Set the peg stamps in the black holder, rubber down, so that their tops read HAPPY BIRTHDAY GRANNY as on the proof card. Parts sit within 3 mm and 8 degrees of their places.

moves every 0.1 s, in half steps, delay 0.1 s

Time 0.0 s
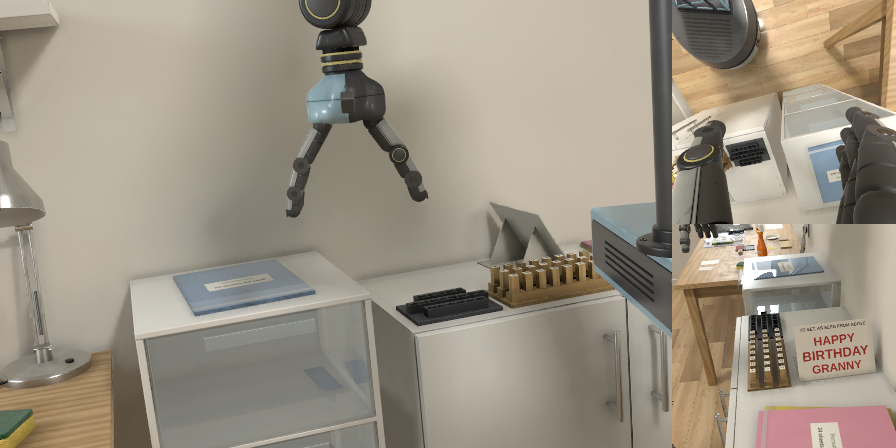C511 R499544554500600500400500504152t500408676i530590678m500590678r470590678e585411511

hold
Ri500503499r500503499
Ri500513494r500513494
Ri500520490r500520490
Ri500528483r500528483
Ri500521485r500521485
Ri500511491r500511491
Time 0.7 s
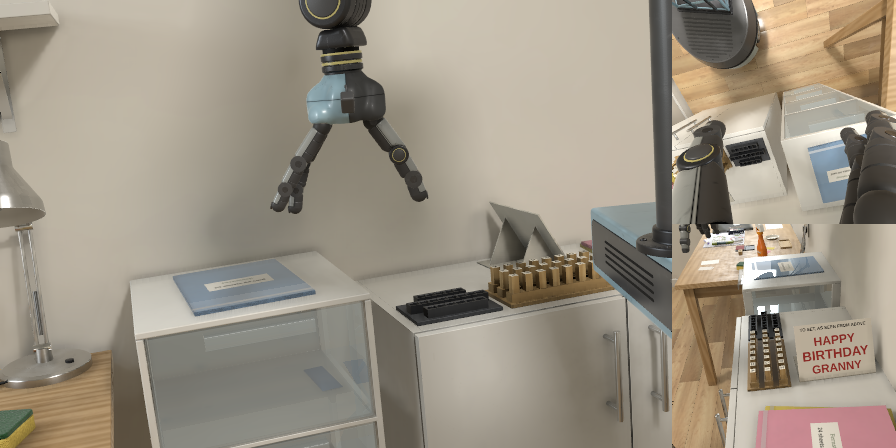C511 R499544554500600500400500504152t500407676i530619662m500590678r470619662e585411511

Ri500505496r500505496
hold
Ri500507494r500507494
R513504514500498502500t500504500m500497500
R530510532499496508500t500507500m500493500
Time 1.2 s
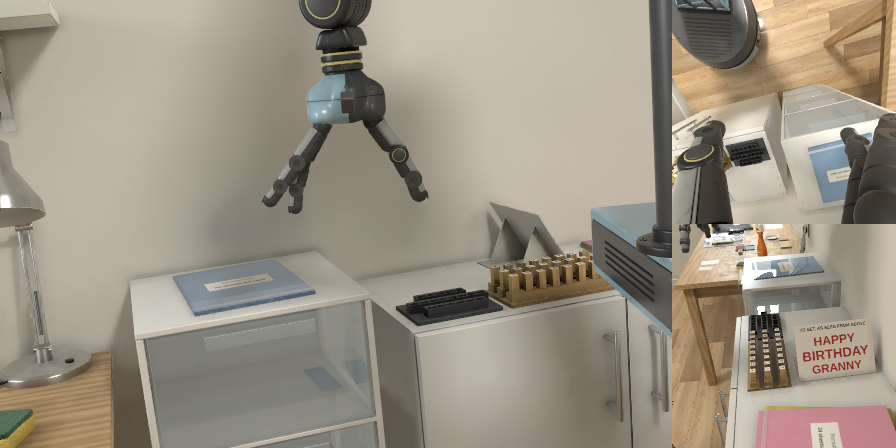C511 R499544554499600500400499504152t500408676i530623659m500590678r470623659e585411511

R554518559499496508500t500510500m500490500
R569524579500494504500t500510499m500490499
R576530590500492502500t500509499m500490499
R580532594500490500500t500508500m500490500
R582530594500490500500t500507500m500490500
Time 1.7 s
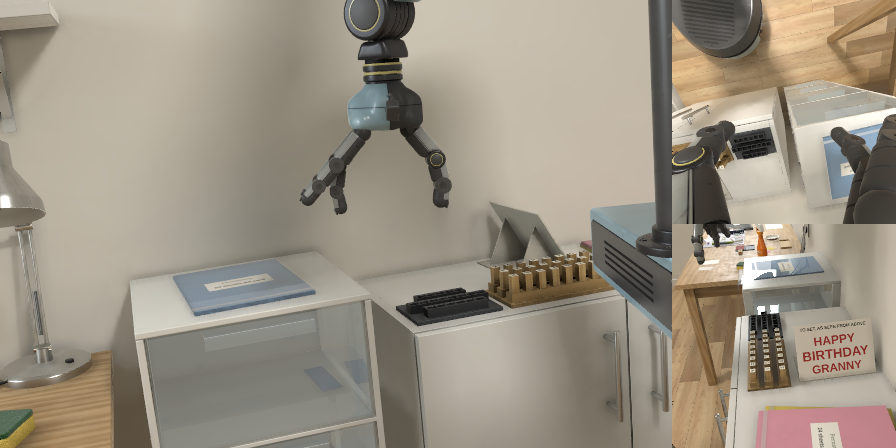C511 R516551574496600500400496497127t500423676i530625657m500573678r470625657e592412519

R580530592500490500500t500507500m500489500
R580530592502492500500t500507500m500489500
R582530592502492500500t500507500m500489500
R580530592500492500500t500508499m500489500
R580532592500492500500t500508499m500488500
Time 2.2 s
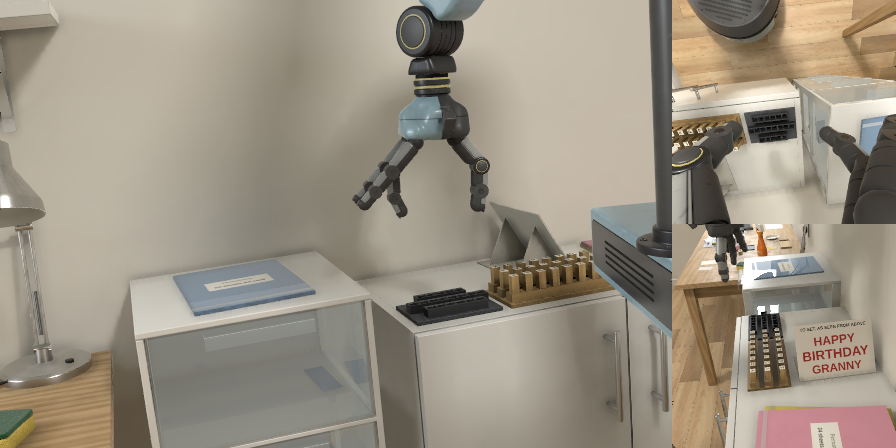C511 R535558596495600499401495489104t500431676i530625657m500558678r470625657e598415530

R580532594502492500500t500509500m500488500
R582530592502490500500t500509500m500488500
R580530592502490500500t500509500m500489500
R580532592502492498500t500509500m500489500
R576530588500492498500t500509500m500488500e524536553
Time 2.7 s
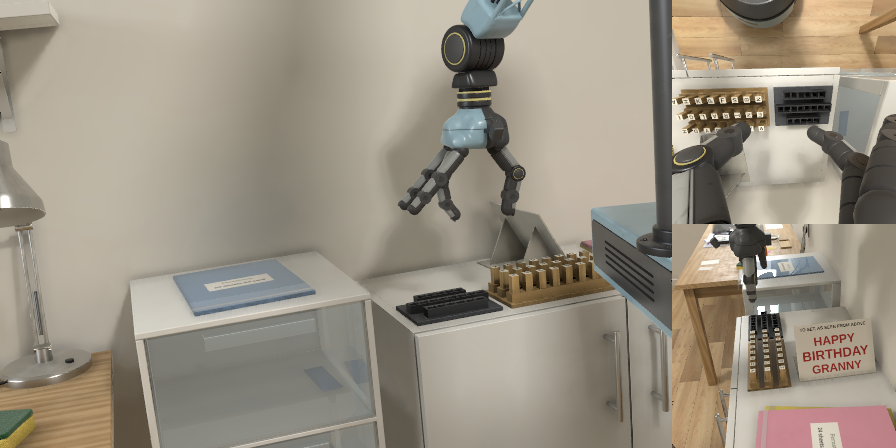C511 R557567623496600499402495480071t500445676i530625657m500539678r470625657e608425548

R573528583500492500500t500510500m500488500
R558522569502494500500t500511500m500488500
R543516549502496500500t500512500m500489500
R521508525t500512500m500495500
R509504509t500512500m500495500
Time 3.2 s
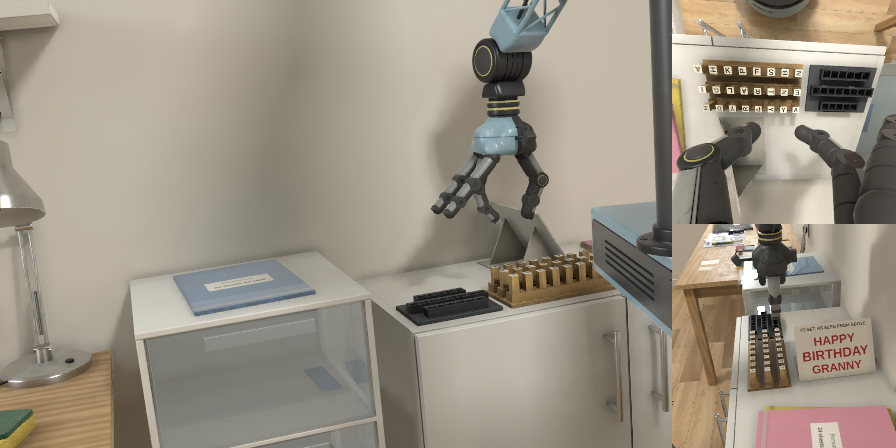C511 R571572638496600498403495475040t500460676i530625657m500523678r470625657e614432558

Rt500512500
Rt500512500m500497500
Rm500499500
Rt500507498i500498501m500488496r500498501
Rt500501500i500500499m500499500r500500499
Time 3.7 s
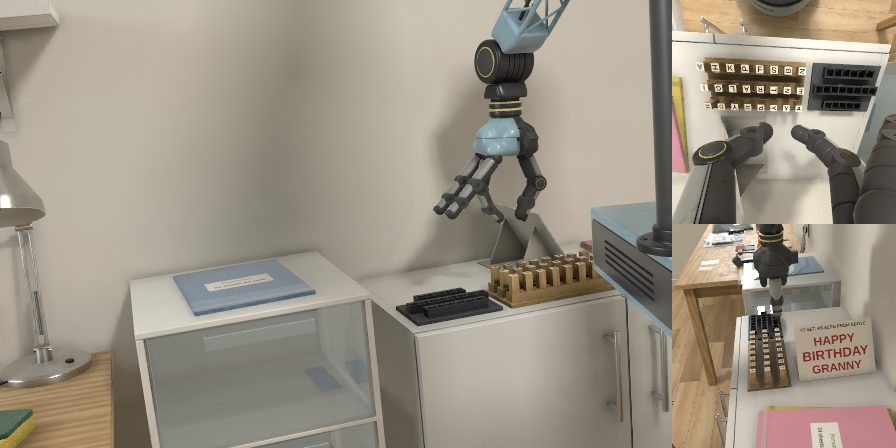C511 R571572639496600499403496475023t500474676i530625657m500520678r470625657e613432558

R508502499500490500500t500503500i500501499m500502501r500501499
R522510499500468500500t500505499i500500501m500496499r500500501
R541522497500446500500t500513495i500495504m500481492r500495504
R557530497500426500500t500501501i500499500m500503501r500499500
R563534495500414502500t500498502i500503497m500509503r500503497
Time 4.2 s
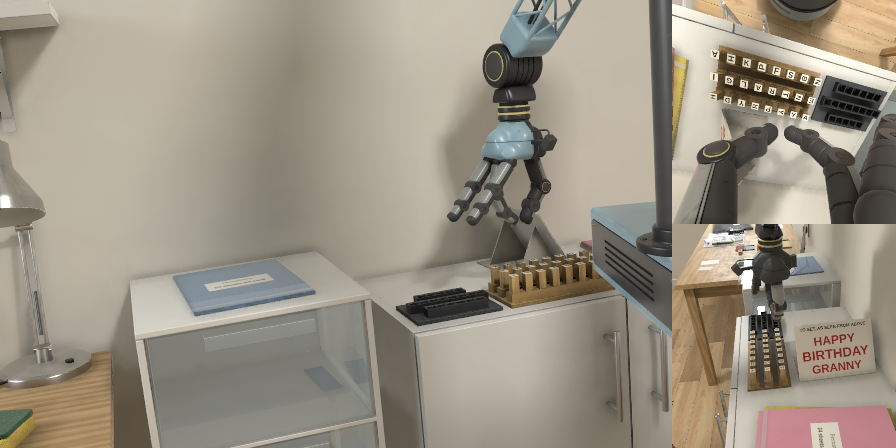C511 R576576638497600498414496450001t500482673i530620661m500506673r470620661e618433559

R567536494500410502500i500506494r500506494
R567536494500410500500t500498501i500503497r500503497
R565534494500410500500i500503497r500503497
R563534493500412500500i500503497r500503497
R563532495500416502500i500503497r500503497e557522509
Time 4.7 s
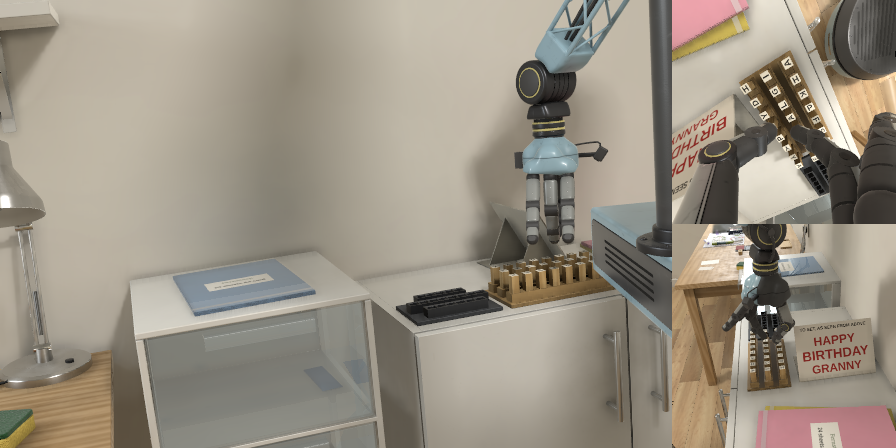C511 R595585637500600496485496401017t500479676i530618663m500519678r470618663e639440565

R553528496500430502500e547518508
R537520496500450500500i500503497r500503497e536514504
R521512496500470500500
R510506497500486500500i500505496r500505496
Ri500506495r500506495
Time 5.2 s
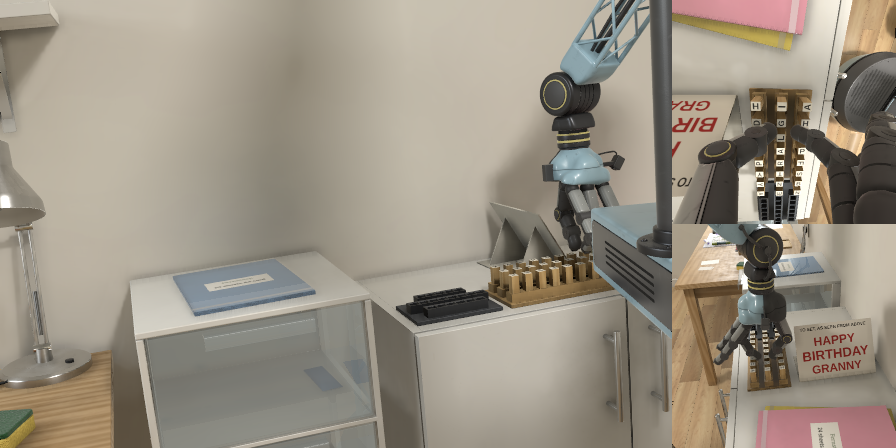C511 R604590636501600496526496403017t500478676i530616665m500519678r470616665e647443566

hold
Ri500505496r500505496
R500506502i500505496r500505496
R500518504i500505496r500505496
R500528504i500503497r500503497
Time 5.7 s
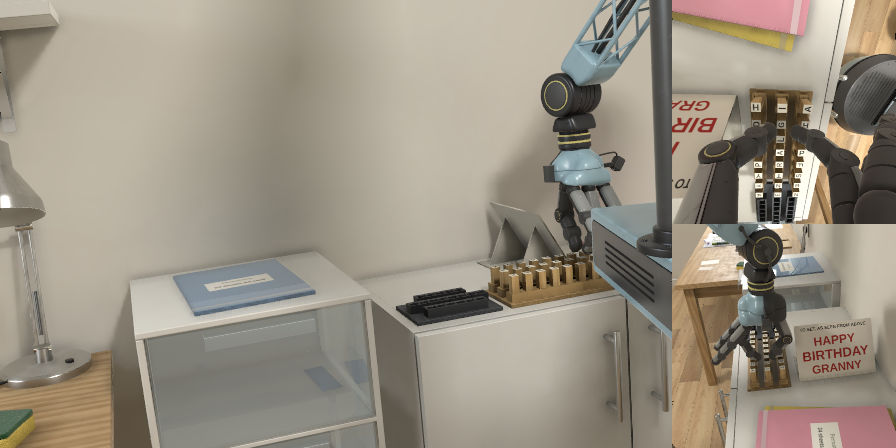C511 R604591636501600496526496403017t500478676i530622660m500519678r470622660e647443566

R502526502
R500516500t500503500m500497500
R500508500t500505500m500495500
Rt500505500
R500502500t500502500m500495500
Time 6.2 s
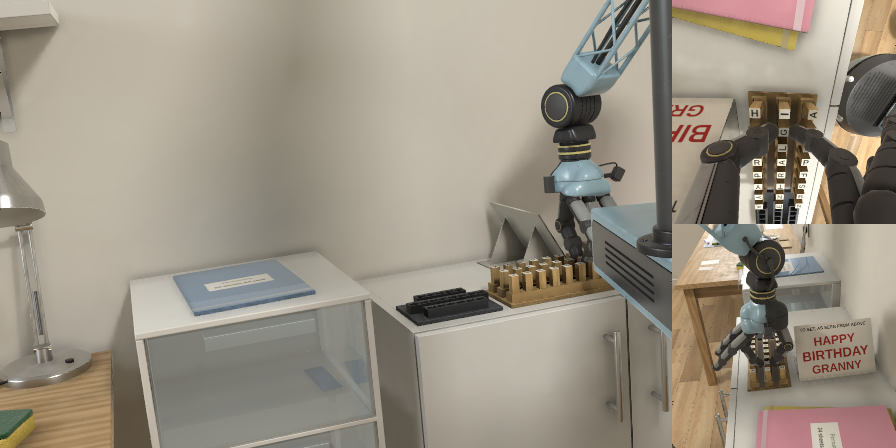C511 R604596637501600496526496403011t500482676i530624657m500516678r470624657e647447569

Rt500503499i500499501m500494498r500499501
R500498498t500507497i500493506m500488495r500493506
R500488500t500511495m500483492
R500470500i500492506r500492506
R498452500t500512495i500492506m500482492r500492506
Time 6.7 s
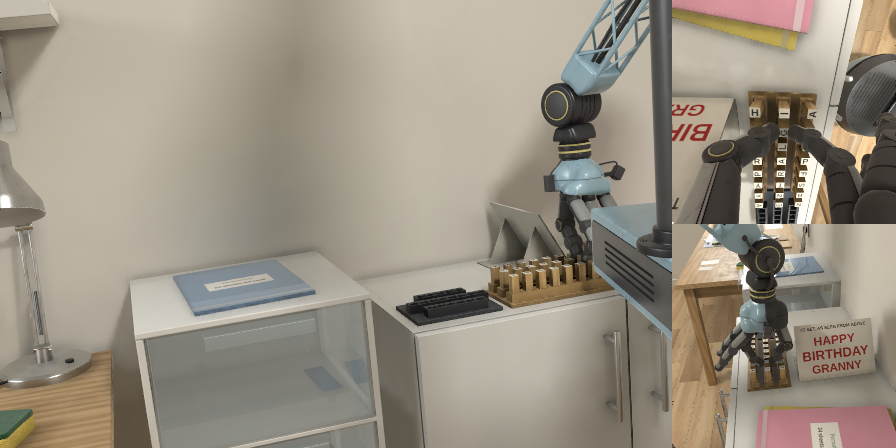C511 R604594637501600496526496403009t500483676i530619662m500514678r470619662e647446568

R494436497i500492506r500492506
R475434491i500492505r500492505
R441452475i500492505r500492505
R408474463i500492505r500492505
R386490458i500492505r500492505
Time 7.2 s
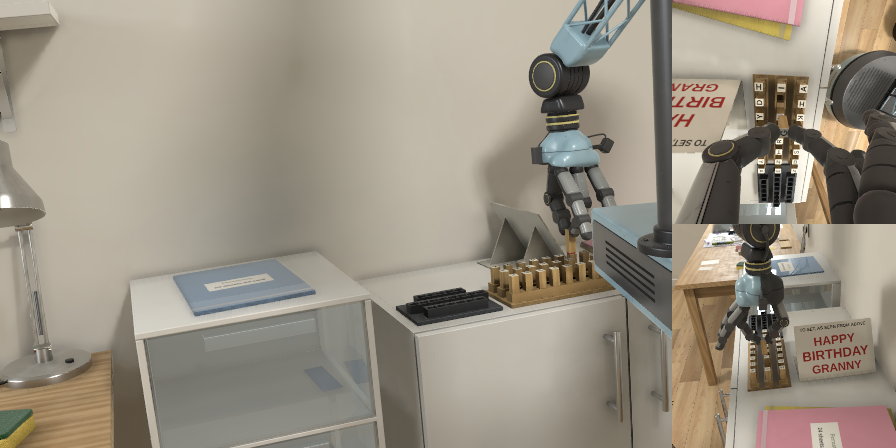C511 R596581633501600496525496403008t500483675i530606670m500514678r470607670e645438562

R380496456i500492504r500492504
R381502452
R381500452
R381500454i500497501r500496501
R381500454
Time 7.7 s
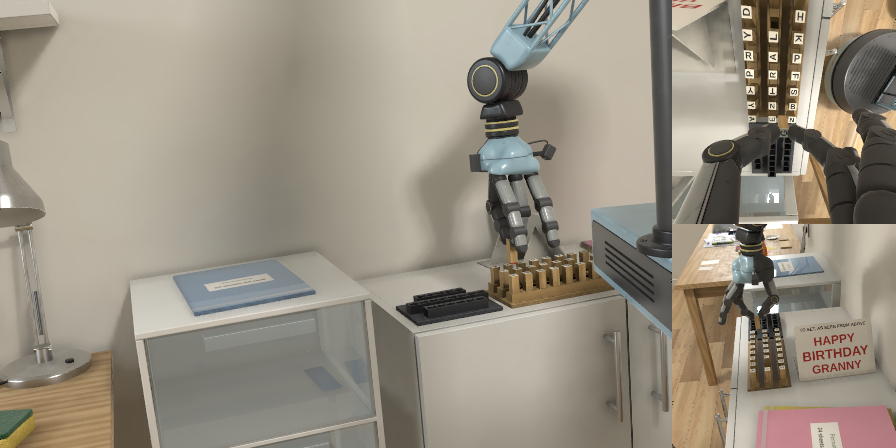C511 R565580621501600496525496403008t500483675i530597675m500514678r470597675e629436562

R381500454500500500500
R383500454
R390502457e426508497
R410504463
R435506474
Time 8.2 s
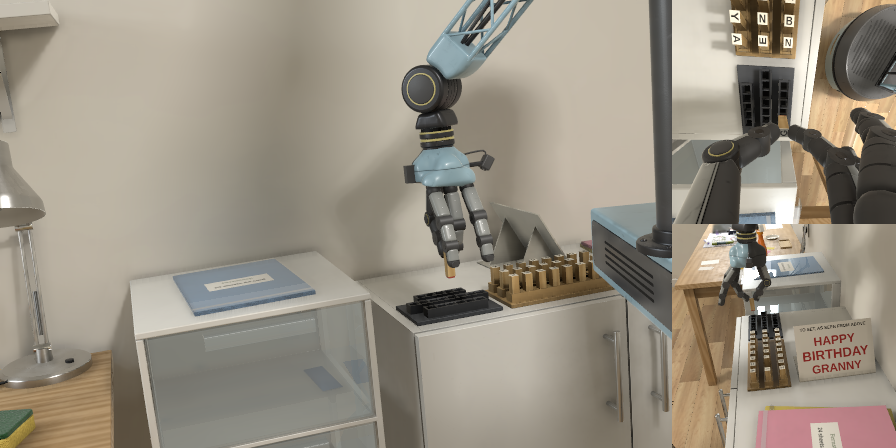C511 R533581609501600496525496403008t500483675i530595676m500514678r470594676e607438562

R460506483
hold
R496500498
hold
hold
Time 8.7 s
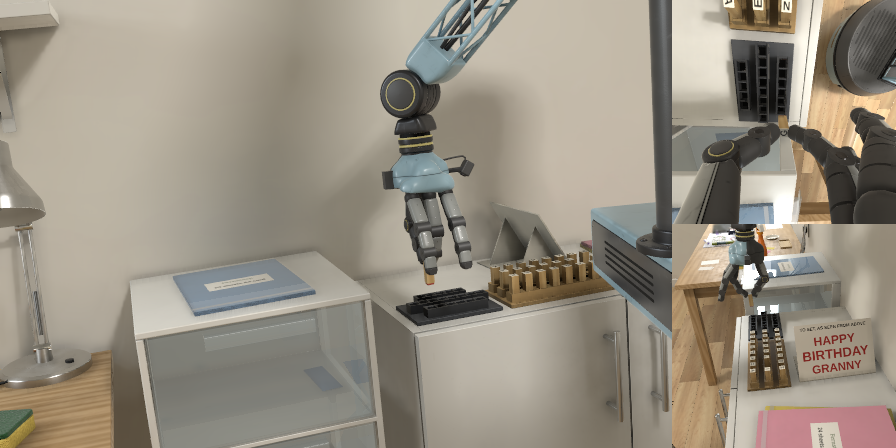C511 R528581607501600496525496403008t500483675i530595676m500514678r470594676e603439562

R498518500
R498536500
R498546500
R500542502
R502532500
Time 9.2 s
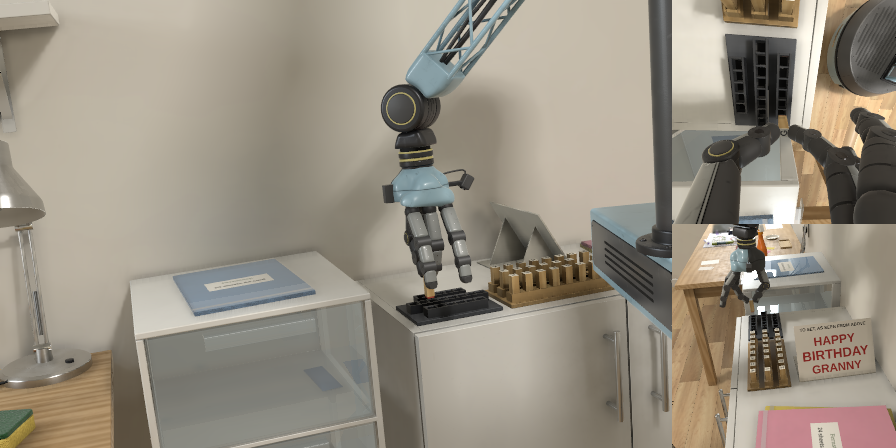C511 R528589607501600496526496403008t500483675i530595676m500514678r470594676e601444565

R500524500
R500516498
R500514498
hold
hold
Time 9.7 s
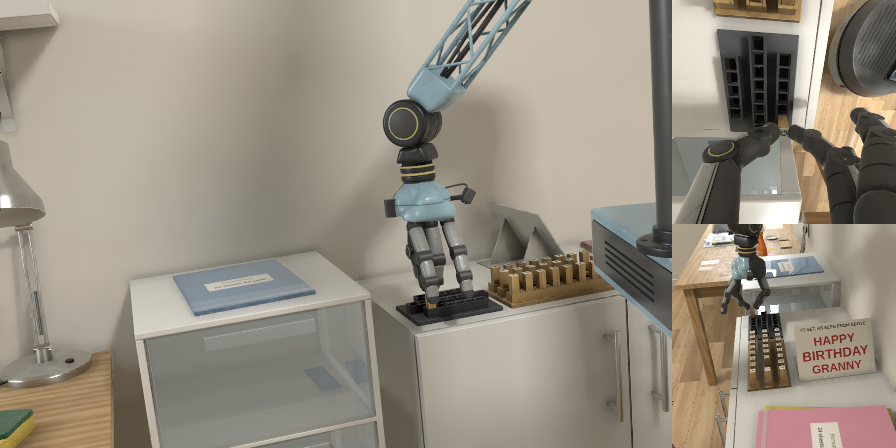C511 R528594607501600496525496403008t500483675i530595676m500514678r470594676e600446567

hold
hold
hold
R500508500
R500512500t500508497m500486495
R500512500t500503499m500495498
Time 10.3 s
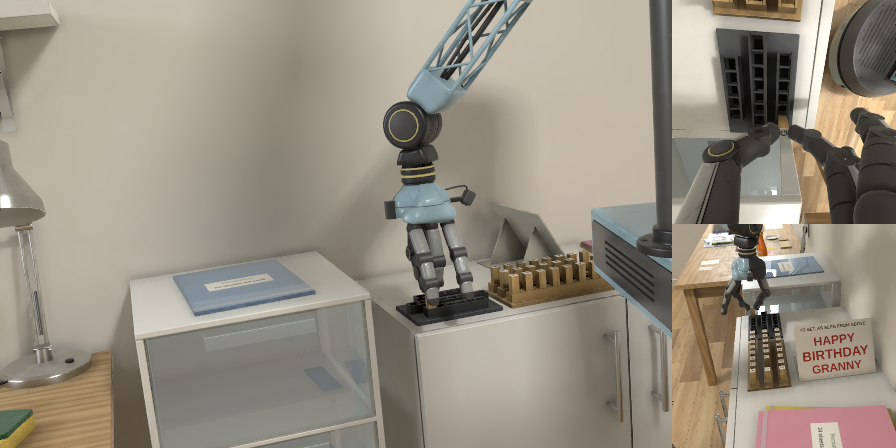C511 R528595607501600496526496403008t500483675i530595676m500514678r470594676e600446567

Rt500499500m500501500
R502502500
Rt500499500
Rt500499500m500500499
Rt500497500i500504498m500503500r500504498
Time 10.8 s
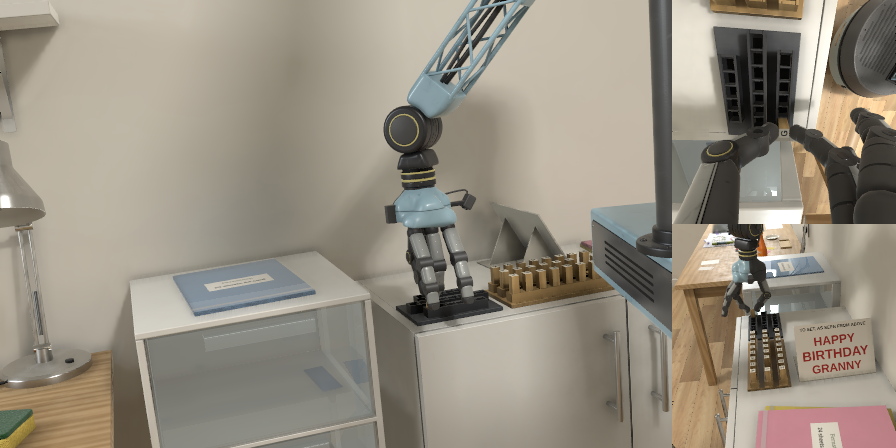C511 R528596607501600496526496403012t500481676i530595676m500517678r470594676e599447568

R500498500m500503500
R500494500
R500480500i500513493r500514493
R504468500i500519488r500519490
R523466509i500519488r500516490
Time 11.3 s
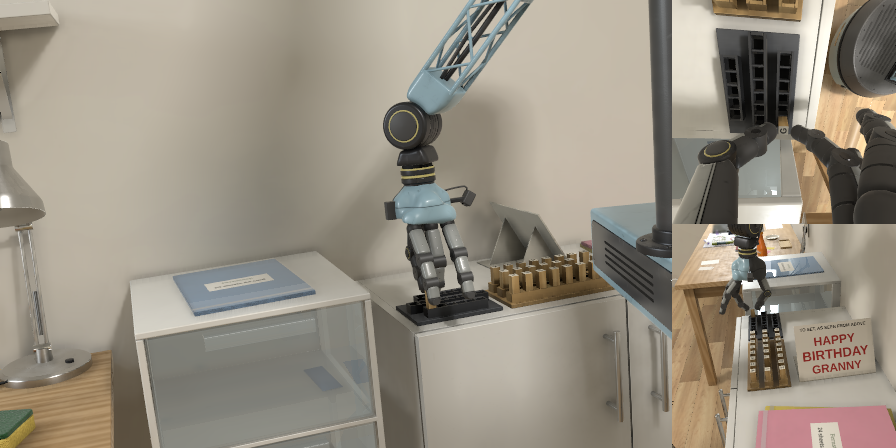C511 R528594607501600496525496403018t500478676i530605671m500519678r470604671e600446567

R548474520i500513491r500514490
R577482531i500509493r500510492
R596490539
R606496543r500503497
R607500545
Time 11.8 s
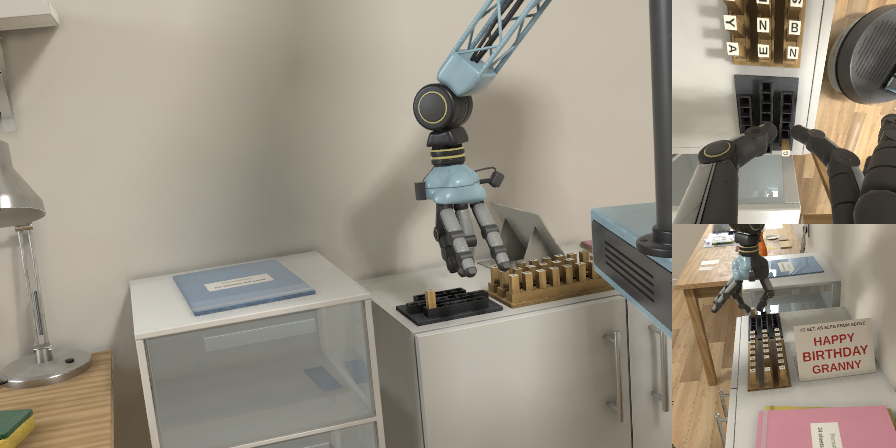C511 R545589614501600496526496403018t500478676i530623658m500519678r470624658e611442566

R607500545i500501499
R607500545r500504497
R607500545
R606500545r500503497
R602500542r500501499
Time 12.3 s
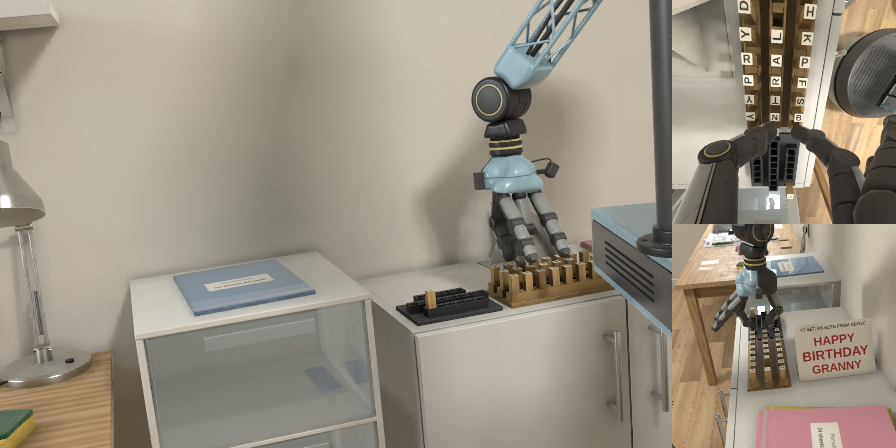C511 R572589625501600496526496403018t500478676i530625657m500519678r470625657e629441567

R590502537e544504499
R567506526
R544510517
R523508509
hold
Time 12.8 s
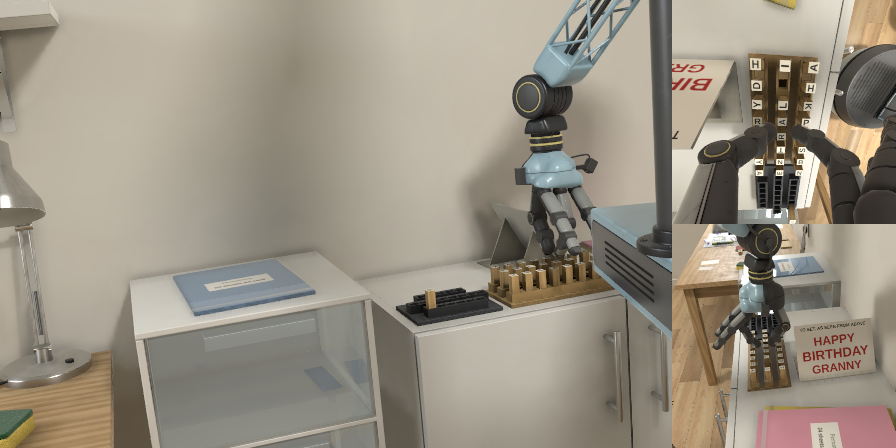C511 R591590633501600496525496403018t500478676i530625657m500519678r470625656e640443567

hold
hold
R500514500
R498526500
R498528500
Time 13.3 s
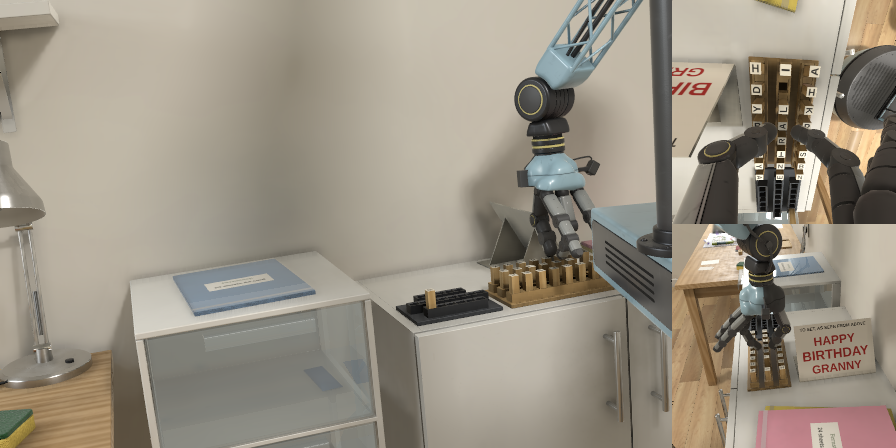C511 R591592633501600496526496403018t500478676i530625657m500519678r470625656e640443568

R500520500t500501500m500498500
Rt500505500m500495500
R500506500m500495500
Rt500505500m500495500
Rt500501500m500497499r500499501
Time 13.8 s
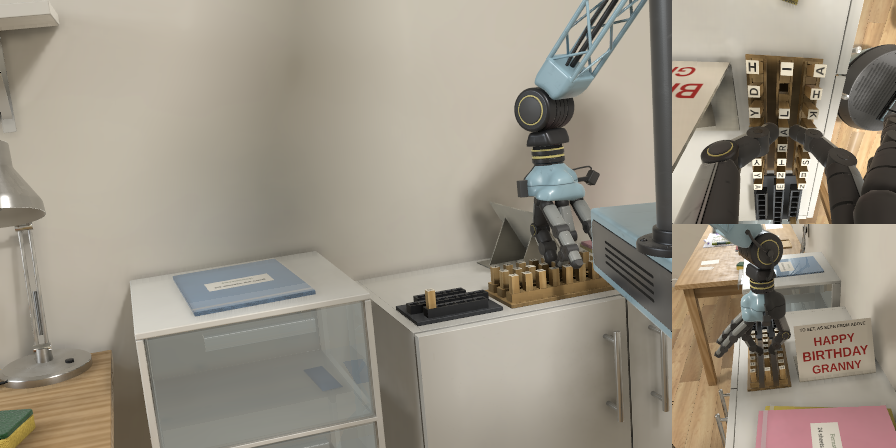C511 R591596633501600496525496403012t500482676i530625657m500516679r470625656e639446570

R502498500t500505498i500496503m500490496r500495504
R502494500t500509496i500493506m500484493r500493506
R500478500t500511495i500493506m500482492r500493506
R500460500t500512495i500492506r500492506
R498440500t500511496i500492506r500492506
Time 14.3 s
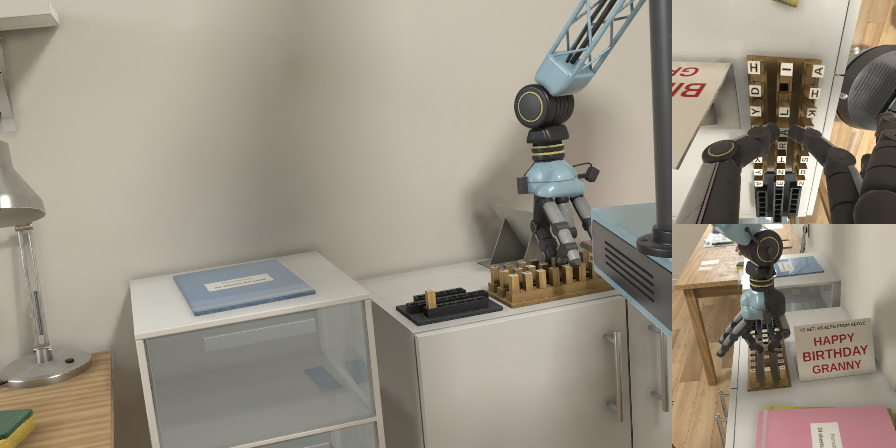C511 R591593633501600496526496403009t500483675i530618663m500515678r470618662e640445569

R492430497i500492506r500492506
R469436486i500492505r500492505
R443452473i500492505r500492505
R414474464i500492505r500492505
R398492456i500492505r500492505
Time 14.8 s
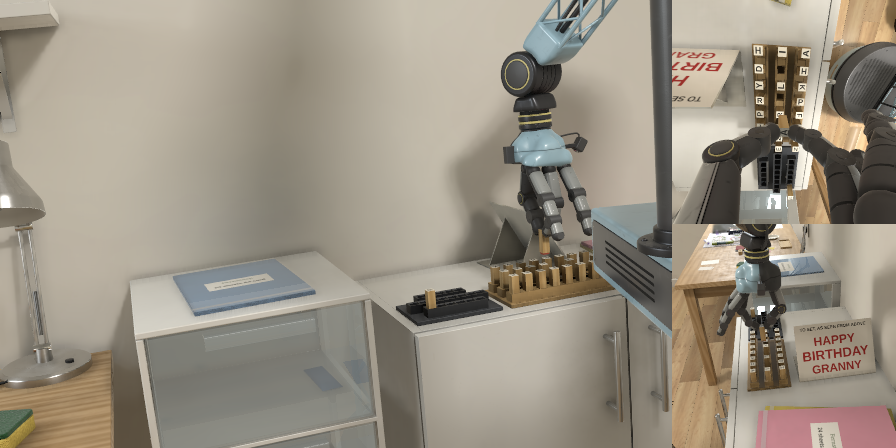C511 R580578628501600496526496403008t500483675i530605672m500515678r470605672e636436561

R393502451
R391500451
R391498453
R393500453
R400506456
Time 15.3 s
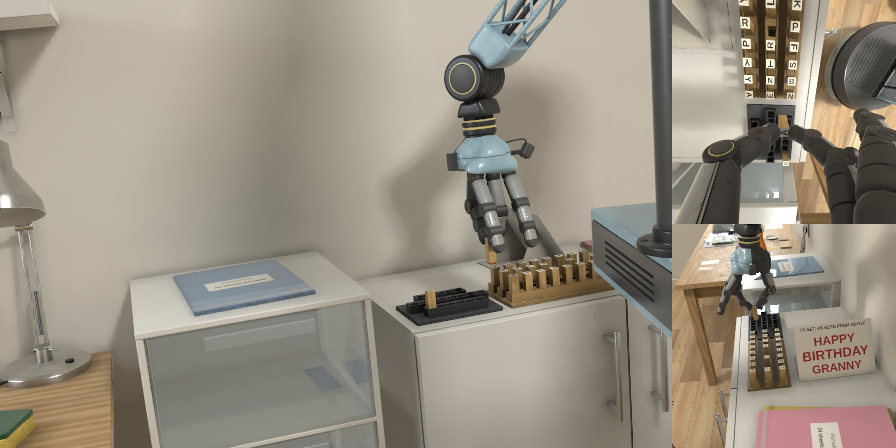C511 R552578616501600496525496403008t500483675i530599675m500515678r470599675e620436561

R410510459
R435514470
R458516481
R481512492
hold
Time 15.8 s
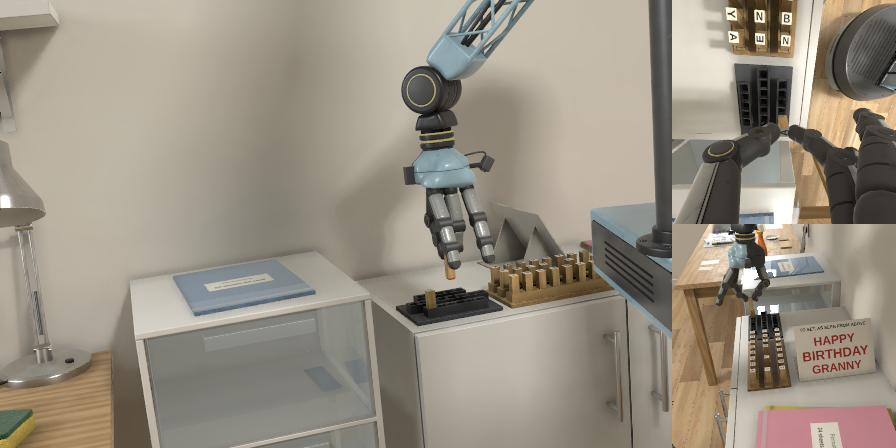C511 R537581609501600496525496403008t500483675i530599675m500515678r470599675e610438563

hold
hold
hold
R500518500
R500536498
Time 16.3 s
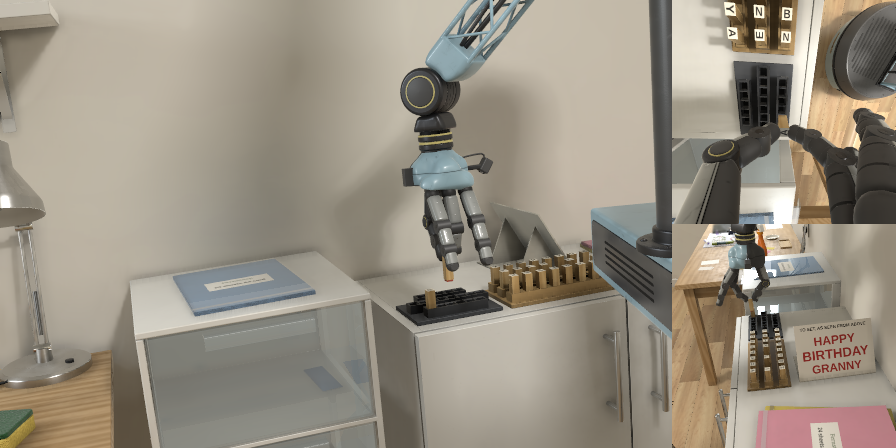C511 R537582609501600496525496403008t500483675i530599675m500515678r470599675e610438563

R500546498
R500540500
R500530500
R500524500e487510507
R500518500
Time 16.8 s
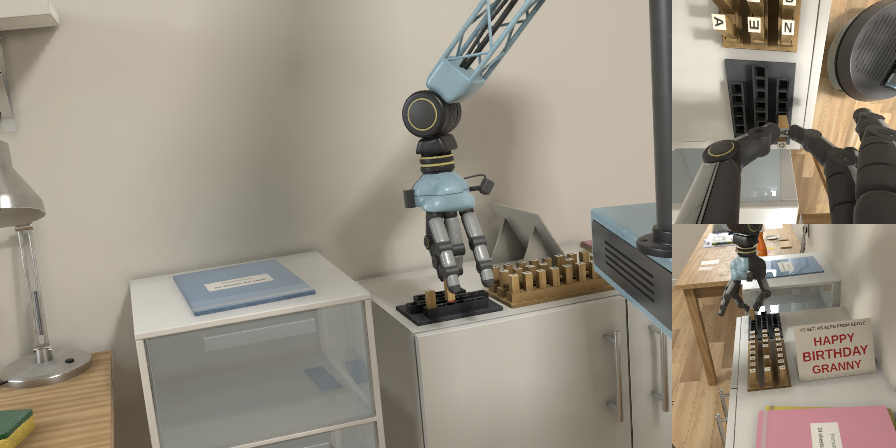C511 R537592609501600496525496403008t500483675i530599675m500515678r470599675e607444567

R500514500
hold
hold
hold
hold
R500506500
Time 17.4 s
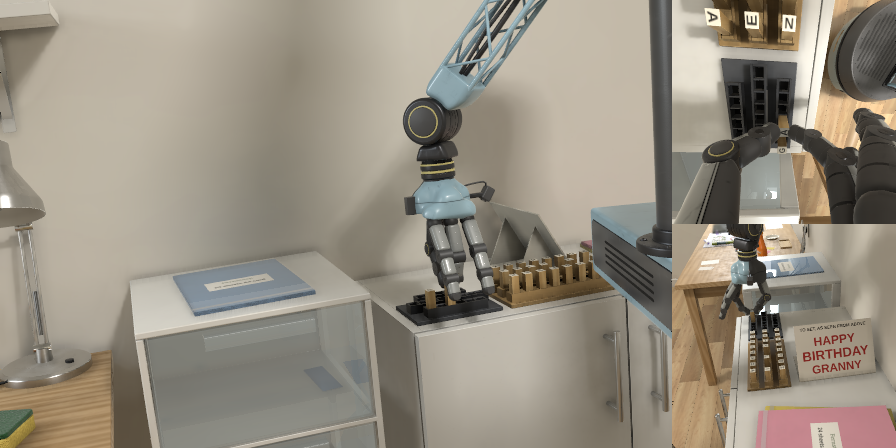C511 R537594609501600496526496403008t500483675i530599675m500515678r470599675e606445567

R500512498t500508497m500486495
R500512500t500503499m500495498
R502508500t500499500m500501500
hold
Rt500499500
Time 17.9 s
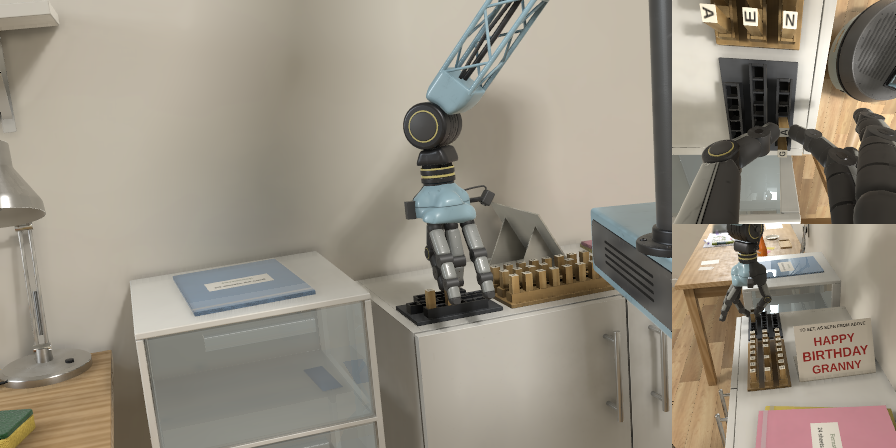C511 R537596609501600496526496403010t500482676i530599675m500516678r470599675e605446568

R500500500t500499500m500500499
Rt500497500m500502500
R500498500
R500494500m500502500
R500480500i500512493r500512493
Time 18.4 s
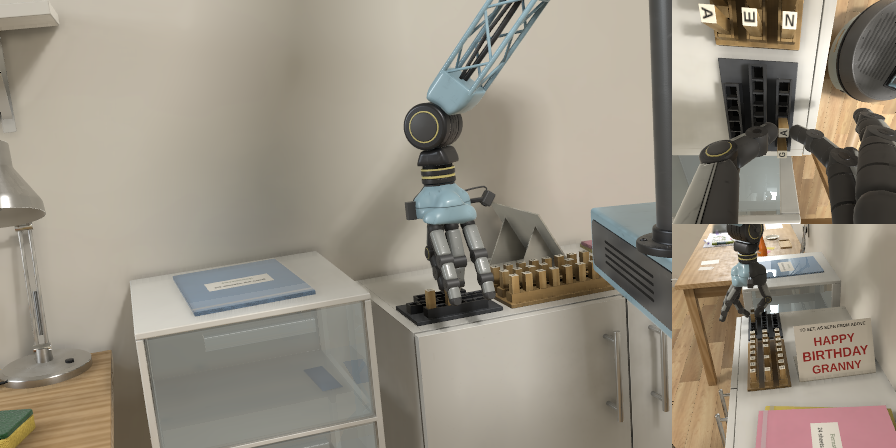C511 R537596609501600496526496403015t500479676i530599675m500518678r470599675e605446568

R506468501i500515491r500515491
R527466511i500514491r500514491
R555472527i500510492r500510493
R588482543i500508494r500508494
R613492552i500510492r500508493
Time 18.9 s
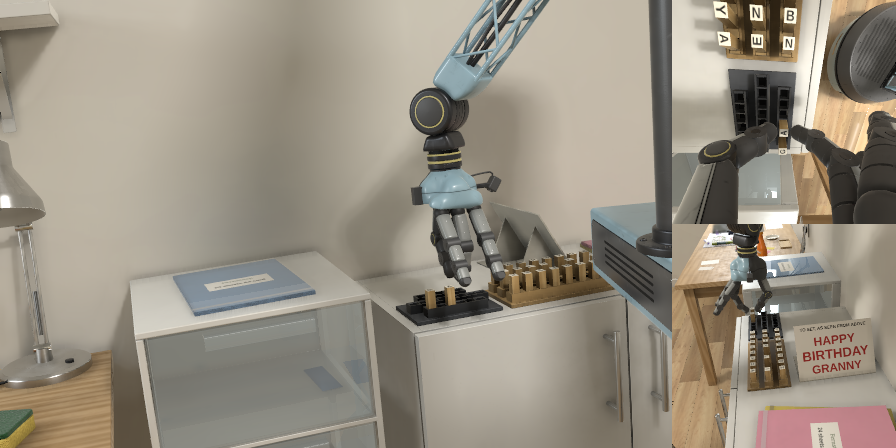C511 R542590612501600496526496403017t500479676i530614666m500519678r470615665e611442566

R624498557r500506494
R624500559i500504496r500505496
R616500554
R605502549
R578506535r500505496
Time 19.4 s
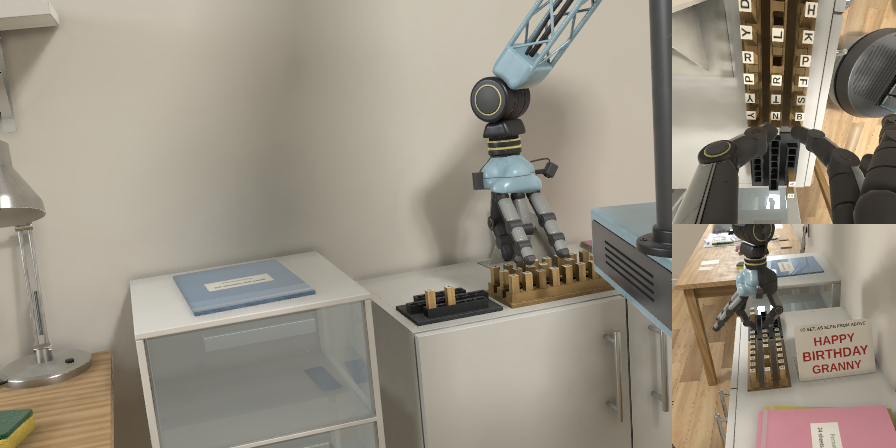C511 R572589626501600496526496403017t500479676i530624658m500519678r470621661e630442567

R552510524
R525508511r500502498
hold
hold
hold
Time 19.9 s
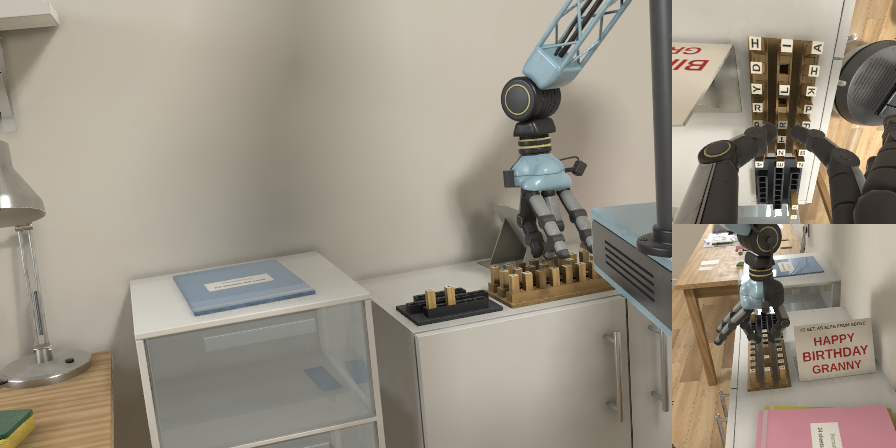C511 R584590631501600496526496403017t500479676i530624657m500519678r470624657e637443568

R500514500
R500526500
R500530500
R500520500t500502500m500499500
R500510500t500505500m500495500
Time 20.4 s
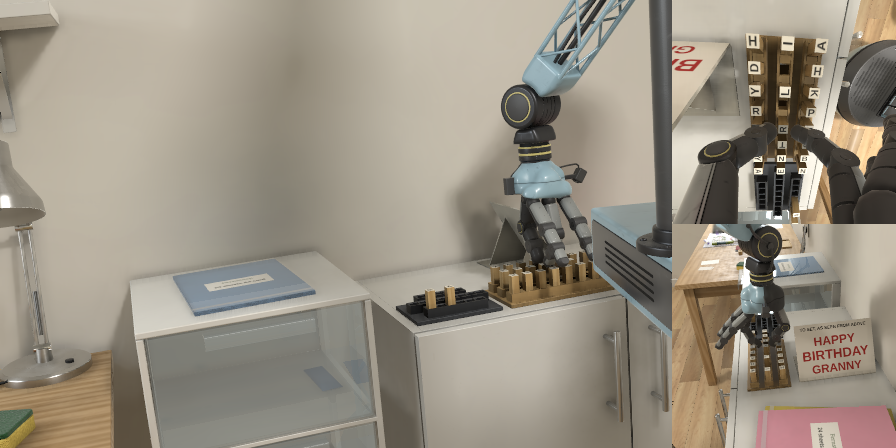C511 R584595631501600496525496403017t500479676i530624657m500519678r470625657e637446570

R500504500
R500502500t500505500m500496500
Rt500502499m500497499
Rt500506498i500496504m500490496r500495504
R500494500t500509496i500493506m500484493r500493506
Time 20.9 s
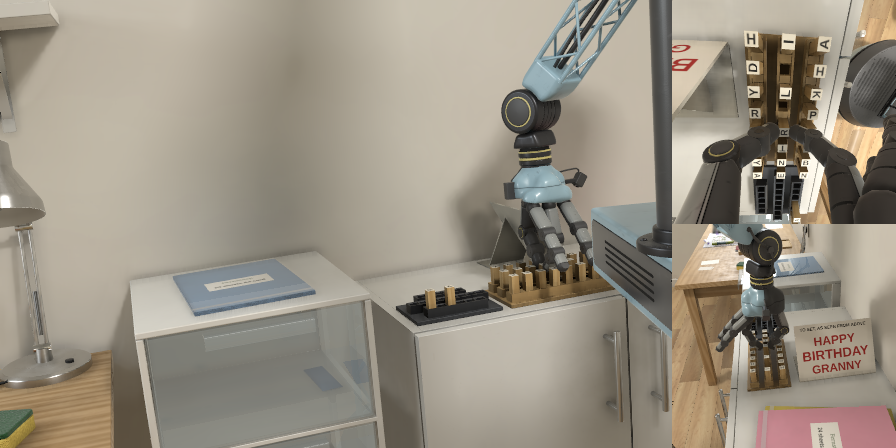C511 R584596632501600496526496403011t500482676i530624657m500516678r470624657e637446570

R500478500t500510495i500493506m500483492r500493506
R500458500t500512496i500492506m500483493r500492506
R496440498t500511496i500492506r500492506e499466472
R485430492i500492506r500492506
R450444478i500492505r500492505
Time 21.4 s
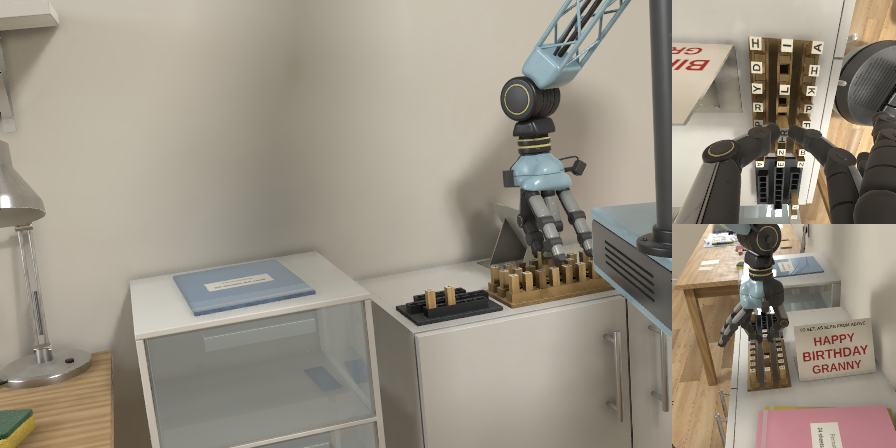C511 R584588631501600496525496403009t500483676i530614665m500515678r470614666e637442567

R418466462i500492505r500492505
R391488451i500492505r500493504
R381496448i500492505r500493504
R380500446
R380502446
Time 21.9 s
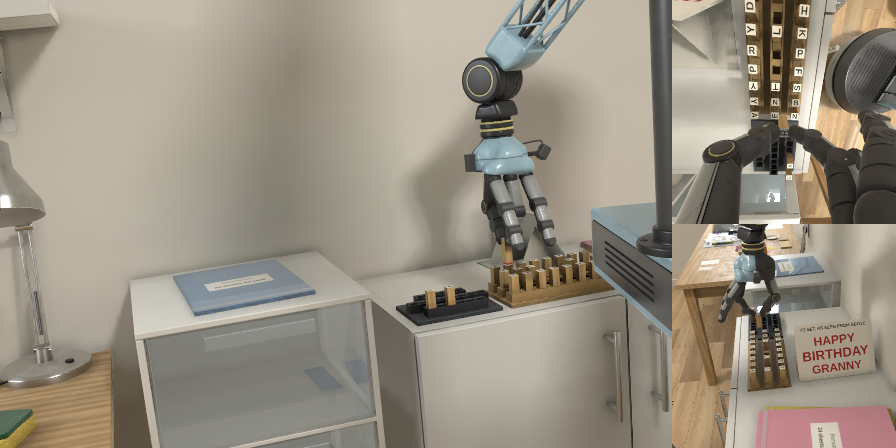C511 R563580622501600496525496403009t500483676i530602673m500515678r470603673e626437563

R385502448i500499500r500497501
R397502454
R424504465r500497501
R450506476i500498501r500497501
R477506489
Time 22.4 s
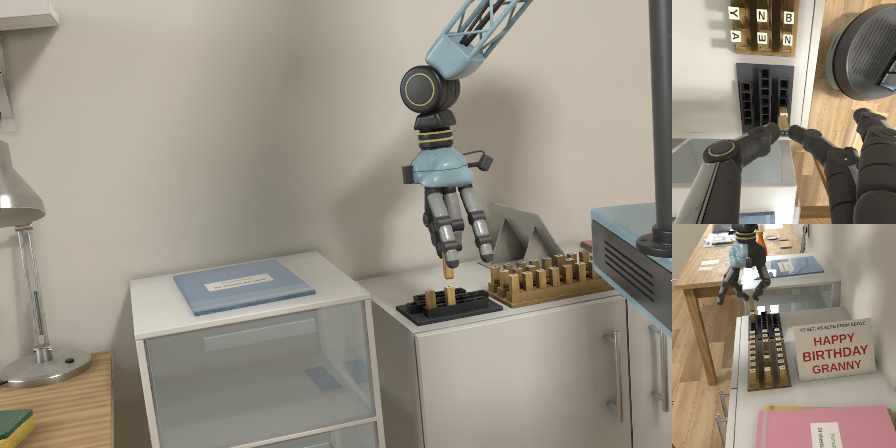C511 R536581609501600496525496403009t500483676i530599675m500515678r470597675e609438563

R492502497
hold
hold
R500518500
R498538500
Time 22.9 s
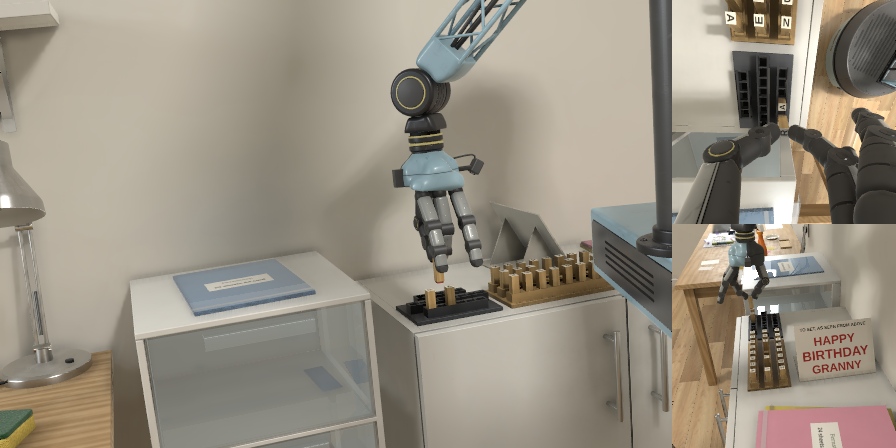C511 R533581608501600496525496403009t500483676i530597676m500515678r470595676e607439563

R498546500
R500540500
R502530500
R502524500
R500518500
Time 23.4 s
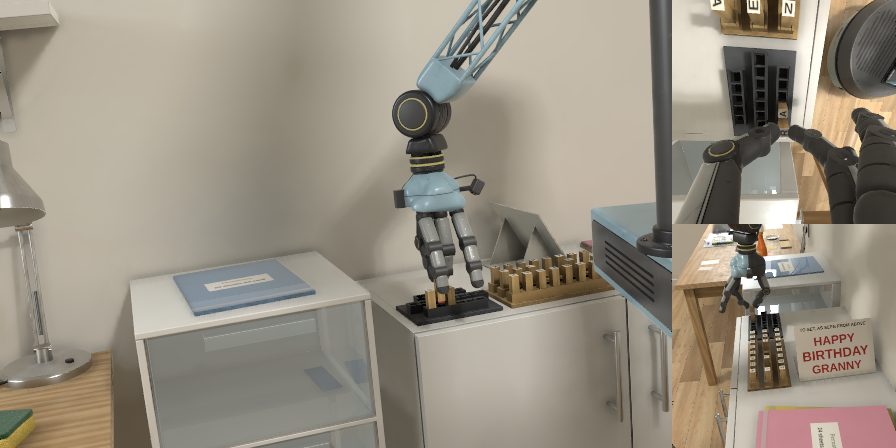C511 R532591608501600496526496403009t500483676i530597676m500515678r470595676e605444567

R500514498
R500508500
hold
hold
hold
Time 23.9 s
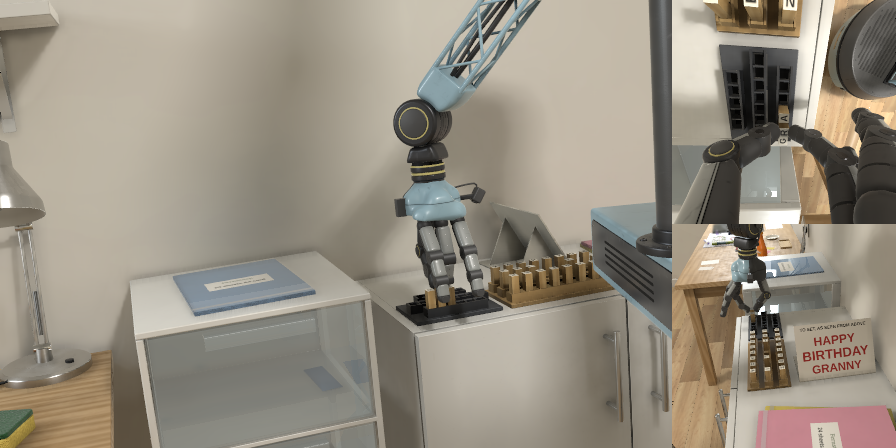C511 R532594608501600496525496403009t500483676i530597676m500515678r470595676e604446568

R500506500
R500512500t500508497i500499500m500487495
R500512500t500503499m500495499
R500506500t500499500i500501500m500501500
Ri500501500
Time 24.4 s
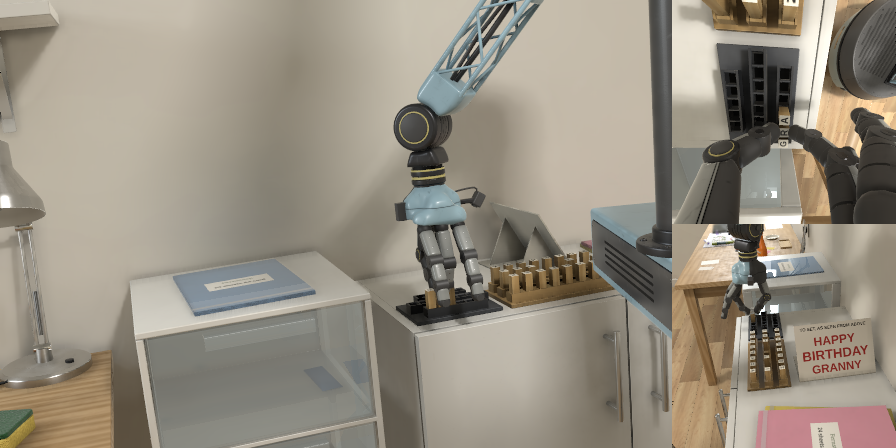C511 R532596608501600496525496403010t500482676i530596676m500516678r470595676e603447569

Rt500499500
Rt500499500m500500499
Rt500497500m500502500
Rm500502500
R500494500
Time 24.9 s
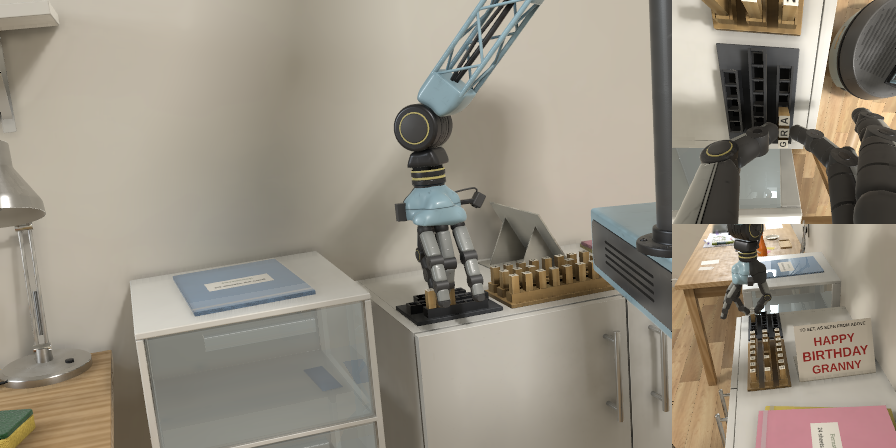C511 R532596608501600496525496403015t500480676i530597676m500518678r470595676e603447569

R500480500i500512493r500513493
R504468500i500516491r500517491
R523466511i500516490m500501500r500517490
R546474523i500513491r500515489
R574484539r500513490e547486497
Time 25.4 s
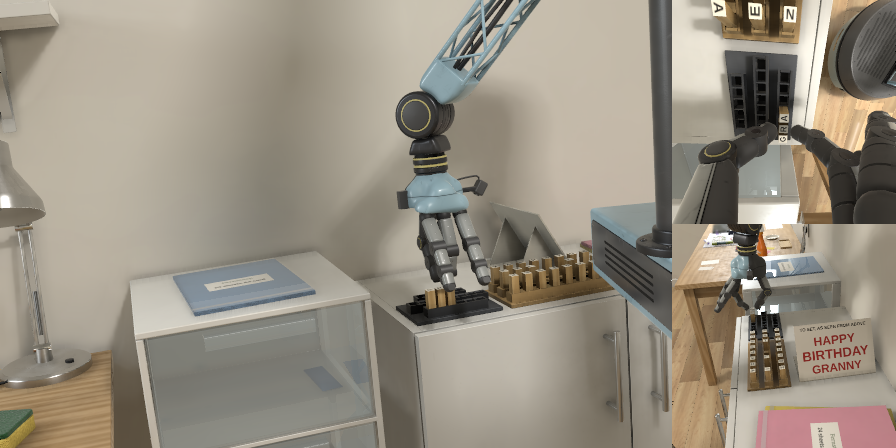C511 R537590610501600496526496403017t500479676i530613666m500519678r470614665e608443567

R591492545i500507494
R601496550i500505496r500506496
R603500550i500505496
R597502548i500508493r500501499
R587504545i500505496
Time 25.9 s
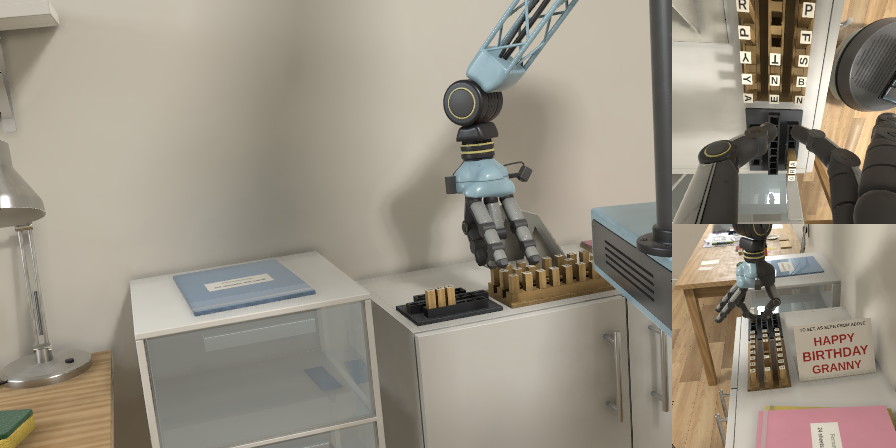C511 R559589622501600496526496403018t500479676i530621661m500520678r470624657e620442567

R566506534i500503497
R544508523
R519506510
hold
hold
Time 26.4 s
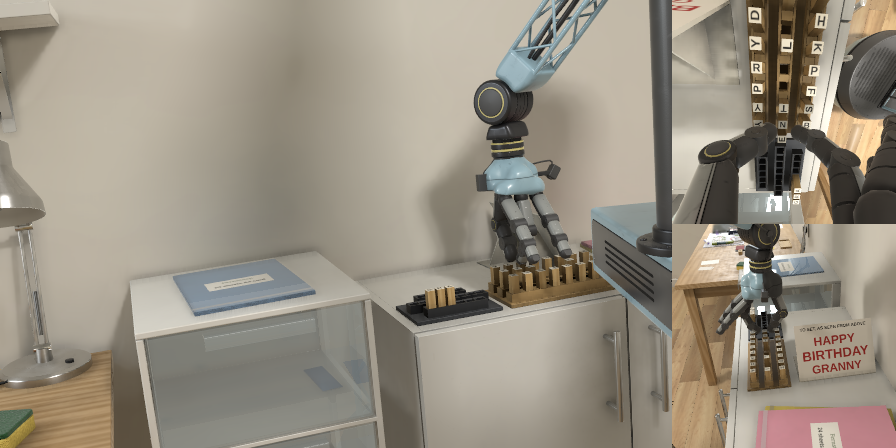C511 R571590628501600496526496403018t500479676i530624657m500520678r470624657e630444569

hold
R500514500
R500526500
R500528498
R500520498t500502500m500498500
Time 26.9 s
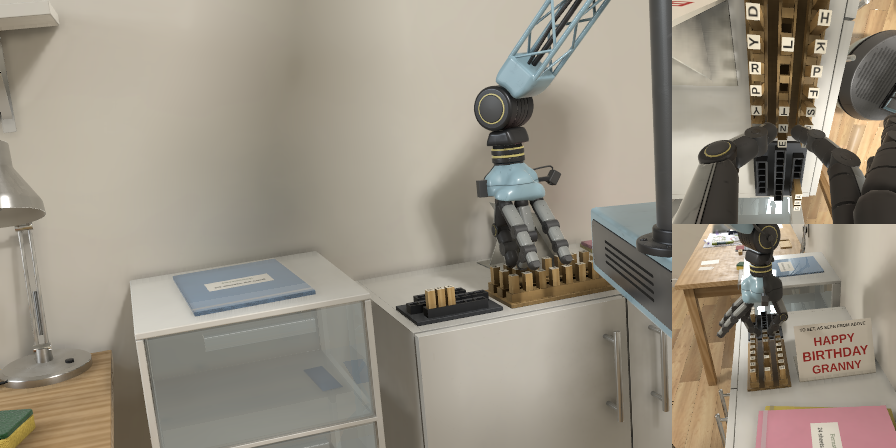C511 R571594628501600496525496403018t500479676i530625657m500520678r470624657e629445570

R500512498t500505500m500495500
hold
R500502500t500505500m500496500
Rt500502499m500497499
R500498500t500506497i500495505m500490496r500495504
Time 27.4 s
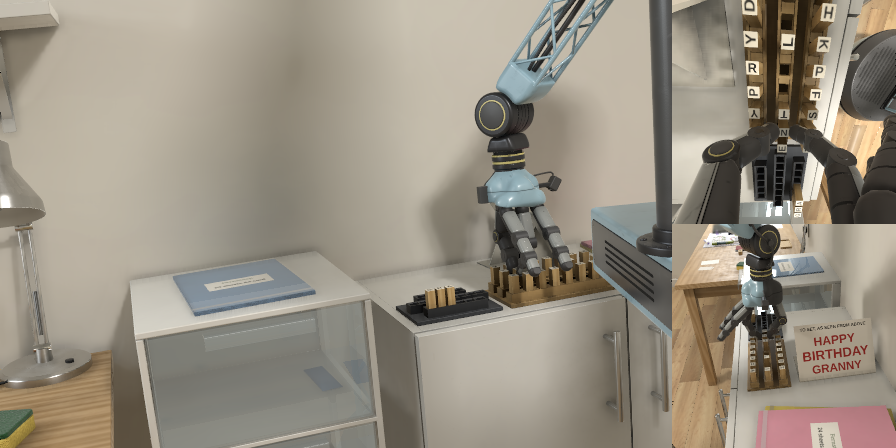C511 R571596628501600496525496403011t500482676i530625657m500516678r470624657e628447571

R500494500t500510496i500493506m500484493r500493506
R500478500t500510495i500493506m500483492r500492506
R500460500t500511496i500492506m500483493r500492506
R498442500500502500500i500492506r500492506
R496434498500510500500i500492506r500492505
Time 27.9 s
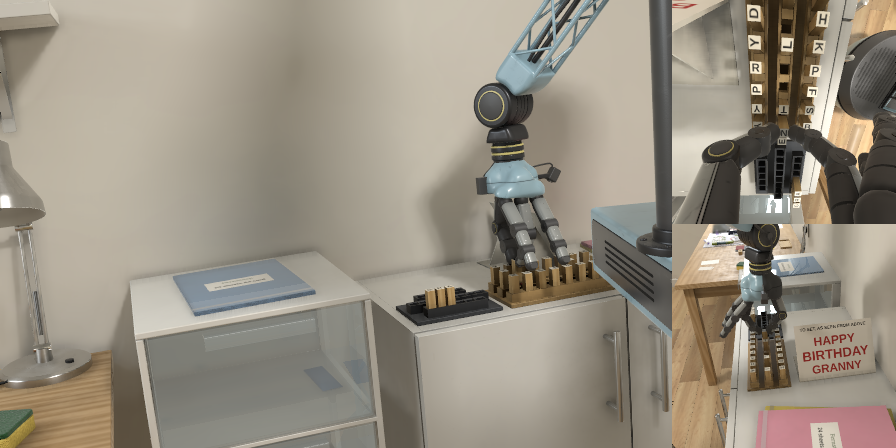C511 R571588628501600496525496403009t500483675i530614666m500515677r470613666e630442568

R483444488500532500500i500492505r500492505
R468464478498556500500i500492505r500492505
R457484473498572500500i500493504r500492505
R453496470500582498500i500493504r500492505
R453500468500584498500r500491504
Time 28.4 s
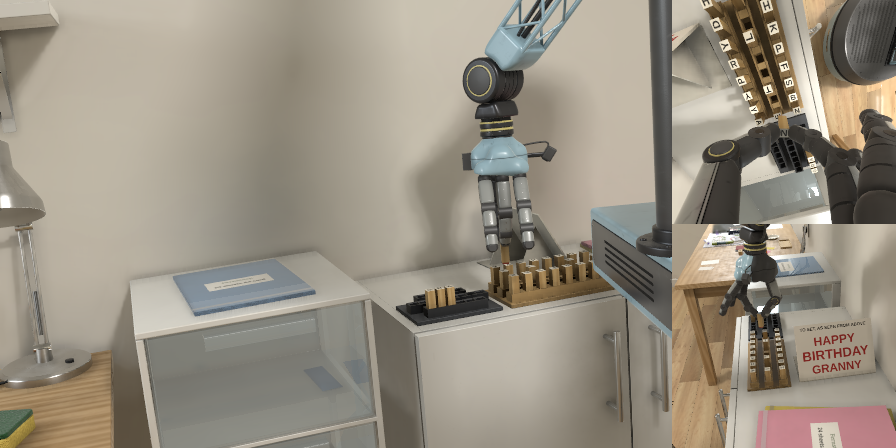C511 R564580624499600496483496402009t500483675i530604672m500515677r470603672e624436562

R451500468500584500500
R453500470500586500500i500497501r500496502
R453498468500584500500e433482468
R453500470500580500500i500497501
R459502473500572500500i500496501
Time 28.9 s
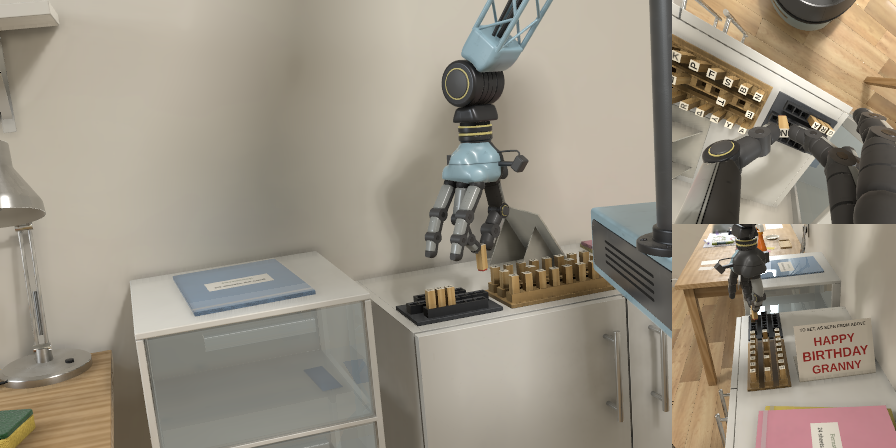C511 R550580615496600498415496447009t500483675i530598675m500515677r470595676e605430553

R470504480500556500500
R480508486500538500500
R489506493500518500500
hold
hold
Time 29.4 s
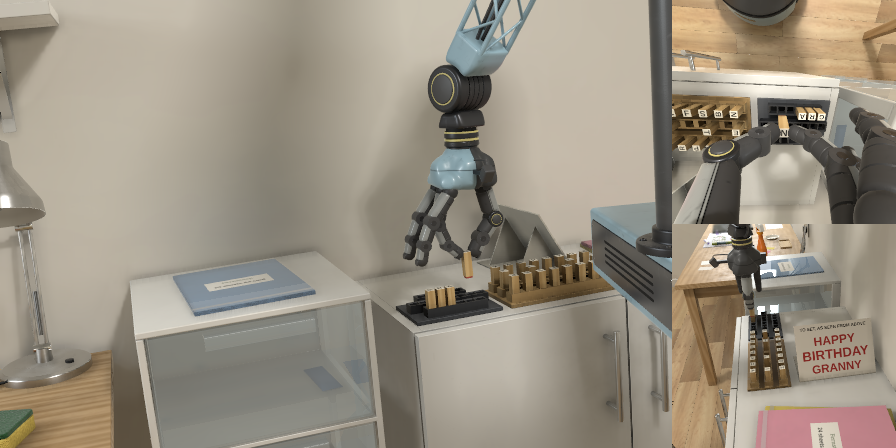C511 R546581612496600499403496475009t500483675i530594676m500515677r470595676e599429550

hold
R500520500
R500538498
R500546498
R500540500
R502532500
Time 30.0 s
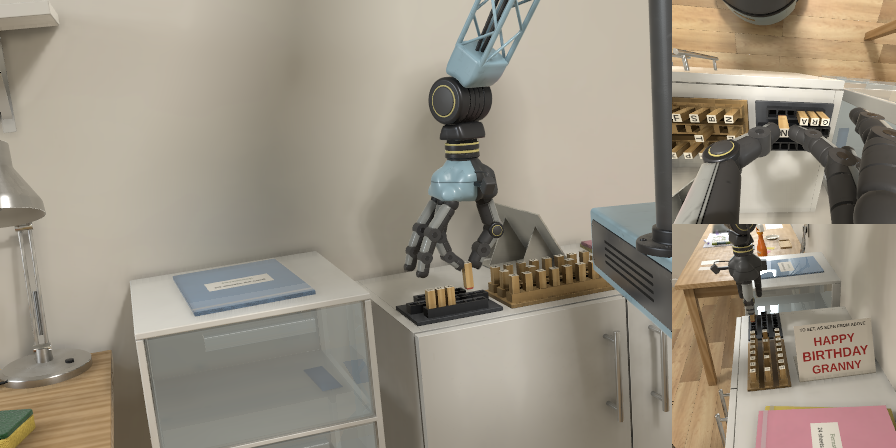C511 R545588611496600499404496474009t500483675i530594676m500515677r470595676e597433554

R500524500
R500516500
R500514498
hold
hold
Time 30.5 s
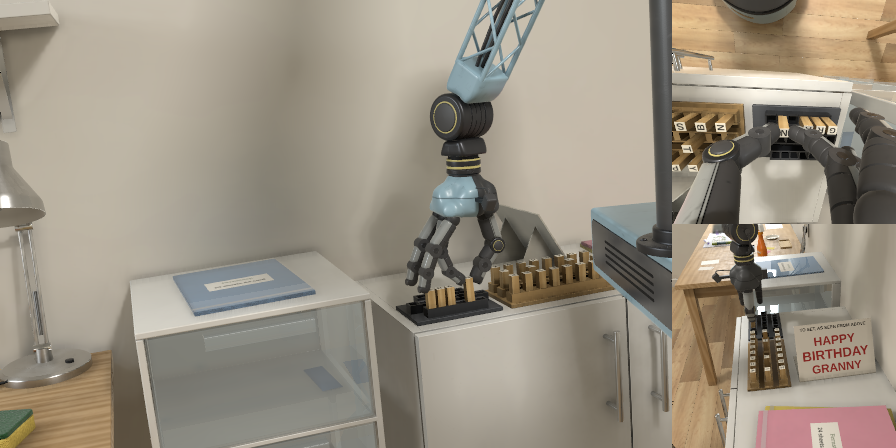C511 R546594611496600499404496474009t500483675i530594676m500515677r470595676e595436556

R500498500
hold
hold
R500506500
R502512500t500508497m500487495
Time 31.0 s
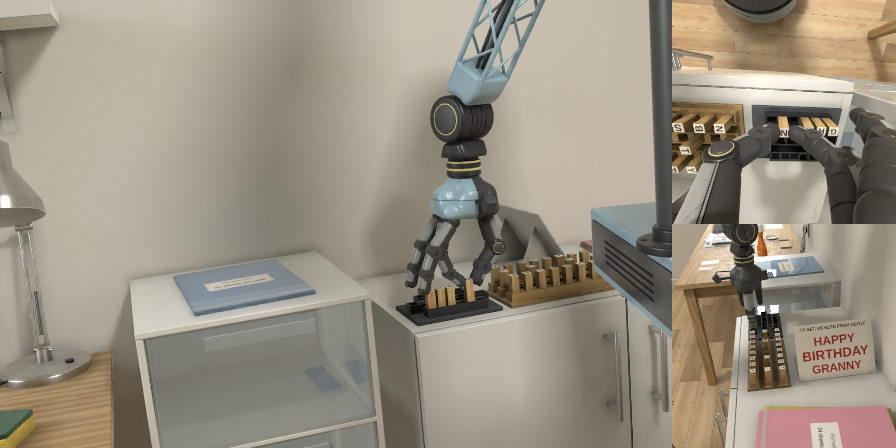C511 R545594611496600499404496474009t500483675i530594676m500515677r470595676e595436556

R502512500t500503499m500495498
R500506500t500499500m500501500
hold
Rt500499500m500501500
hold
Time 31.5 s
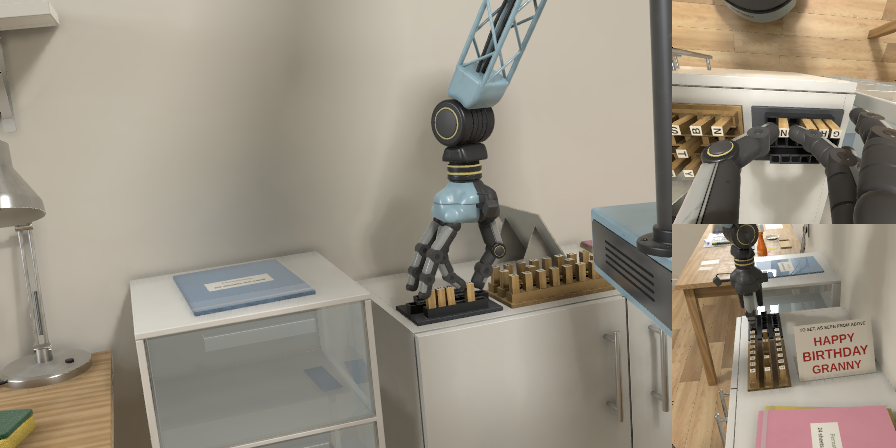C511 R546596611495600499404495474011t500481676i530594676m500516677r470595676e595437557

Rt500498499i500502499m500503500r500502499
Rt500498499m500504500
R500496500t500498500
R500482500t500499500m500505501
R502470500500504500500
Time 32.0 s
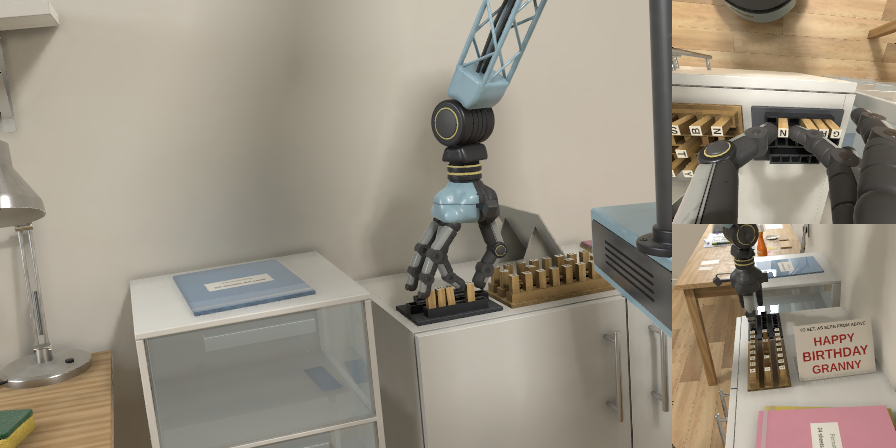C511 R546596611495600499404495474015t500479675i530595675m500517677r470596676e595437557

R511466511504522500500i500510495m500501501r500510495
R523474525508544501500i500519490r500517490
R534482538510568499500i500517490r500518489
R543490545512582497500i500517488r500516489
R545496550515590496500i500512491r500512491
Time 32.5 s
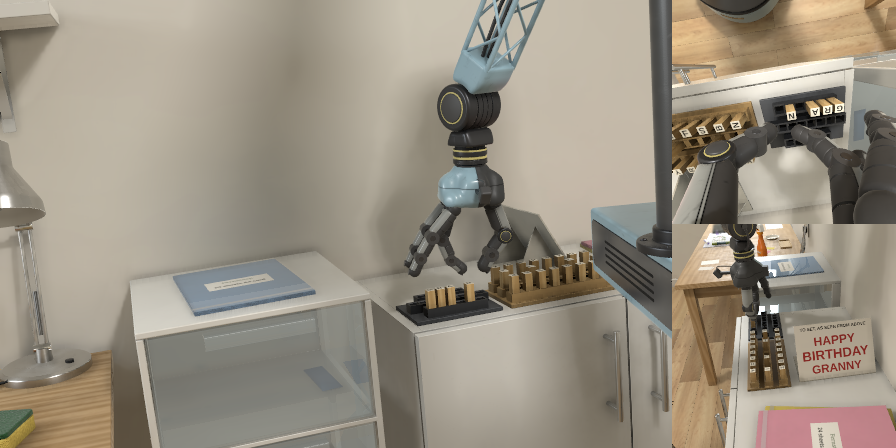C511 R550589616496600505400495502018t500479675i530611667m500520678r470611667e594432552

R545498550515590492500r500508493
R544500552515590490500i500504496
R542500551514590487500r500503498e404532479
R541502549512586487500i500501499e407542487
R535502544510576487500i500502499
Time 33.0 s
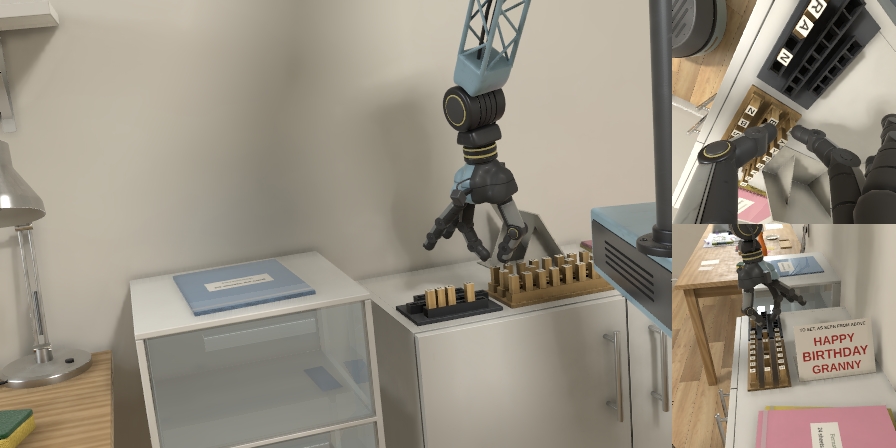C511 R562589629510598515433496574018t500479675i530623658m500520678r470624658e577435546

R528506536505558489500
R519510524503540490500
R511508513503520494500
hold
hold
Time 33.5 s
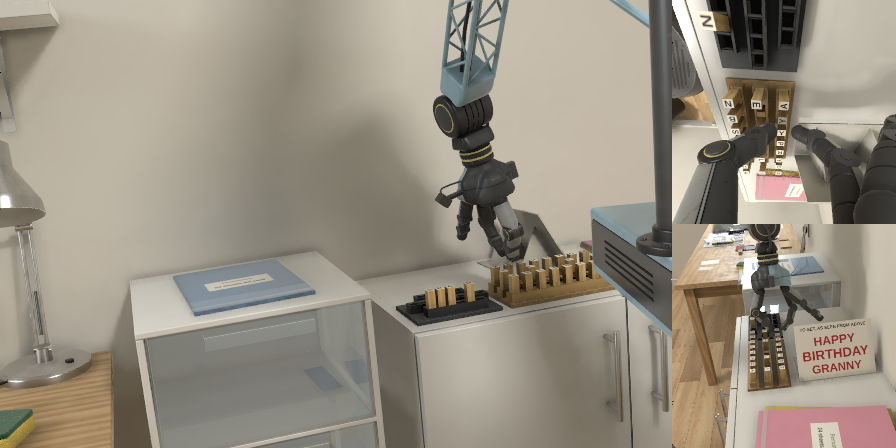C511 R568590638523597511474495596018t500479675i530625657m500520678r470625657e564444547

hold
R498516498
R496530496
R496532498
R498522498t500501500m500498500
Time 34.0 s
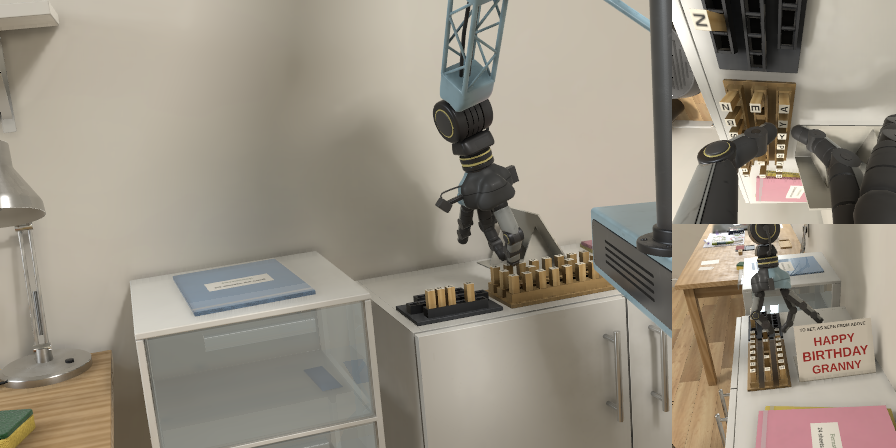C511 R568594637524597511473495596018t500479675i530625657m500520678r470625657e563447548

R502512498t500504500m500495500
R502506500m500495500
Rt500504501m500495500
Rt500499500m500499499
R500498500t500503499i500498501m500493497r500498502
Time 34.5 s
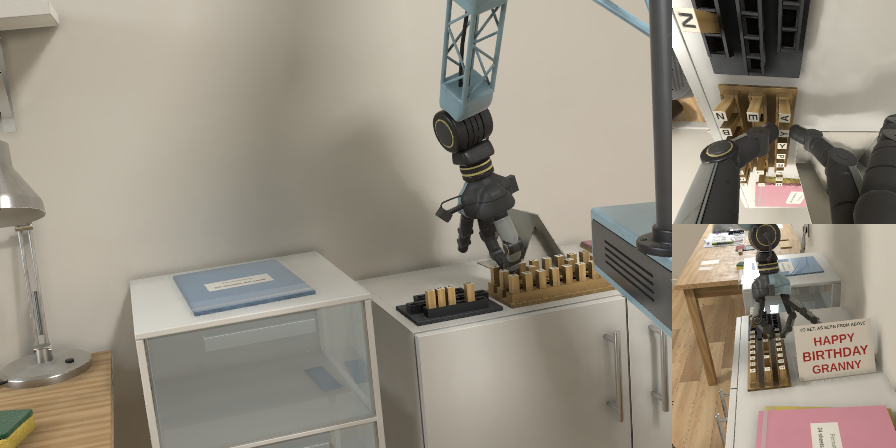C511 R568596637524596511473495596011t500482676i530625657m500516679r470625657e562448549

R500494500t500508496i500494505m500486494r500493506
R500478500t500511495i500493506m500483493
R500460498500504500500i500492506r500492506
R495454493500526500500t500511496i500492506r500492506
R489458489498550500500i500492506r500492506
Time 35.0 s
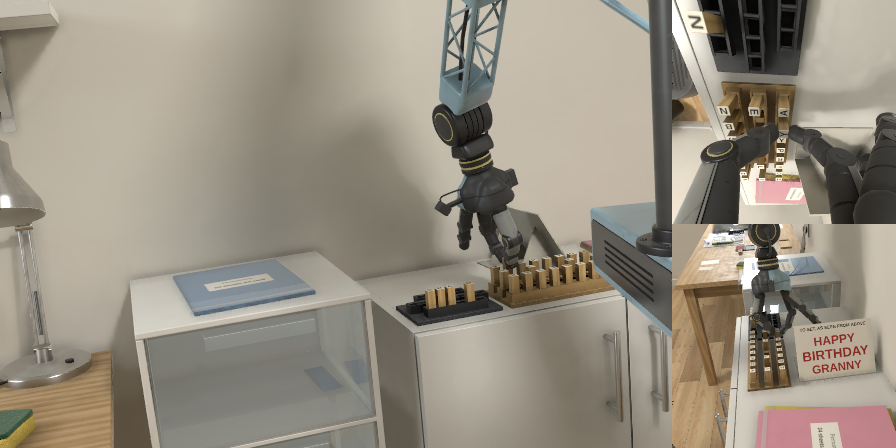C511 R568591637524597511476495597009t500482675i530616664m500514677r470616664e563445546

R484456484498570500500i500492505r500492505
R484450482500582498500t500510496i500492505r500492505
R484456480500588498500i500492505r500492505
R484468480498588500500i500492505r500492505
R486484480498588500500i500492504e479524504
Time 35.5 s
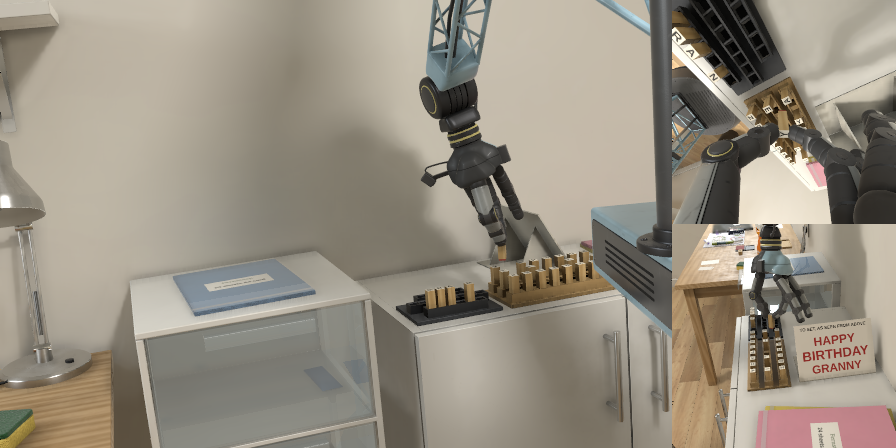C511 R564580632526597496534495594009t500483675i530606671m500514677r470605671e558446543

R486494480500588500500
R484500478500588500500
R488502479498588500500i500496501
R488500479498588502500
R486500478500588500500
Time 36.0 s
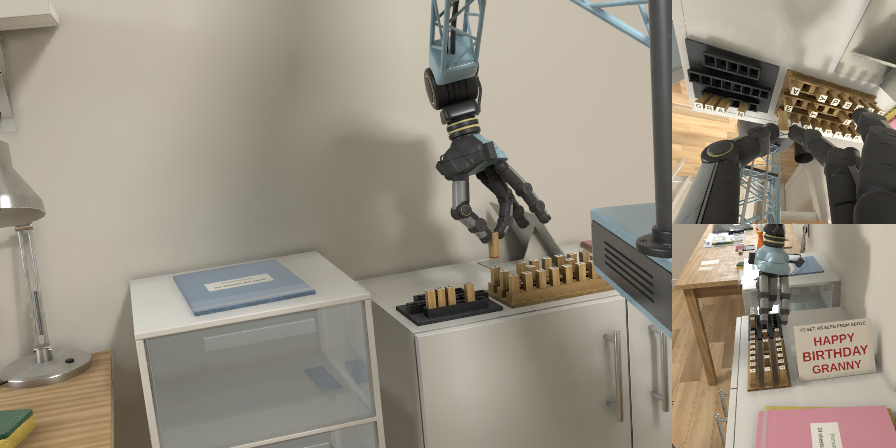C511 R560578626515597479591495541009t500483675i530597675m500514677r470600675e554450544

R487498476500588500500e493496491
R487500474500586500500e491494487
R487500474500586502500e494488481
R487500474500588502500
R487498474500588500500
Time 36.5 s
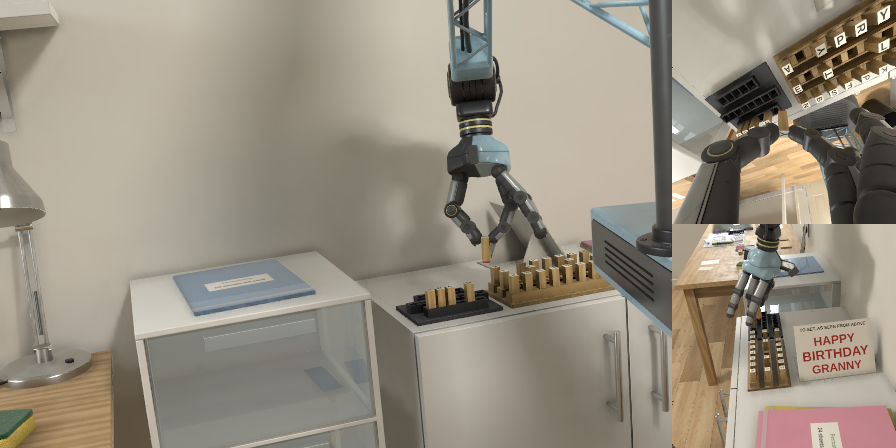C511 R556579620495597475593496464009t500483675i530594676m500514677r470599675e553449541

R487500474500586500500
R487506474500582500500
R489512477500574500500e484488466
R490516483500556500500e481496474
R493516487500538500500e486500482
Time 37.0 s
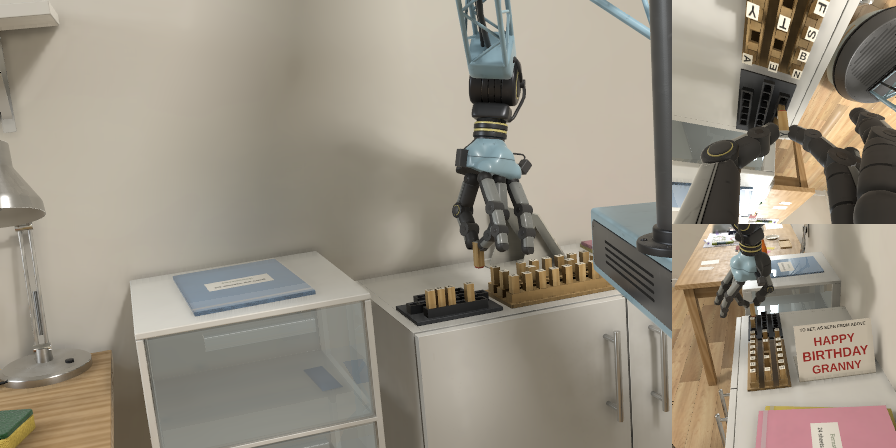C511 R552580614478596485543496410009t500483675i530594676m500514677r470599675e551444533

R499508494500518500500
R500502498500506500500
hold
hold
R502520500
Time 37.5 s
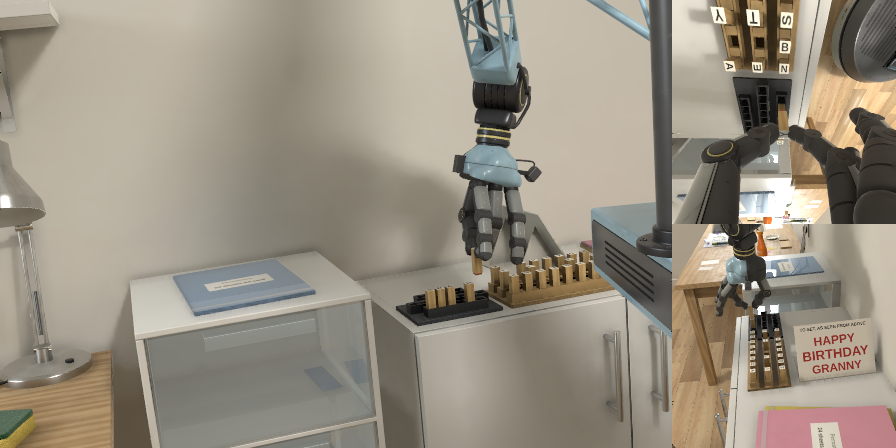C511 R551582612476596489526496404009t500483675i530594676m500514677r470599675e549444531

R500542498
R500550500
R500542500
R502530500
R500524498
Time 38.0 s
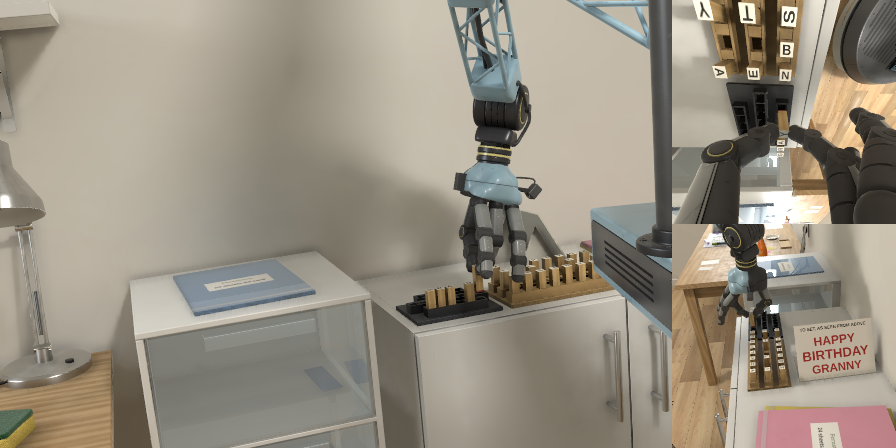C511 R551591612476596489527495404009t500483675i530594676m500514677r470599675e547450535

R500518498
R500514500
R502508502
hold
hold
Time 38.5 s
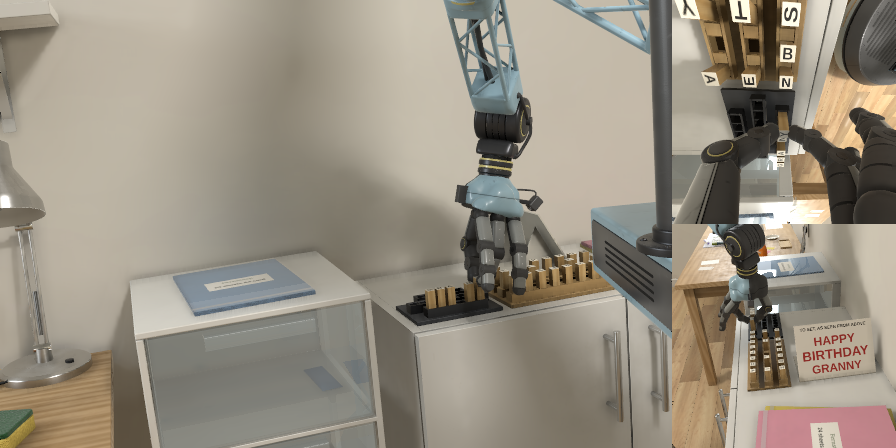C511 R551595612476596489526495404009t500483675i530594676m500514677r470599675e547451537

hold
R500506498
R500512498t500508497m500488496
R500512500t500503499m500496499e492510501
R500506500t500499500m500500499
Rm500500499
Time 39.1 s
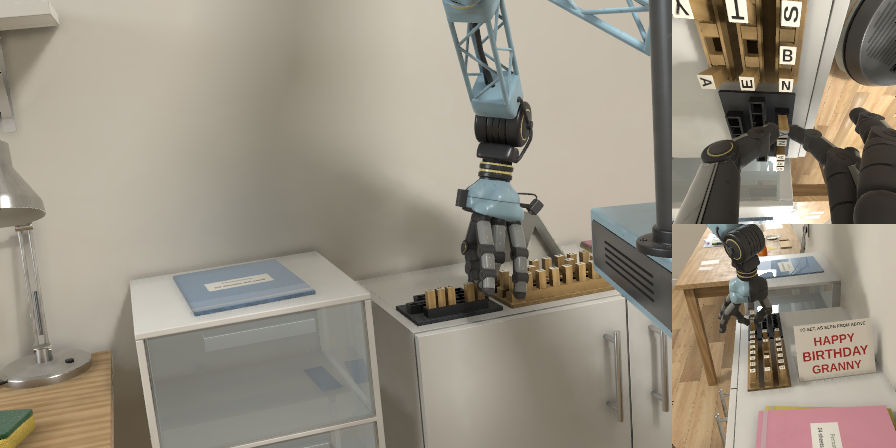C511 R551597612476596489527496404009t500483675i530594676m500515678r470599675e546452537

Rt500499500m500500499
Rt500499500m500501500
Rt500497500i500504498m500503500r500503498
R500498500t500497500m500503500
R500494500i500505498r500504498
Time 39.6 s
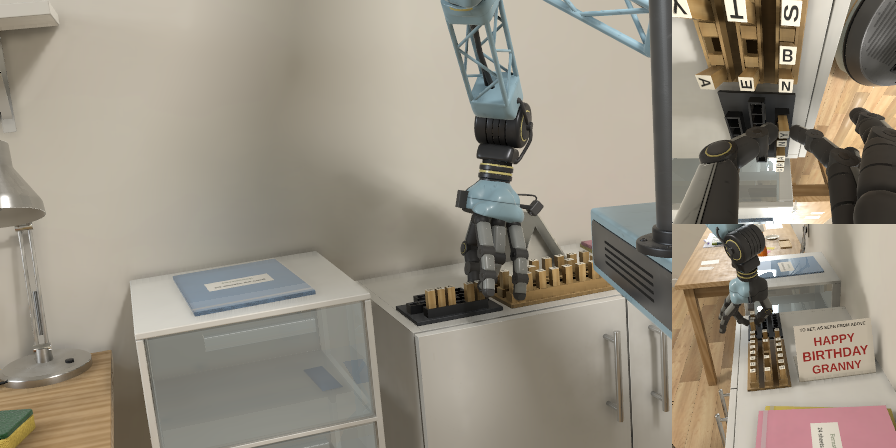C511 R551597612476596489527496404014t500480675i530595676m500517677r470600675e546453537

R500482500t500499500i500513493r500513492
R504468500i500515491r500515490
R525464507i500519488m500501501r500513491
R553470514i500515490r500511491
R586482524i500511492r500508493e533492530
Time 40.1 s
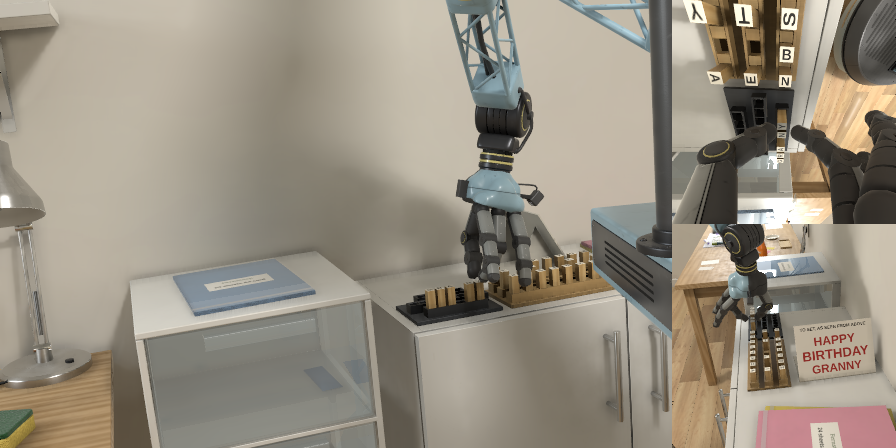C511 R554591613476596489526496404019t500478675i530616664m500520678r470618663e549449537

R604492526i500506495e538500541
R588502522t500499501r500505496e532506540
R557508515i500502498e521508529
R524506505r500505496
hold
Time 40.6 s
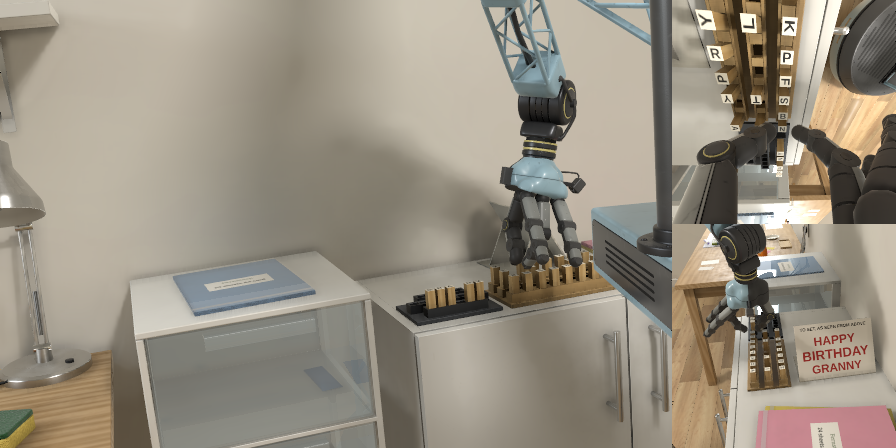C511 R573590618476596489527496404020t500477676i530624657m500520678r470623658e556450545

hold
R500500500
R500502500r500502498
R502514502
R504528502
R504530502
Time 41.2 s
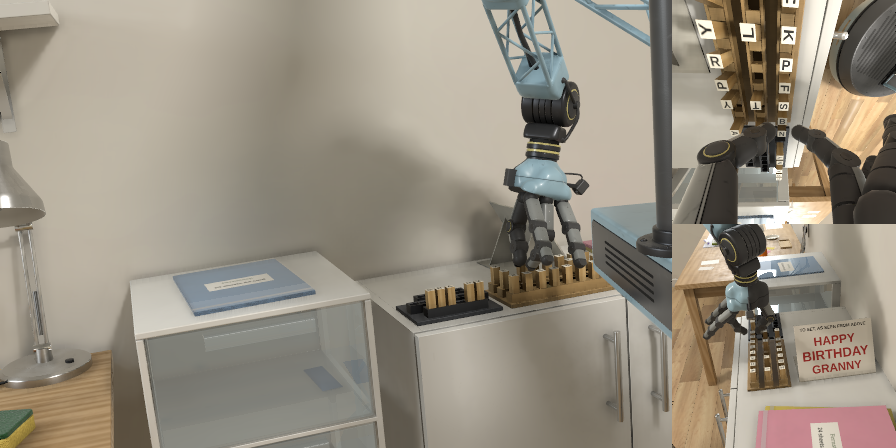C511 R574592619476596489526496404020t500477676i530624657m500520678r470623659e556451546

R502522500t500503500m500498500r500502498
R500510500t500506500m500494500
R500506500
Rt500506500m500494500
Rt500502499m500498499
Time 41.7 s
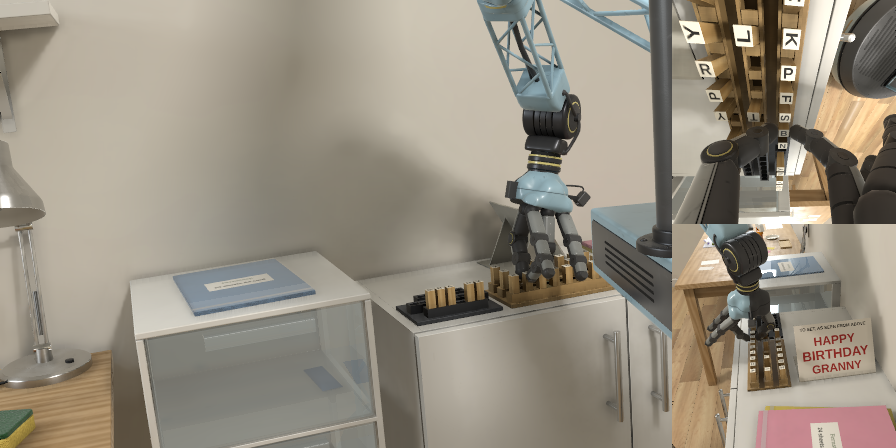C511 R574597619476596489527496404012t500481676i530624657m500516678r470622659e556453548

R500498500t500505498i500498502m500492497r500501499
R500494500t500509496i500495505m500485493r500497502
R500476500t500512495i500493506m500481492r500493505
R500458500t500511495i500492506m500482492r500492506
R496440500500496500500t500511495i500492506r500495504e501468472
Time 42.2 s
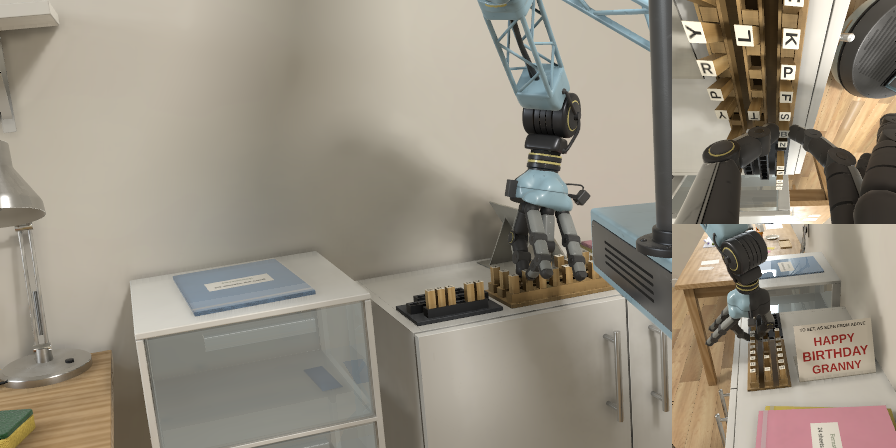C511 R574595619476596489526496404009t500483676i530621661m500515678r470615665e556452547

R488434499500490500500i500492506r500498501e500468468
R462444498500468500500t500511496i500492505e495478471
R436464498500444500500i500492505e486494480
R412486498498426500500i500492505r500502498e475510487
R402496496498418500500i500492505e471520491
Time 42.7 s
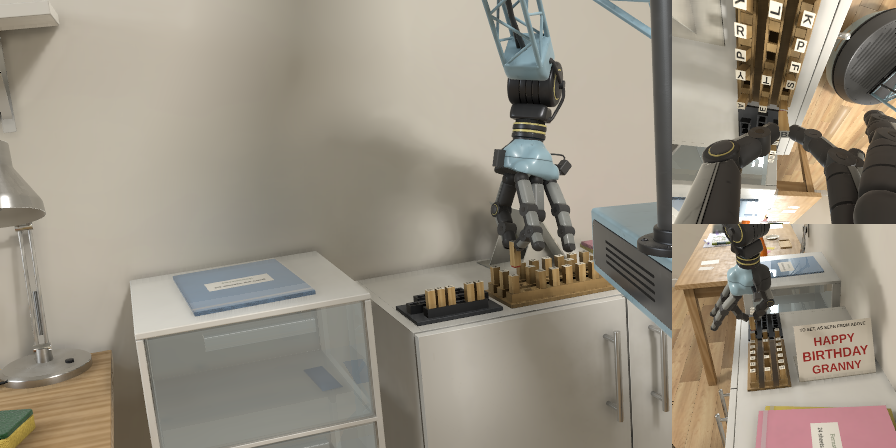C511 R567581618479597485547496412008t500483675i530608670m500515678r470604673e555446540

R398502494500414500500i500492505
R396500494500414500500
R396500494500416500500
R398500494500418502500i500499500
R404504493500422502500e463530488
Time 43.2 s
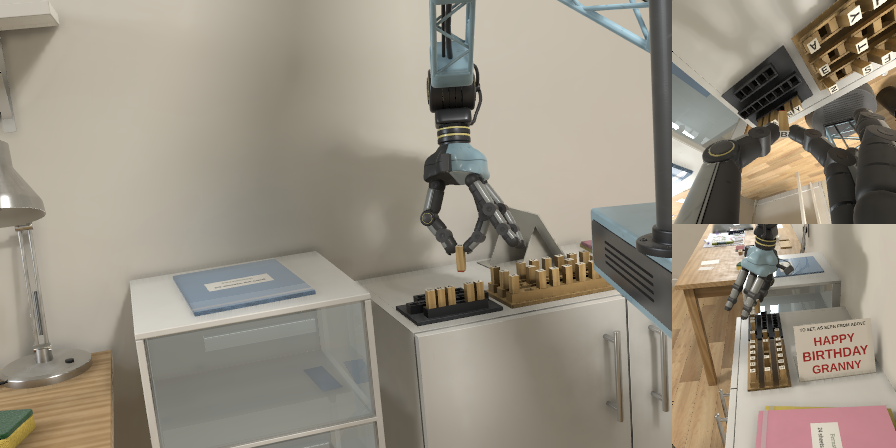C511 R541580617496597474595495468008t500483676i530598675m500515678r470602674e547451538

R412504494500428502500
R430508494500444500500i500498500r500506496
R454508497500464500500
R480506498500482500500i500497501
R494502499
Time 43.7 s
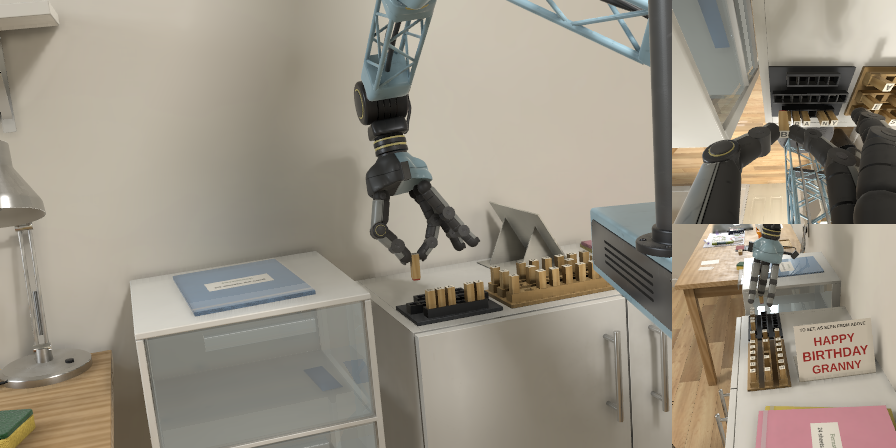C511 R521582615511596476597495525008t500483676i530595676m500515678r470602674e540458535

R500500500500500502500
hold
R502502500
R500518500
R500534500
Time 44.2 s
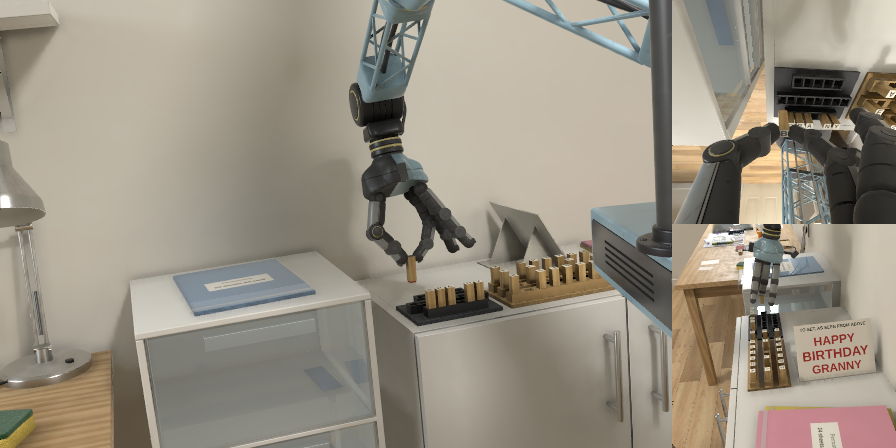C511 R521582615511596476596496527008t500483676i530594676m500515678r470603674e540458535

R500542500
R500538500
R500530500
R500524500
R500518500
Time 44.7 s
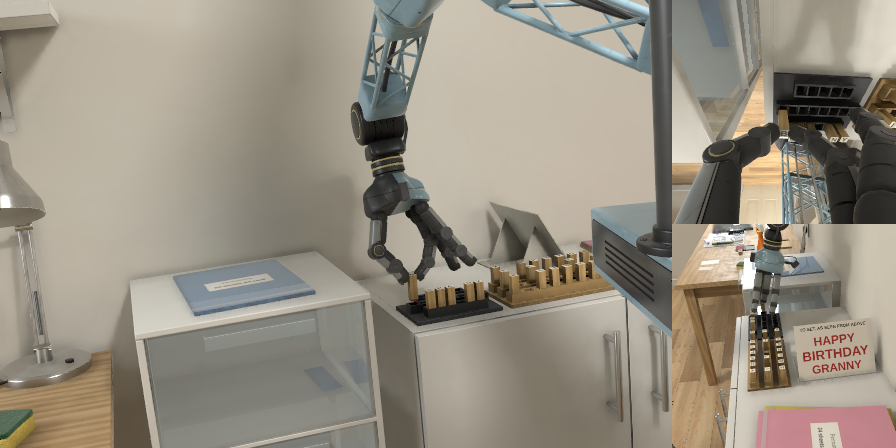C511 R521591615511596476596496526008t500483676i530594676m500515678r470603674e538463538

R502514498
hold
hold
R500500500
hold
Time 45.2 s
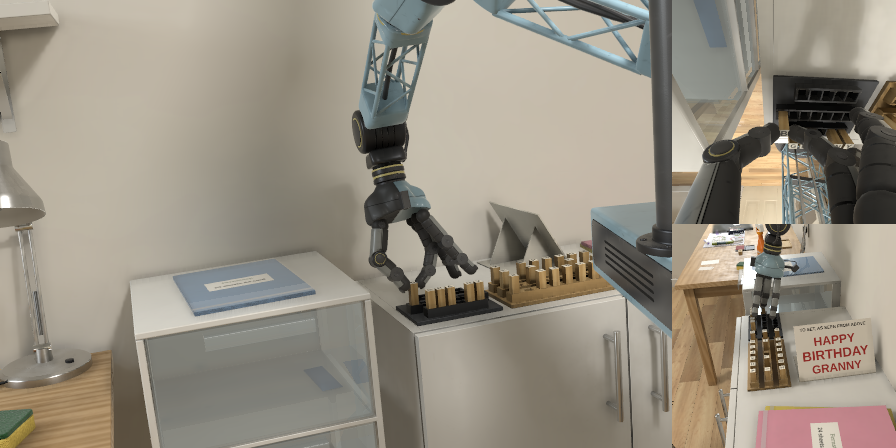C511 R521594615511596476596496526008t500483676i530594676m500515678r470603674e538465539

hold
R500506500
R500512500t500508497m500486495r500504497
R502512500t500503499m500495498r500502499
R502506500t500499500m500501500r500501500
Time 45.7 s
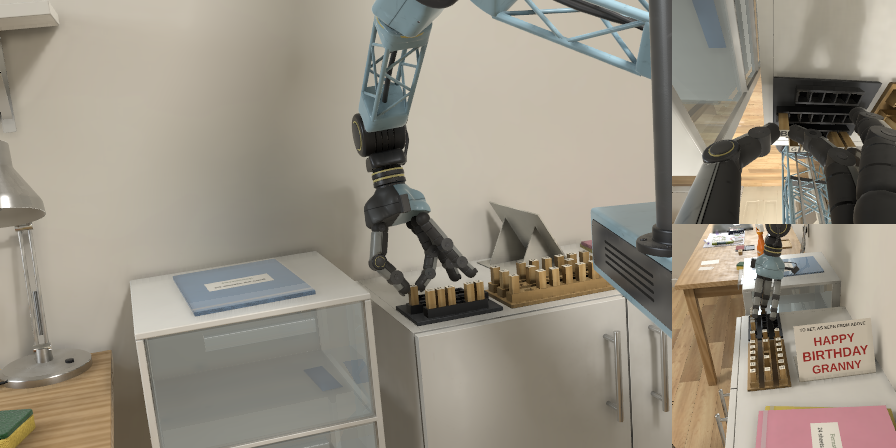C511 R521596615511596476596496526009t500483676i530594676m500515678r470602674e537466539

hold
Rt500499500
R500500500t500499500m500500499r500499500
Rt500497500i500506497m500502500r500504498
R500498500t500497500m500503500r500503499
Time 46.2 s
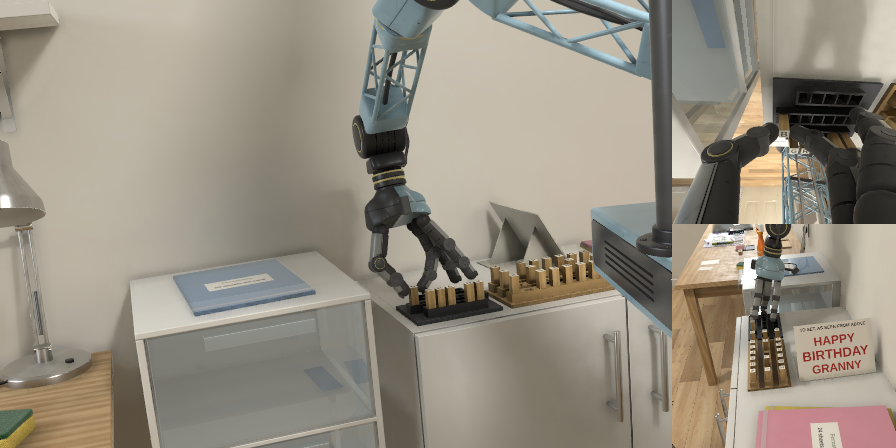C511 R521597615511596476596496526014t500481676i530595676m500517678r470603673e537466539

R500494500r500501500
R500480500i500513493m500501500r500510493
R506468501500502500500i500515491r500513491
R528466503502514500500i500516490r500510493e509474489
R556470507506528501500i500513490r500506495
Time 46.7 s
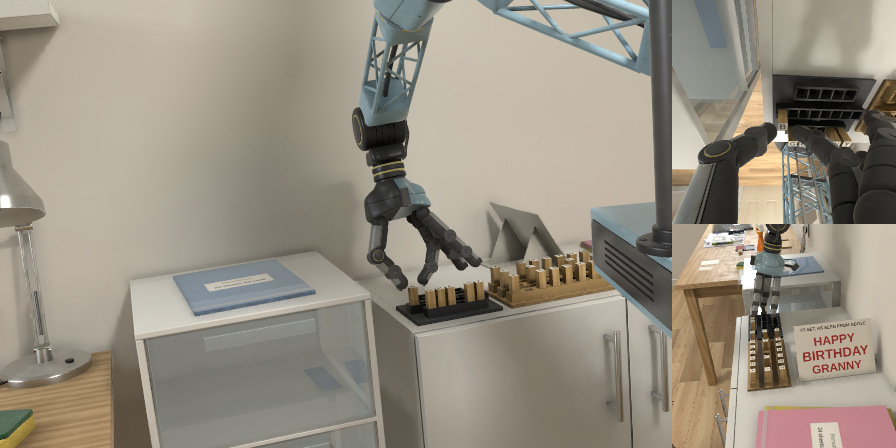C511 R523592616510597476597496523018t500478676i530613666m500519678r470615665e539462538

R589480511508544501500i500511492r500505496
R613488513510558499500i500507494r500505496
R627496517510564499500i500504497r500505496
R625498517510564497500r500505495e531474508
R625500517511564495500i500504497r500505495e525482509
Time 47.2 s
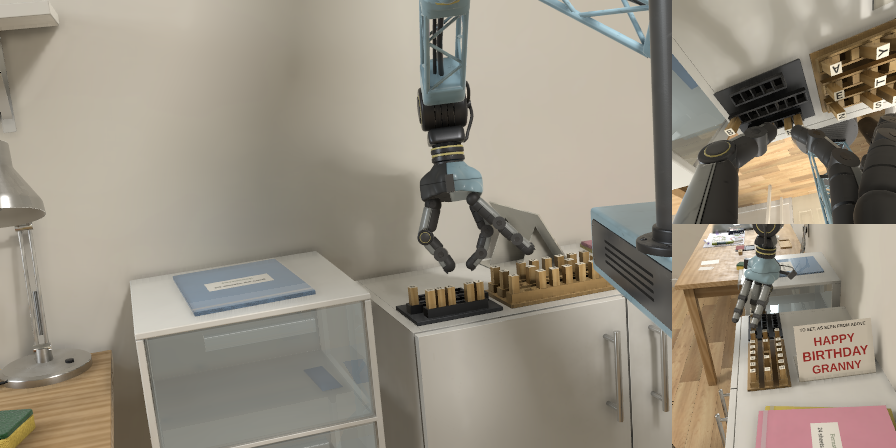C511 R547589619500598481598496479018t500478676i530622659m500519678r470620661e546454538

R623500514511564495500i500502498e521486511
R623498514509564493500r500503497
R625498515509564491500
R623500516507564491500i500502498r500503497
R621500514507564491500r500503497
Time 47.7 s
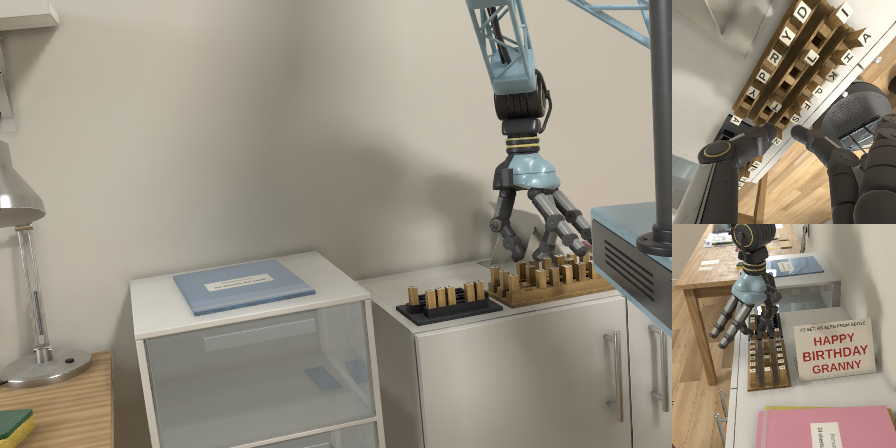C511 R579589623497600491569496428018t500478676i530623659m500519678r470618663e552450542

R615502516505560491500r500503497e509518525
R601504514505554491500r500503497e503524525
R577506509503540492500r500504496
R552508506503526494500
R526506503500514496500r500506495
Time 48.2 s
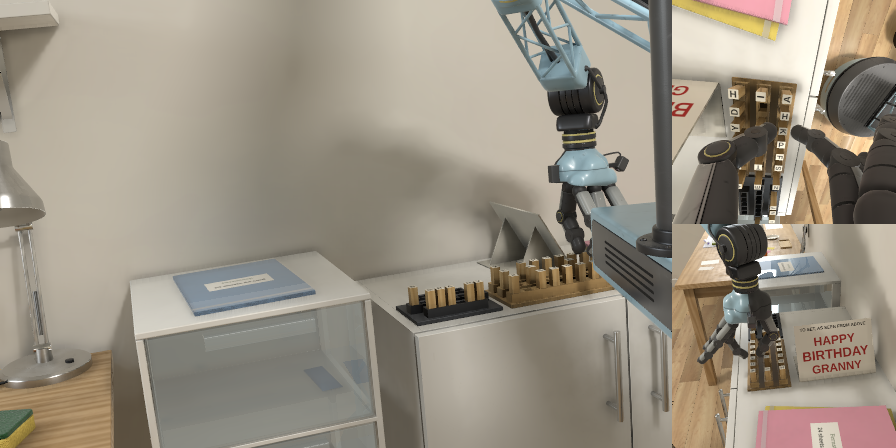C511 R605590627500600496528496404018t500478676i530623659m500519678r470615665e556454550

hold
hold
Rr500505496
R500502500r500505496
R500514500r500505496
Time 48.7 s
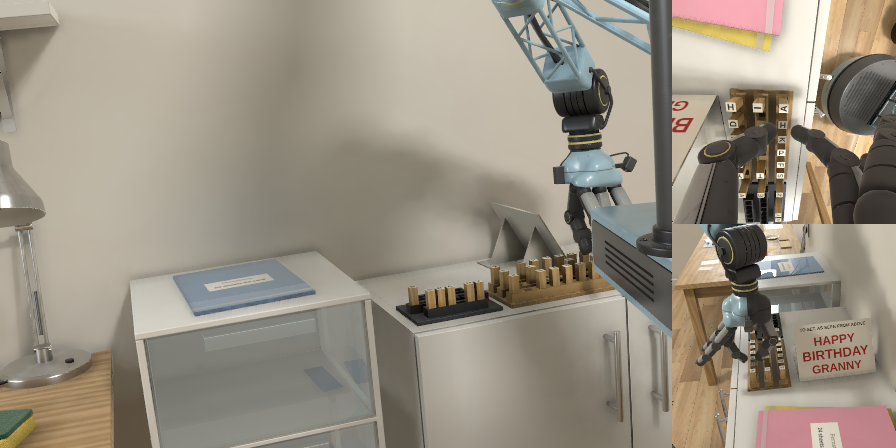C511 R606591627501600496525496403018t500478676i530623659m500519678r470619662e556455550

R500526498r500504496
R500528498r500503497
R502522500t500502500i500502498m500498500
R500512500t500505500m500495500
R500506500t500505500m500495500
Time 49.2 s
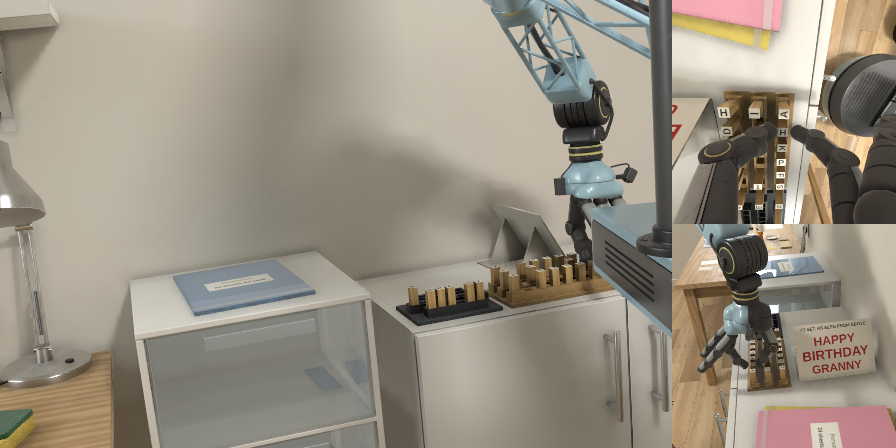C511 R606596627501600496525496403015t500480676i530622659m500518678r470624657e556458552

Rt500505500m500495500
Rt500502499m500497499
R500498500t500506498i500500499m500490496r500496504
R500494500t500510496i500496503m500484493r500493506
R500476500t500511495i500493506m500482492r500493506
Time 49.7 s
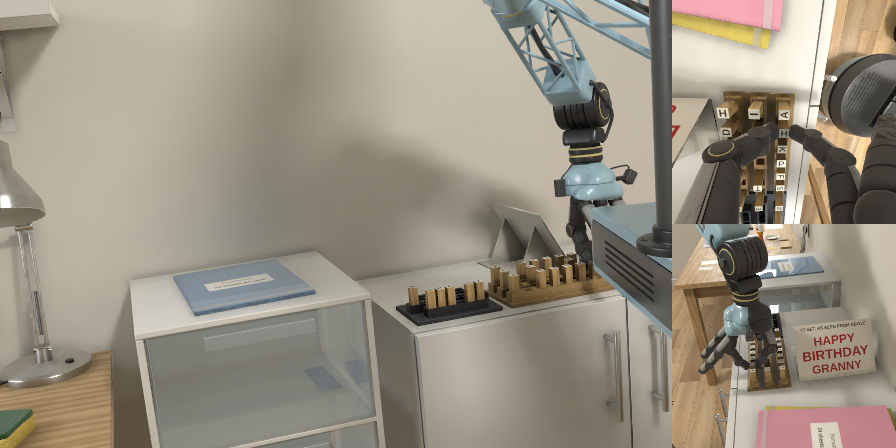C511 R606596627501600496525496403009t500482676i530618663m500515678r470622660e556458552

R500458498t500512495i500494505m500482492r500492506
R496440500500498500500i500495503r500492506e497470471
R486432500500492500500i500496503r500492506e494468465
R450444500500472500500i500497502r500492505
R413466500500452500500r500492505
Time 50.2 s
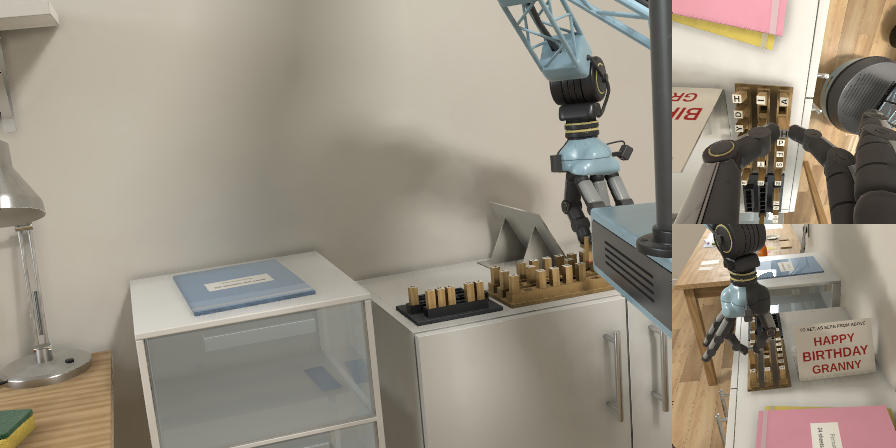C511 R602582627501600496533496406008t500483676i530608670m500515678r470610669e555450545

R385486499498438500500r500493504
R377496500498432498500r500493504
R371500499500428500500i500499501r500494503e470494462
R371500497500428502500e472496464
R371500497500428502500i500499500r500496502
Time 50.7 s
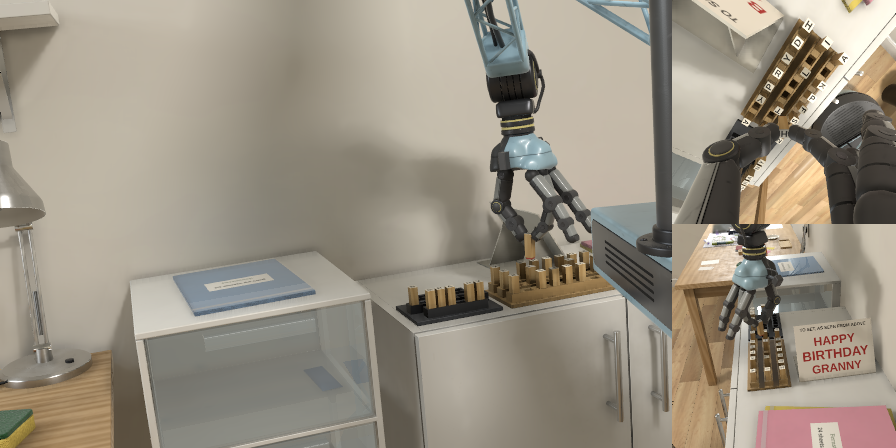C511 R571580627504600497581495442008t500483676i530608671m500515678r470600674e548447534

R373500497500430500500r500496502
R371500499500430500500
R373500499500430502500
R379502500500434502500
R394502498500440502500e483514490
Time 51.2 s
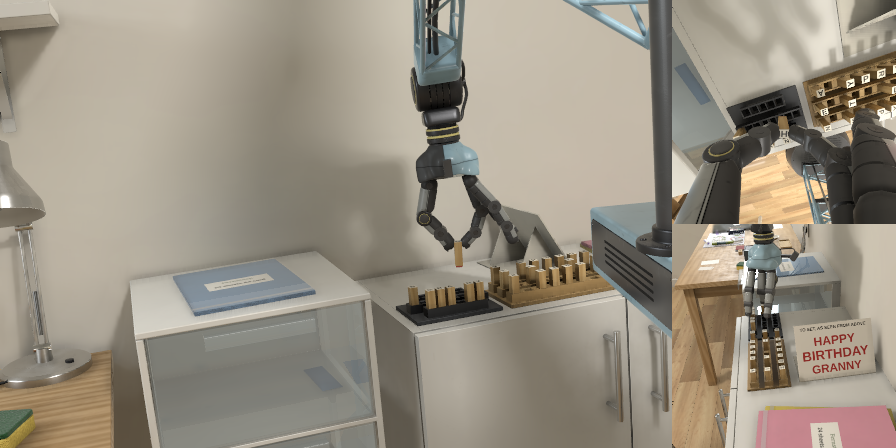C511 R538580626505600500600495501008t500483676i530601674m500515678r470596676e544449530

R418506498500454502500
R446508500500470502500
R476506501
R494502499502496502500
hold
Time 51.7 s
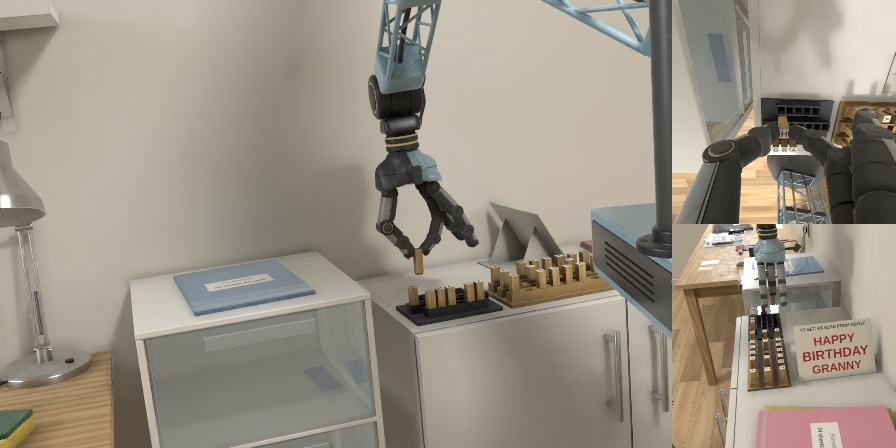C511 R525582626504600501597495526008t500483676i530601674m500515678r470596676e541452529

hold
hold
hold
R502520500
R502538500
R500548500
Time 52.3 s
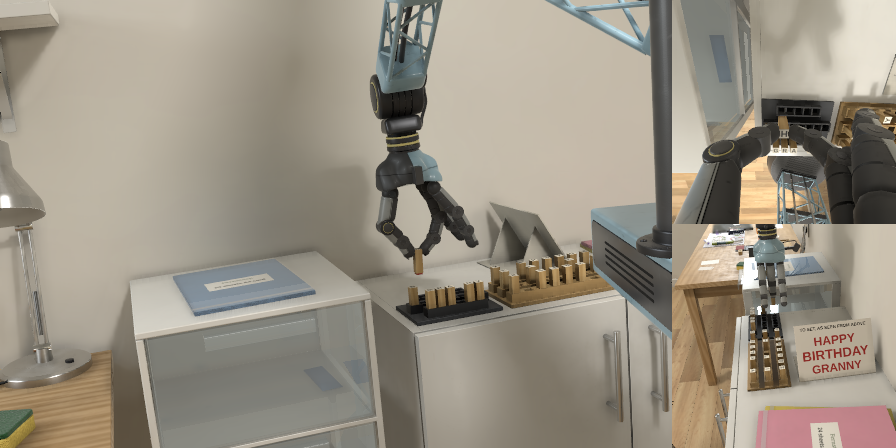C511 R525583626504600502597496526008t500483676i530601674m500515678r470596676e541452530

R500540498
R502532498500500500500
R502524500
R500518500
R500512500
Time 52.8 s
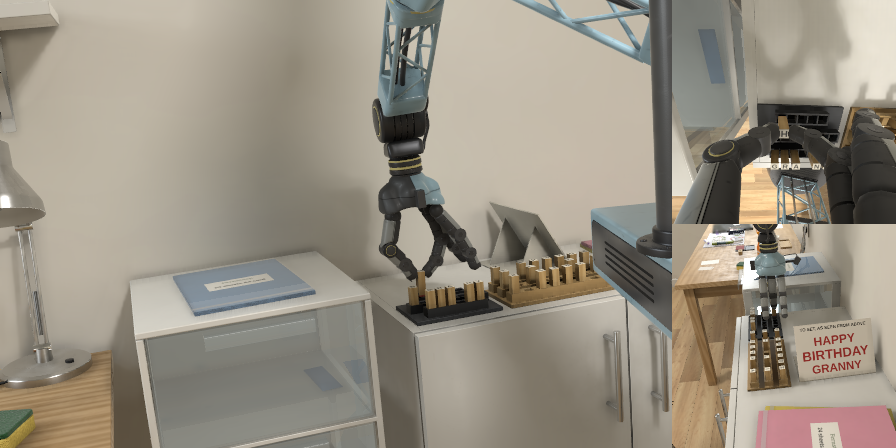C511 R525593626504600501597496525008t500483676i530601674m500515678r470596676e539457533

R500508500
hold
hold
hold
R500506500
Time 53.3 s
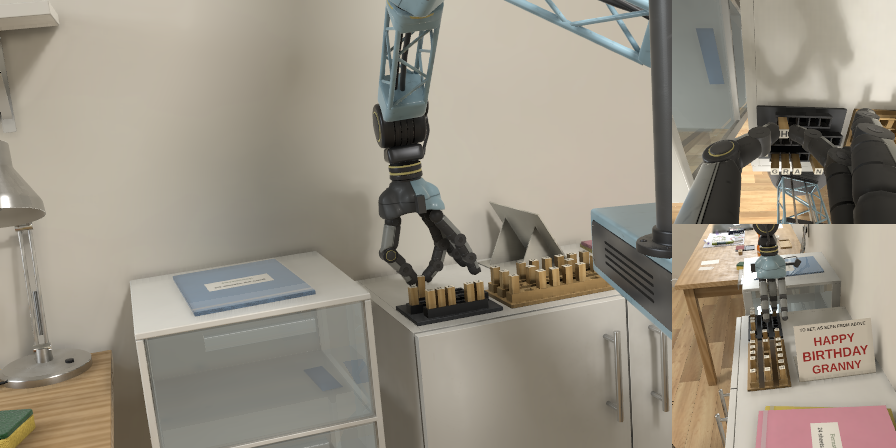C511 R525595626504600501597496526008t500483676i530601674m500515678r470596676e539458533

R500512498t500508497i500506497m500486495r500499500
R500512498t500503499i500502499m500495498
R502506500t500499500i500499500m500501500r500501500
Rr500501500
Rt500499500i500498501
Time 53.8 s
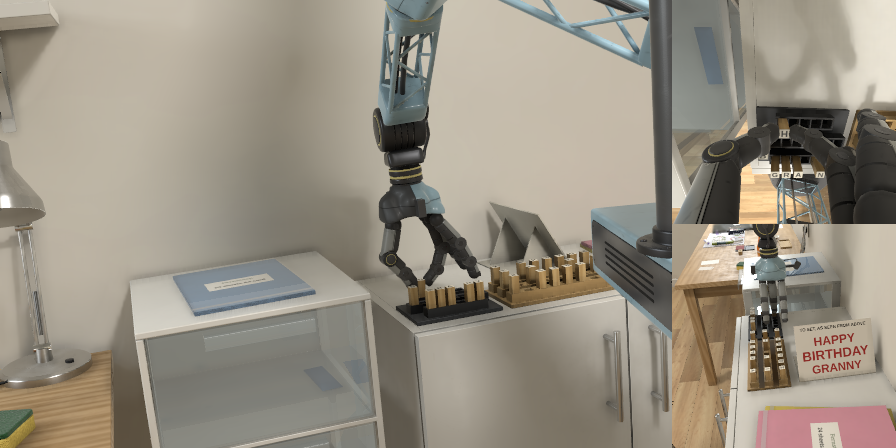C511 R525597626504600501597496526012t500482676i530601674m500517678r470596676e539459534

Rt500499500m500500499
Rt500497500i500505498m500502500r500505497
R500498500m500503500
R500494500m500502500
R500480500i500509494r500512493
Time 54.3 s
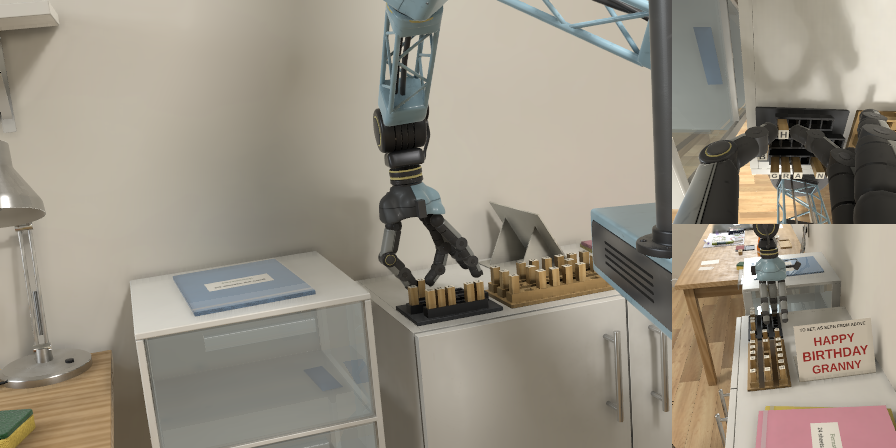C511 R525596626504600501597496526017t500479676i530605672m500519678r470601674e539459534

R504468498i500512492r500516490
R526464499i500509493r500516489
R556470501i500511491r500513490
R590480505r500509493e533466508
R614490505i500510492r500506495e540468517
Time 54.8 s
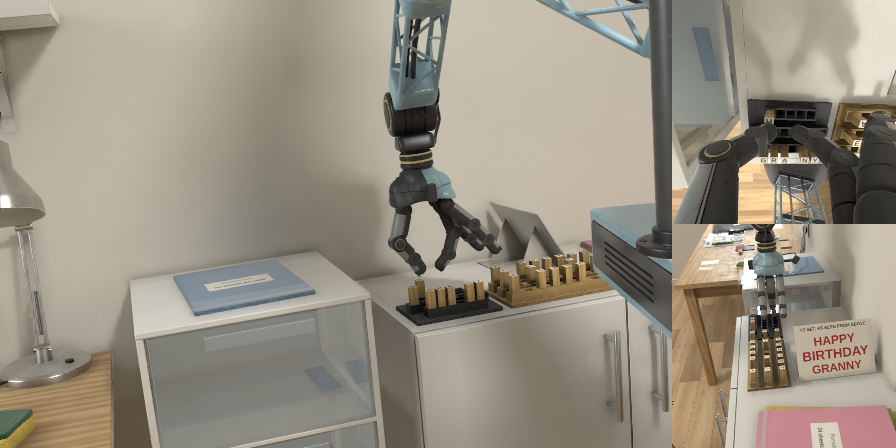C511 R536589626504600502597496526017t500479676i530617664m500519678r470621660e544451533

R624496505i500508493e546470523
R629498503i500505496
R629500503i500503497r500501499
R627500503
R627500503
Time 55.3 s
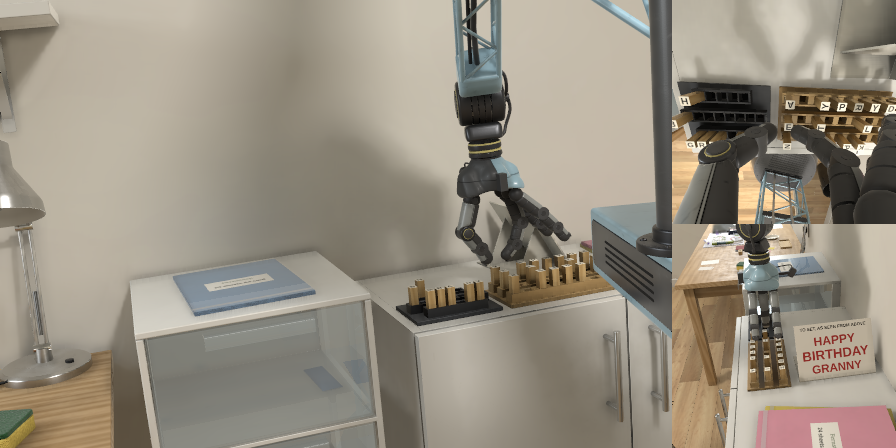C511 R568589627504600501597496526017t500479676i530624658m500519678r470624657e558444540

R627498503
R627498503e555486531
R624500505e553490532
R618502504e553494532
R608502503
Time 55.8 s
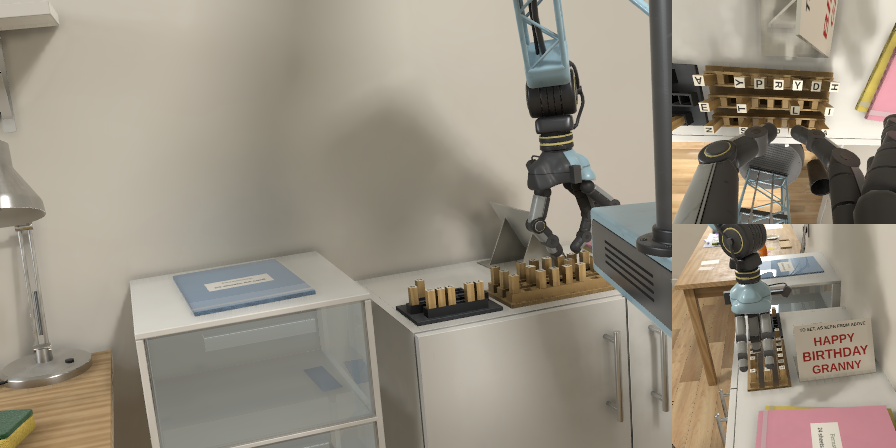C511 R600589629504600501597496526017t500479676i530625657m500519678r470624657e573440549

R582506502
R552508500
R524508501
hold
hold
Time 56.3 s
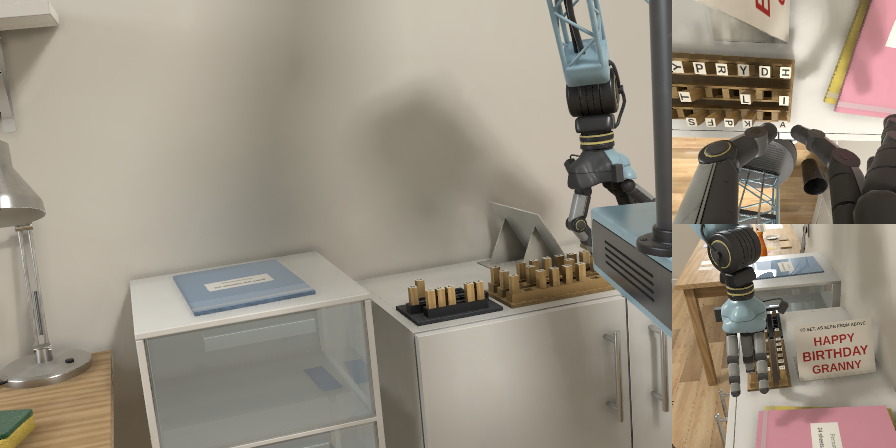C511 R613591629504600501597496526017t500479676i530625657m500519678r470624657e580440553

R500498500
hold
hold
R500514500
R498528502
R500530502
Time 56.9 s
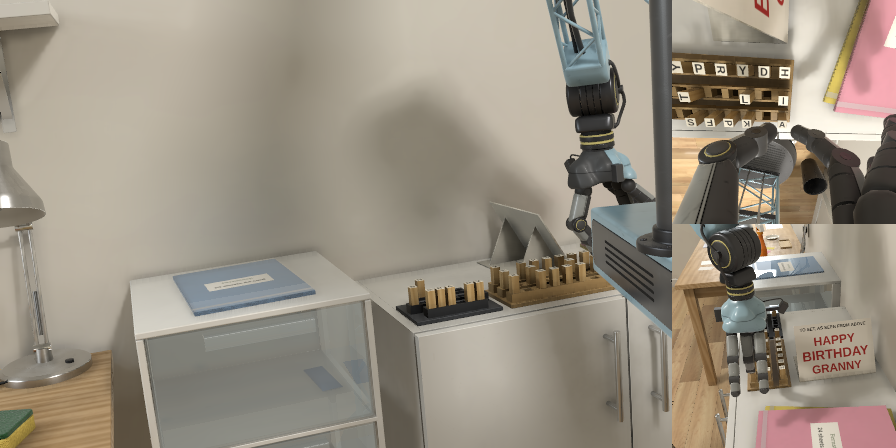C511 R613592629504600501597496526017t500479676i530625657m500519678r470624657e579441554

R500520500t500502500m500499500
R500510498t500505500m500495500
R500506500
R500502500t500505500m500495500
Rt500502499m500497499
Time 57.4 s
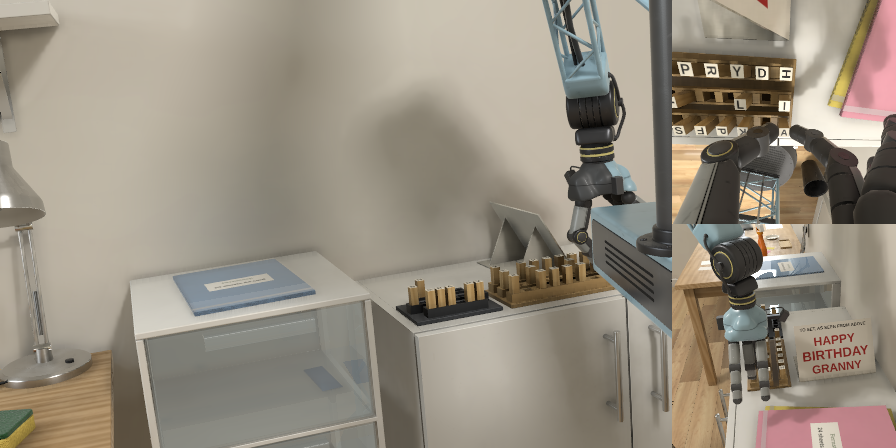C511 R613596629504600501597496526012t500482676i530625657m500517678r470624657e579443556

R500498500t500505498i500496504m500490496r500496504
R500494500t500509496i500493506m500484493r500493506
R500478500t500511495i500493506m500483492r500493506
R496460500t500512496i500492506m500483493r500492506
R476448497t500511496i500492506r500492506
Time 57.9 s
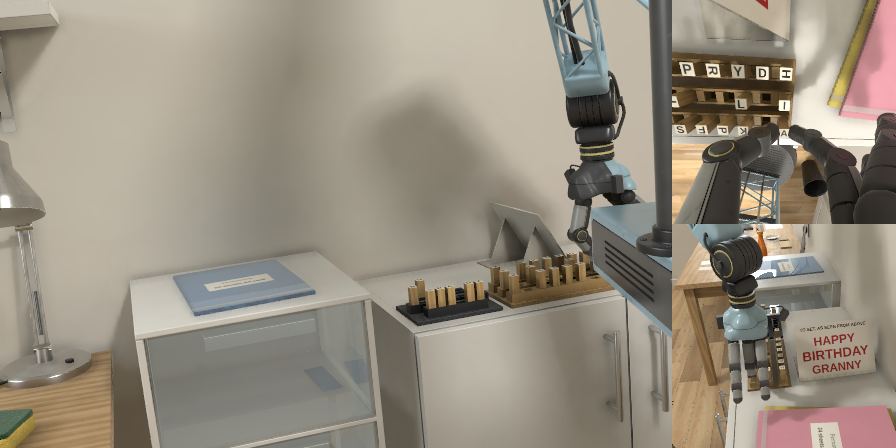C511 R613595629504600501597496526009t500483676i530619662m500515678r470619662e580442555

R452444494i500492506r500492506
R428444492i500492505r500492505
R412444492i500492505r500492505
R398462490i500493504r500492505e449492452
R389482489i500492504r500492505e444504459
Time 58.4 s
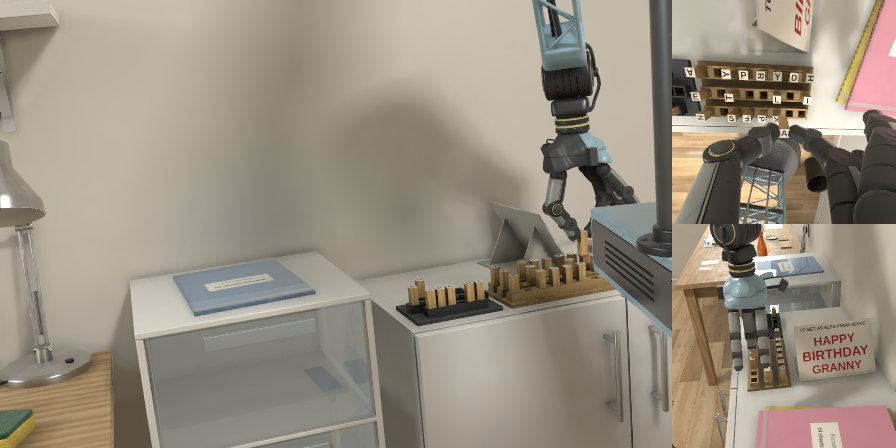C511 R597579627504600502597496525009t500483676i530606671m500515678r470606671e571434541

R385498488e443512467
R385500488i500494503r500497501e447514470
R385500486i500494503
R385502486r500499500
R393506489i500497501r500497501
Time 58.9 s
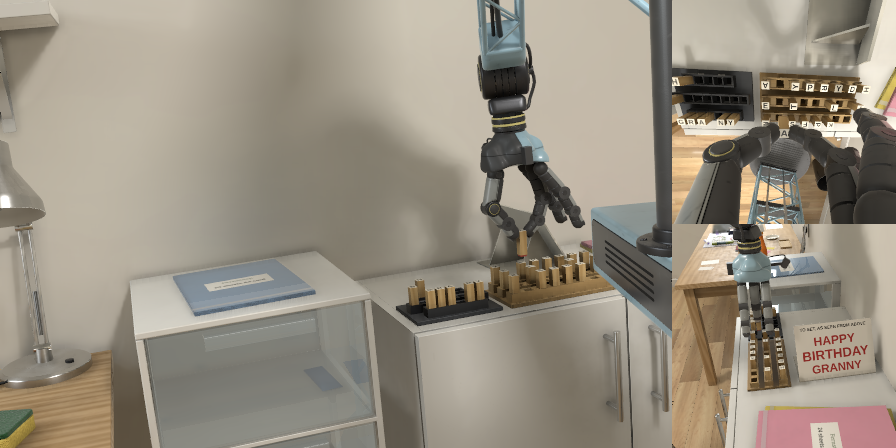C511 R570578624505600501597495525009t500483676i530597675m500515678r470599675e560437534

R407512489
R432516492r500496501
R456518497
R480512500
hold
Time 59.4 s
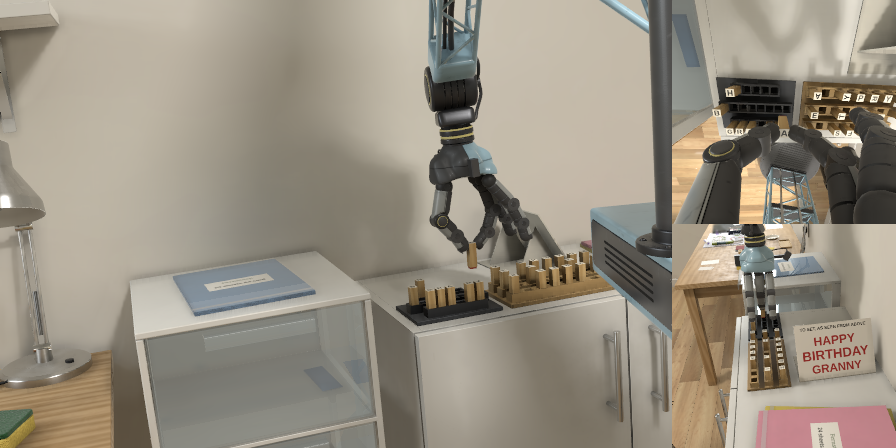C511 R548582622505600501597495526009t500483676i530594676m500515678r470594676e550442530

hold
hold
R502518498
R500536498
R500546498
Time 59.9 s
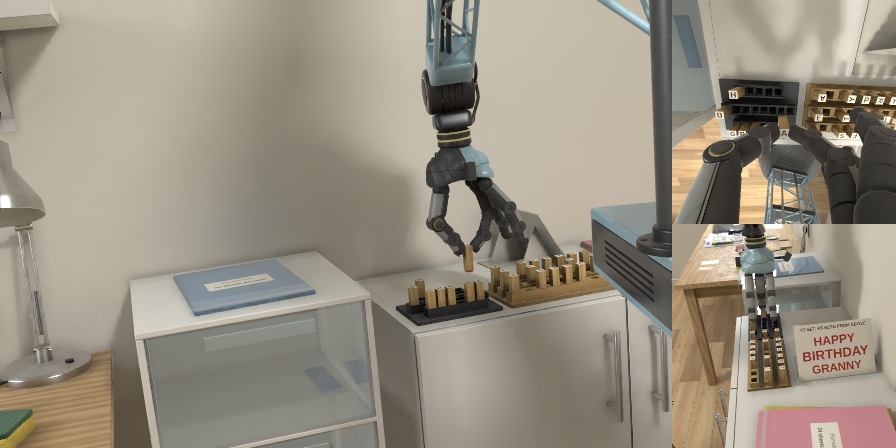C511 R548583622504600501597496526009t500483676i530594676m500515678r470594676e550443531

R502540500
R504532500e489520511
R502524500
R498518498
R500514498
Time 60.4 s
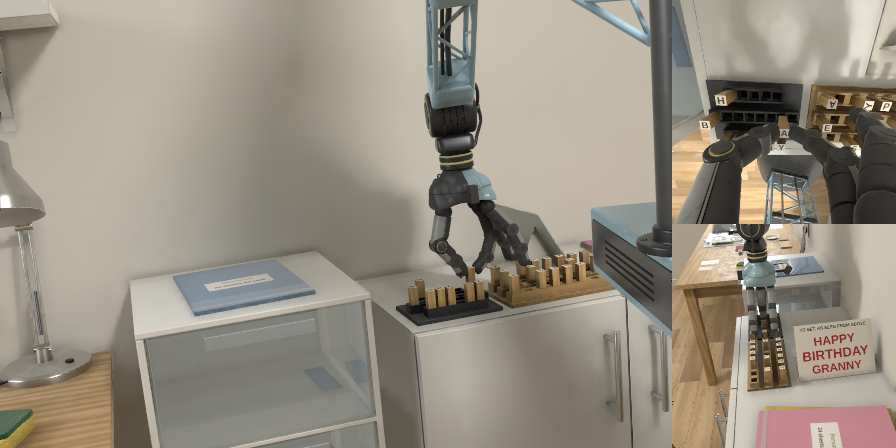C511 R548593622504600501597496526009t500483676i530594676m500515678r470594676e548448534

hold
R500504500
hold
hold
R500506500
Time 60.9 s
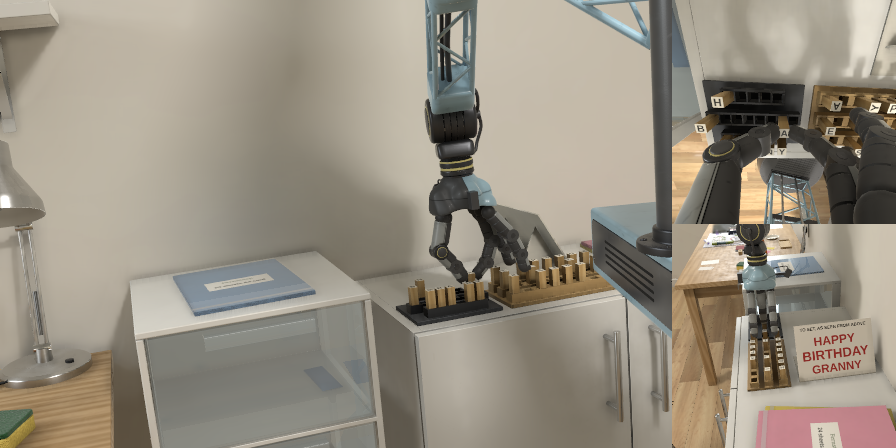C511 R548595622504600501597496526009t500483676i530594676m500515678r470594676e547449535

R500512500t500508497m500487495
R500510500t500503499m500495499
R500504500t500499500m500501500
hold
Rt500499500
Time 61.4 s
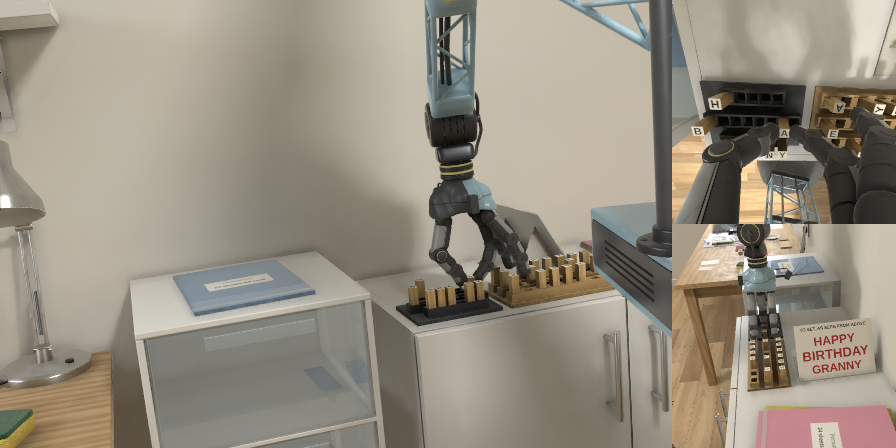C511 R548596622504600501597496526011t500482676i530594676m500517678r470594676e547450536

Rt500499500m500500499
Rt500497500i500504498m500502500r500504498
Rm500503500
R502496500m500502500
R502482500i500513493r500512494
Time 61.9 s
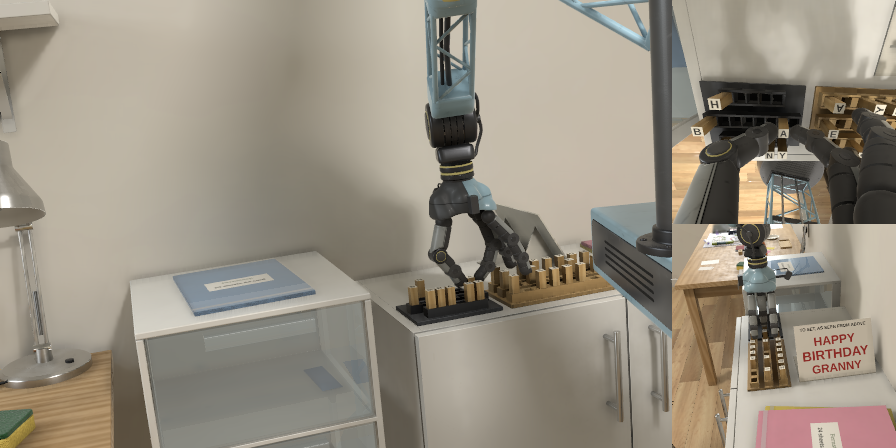C511 R548597622504600501597496526016t500479676i530597675m500519678r470597674e547450536

R504468498500502500500i500520488r500515492
R525462489496514500500i500519488r500519488
R552466482490528499500i500513490r500513491
R584472492484548498500i500509493r500510492
R600480508478564499500i500506495r500507495
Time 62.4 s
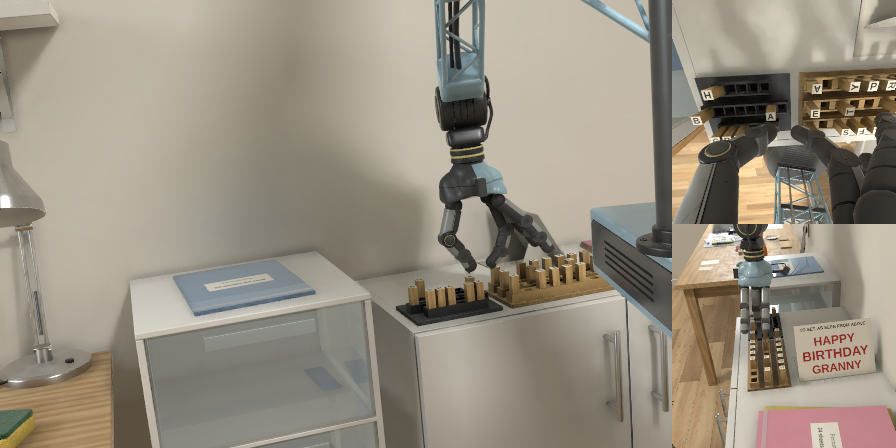C511 R557588619504600495600496507017t500479676i530620660m500519678r470619661e551445535

R612492525473574503500i500504497r500505496
R616502538471580507500r500503498e551544597
R618506542473582511500e566548602
R614508542474580513500r500501499e581542600
R614508542478580518500e596534594
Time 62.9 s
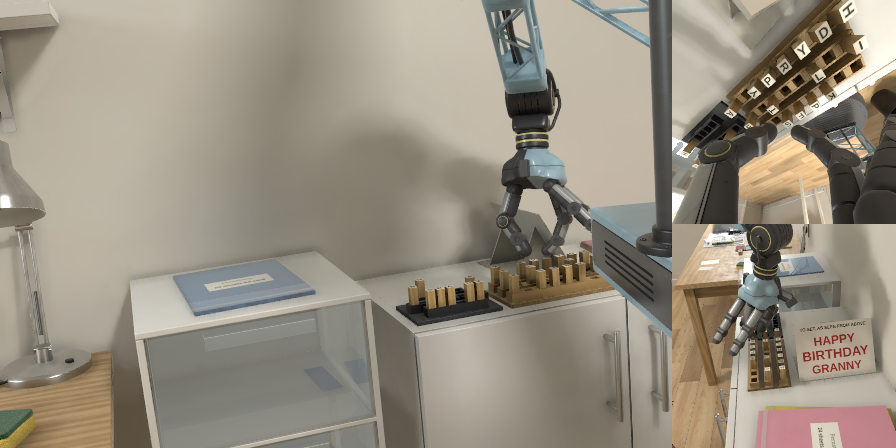C511 R583588626490596475585496448017t500479676i530625657m500519678r470624657e561452552

R612508541482580520500e603530585
R586512552486572520500e596534574
R553512567489564521500e581536562
R521512565494548517500e557532545
R504510551499534512500e535524528
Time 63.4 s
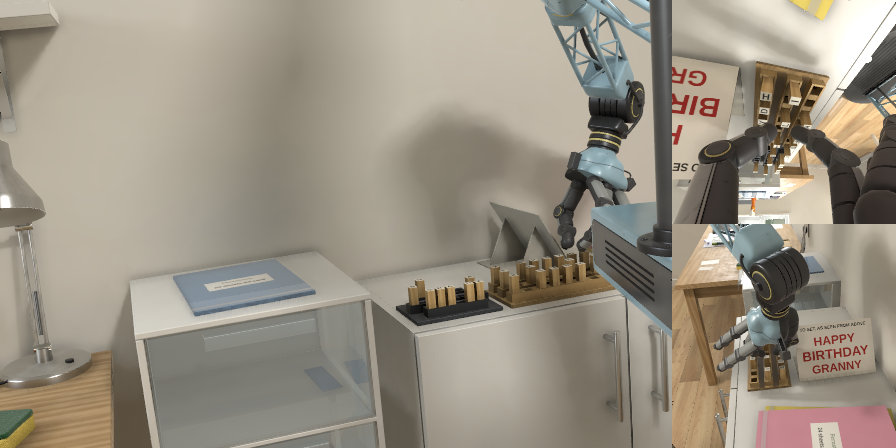C511 R603590642457588479535495407018t500479676i530625657m500519678r470625657e586463574

R496504530501518506500
R499502512
hold
hold
R502514500
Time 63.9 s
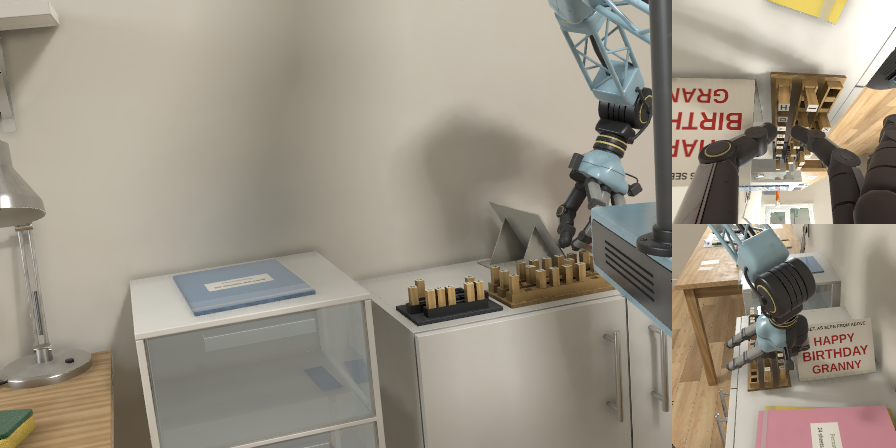C511 R603591646453587483528496404018t500479676i530625657m500519678r470625657e588465576

R502526500
R502530500
R502520500t500502500m500499500
R500510500t500505500m500496500
R500506500t500505500
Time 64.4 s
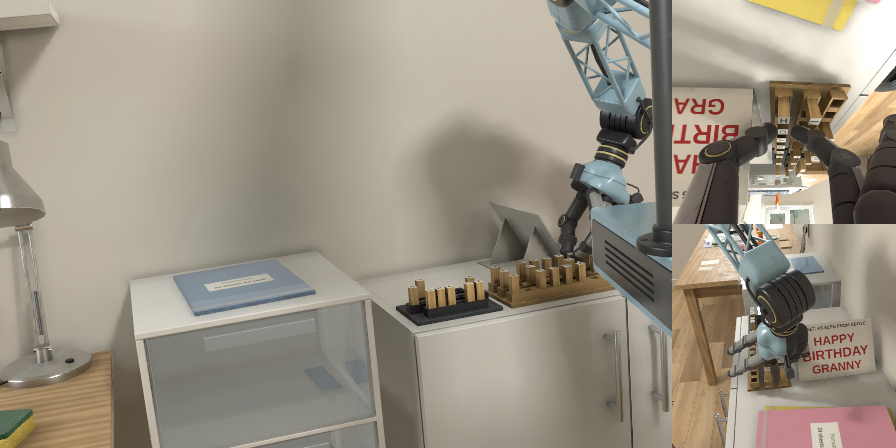C511 R603596646453587483528496404015t500480676i530625657m500518678r470625657e589468578

Rt500505500m500496500
Rt500502499m500498499
R500498500t500505497i500497503m500491496r500496504
R500494500t500509496i500493506m500484494r500493506
R500478500t500511496i500493506m500483493r500493506
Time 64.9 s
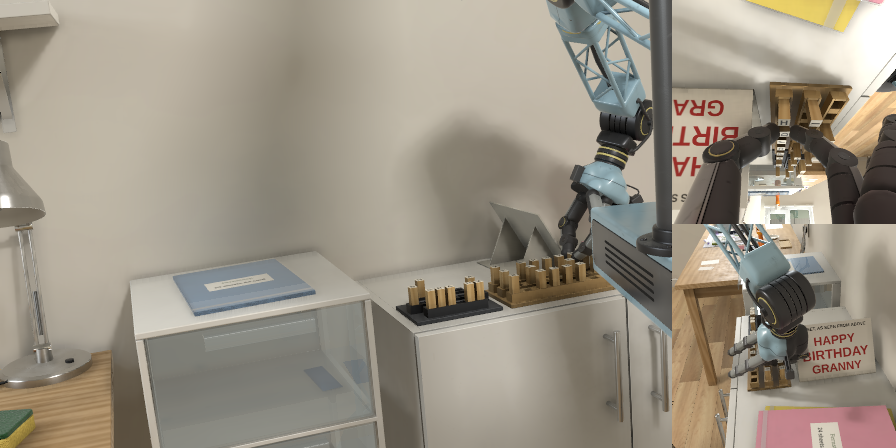C511 R603597646453587483528496404010t500483676i530623658m500516677r470623658e589468578

R500458500i500492506r500492506
R500432500t500511496i500492506r500492506e496464479
R496418498i500492506r500492506e493456471
R471422489i500492505r500492505e482452462
R441438475i500492505r500492505e469452454
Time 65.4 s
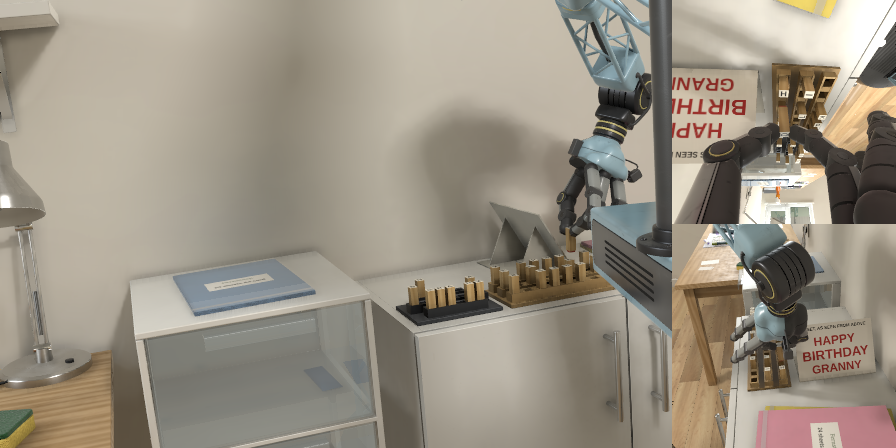C511 R601580645453587484528497404009t500484676i530610669m500515677r470610669e587458571

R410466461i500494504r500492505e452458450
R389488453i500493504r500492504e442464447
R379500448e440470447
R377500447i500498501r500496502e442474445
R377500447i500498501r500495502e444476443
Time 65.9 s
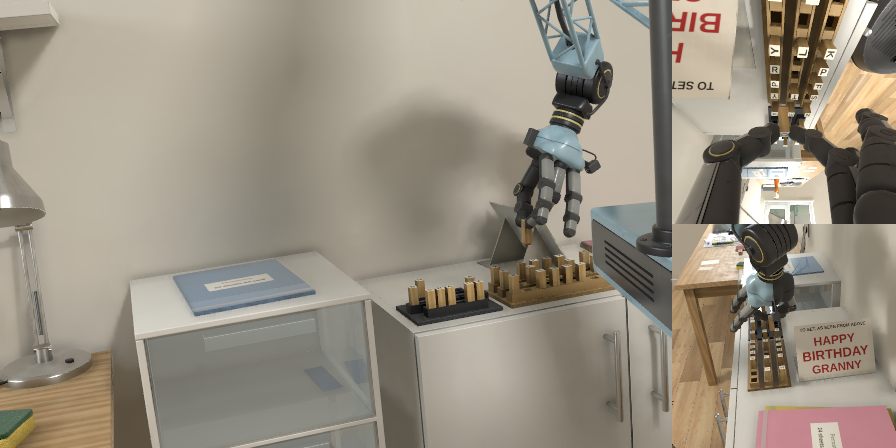C511 R573576633453587483528497404009t500484675i530601674m500515677r470599674e573448557

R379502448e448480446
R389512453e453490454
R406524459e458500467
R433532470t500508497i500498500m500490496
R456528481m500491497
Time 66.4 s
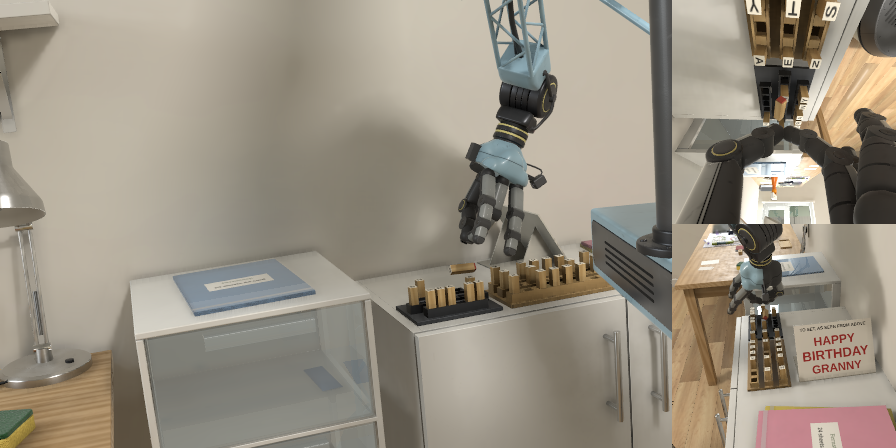C511 R547580621453587483528496404000t500489674i530599675m500507674r470595676e561446547

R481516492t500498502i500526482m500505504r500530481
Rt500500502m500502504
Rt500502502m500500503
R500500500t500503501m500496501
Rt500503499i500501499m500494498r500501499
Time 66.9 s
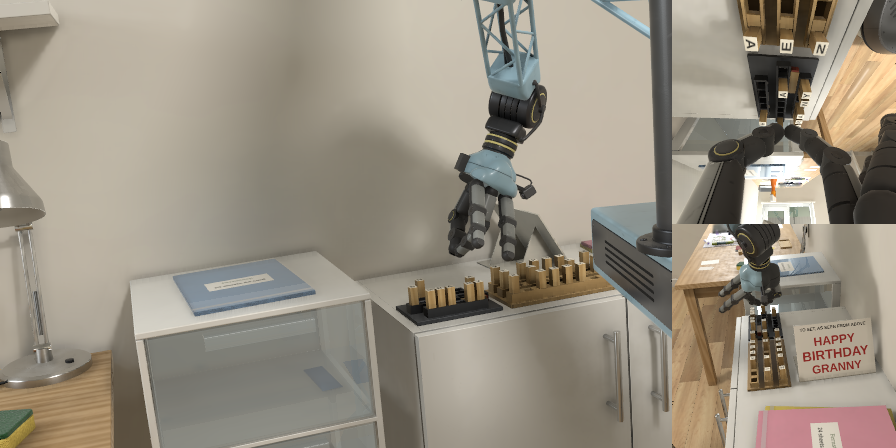C511 R544582620453587483528496404000t500489676i530624658m500510679r470624658e560447547

Rt500508496i500495504m500487494r500497502
R510506503500500496500t500506497i500495504m500491495
R521516507503500488500t500497499i500499501m500501498r500500499
R533530512507500479500t500488500i500504497m500512500r500503497
R541542513507500471500t500486500m500514500r500504497
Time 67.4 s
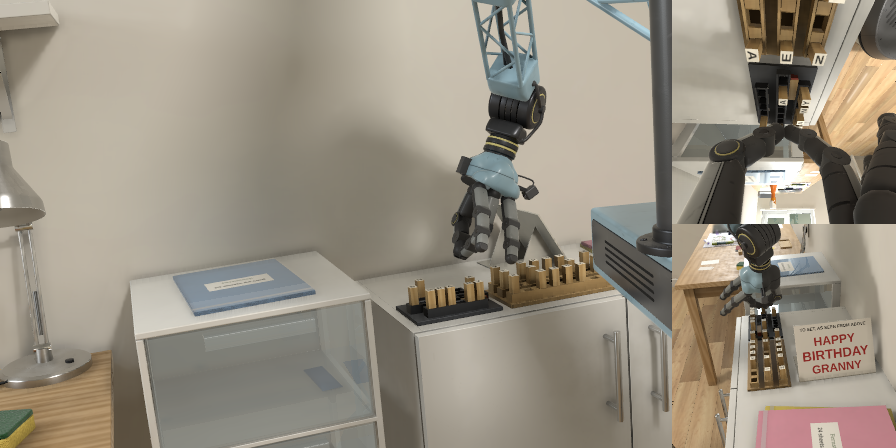C511 R547585621457589484528496404000t500488675i530621660m500509677r470621659e559448547

R533544512507500471500m500512501r500502499
R517534506507500475500t500494500i500501499m500505500r500501500
R504530500504500482500m500502500
R500530500
R500530500e485522504
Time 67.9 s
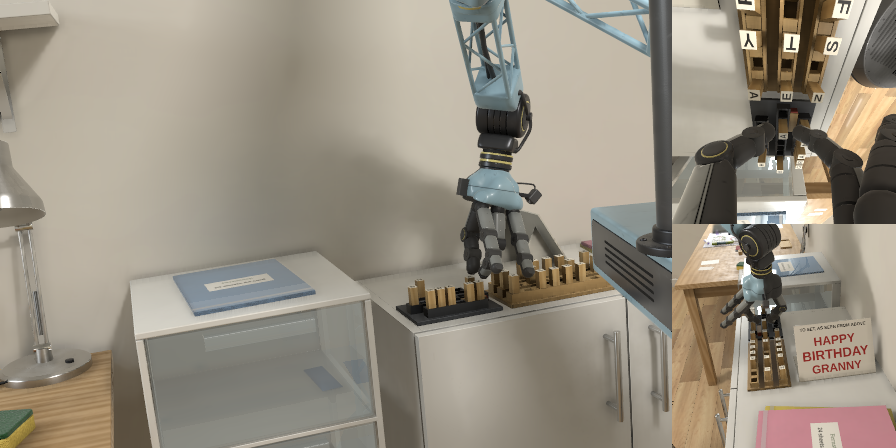C511 R553594623476596489527496404023t500476676i530624658m500522678r470624657e551454544

R498524500
R496514498
hold
hold
hold
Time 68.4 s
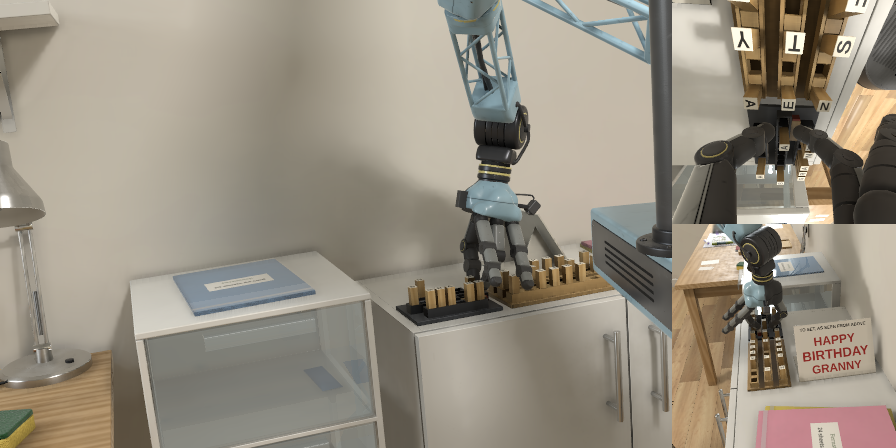C511 R553599623476597489527496404024t500476675i530623658m500522678r470624658e549458545

R500502500
R500508500
R500512500
R500512500
R500510500
R500506500
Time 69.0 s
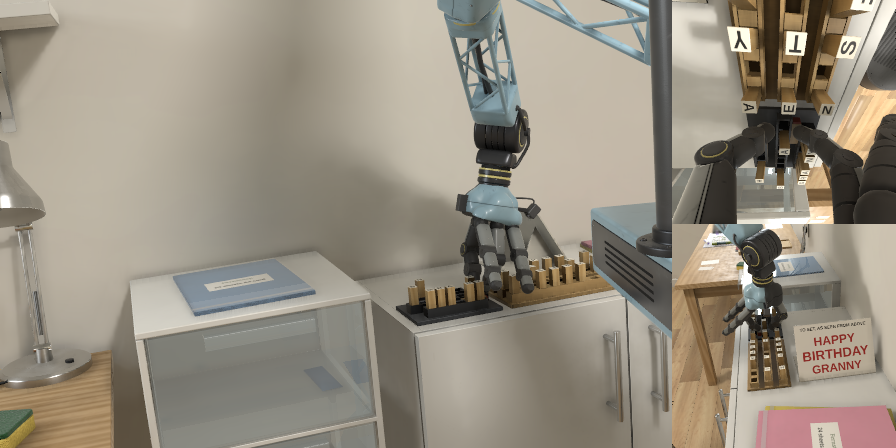C511 R552601623477597489527495404024t500476675i530623658m500522678r470624658e548459546

hold
R500504500m500500501
hold
hold
R502502502
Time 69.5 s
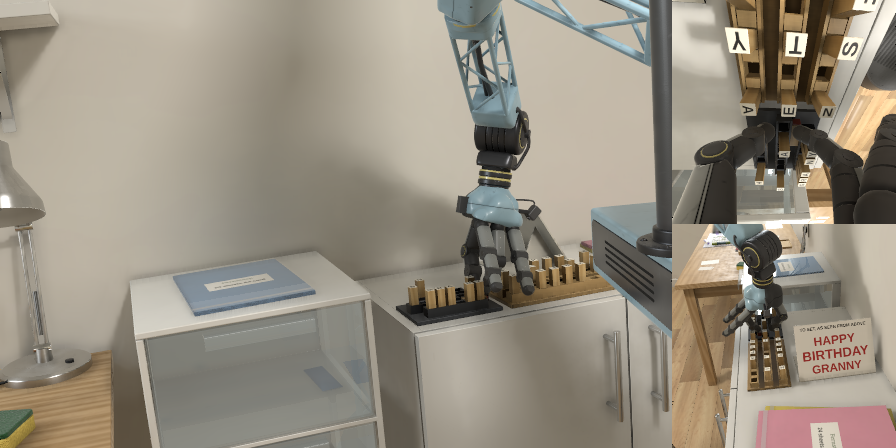C511 R553601623476597489527495404023t500476676i530623658m500522677r470624658e548459546

R504502502
R506502503m500500501
R508502501
R510502501
R512502501
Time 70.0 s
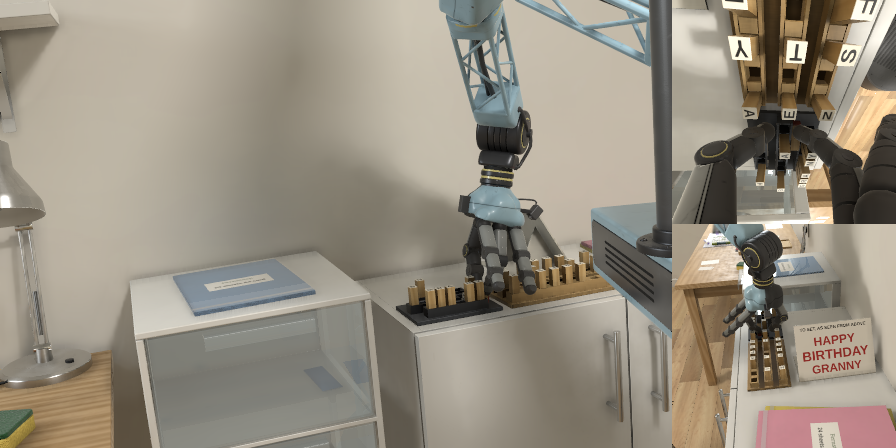C511 R554601624476597489527495404023t500476675i530623658m500522678r470624658e549459547

R512502503
R510500503
R506496501
R502490500m500500499
R494488499
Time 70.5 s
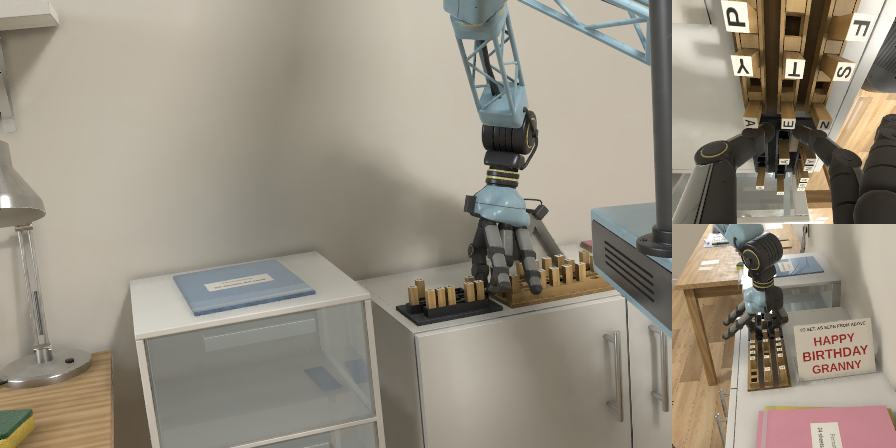C511 R556601624476597489527496404023t500476675i530623658m500522679r470624658e550459548

R488488497
R483492494
R483496494
R488500497
hold
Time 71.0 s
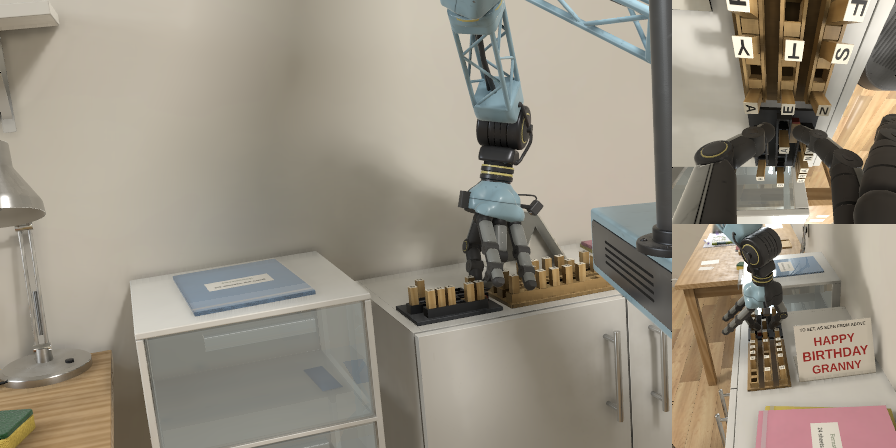C511 R553599624476597489527496404023t500476675i530623658m500522678r470624658e549458546

R500500500
hold
R500498500
R504482500
R508466501500496500500t500501500m500499500e501484488
R514458498502474496500
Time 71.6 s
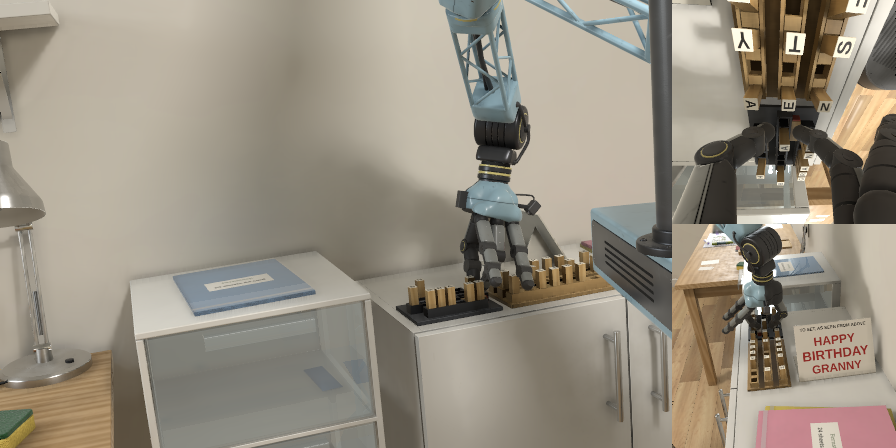C511 R553598623476597489527495404023t500476675i530623658m500522678r470623658e549457545

R517460494505446493500t500504499i500499500m500493498r500499500
R519468490505426489500t500502500i500501499m500498500r500501499
R523476489507416489500t500502499m500497499
R521486488509412489500t500506498i500500499m500492497r500500499e494486479
R524494487511412489500t500499501i500504496m500501501r500503497
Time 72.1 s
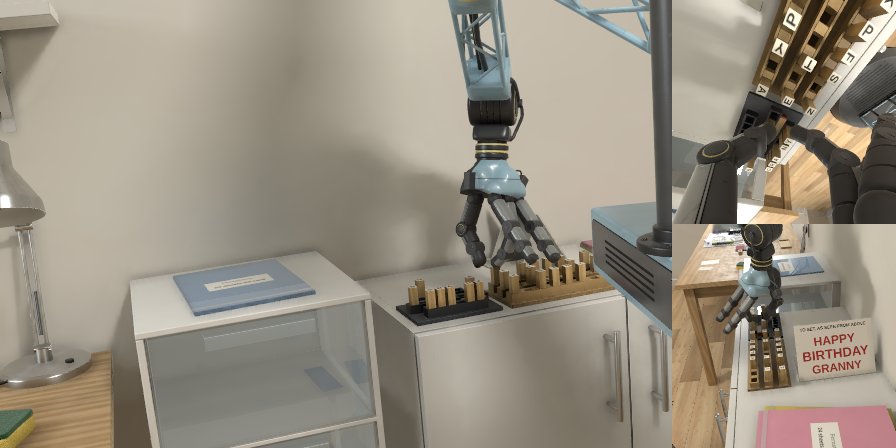C511 R558589622491599485574497433016t500478675i530621660m500518677r470622660e550450540

R524500485513412491500t500502500i500502498m500496500r500502498
R526500485513414493500t500498501i500506495m500505502r500503497
R526502485513418495500t500499501i500503497r500503497
R522506486512426497500i500505496
R518506488510444499500i500503497m500502501r500507494
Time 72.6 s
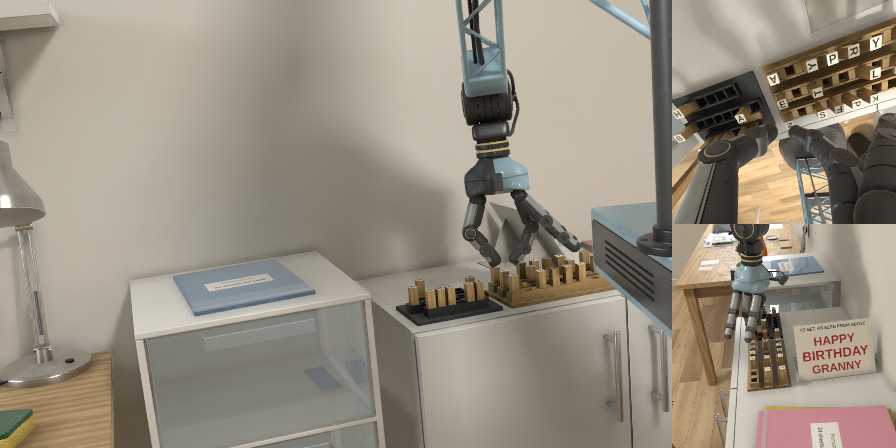C511 R565589619504600495600496495015t500479675i530622660m500517677r470618663e553444536

R513504493506462501500
R506502497504482500500r500508493
Rr500503497
R500500498500500500500
hold
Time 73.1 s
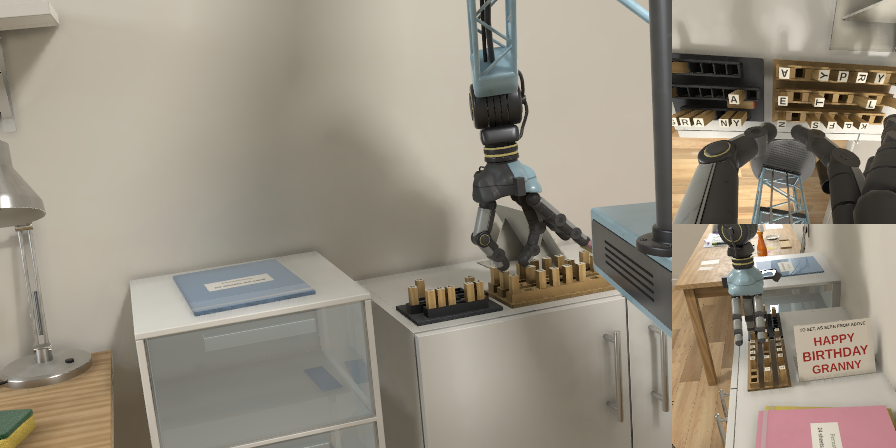C511 R567590617504600501597495526018t500478676i530625657m500520678r470625657e558439535

hold
R500514502
R500528502e488520513
R500532502
R500520500t500502500m500498500
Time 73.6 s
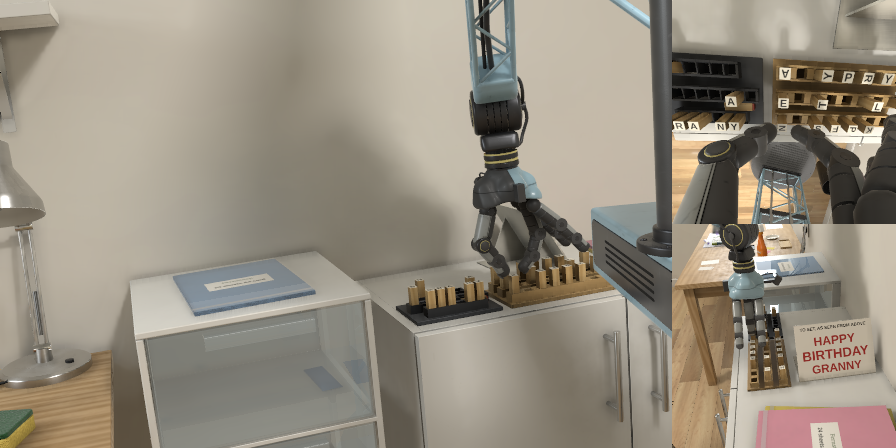C511 R567594617504600501597495526018t500478676i530625657m500519678r470625657e557441537

R502510498t500505500m500495500
Rt500505500m500495500
R498502500t500505500m500495500
Rt500502499m500497498
R500498500t500505498i500496504m500490496r500496504
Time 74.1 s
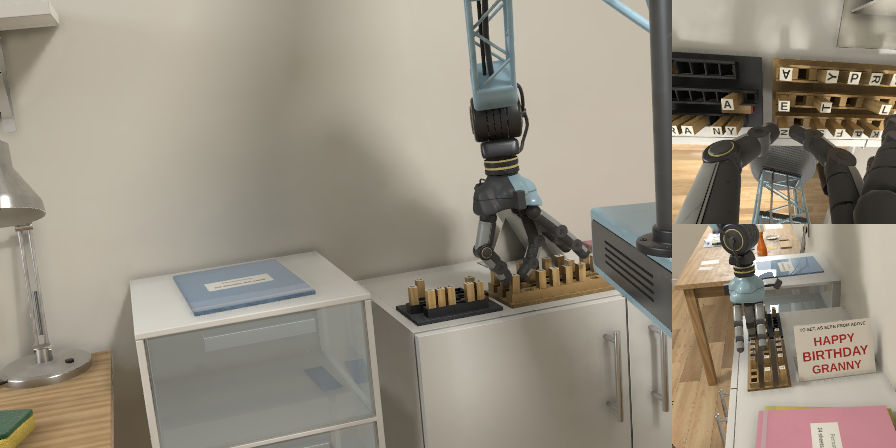C511 R567596617504600501597495526011t500482676i530625657m500516679r470625657e556443538

R502494500t500509496i500493506m500484493r500493506
R502478500t500511495i500493506m500482492r500493506
R496462500i500492506r500492506
R478452497t500511496i500492506m500483493r500492506
R458448497i500492506r500492506
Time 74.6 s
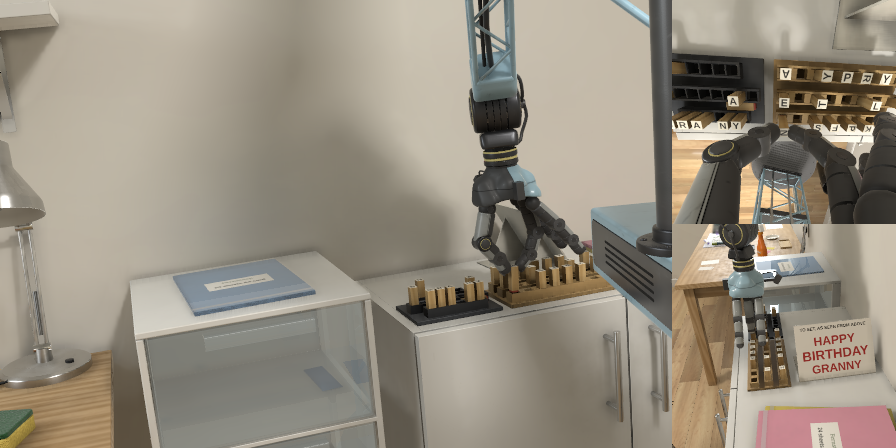C511 R566589617504600501597496526008t500483675i530615665m500515678r470615665e557439534

R434450494i500492505r500492505
R422454493i500492505r500492505
R414472494i500492505r500493504
R416492494i500492504r500492504
R434504494
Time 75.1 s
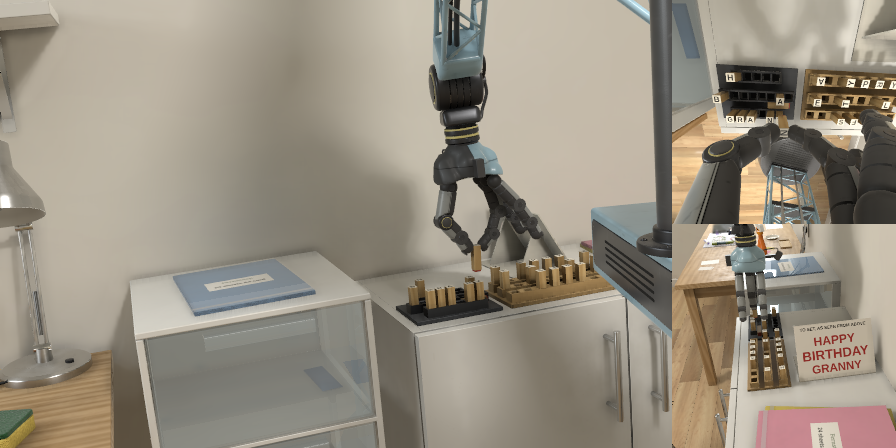C511 R546580615505600501597495526009t500483676i530602673m500515678r470603673e551439526

R456506497i500496502r500494503
R482504498i500495502r500494503
R494502499
R500500500
hold
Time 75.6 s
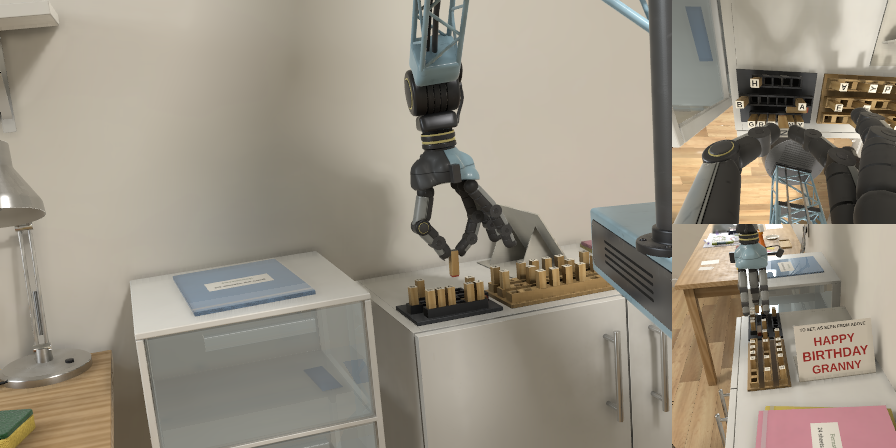C511 R540581615505600501597495526009t500483676i530595676m500515678r470595676e548440525

R500502500
R500518500e491512505
R502536500e487520511
R502546500
R502542500
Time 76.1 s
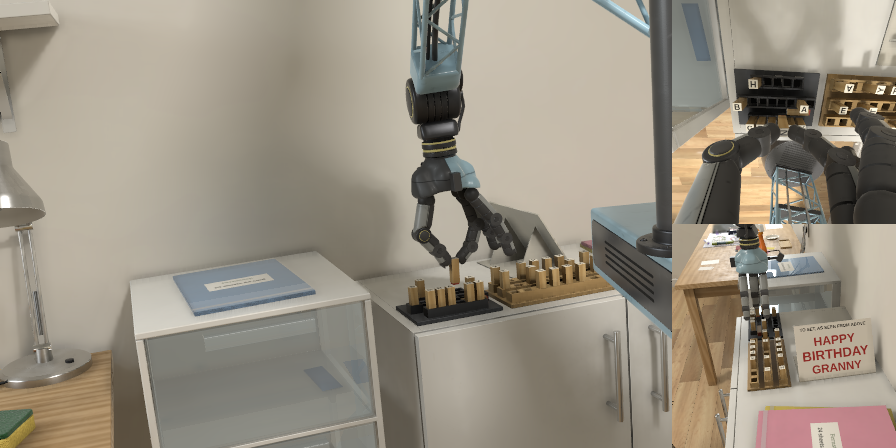C511 R540586615504600501597495526009t500483676i530595676m500515678r470595677e547442526

R502530500
R500522500
R500514500
R500510500
hold
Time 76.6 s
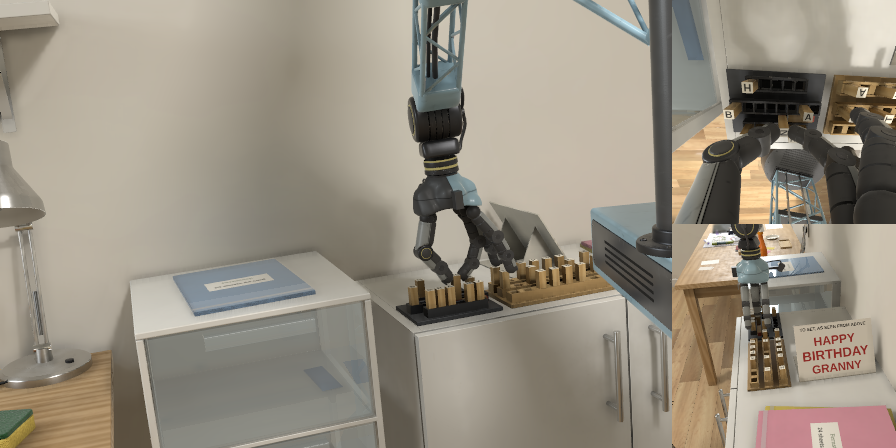C511 R540593615504600501597495526009t500483676i530595676m500515678r470595677e545447529

hold
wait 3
R504500500
R508500501
R512500503
R516500504
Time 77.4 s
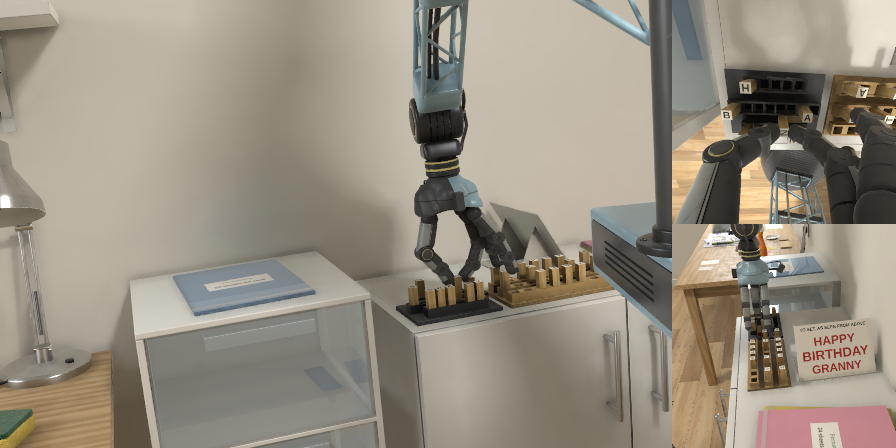C511 R541593615504600501597496526009t500483676i530595676m500515678r470595677e546446530

R518500504
R520500504
R520500504
R520500504
R518500504
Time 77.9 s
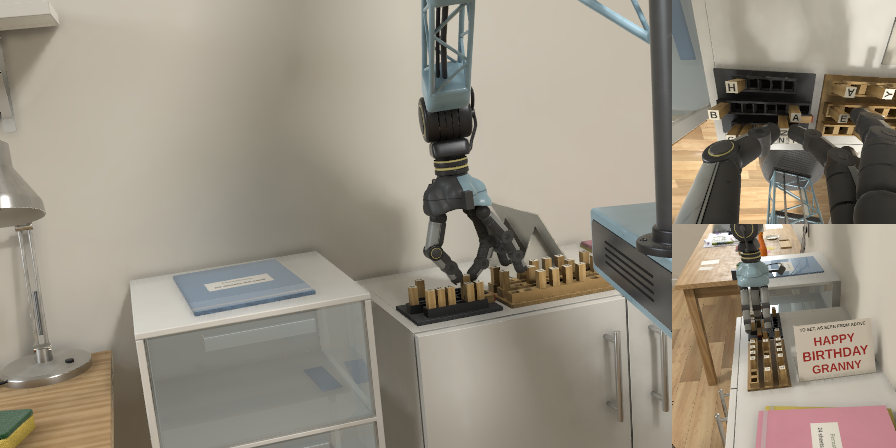C511 R545594616504600501597496526009t500483676i530595676m500515678r470595677e547446531

R518500504
R516500504
R512498503
R508498503
R504500500
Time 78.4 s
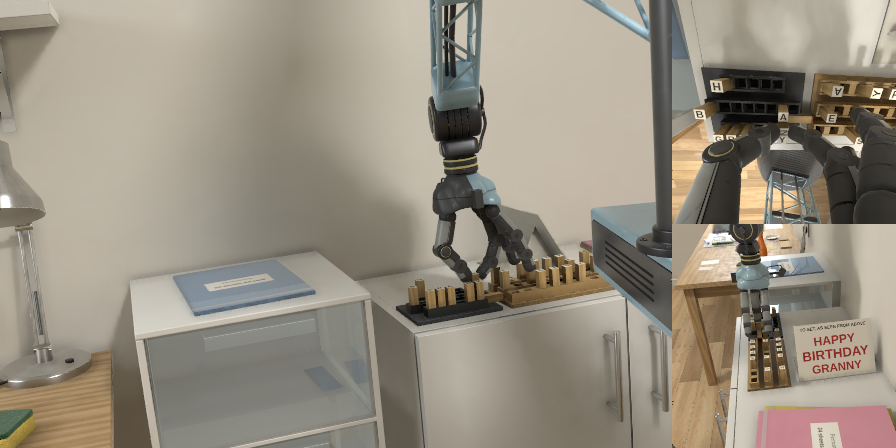C511 R549594617504600501597496526009t500483676i530595676m500515678r470595677e549445533

hold
hold
hold
R498498500
R496494500
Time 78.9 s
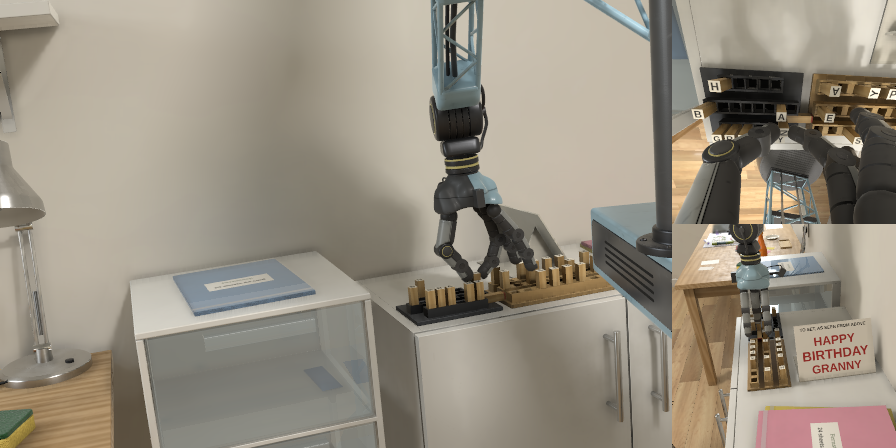C511 R550593617504600501597495526009t500483676i530595676m500515678r470595677e549445533

R496482500
R498468500
R500454500
R500448498500496500500
R496458496500472500500
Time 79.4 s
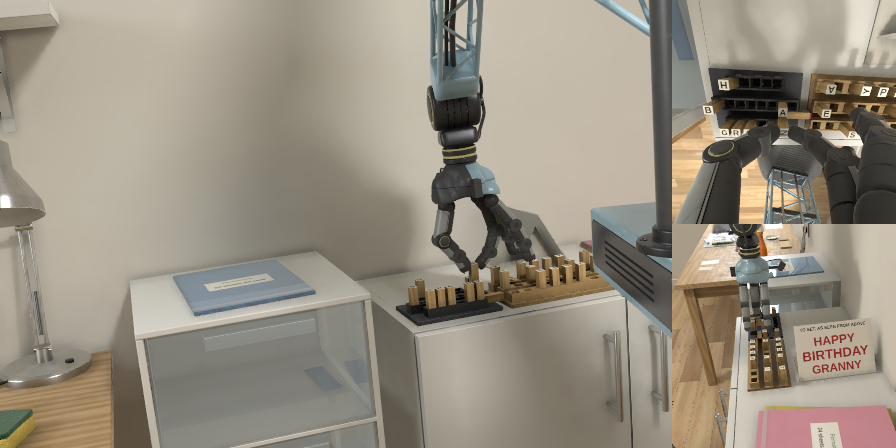C511 R549586617504600501597496526009t500483676i530595676m500515678r470595677e551440529

R491472493500446500500e523472489
R487484488498426500500e529474497
R486490486498418500500e534474502
R486496486498414500500e538474506
R486498486500414502500e539476511
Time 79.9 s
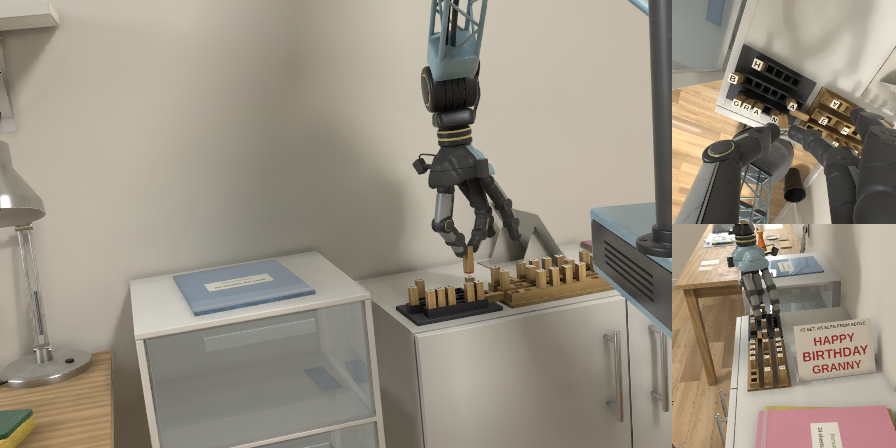C511 R546580615503600503568495573009t500483676i530595676m500515678r470595677e559433528

R486500486500414502500
R485498488500414500500
R486502486498418500500
R487504488498426500500
R493506491500444502500
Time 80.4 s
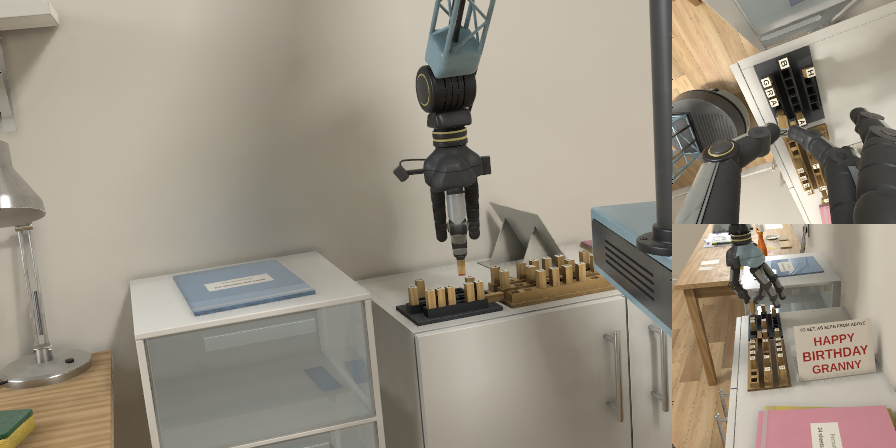C511 R542581611500600504498496600009t500483676i530595676m500515678r470595677e568429532

R495506493500462502500
R496504496500482500500
hold
hold
hold
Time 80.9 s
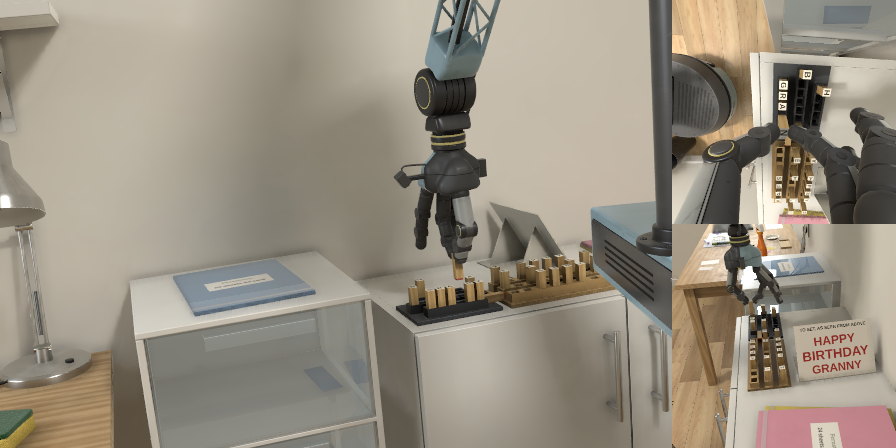C511 R541582610499600504475495597009t500483676i530595676m500515678r470595677e571429533

R502518500
R502538500
R500546500
R500540502
R502532500
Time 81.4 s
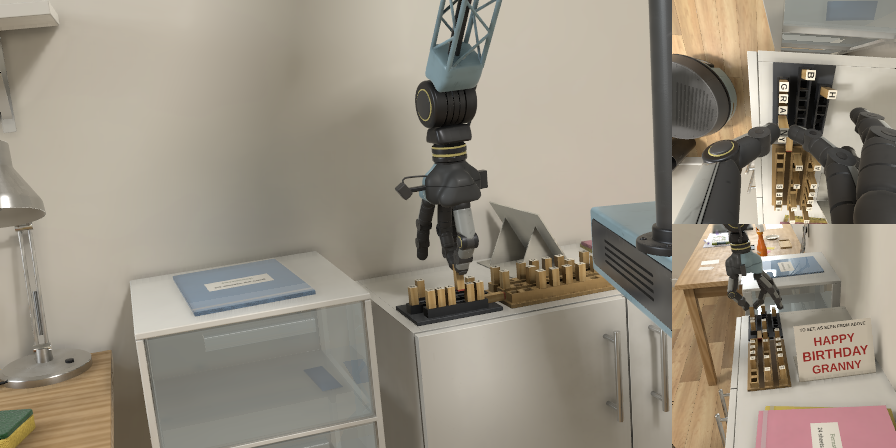C511 R541589610499600504475496597009t500483676i530595676m500515678r470595677e568433538

R502524500
R500518500
R500514500
R500508500
hold
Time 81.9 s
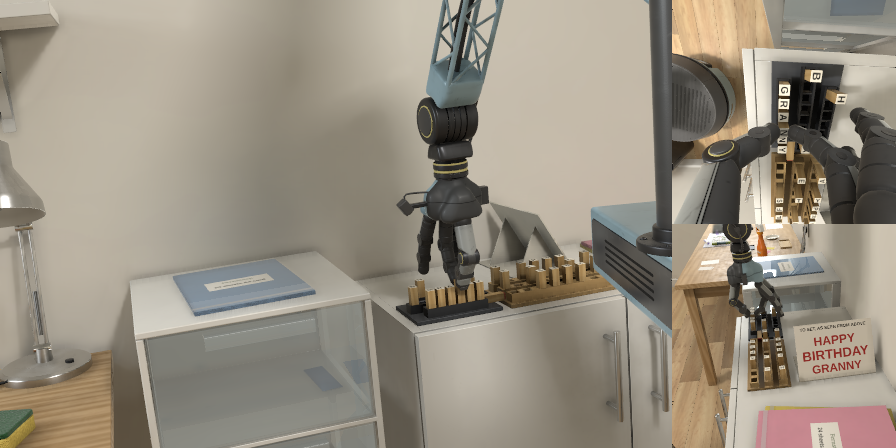C511 R541594611499600504475496597009t500483676i530595676m500515678r470595677e567436540

hold
hold
R500506500500498500500
R500512500t500509497m500488496
R502512500t500503499m500496499
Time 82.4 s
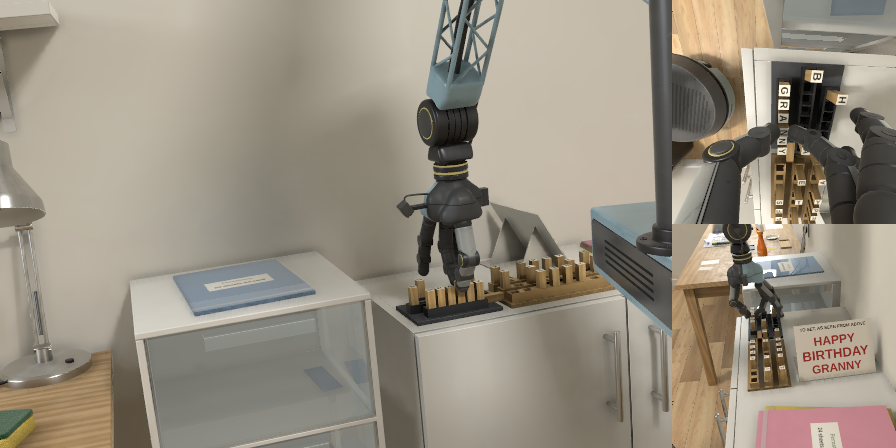C511 R541595610499600504474496597009t500483676i530595676m500515678r470595677e567436541

R502506500t500499500m500500499
Rm500500499
Rt500499500m500500499
R500502500t500499500m500501500
Rt500497500m500502500
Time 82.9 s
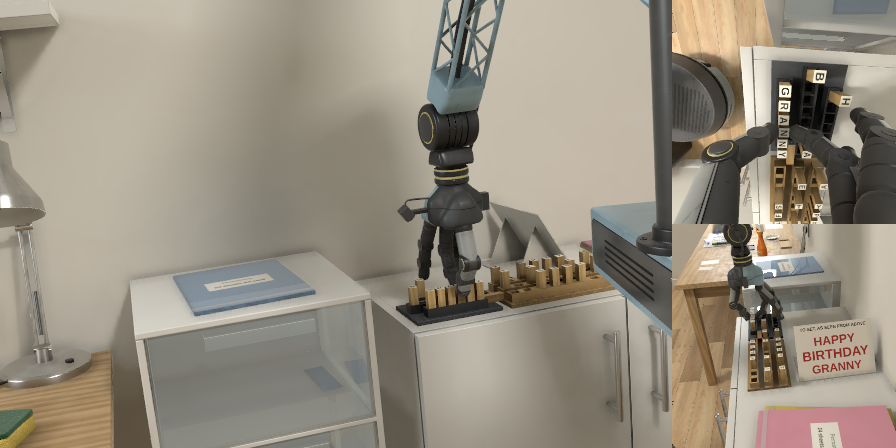C511 R541596611499600504474496597012t500481676i530595676m500517678r470595677e567437541

R500498500m500502500
R500494500
R500480500i500514493r500515492
R504468500t500498500i500520489m500502500r500522487
R523464511500500498500t500497500i500522486m500503500r500522486
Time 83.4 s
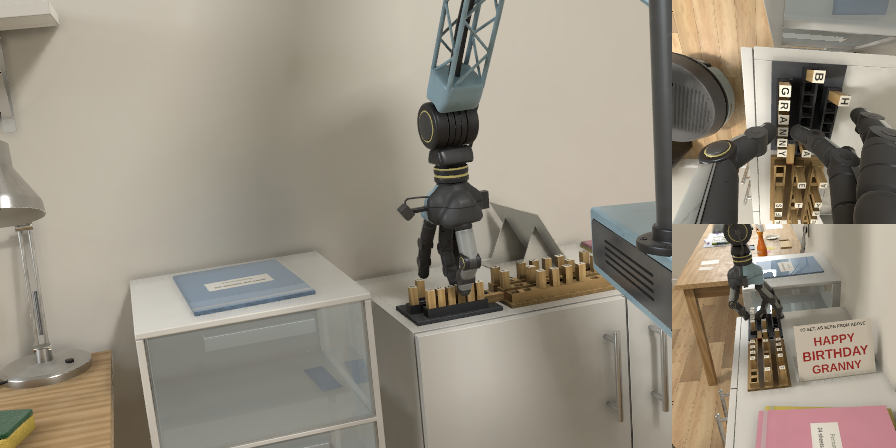C511 R541594611499600504474496597017t500478676i530602673m500519678r470602673e568435539

R548474524501500492500i500515489r500515489
R572500539503500488500i500511492r500510492e497508506
R581524544504500486500
R564538534503500488500i500504497
R536538520r500502498
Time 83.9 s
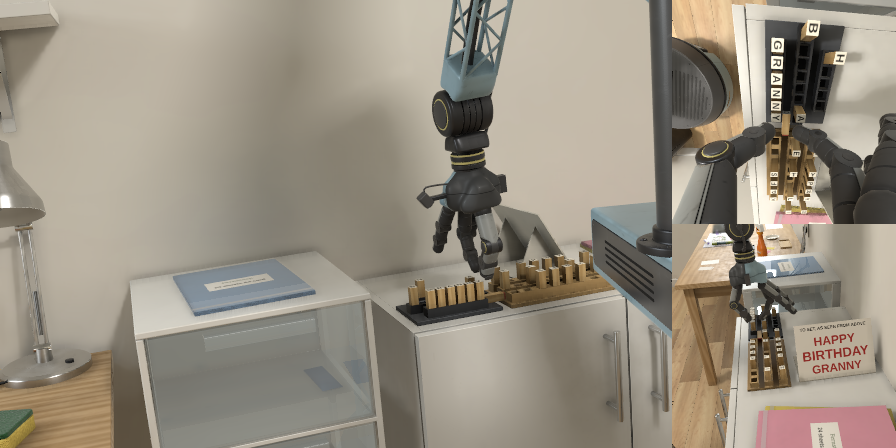C511 R556593618507600506474496596023t500476676i530623658m500521678r470623658e568437542

R513524506i500501499
R506508501500500498500
hold
Ri500502498
R500502500
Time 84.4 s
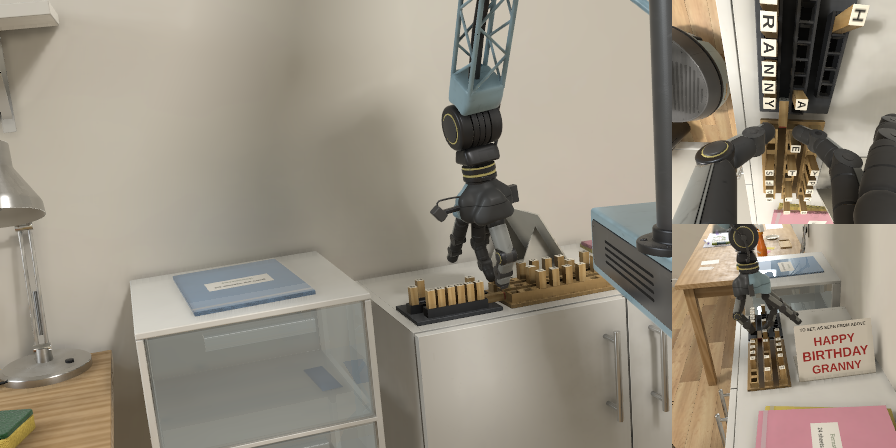C511 R559597620509599507474496596023t500476676i530622659m500522678r470625657e568439544

R500510500
R498520500
R498524500
R500522500
R500518498
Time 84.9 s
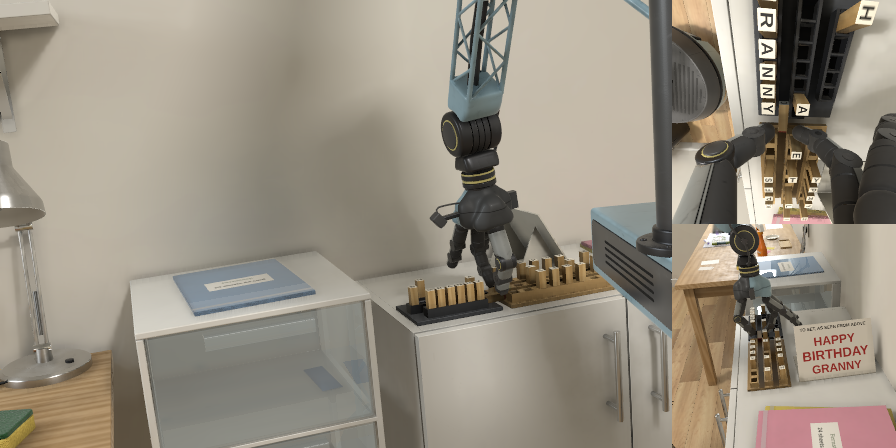C511 R559601620509599507474496596023t500476676i530622659m500522678r470625657e566442546

R500514500
R500512500
R500510500t500502500i500502498m500499500
Rt500505500m500496500
R500504500t500505500
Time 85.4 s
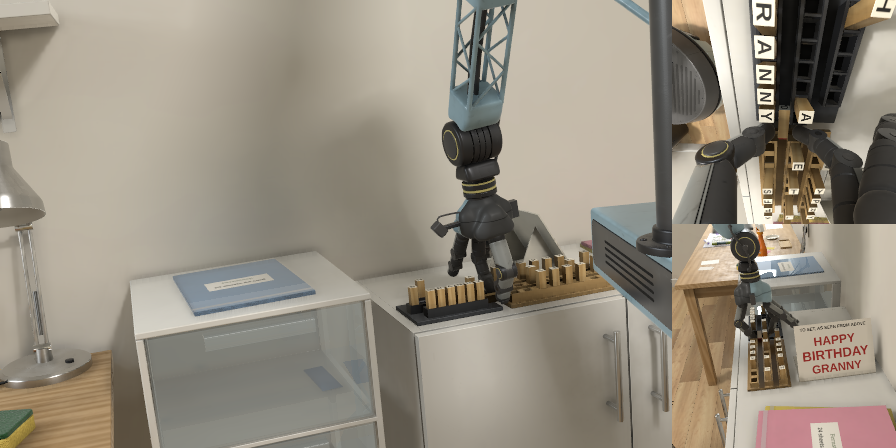C511 R559604620509599507474496596022t500476676i530622659m500521678r470625657e566443547

R500504500t500505500i500503497m500496500
Rt500505500m500496500
Rt500505500m500496500
Rt500501500m500499500
Rt500503498i500503497m500495498r500499501
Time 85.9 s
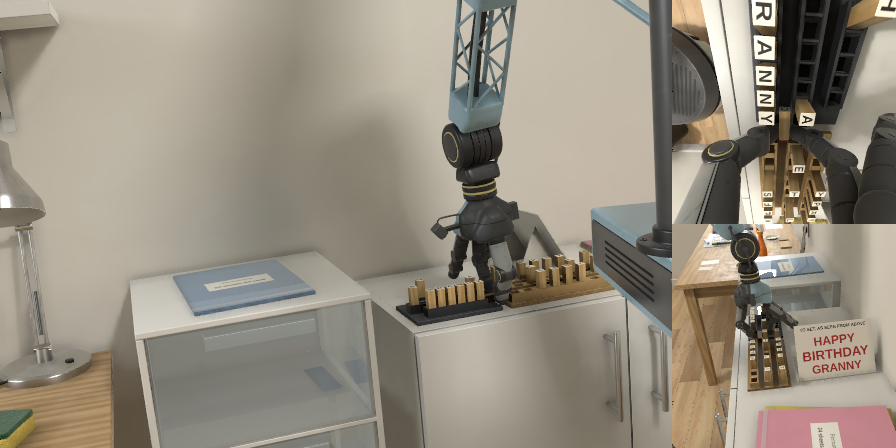C511 R559605620509599507474496596011t500482676i530621660m500517678r470625657e566444548

Rt500507497i500499501m500490496r500494505
R500498500t500510496i500495504m500486494r500493506
R500494500t500506498i500492506m500492497r500492506
R500488500t500504499i500492506m500494498r500492506
R502482500t500504498i500492505r500492506
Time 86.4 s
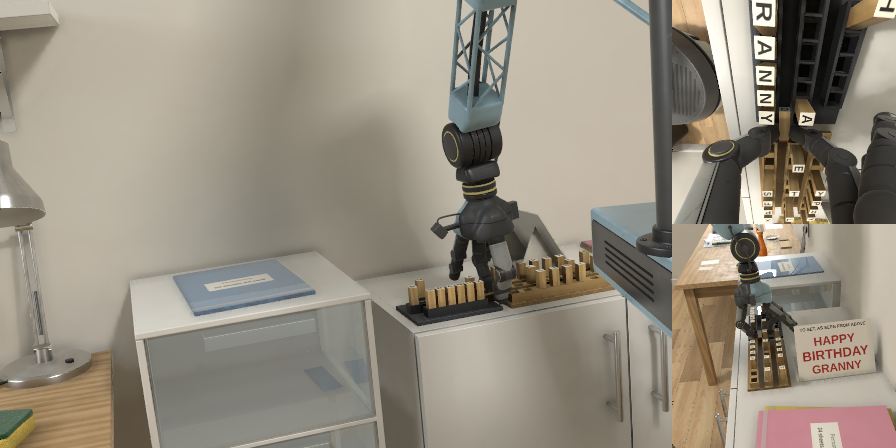C511 R559605620509599507474496596009t500483676i530616665m500515677r470618662e566443547

R502470500i500493504r500492505
R500456500i500494504r500492505
R500446500i500493504r500492505
R500444500r500492504
R502452500i500497502r500492504
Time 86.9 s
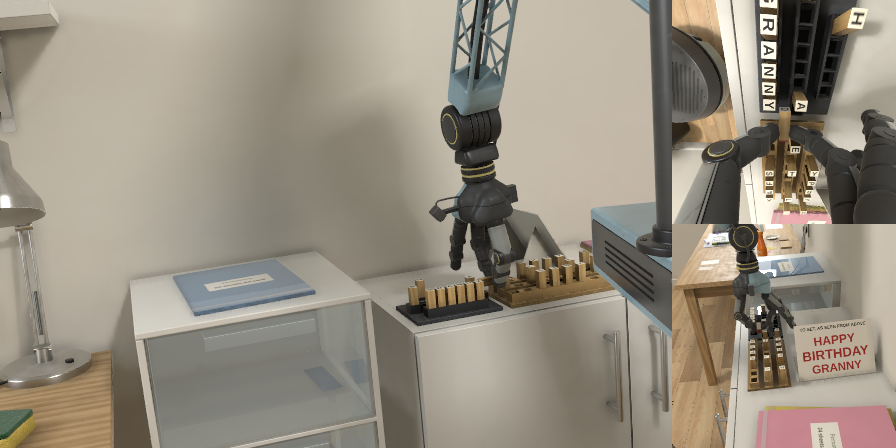C511 R559594620509599507474495596010t500483675i530604672m500516678r470605671e569436542

R500464500i500497501
R500480500
hold
Ri500498501r500499501
hold
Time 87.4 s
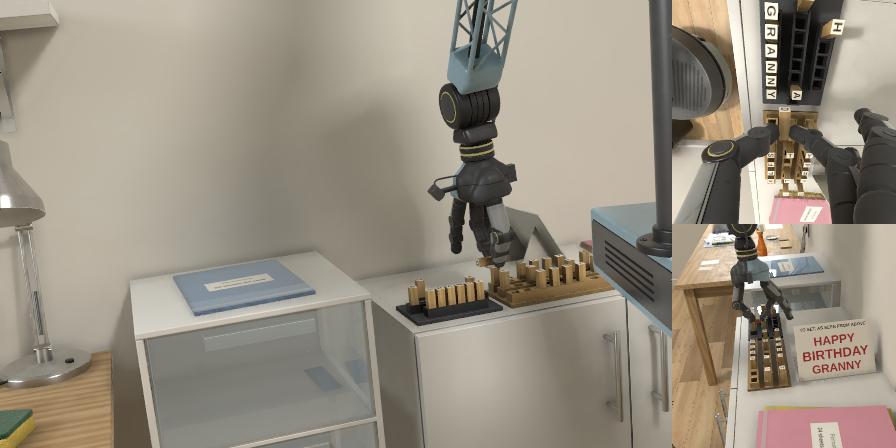C511 R559588620509599507474496596010t500483675i530599674m500516678r470598674e570434540

R500500504
R491500525
R482500554
R472500587
R465502609
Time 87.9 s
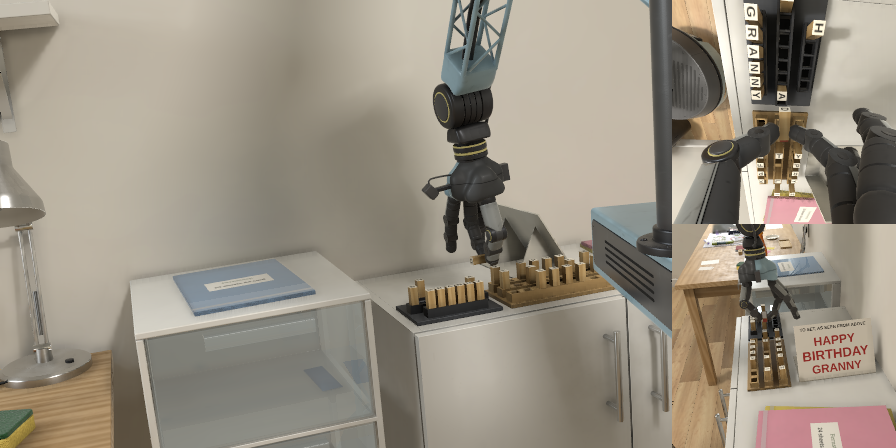C511 R556588627509599507474496596010t500483675i530598675m500516678r470598675e569437542

R462512614e481574560
R465528607t500505498i500499500m500492496r500499500e481580560
R472552583t500506498i500498501m500490496r500498501e483582556
R481572558t500508497i500498501m500488495e486576551
R493570529t500509497i500498501m500487495r500498501e490556533
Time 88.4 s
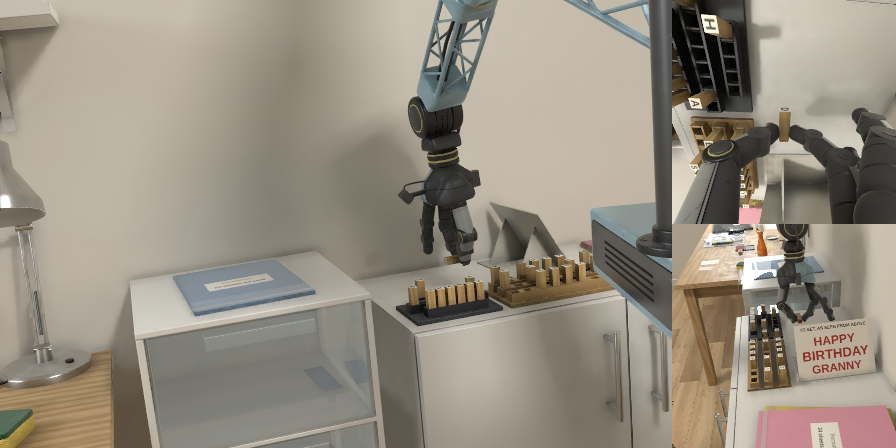C511 R547597654510599506474497597009t500483675i530596676m500515677r470596676e564460560

R497552510t500510496m500485494
R502532500m500484493
R502518500t500508497m500487495
Rt500504498i500499500m500492497r500499501
R500502498t500503499m500494498r500500499
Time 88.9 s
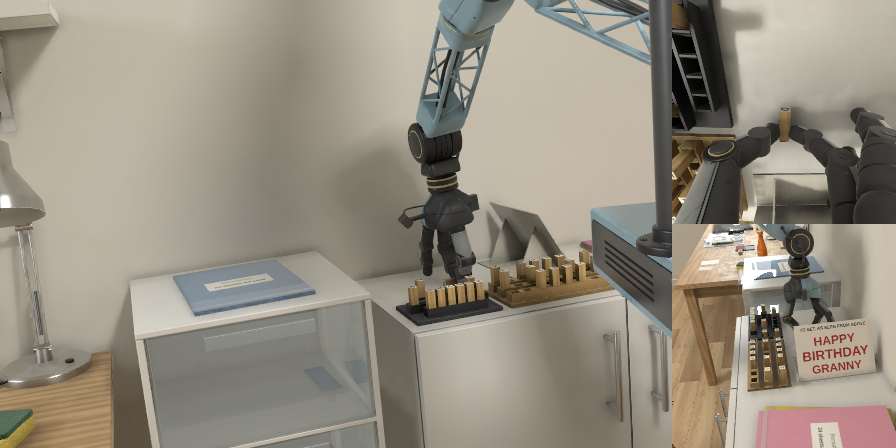C511 R547606656509599507474496596009t500483675i530595676m500515677r470595676e563465563

Ri500501499r500501499
Rt500504499i500503499r500502499
hold
R500500500
R500502500t500503499m500495499r500501500
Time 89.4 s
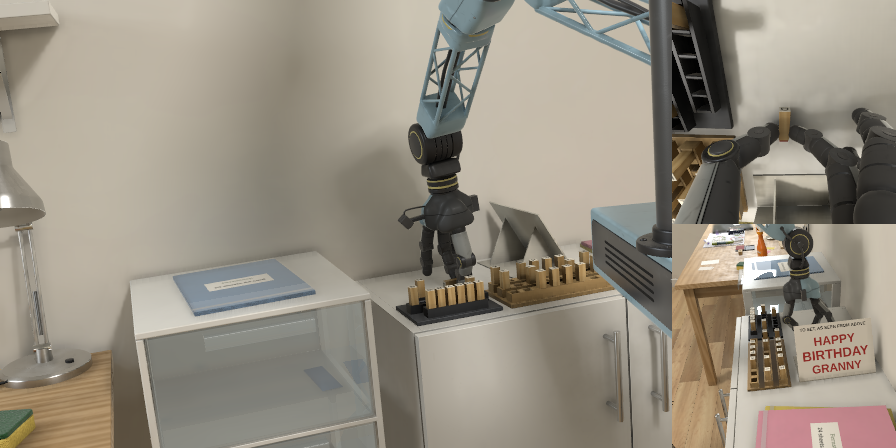C511 R547606655509599507474496596010t500482676i530597675m500516677r470597675e563465563

R500504500t500501500m500498500r500499500
Rt500499500i500499500m500500499r500499500
Rm500500499
Rt500498500m500501499
Rt500498500m500501500
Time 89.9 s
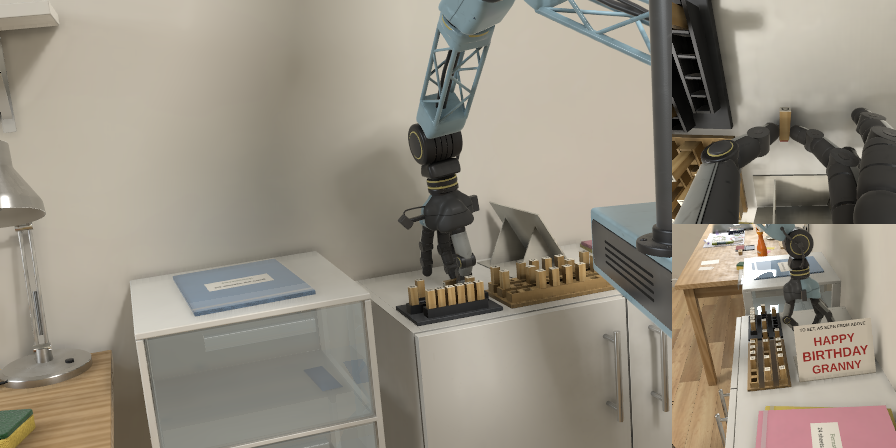C511 R547606655509599507474496596012t500482675i530596675m500517677r470596675e563465563

Rt500495500m500503500
Rt500494500m500503500
Rt500494501
Rt500494501m500501500
R502496500
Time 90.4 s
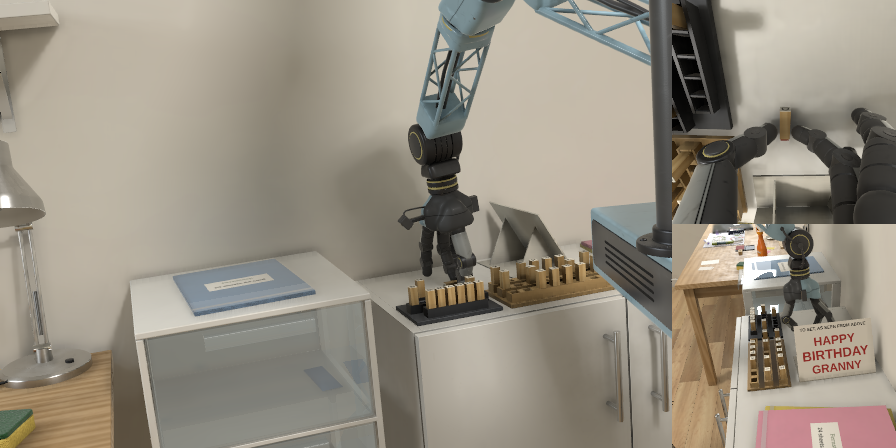C511 R547606655509599507474496596019t500478675i530596675m500521677r470596675e563466563

R502480500m500499500
R500462500500500498500i500504498r500504498
R492448497504500486500t500500501i500516492m500501500r500516491
R485446494507500471500t500501500i500520488r500520488
R471450491512500453500i500518488m500501501r500516490e412522443
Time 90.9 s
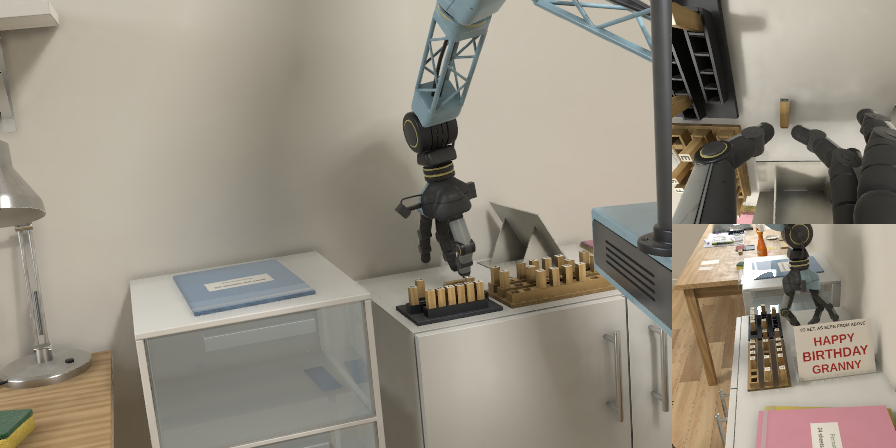C511 R547598655515599508474496596023t500475676i530606671m500520677r470605671e562462560

R465458492515500441500t500501500i500513490m500501501r500511492e409548453
R467494492516500435500i500509493r500508494e413582472
R468534494515498437500r500507495e423612489
R474550495514498449500i500503498r500505496e434614496
R482542496510498465500r500503498
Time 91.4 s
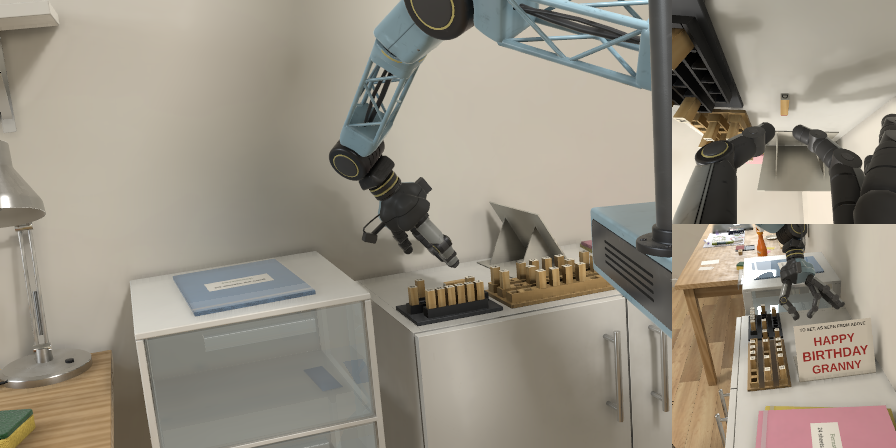C511 R540596654558579519472497596023t500476676i530624658m500522678r470623658e542476551

R492520497506498481500
hold
Ri500502498
hold
R500502500
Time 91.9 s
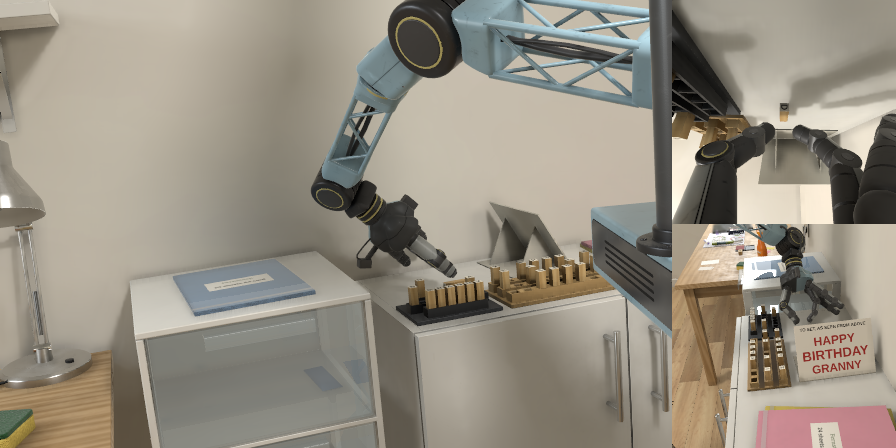C511 R538600653567571522471497596023t500476676i530623659m500522678r470625657e535489550

R500508500500498500500
R500516500500494500500
R500522500
R500522500
R500520500
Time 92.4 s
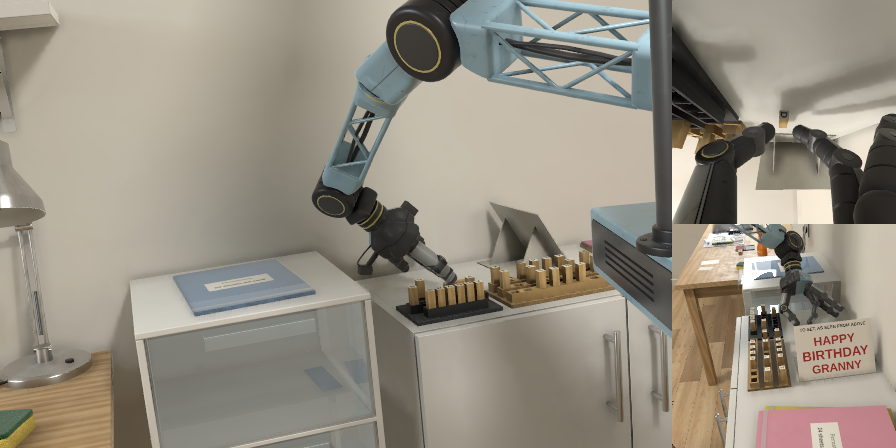C511 R538604653567571524469497595023t500476676i530623659m500522678r470625657e534491550

R500516500
R500514500
R502510500t500502500i500502498m500498500
R502506500t500505500m500494500
R500504500
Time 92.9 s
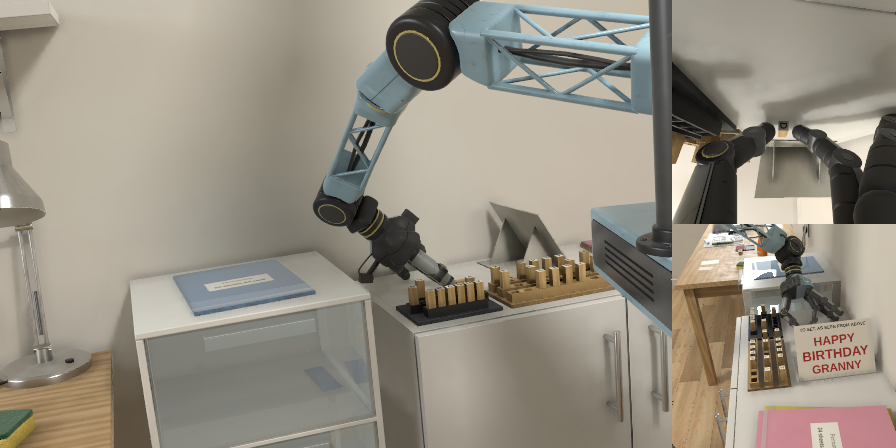C511 R538607653567571524469497595021t500476676i530623659m500521678r470625657e534493551

Rt500505500m500494500
Rt500505500m500494500
Rt500506500m500494500
Rt500502499m500498499
Rt500505497i500501499m500492496r500499501
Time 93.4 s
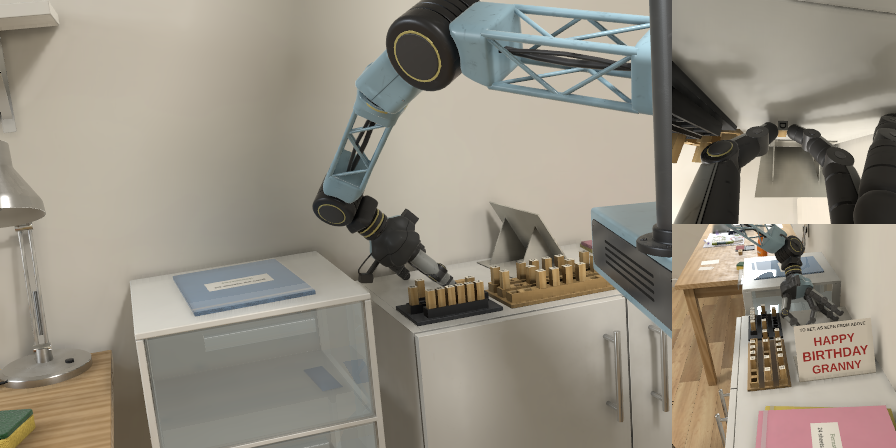C511 R538607653567570524469497595011t500480677i530622659m500514679r470625657e534493551

Rt500510496i500497502m500486493r500495505
R500502500t500513495i500493506m500483492r500492507
R502500500i500491507r500492507
R502492498i500491507r500492506
R502482498498500502500t500511496i500491507r500491506
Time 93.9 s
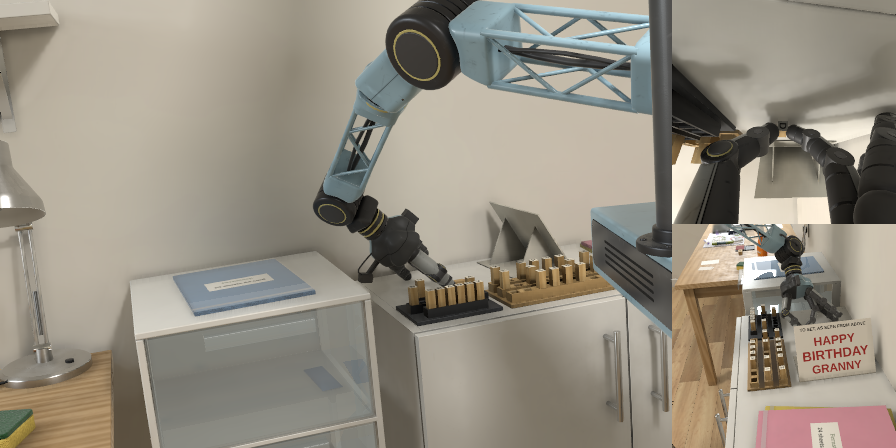C511 R538607654566571525469496595008t500481676i530618663m500513678r470617664e534493551

R502458498495500511500i500492506r500493505
R506436501491500525500t500510496m500485494r500492505
R508410503488500537500t500509497m500487495r500492505e555382496
R510400503487500545500t500510496m500485494r500494503e556380486
R506412503484502550500t500511496m500483493r500495502e571388496
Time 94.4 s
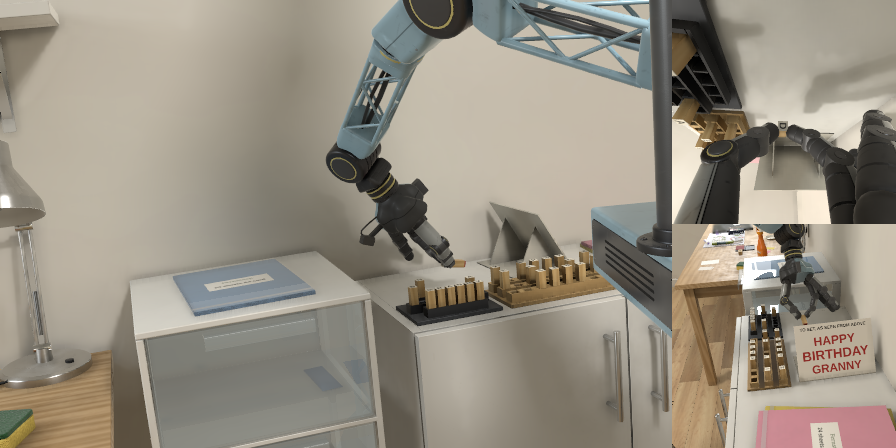C511 R539592653551583520469496595009t500481676i530609670m500513678r470604672e541476550

R508440503483504556500r500496502e598402522
R511464507483506558500r500495503e605424534
R509480507483506562500r500494503e598444536
R507490505482506564500r500497501e594462539
R509498507482506566500e593478545
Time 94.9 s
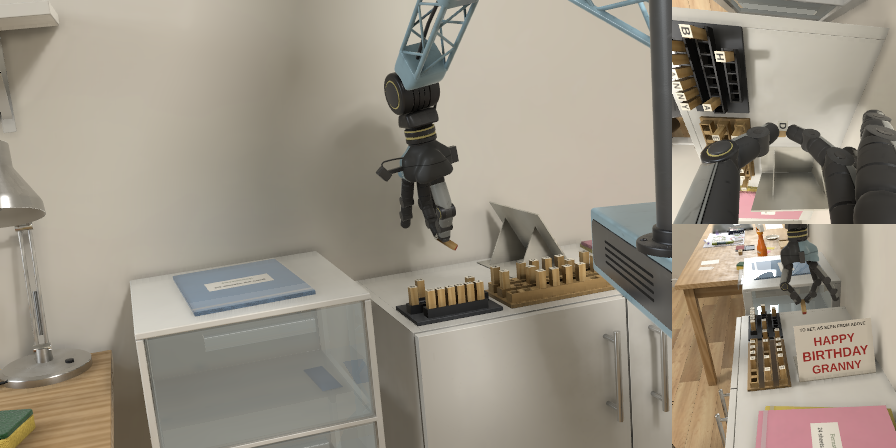C511 R539580654500600505474495596008t500481676i530608670m500513678r470596676e566452556

R511502507482506566500r500499500e593492551
R509502507484506567500e586504552
R507506507484506567500e580520556
R507516507484506569500e571540563
R507530507486504565500e561558566
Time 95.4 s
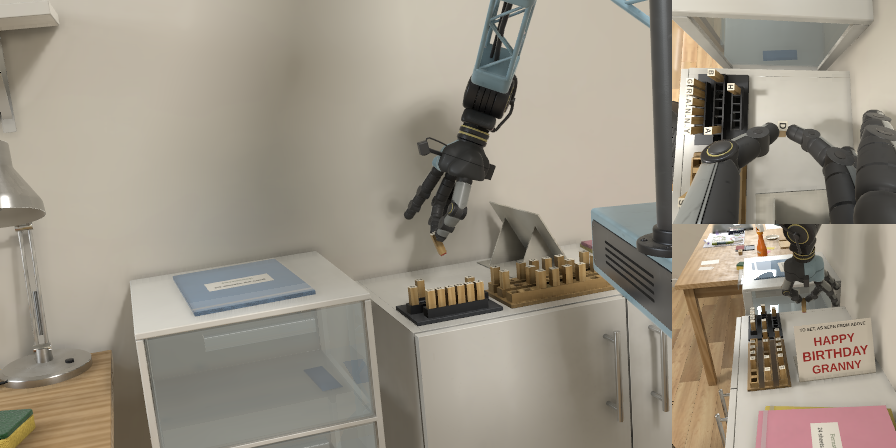C511 R540581655447585492480497598008t500481676i530608670m500513678r470595676e585454568

R507558505491504545500e543568559
R504580502495502526500e526570549
R500576500
R500554498
R502526498
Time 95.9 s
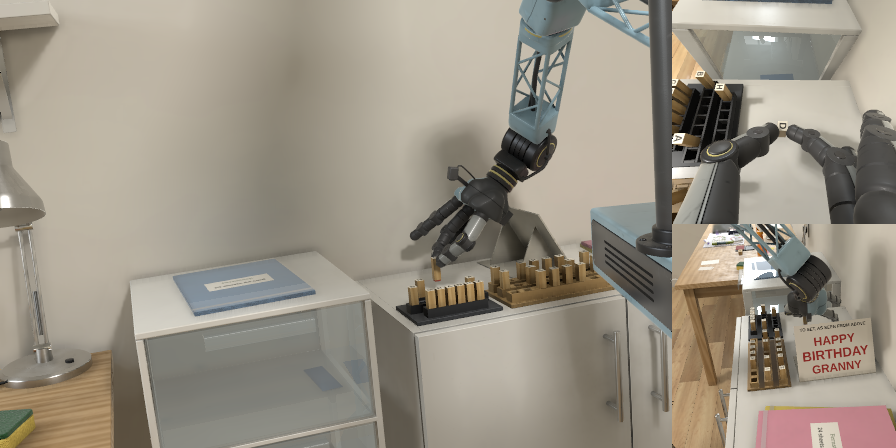C511 R540596656430571489482497598008t500481676i530608670m500513678r470595676e591467578

Rt500508497i500499500m500489495r500499500
R500502500500502500500t500505498m500493497
Ri500501499r500501500
Ri500497502r500503499
Ri500495503
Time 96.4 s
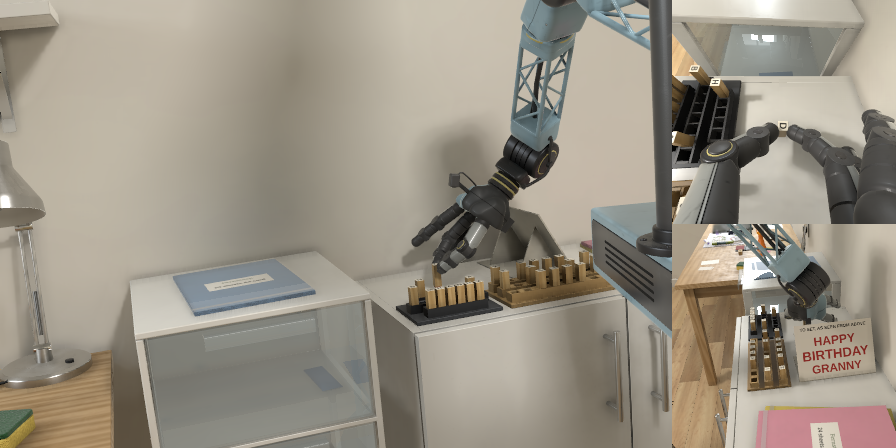C511 R540598656430571490483497599009t500481676i530608670m500514678r470595676e592469580

R500504500i500496502
R500508500
R500512500i500499500
R502510498i500497501
hold
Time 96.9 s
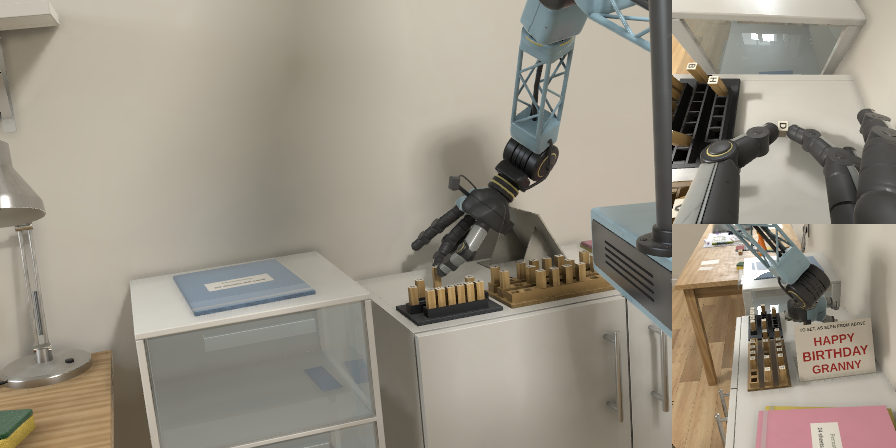C511 R540599656430571490483497599009t500481676i530602673m500514678r470597675e592470580

R500504500t500506498i500495502m500490496
Rt500507498i500496502m500488496r500499500
Rt500505498i500496502m500492497r500498501
Rt500504499m500494498
Rt500498502i500528481m500504503r500529481
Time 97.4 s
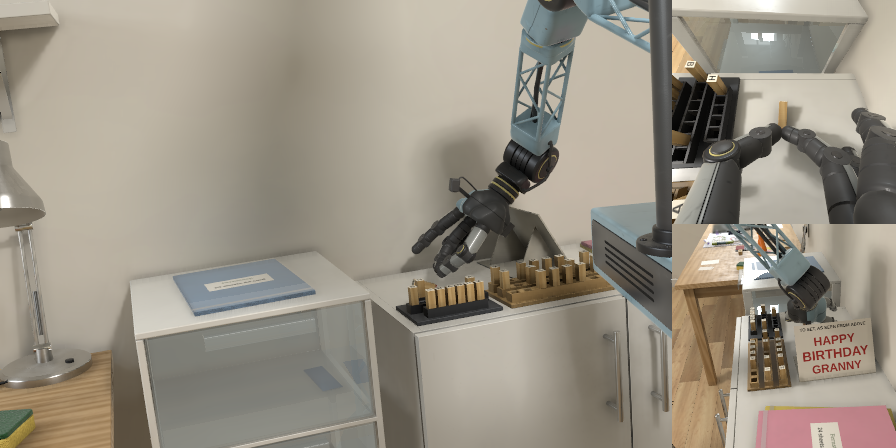C511 R540600656430571490483497599000t500486674i530596676m500506675r470595676e592471580

Rt500501502i500529481m500501503
Rt500502501
Rt500501500m500505500
R494494497504500486500t500496500m500508500
R482488496506500466500t500492500m500511500
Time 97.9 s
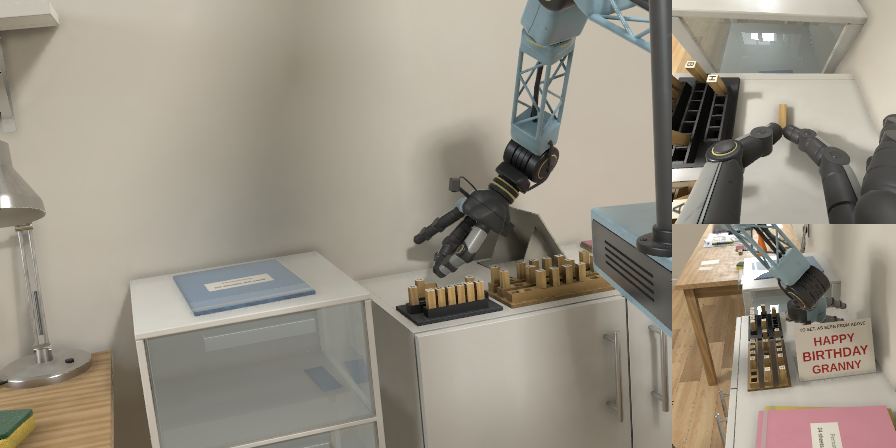C511 R540600656430571490483497599000t500486676i530624657m500510678r470624657e592471580

R471478493510500451500t500490500m500511500e409454439
R465476492511500441500t500493500e405454430
R466478494514500435500m500504500e404466428
R464484496514500433500e395488431
R462496494514500431500e387516436
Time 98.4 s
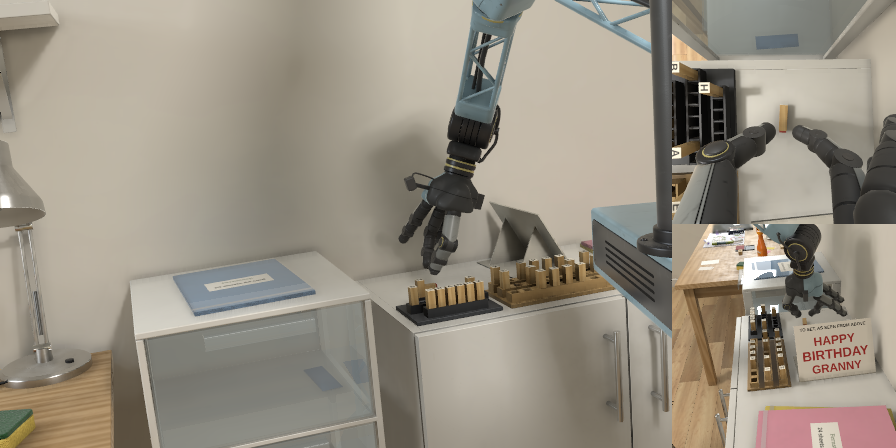C511 R534596654469595498482496598022t500476676i530625657m500522678r470624657e573461567

R462504496514500429500e384542442
R462514494515500427500e383570448
R464520494514500429500e390592457
R470520495513498443500e409590465
R480514498509498459500
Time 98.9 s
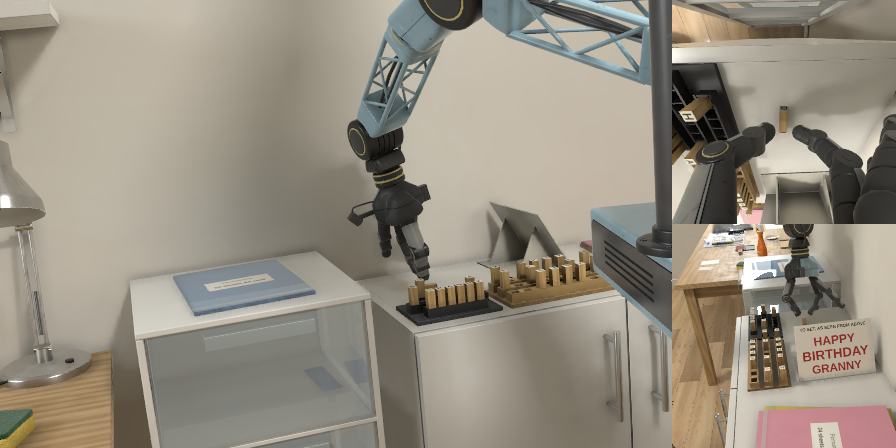C511 R526599653526596509481496598022t500476676i530625657m500522678r470624657e546473554

R492504499505500476500
R498502500503500490500
hold
hold
R496512498
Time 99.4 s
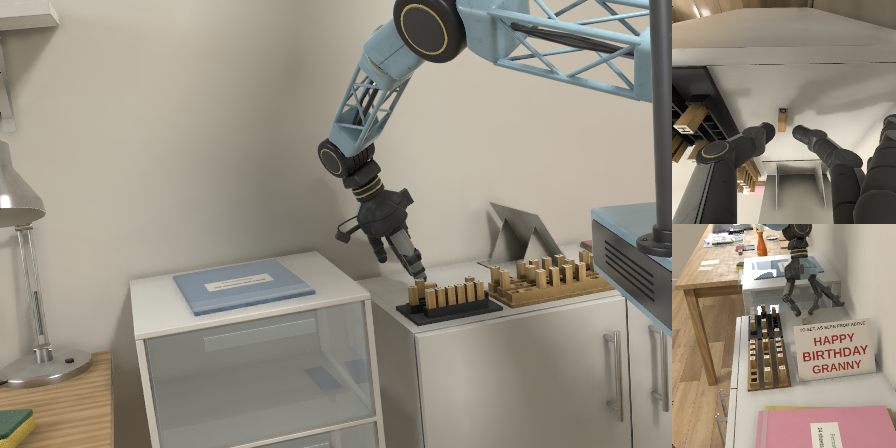C511 R525600653539591512480496598022t500476676i530625657m500522678r470624657e537483551

R494522497
R496526498
R498522500
R500516500
R500512500
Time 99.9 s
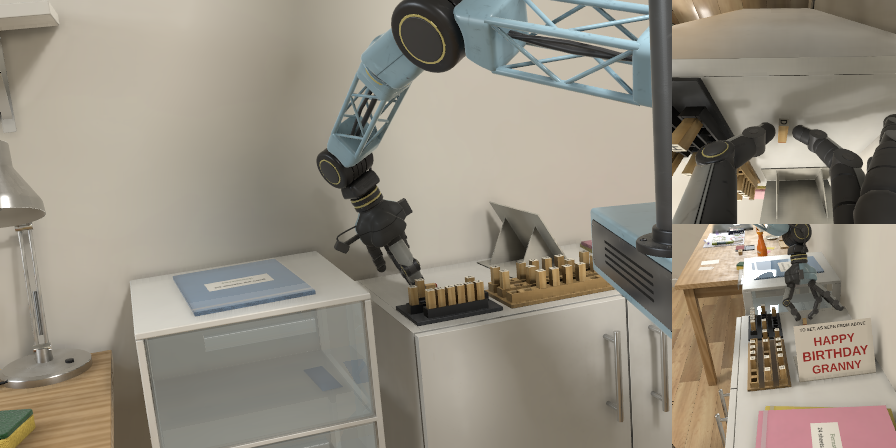C511 R524605653539591512480496598022t500476676i530625657m500522678r470624657e536487551

R500508500
R502508500
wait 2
R502504500t500503500m500497500
R500500500t500504500m500496500
Rm500496500
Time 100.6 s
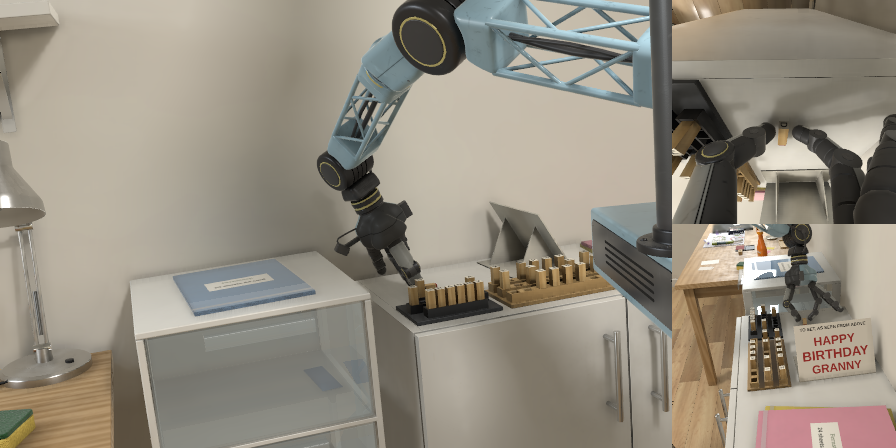C511 R524606653539591511480496598021t500477676i530625657m500521678r470624657e537488552

Rt500504500m500496500
R502502500t500504500m500496500
Rt500504500m500496500
Rt500504500m500496500
Rt500501500i500499500m500497499r500500501
Rt500505498i500496503m500492496r500496504
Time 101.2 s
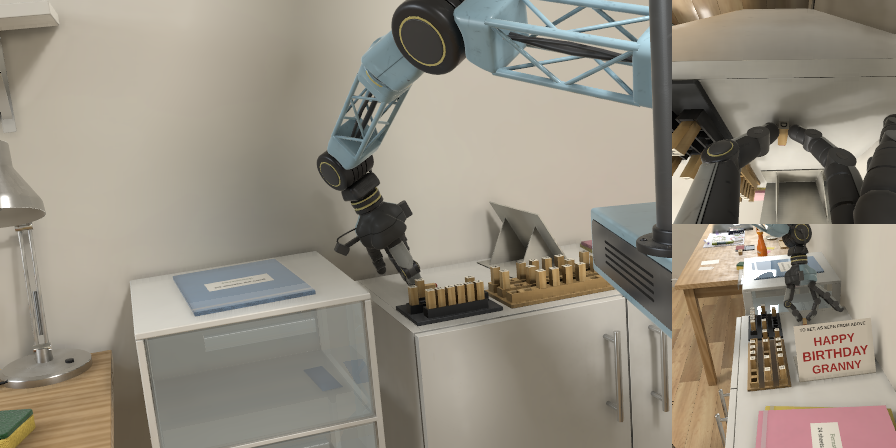C511 R524606653539591512480496598011t500482676i530624657m500515678r470625657e536487551

Rt500508496i500493506m500487494r500493506
Rt500509496i500492506m500487494r500493506
Ri500492506m500487495r500492506
R502498500t500509497i500492506r500492506
R500492500i500492505r500492506
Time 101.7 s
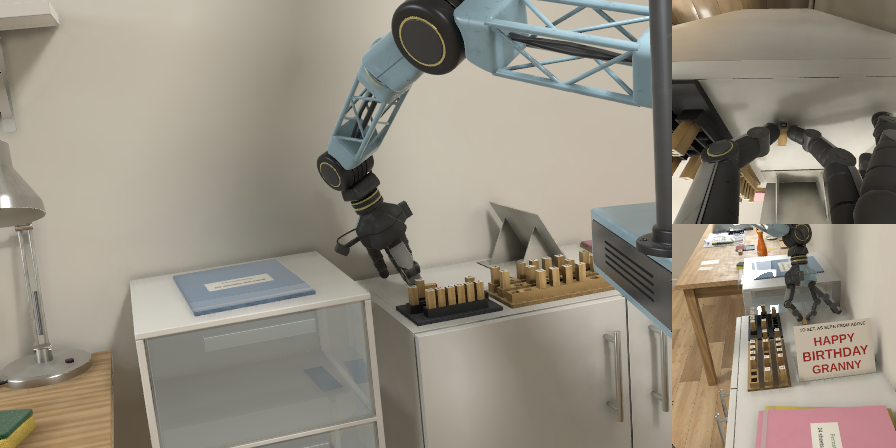C511 R524606653539591512480496598008t500482675i530614665m500514677r470614665e536487551

R500484500t500507497i500492505m500489496r500492505
R500476500t500504499i500492505m500494498r500492505
R500468500t500503499i500493504m500495499
R500464500i500494504r500495503
R500470500i500497502m500494498r500497501
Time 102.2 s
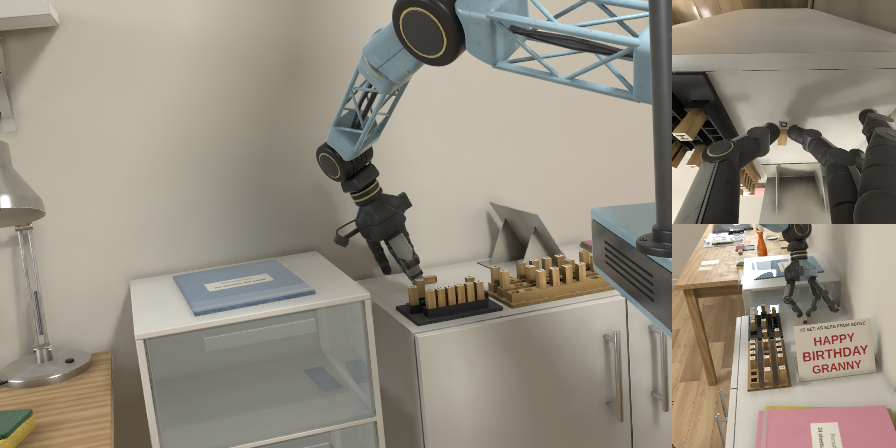C511 R524601653539591512480496598009t500482675i530603672m500514678r470605672e537484551

R502482500t500504499m500495498
R500492500t500504499i500498501m500495498r500497501
Rt500500501i500524483m500502502r500523484
Rt500501502m500500503
Rt500502501
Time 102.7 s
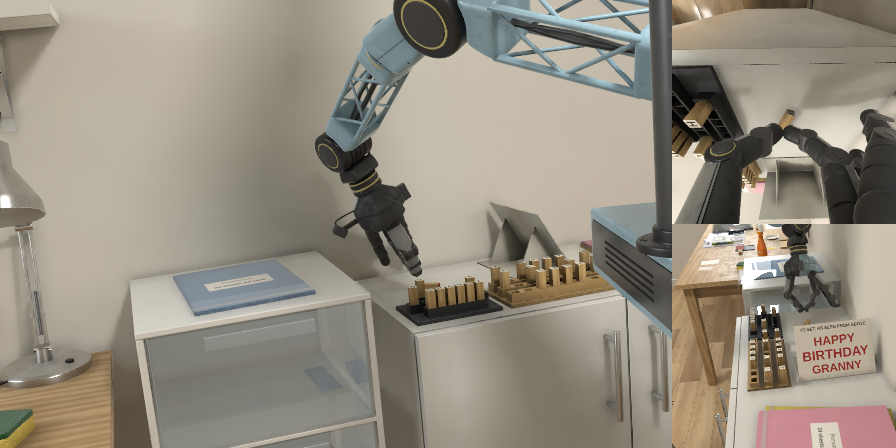C511 R524597653539591512480496598000t500486675i530618662m500510677r470618662e537482550

R504500500498504504500t500496501m500506501
R511504505492514515500t500492500m500510500
R521508511488528531500t500489500m500513499
R534512516492540547500m500509500
R537514514498542554500
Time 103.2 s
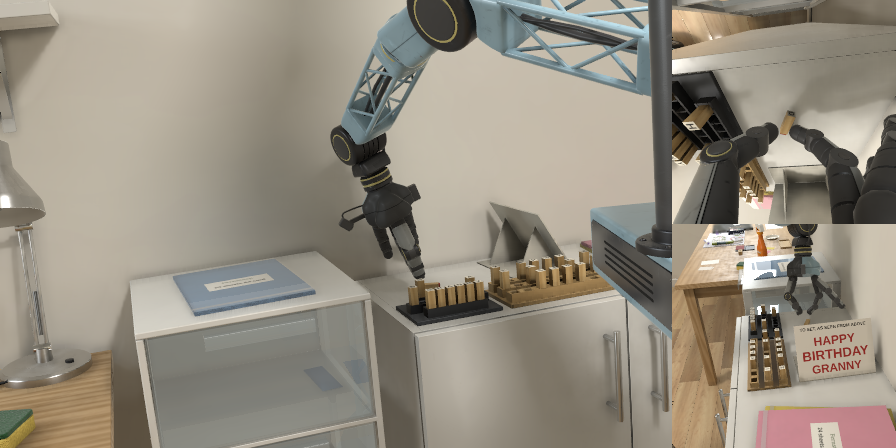C511 R527599654523597501497499600020t500478676i530625657m500521678r470625657e547477558

R531510510501534544500
R519506506503522529500
R506504503500510514500
R502500500
hold
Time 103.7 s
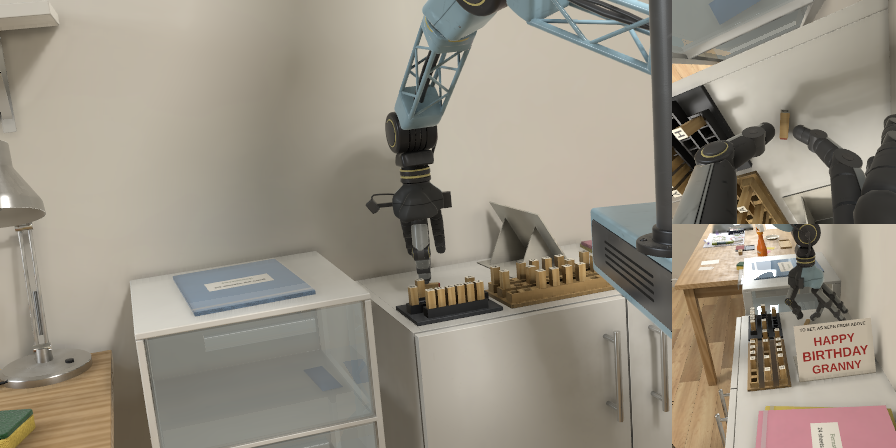C511 R531601656500600500515500599023t500476676i530625657m500522678r470625657e559470563

hold
R500500500
R502506502
R502510500
R502512500
R502512500
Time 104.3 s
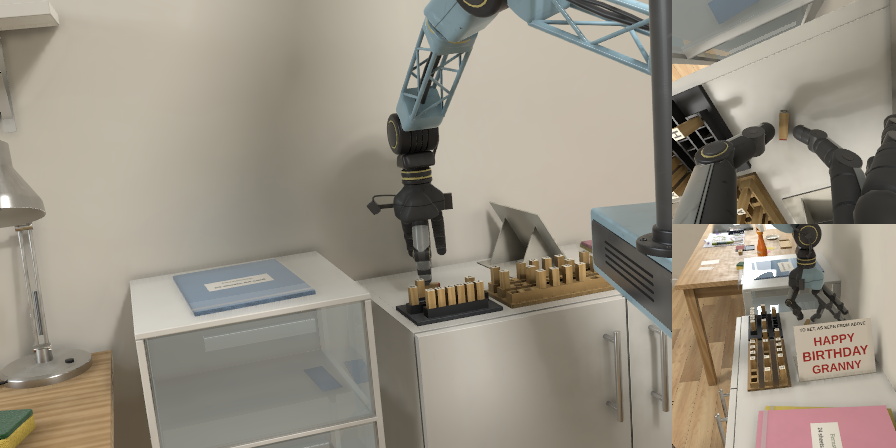C511 R531602656500600500515500599023t500476676i530625657m500522678r470625657e559471563

R502512502
R502512500
R500510500
R500508500
R500506500
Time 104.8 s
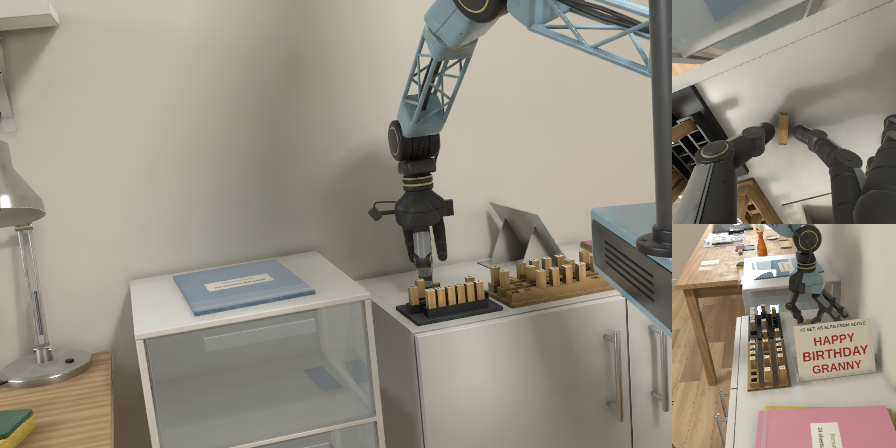C511 R531605656500600500515500599023t500476676i530625657m500522678r470625657e559472564

R500504500
R500504500
hold
R502502498
R500500500
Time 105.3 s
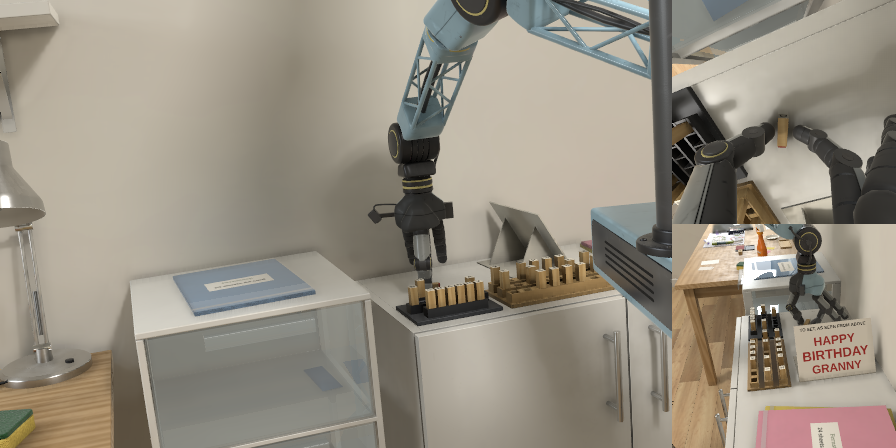C511 R531606656500600500515500599023t500475676i530625657m500522678r470625657e559473565

R500500500
hold
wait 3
R502500498t500503500m500496500
Rt500505500m500495500
Rm500495500
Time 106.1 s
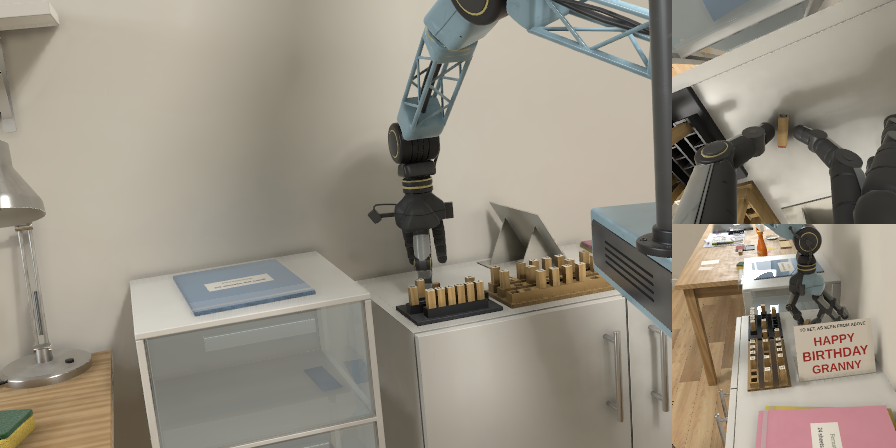C511 R531606656500600500515500599023t500476676i530625657m500522678r470625657e559473564

Rt500505500m500495500
Rt500505500m500495500
Rt500505500m500495500
R500502500t500501500i500499501m500497499
R500502500t500503498i500496503m500493496r500496503
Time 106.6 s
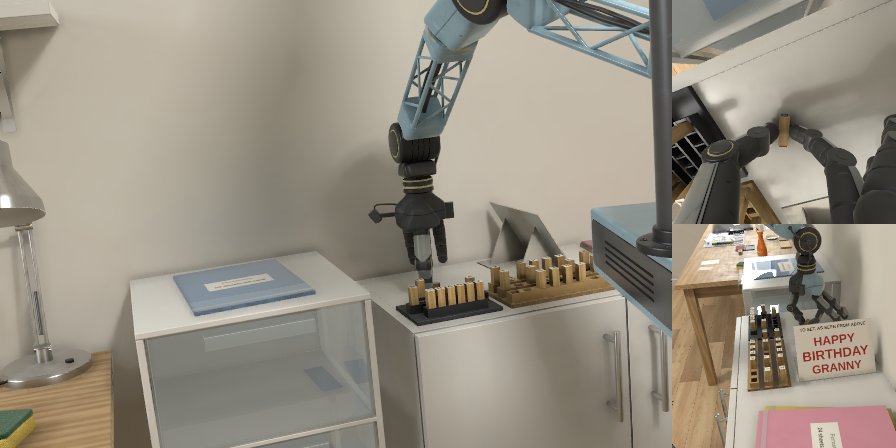C511 R531606656500600500515500599011t500482676i530625657m500516679r470625657e559473564

Rt500506497i500493506m500488495r500493506
Ri500493506m500488495r500493506
R500498500t500507497i500492506r500492506
R500494500i500492506r500492506
R500490500502502500500i500492506r500492506
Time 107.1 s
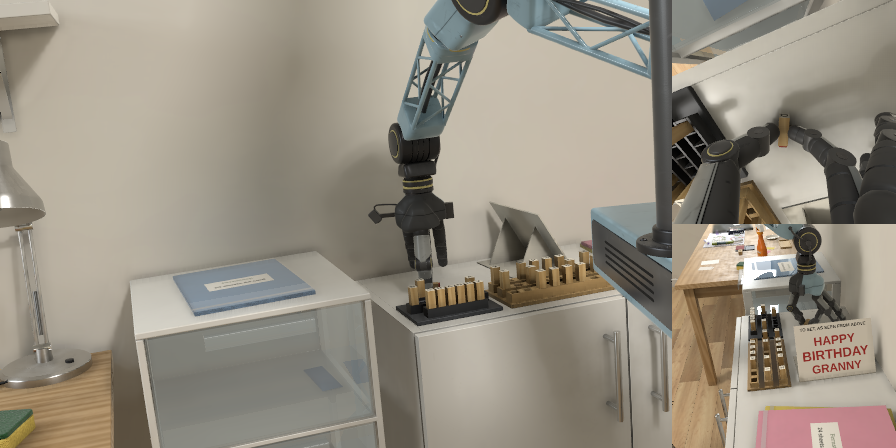C511 R531606656500600500515500599009t500482675i530617663m500515678r470617664e559473565

R502486498502500500500i500492505r500492505
R503478488500488500500i500492505r500492505
R507472475500474500500i500492505r500492505
R516472448500458500500i500492505r500492504
R523478426500450500500
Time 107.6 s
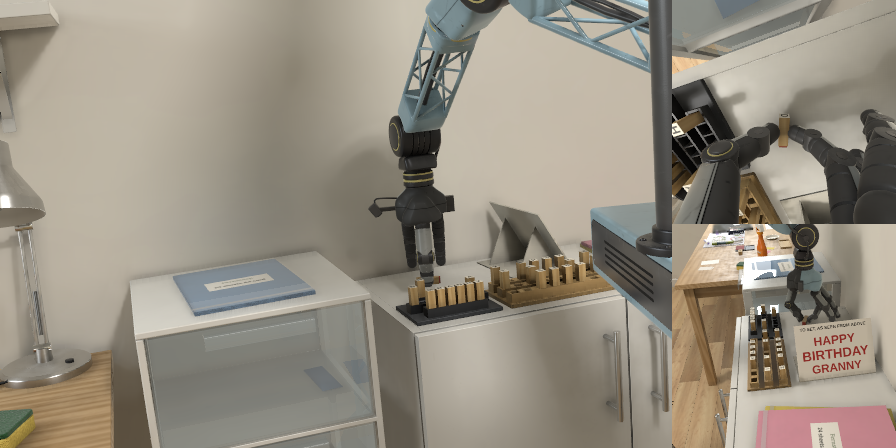C511 R532602654500600501506499600009t500482675i530605672m500515678r470605672e560467562

R520486432498456500500
R514492453498470500500r500495502
R507498479498486500500
hold
R500498500
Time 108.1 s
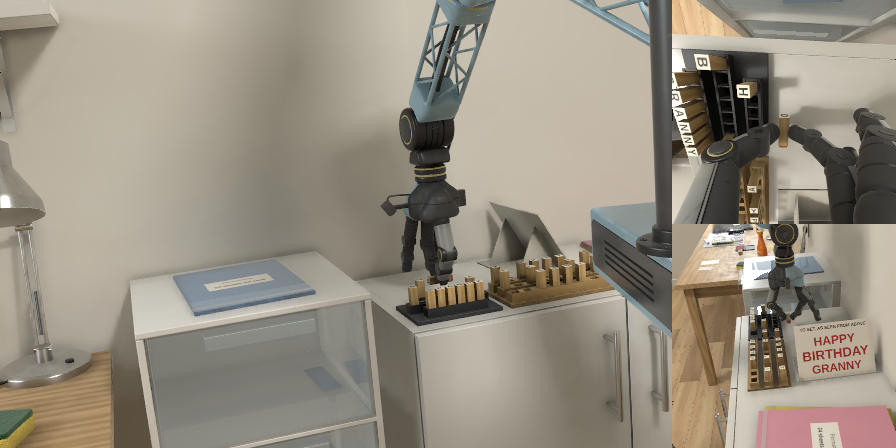C511 R536599640500600501475499597009t500482675i530599675m500515678r470596676e565455557

hold
R500498496
R504498484
R507498471
R513500459
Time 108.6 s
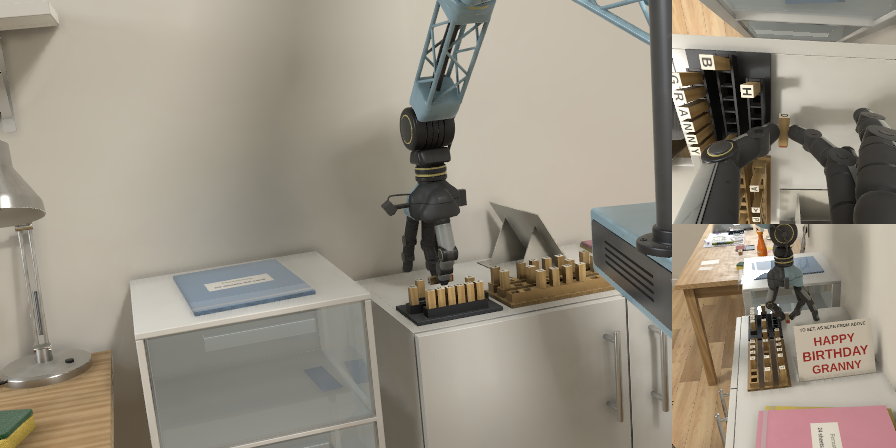C511 R536599639500600500475500597009t500482675i530599675m500515678r470595676e565454557

R515500455
R512502465
R507502479
R503506490
R502506498
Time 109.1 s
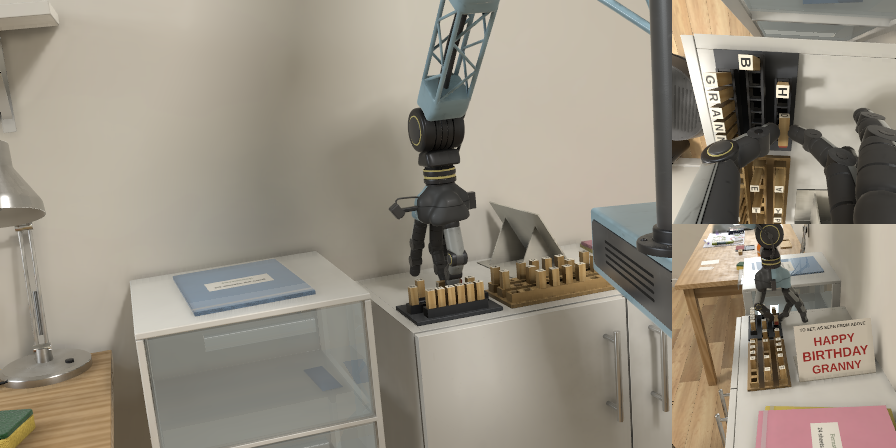C511 R539599630500600500475499597009t500482675i530599675m500515678r470595676e566449553

R502506500
R500504500t500505498m500492497
Rt500502499m500497499
Rt500499500m500501500
hold
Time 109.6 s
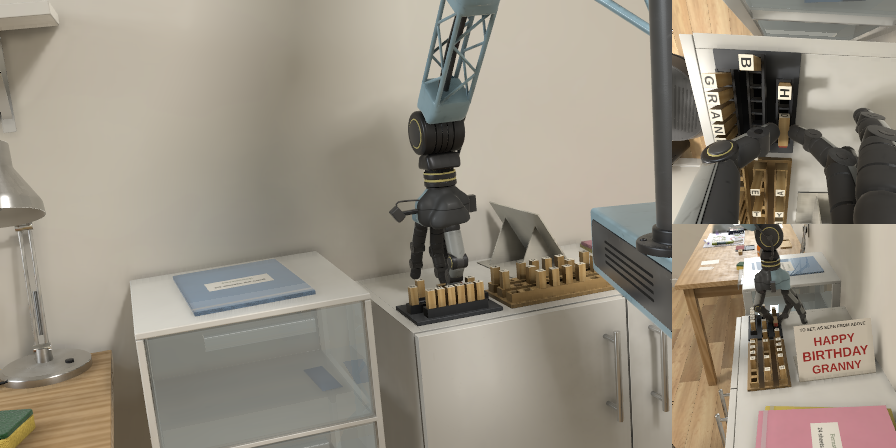C511 R539600630500600500475500597010t500482675i530599675m500515678r470595676e566449553

Rt500499500
Rt500499500m500501500
Rt500497500m500503500
Rt500497500
Ri500505497r500505497
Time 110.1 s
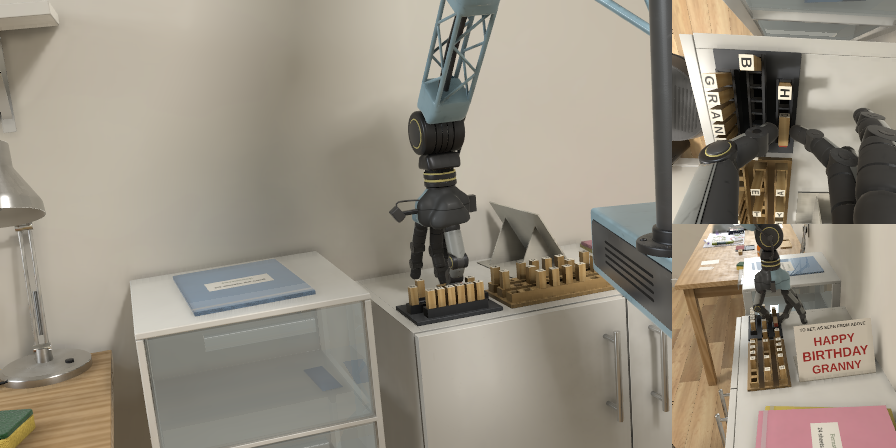C511 R539600630500600500475500597017t500479675i530599675m500519678r470595676e566449553

Ri500514491m500502500r500516491
Ri500515490r500517491
Ri500516489r500521487
Ri500513490r500515489
Ri500510492r500511492
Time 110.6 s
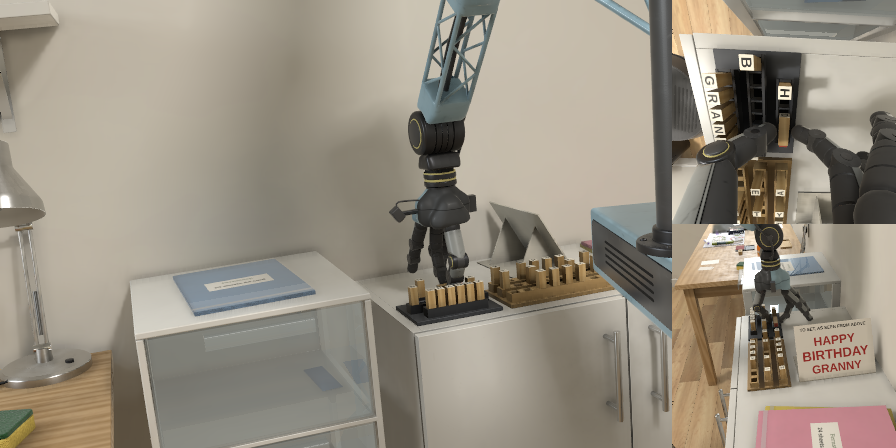C511 R539600630500600500475500597020t500478675i530617664m500520678r470616664e566449553

hold
Rr500503497
hold
Rt500499500i500501499r500501499
R500498500500500498500
R496496500504500484500
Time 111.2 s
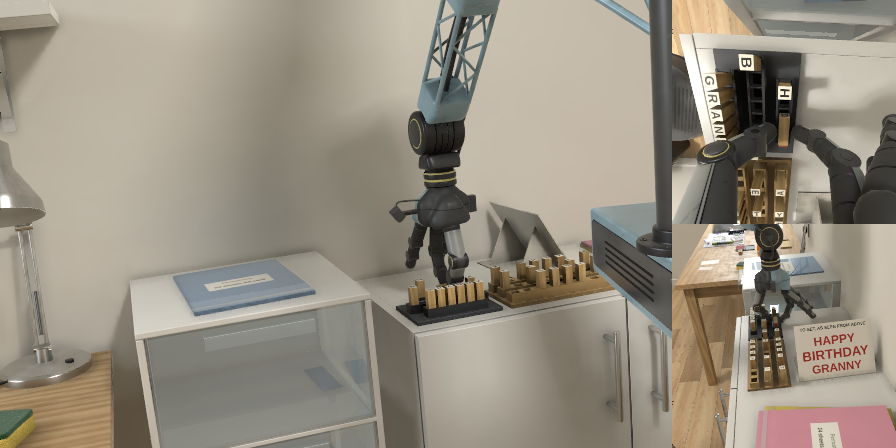C511 R539600630500600500475500597020t500478675i530624657m500521678r470624657e566449553

R488494497508498469500e424522459
R475494493512498453500e399542448
R473496493515500441500e393560449
R474500495517500438500e397576454
R478504495517498444500
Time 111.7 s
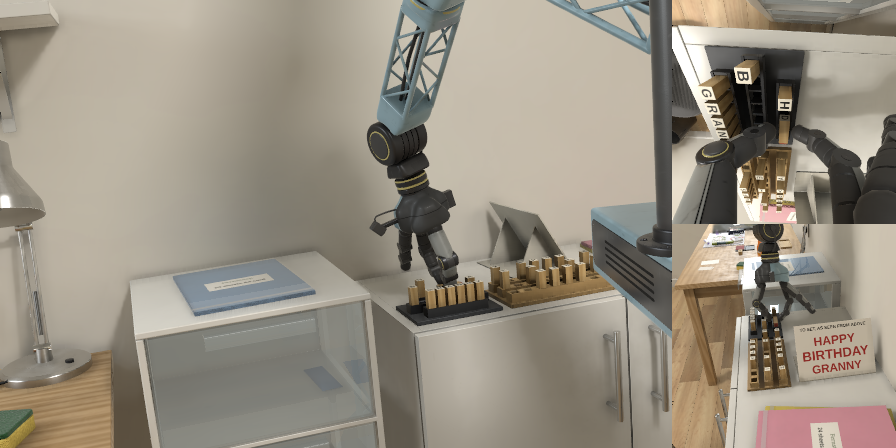C511 R536599629528596507475501597020t500477675i530625657m500521678r470625657e549456544

R484504498511498459500
hold
hold
hold
hold
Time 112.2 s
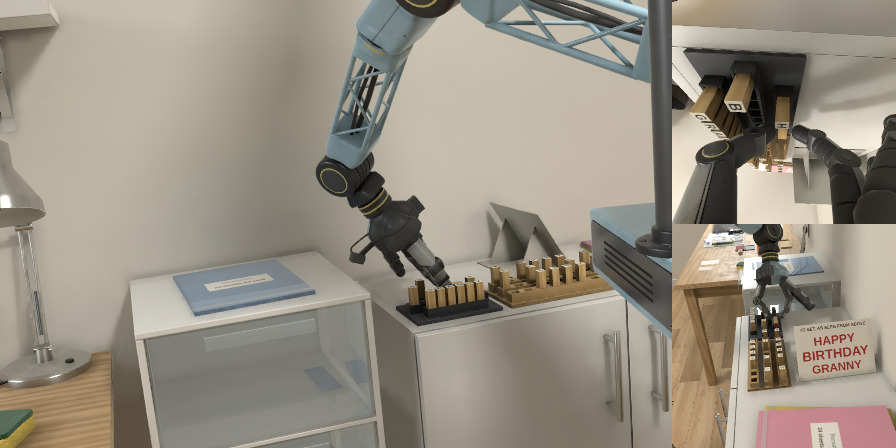C511 R534599629554583514475500597021t500477675i530625657m500521678r470624657e535469538

hold
R500504498
R498510496500500504500
R496512496
R500506500t500501500m500498500
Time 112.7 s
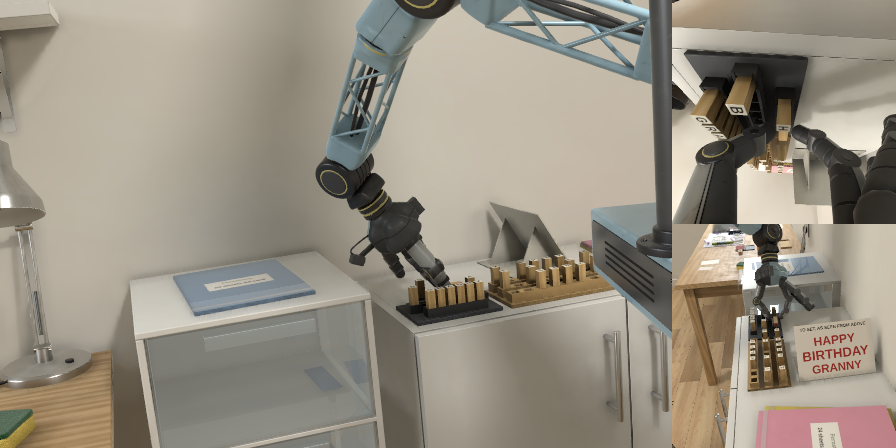C511 R533601628553584514475500597021t500477675i530625657m500521678r470624657e535469538

R502504500t500504501m500495500
R502504500
Rt500504501m500495500
Rt500505500m500495500
Rt500502499m500497499
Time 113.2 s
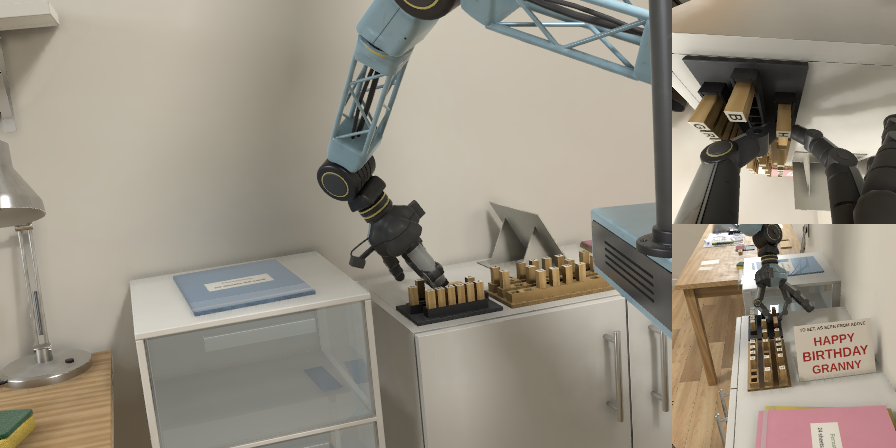C511 R533602628552584514475500597012t500481676i530625657m500516678r470624657e535470539

Rt500504498i500497503m500493497r500497503
Rt500507496i500493506m500488494r500493506
Rt500508496i500493506m500487494r500493506
Rt500509497i500492506m500487495r500492506
Ri500492506r500492506
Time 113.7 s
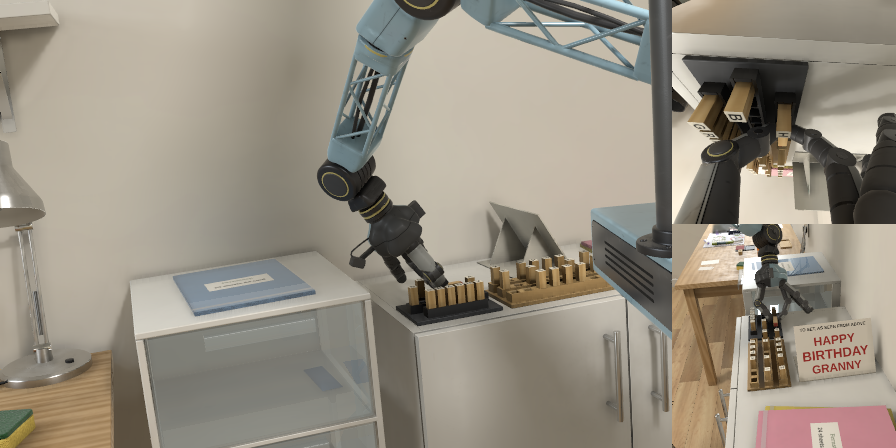C511 R533602628552584514475500597009t500482675i530618662m500515677r470618662e535470539

Ri500492506r500492506
Rt500508497i500492505r500492505
Ri500492505r500492505
Ri500492505r500492505
R500496500i500492505r500492505
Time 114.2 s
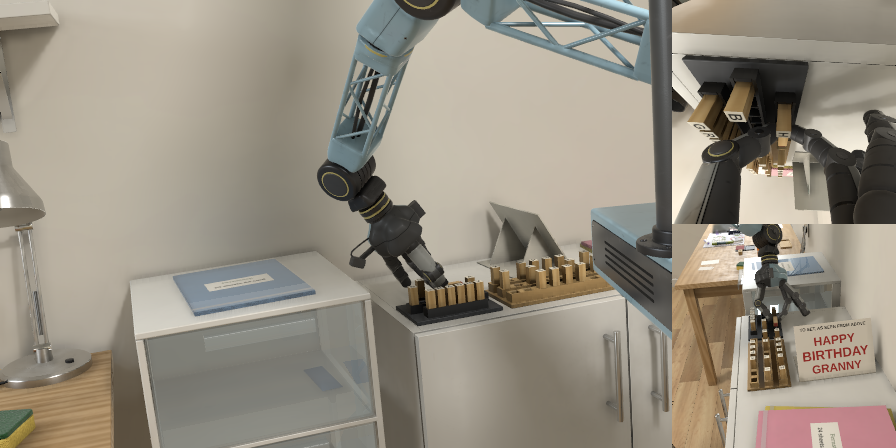C511 R533602628552584514475500597009t500483675i530606671m500515678r470606671e535470539

R500492500
R500486500
R502480502500500502500
R500472514496506518500
R501468528492512537500
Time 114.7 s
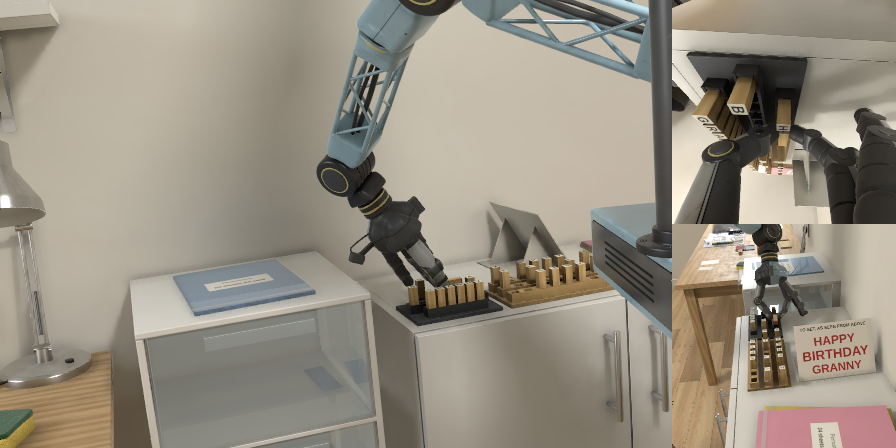C511 R533599628551585513475500597009t500483675i530600675m500515678r470599675e538466539

R503464543490518553500e587438550
R502464549491522561500e585446544
R496470550493528564500e587456547
R496480548497532562500e598460554
R497488546499534560500e603464552
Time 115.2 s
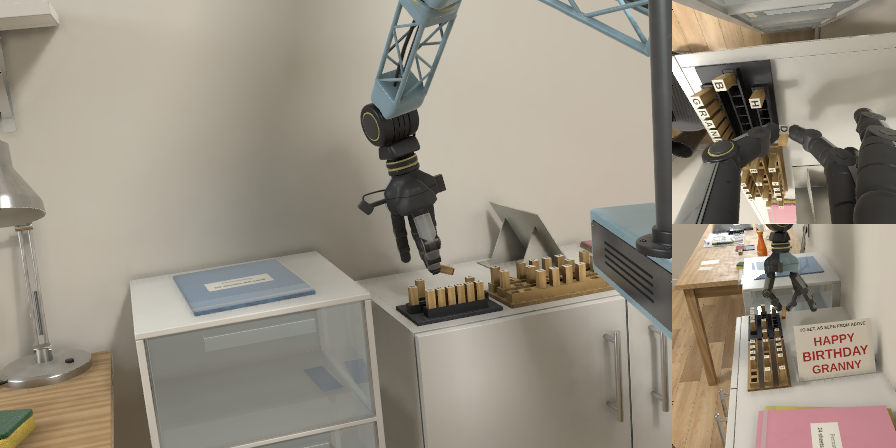C511 R531591639508600501493500600009t500483675i530599675m500515678r470599675e559453552

R495492540503534557500e599470548
R496494536506532553500e594476541
R494496532506530549500e585480534
R497498528509526547500e577488531
R497502524509520541500e573492531
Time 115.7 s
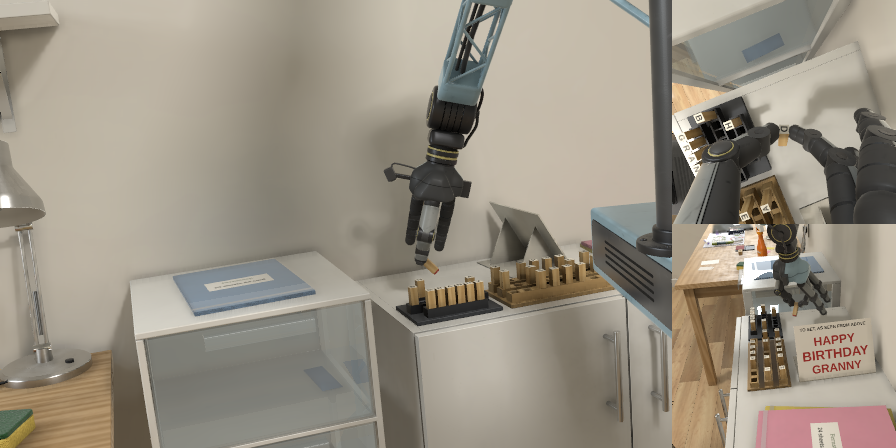C511 R529590648469595507519499598009t500483675i530599675m500515678r470599675e577449560

R500504520512516538500e573498533
R500506516512514536500e574506535
R500510514510512535500e574514537
R498512514510512535500e574522539
R498516516512512536500e577532545
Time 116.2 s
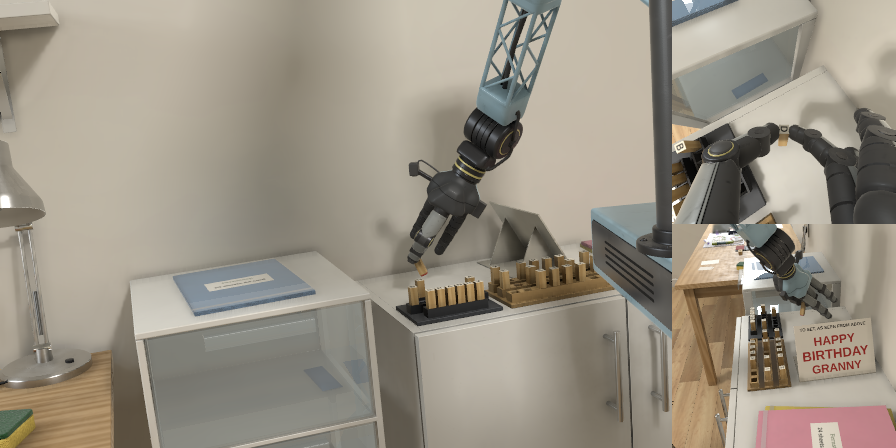C511 R528591653442579520532500595009t500483675i530599675m500515678r470599675e593449567

R498522514514510536500e577544549
R500524514516510536500e565552548
R501526512513508528500e542548539
R501526506508506517500
R500520502
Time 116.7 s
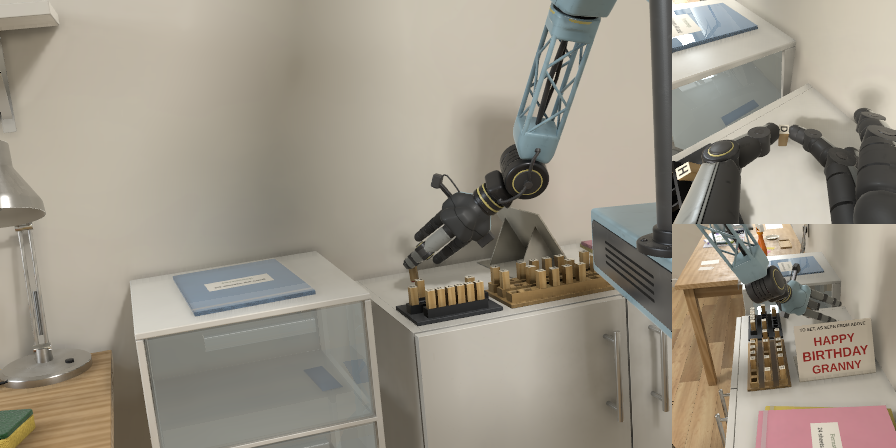C511 R527595657425558533540500592009t500483675i530599675m500515678r470599675e609459578

R500516500
R500506500500500502500
hold
R500500500
hold
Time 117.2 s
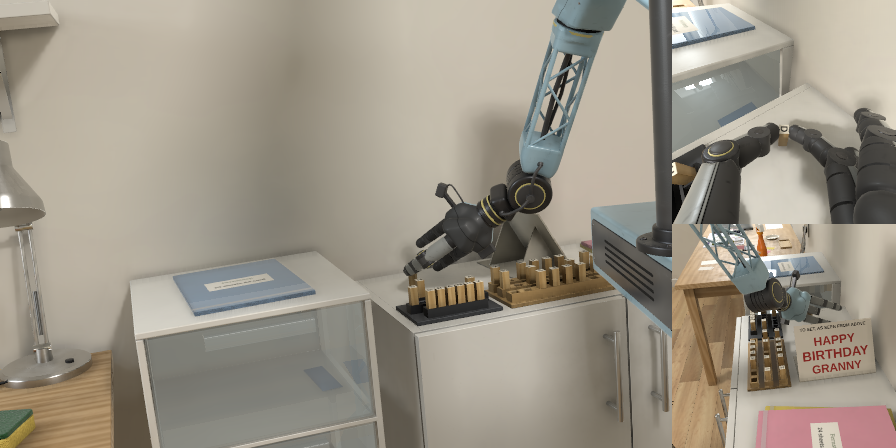C511 R527598657423554535541500591009t500483675i530599675m500515678r470599675e610463581

hold
R500502498
hold
R500504500
hold
R500502500
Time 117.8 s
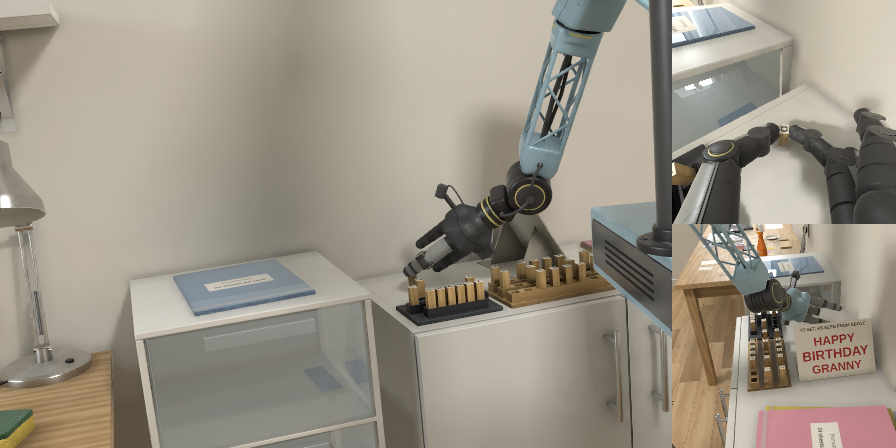C511 R527599657423554535541500591009t500483675i530599675m500515678r470599675e610463581

hold
R500502500
hold
R502502500
hold
hold
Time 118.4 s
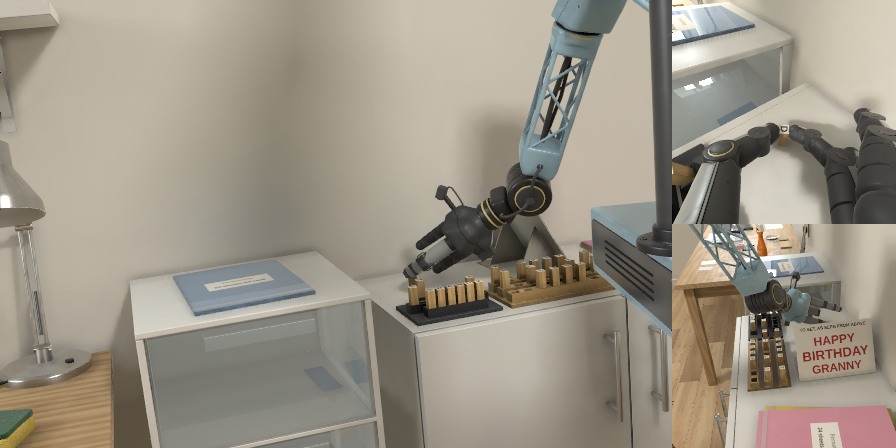C511 R527600657423554535541500591009t500483675i530599675m500515678r470599675e610464581

R500502500
hold
R500500500
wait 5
Rt500507497m500488495r500499500
Rt500503499m500494498
Rt500499500m500500501r500501500
Rm500501500r500501500
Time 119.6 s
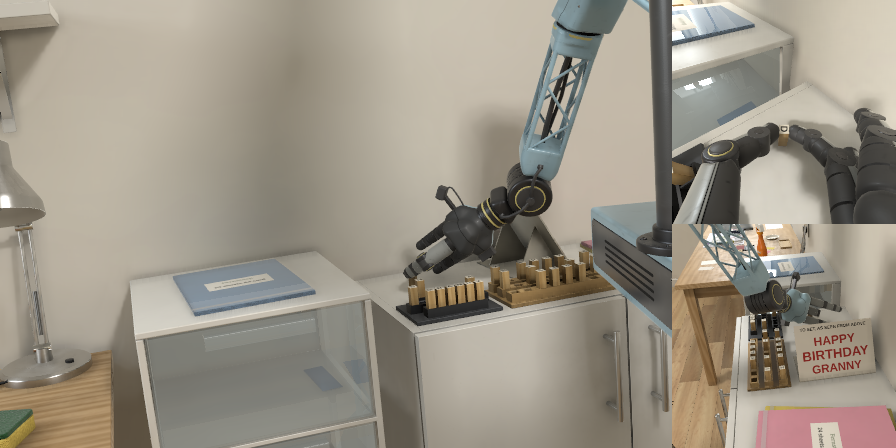C511 R527600657423554535541500591010t500482676i530599675m500516678r470599675e610464581

Rt500499500
Rt500499500m500501499
R500498500t500498500m500502500
Rt500496500m500504500
Ri500502499r500502499
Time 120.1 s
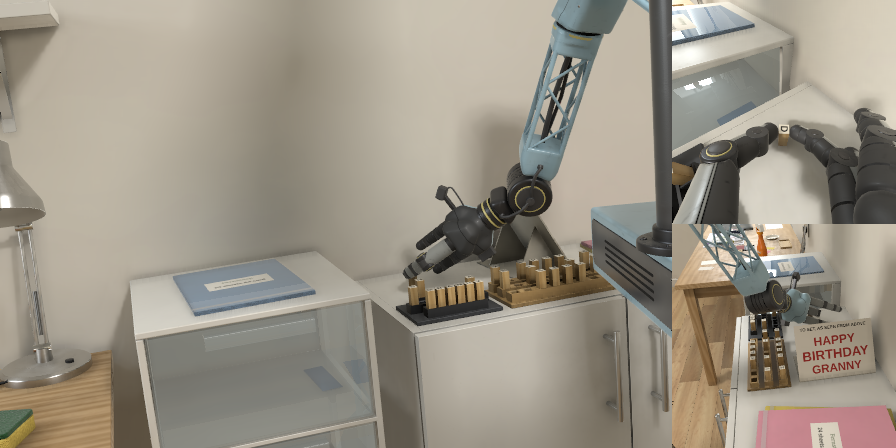C511 R527600657423554535541500591016t500479676i530599675m500518678r470599675e610464581

Ri500513492r500513492
R500498500i500519488r500518488
R500496500i500518487r500517488
R500486500498500496500i500512491r500512491
R498476500495500489500i500508493r500509493
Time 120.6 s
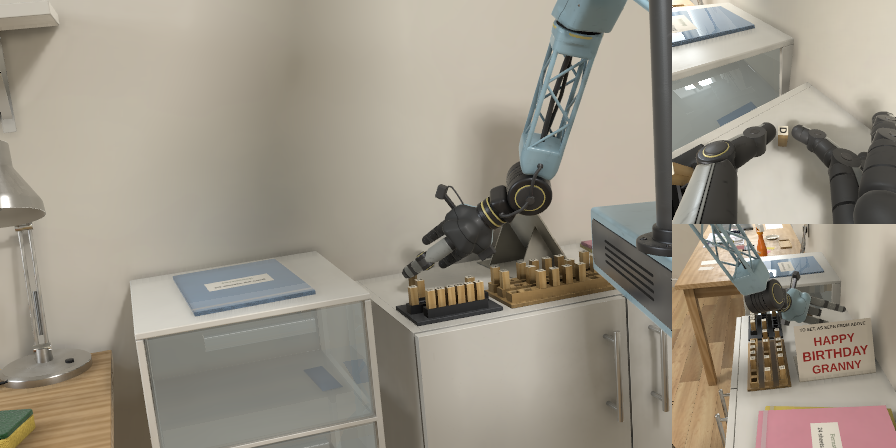C511 R527599657424555534541500591020t500477676i530619662m500521678r470619662e609463580

R496472500490498481500
R496476502489498475500
R498480504487498470500i500504496r500502498e446462465
R495480505487498470500i500503497e424466459
R494482503487498470500t500501500i500504496m500498500e410474457
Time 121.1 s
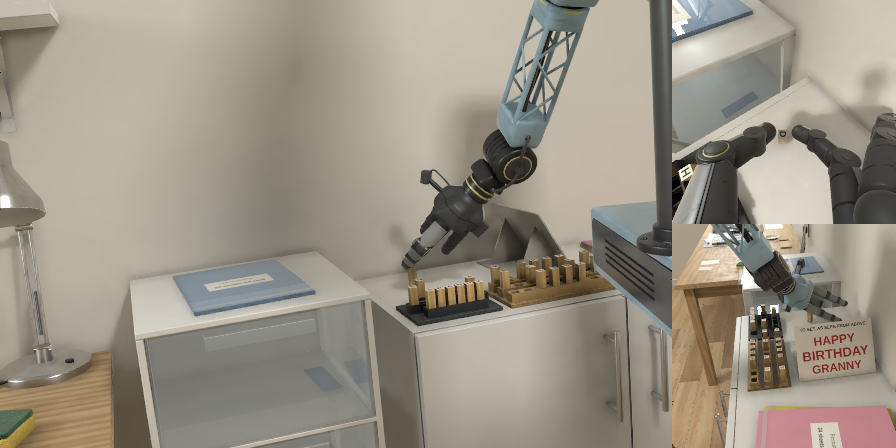C511 R526593657437572527540500592021t500477676i530621661m500521678r470623659e599453573

R496486504488500468500t500504499i500503498m500493498r500500499e404484457
R496490504488500468500t500501500i500505496m500498500r500502498e406494459
R494492503486500466500m500501500r500504496e410504463
R494492503486498466500r500505496e413512468
R494492503486498464500r500505496e415522472
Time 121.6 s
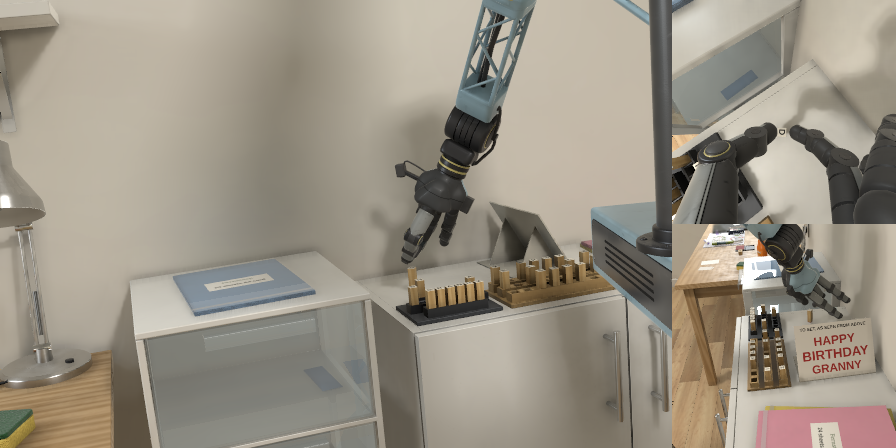C511 R526591658456588518540501592016t500479676i530624658m500518678r470621660e582452565

R494498501483500458500e412540478
R492502503480500451500i500502498r500501499
R492502503480500451500r500501499
R492502501483500460500
R496502500489500471500
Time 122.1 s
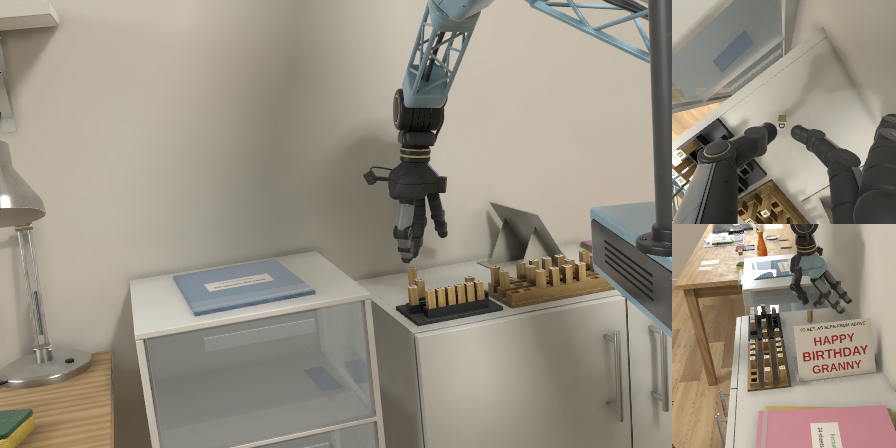C511 R525591659491599504540500592018t500478676i530623659m500519678r470623658e560463560

hold
hold
hold
hold
R498520498502498496500
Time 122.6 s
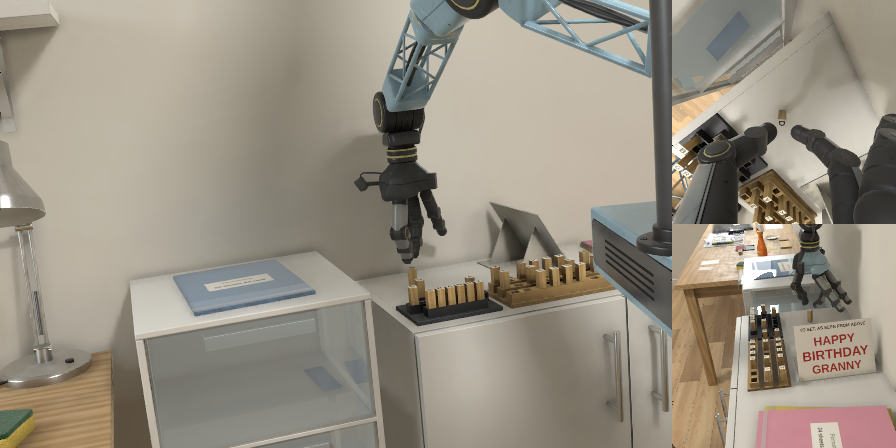C511 R525591659500600501540500592018t500478676i530623659m500519678r470623658e554470559

R498536496507498495500
R496538496506498497500
R498522498t500501500i500502498m500499500
R502510500t500504500m500496500
R502506500
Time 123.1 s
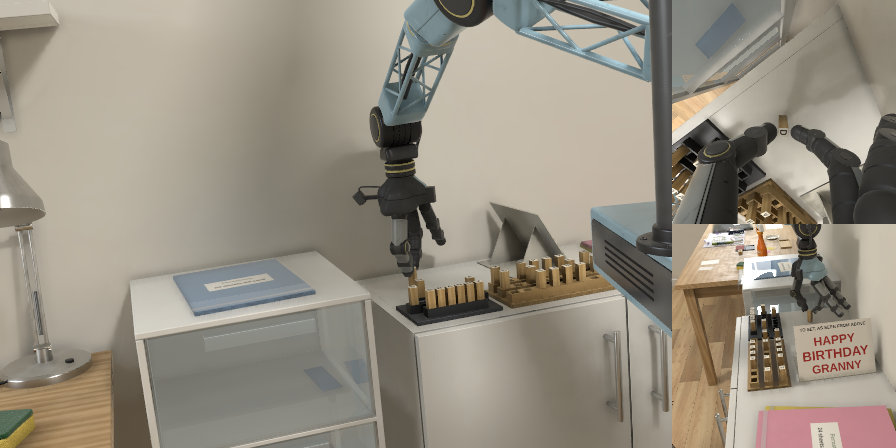C511 R524598658502600504538496592016t500479676i530622659m500518678r470623658e551473559

Rt500504500m500495500
Rt500501500m500495500
R500498500t500503499i500502498m500494498r500501499
R500494500t500507497i500498501m500489495r500497502
R500478500t500511495i500494505m500484492r500493506
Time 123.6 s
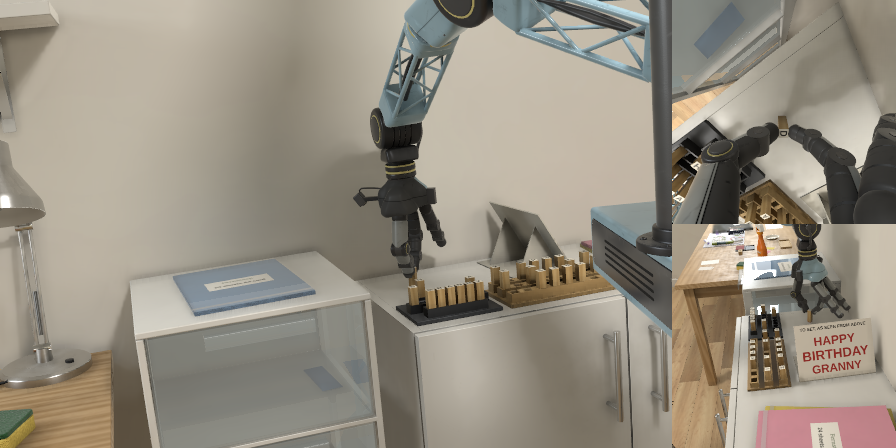C511 R524598658502600504538496592010t500482676i530620661m500515678r470621660e551472559

R502460496500498500500i500492506m500485493r500491507
R511448477500490500500t500512496i500494504m500484494r500493505
R521444456500478500500t500511496i500496503m500484493r500494504
R532442435500468500500i500499500r500494504
R539442422500462500500i500501499r500493504
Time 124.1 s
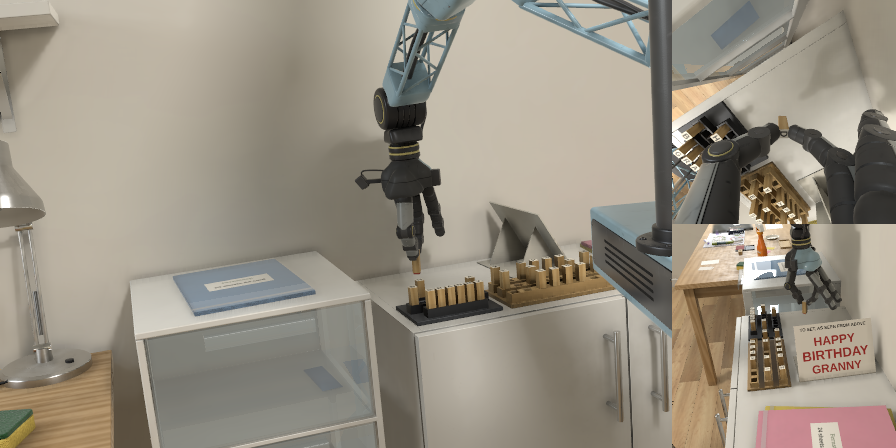C511 R528586650501600505525495597008t500483675i530608670m500515678r470610669e555458552

R545460409498456500500
R548480401498452500500i500495503r500495503
R548496403498452498500r500494503e539430456
R543500410498456498500e535444462
R532506431496466500500e527462475
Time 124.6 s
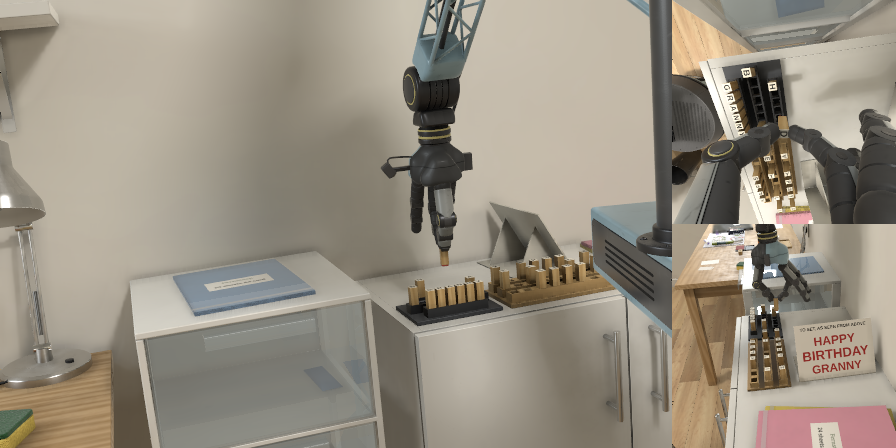C511 R540580626499600505485494599008t500483675i530603673m500515678r470600674e566436539

R523508456498478500500i500498501r500496501e520478488
R512506481498490500500
R503502492i500498501r500496501
hold
hold
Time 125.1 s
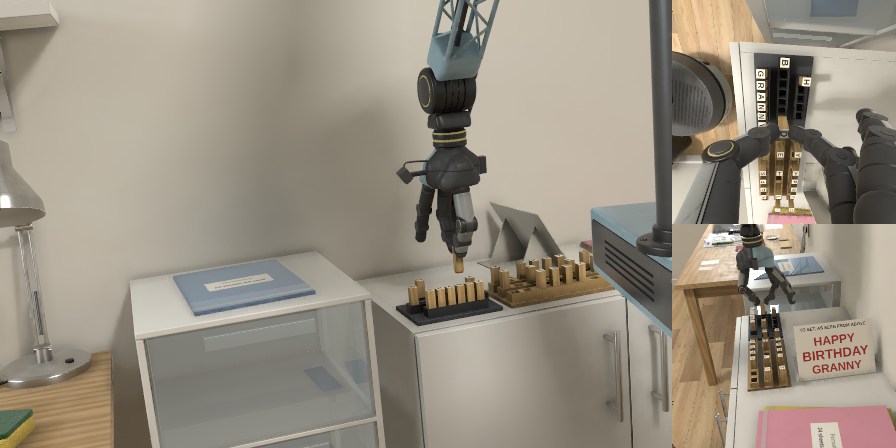C511 R543582620499600504475495597008t500483675i530601674m500515678r470594676e569433538

R502520502i500498501
R504540502
R504550502
R502544500
R500532498
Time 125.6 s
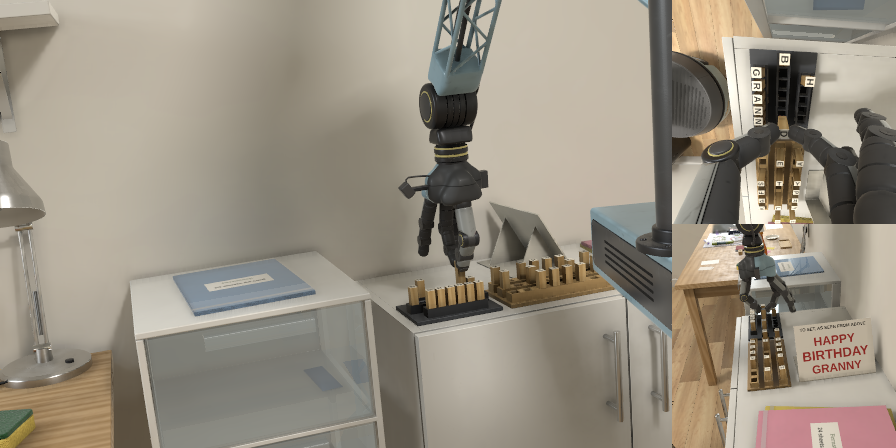C511 R543589621499600504475496597008t500483675i530600675m500515678r470594676e568437541

R500524500
R500518500
R500514500
hold
R502502500
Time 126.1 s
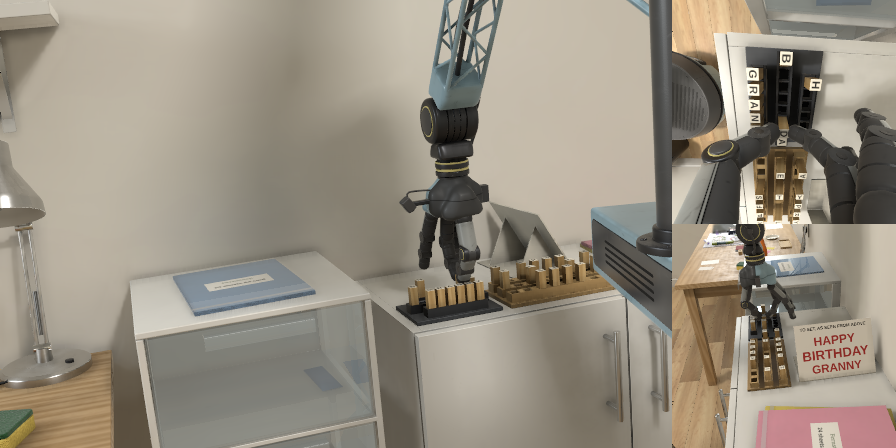C511 R543595621499600504475496597008t500483675i530600675m500515678r470594676e566440544

hold
hold
R500506500
R500510500t500508497i500499500m500487495
R500510500t500503499m500496498
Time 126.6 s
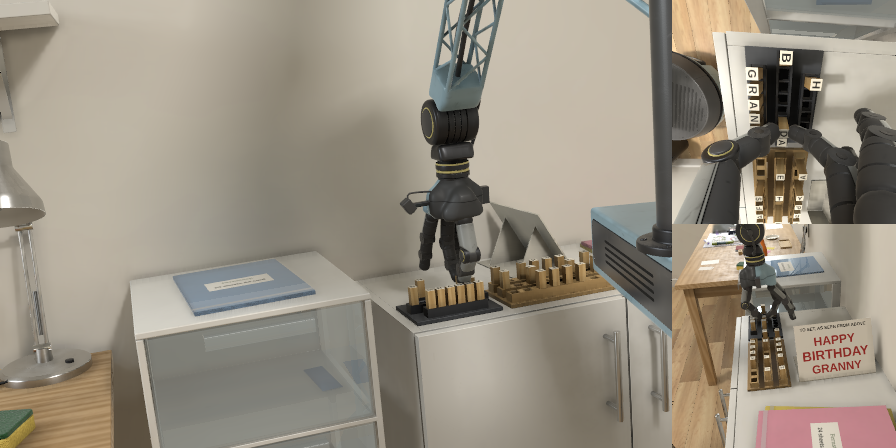C511 R543596621499600504475496597009t500483675i530599675m500515678r470594676e566440544

Rt500499500i500501500m500501500
Ri500501500
Rt500499500
Rt500499500m500501500
Rt500497500i500503498m500503500r500504498
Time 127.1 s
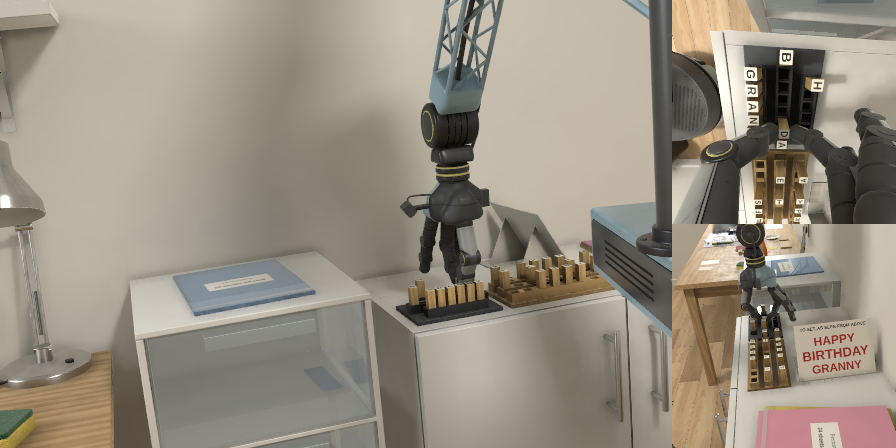C511 R543597621499600504475496597012t500481675i530600675m500517678r470594676e566441545

Rt500497500
R500496500t500497500
R500482500t500497500
R504466500500502500500t500497500
R521454509500514496500t500499500i500506496r500508496
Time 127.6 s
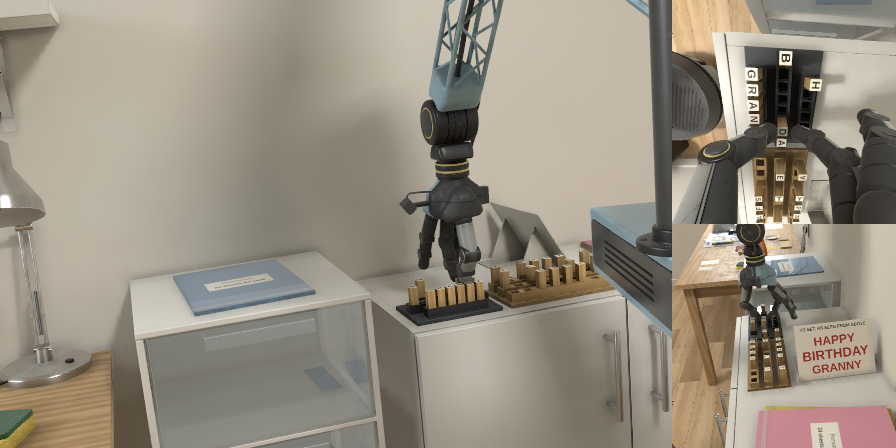C511 R543593621499600504475496597018t500478675i530603673m500519678r470598674e567439544

R542448517501528494500i500514491r500513493
R561434525501544492500i500516489r500519488
R577422531501554490500t500500501i500514490r500514491
R586422538499562490500i500509493r500510493
R592436541497566488500i500505495r500507495e490504497
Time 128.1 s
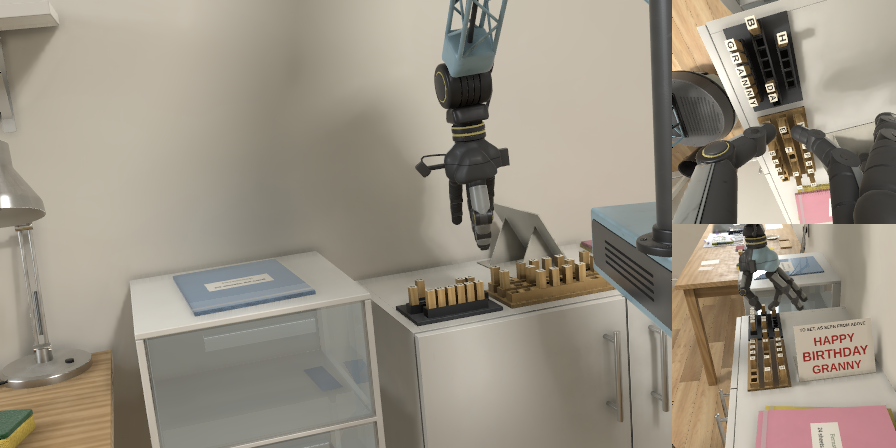C511 R559576628507600504515495599019t500477676i530622660m500520678r470618662e568434538

R603464546495572487500i500503497r500506495e484526520
R611486547493578487500r500505496
R619500552491582487500i500503497
R619506552489582487500
R607520547489574491500
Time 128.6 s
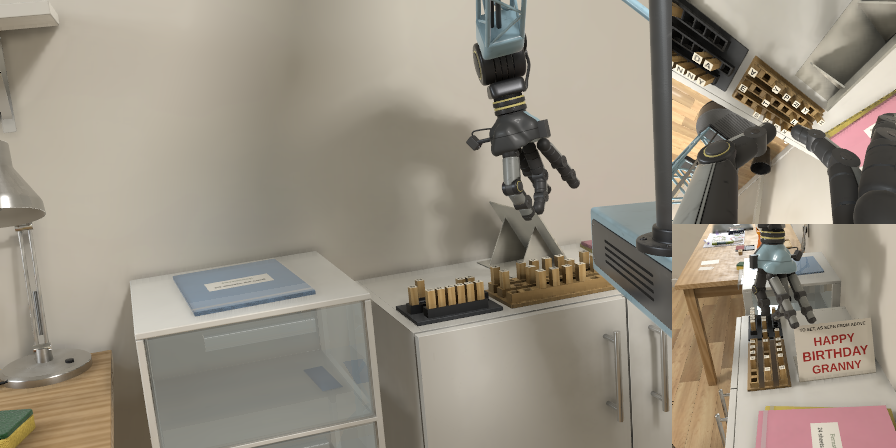C511 R588571640515598489575496566019t500477676i530620661m500520678r470625657e567444549

R594542539491564493500i500503497
R577568531493550495500
R556584523494538497500i500503497
R537572514498524498500i500503497
R525548509500516498500i500503497
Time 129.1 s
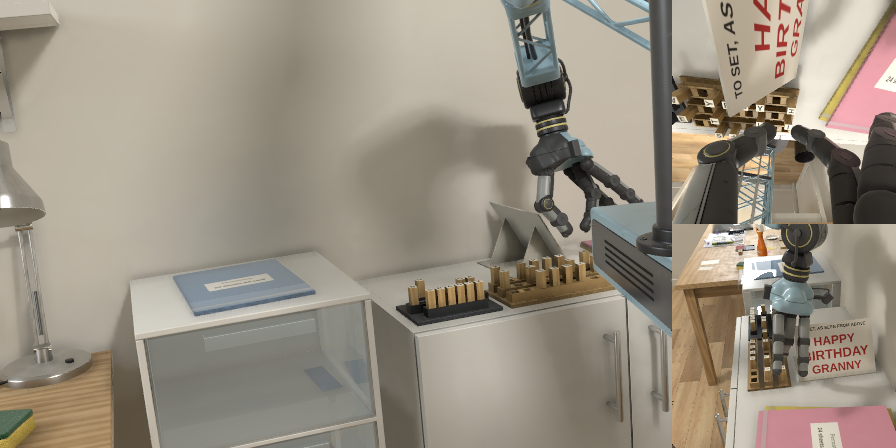C511 R606587647512596476595496530019t500477676i530618663m500520678r470625657e572462567

R512522503i500503497
Ri500503497e498508504
Ri500504496
R500500500500500500500
Ri500506495
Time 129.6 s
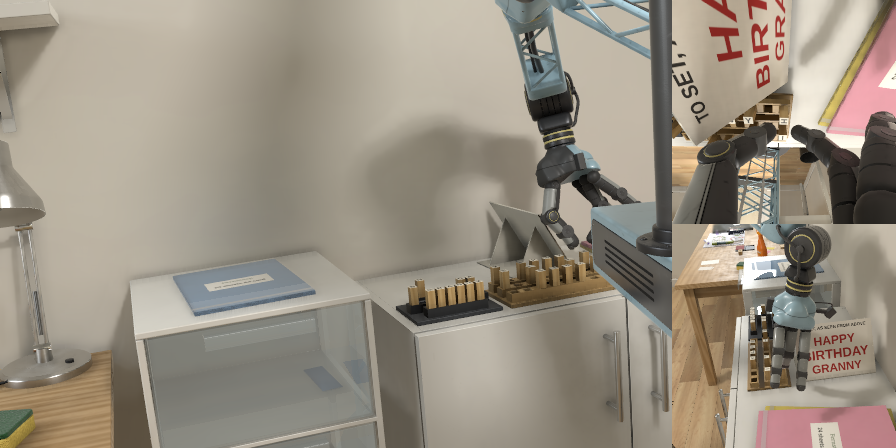C511 R607590648511596476596495527019t500477676i530615665m500520678r470625657e573465569

hold
R500500500
R502514500i500505496
R504528500i500505496
R502530500i500505496
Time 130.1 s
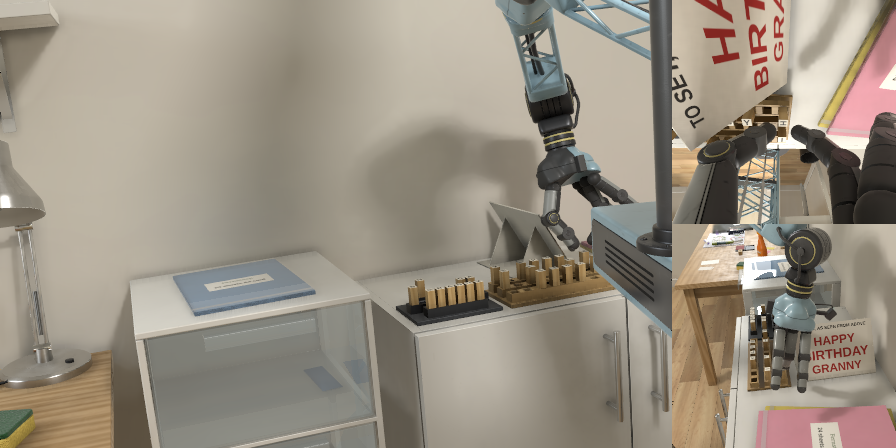C511 R608592648511596476596495526019t500477676i530619662m500520678r470625657e573465569

R500520500t500502500i500504496m500499500
R500512498t500506500i500503497m500495500
hold
R500502500t500506500m500495500
Rt500501499m500499499
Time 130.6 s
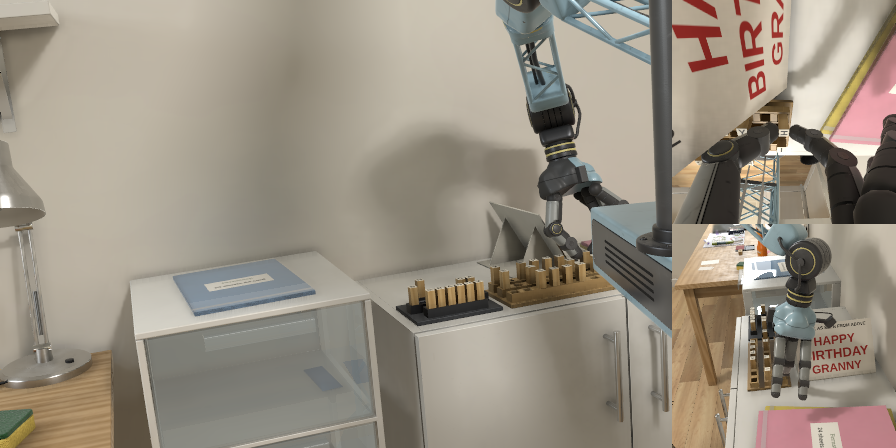C511 R608596648511596476596495526012t500482676i530624657m500516678r470625657e573468571

R500498500t500505498i500498502m500492497r500497503
R500494500t500509496i500493506m500485494r500493506
R500478500t500511495m500482492r500493506
R498460500500502500500i500492506m500483493r500492506
R483440492500512500500t500511496i500492506r500492506
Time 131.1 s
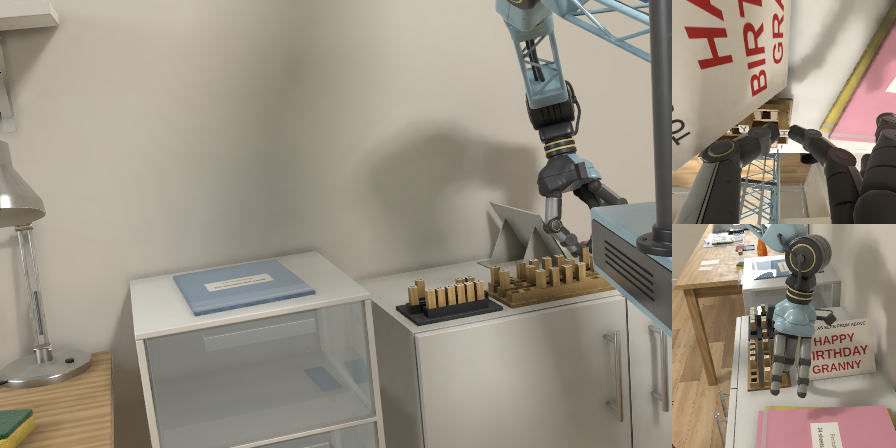C511 R608594648511596476596495526009t500483676i530619662m500515677r470618662e573467571

R462432483500526500500t500511496i500492506r500492506e483464470
R431444472500544500500i500492505r500492505e468470462
R406464463500562500500i500492505r500492505e459478459
R391484455498574500500i500492505r500492505e453484456
R383494452500578500500i500492505r500492505e449484454
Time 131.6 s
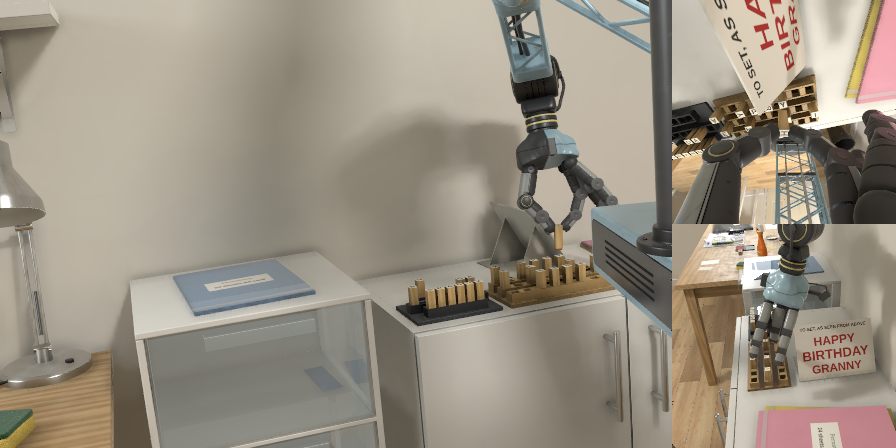C511 R589580640500597474598495483009t500483676i530605671m500515677r470605671e565458560

R381498450500578502500i500492504r500493504e448484448
R379500448500580502500
R379500448500580502500
R381500450500580500500i500497501
R387500450500574500500e446484429
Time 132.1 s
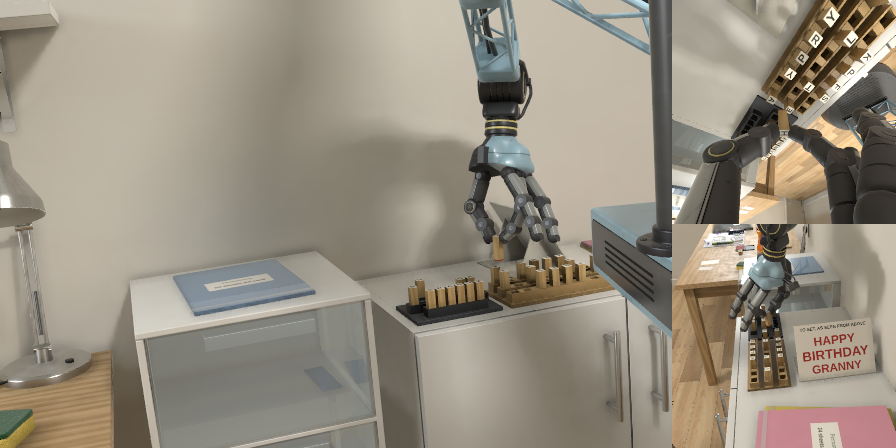C511 R557580627483597481562496422008t500483676i530597675m500515677r470599675e551453544

R399504454500568500500e450488432
R423506467500552502500e462494447
R450508478500534502500e476498465
R477506491500516500500
hold
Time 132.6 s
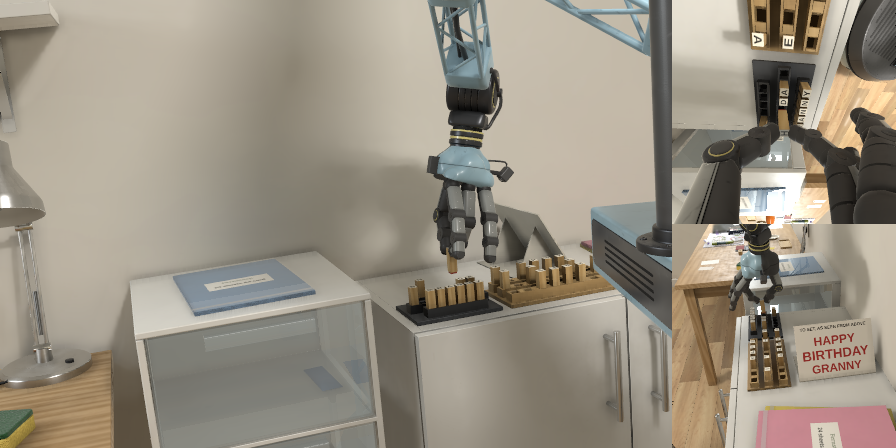C511 R540582620476597489527496404008t500483676i530595676m500515677r470599675e543452532

R500498500
hold
R500502500
R500518498
R500536498
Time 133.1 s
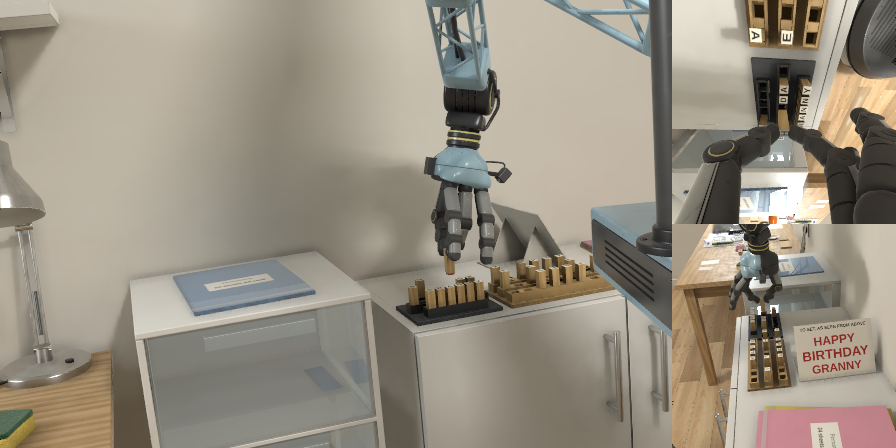C511 R539583619477597489526496404008t500483676i530595676m500515677r470599675e542452532

R500544498
R500542498
R500532500
R500524500
R502518500
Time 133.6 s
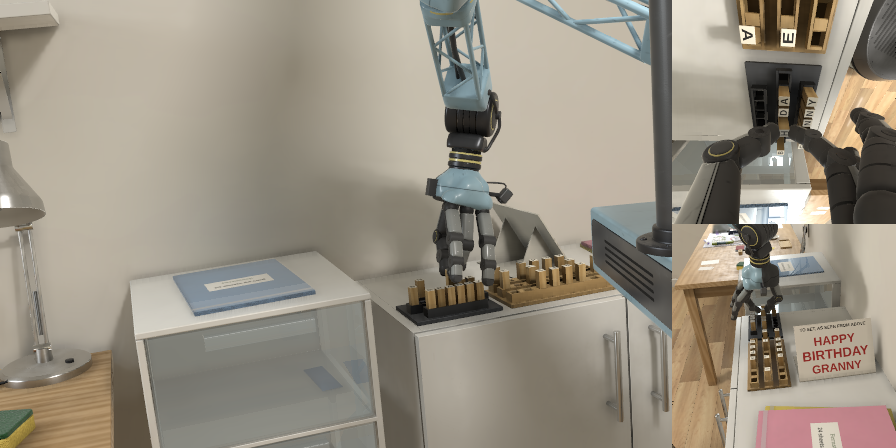C511 R539593619477597489526496404008t500483676i530595676m500515677r470599675e541457535

R502516498
hold
R500502500
hold
hold
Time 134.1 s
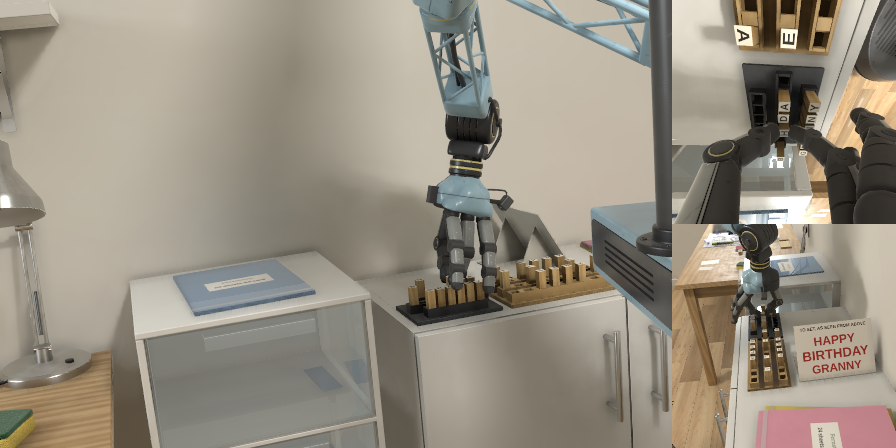C511 R539595619477597489526496404008t500483676i530595676m500515677r470599675e540458536

R500506500
R500512500t500508497m500487495r500499500
R502512500t500503499m500496499
Rt500499500m500501500r500501500
R500502498r500501500
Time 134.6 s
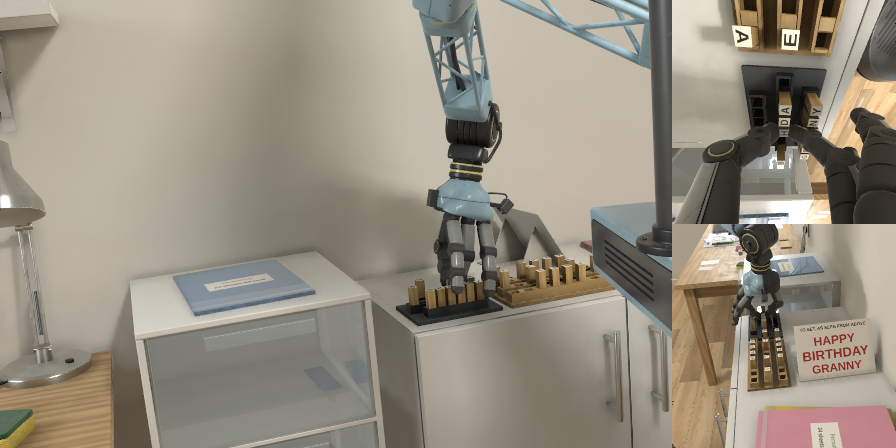C511 R539596619477597489526496404010t500482676i530595676m500515678r470597675e540459537

Rm500501500e494506497
Rt500500499m500502500
Rt500498499m500504500
hold
R500496498m500505501
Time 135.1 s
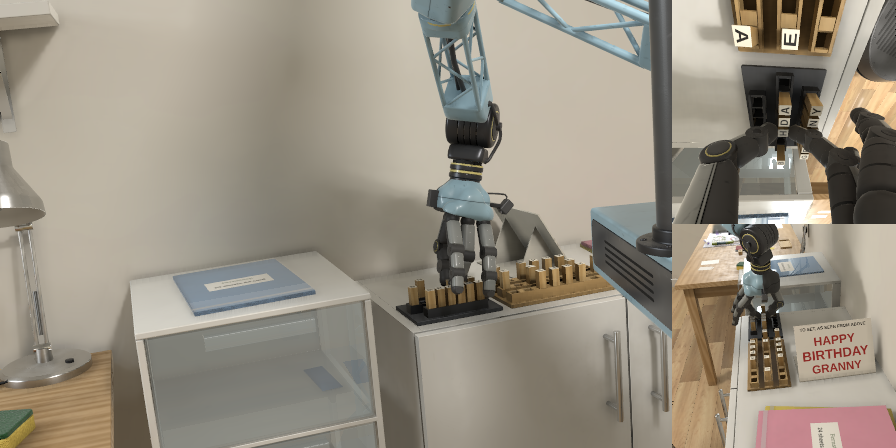C511 R539597619477597489526495404013t500479675i530595676m500515677r470599675e540460537

R500482498t500499500m500506501
R504468500
R523464511502500496500i500505497m500502501r500505497
R544472521503500488500i500516491r500514492
R569482532504500480500i500517491m500499500r500515490e492510501
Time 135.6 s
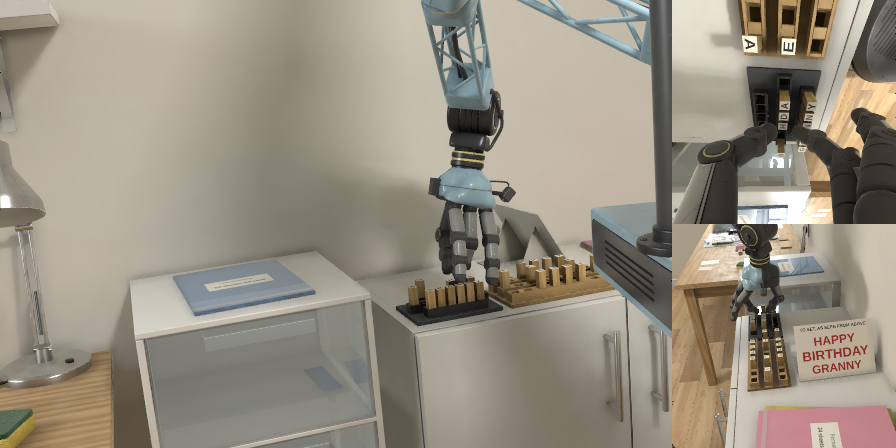C511 R542591620478597490526496404019t500479675i530598675m500521678r470601674e541456535

R588488541505500474500i500520487m500499500r500513491e487522507
R598494544507500473500i500515489r500506495e486530513
R599498546507500473500i500511492r500507494e488534515
R599500546507500473500i500506495r500507494e488538519
R597500546507500471500r500508494
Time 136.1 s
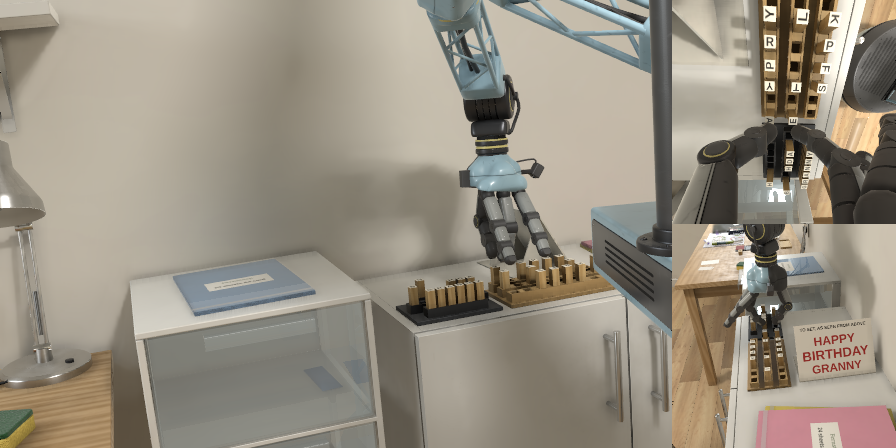C511 R565589631500600495525495403018t500479675i530623658m500520678r470613667e539461537

R594502543507500473500r500506495
R584504538507500475500r500506495
R565506530506500481500r500505496
R544508519504500486500r500506495
R521506509
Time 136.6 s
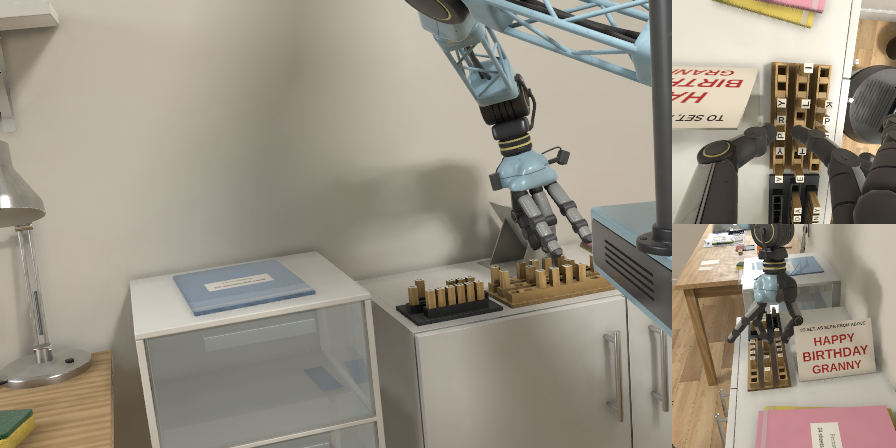C511 R586589641519598500525495403018t500479675i530624657m500520678r470618663e537471543

Rr500505496
Rr500505496
Rr500505496
R500504500
R500516500
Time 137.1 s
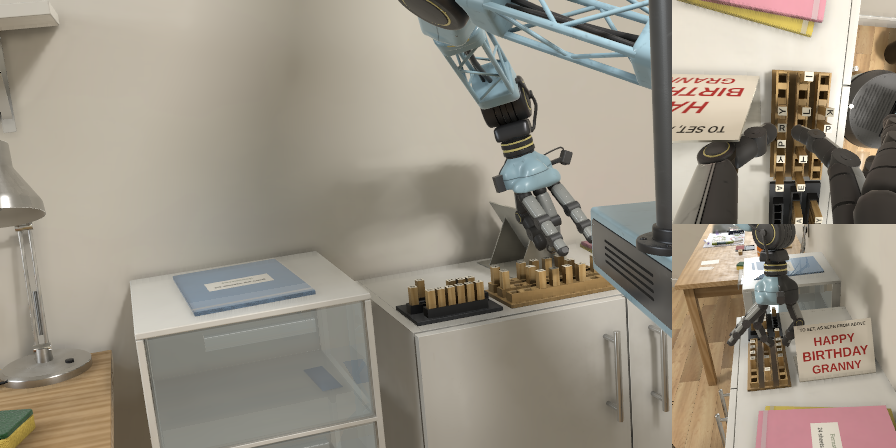C511 R588590642521598501524495403018t500479675i530624657m500520678r470624658e537473544

R498528498
R498530498
R500520500t500500501m500498500
R502510500t500504501m500495500
hold
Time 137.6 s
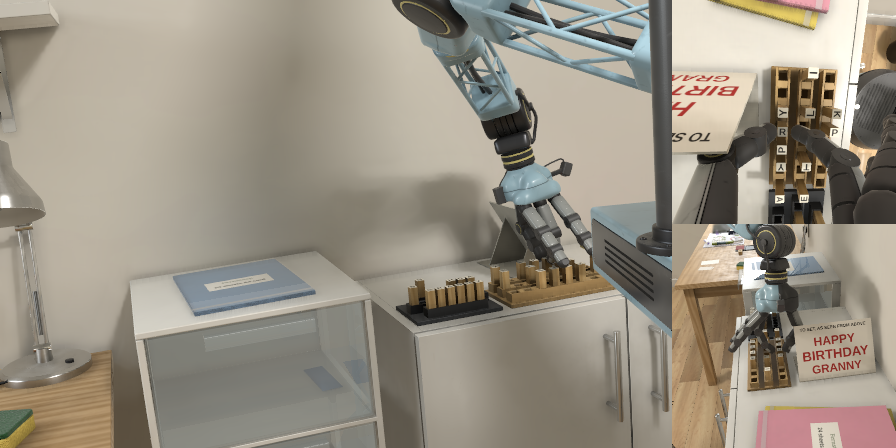C511 R588596642521598501524495403016t500479676i530624657m500518678r470625657e537475545

R500502500t500505500m500495500
Rt500501500m500499500
R500498500t500504498i500499501m500493497r500498501
R500494498t500508496i500493506m500487494r500494505
R500478498t500512495m500482492r500493506e495494489
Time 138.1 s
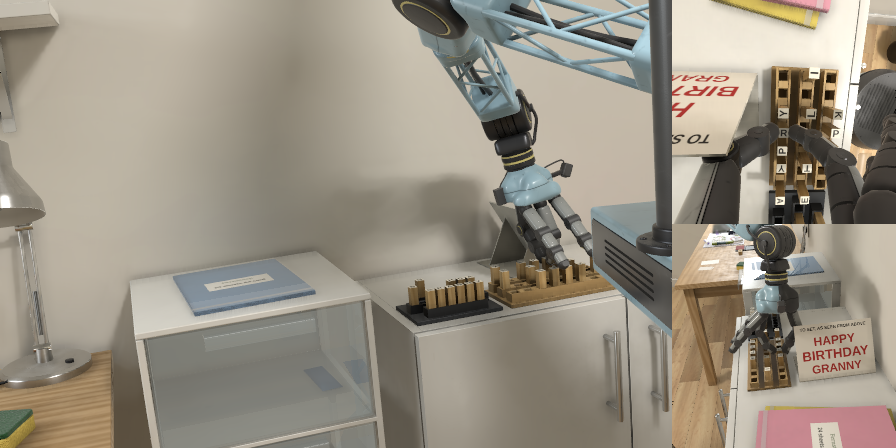C511 R588596642521598501524495403010t500482676i530624658m500515678r470623658e537475545

R500460500i500492506m500483493r500492506
R496440500500498500500i500492506r500492506
R487432494500490500500i500492506r500492506
R458444481500466500500i500492505r500492505
R425466467500442500500i500492505r500492505
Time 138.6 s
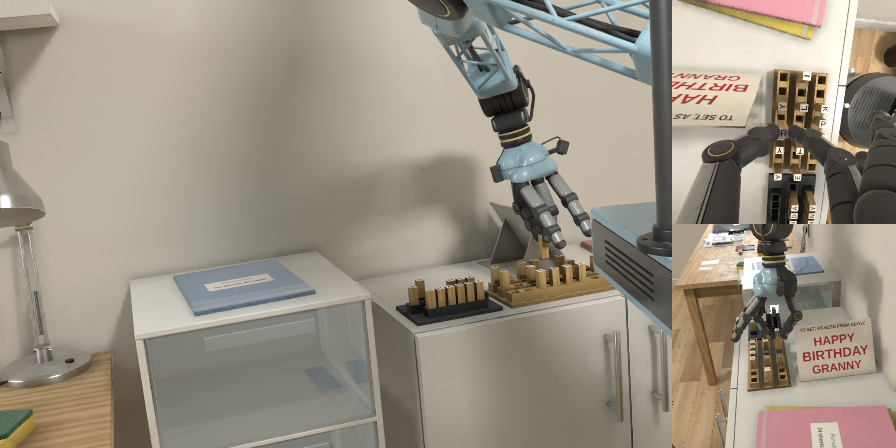C511 R584582640521598503534496406009t500483675i530610668m500515677r470610668e536466538

R402484456500424500500i500492505r500492505
R395494451500416498500i500492505r500492505
R391500451500414500500i500492504r500492504e502442432
R389500451498414500500
R391500453498414500500r500496502
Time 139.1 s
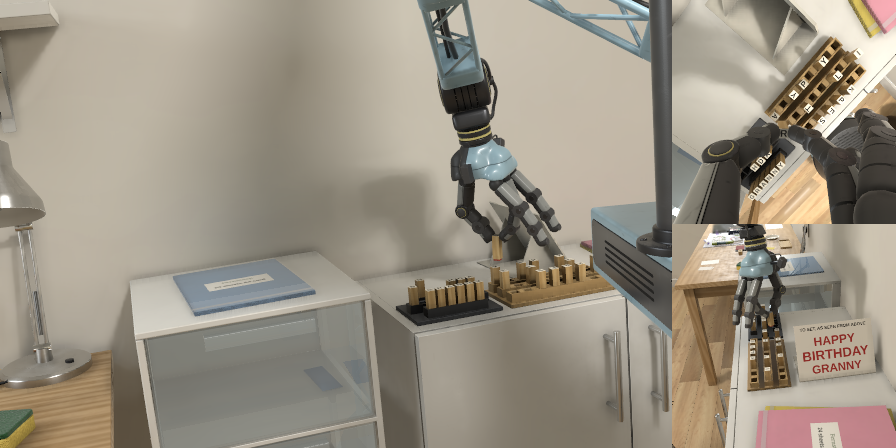C511 R557581628514598516588495454009t500483675i530598675m500515677r470598675e536451521

R393500453500414500500i500497501r500497501
R400500456500418502500
R408502459500428502500
R431504470500448502500
R454508480498470502500
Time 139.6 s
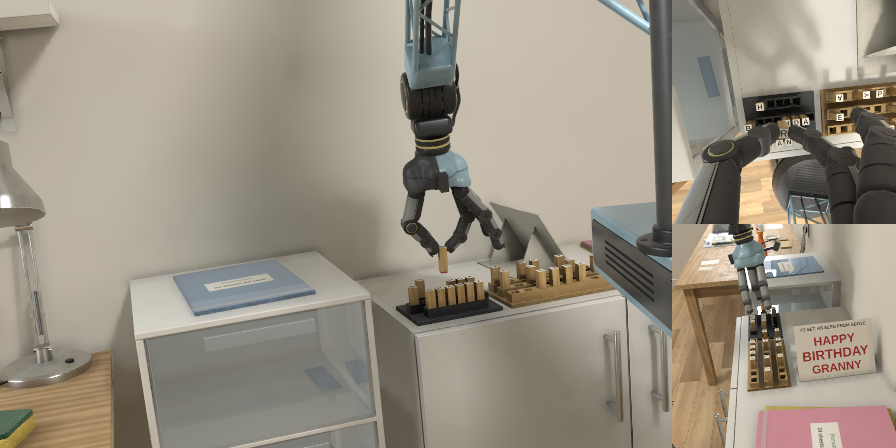C511 R534581618502598522599495515009t500483675i530595676m500515677r470595676e543440515

R479506491498488502500
hold
hold
hold
R502518502
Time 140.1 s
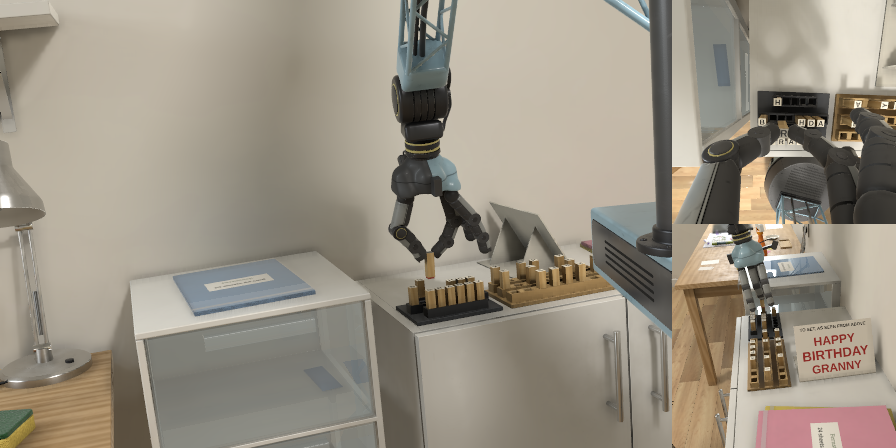C511 R530582617499598521597496524009t500483675i530595676m500515677r470595676e544439516

R504536502
R504546500
R502540500
R500532498
R500524500
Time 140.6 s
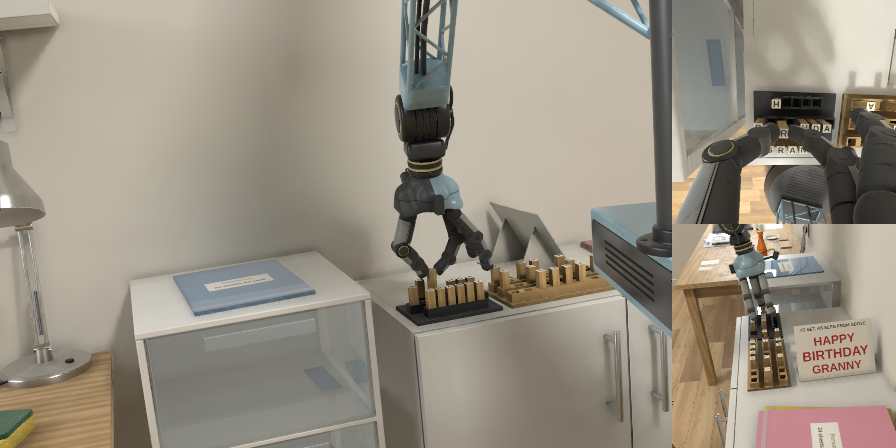C511 R530591617499598521597496524009t500483675i530595676m500515677r470595676e542444520

R500518500
R500514500
hold
hold
hold
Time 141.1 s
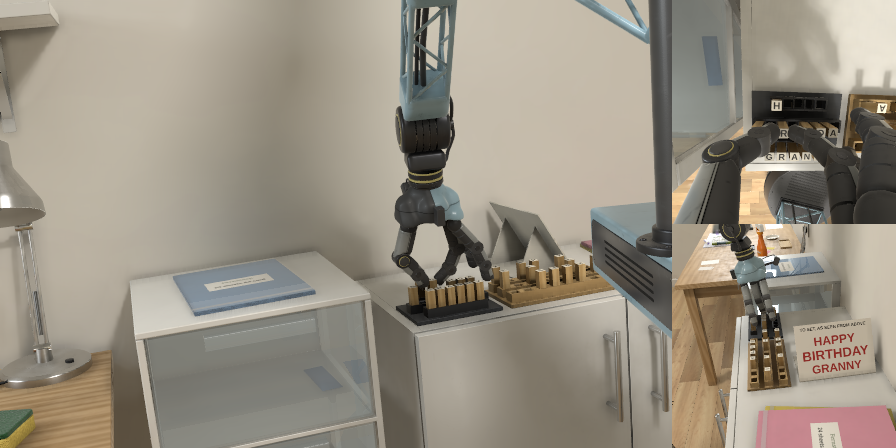C511 R530594617499598521597496524009t500483675i530595676m500515677r470595676e542445522

R502500500
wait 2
R500506500
R500512500t500508497m500487495
R502512500t500503499m500496498
Rt500499500m500501500
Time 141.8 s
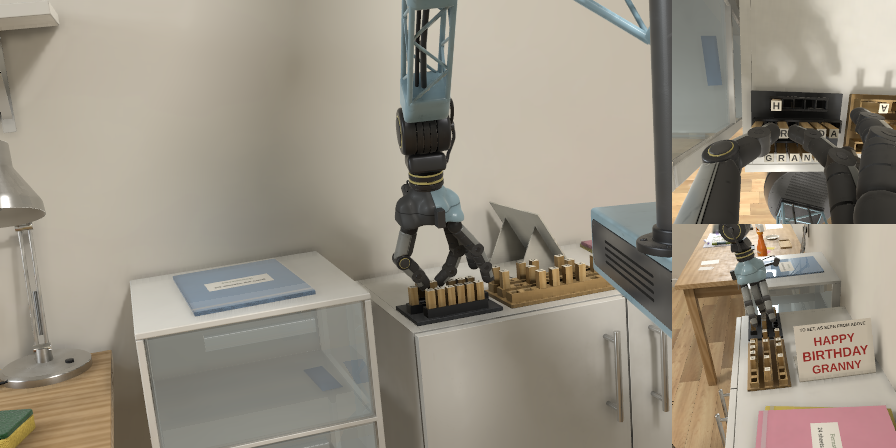C511 R530596617499598521597496524009t500483675i530595676m500515677r470595676e541446523

R502502498
Rm500501500
Rt500499499m500502500
Rt500498499m500504500
Rm500505501
R500496500t500497500
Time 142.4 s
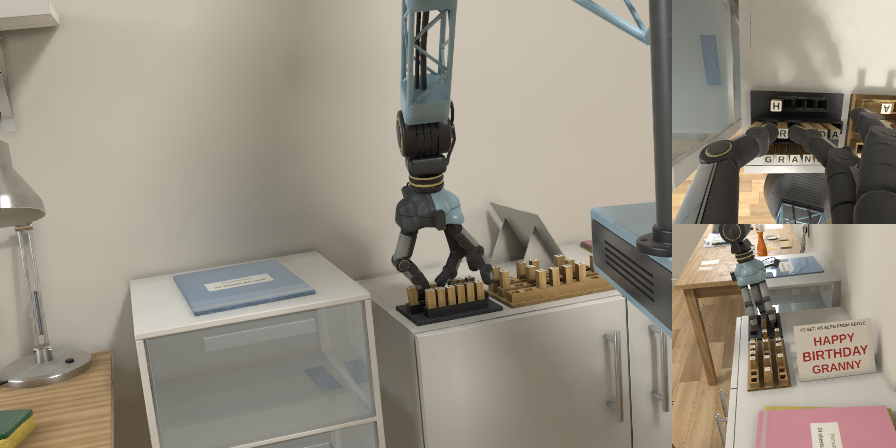C511 R530596617499598521597496524011t500480675i530595676m500515677r470595676e541446523

R500482500m500506502
R504470500m500506501
R525466509498498500500t500499501i500507497m500503501r500507497e513482495
R550472520496498500500t500500501i500518490m500501500r500516491
R576482535492500499500i500520488m500499500r500517491
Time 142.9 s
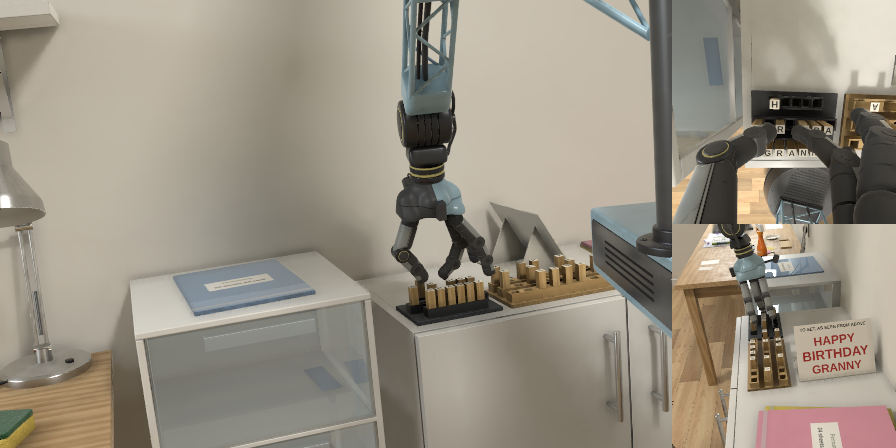C511 R532591617499598521597496524020t500478675i530596675m500521678r470596675e543443521

R598490542490502497500i500518488r500516490
R609496547490500497500i500513490r500514490
R611498545490500497500i500509493r500511491
R611498545490500499500
R609500547490500497500i500503498
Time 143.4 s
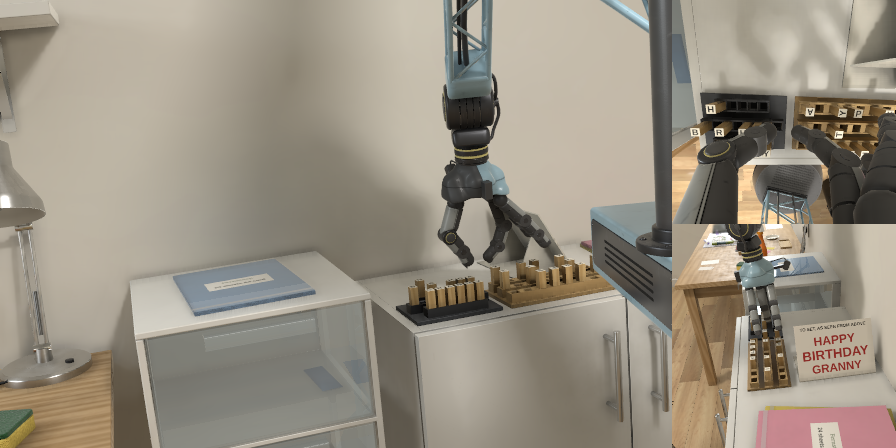C511 R559589629501599513597495525019t500478676i530623658m500520678r470622659e557442537

R609500547490500497500r500502498
R609500545490500497500e541520559
R604500542490500499500e540522557
R592504539490500499500i500501499e538524553
R571508530
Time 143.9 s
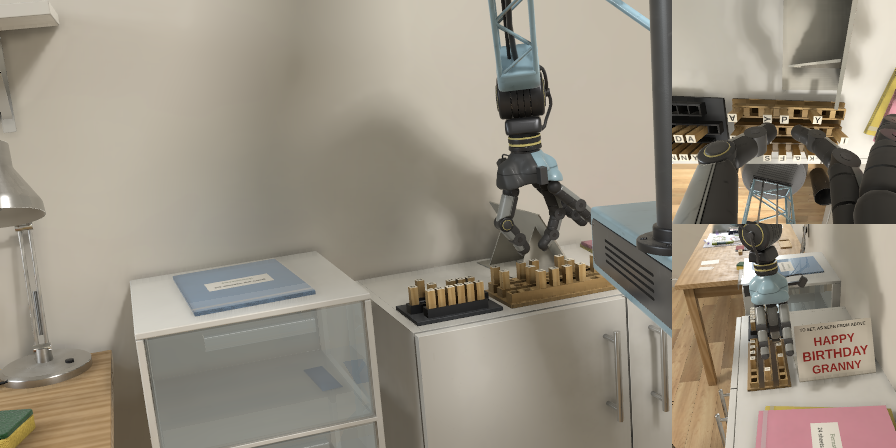C511 R584589639503600505597496525019t500478676i530623658m500520678r470624657e566445550

R548508520496500498500
R521504509i500502498
hold
R500500500
hold
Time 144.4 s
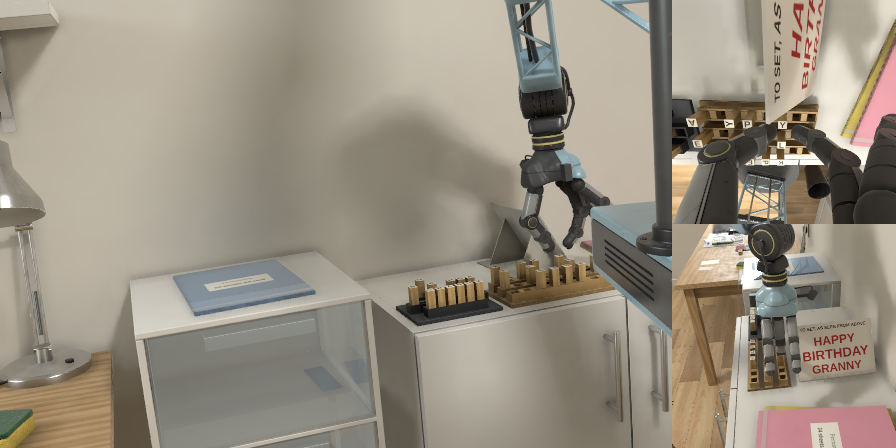C511 R595590644504600501597496526019t500478676i530623659m500520678r470625657e570449556

R500502500
R500514500
R500526498
R500528498
R500520500t500502500i500502498m500498500
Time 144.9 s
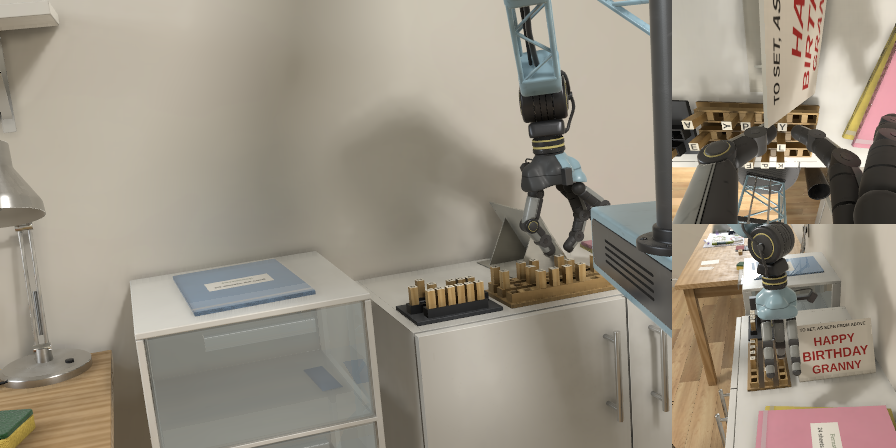C511 R595593644504600501597495525019t500478676i530623659m500520678r470625657e570450557

R500512500t500505500m500495500
hold
R500502500t500505500m500495500
Rt500501500m500499500
R502498500t500504498i500501499m500492497r500497503
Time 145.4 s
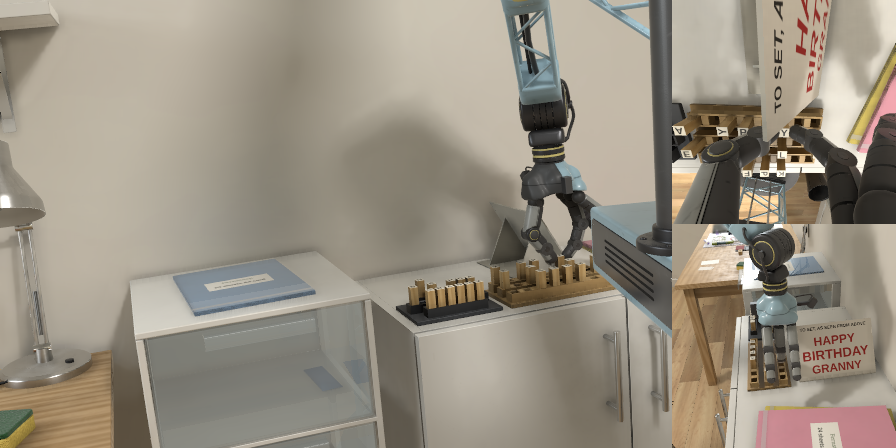C511 R595596644504600501597495526011t500482676i530622660m500516679r470625657e570452559

R502494500t500508496i500497502m500486493r500494505
R502478500t500511495i500493505m500482492r500493506
R496460498i500492506r500492506
R475446493i500495503r500492506
R447438486i500498501r500492506
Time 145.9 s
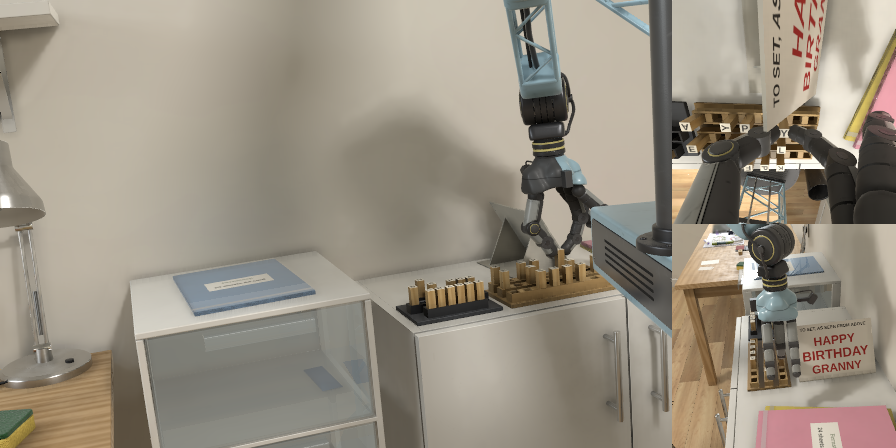C511 R595592644504600501597495525009t500483675i530611668m500515677r470618663e570450557

R424428481r500492505
R412422478i500503498r500492505
R402434476r500492505e459476441
R394456473i500504497r500492505e454490446
R387482471r500492504
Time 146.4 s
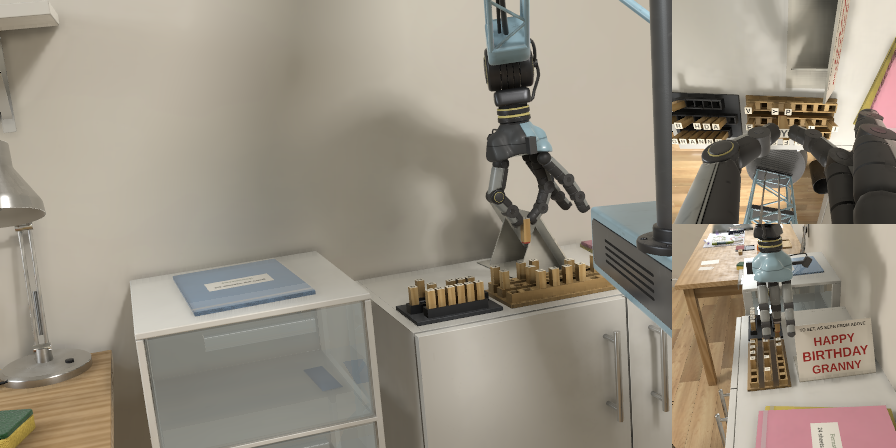C511 R576574639504600502597495525009t500483675i530604673m500515677r470605671e563441543

R385502470
R394528473r500495502
R410548477
R437548485
R461534489
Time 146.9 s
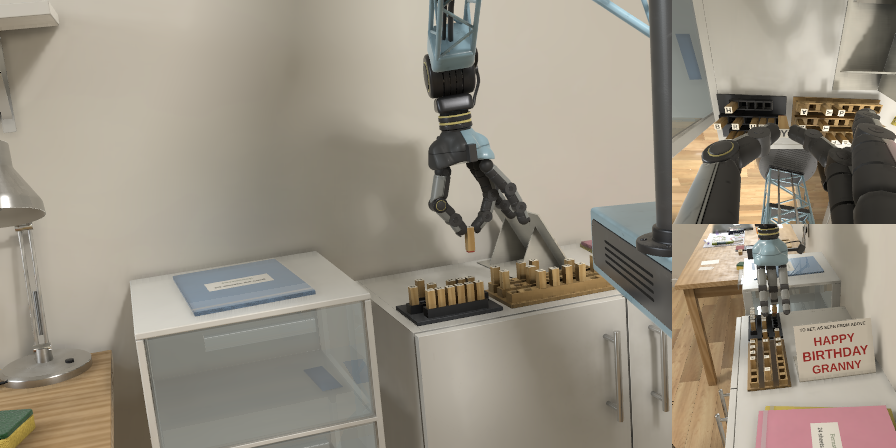C511 R546578632505600501597495525009t500483675i530602674m500515677r470596675e550446535

R483518494
hold
hold
hold
R500520500
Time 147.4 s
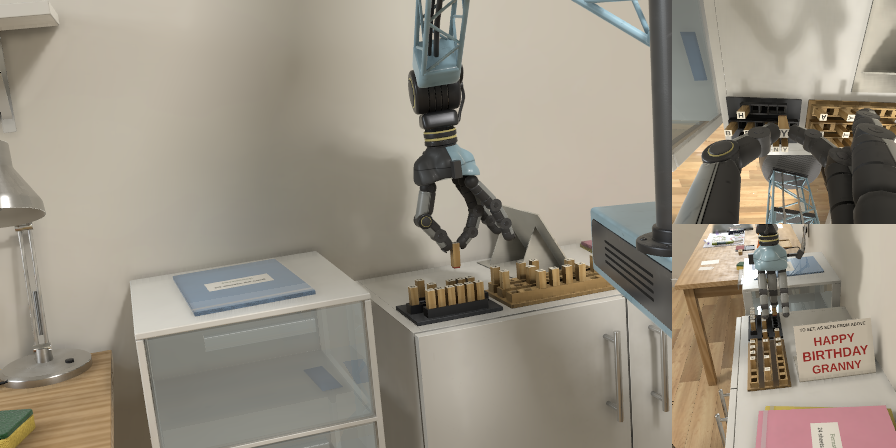C511 R543582630505600501597495525009t500483675i530602674m500515677r470596676e549448535

R500538500
R502548500
R504540500
R502530498
R500524498e490514503
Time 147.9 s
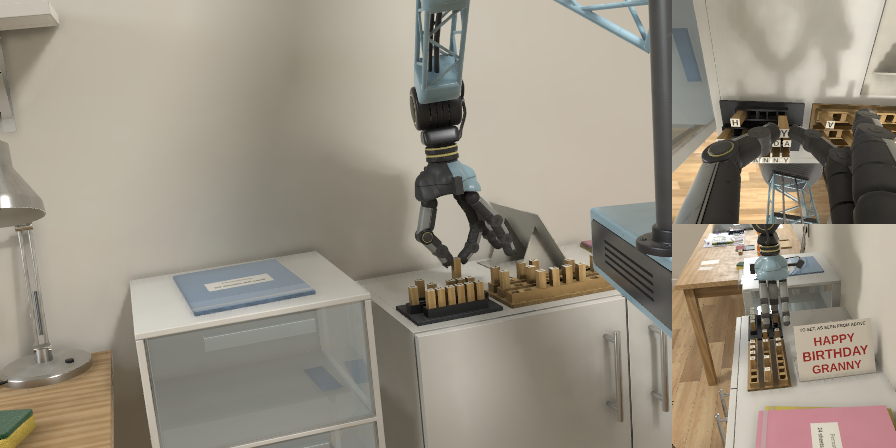C511 R543591631504600501597495525009t500483675i530602674m500515677r470596676e547452539

R500518500
R500514500
R502508500
hold
hold
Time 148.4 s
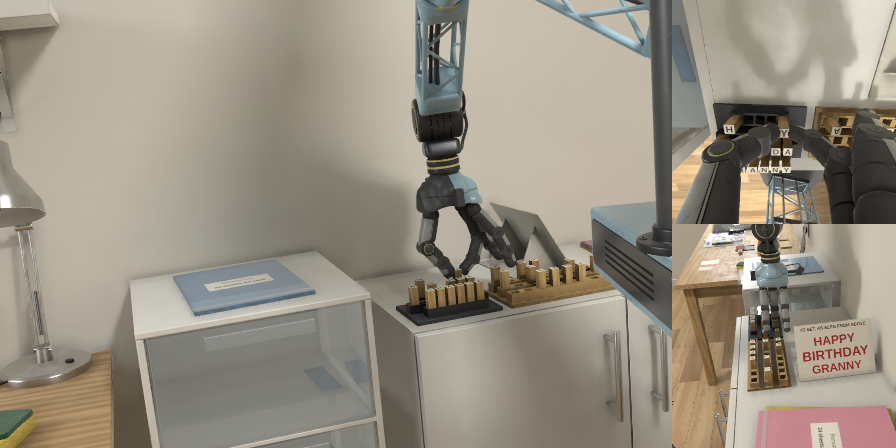C511 R543595630504600501597496526009t500483675i530602674m500515677r470596676e546454539

R500506500
R500512500t500508497i500505497m500487495r500499501
R500512500t500503499i500502499m500496498r500499500
R500506500t500499500i500501500m500501500r500500499
Ri500499500r500501500
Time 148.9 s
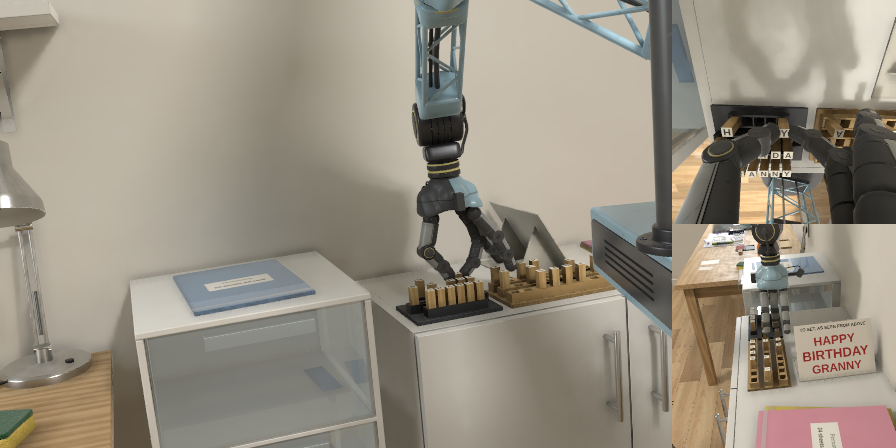C511 R543596630504600501597496526010t500483675i530603674m500516678r470595676e545455540

Rt500499500r500501500
Rt500499500m500501500
Rt500497500i500505497m500502500r500505498
Rt500497500m500503500
R500494500i500505497m500502500r500506497
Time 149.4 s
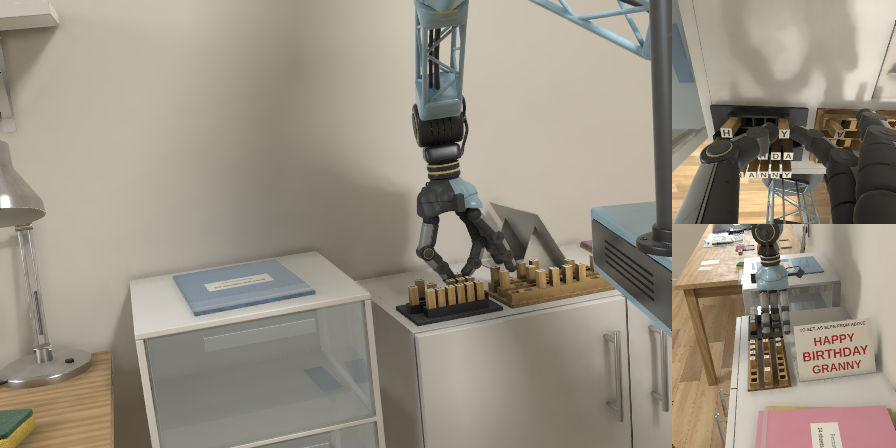C511 R543597630504600501597496525014t500481675i530602673m500518678r470597675e545455540

R500480500i500510493r500513492
R506468499i500514490r500515490
R528466499494500499500t500499500i500514490r500516489
R554470500488500497500i500510492m500501500r500513490
R586480504480500496500i500506495r500509493
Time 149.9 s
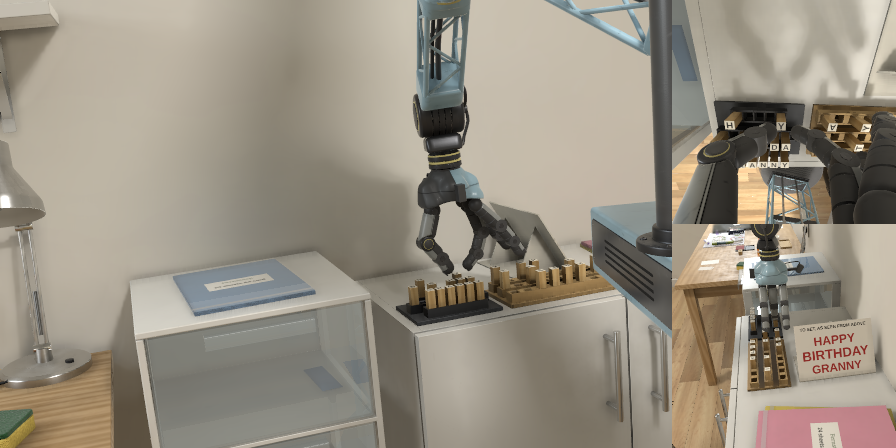C511 R545592630505600500597496526018t500478675i530618663m500520678r470615665e547452539

R608490503477500493500
R615500501475500493500i500504496r500503498
R605504500476500495500i500502498e532522550
R578506501482500496500e523522541
R554508500488500497500i500503497r500501499e515520530
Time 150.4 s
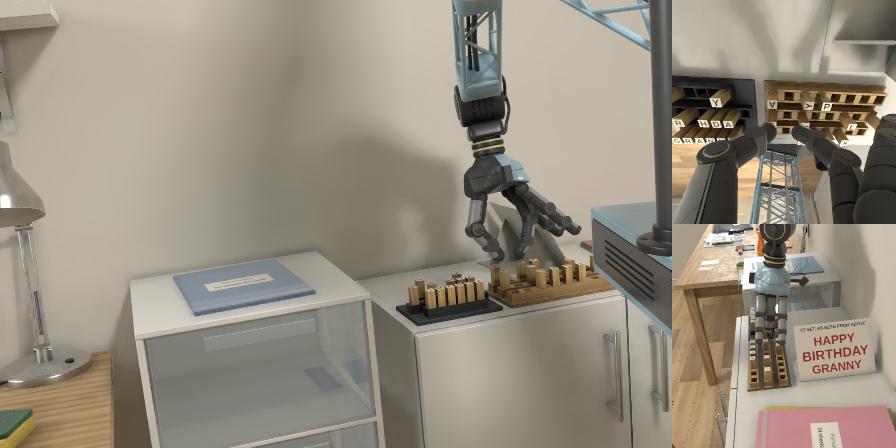C511 R573589630509598480596496526019t500478675i530622659m500520678r470624658e558455552

R526506499e508512515
hold
hold
hold
R500516502
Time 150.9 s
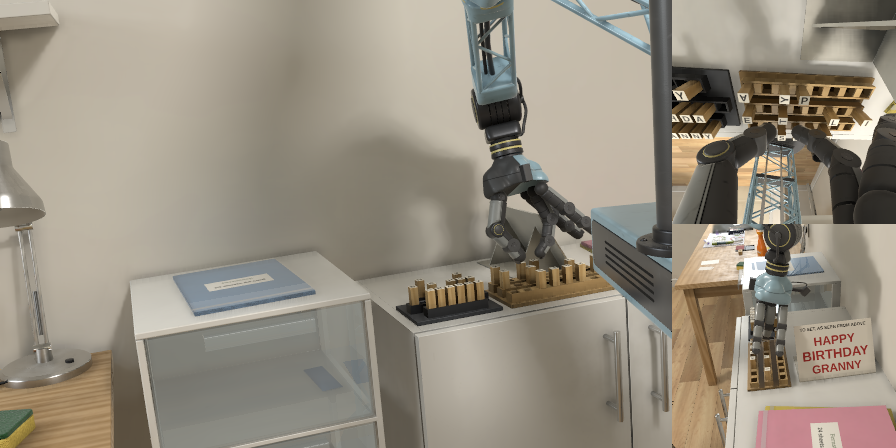C511 R577590630511597477596496527019t500478675i530622659m500520678r470623659e559456554

R500528502
R500530500
R500522500t500501500i500503497m500499500
R500512500500500500500t500504500m500496500
R500506500
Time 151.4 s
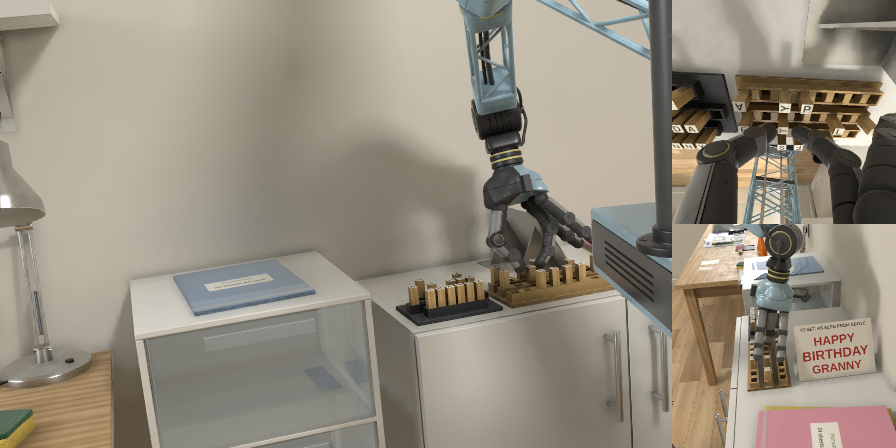C511 R577596630511597476596496527019t500478675i530622659m500520678r470623659e559459556

Rt500504500i500503497m500496500
Rt500504500m500495500
R500498500t500501500
R500494500t500503499i500503497m500495498r500501499
R500478500t500507497i500499500m500489495r500497502
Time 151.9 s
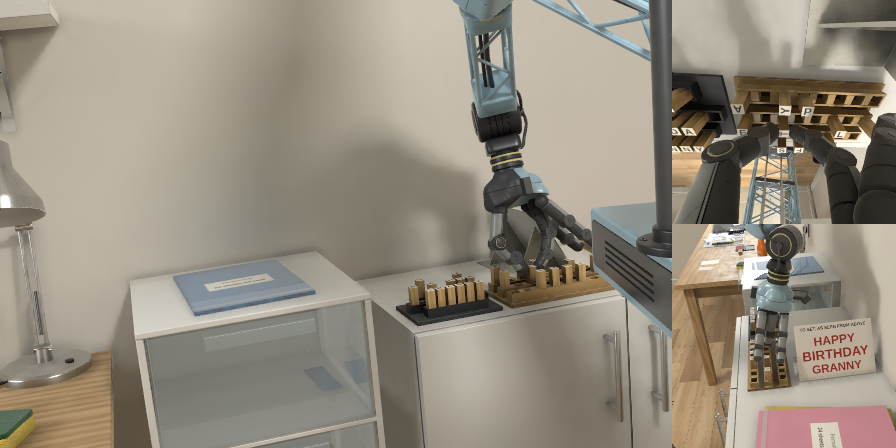C511 R577596631511597476596496527011t500482676i530621661m500516679r470623659e558459556

R496460500500504500500t500511495i500495504m500483492r500493506
R479448493500526500500i500494505m500485493r500492507
R455444487500550500500t500511496i500495504m500484493r500493505
R436442482500570500500i500496503r500494504
R424444479498582500500r500494504e476480463
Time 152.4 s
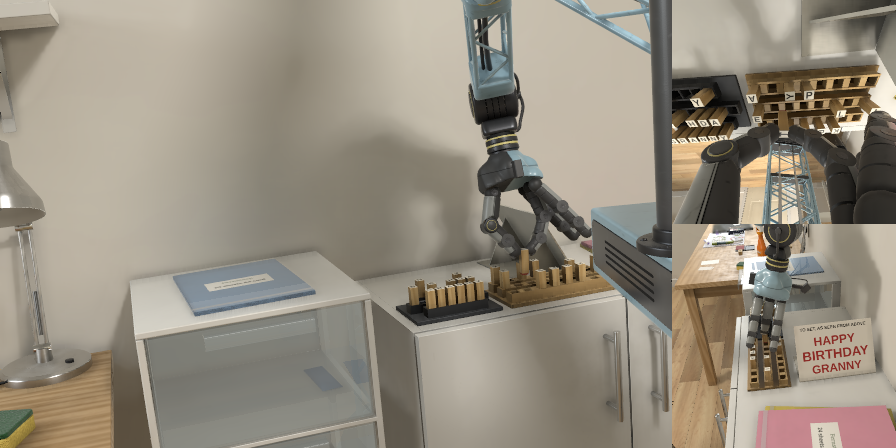C511 R571585629505597475600496503009t500483675i530612667m500515677r470612668e558453550

R420462477498588500500i500497502r500494504
R418484476500590500500r500494504
R418498474500588500500
R420502475500588502500
R424506475500584502500i500499501e465494452
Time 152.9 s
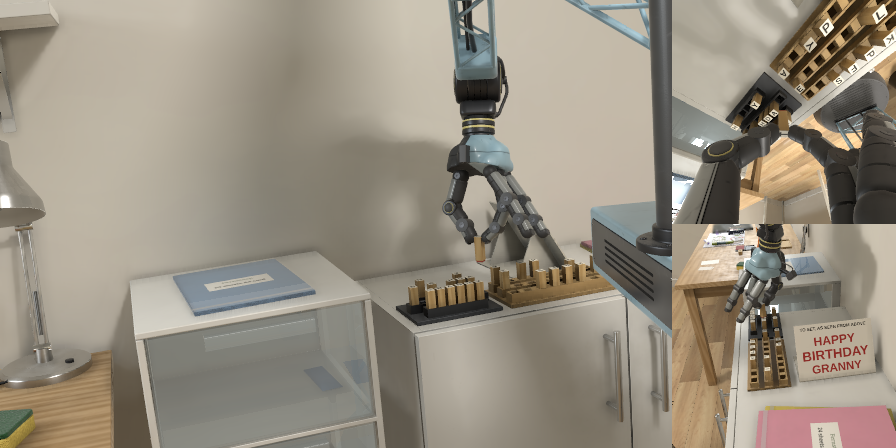C511 R550578622486597478572495431009t500483675i530608670m500515677r470604673e550450539

R432510480502576500500e461498451
R446516484502558500500e468502462
R465518488500538500500
R485512494500518502500
R494504497500506500500
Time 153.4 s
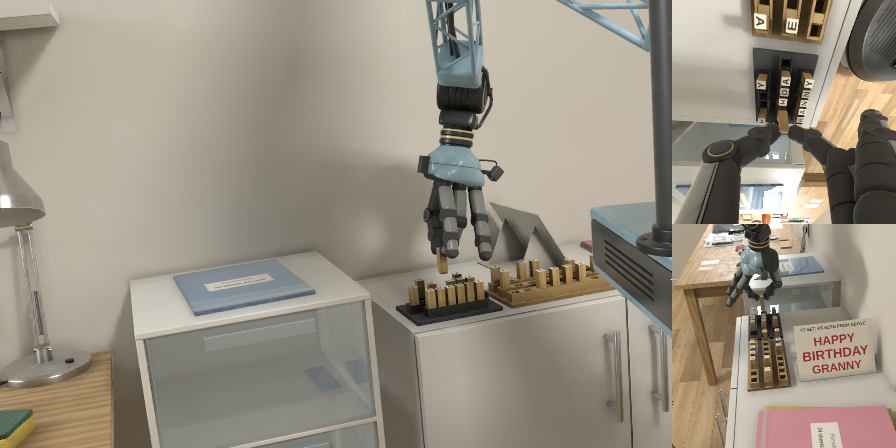C511 R536581618477597489529496404009t500483675i530606672m500515677r470604673e543450531

hold
hold
R500520500
R500538500
R500546500
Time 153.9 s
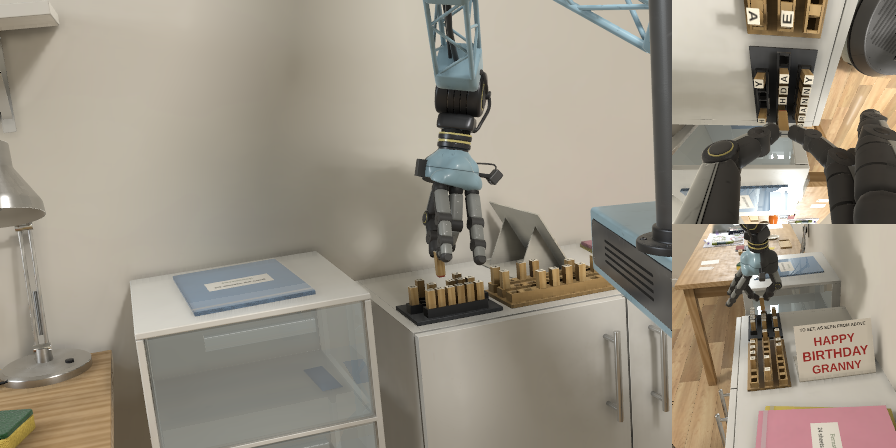C511 R535584618477597489526495404009t500483675i530606672m500515677r470604673e542452532

R502540502
R502530500
R500524500
R500518500e494512503
R502514500e494510503
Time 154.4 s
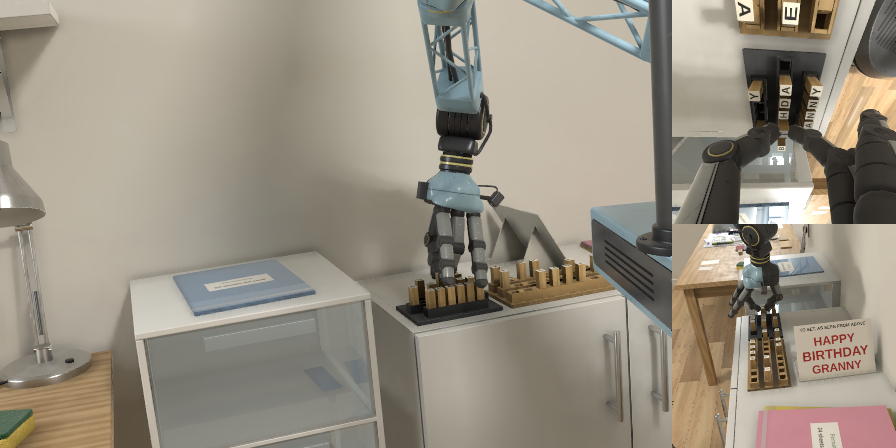C511 R535593618477597489526495404009t500483675i530606672m500515677r470604673e541456535

Re496506502
hold
hold
R500500500
R500502500
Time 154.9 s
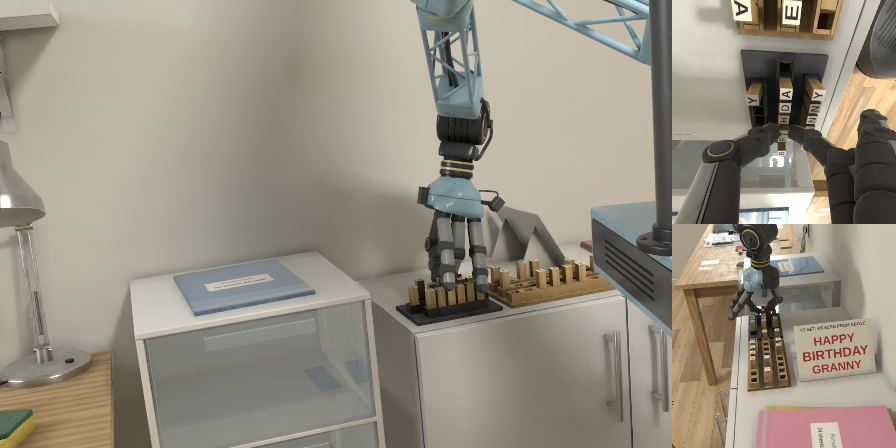C511 R535595618477597489526495404009t500483675i530606672m500515677r470604673e541457535

R500508500
R502512500t500508497m500488495
R502510500t500503499i500501500m500496499
R500504498t500499500m500501500
R500502498
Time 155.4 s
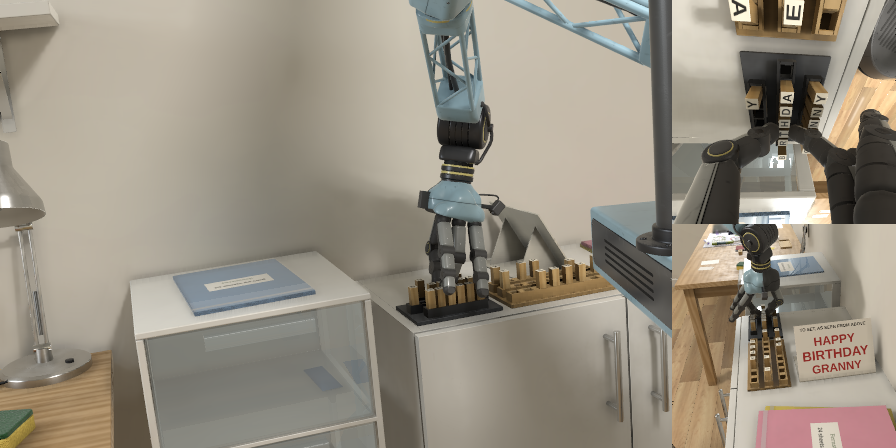C511 R535597618477597489526495404010t500482675i530606672m500515678r470604673e540458536

Rt500499500i500500501m500501500
Rt500499500i500498502
Rt500498500i500499501m500503500
Rm500504500
R500498498t500498499
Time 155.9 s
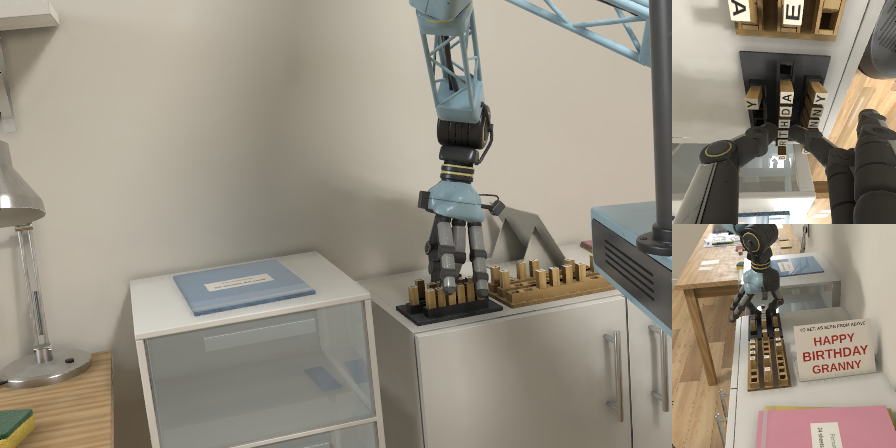C511 R535597618477597489526495404013t500479676i530605672m500516677r470604673e540458536

R500484498t500499499m500505501
R504468498
R524464501502500498500i500505497r500504498
R552470504503500494500t500500501i500512492r500511492
R584480508503500490500i500509494e510488499
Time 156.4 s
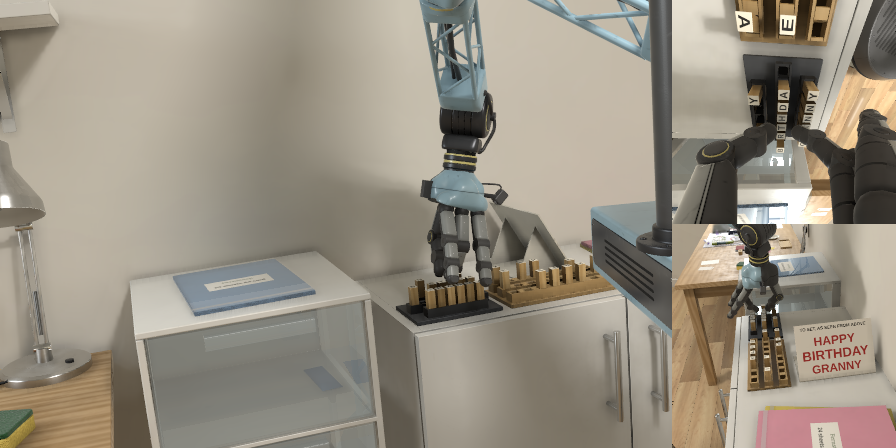C511 R540590619478597490526496404019t500478675i530609670m500520678r470607671e543453534

R606488510502500486500i500512491r500510492
R616494510502500484500i500509492r500512491
R620498510504500484500t500499500i500509492r500510492
R620500510504500484500e512502518
R620500510504500484500i500504496r500502498e508508519
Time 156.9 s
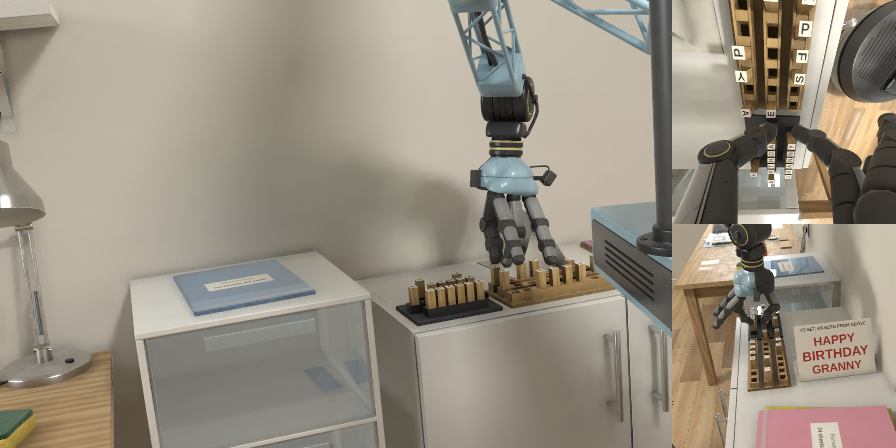C511 R566589621489599493526496403019t500478676i530622659m500520678r470622659e546452537

R612500509504500484500r500504496
R600502508504500484500
R576506507501500488500
R550510504501500492500r500503497
R524508501
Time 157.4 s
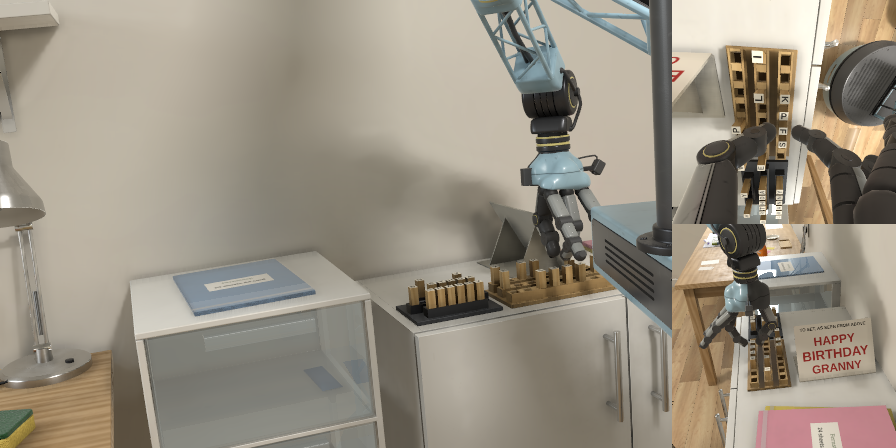C511 R591590623500600495525496403020t500477676i530624657m500520678r470622660e549453542

R508502499
hold
Rr500503497
R500502500
R500514502
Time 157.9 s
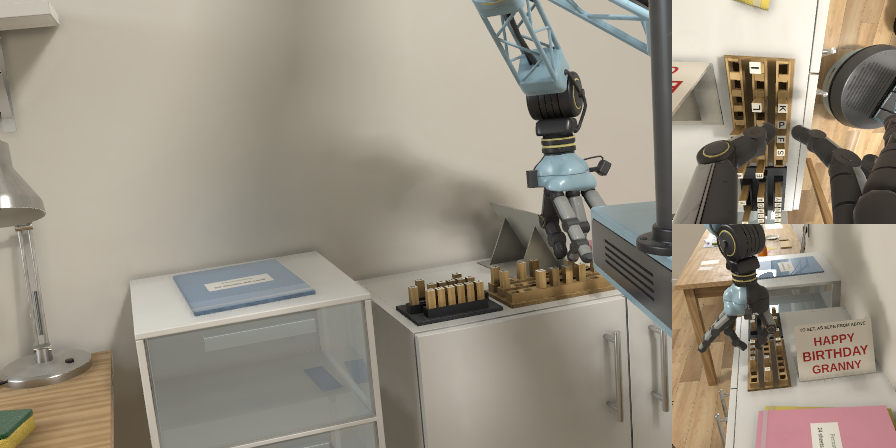C511 R593590623501600496525496403020t500477676i530624657m500520678r470620661e550454543

R500526502r500503497
R500528502
R500520500t500501500m500499500r500505495
R500512498t500505500m500496500
hold
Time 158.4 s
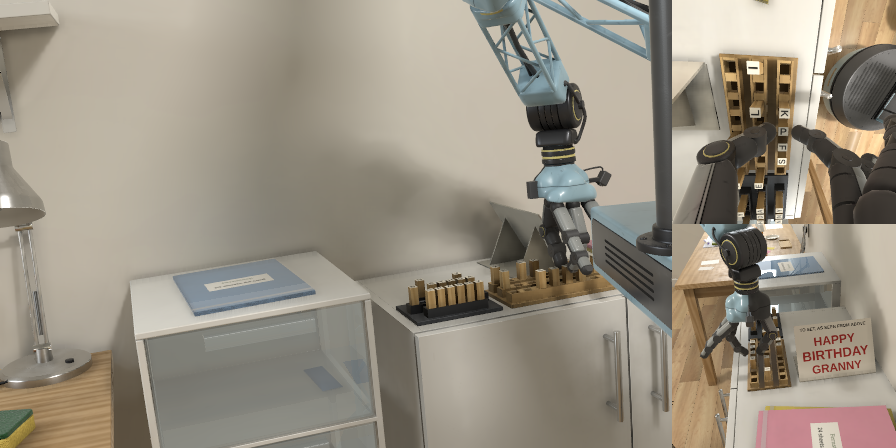C511 R593596624501600496525496403019t500478676i530624657m500520678r470619662e549457546

R502502500t500505500m500496500
Rt500505500m500496500
R500498500t500501500m500499500
R500492500t500504498i500499501m500493497r500504496
R500478500t500508496i500496504m500486494r500501500
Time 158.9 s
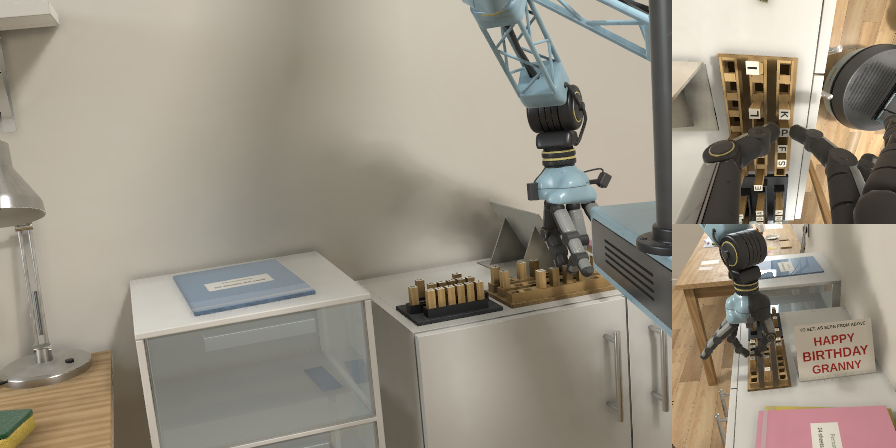C511 R593596624501600496525496403011t500482676i530624657m500517678r470619662e550457546

R500462500t500510495i500493506m500483492r500496503e496484481
R496442500500496500500i500492506m500484493r500494505
R486432500500490500500t500510496i500492506r500492506
R459444503500468500500i500492506m500484494r500492505
R429466506498446500500i500492505r500494504
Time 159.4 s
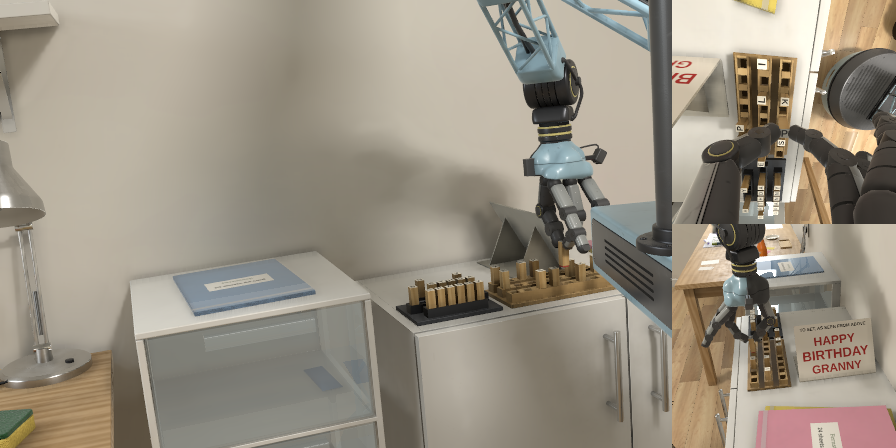C511 R590582624501600496535496406009t500483675i530614665m500515677r470610669e550449539

R402486509498426498500i500492505r500495503
R392494509500418500500i500492505r500493504e483494472
R388498509500416500500i500492504r500495503e485496476
R388500507500416500500i500492504r500495502e490498483
R386502509500416502500i500493504r500496502e493498487
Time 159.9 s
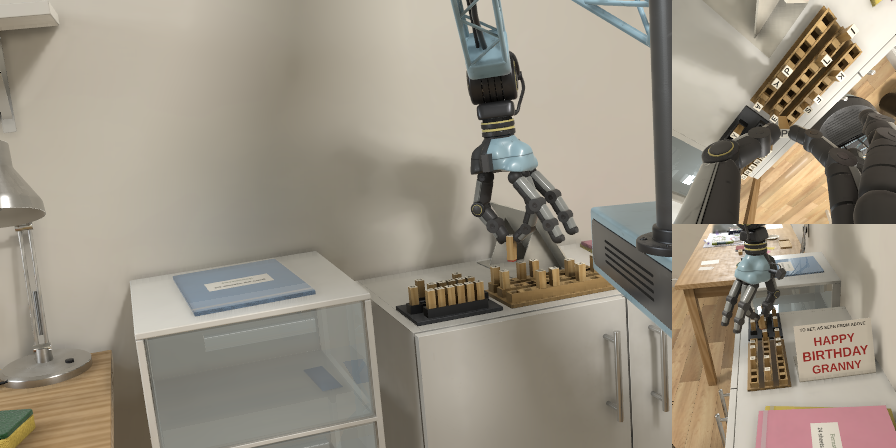C511 R563580626505600498588495452009t500483675i530601672m500515677r470602673e547447532

R388500507500416502500e493500493
R394500508500420502500i500495503r500496502e494502497
R407504507500428502500
R429506506500446502500
R451506504500464502500
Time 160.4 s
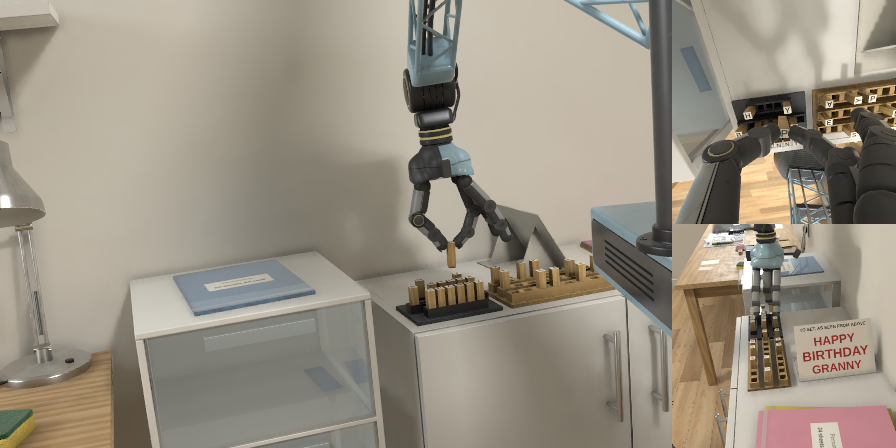C511 R539581628505600500599495513009t500483675i530595676m500515677r470597676e545448531

R476504501502482502500r500498500
hold
hold
hold
R502520500500500500500
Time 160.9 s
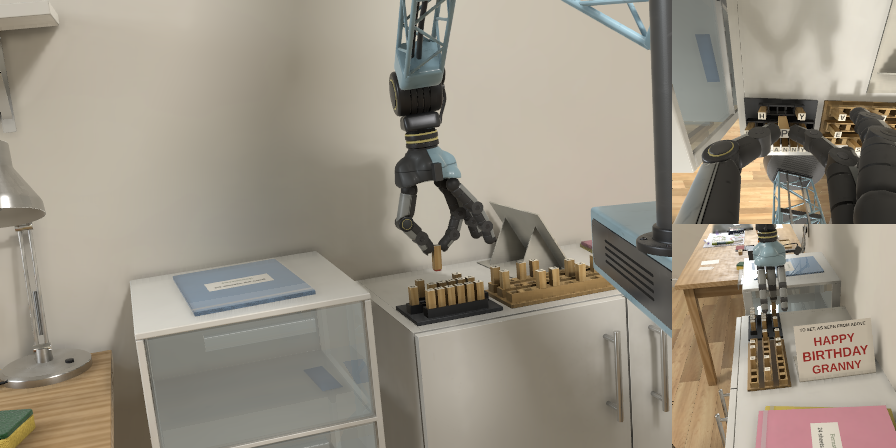C511 R534582628504600502597496525009t500483675i530595676m500515677r470595676e545449532

R502538500
R502546502
R502540500
R502532498
R500524500
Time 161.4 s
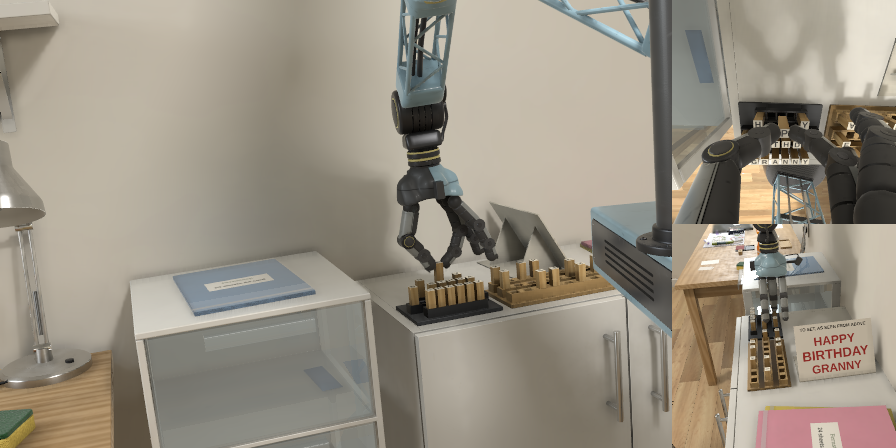C511 R534591628504600501597495525009t500483675i530595676m500515677r470595676e543453535

R500518500
R500514500
hold
R502502500
hold
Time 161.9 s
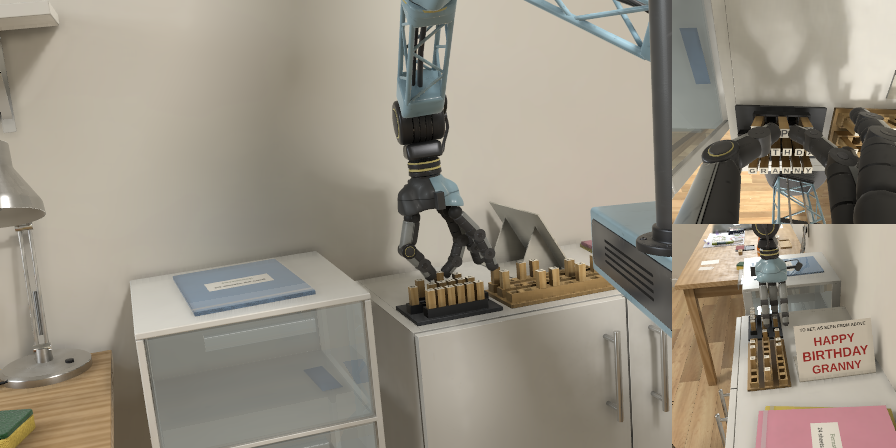C511 R534594628504600501597496525009t500483675i530595676m500515677r470595676e543455536

hold
R500506500
R500512500t500507497m500488495
R500512500t500502499m500496498
R500506500t500499500m500501500
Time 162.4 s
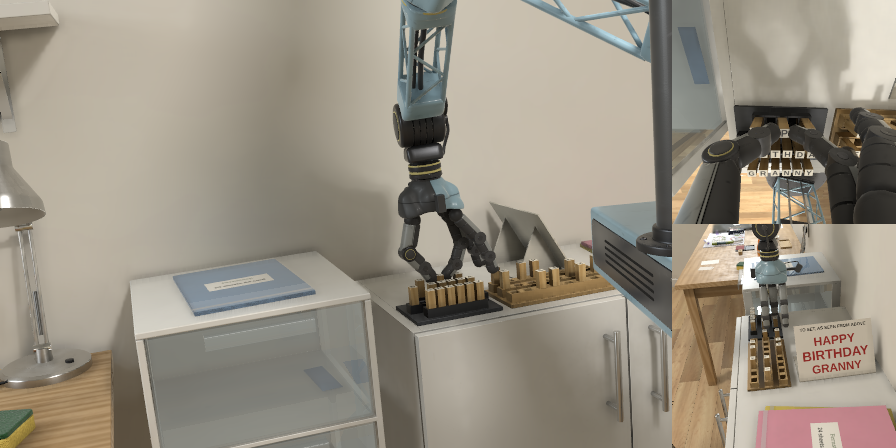C511 R534596628504600501597496525009t500483675i530595676m500515677r470595676e542456537

hold
Rm500501500
Rt500499500m500502500
Rt500497500i500502499m500504501r500502499
hold
R502496500t500497500m500505501
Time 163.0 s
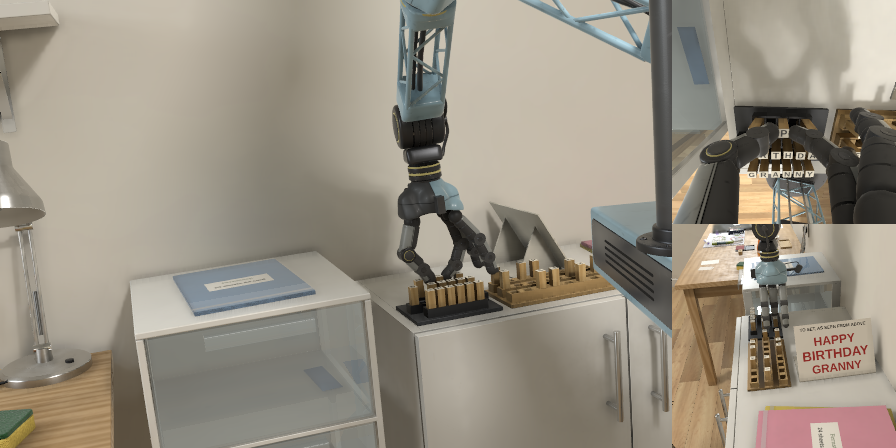C511 R534596628504600502597495525011t500481675i530595676m500516677r470595675e542456537

R502484500t500496500m500506501
R506468501500502500500m500506501
R522458503500512500500t500499500i500504498m500502500r500504498e505482489
R544454505498526500500i500515492r500514493
R573460509498542500500t500500501i500517490r500516491
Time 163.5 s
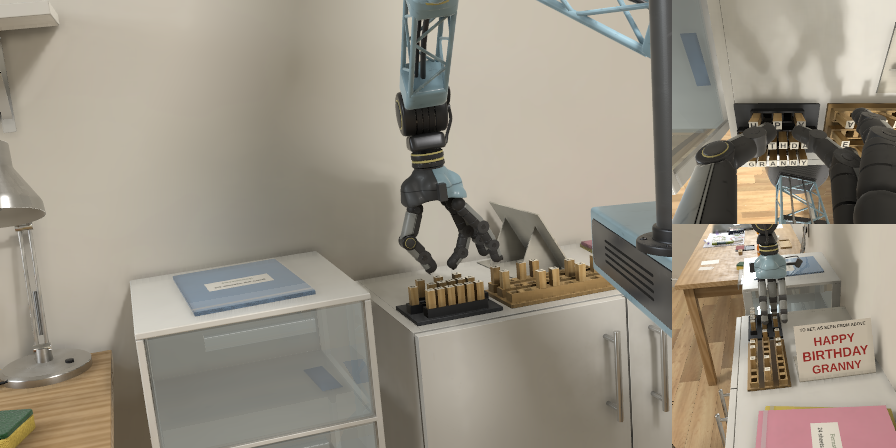C511 R537590629504600501598495519020t500478675i530598675m500521677r470598674e543453535

R595464513500556500500i500516490m500500501r500519488
R611480513500564500500i500515489r500514490
R615492516500568500500i500511491r500511492
R617500516500570500500i500507494r500506495e515510528
R617500514500570498500r500503497
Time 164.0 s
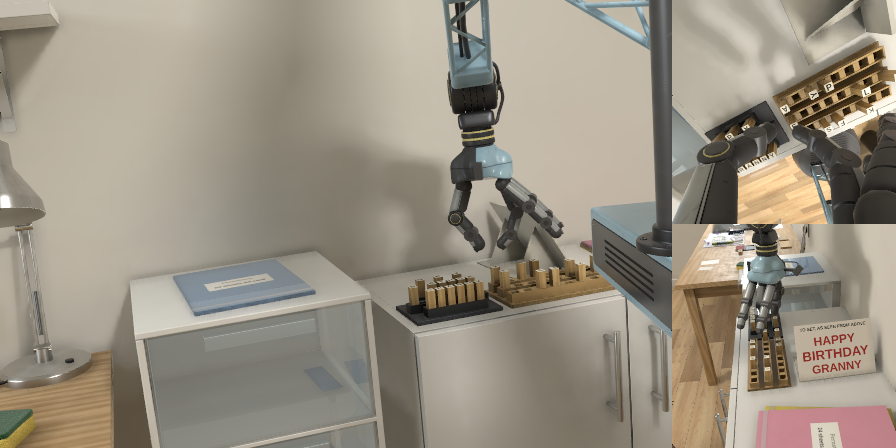C511 R563584632504600499594496467020t500478676i530622659m500521678r470623659e549449538

R617500514500568498500
R617500514500568500500i500501499r500504496
R619500514500568500500r500503497
R615500516500568500500t500499500r500503497e523524543
R603512514500560498500r500503497
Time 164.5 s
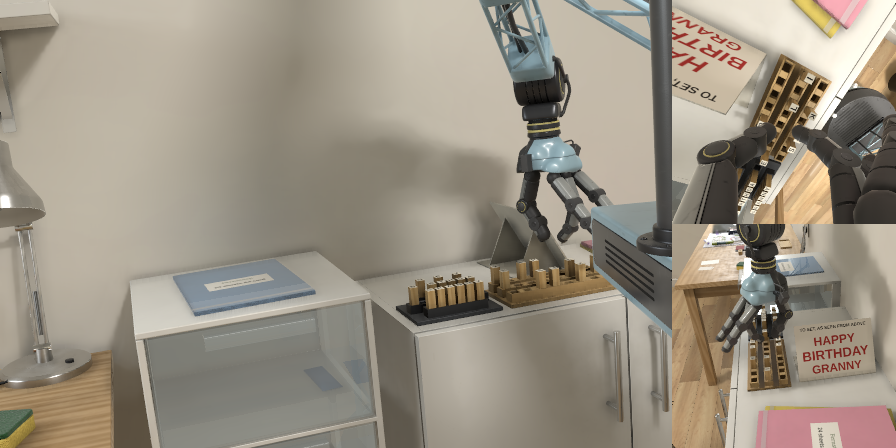C511 R596584636502600497551496414020t500478676i530624657m500521678r470620661e556454549

R587524510500550498500r500503497
R562530507500534498500r500503497
R536530504500520500500
R514520502500508500500r500503497
Rr500503497
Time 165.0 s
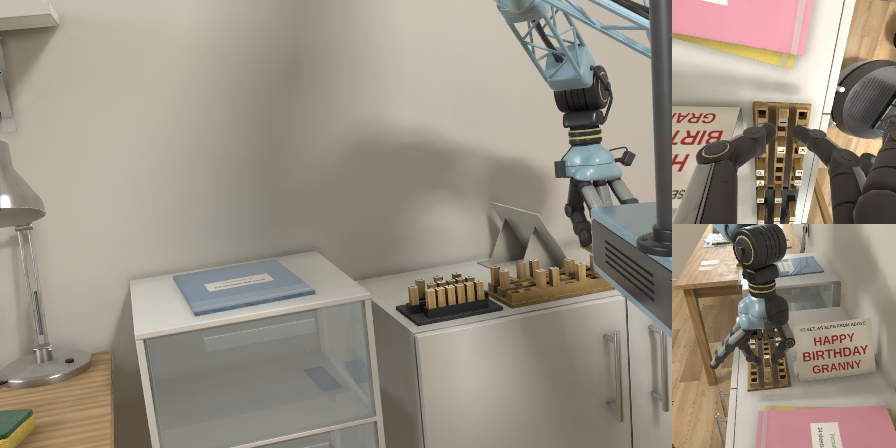C511 R610590638501600496526496403021t500477676i530624657m500521678r470617663e559459557

Rr500504496
hold
R500502500r500506495
R500514500
R500526498
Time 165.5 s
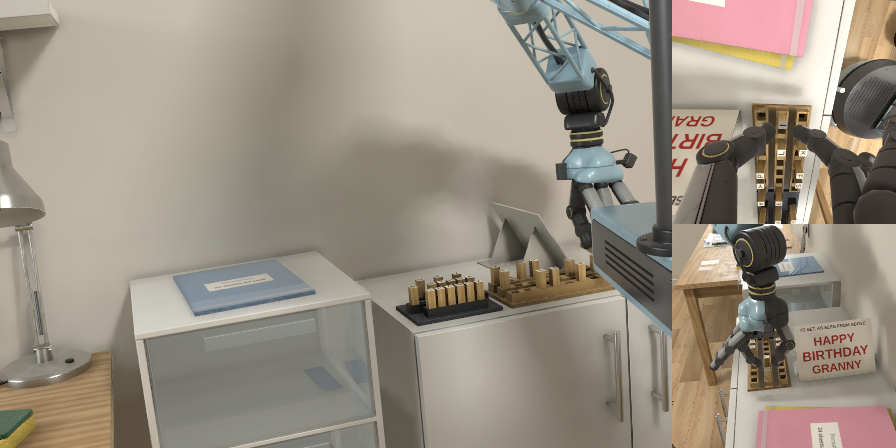C511 R610591638501600496525496403021t500477676i530624657m500521678r470616664e560460557

R500528498r500505496
R500520498t500502500m500498500r500507494
R500510500t500505500m500494500
R500506500
Rt500505500m500494500
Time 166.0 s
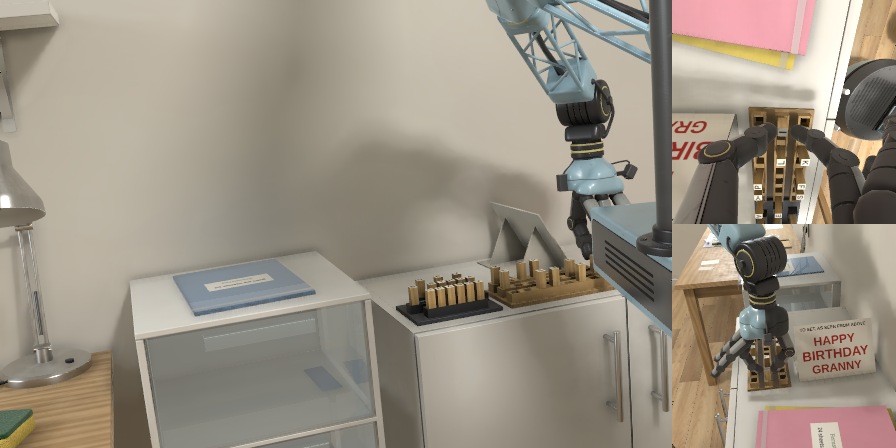C511 R610596638501600496525496403015t500479676i530624657m500518678r470624658e560463559

Rt500505500m500494500
R500498500t500502499m500496498
R500494500t500505497i500496504m500490495r500497502
R500478500t500509496i500493506m500483492r500493506
R498462500500496500500t500511495i500493506m500482492r500493506
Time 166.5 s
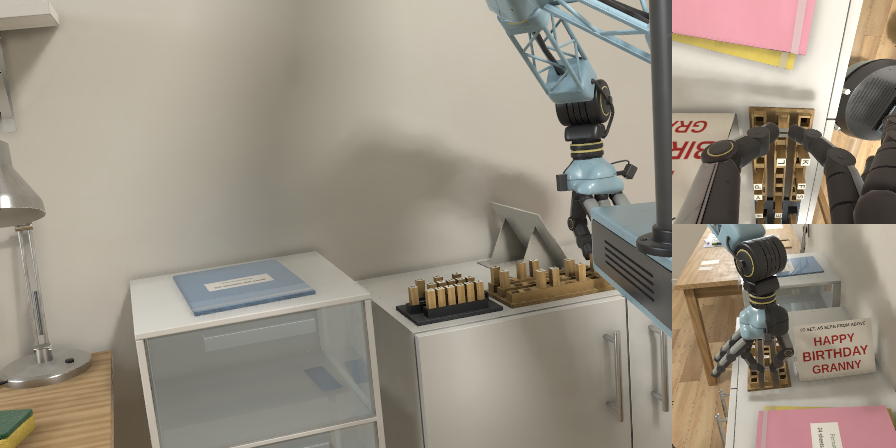C511 R610595638501600496525496403010t500482676i530623658m500514678r470622659e560462559

R477450493500476500500t500511496i500492506m500483493r500492506e491468471
R453446488500452500500i500492506r500492506
R432442482498430500500i500492506r500492506
R424442481498418500500i500492505r500492505
R418460480500412500500i500492505r500492505
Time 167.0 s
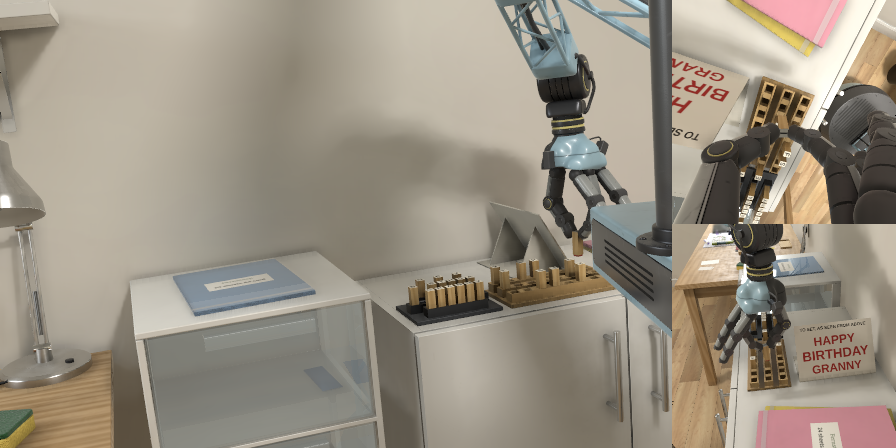C511 R598581635503600497566496425008t500482675i530610669m500514678r470610669e558449547

R416482480500412500500i500492505e495462455
R416496478498414500500i500492505r500494503e494472463
R418500478498414500500e500474470
R418500478498414502500r500495503e503474472
R418500478500414502500i500499500r500495502
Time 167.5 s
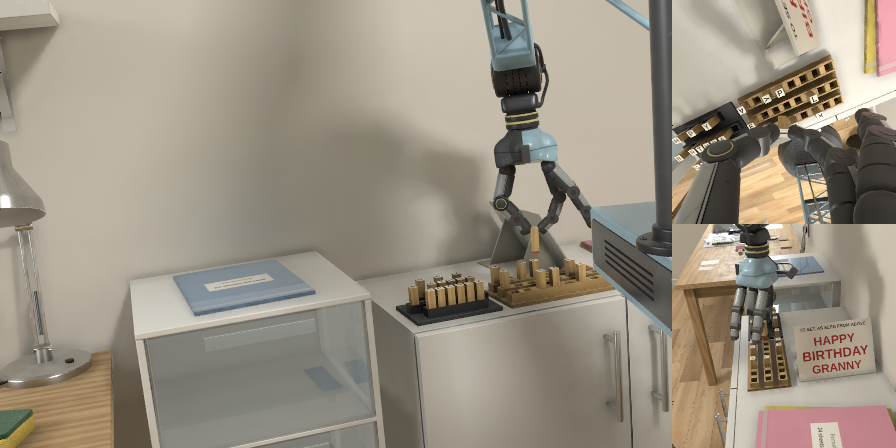C511 R576578629505600500600495494008t500482675i530600675m500514678r470601674e558441538

R418500480500414502500
R416500478500414502500
R418500478500412500500i500497501r500498501
R416500478500412500500
R416498478500414502500
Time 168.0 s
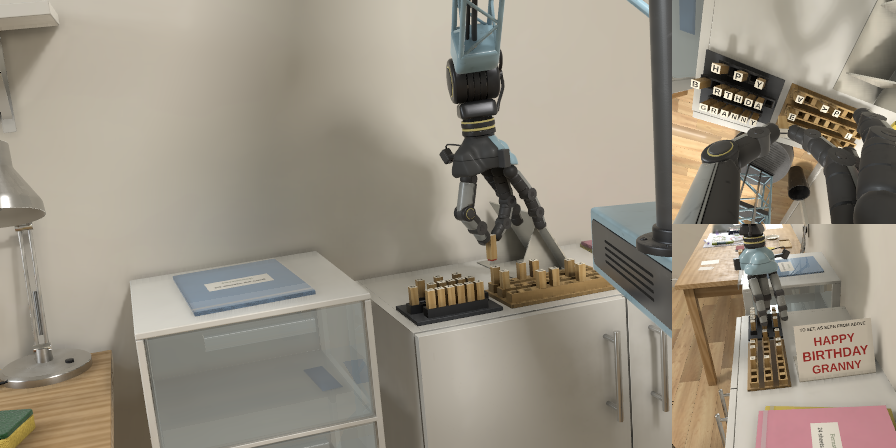C511 R555578624504600503574495567008t500482675i530597675m500514678r470596676e560436533

R418500480498414502500i500498501
R418498480498414502500e504494496
R418500478500414502500
R422506479500418502500
R432510482500426502500
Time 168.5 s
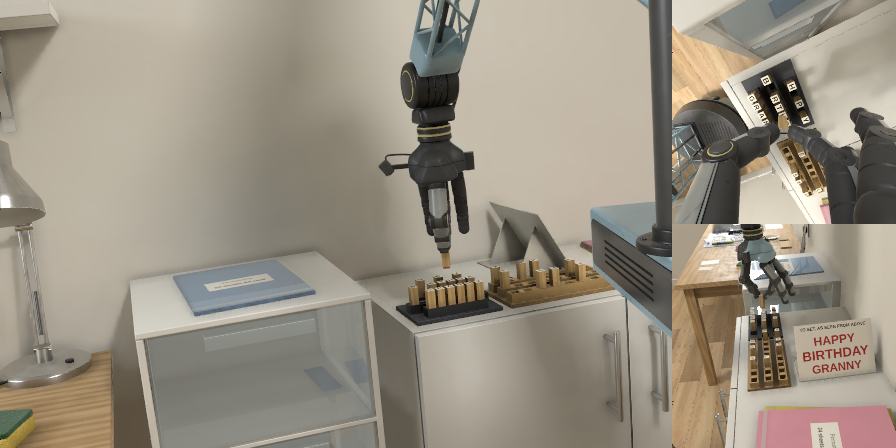C511 R533579618500600504506496600008t500482675i530595676m500514678r470595676e562434533

R447516488500444500500
R463516490500462500500
R483510494500480502500
R496502500
hold
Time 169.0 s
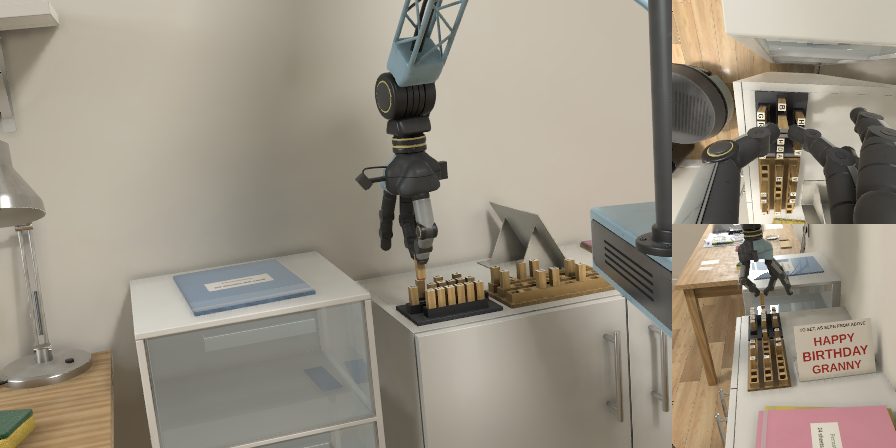C511 R525582616499600504475496597008t500482675i530595676m500514678r470595676e562436535

hold
R500520500
R502538500
R502546500
R500540500
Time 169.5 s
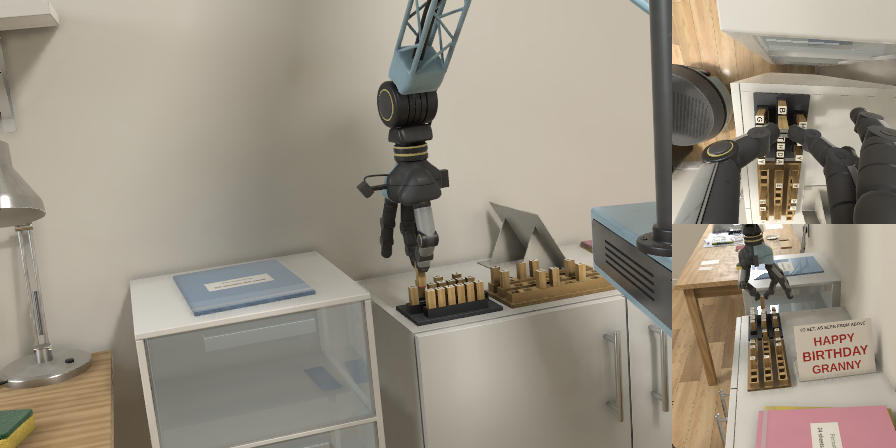C511 R525588616499600504475496597008t500482675i530595676m500514678r470595676e560439537

R500532500
R500524500
R502518500
R502514498
hold
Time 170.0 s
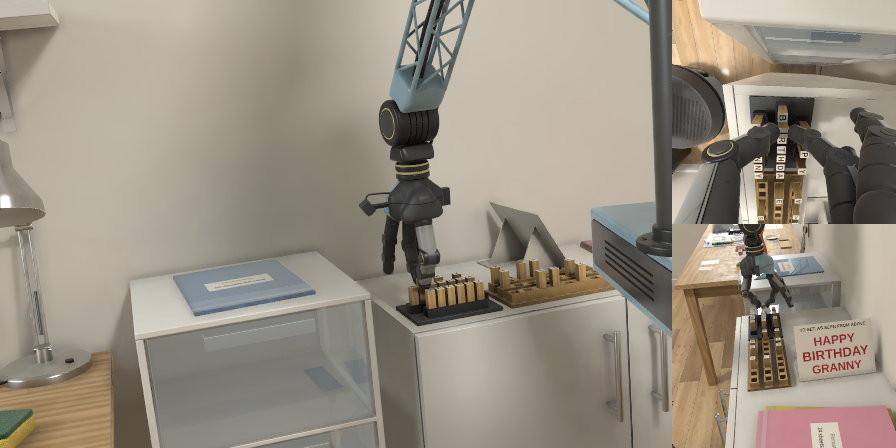C511 R525594616499600504475496597008t500482675i530595676m500514678r470595676e559442540

hold
hold
hold
hold
R500506500
R500512500t500508497m500487495
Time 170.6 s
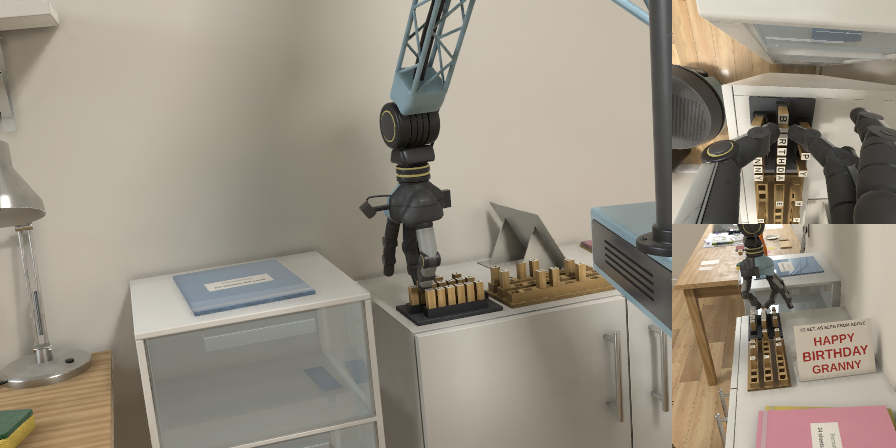C511 R525595616499600504475495597008t500482675i530595676m500514678r470595676e559442540

R500512500t500503499m500496498
R500506500t500499500m500501500
hold
Rt500499500
Rt500499500m500501500
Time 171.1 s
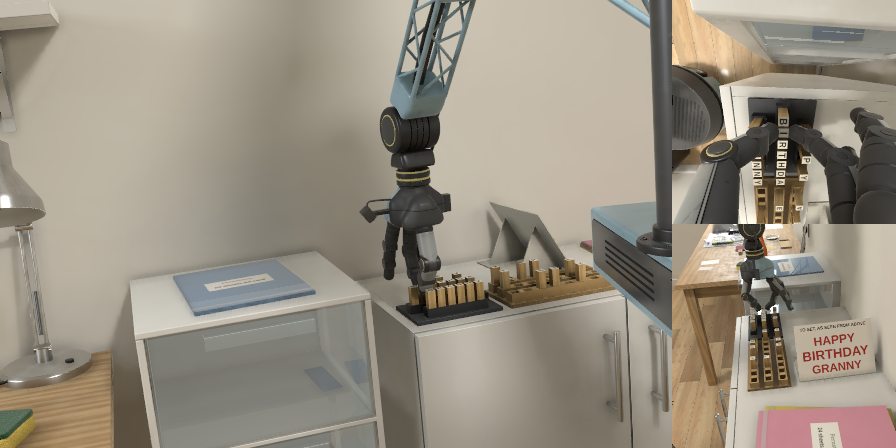C511 R525596616499600504475495597011t500481675i530595676m500516678r470595676e558443541

Rt500498500m500503500
Rt500497500
R502496500m500503500
R502482500t500497500m500504501
R504470502
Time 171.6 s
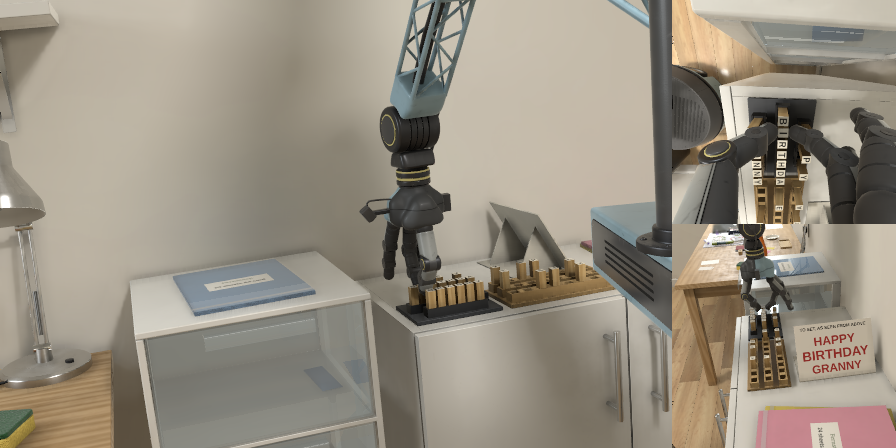C511 R525595616499600504475496597016t500479675i530595676m500518678r470595676e559443541

R519466510t500499500i500507497m500502500r500507497
R542472521t500501500i500517491r500517491
R568482534i500520488r500520488
R585490544i500519487r500519487e539492525
R595494549i500512491r500512491
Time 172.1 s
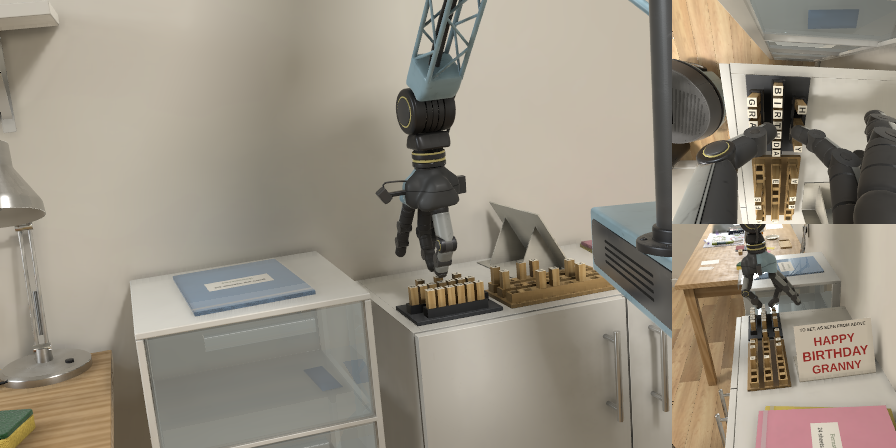C511 R538589623499600504475495597018t500478675i530615665m500520678r470615665e566439543

R597498548i500509493r500509493
R593502545
R582504542t500499501i500503497r500503497
R561506531
R540508521i500503497r500503497
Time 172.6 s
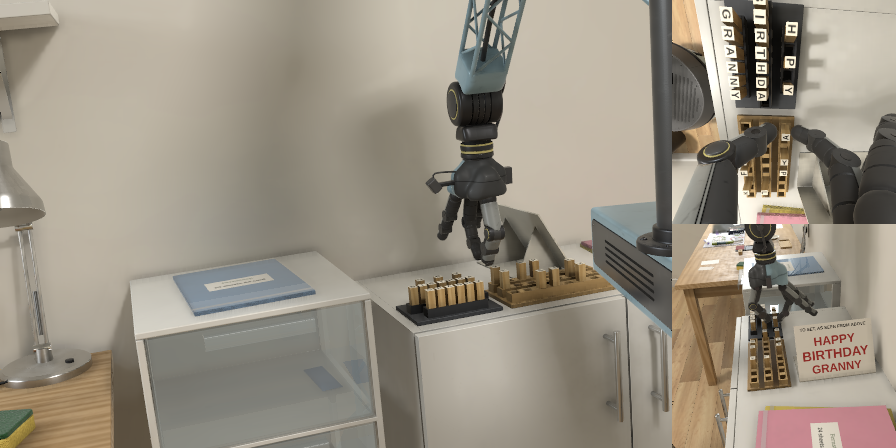C511 R558589633498600504475496597018t500478676i530622659m500520678r470622659e576439550

R519506508
R506502503
R502500500
Rr500504496
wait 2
R500514500
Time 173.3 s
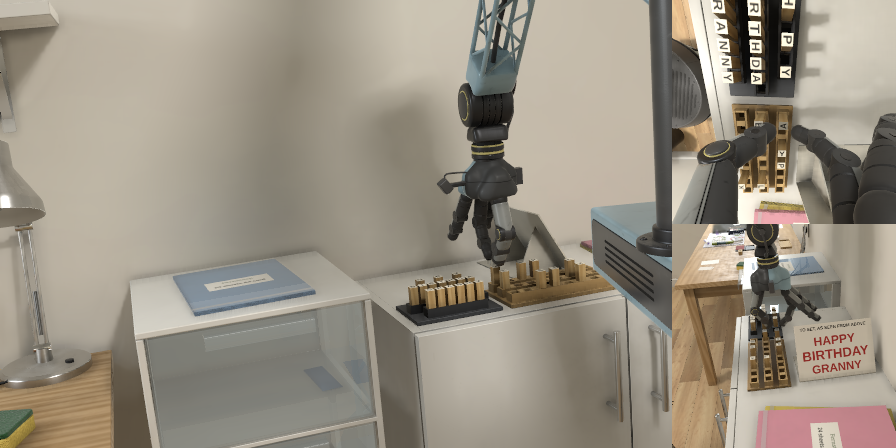C511 R562590635499600504475496597019t500478676i530622659m500520678r470622659e579440552

R502526502
R502528502
R502520502500498500500t500502500i500503498m500499501r500503497
R500510500t500506500m500496501
Rm500495500
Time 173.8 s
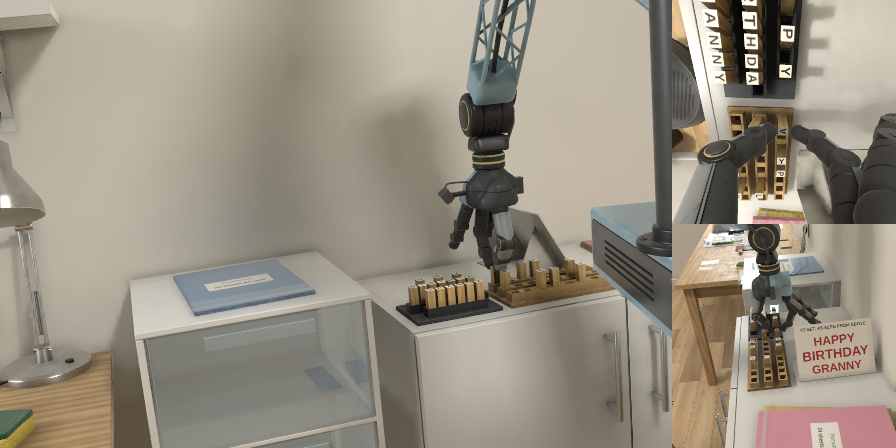C511 R562595636499600504474496597017t500479676i530623658m500520678r470622660e578443555

Rt500505500m500494500r500503497
R500500498t500501499m500498499
R500498500t500505498i500498502m500492497r500502498
R500494500t500509496i500493506m500486494r500499501
R500478500t500512495i500493506m500482492r500495504
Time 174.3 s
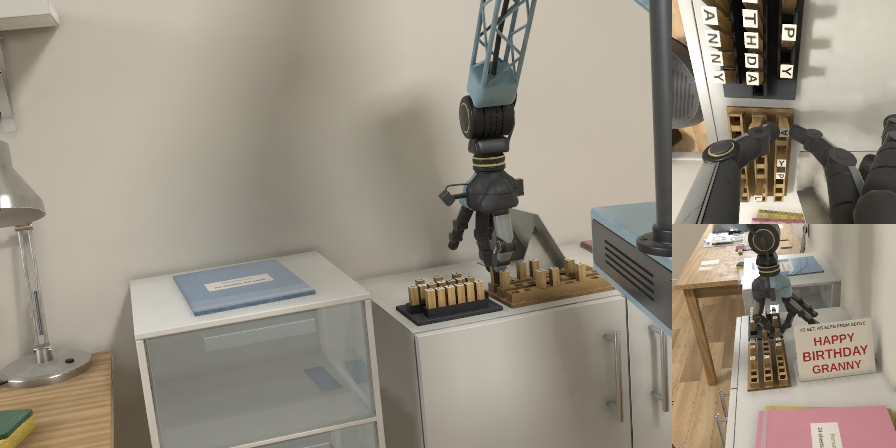C511 R562596636499600504474496597011t500482676i530624657m500516678r470620661e578443555

R498464498500496500500i500492506r500493506
R490456497500476500500i500492506r500492506
R482456496500452500500i500492506r500493505
R474454495500430500500i500492505
R473452493500418500500i500492505r500499501e531476492
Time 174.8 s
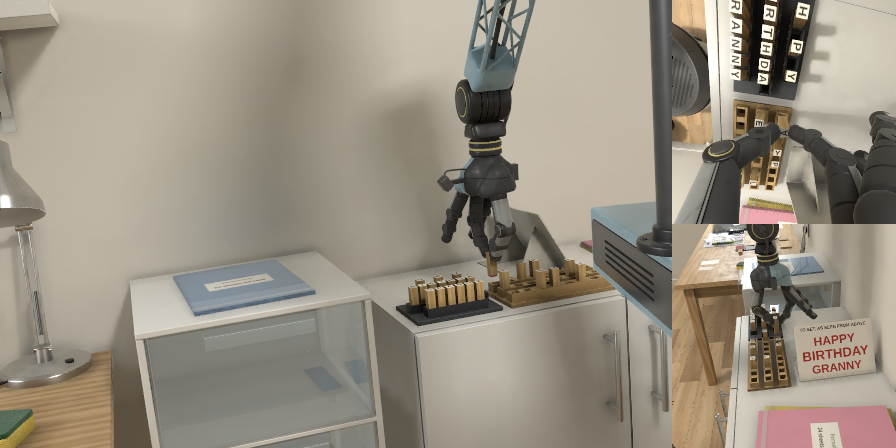C511 R559586635498600504453495588009t500483675i530611667m500515678r470608670e583436552

R471466493498414500500i500492505
R469482492498412500500i500492505
R469496492498412500500i500492504
R469498490500414502500
R469500490500414502500
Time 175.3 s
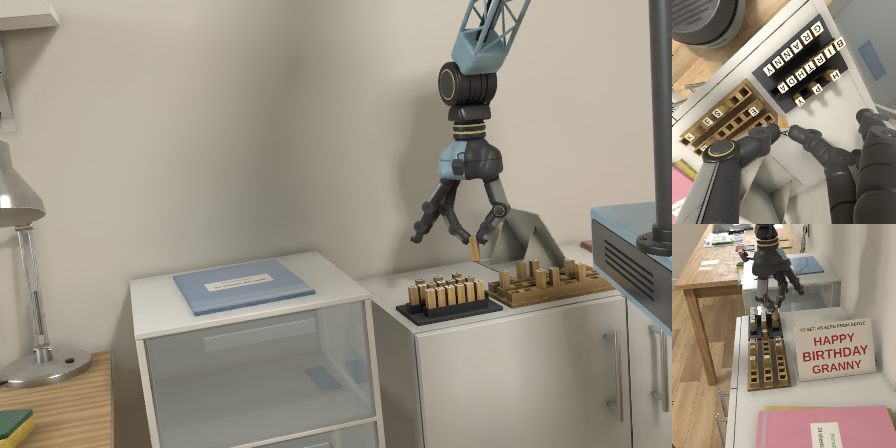C511 R552580633497600502407496536009t500483675i530600674m500515678r470608670e589435553

R469500492500412502500i500497501
R469500492500412500500e516512518
R469500492500414500500e514512518
R469500492498414502500e516514520
R471500493498414502500e518516522
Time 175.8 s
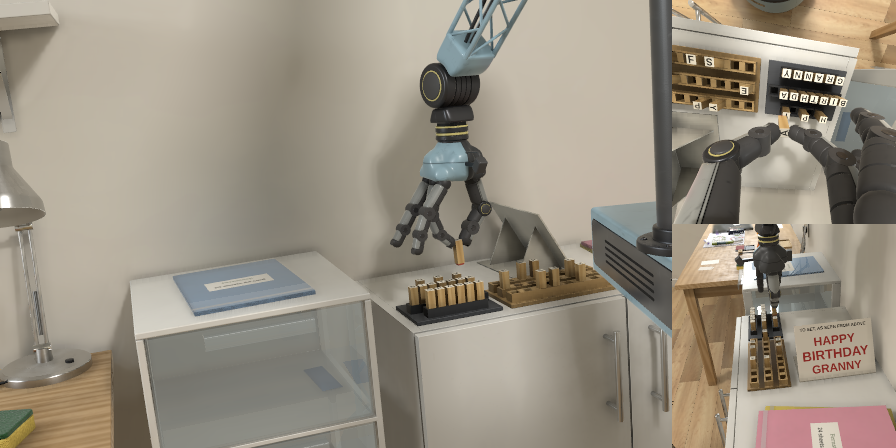C511 R544580630497600499409496459009t500483675i530595676m500515678r470608670e595437558

R471500491500414502500
R469498490500414502500
R469498492500414500500
R469502492500414500500
R469502492500418502500
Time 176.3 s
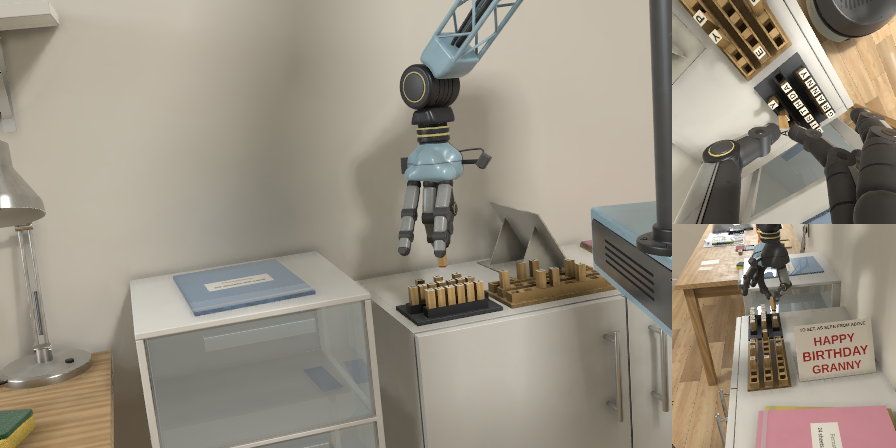C511 R535580628499600496472496404009t500483675i530595676m500515678r470608670e599442564

R475502493500426502500
R481506494500444500500
R487508494500462500500
R494506497500480500500
R500502500
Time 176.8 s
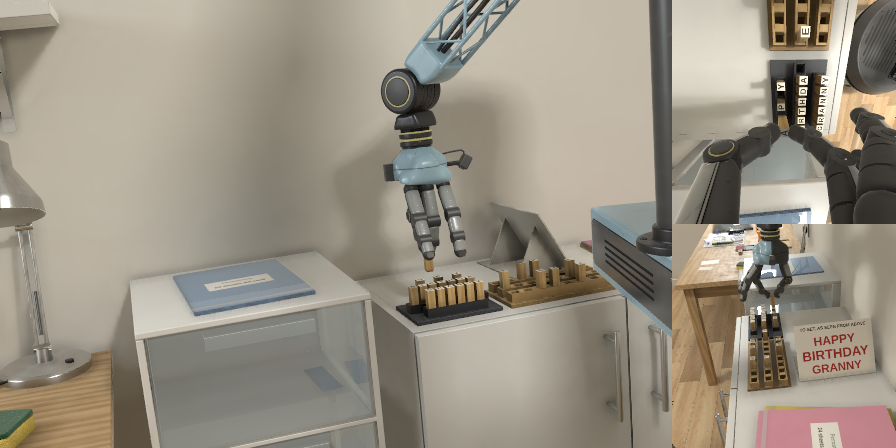C511 R530581627501600496524495403009t500483675i530595676m500515678r470608670e600446568

hold
hold
R500518500
R500536502
R500546500
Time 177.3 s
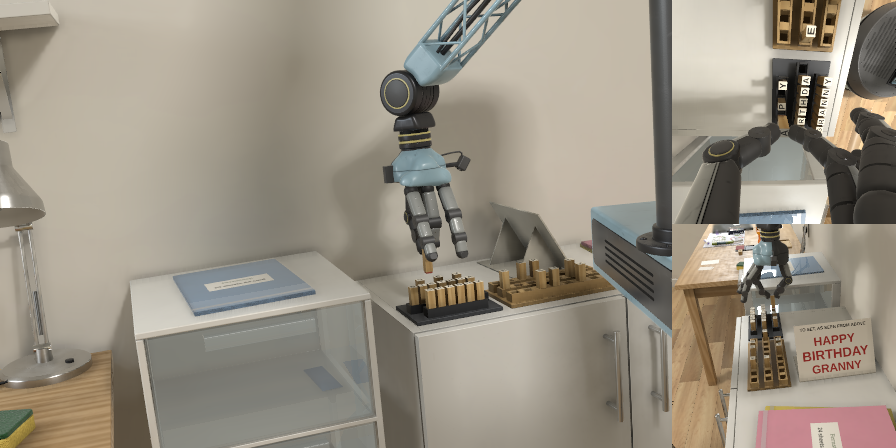C511 R530582627501600496525496403009t500483675i530595676m500515678r470608670e600447568

R500540500
R502532498
R502524500
R500518500
R500514500
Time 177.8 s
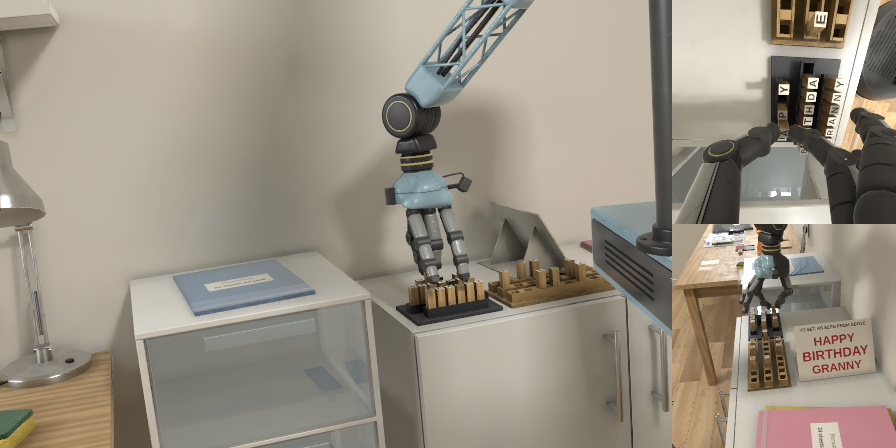C511 R530593627501600496525495403009t500483675i530595676m500515678r470608670e598452572

R500508500
hold
hold
hold
hold
R500506500
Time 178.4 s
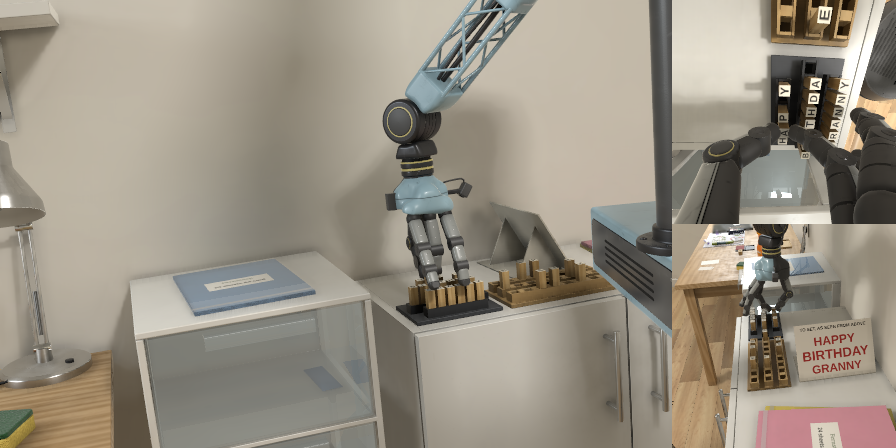C511 R530594627501600496525496403008t500483675i530595676m500515678r470608670e598453572

R500512500t500508497m500487495e492504501
R500512500t500503499m500495499
Rt500499500m500501500
hold
R502502500t500499500
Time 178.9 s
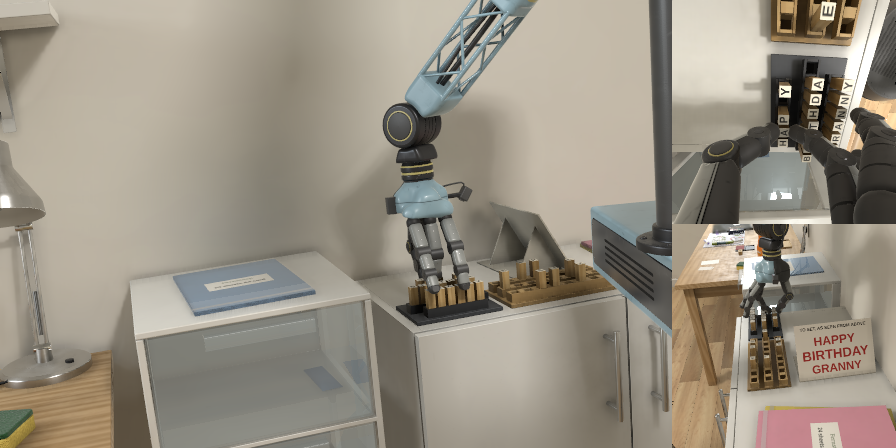C511 R530596627501600496525496403011t500482676i530595676m500516678r470608670e597454572

Rm500501500
Rt500498500m500503500
R500498498t500498499
R500494498m500504500
R500482500
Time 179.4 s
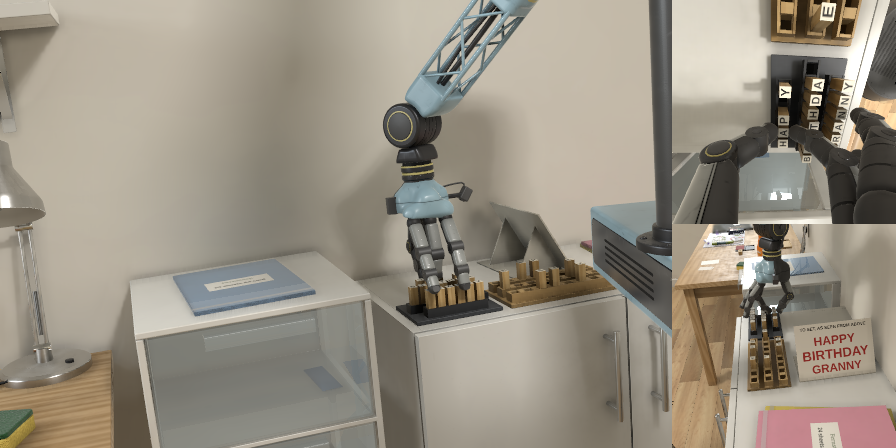C511 R530596627501600496525496403014t500480675i530595676m500517677r470608670e597454572

R504470500m500504500
R523466507i500510495m500501500r500505496
R547472512t500500501i500519489r500509494
R576482519t500499501i500520488r500509493
R596490523i500518488r500511491
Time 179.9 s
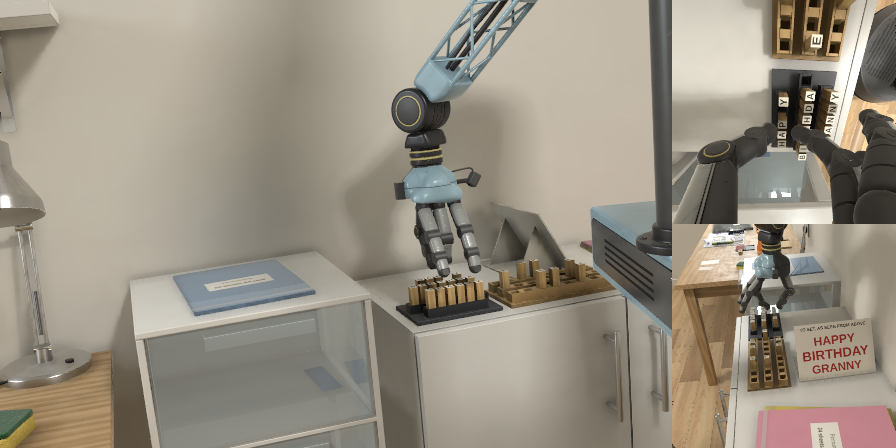C511 R538589629501600496525496403018t500479676i530611667m500520678r470615665e604448570

R608496527i500511492r500509493
R609498529i500507494
R607498529i500504496r500503497
R606500527500498500500
R602502526r500501499e553496498
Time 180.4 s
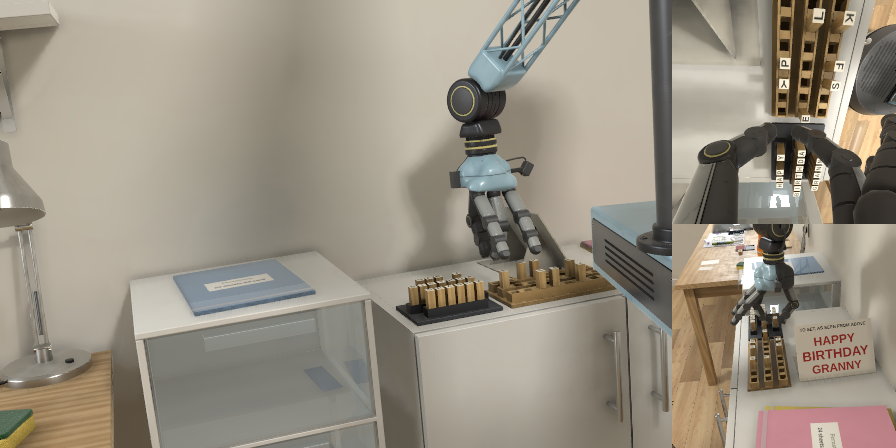C511 R563588636501600496525496403019t500478676i530623658m500520678r470624658e618446570

R592504523
R569506516
R545508511
R521506507
hold
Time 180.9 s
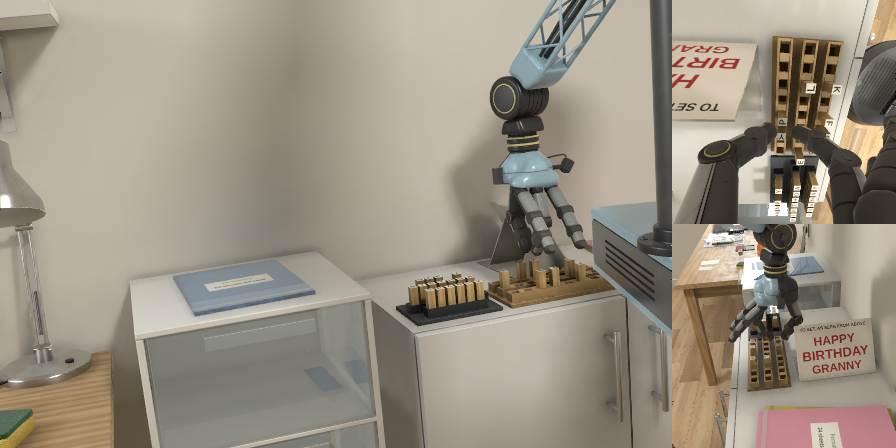C511 R582590641501600496526496403019t500478676i530624657m500520678r470625657e629446570

hold
R500500498
R500502498
R500514500
R502528500
R502532500
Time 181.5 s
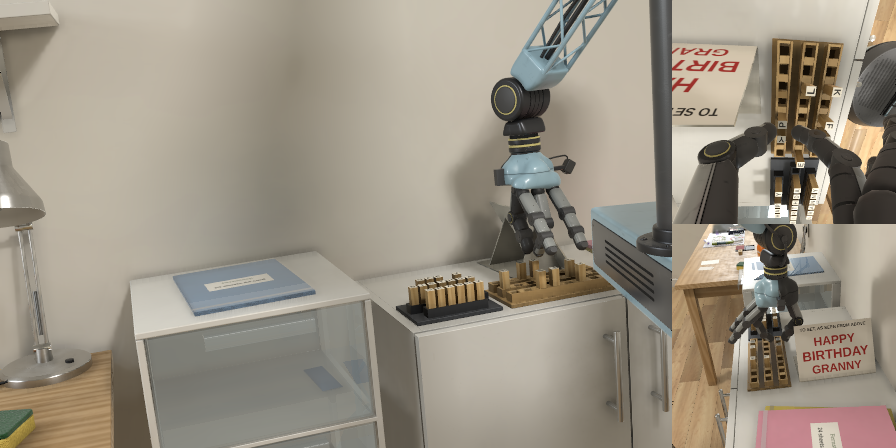C511 R582591640501600496526496403019t500478676i530624657m500520678r470625657e629446571

R500522500t500502500
R500510500t500505500m500496500
R500506500
Rt500505500m500496500
Rt500502500m500496500
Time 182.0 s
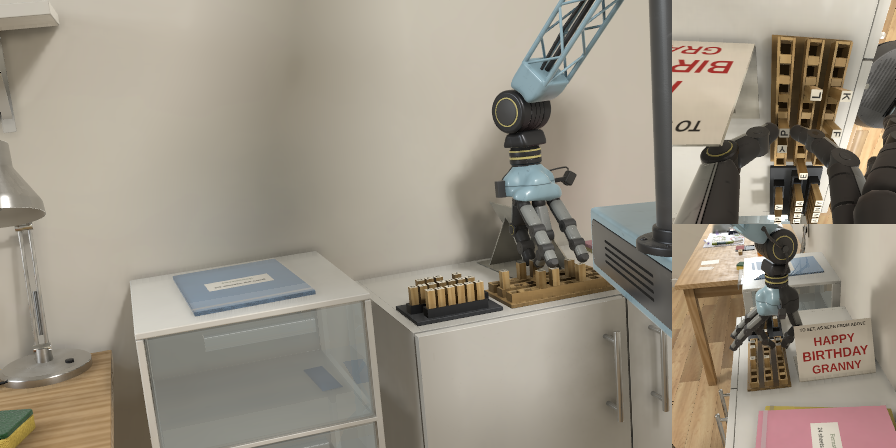C511 R582596641501600496526496403012t500482676i530624657m500518678r470625657e629449573

R500498498t500503498i500499501m500495498r500498501
R502494498t500507497i500496504m500488495r500493506
R502478500t500511495i500493506m500483493r500493506
R500458500i500492506m500485494r500492506
R498438500t500511496i500492506m500485494r500492506
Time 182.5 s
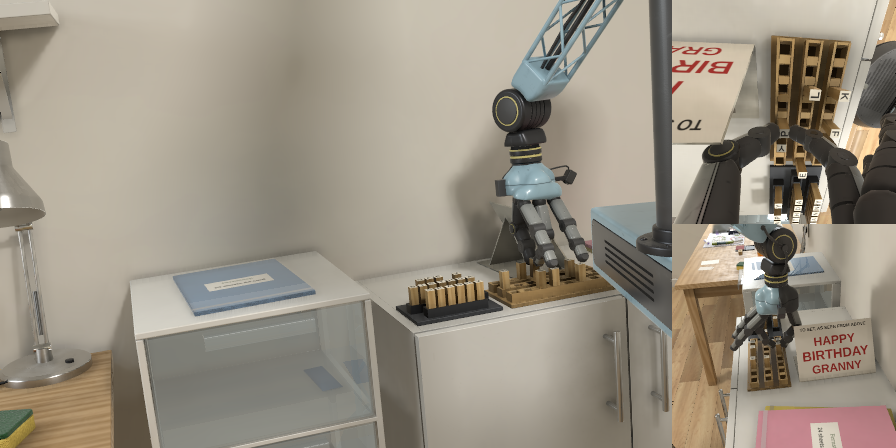C511 R582593640501600496526496403009t500483675i530619661m500515677r470619662e629446571

R492428499i500492506r500492506
R471436493i500492505r500492505
R443452485i500492505m500484494r500492505
R414474478i500492505r500492505
R396490474i500492505r500492505
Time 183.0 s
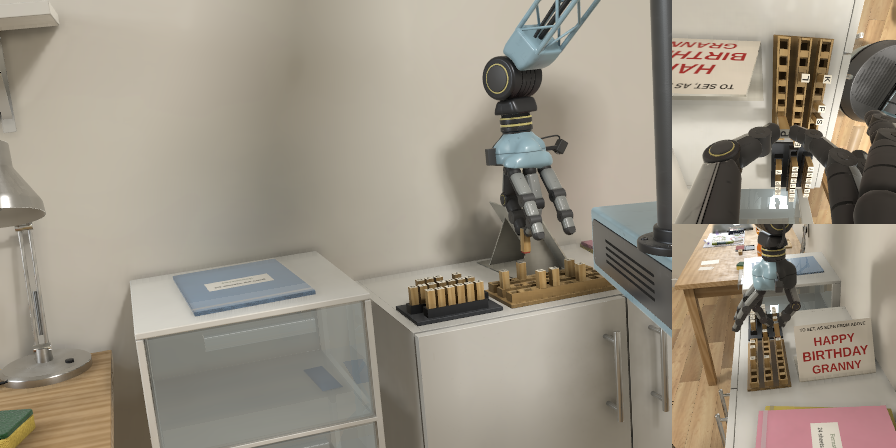C511 R574578638501600496526496403009t500484675i530607670m500516677r470606670e625440566

R390500473i500492505r500492504
R390502473i500492504e431510502
R396504474r500496502
R408510475r500497501
R434514482
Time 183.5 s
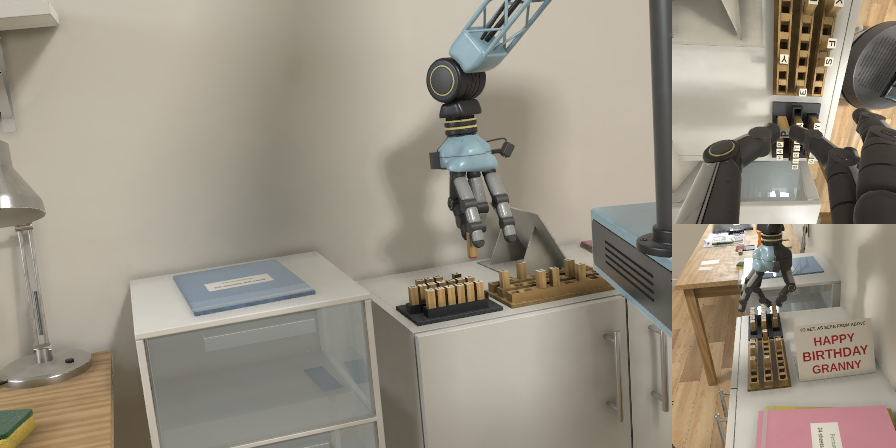C511 R547579631501600496526496403009t500484675i530596676m500516677r470597675e609443566

R459518489
R481512494
hold
hold
hold
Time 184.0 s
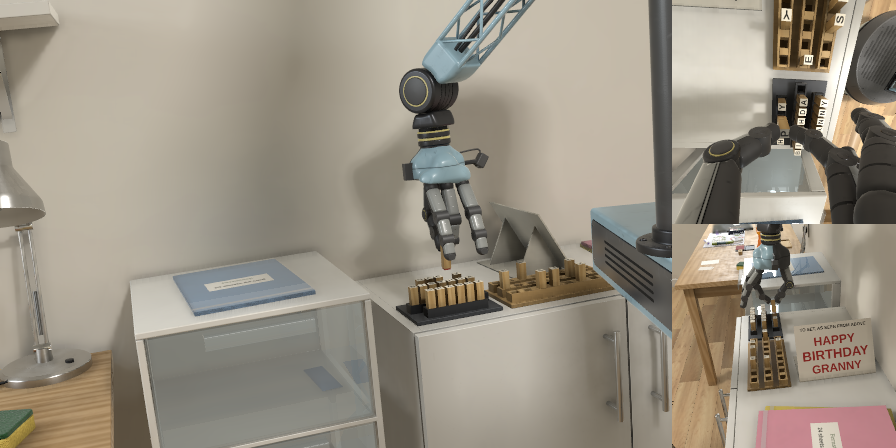C511 R539581629501600496526496403009t500484675i530596676m500516677r470595676e606445567

R500520500
R502538500
R502548500
R502542500
R500532498
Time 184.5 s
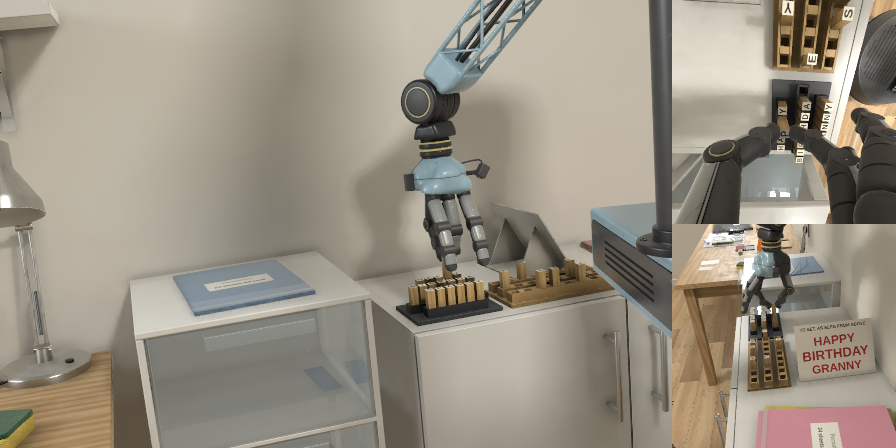C511 R539589629501600496526496403009t500484675i530596676m500516677r470595676e604449570

R500524500
R500518500
R500514500
hold
hold
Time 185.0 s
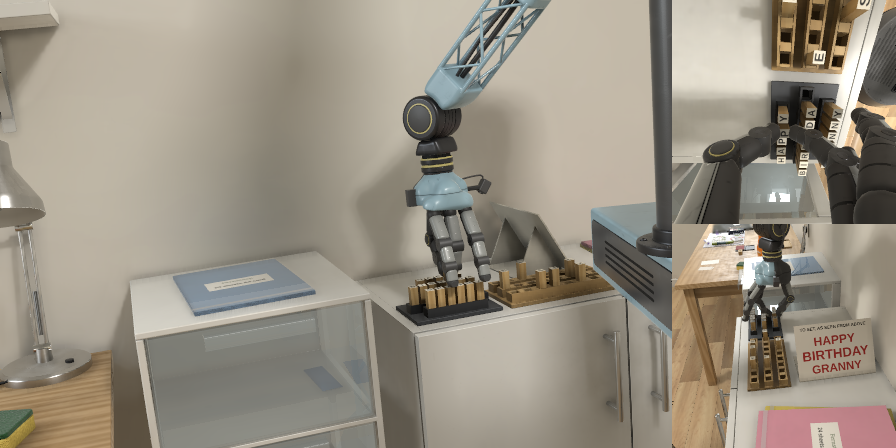C511 R539594629501600496526496403009t500484675i530596676m500516677r470595676e604451572

hold
hold
R500508500
R500512500t500508497i500499500m500488495
R500512500t500503499m500496499
Rt500499500i500501500m500501500
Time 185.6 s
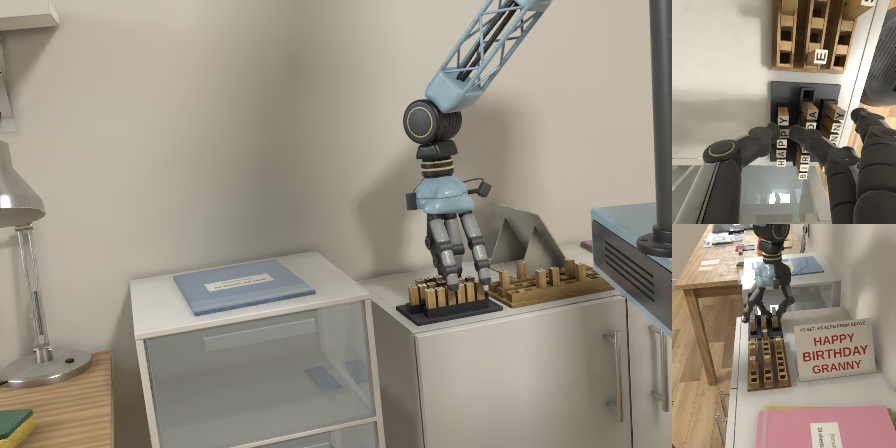C511 R539596629501600496526496403009t500484675i530595676m500516677r470595676e603452573

R502504498i500501500
Rm500501500
Rt500500499m500502500
Rt500498499m500504500
R500502498
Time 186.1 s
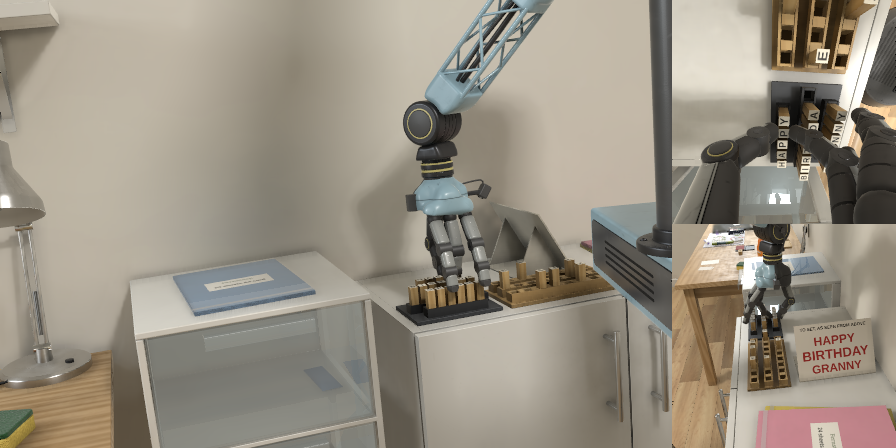C511 R539596629501600496526496403012t500481676i530596676m500516677r470595676e603452573

R500498498m500505501
R500484498m500505502
R504470500500504500500m500505502
R520464504500522500500i500503498r500504498
R537470510500544500500t500499501i500516491m500499500r500515492
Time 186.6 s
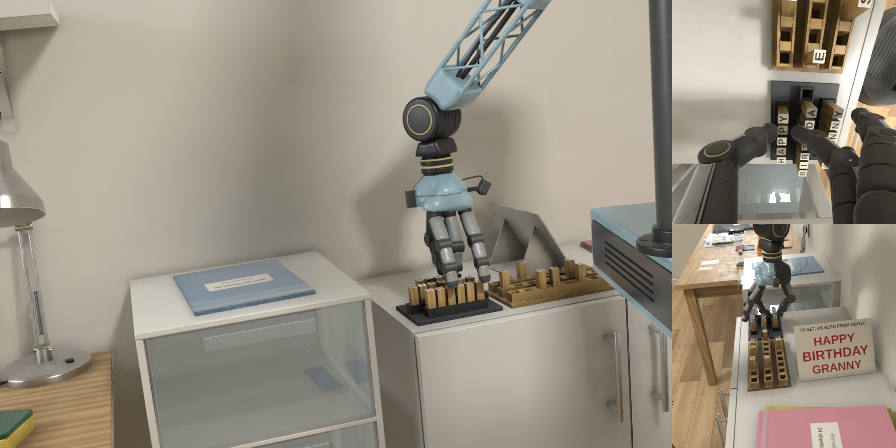C511 R539592629501600496523496403018t500479675i530596676m500521678r470595676e604449571

R557480515500568500500i500519489r500517491
R568490518500582500500t500499501i500519488r500516490
R574496519500590500500t500499500i500514490r500514490e506474483
R574498519500590500500i500509492r500512491
R572498519500590498500i500505495r500509493
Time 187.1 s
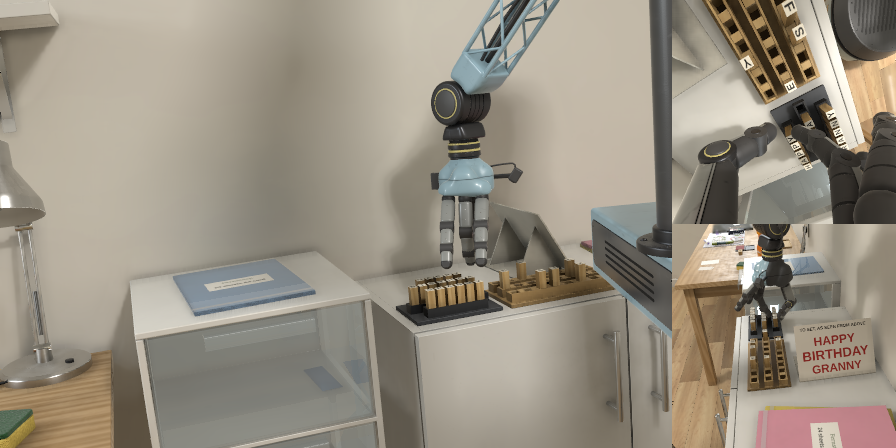C511 R555589633498600496458496410019t500478676i530621660m500520678r470617663e607442566

R574500519500588498500i500504497
R570502518500584500500i500503497r500502498
R562502517500576500500i500505496
R549506512500558500500i500502498
R531508508500540498500
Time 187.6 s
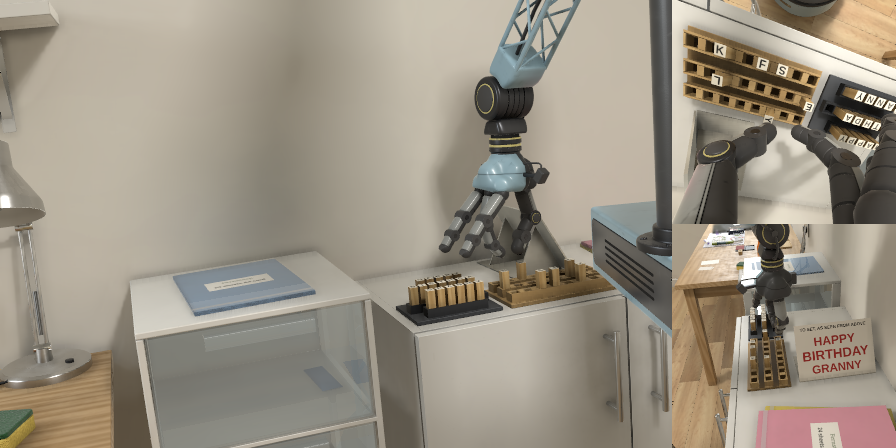C511 R571589638496600498410495457019t500478676i530623658m500520678r470624657e609440564

R516506504500520498500
hold
hold
hold
R498514498
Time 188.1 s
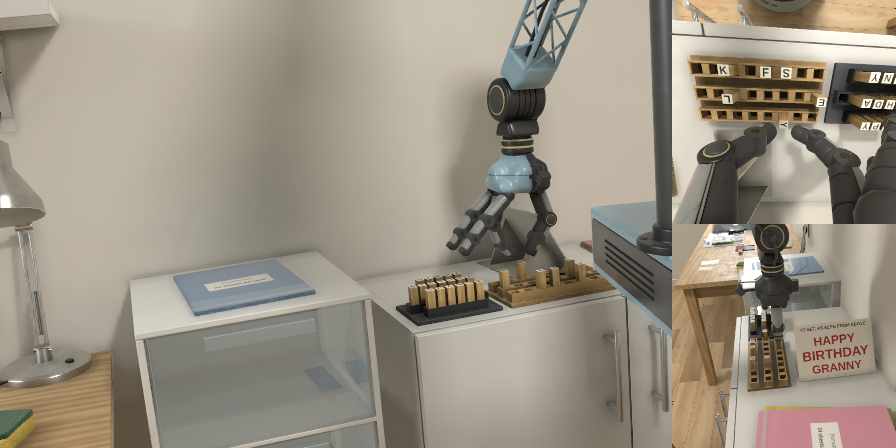C511 R575590639496600499403496475019t500478676i530624657m500520678r470624657e608440564

R498528498
R498530498
R500522500t500501500m500498500
R500510498t500505500m500495500
R500506498
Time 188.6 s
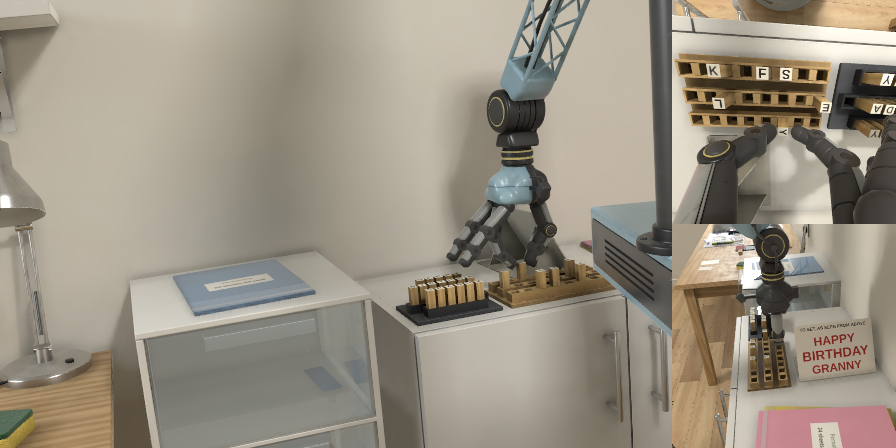C511 R575596639496600499403496475018t500478676i530624657m500519678r470624657e608442566

R500502500t500505500m500495500
Rt500499500m500499500
R500498500t500503498i500498502m500493497r500498502
R500494500t500508497i500493506m500486494r500494505
R500478500t500511495i500493506m500483492r500493506
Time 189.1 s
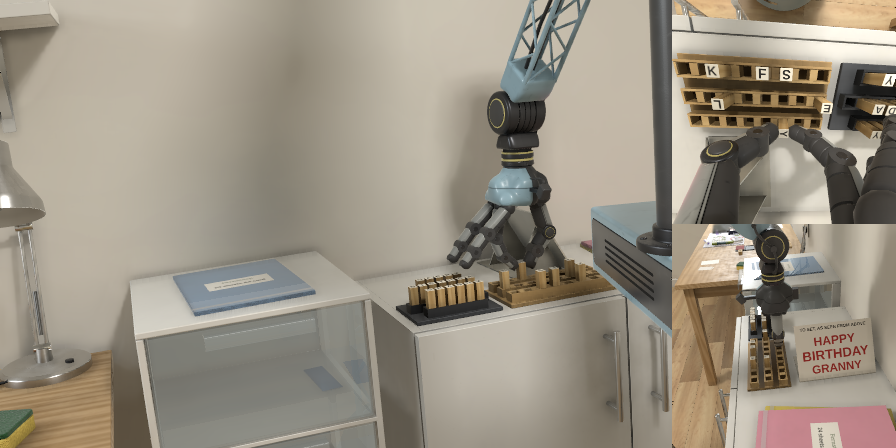C511 R575596639496600499403496475011t500481675i530624658m500515678r470623658e608443566

R498462498500504500500t500511496i500492506m500484493r500492506
R487454490500526500500i500492506r500492506
R474458483500550500500i500492506r500492506
R463458475500570500500i500492505r500492505e447468453
R457456471500582500500i500492505r500492505e436466446
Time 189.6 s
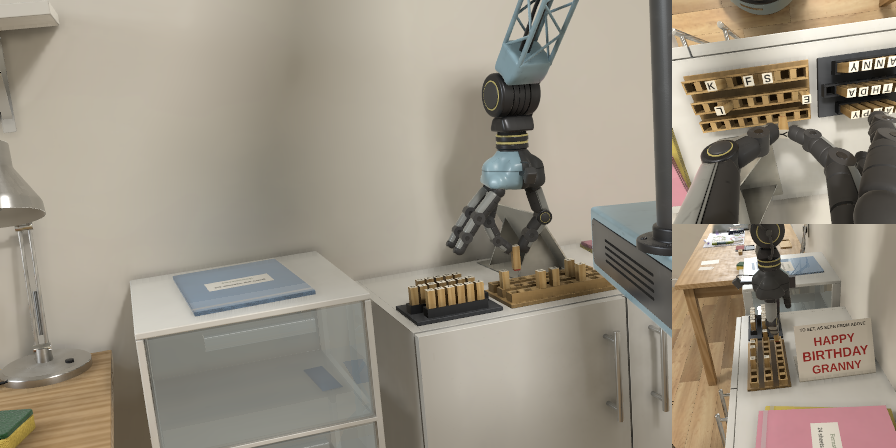C511 R571587636496600500400496498009t500482675i530611668m500514677r470611667e605437561

R455462469500588498500i500492505r500492505
R453476470500588498500i500492505r500492505
R455492471498588500500i500493504r500492504
R455498469500586500500
R457500471500582498500r500495502
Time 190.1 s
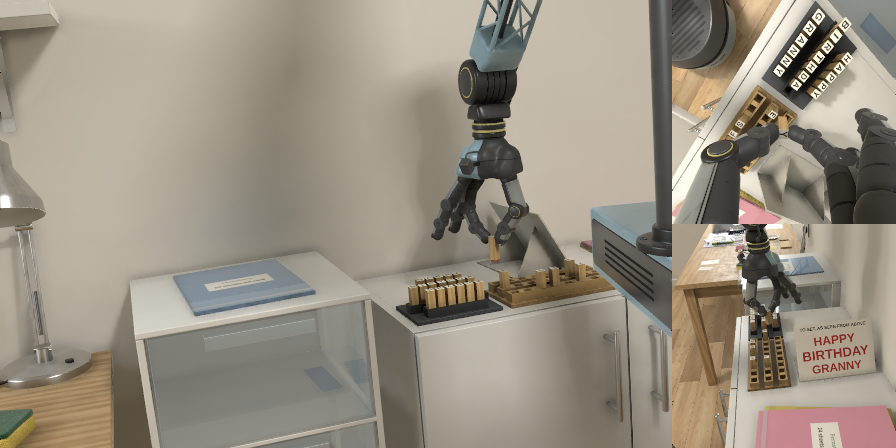C511 R560580628497600503429496570009t500482675i530600674m500514677r470599674e589431548

R459502473500574498500
R470506480500558500500i500498501r500497501
R484508486500540500500
R493506493500520500500
hold
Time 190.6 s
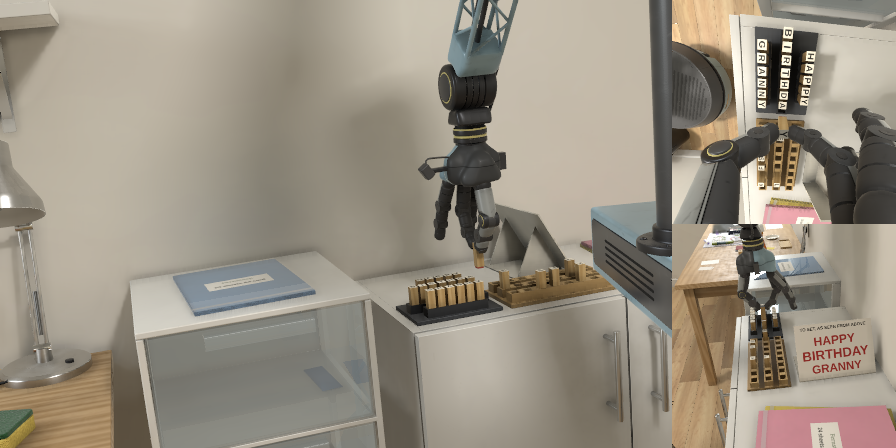C511 R552581623499600504474496596009t500482675i530597676m500514677r470594676e576431541

hold
hold
R500520500
R502538502
R502548502
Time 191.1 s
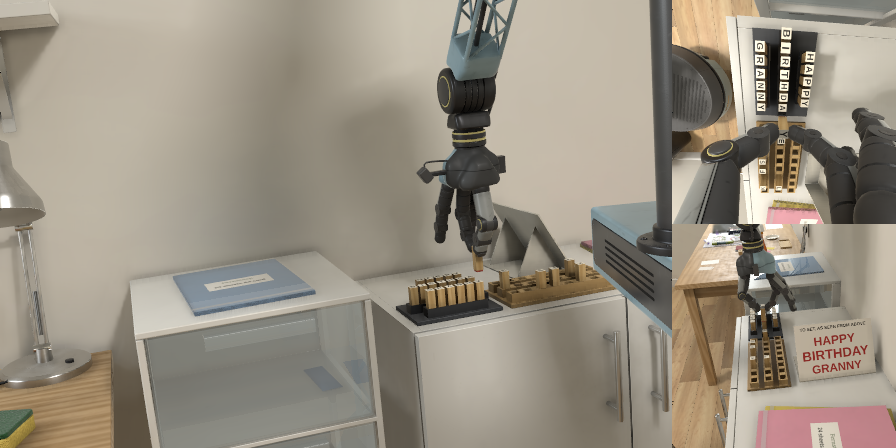C511 R552584623499600504474496597009t500482675i530597676m500514677r470594676e575432542

R502540500
R500532498
R500522500
R500518500
R502514498
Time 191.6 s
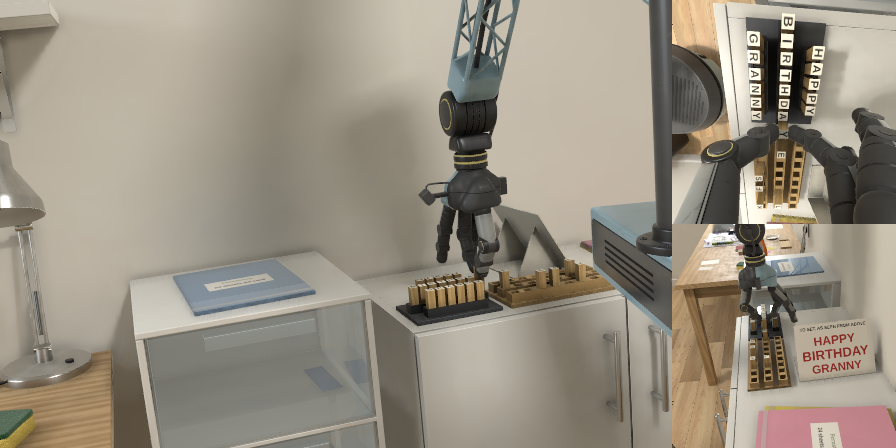C511 R552593623499600504474496597009t500482675i530597676m500514677r470594676e573437547

Re492506499
R500502500
hold
hold
R502506500
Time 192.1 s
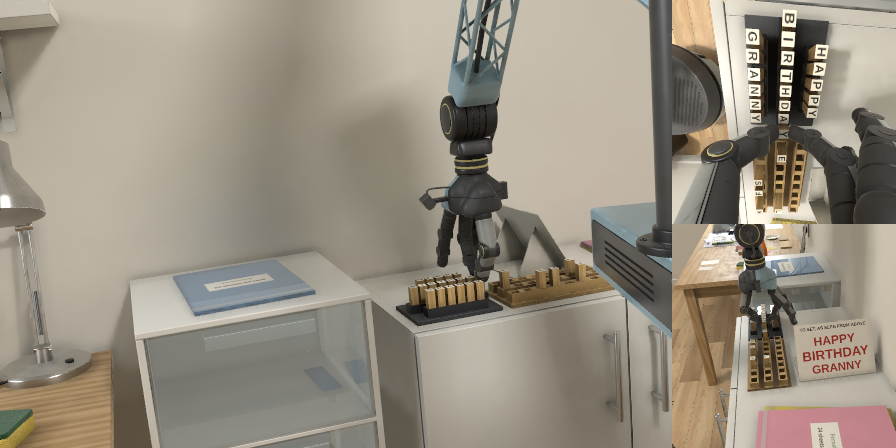C511 R552595623499600504474496597009t500482675i530597676m500514677r470594676e572439547

R500512500t500508497m500488495
R500512500t500503499m500496499
Rt500499500m500501500
hold
Rt500499500
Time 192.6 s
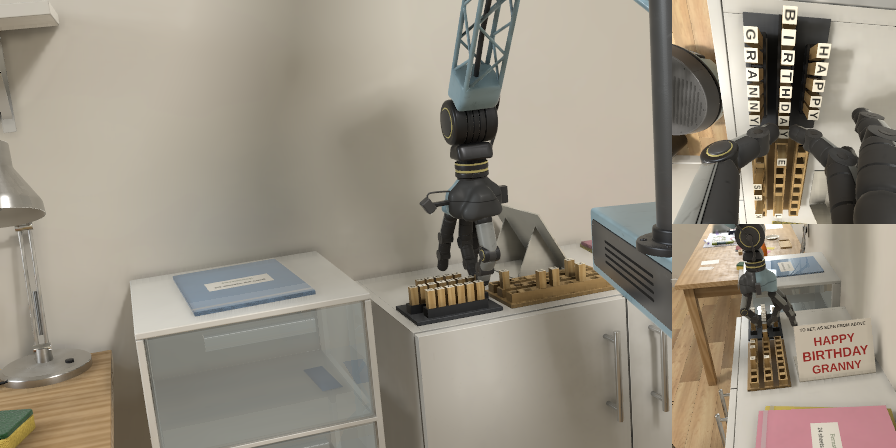C511 R552596623499600504474496597011t500481675i530597676m500516678r470594676e571440548

Rt500499500m500500499
Rt500497500i500502499m500503500r500502499
Rm500503500
R500496500
R500482500i500513492m500502500r500513493
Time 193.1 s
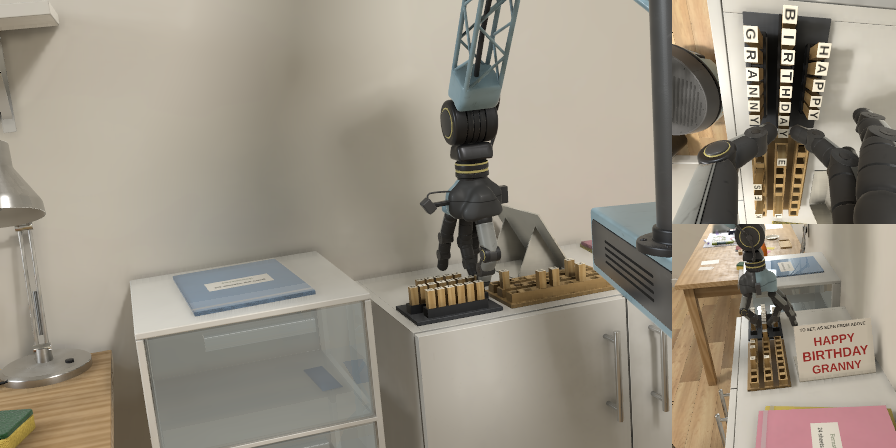C511 R552596623499600504474496597017t500478675i530599675m500519678r470595675e571440548

R500464500t500498500i500516490m500503500r500517491
R502446500t500495500i500516490m500506500r500521487
R504430500t500491500i500515489m500509500r500517489
R504402502t500489500i500510492m500511500r500511492
R504384500t500489500i500506495m500510500r500507495
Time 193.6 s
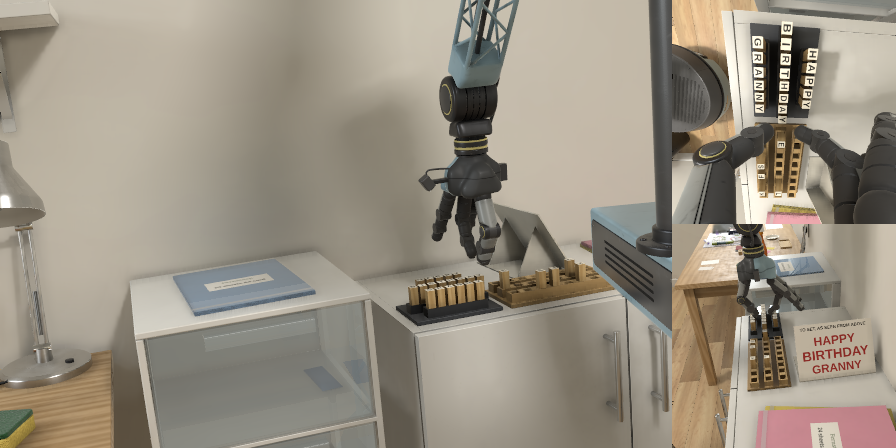C511 R552584623499600504474496597030t500472675i530620661m500526678r470620661e574434543

R504400500i500505496r500503497
R504436500
R502474502r500502498
R500492500r500503497
Rr500503497
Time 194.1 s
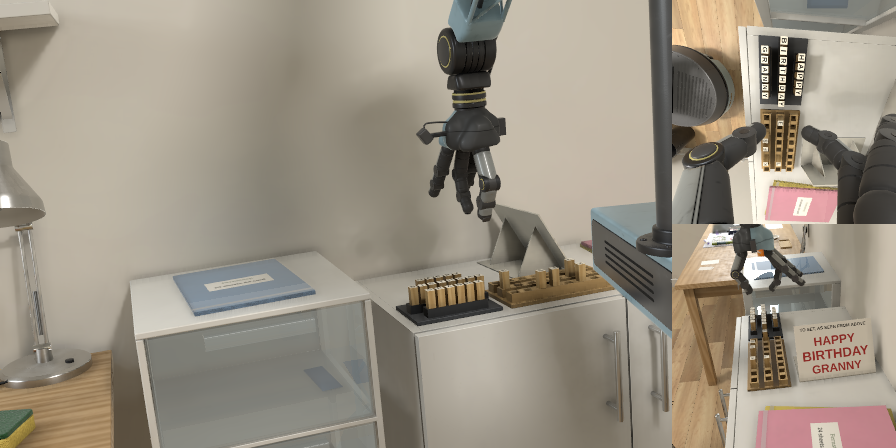C511 R553566623499600504474496597048t500463675i530623659m500534678r470621660e579425534

Ri500502498r500505496
hold
hold
Ri500503497r500503497
hold
hold
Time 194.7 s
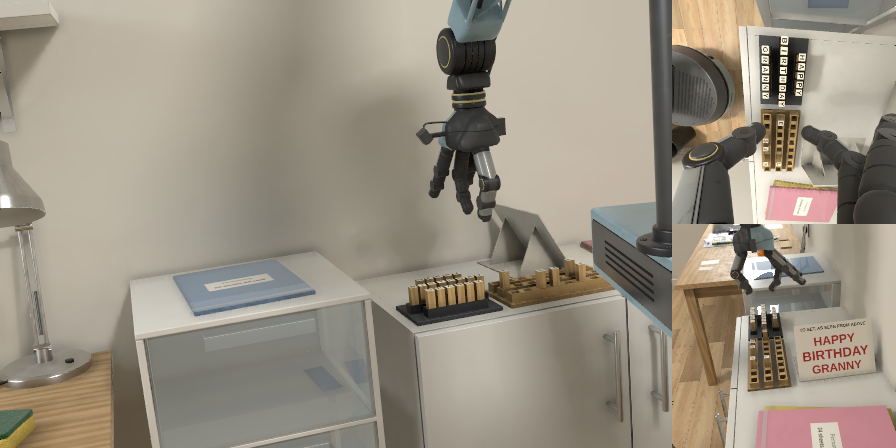C511 R553566623499600504474496597048t500463675i530623659m500534678r470624658e579425534

Rr500503497
hold
hold
hold
hold
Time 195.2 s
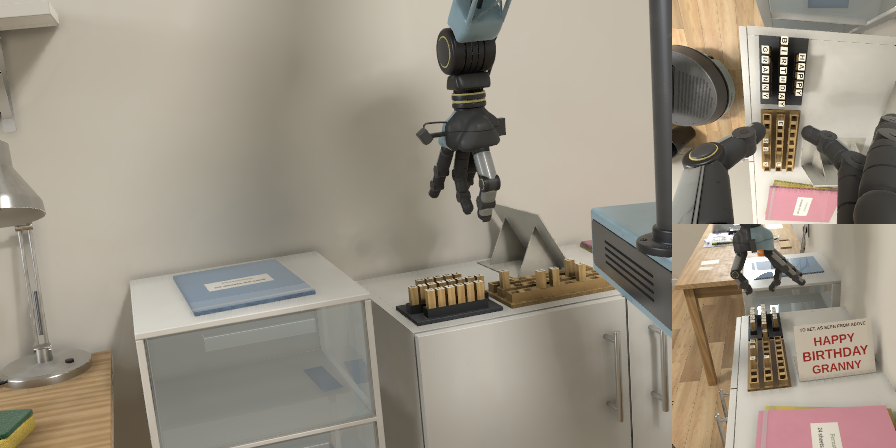C511 R553566623499600504474496597048t500463675i530623659m500534678r470622659e579425534

done
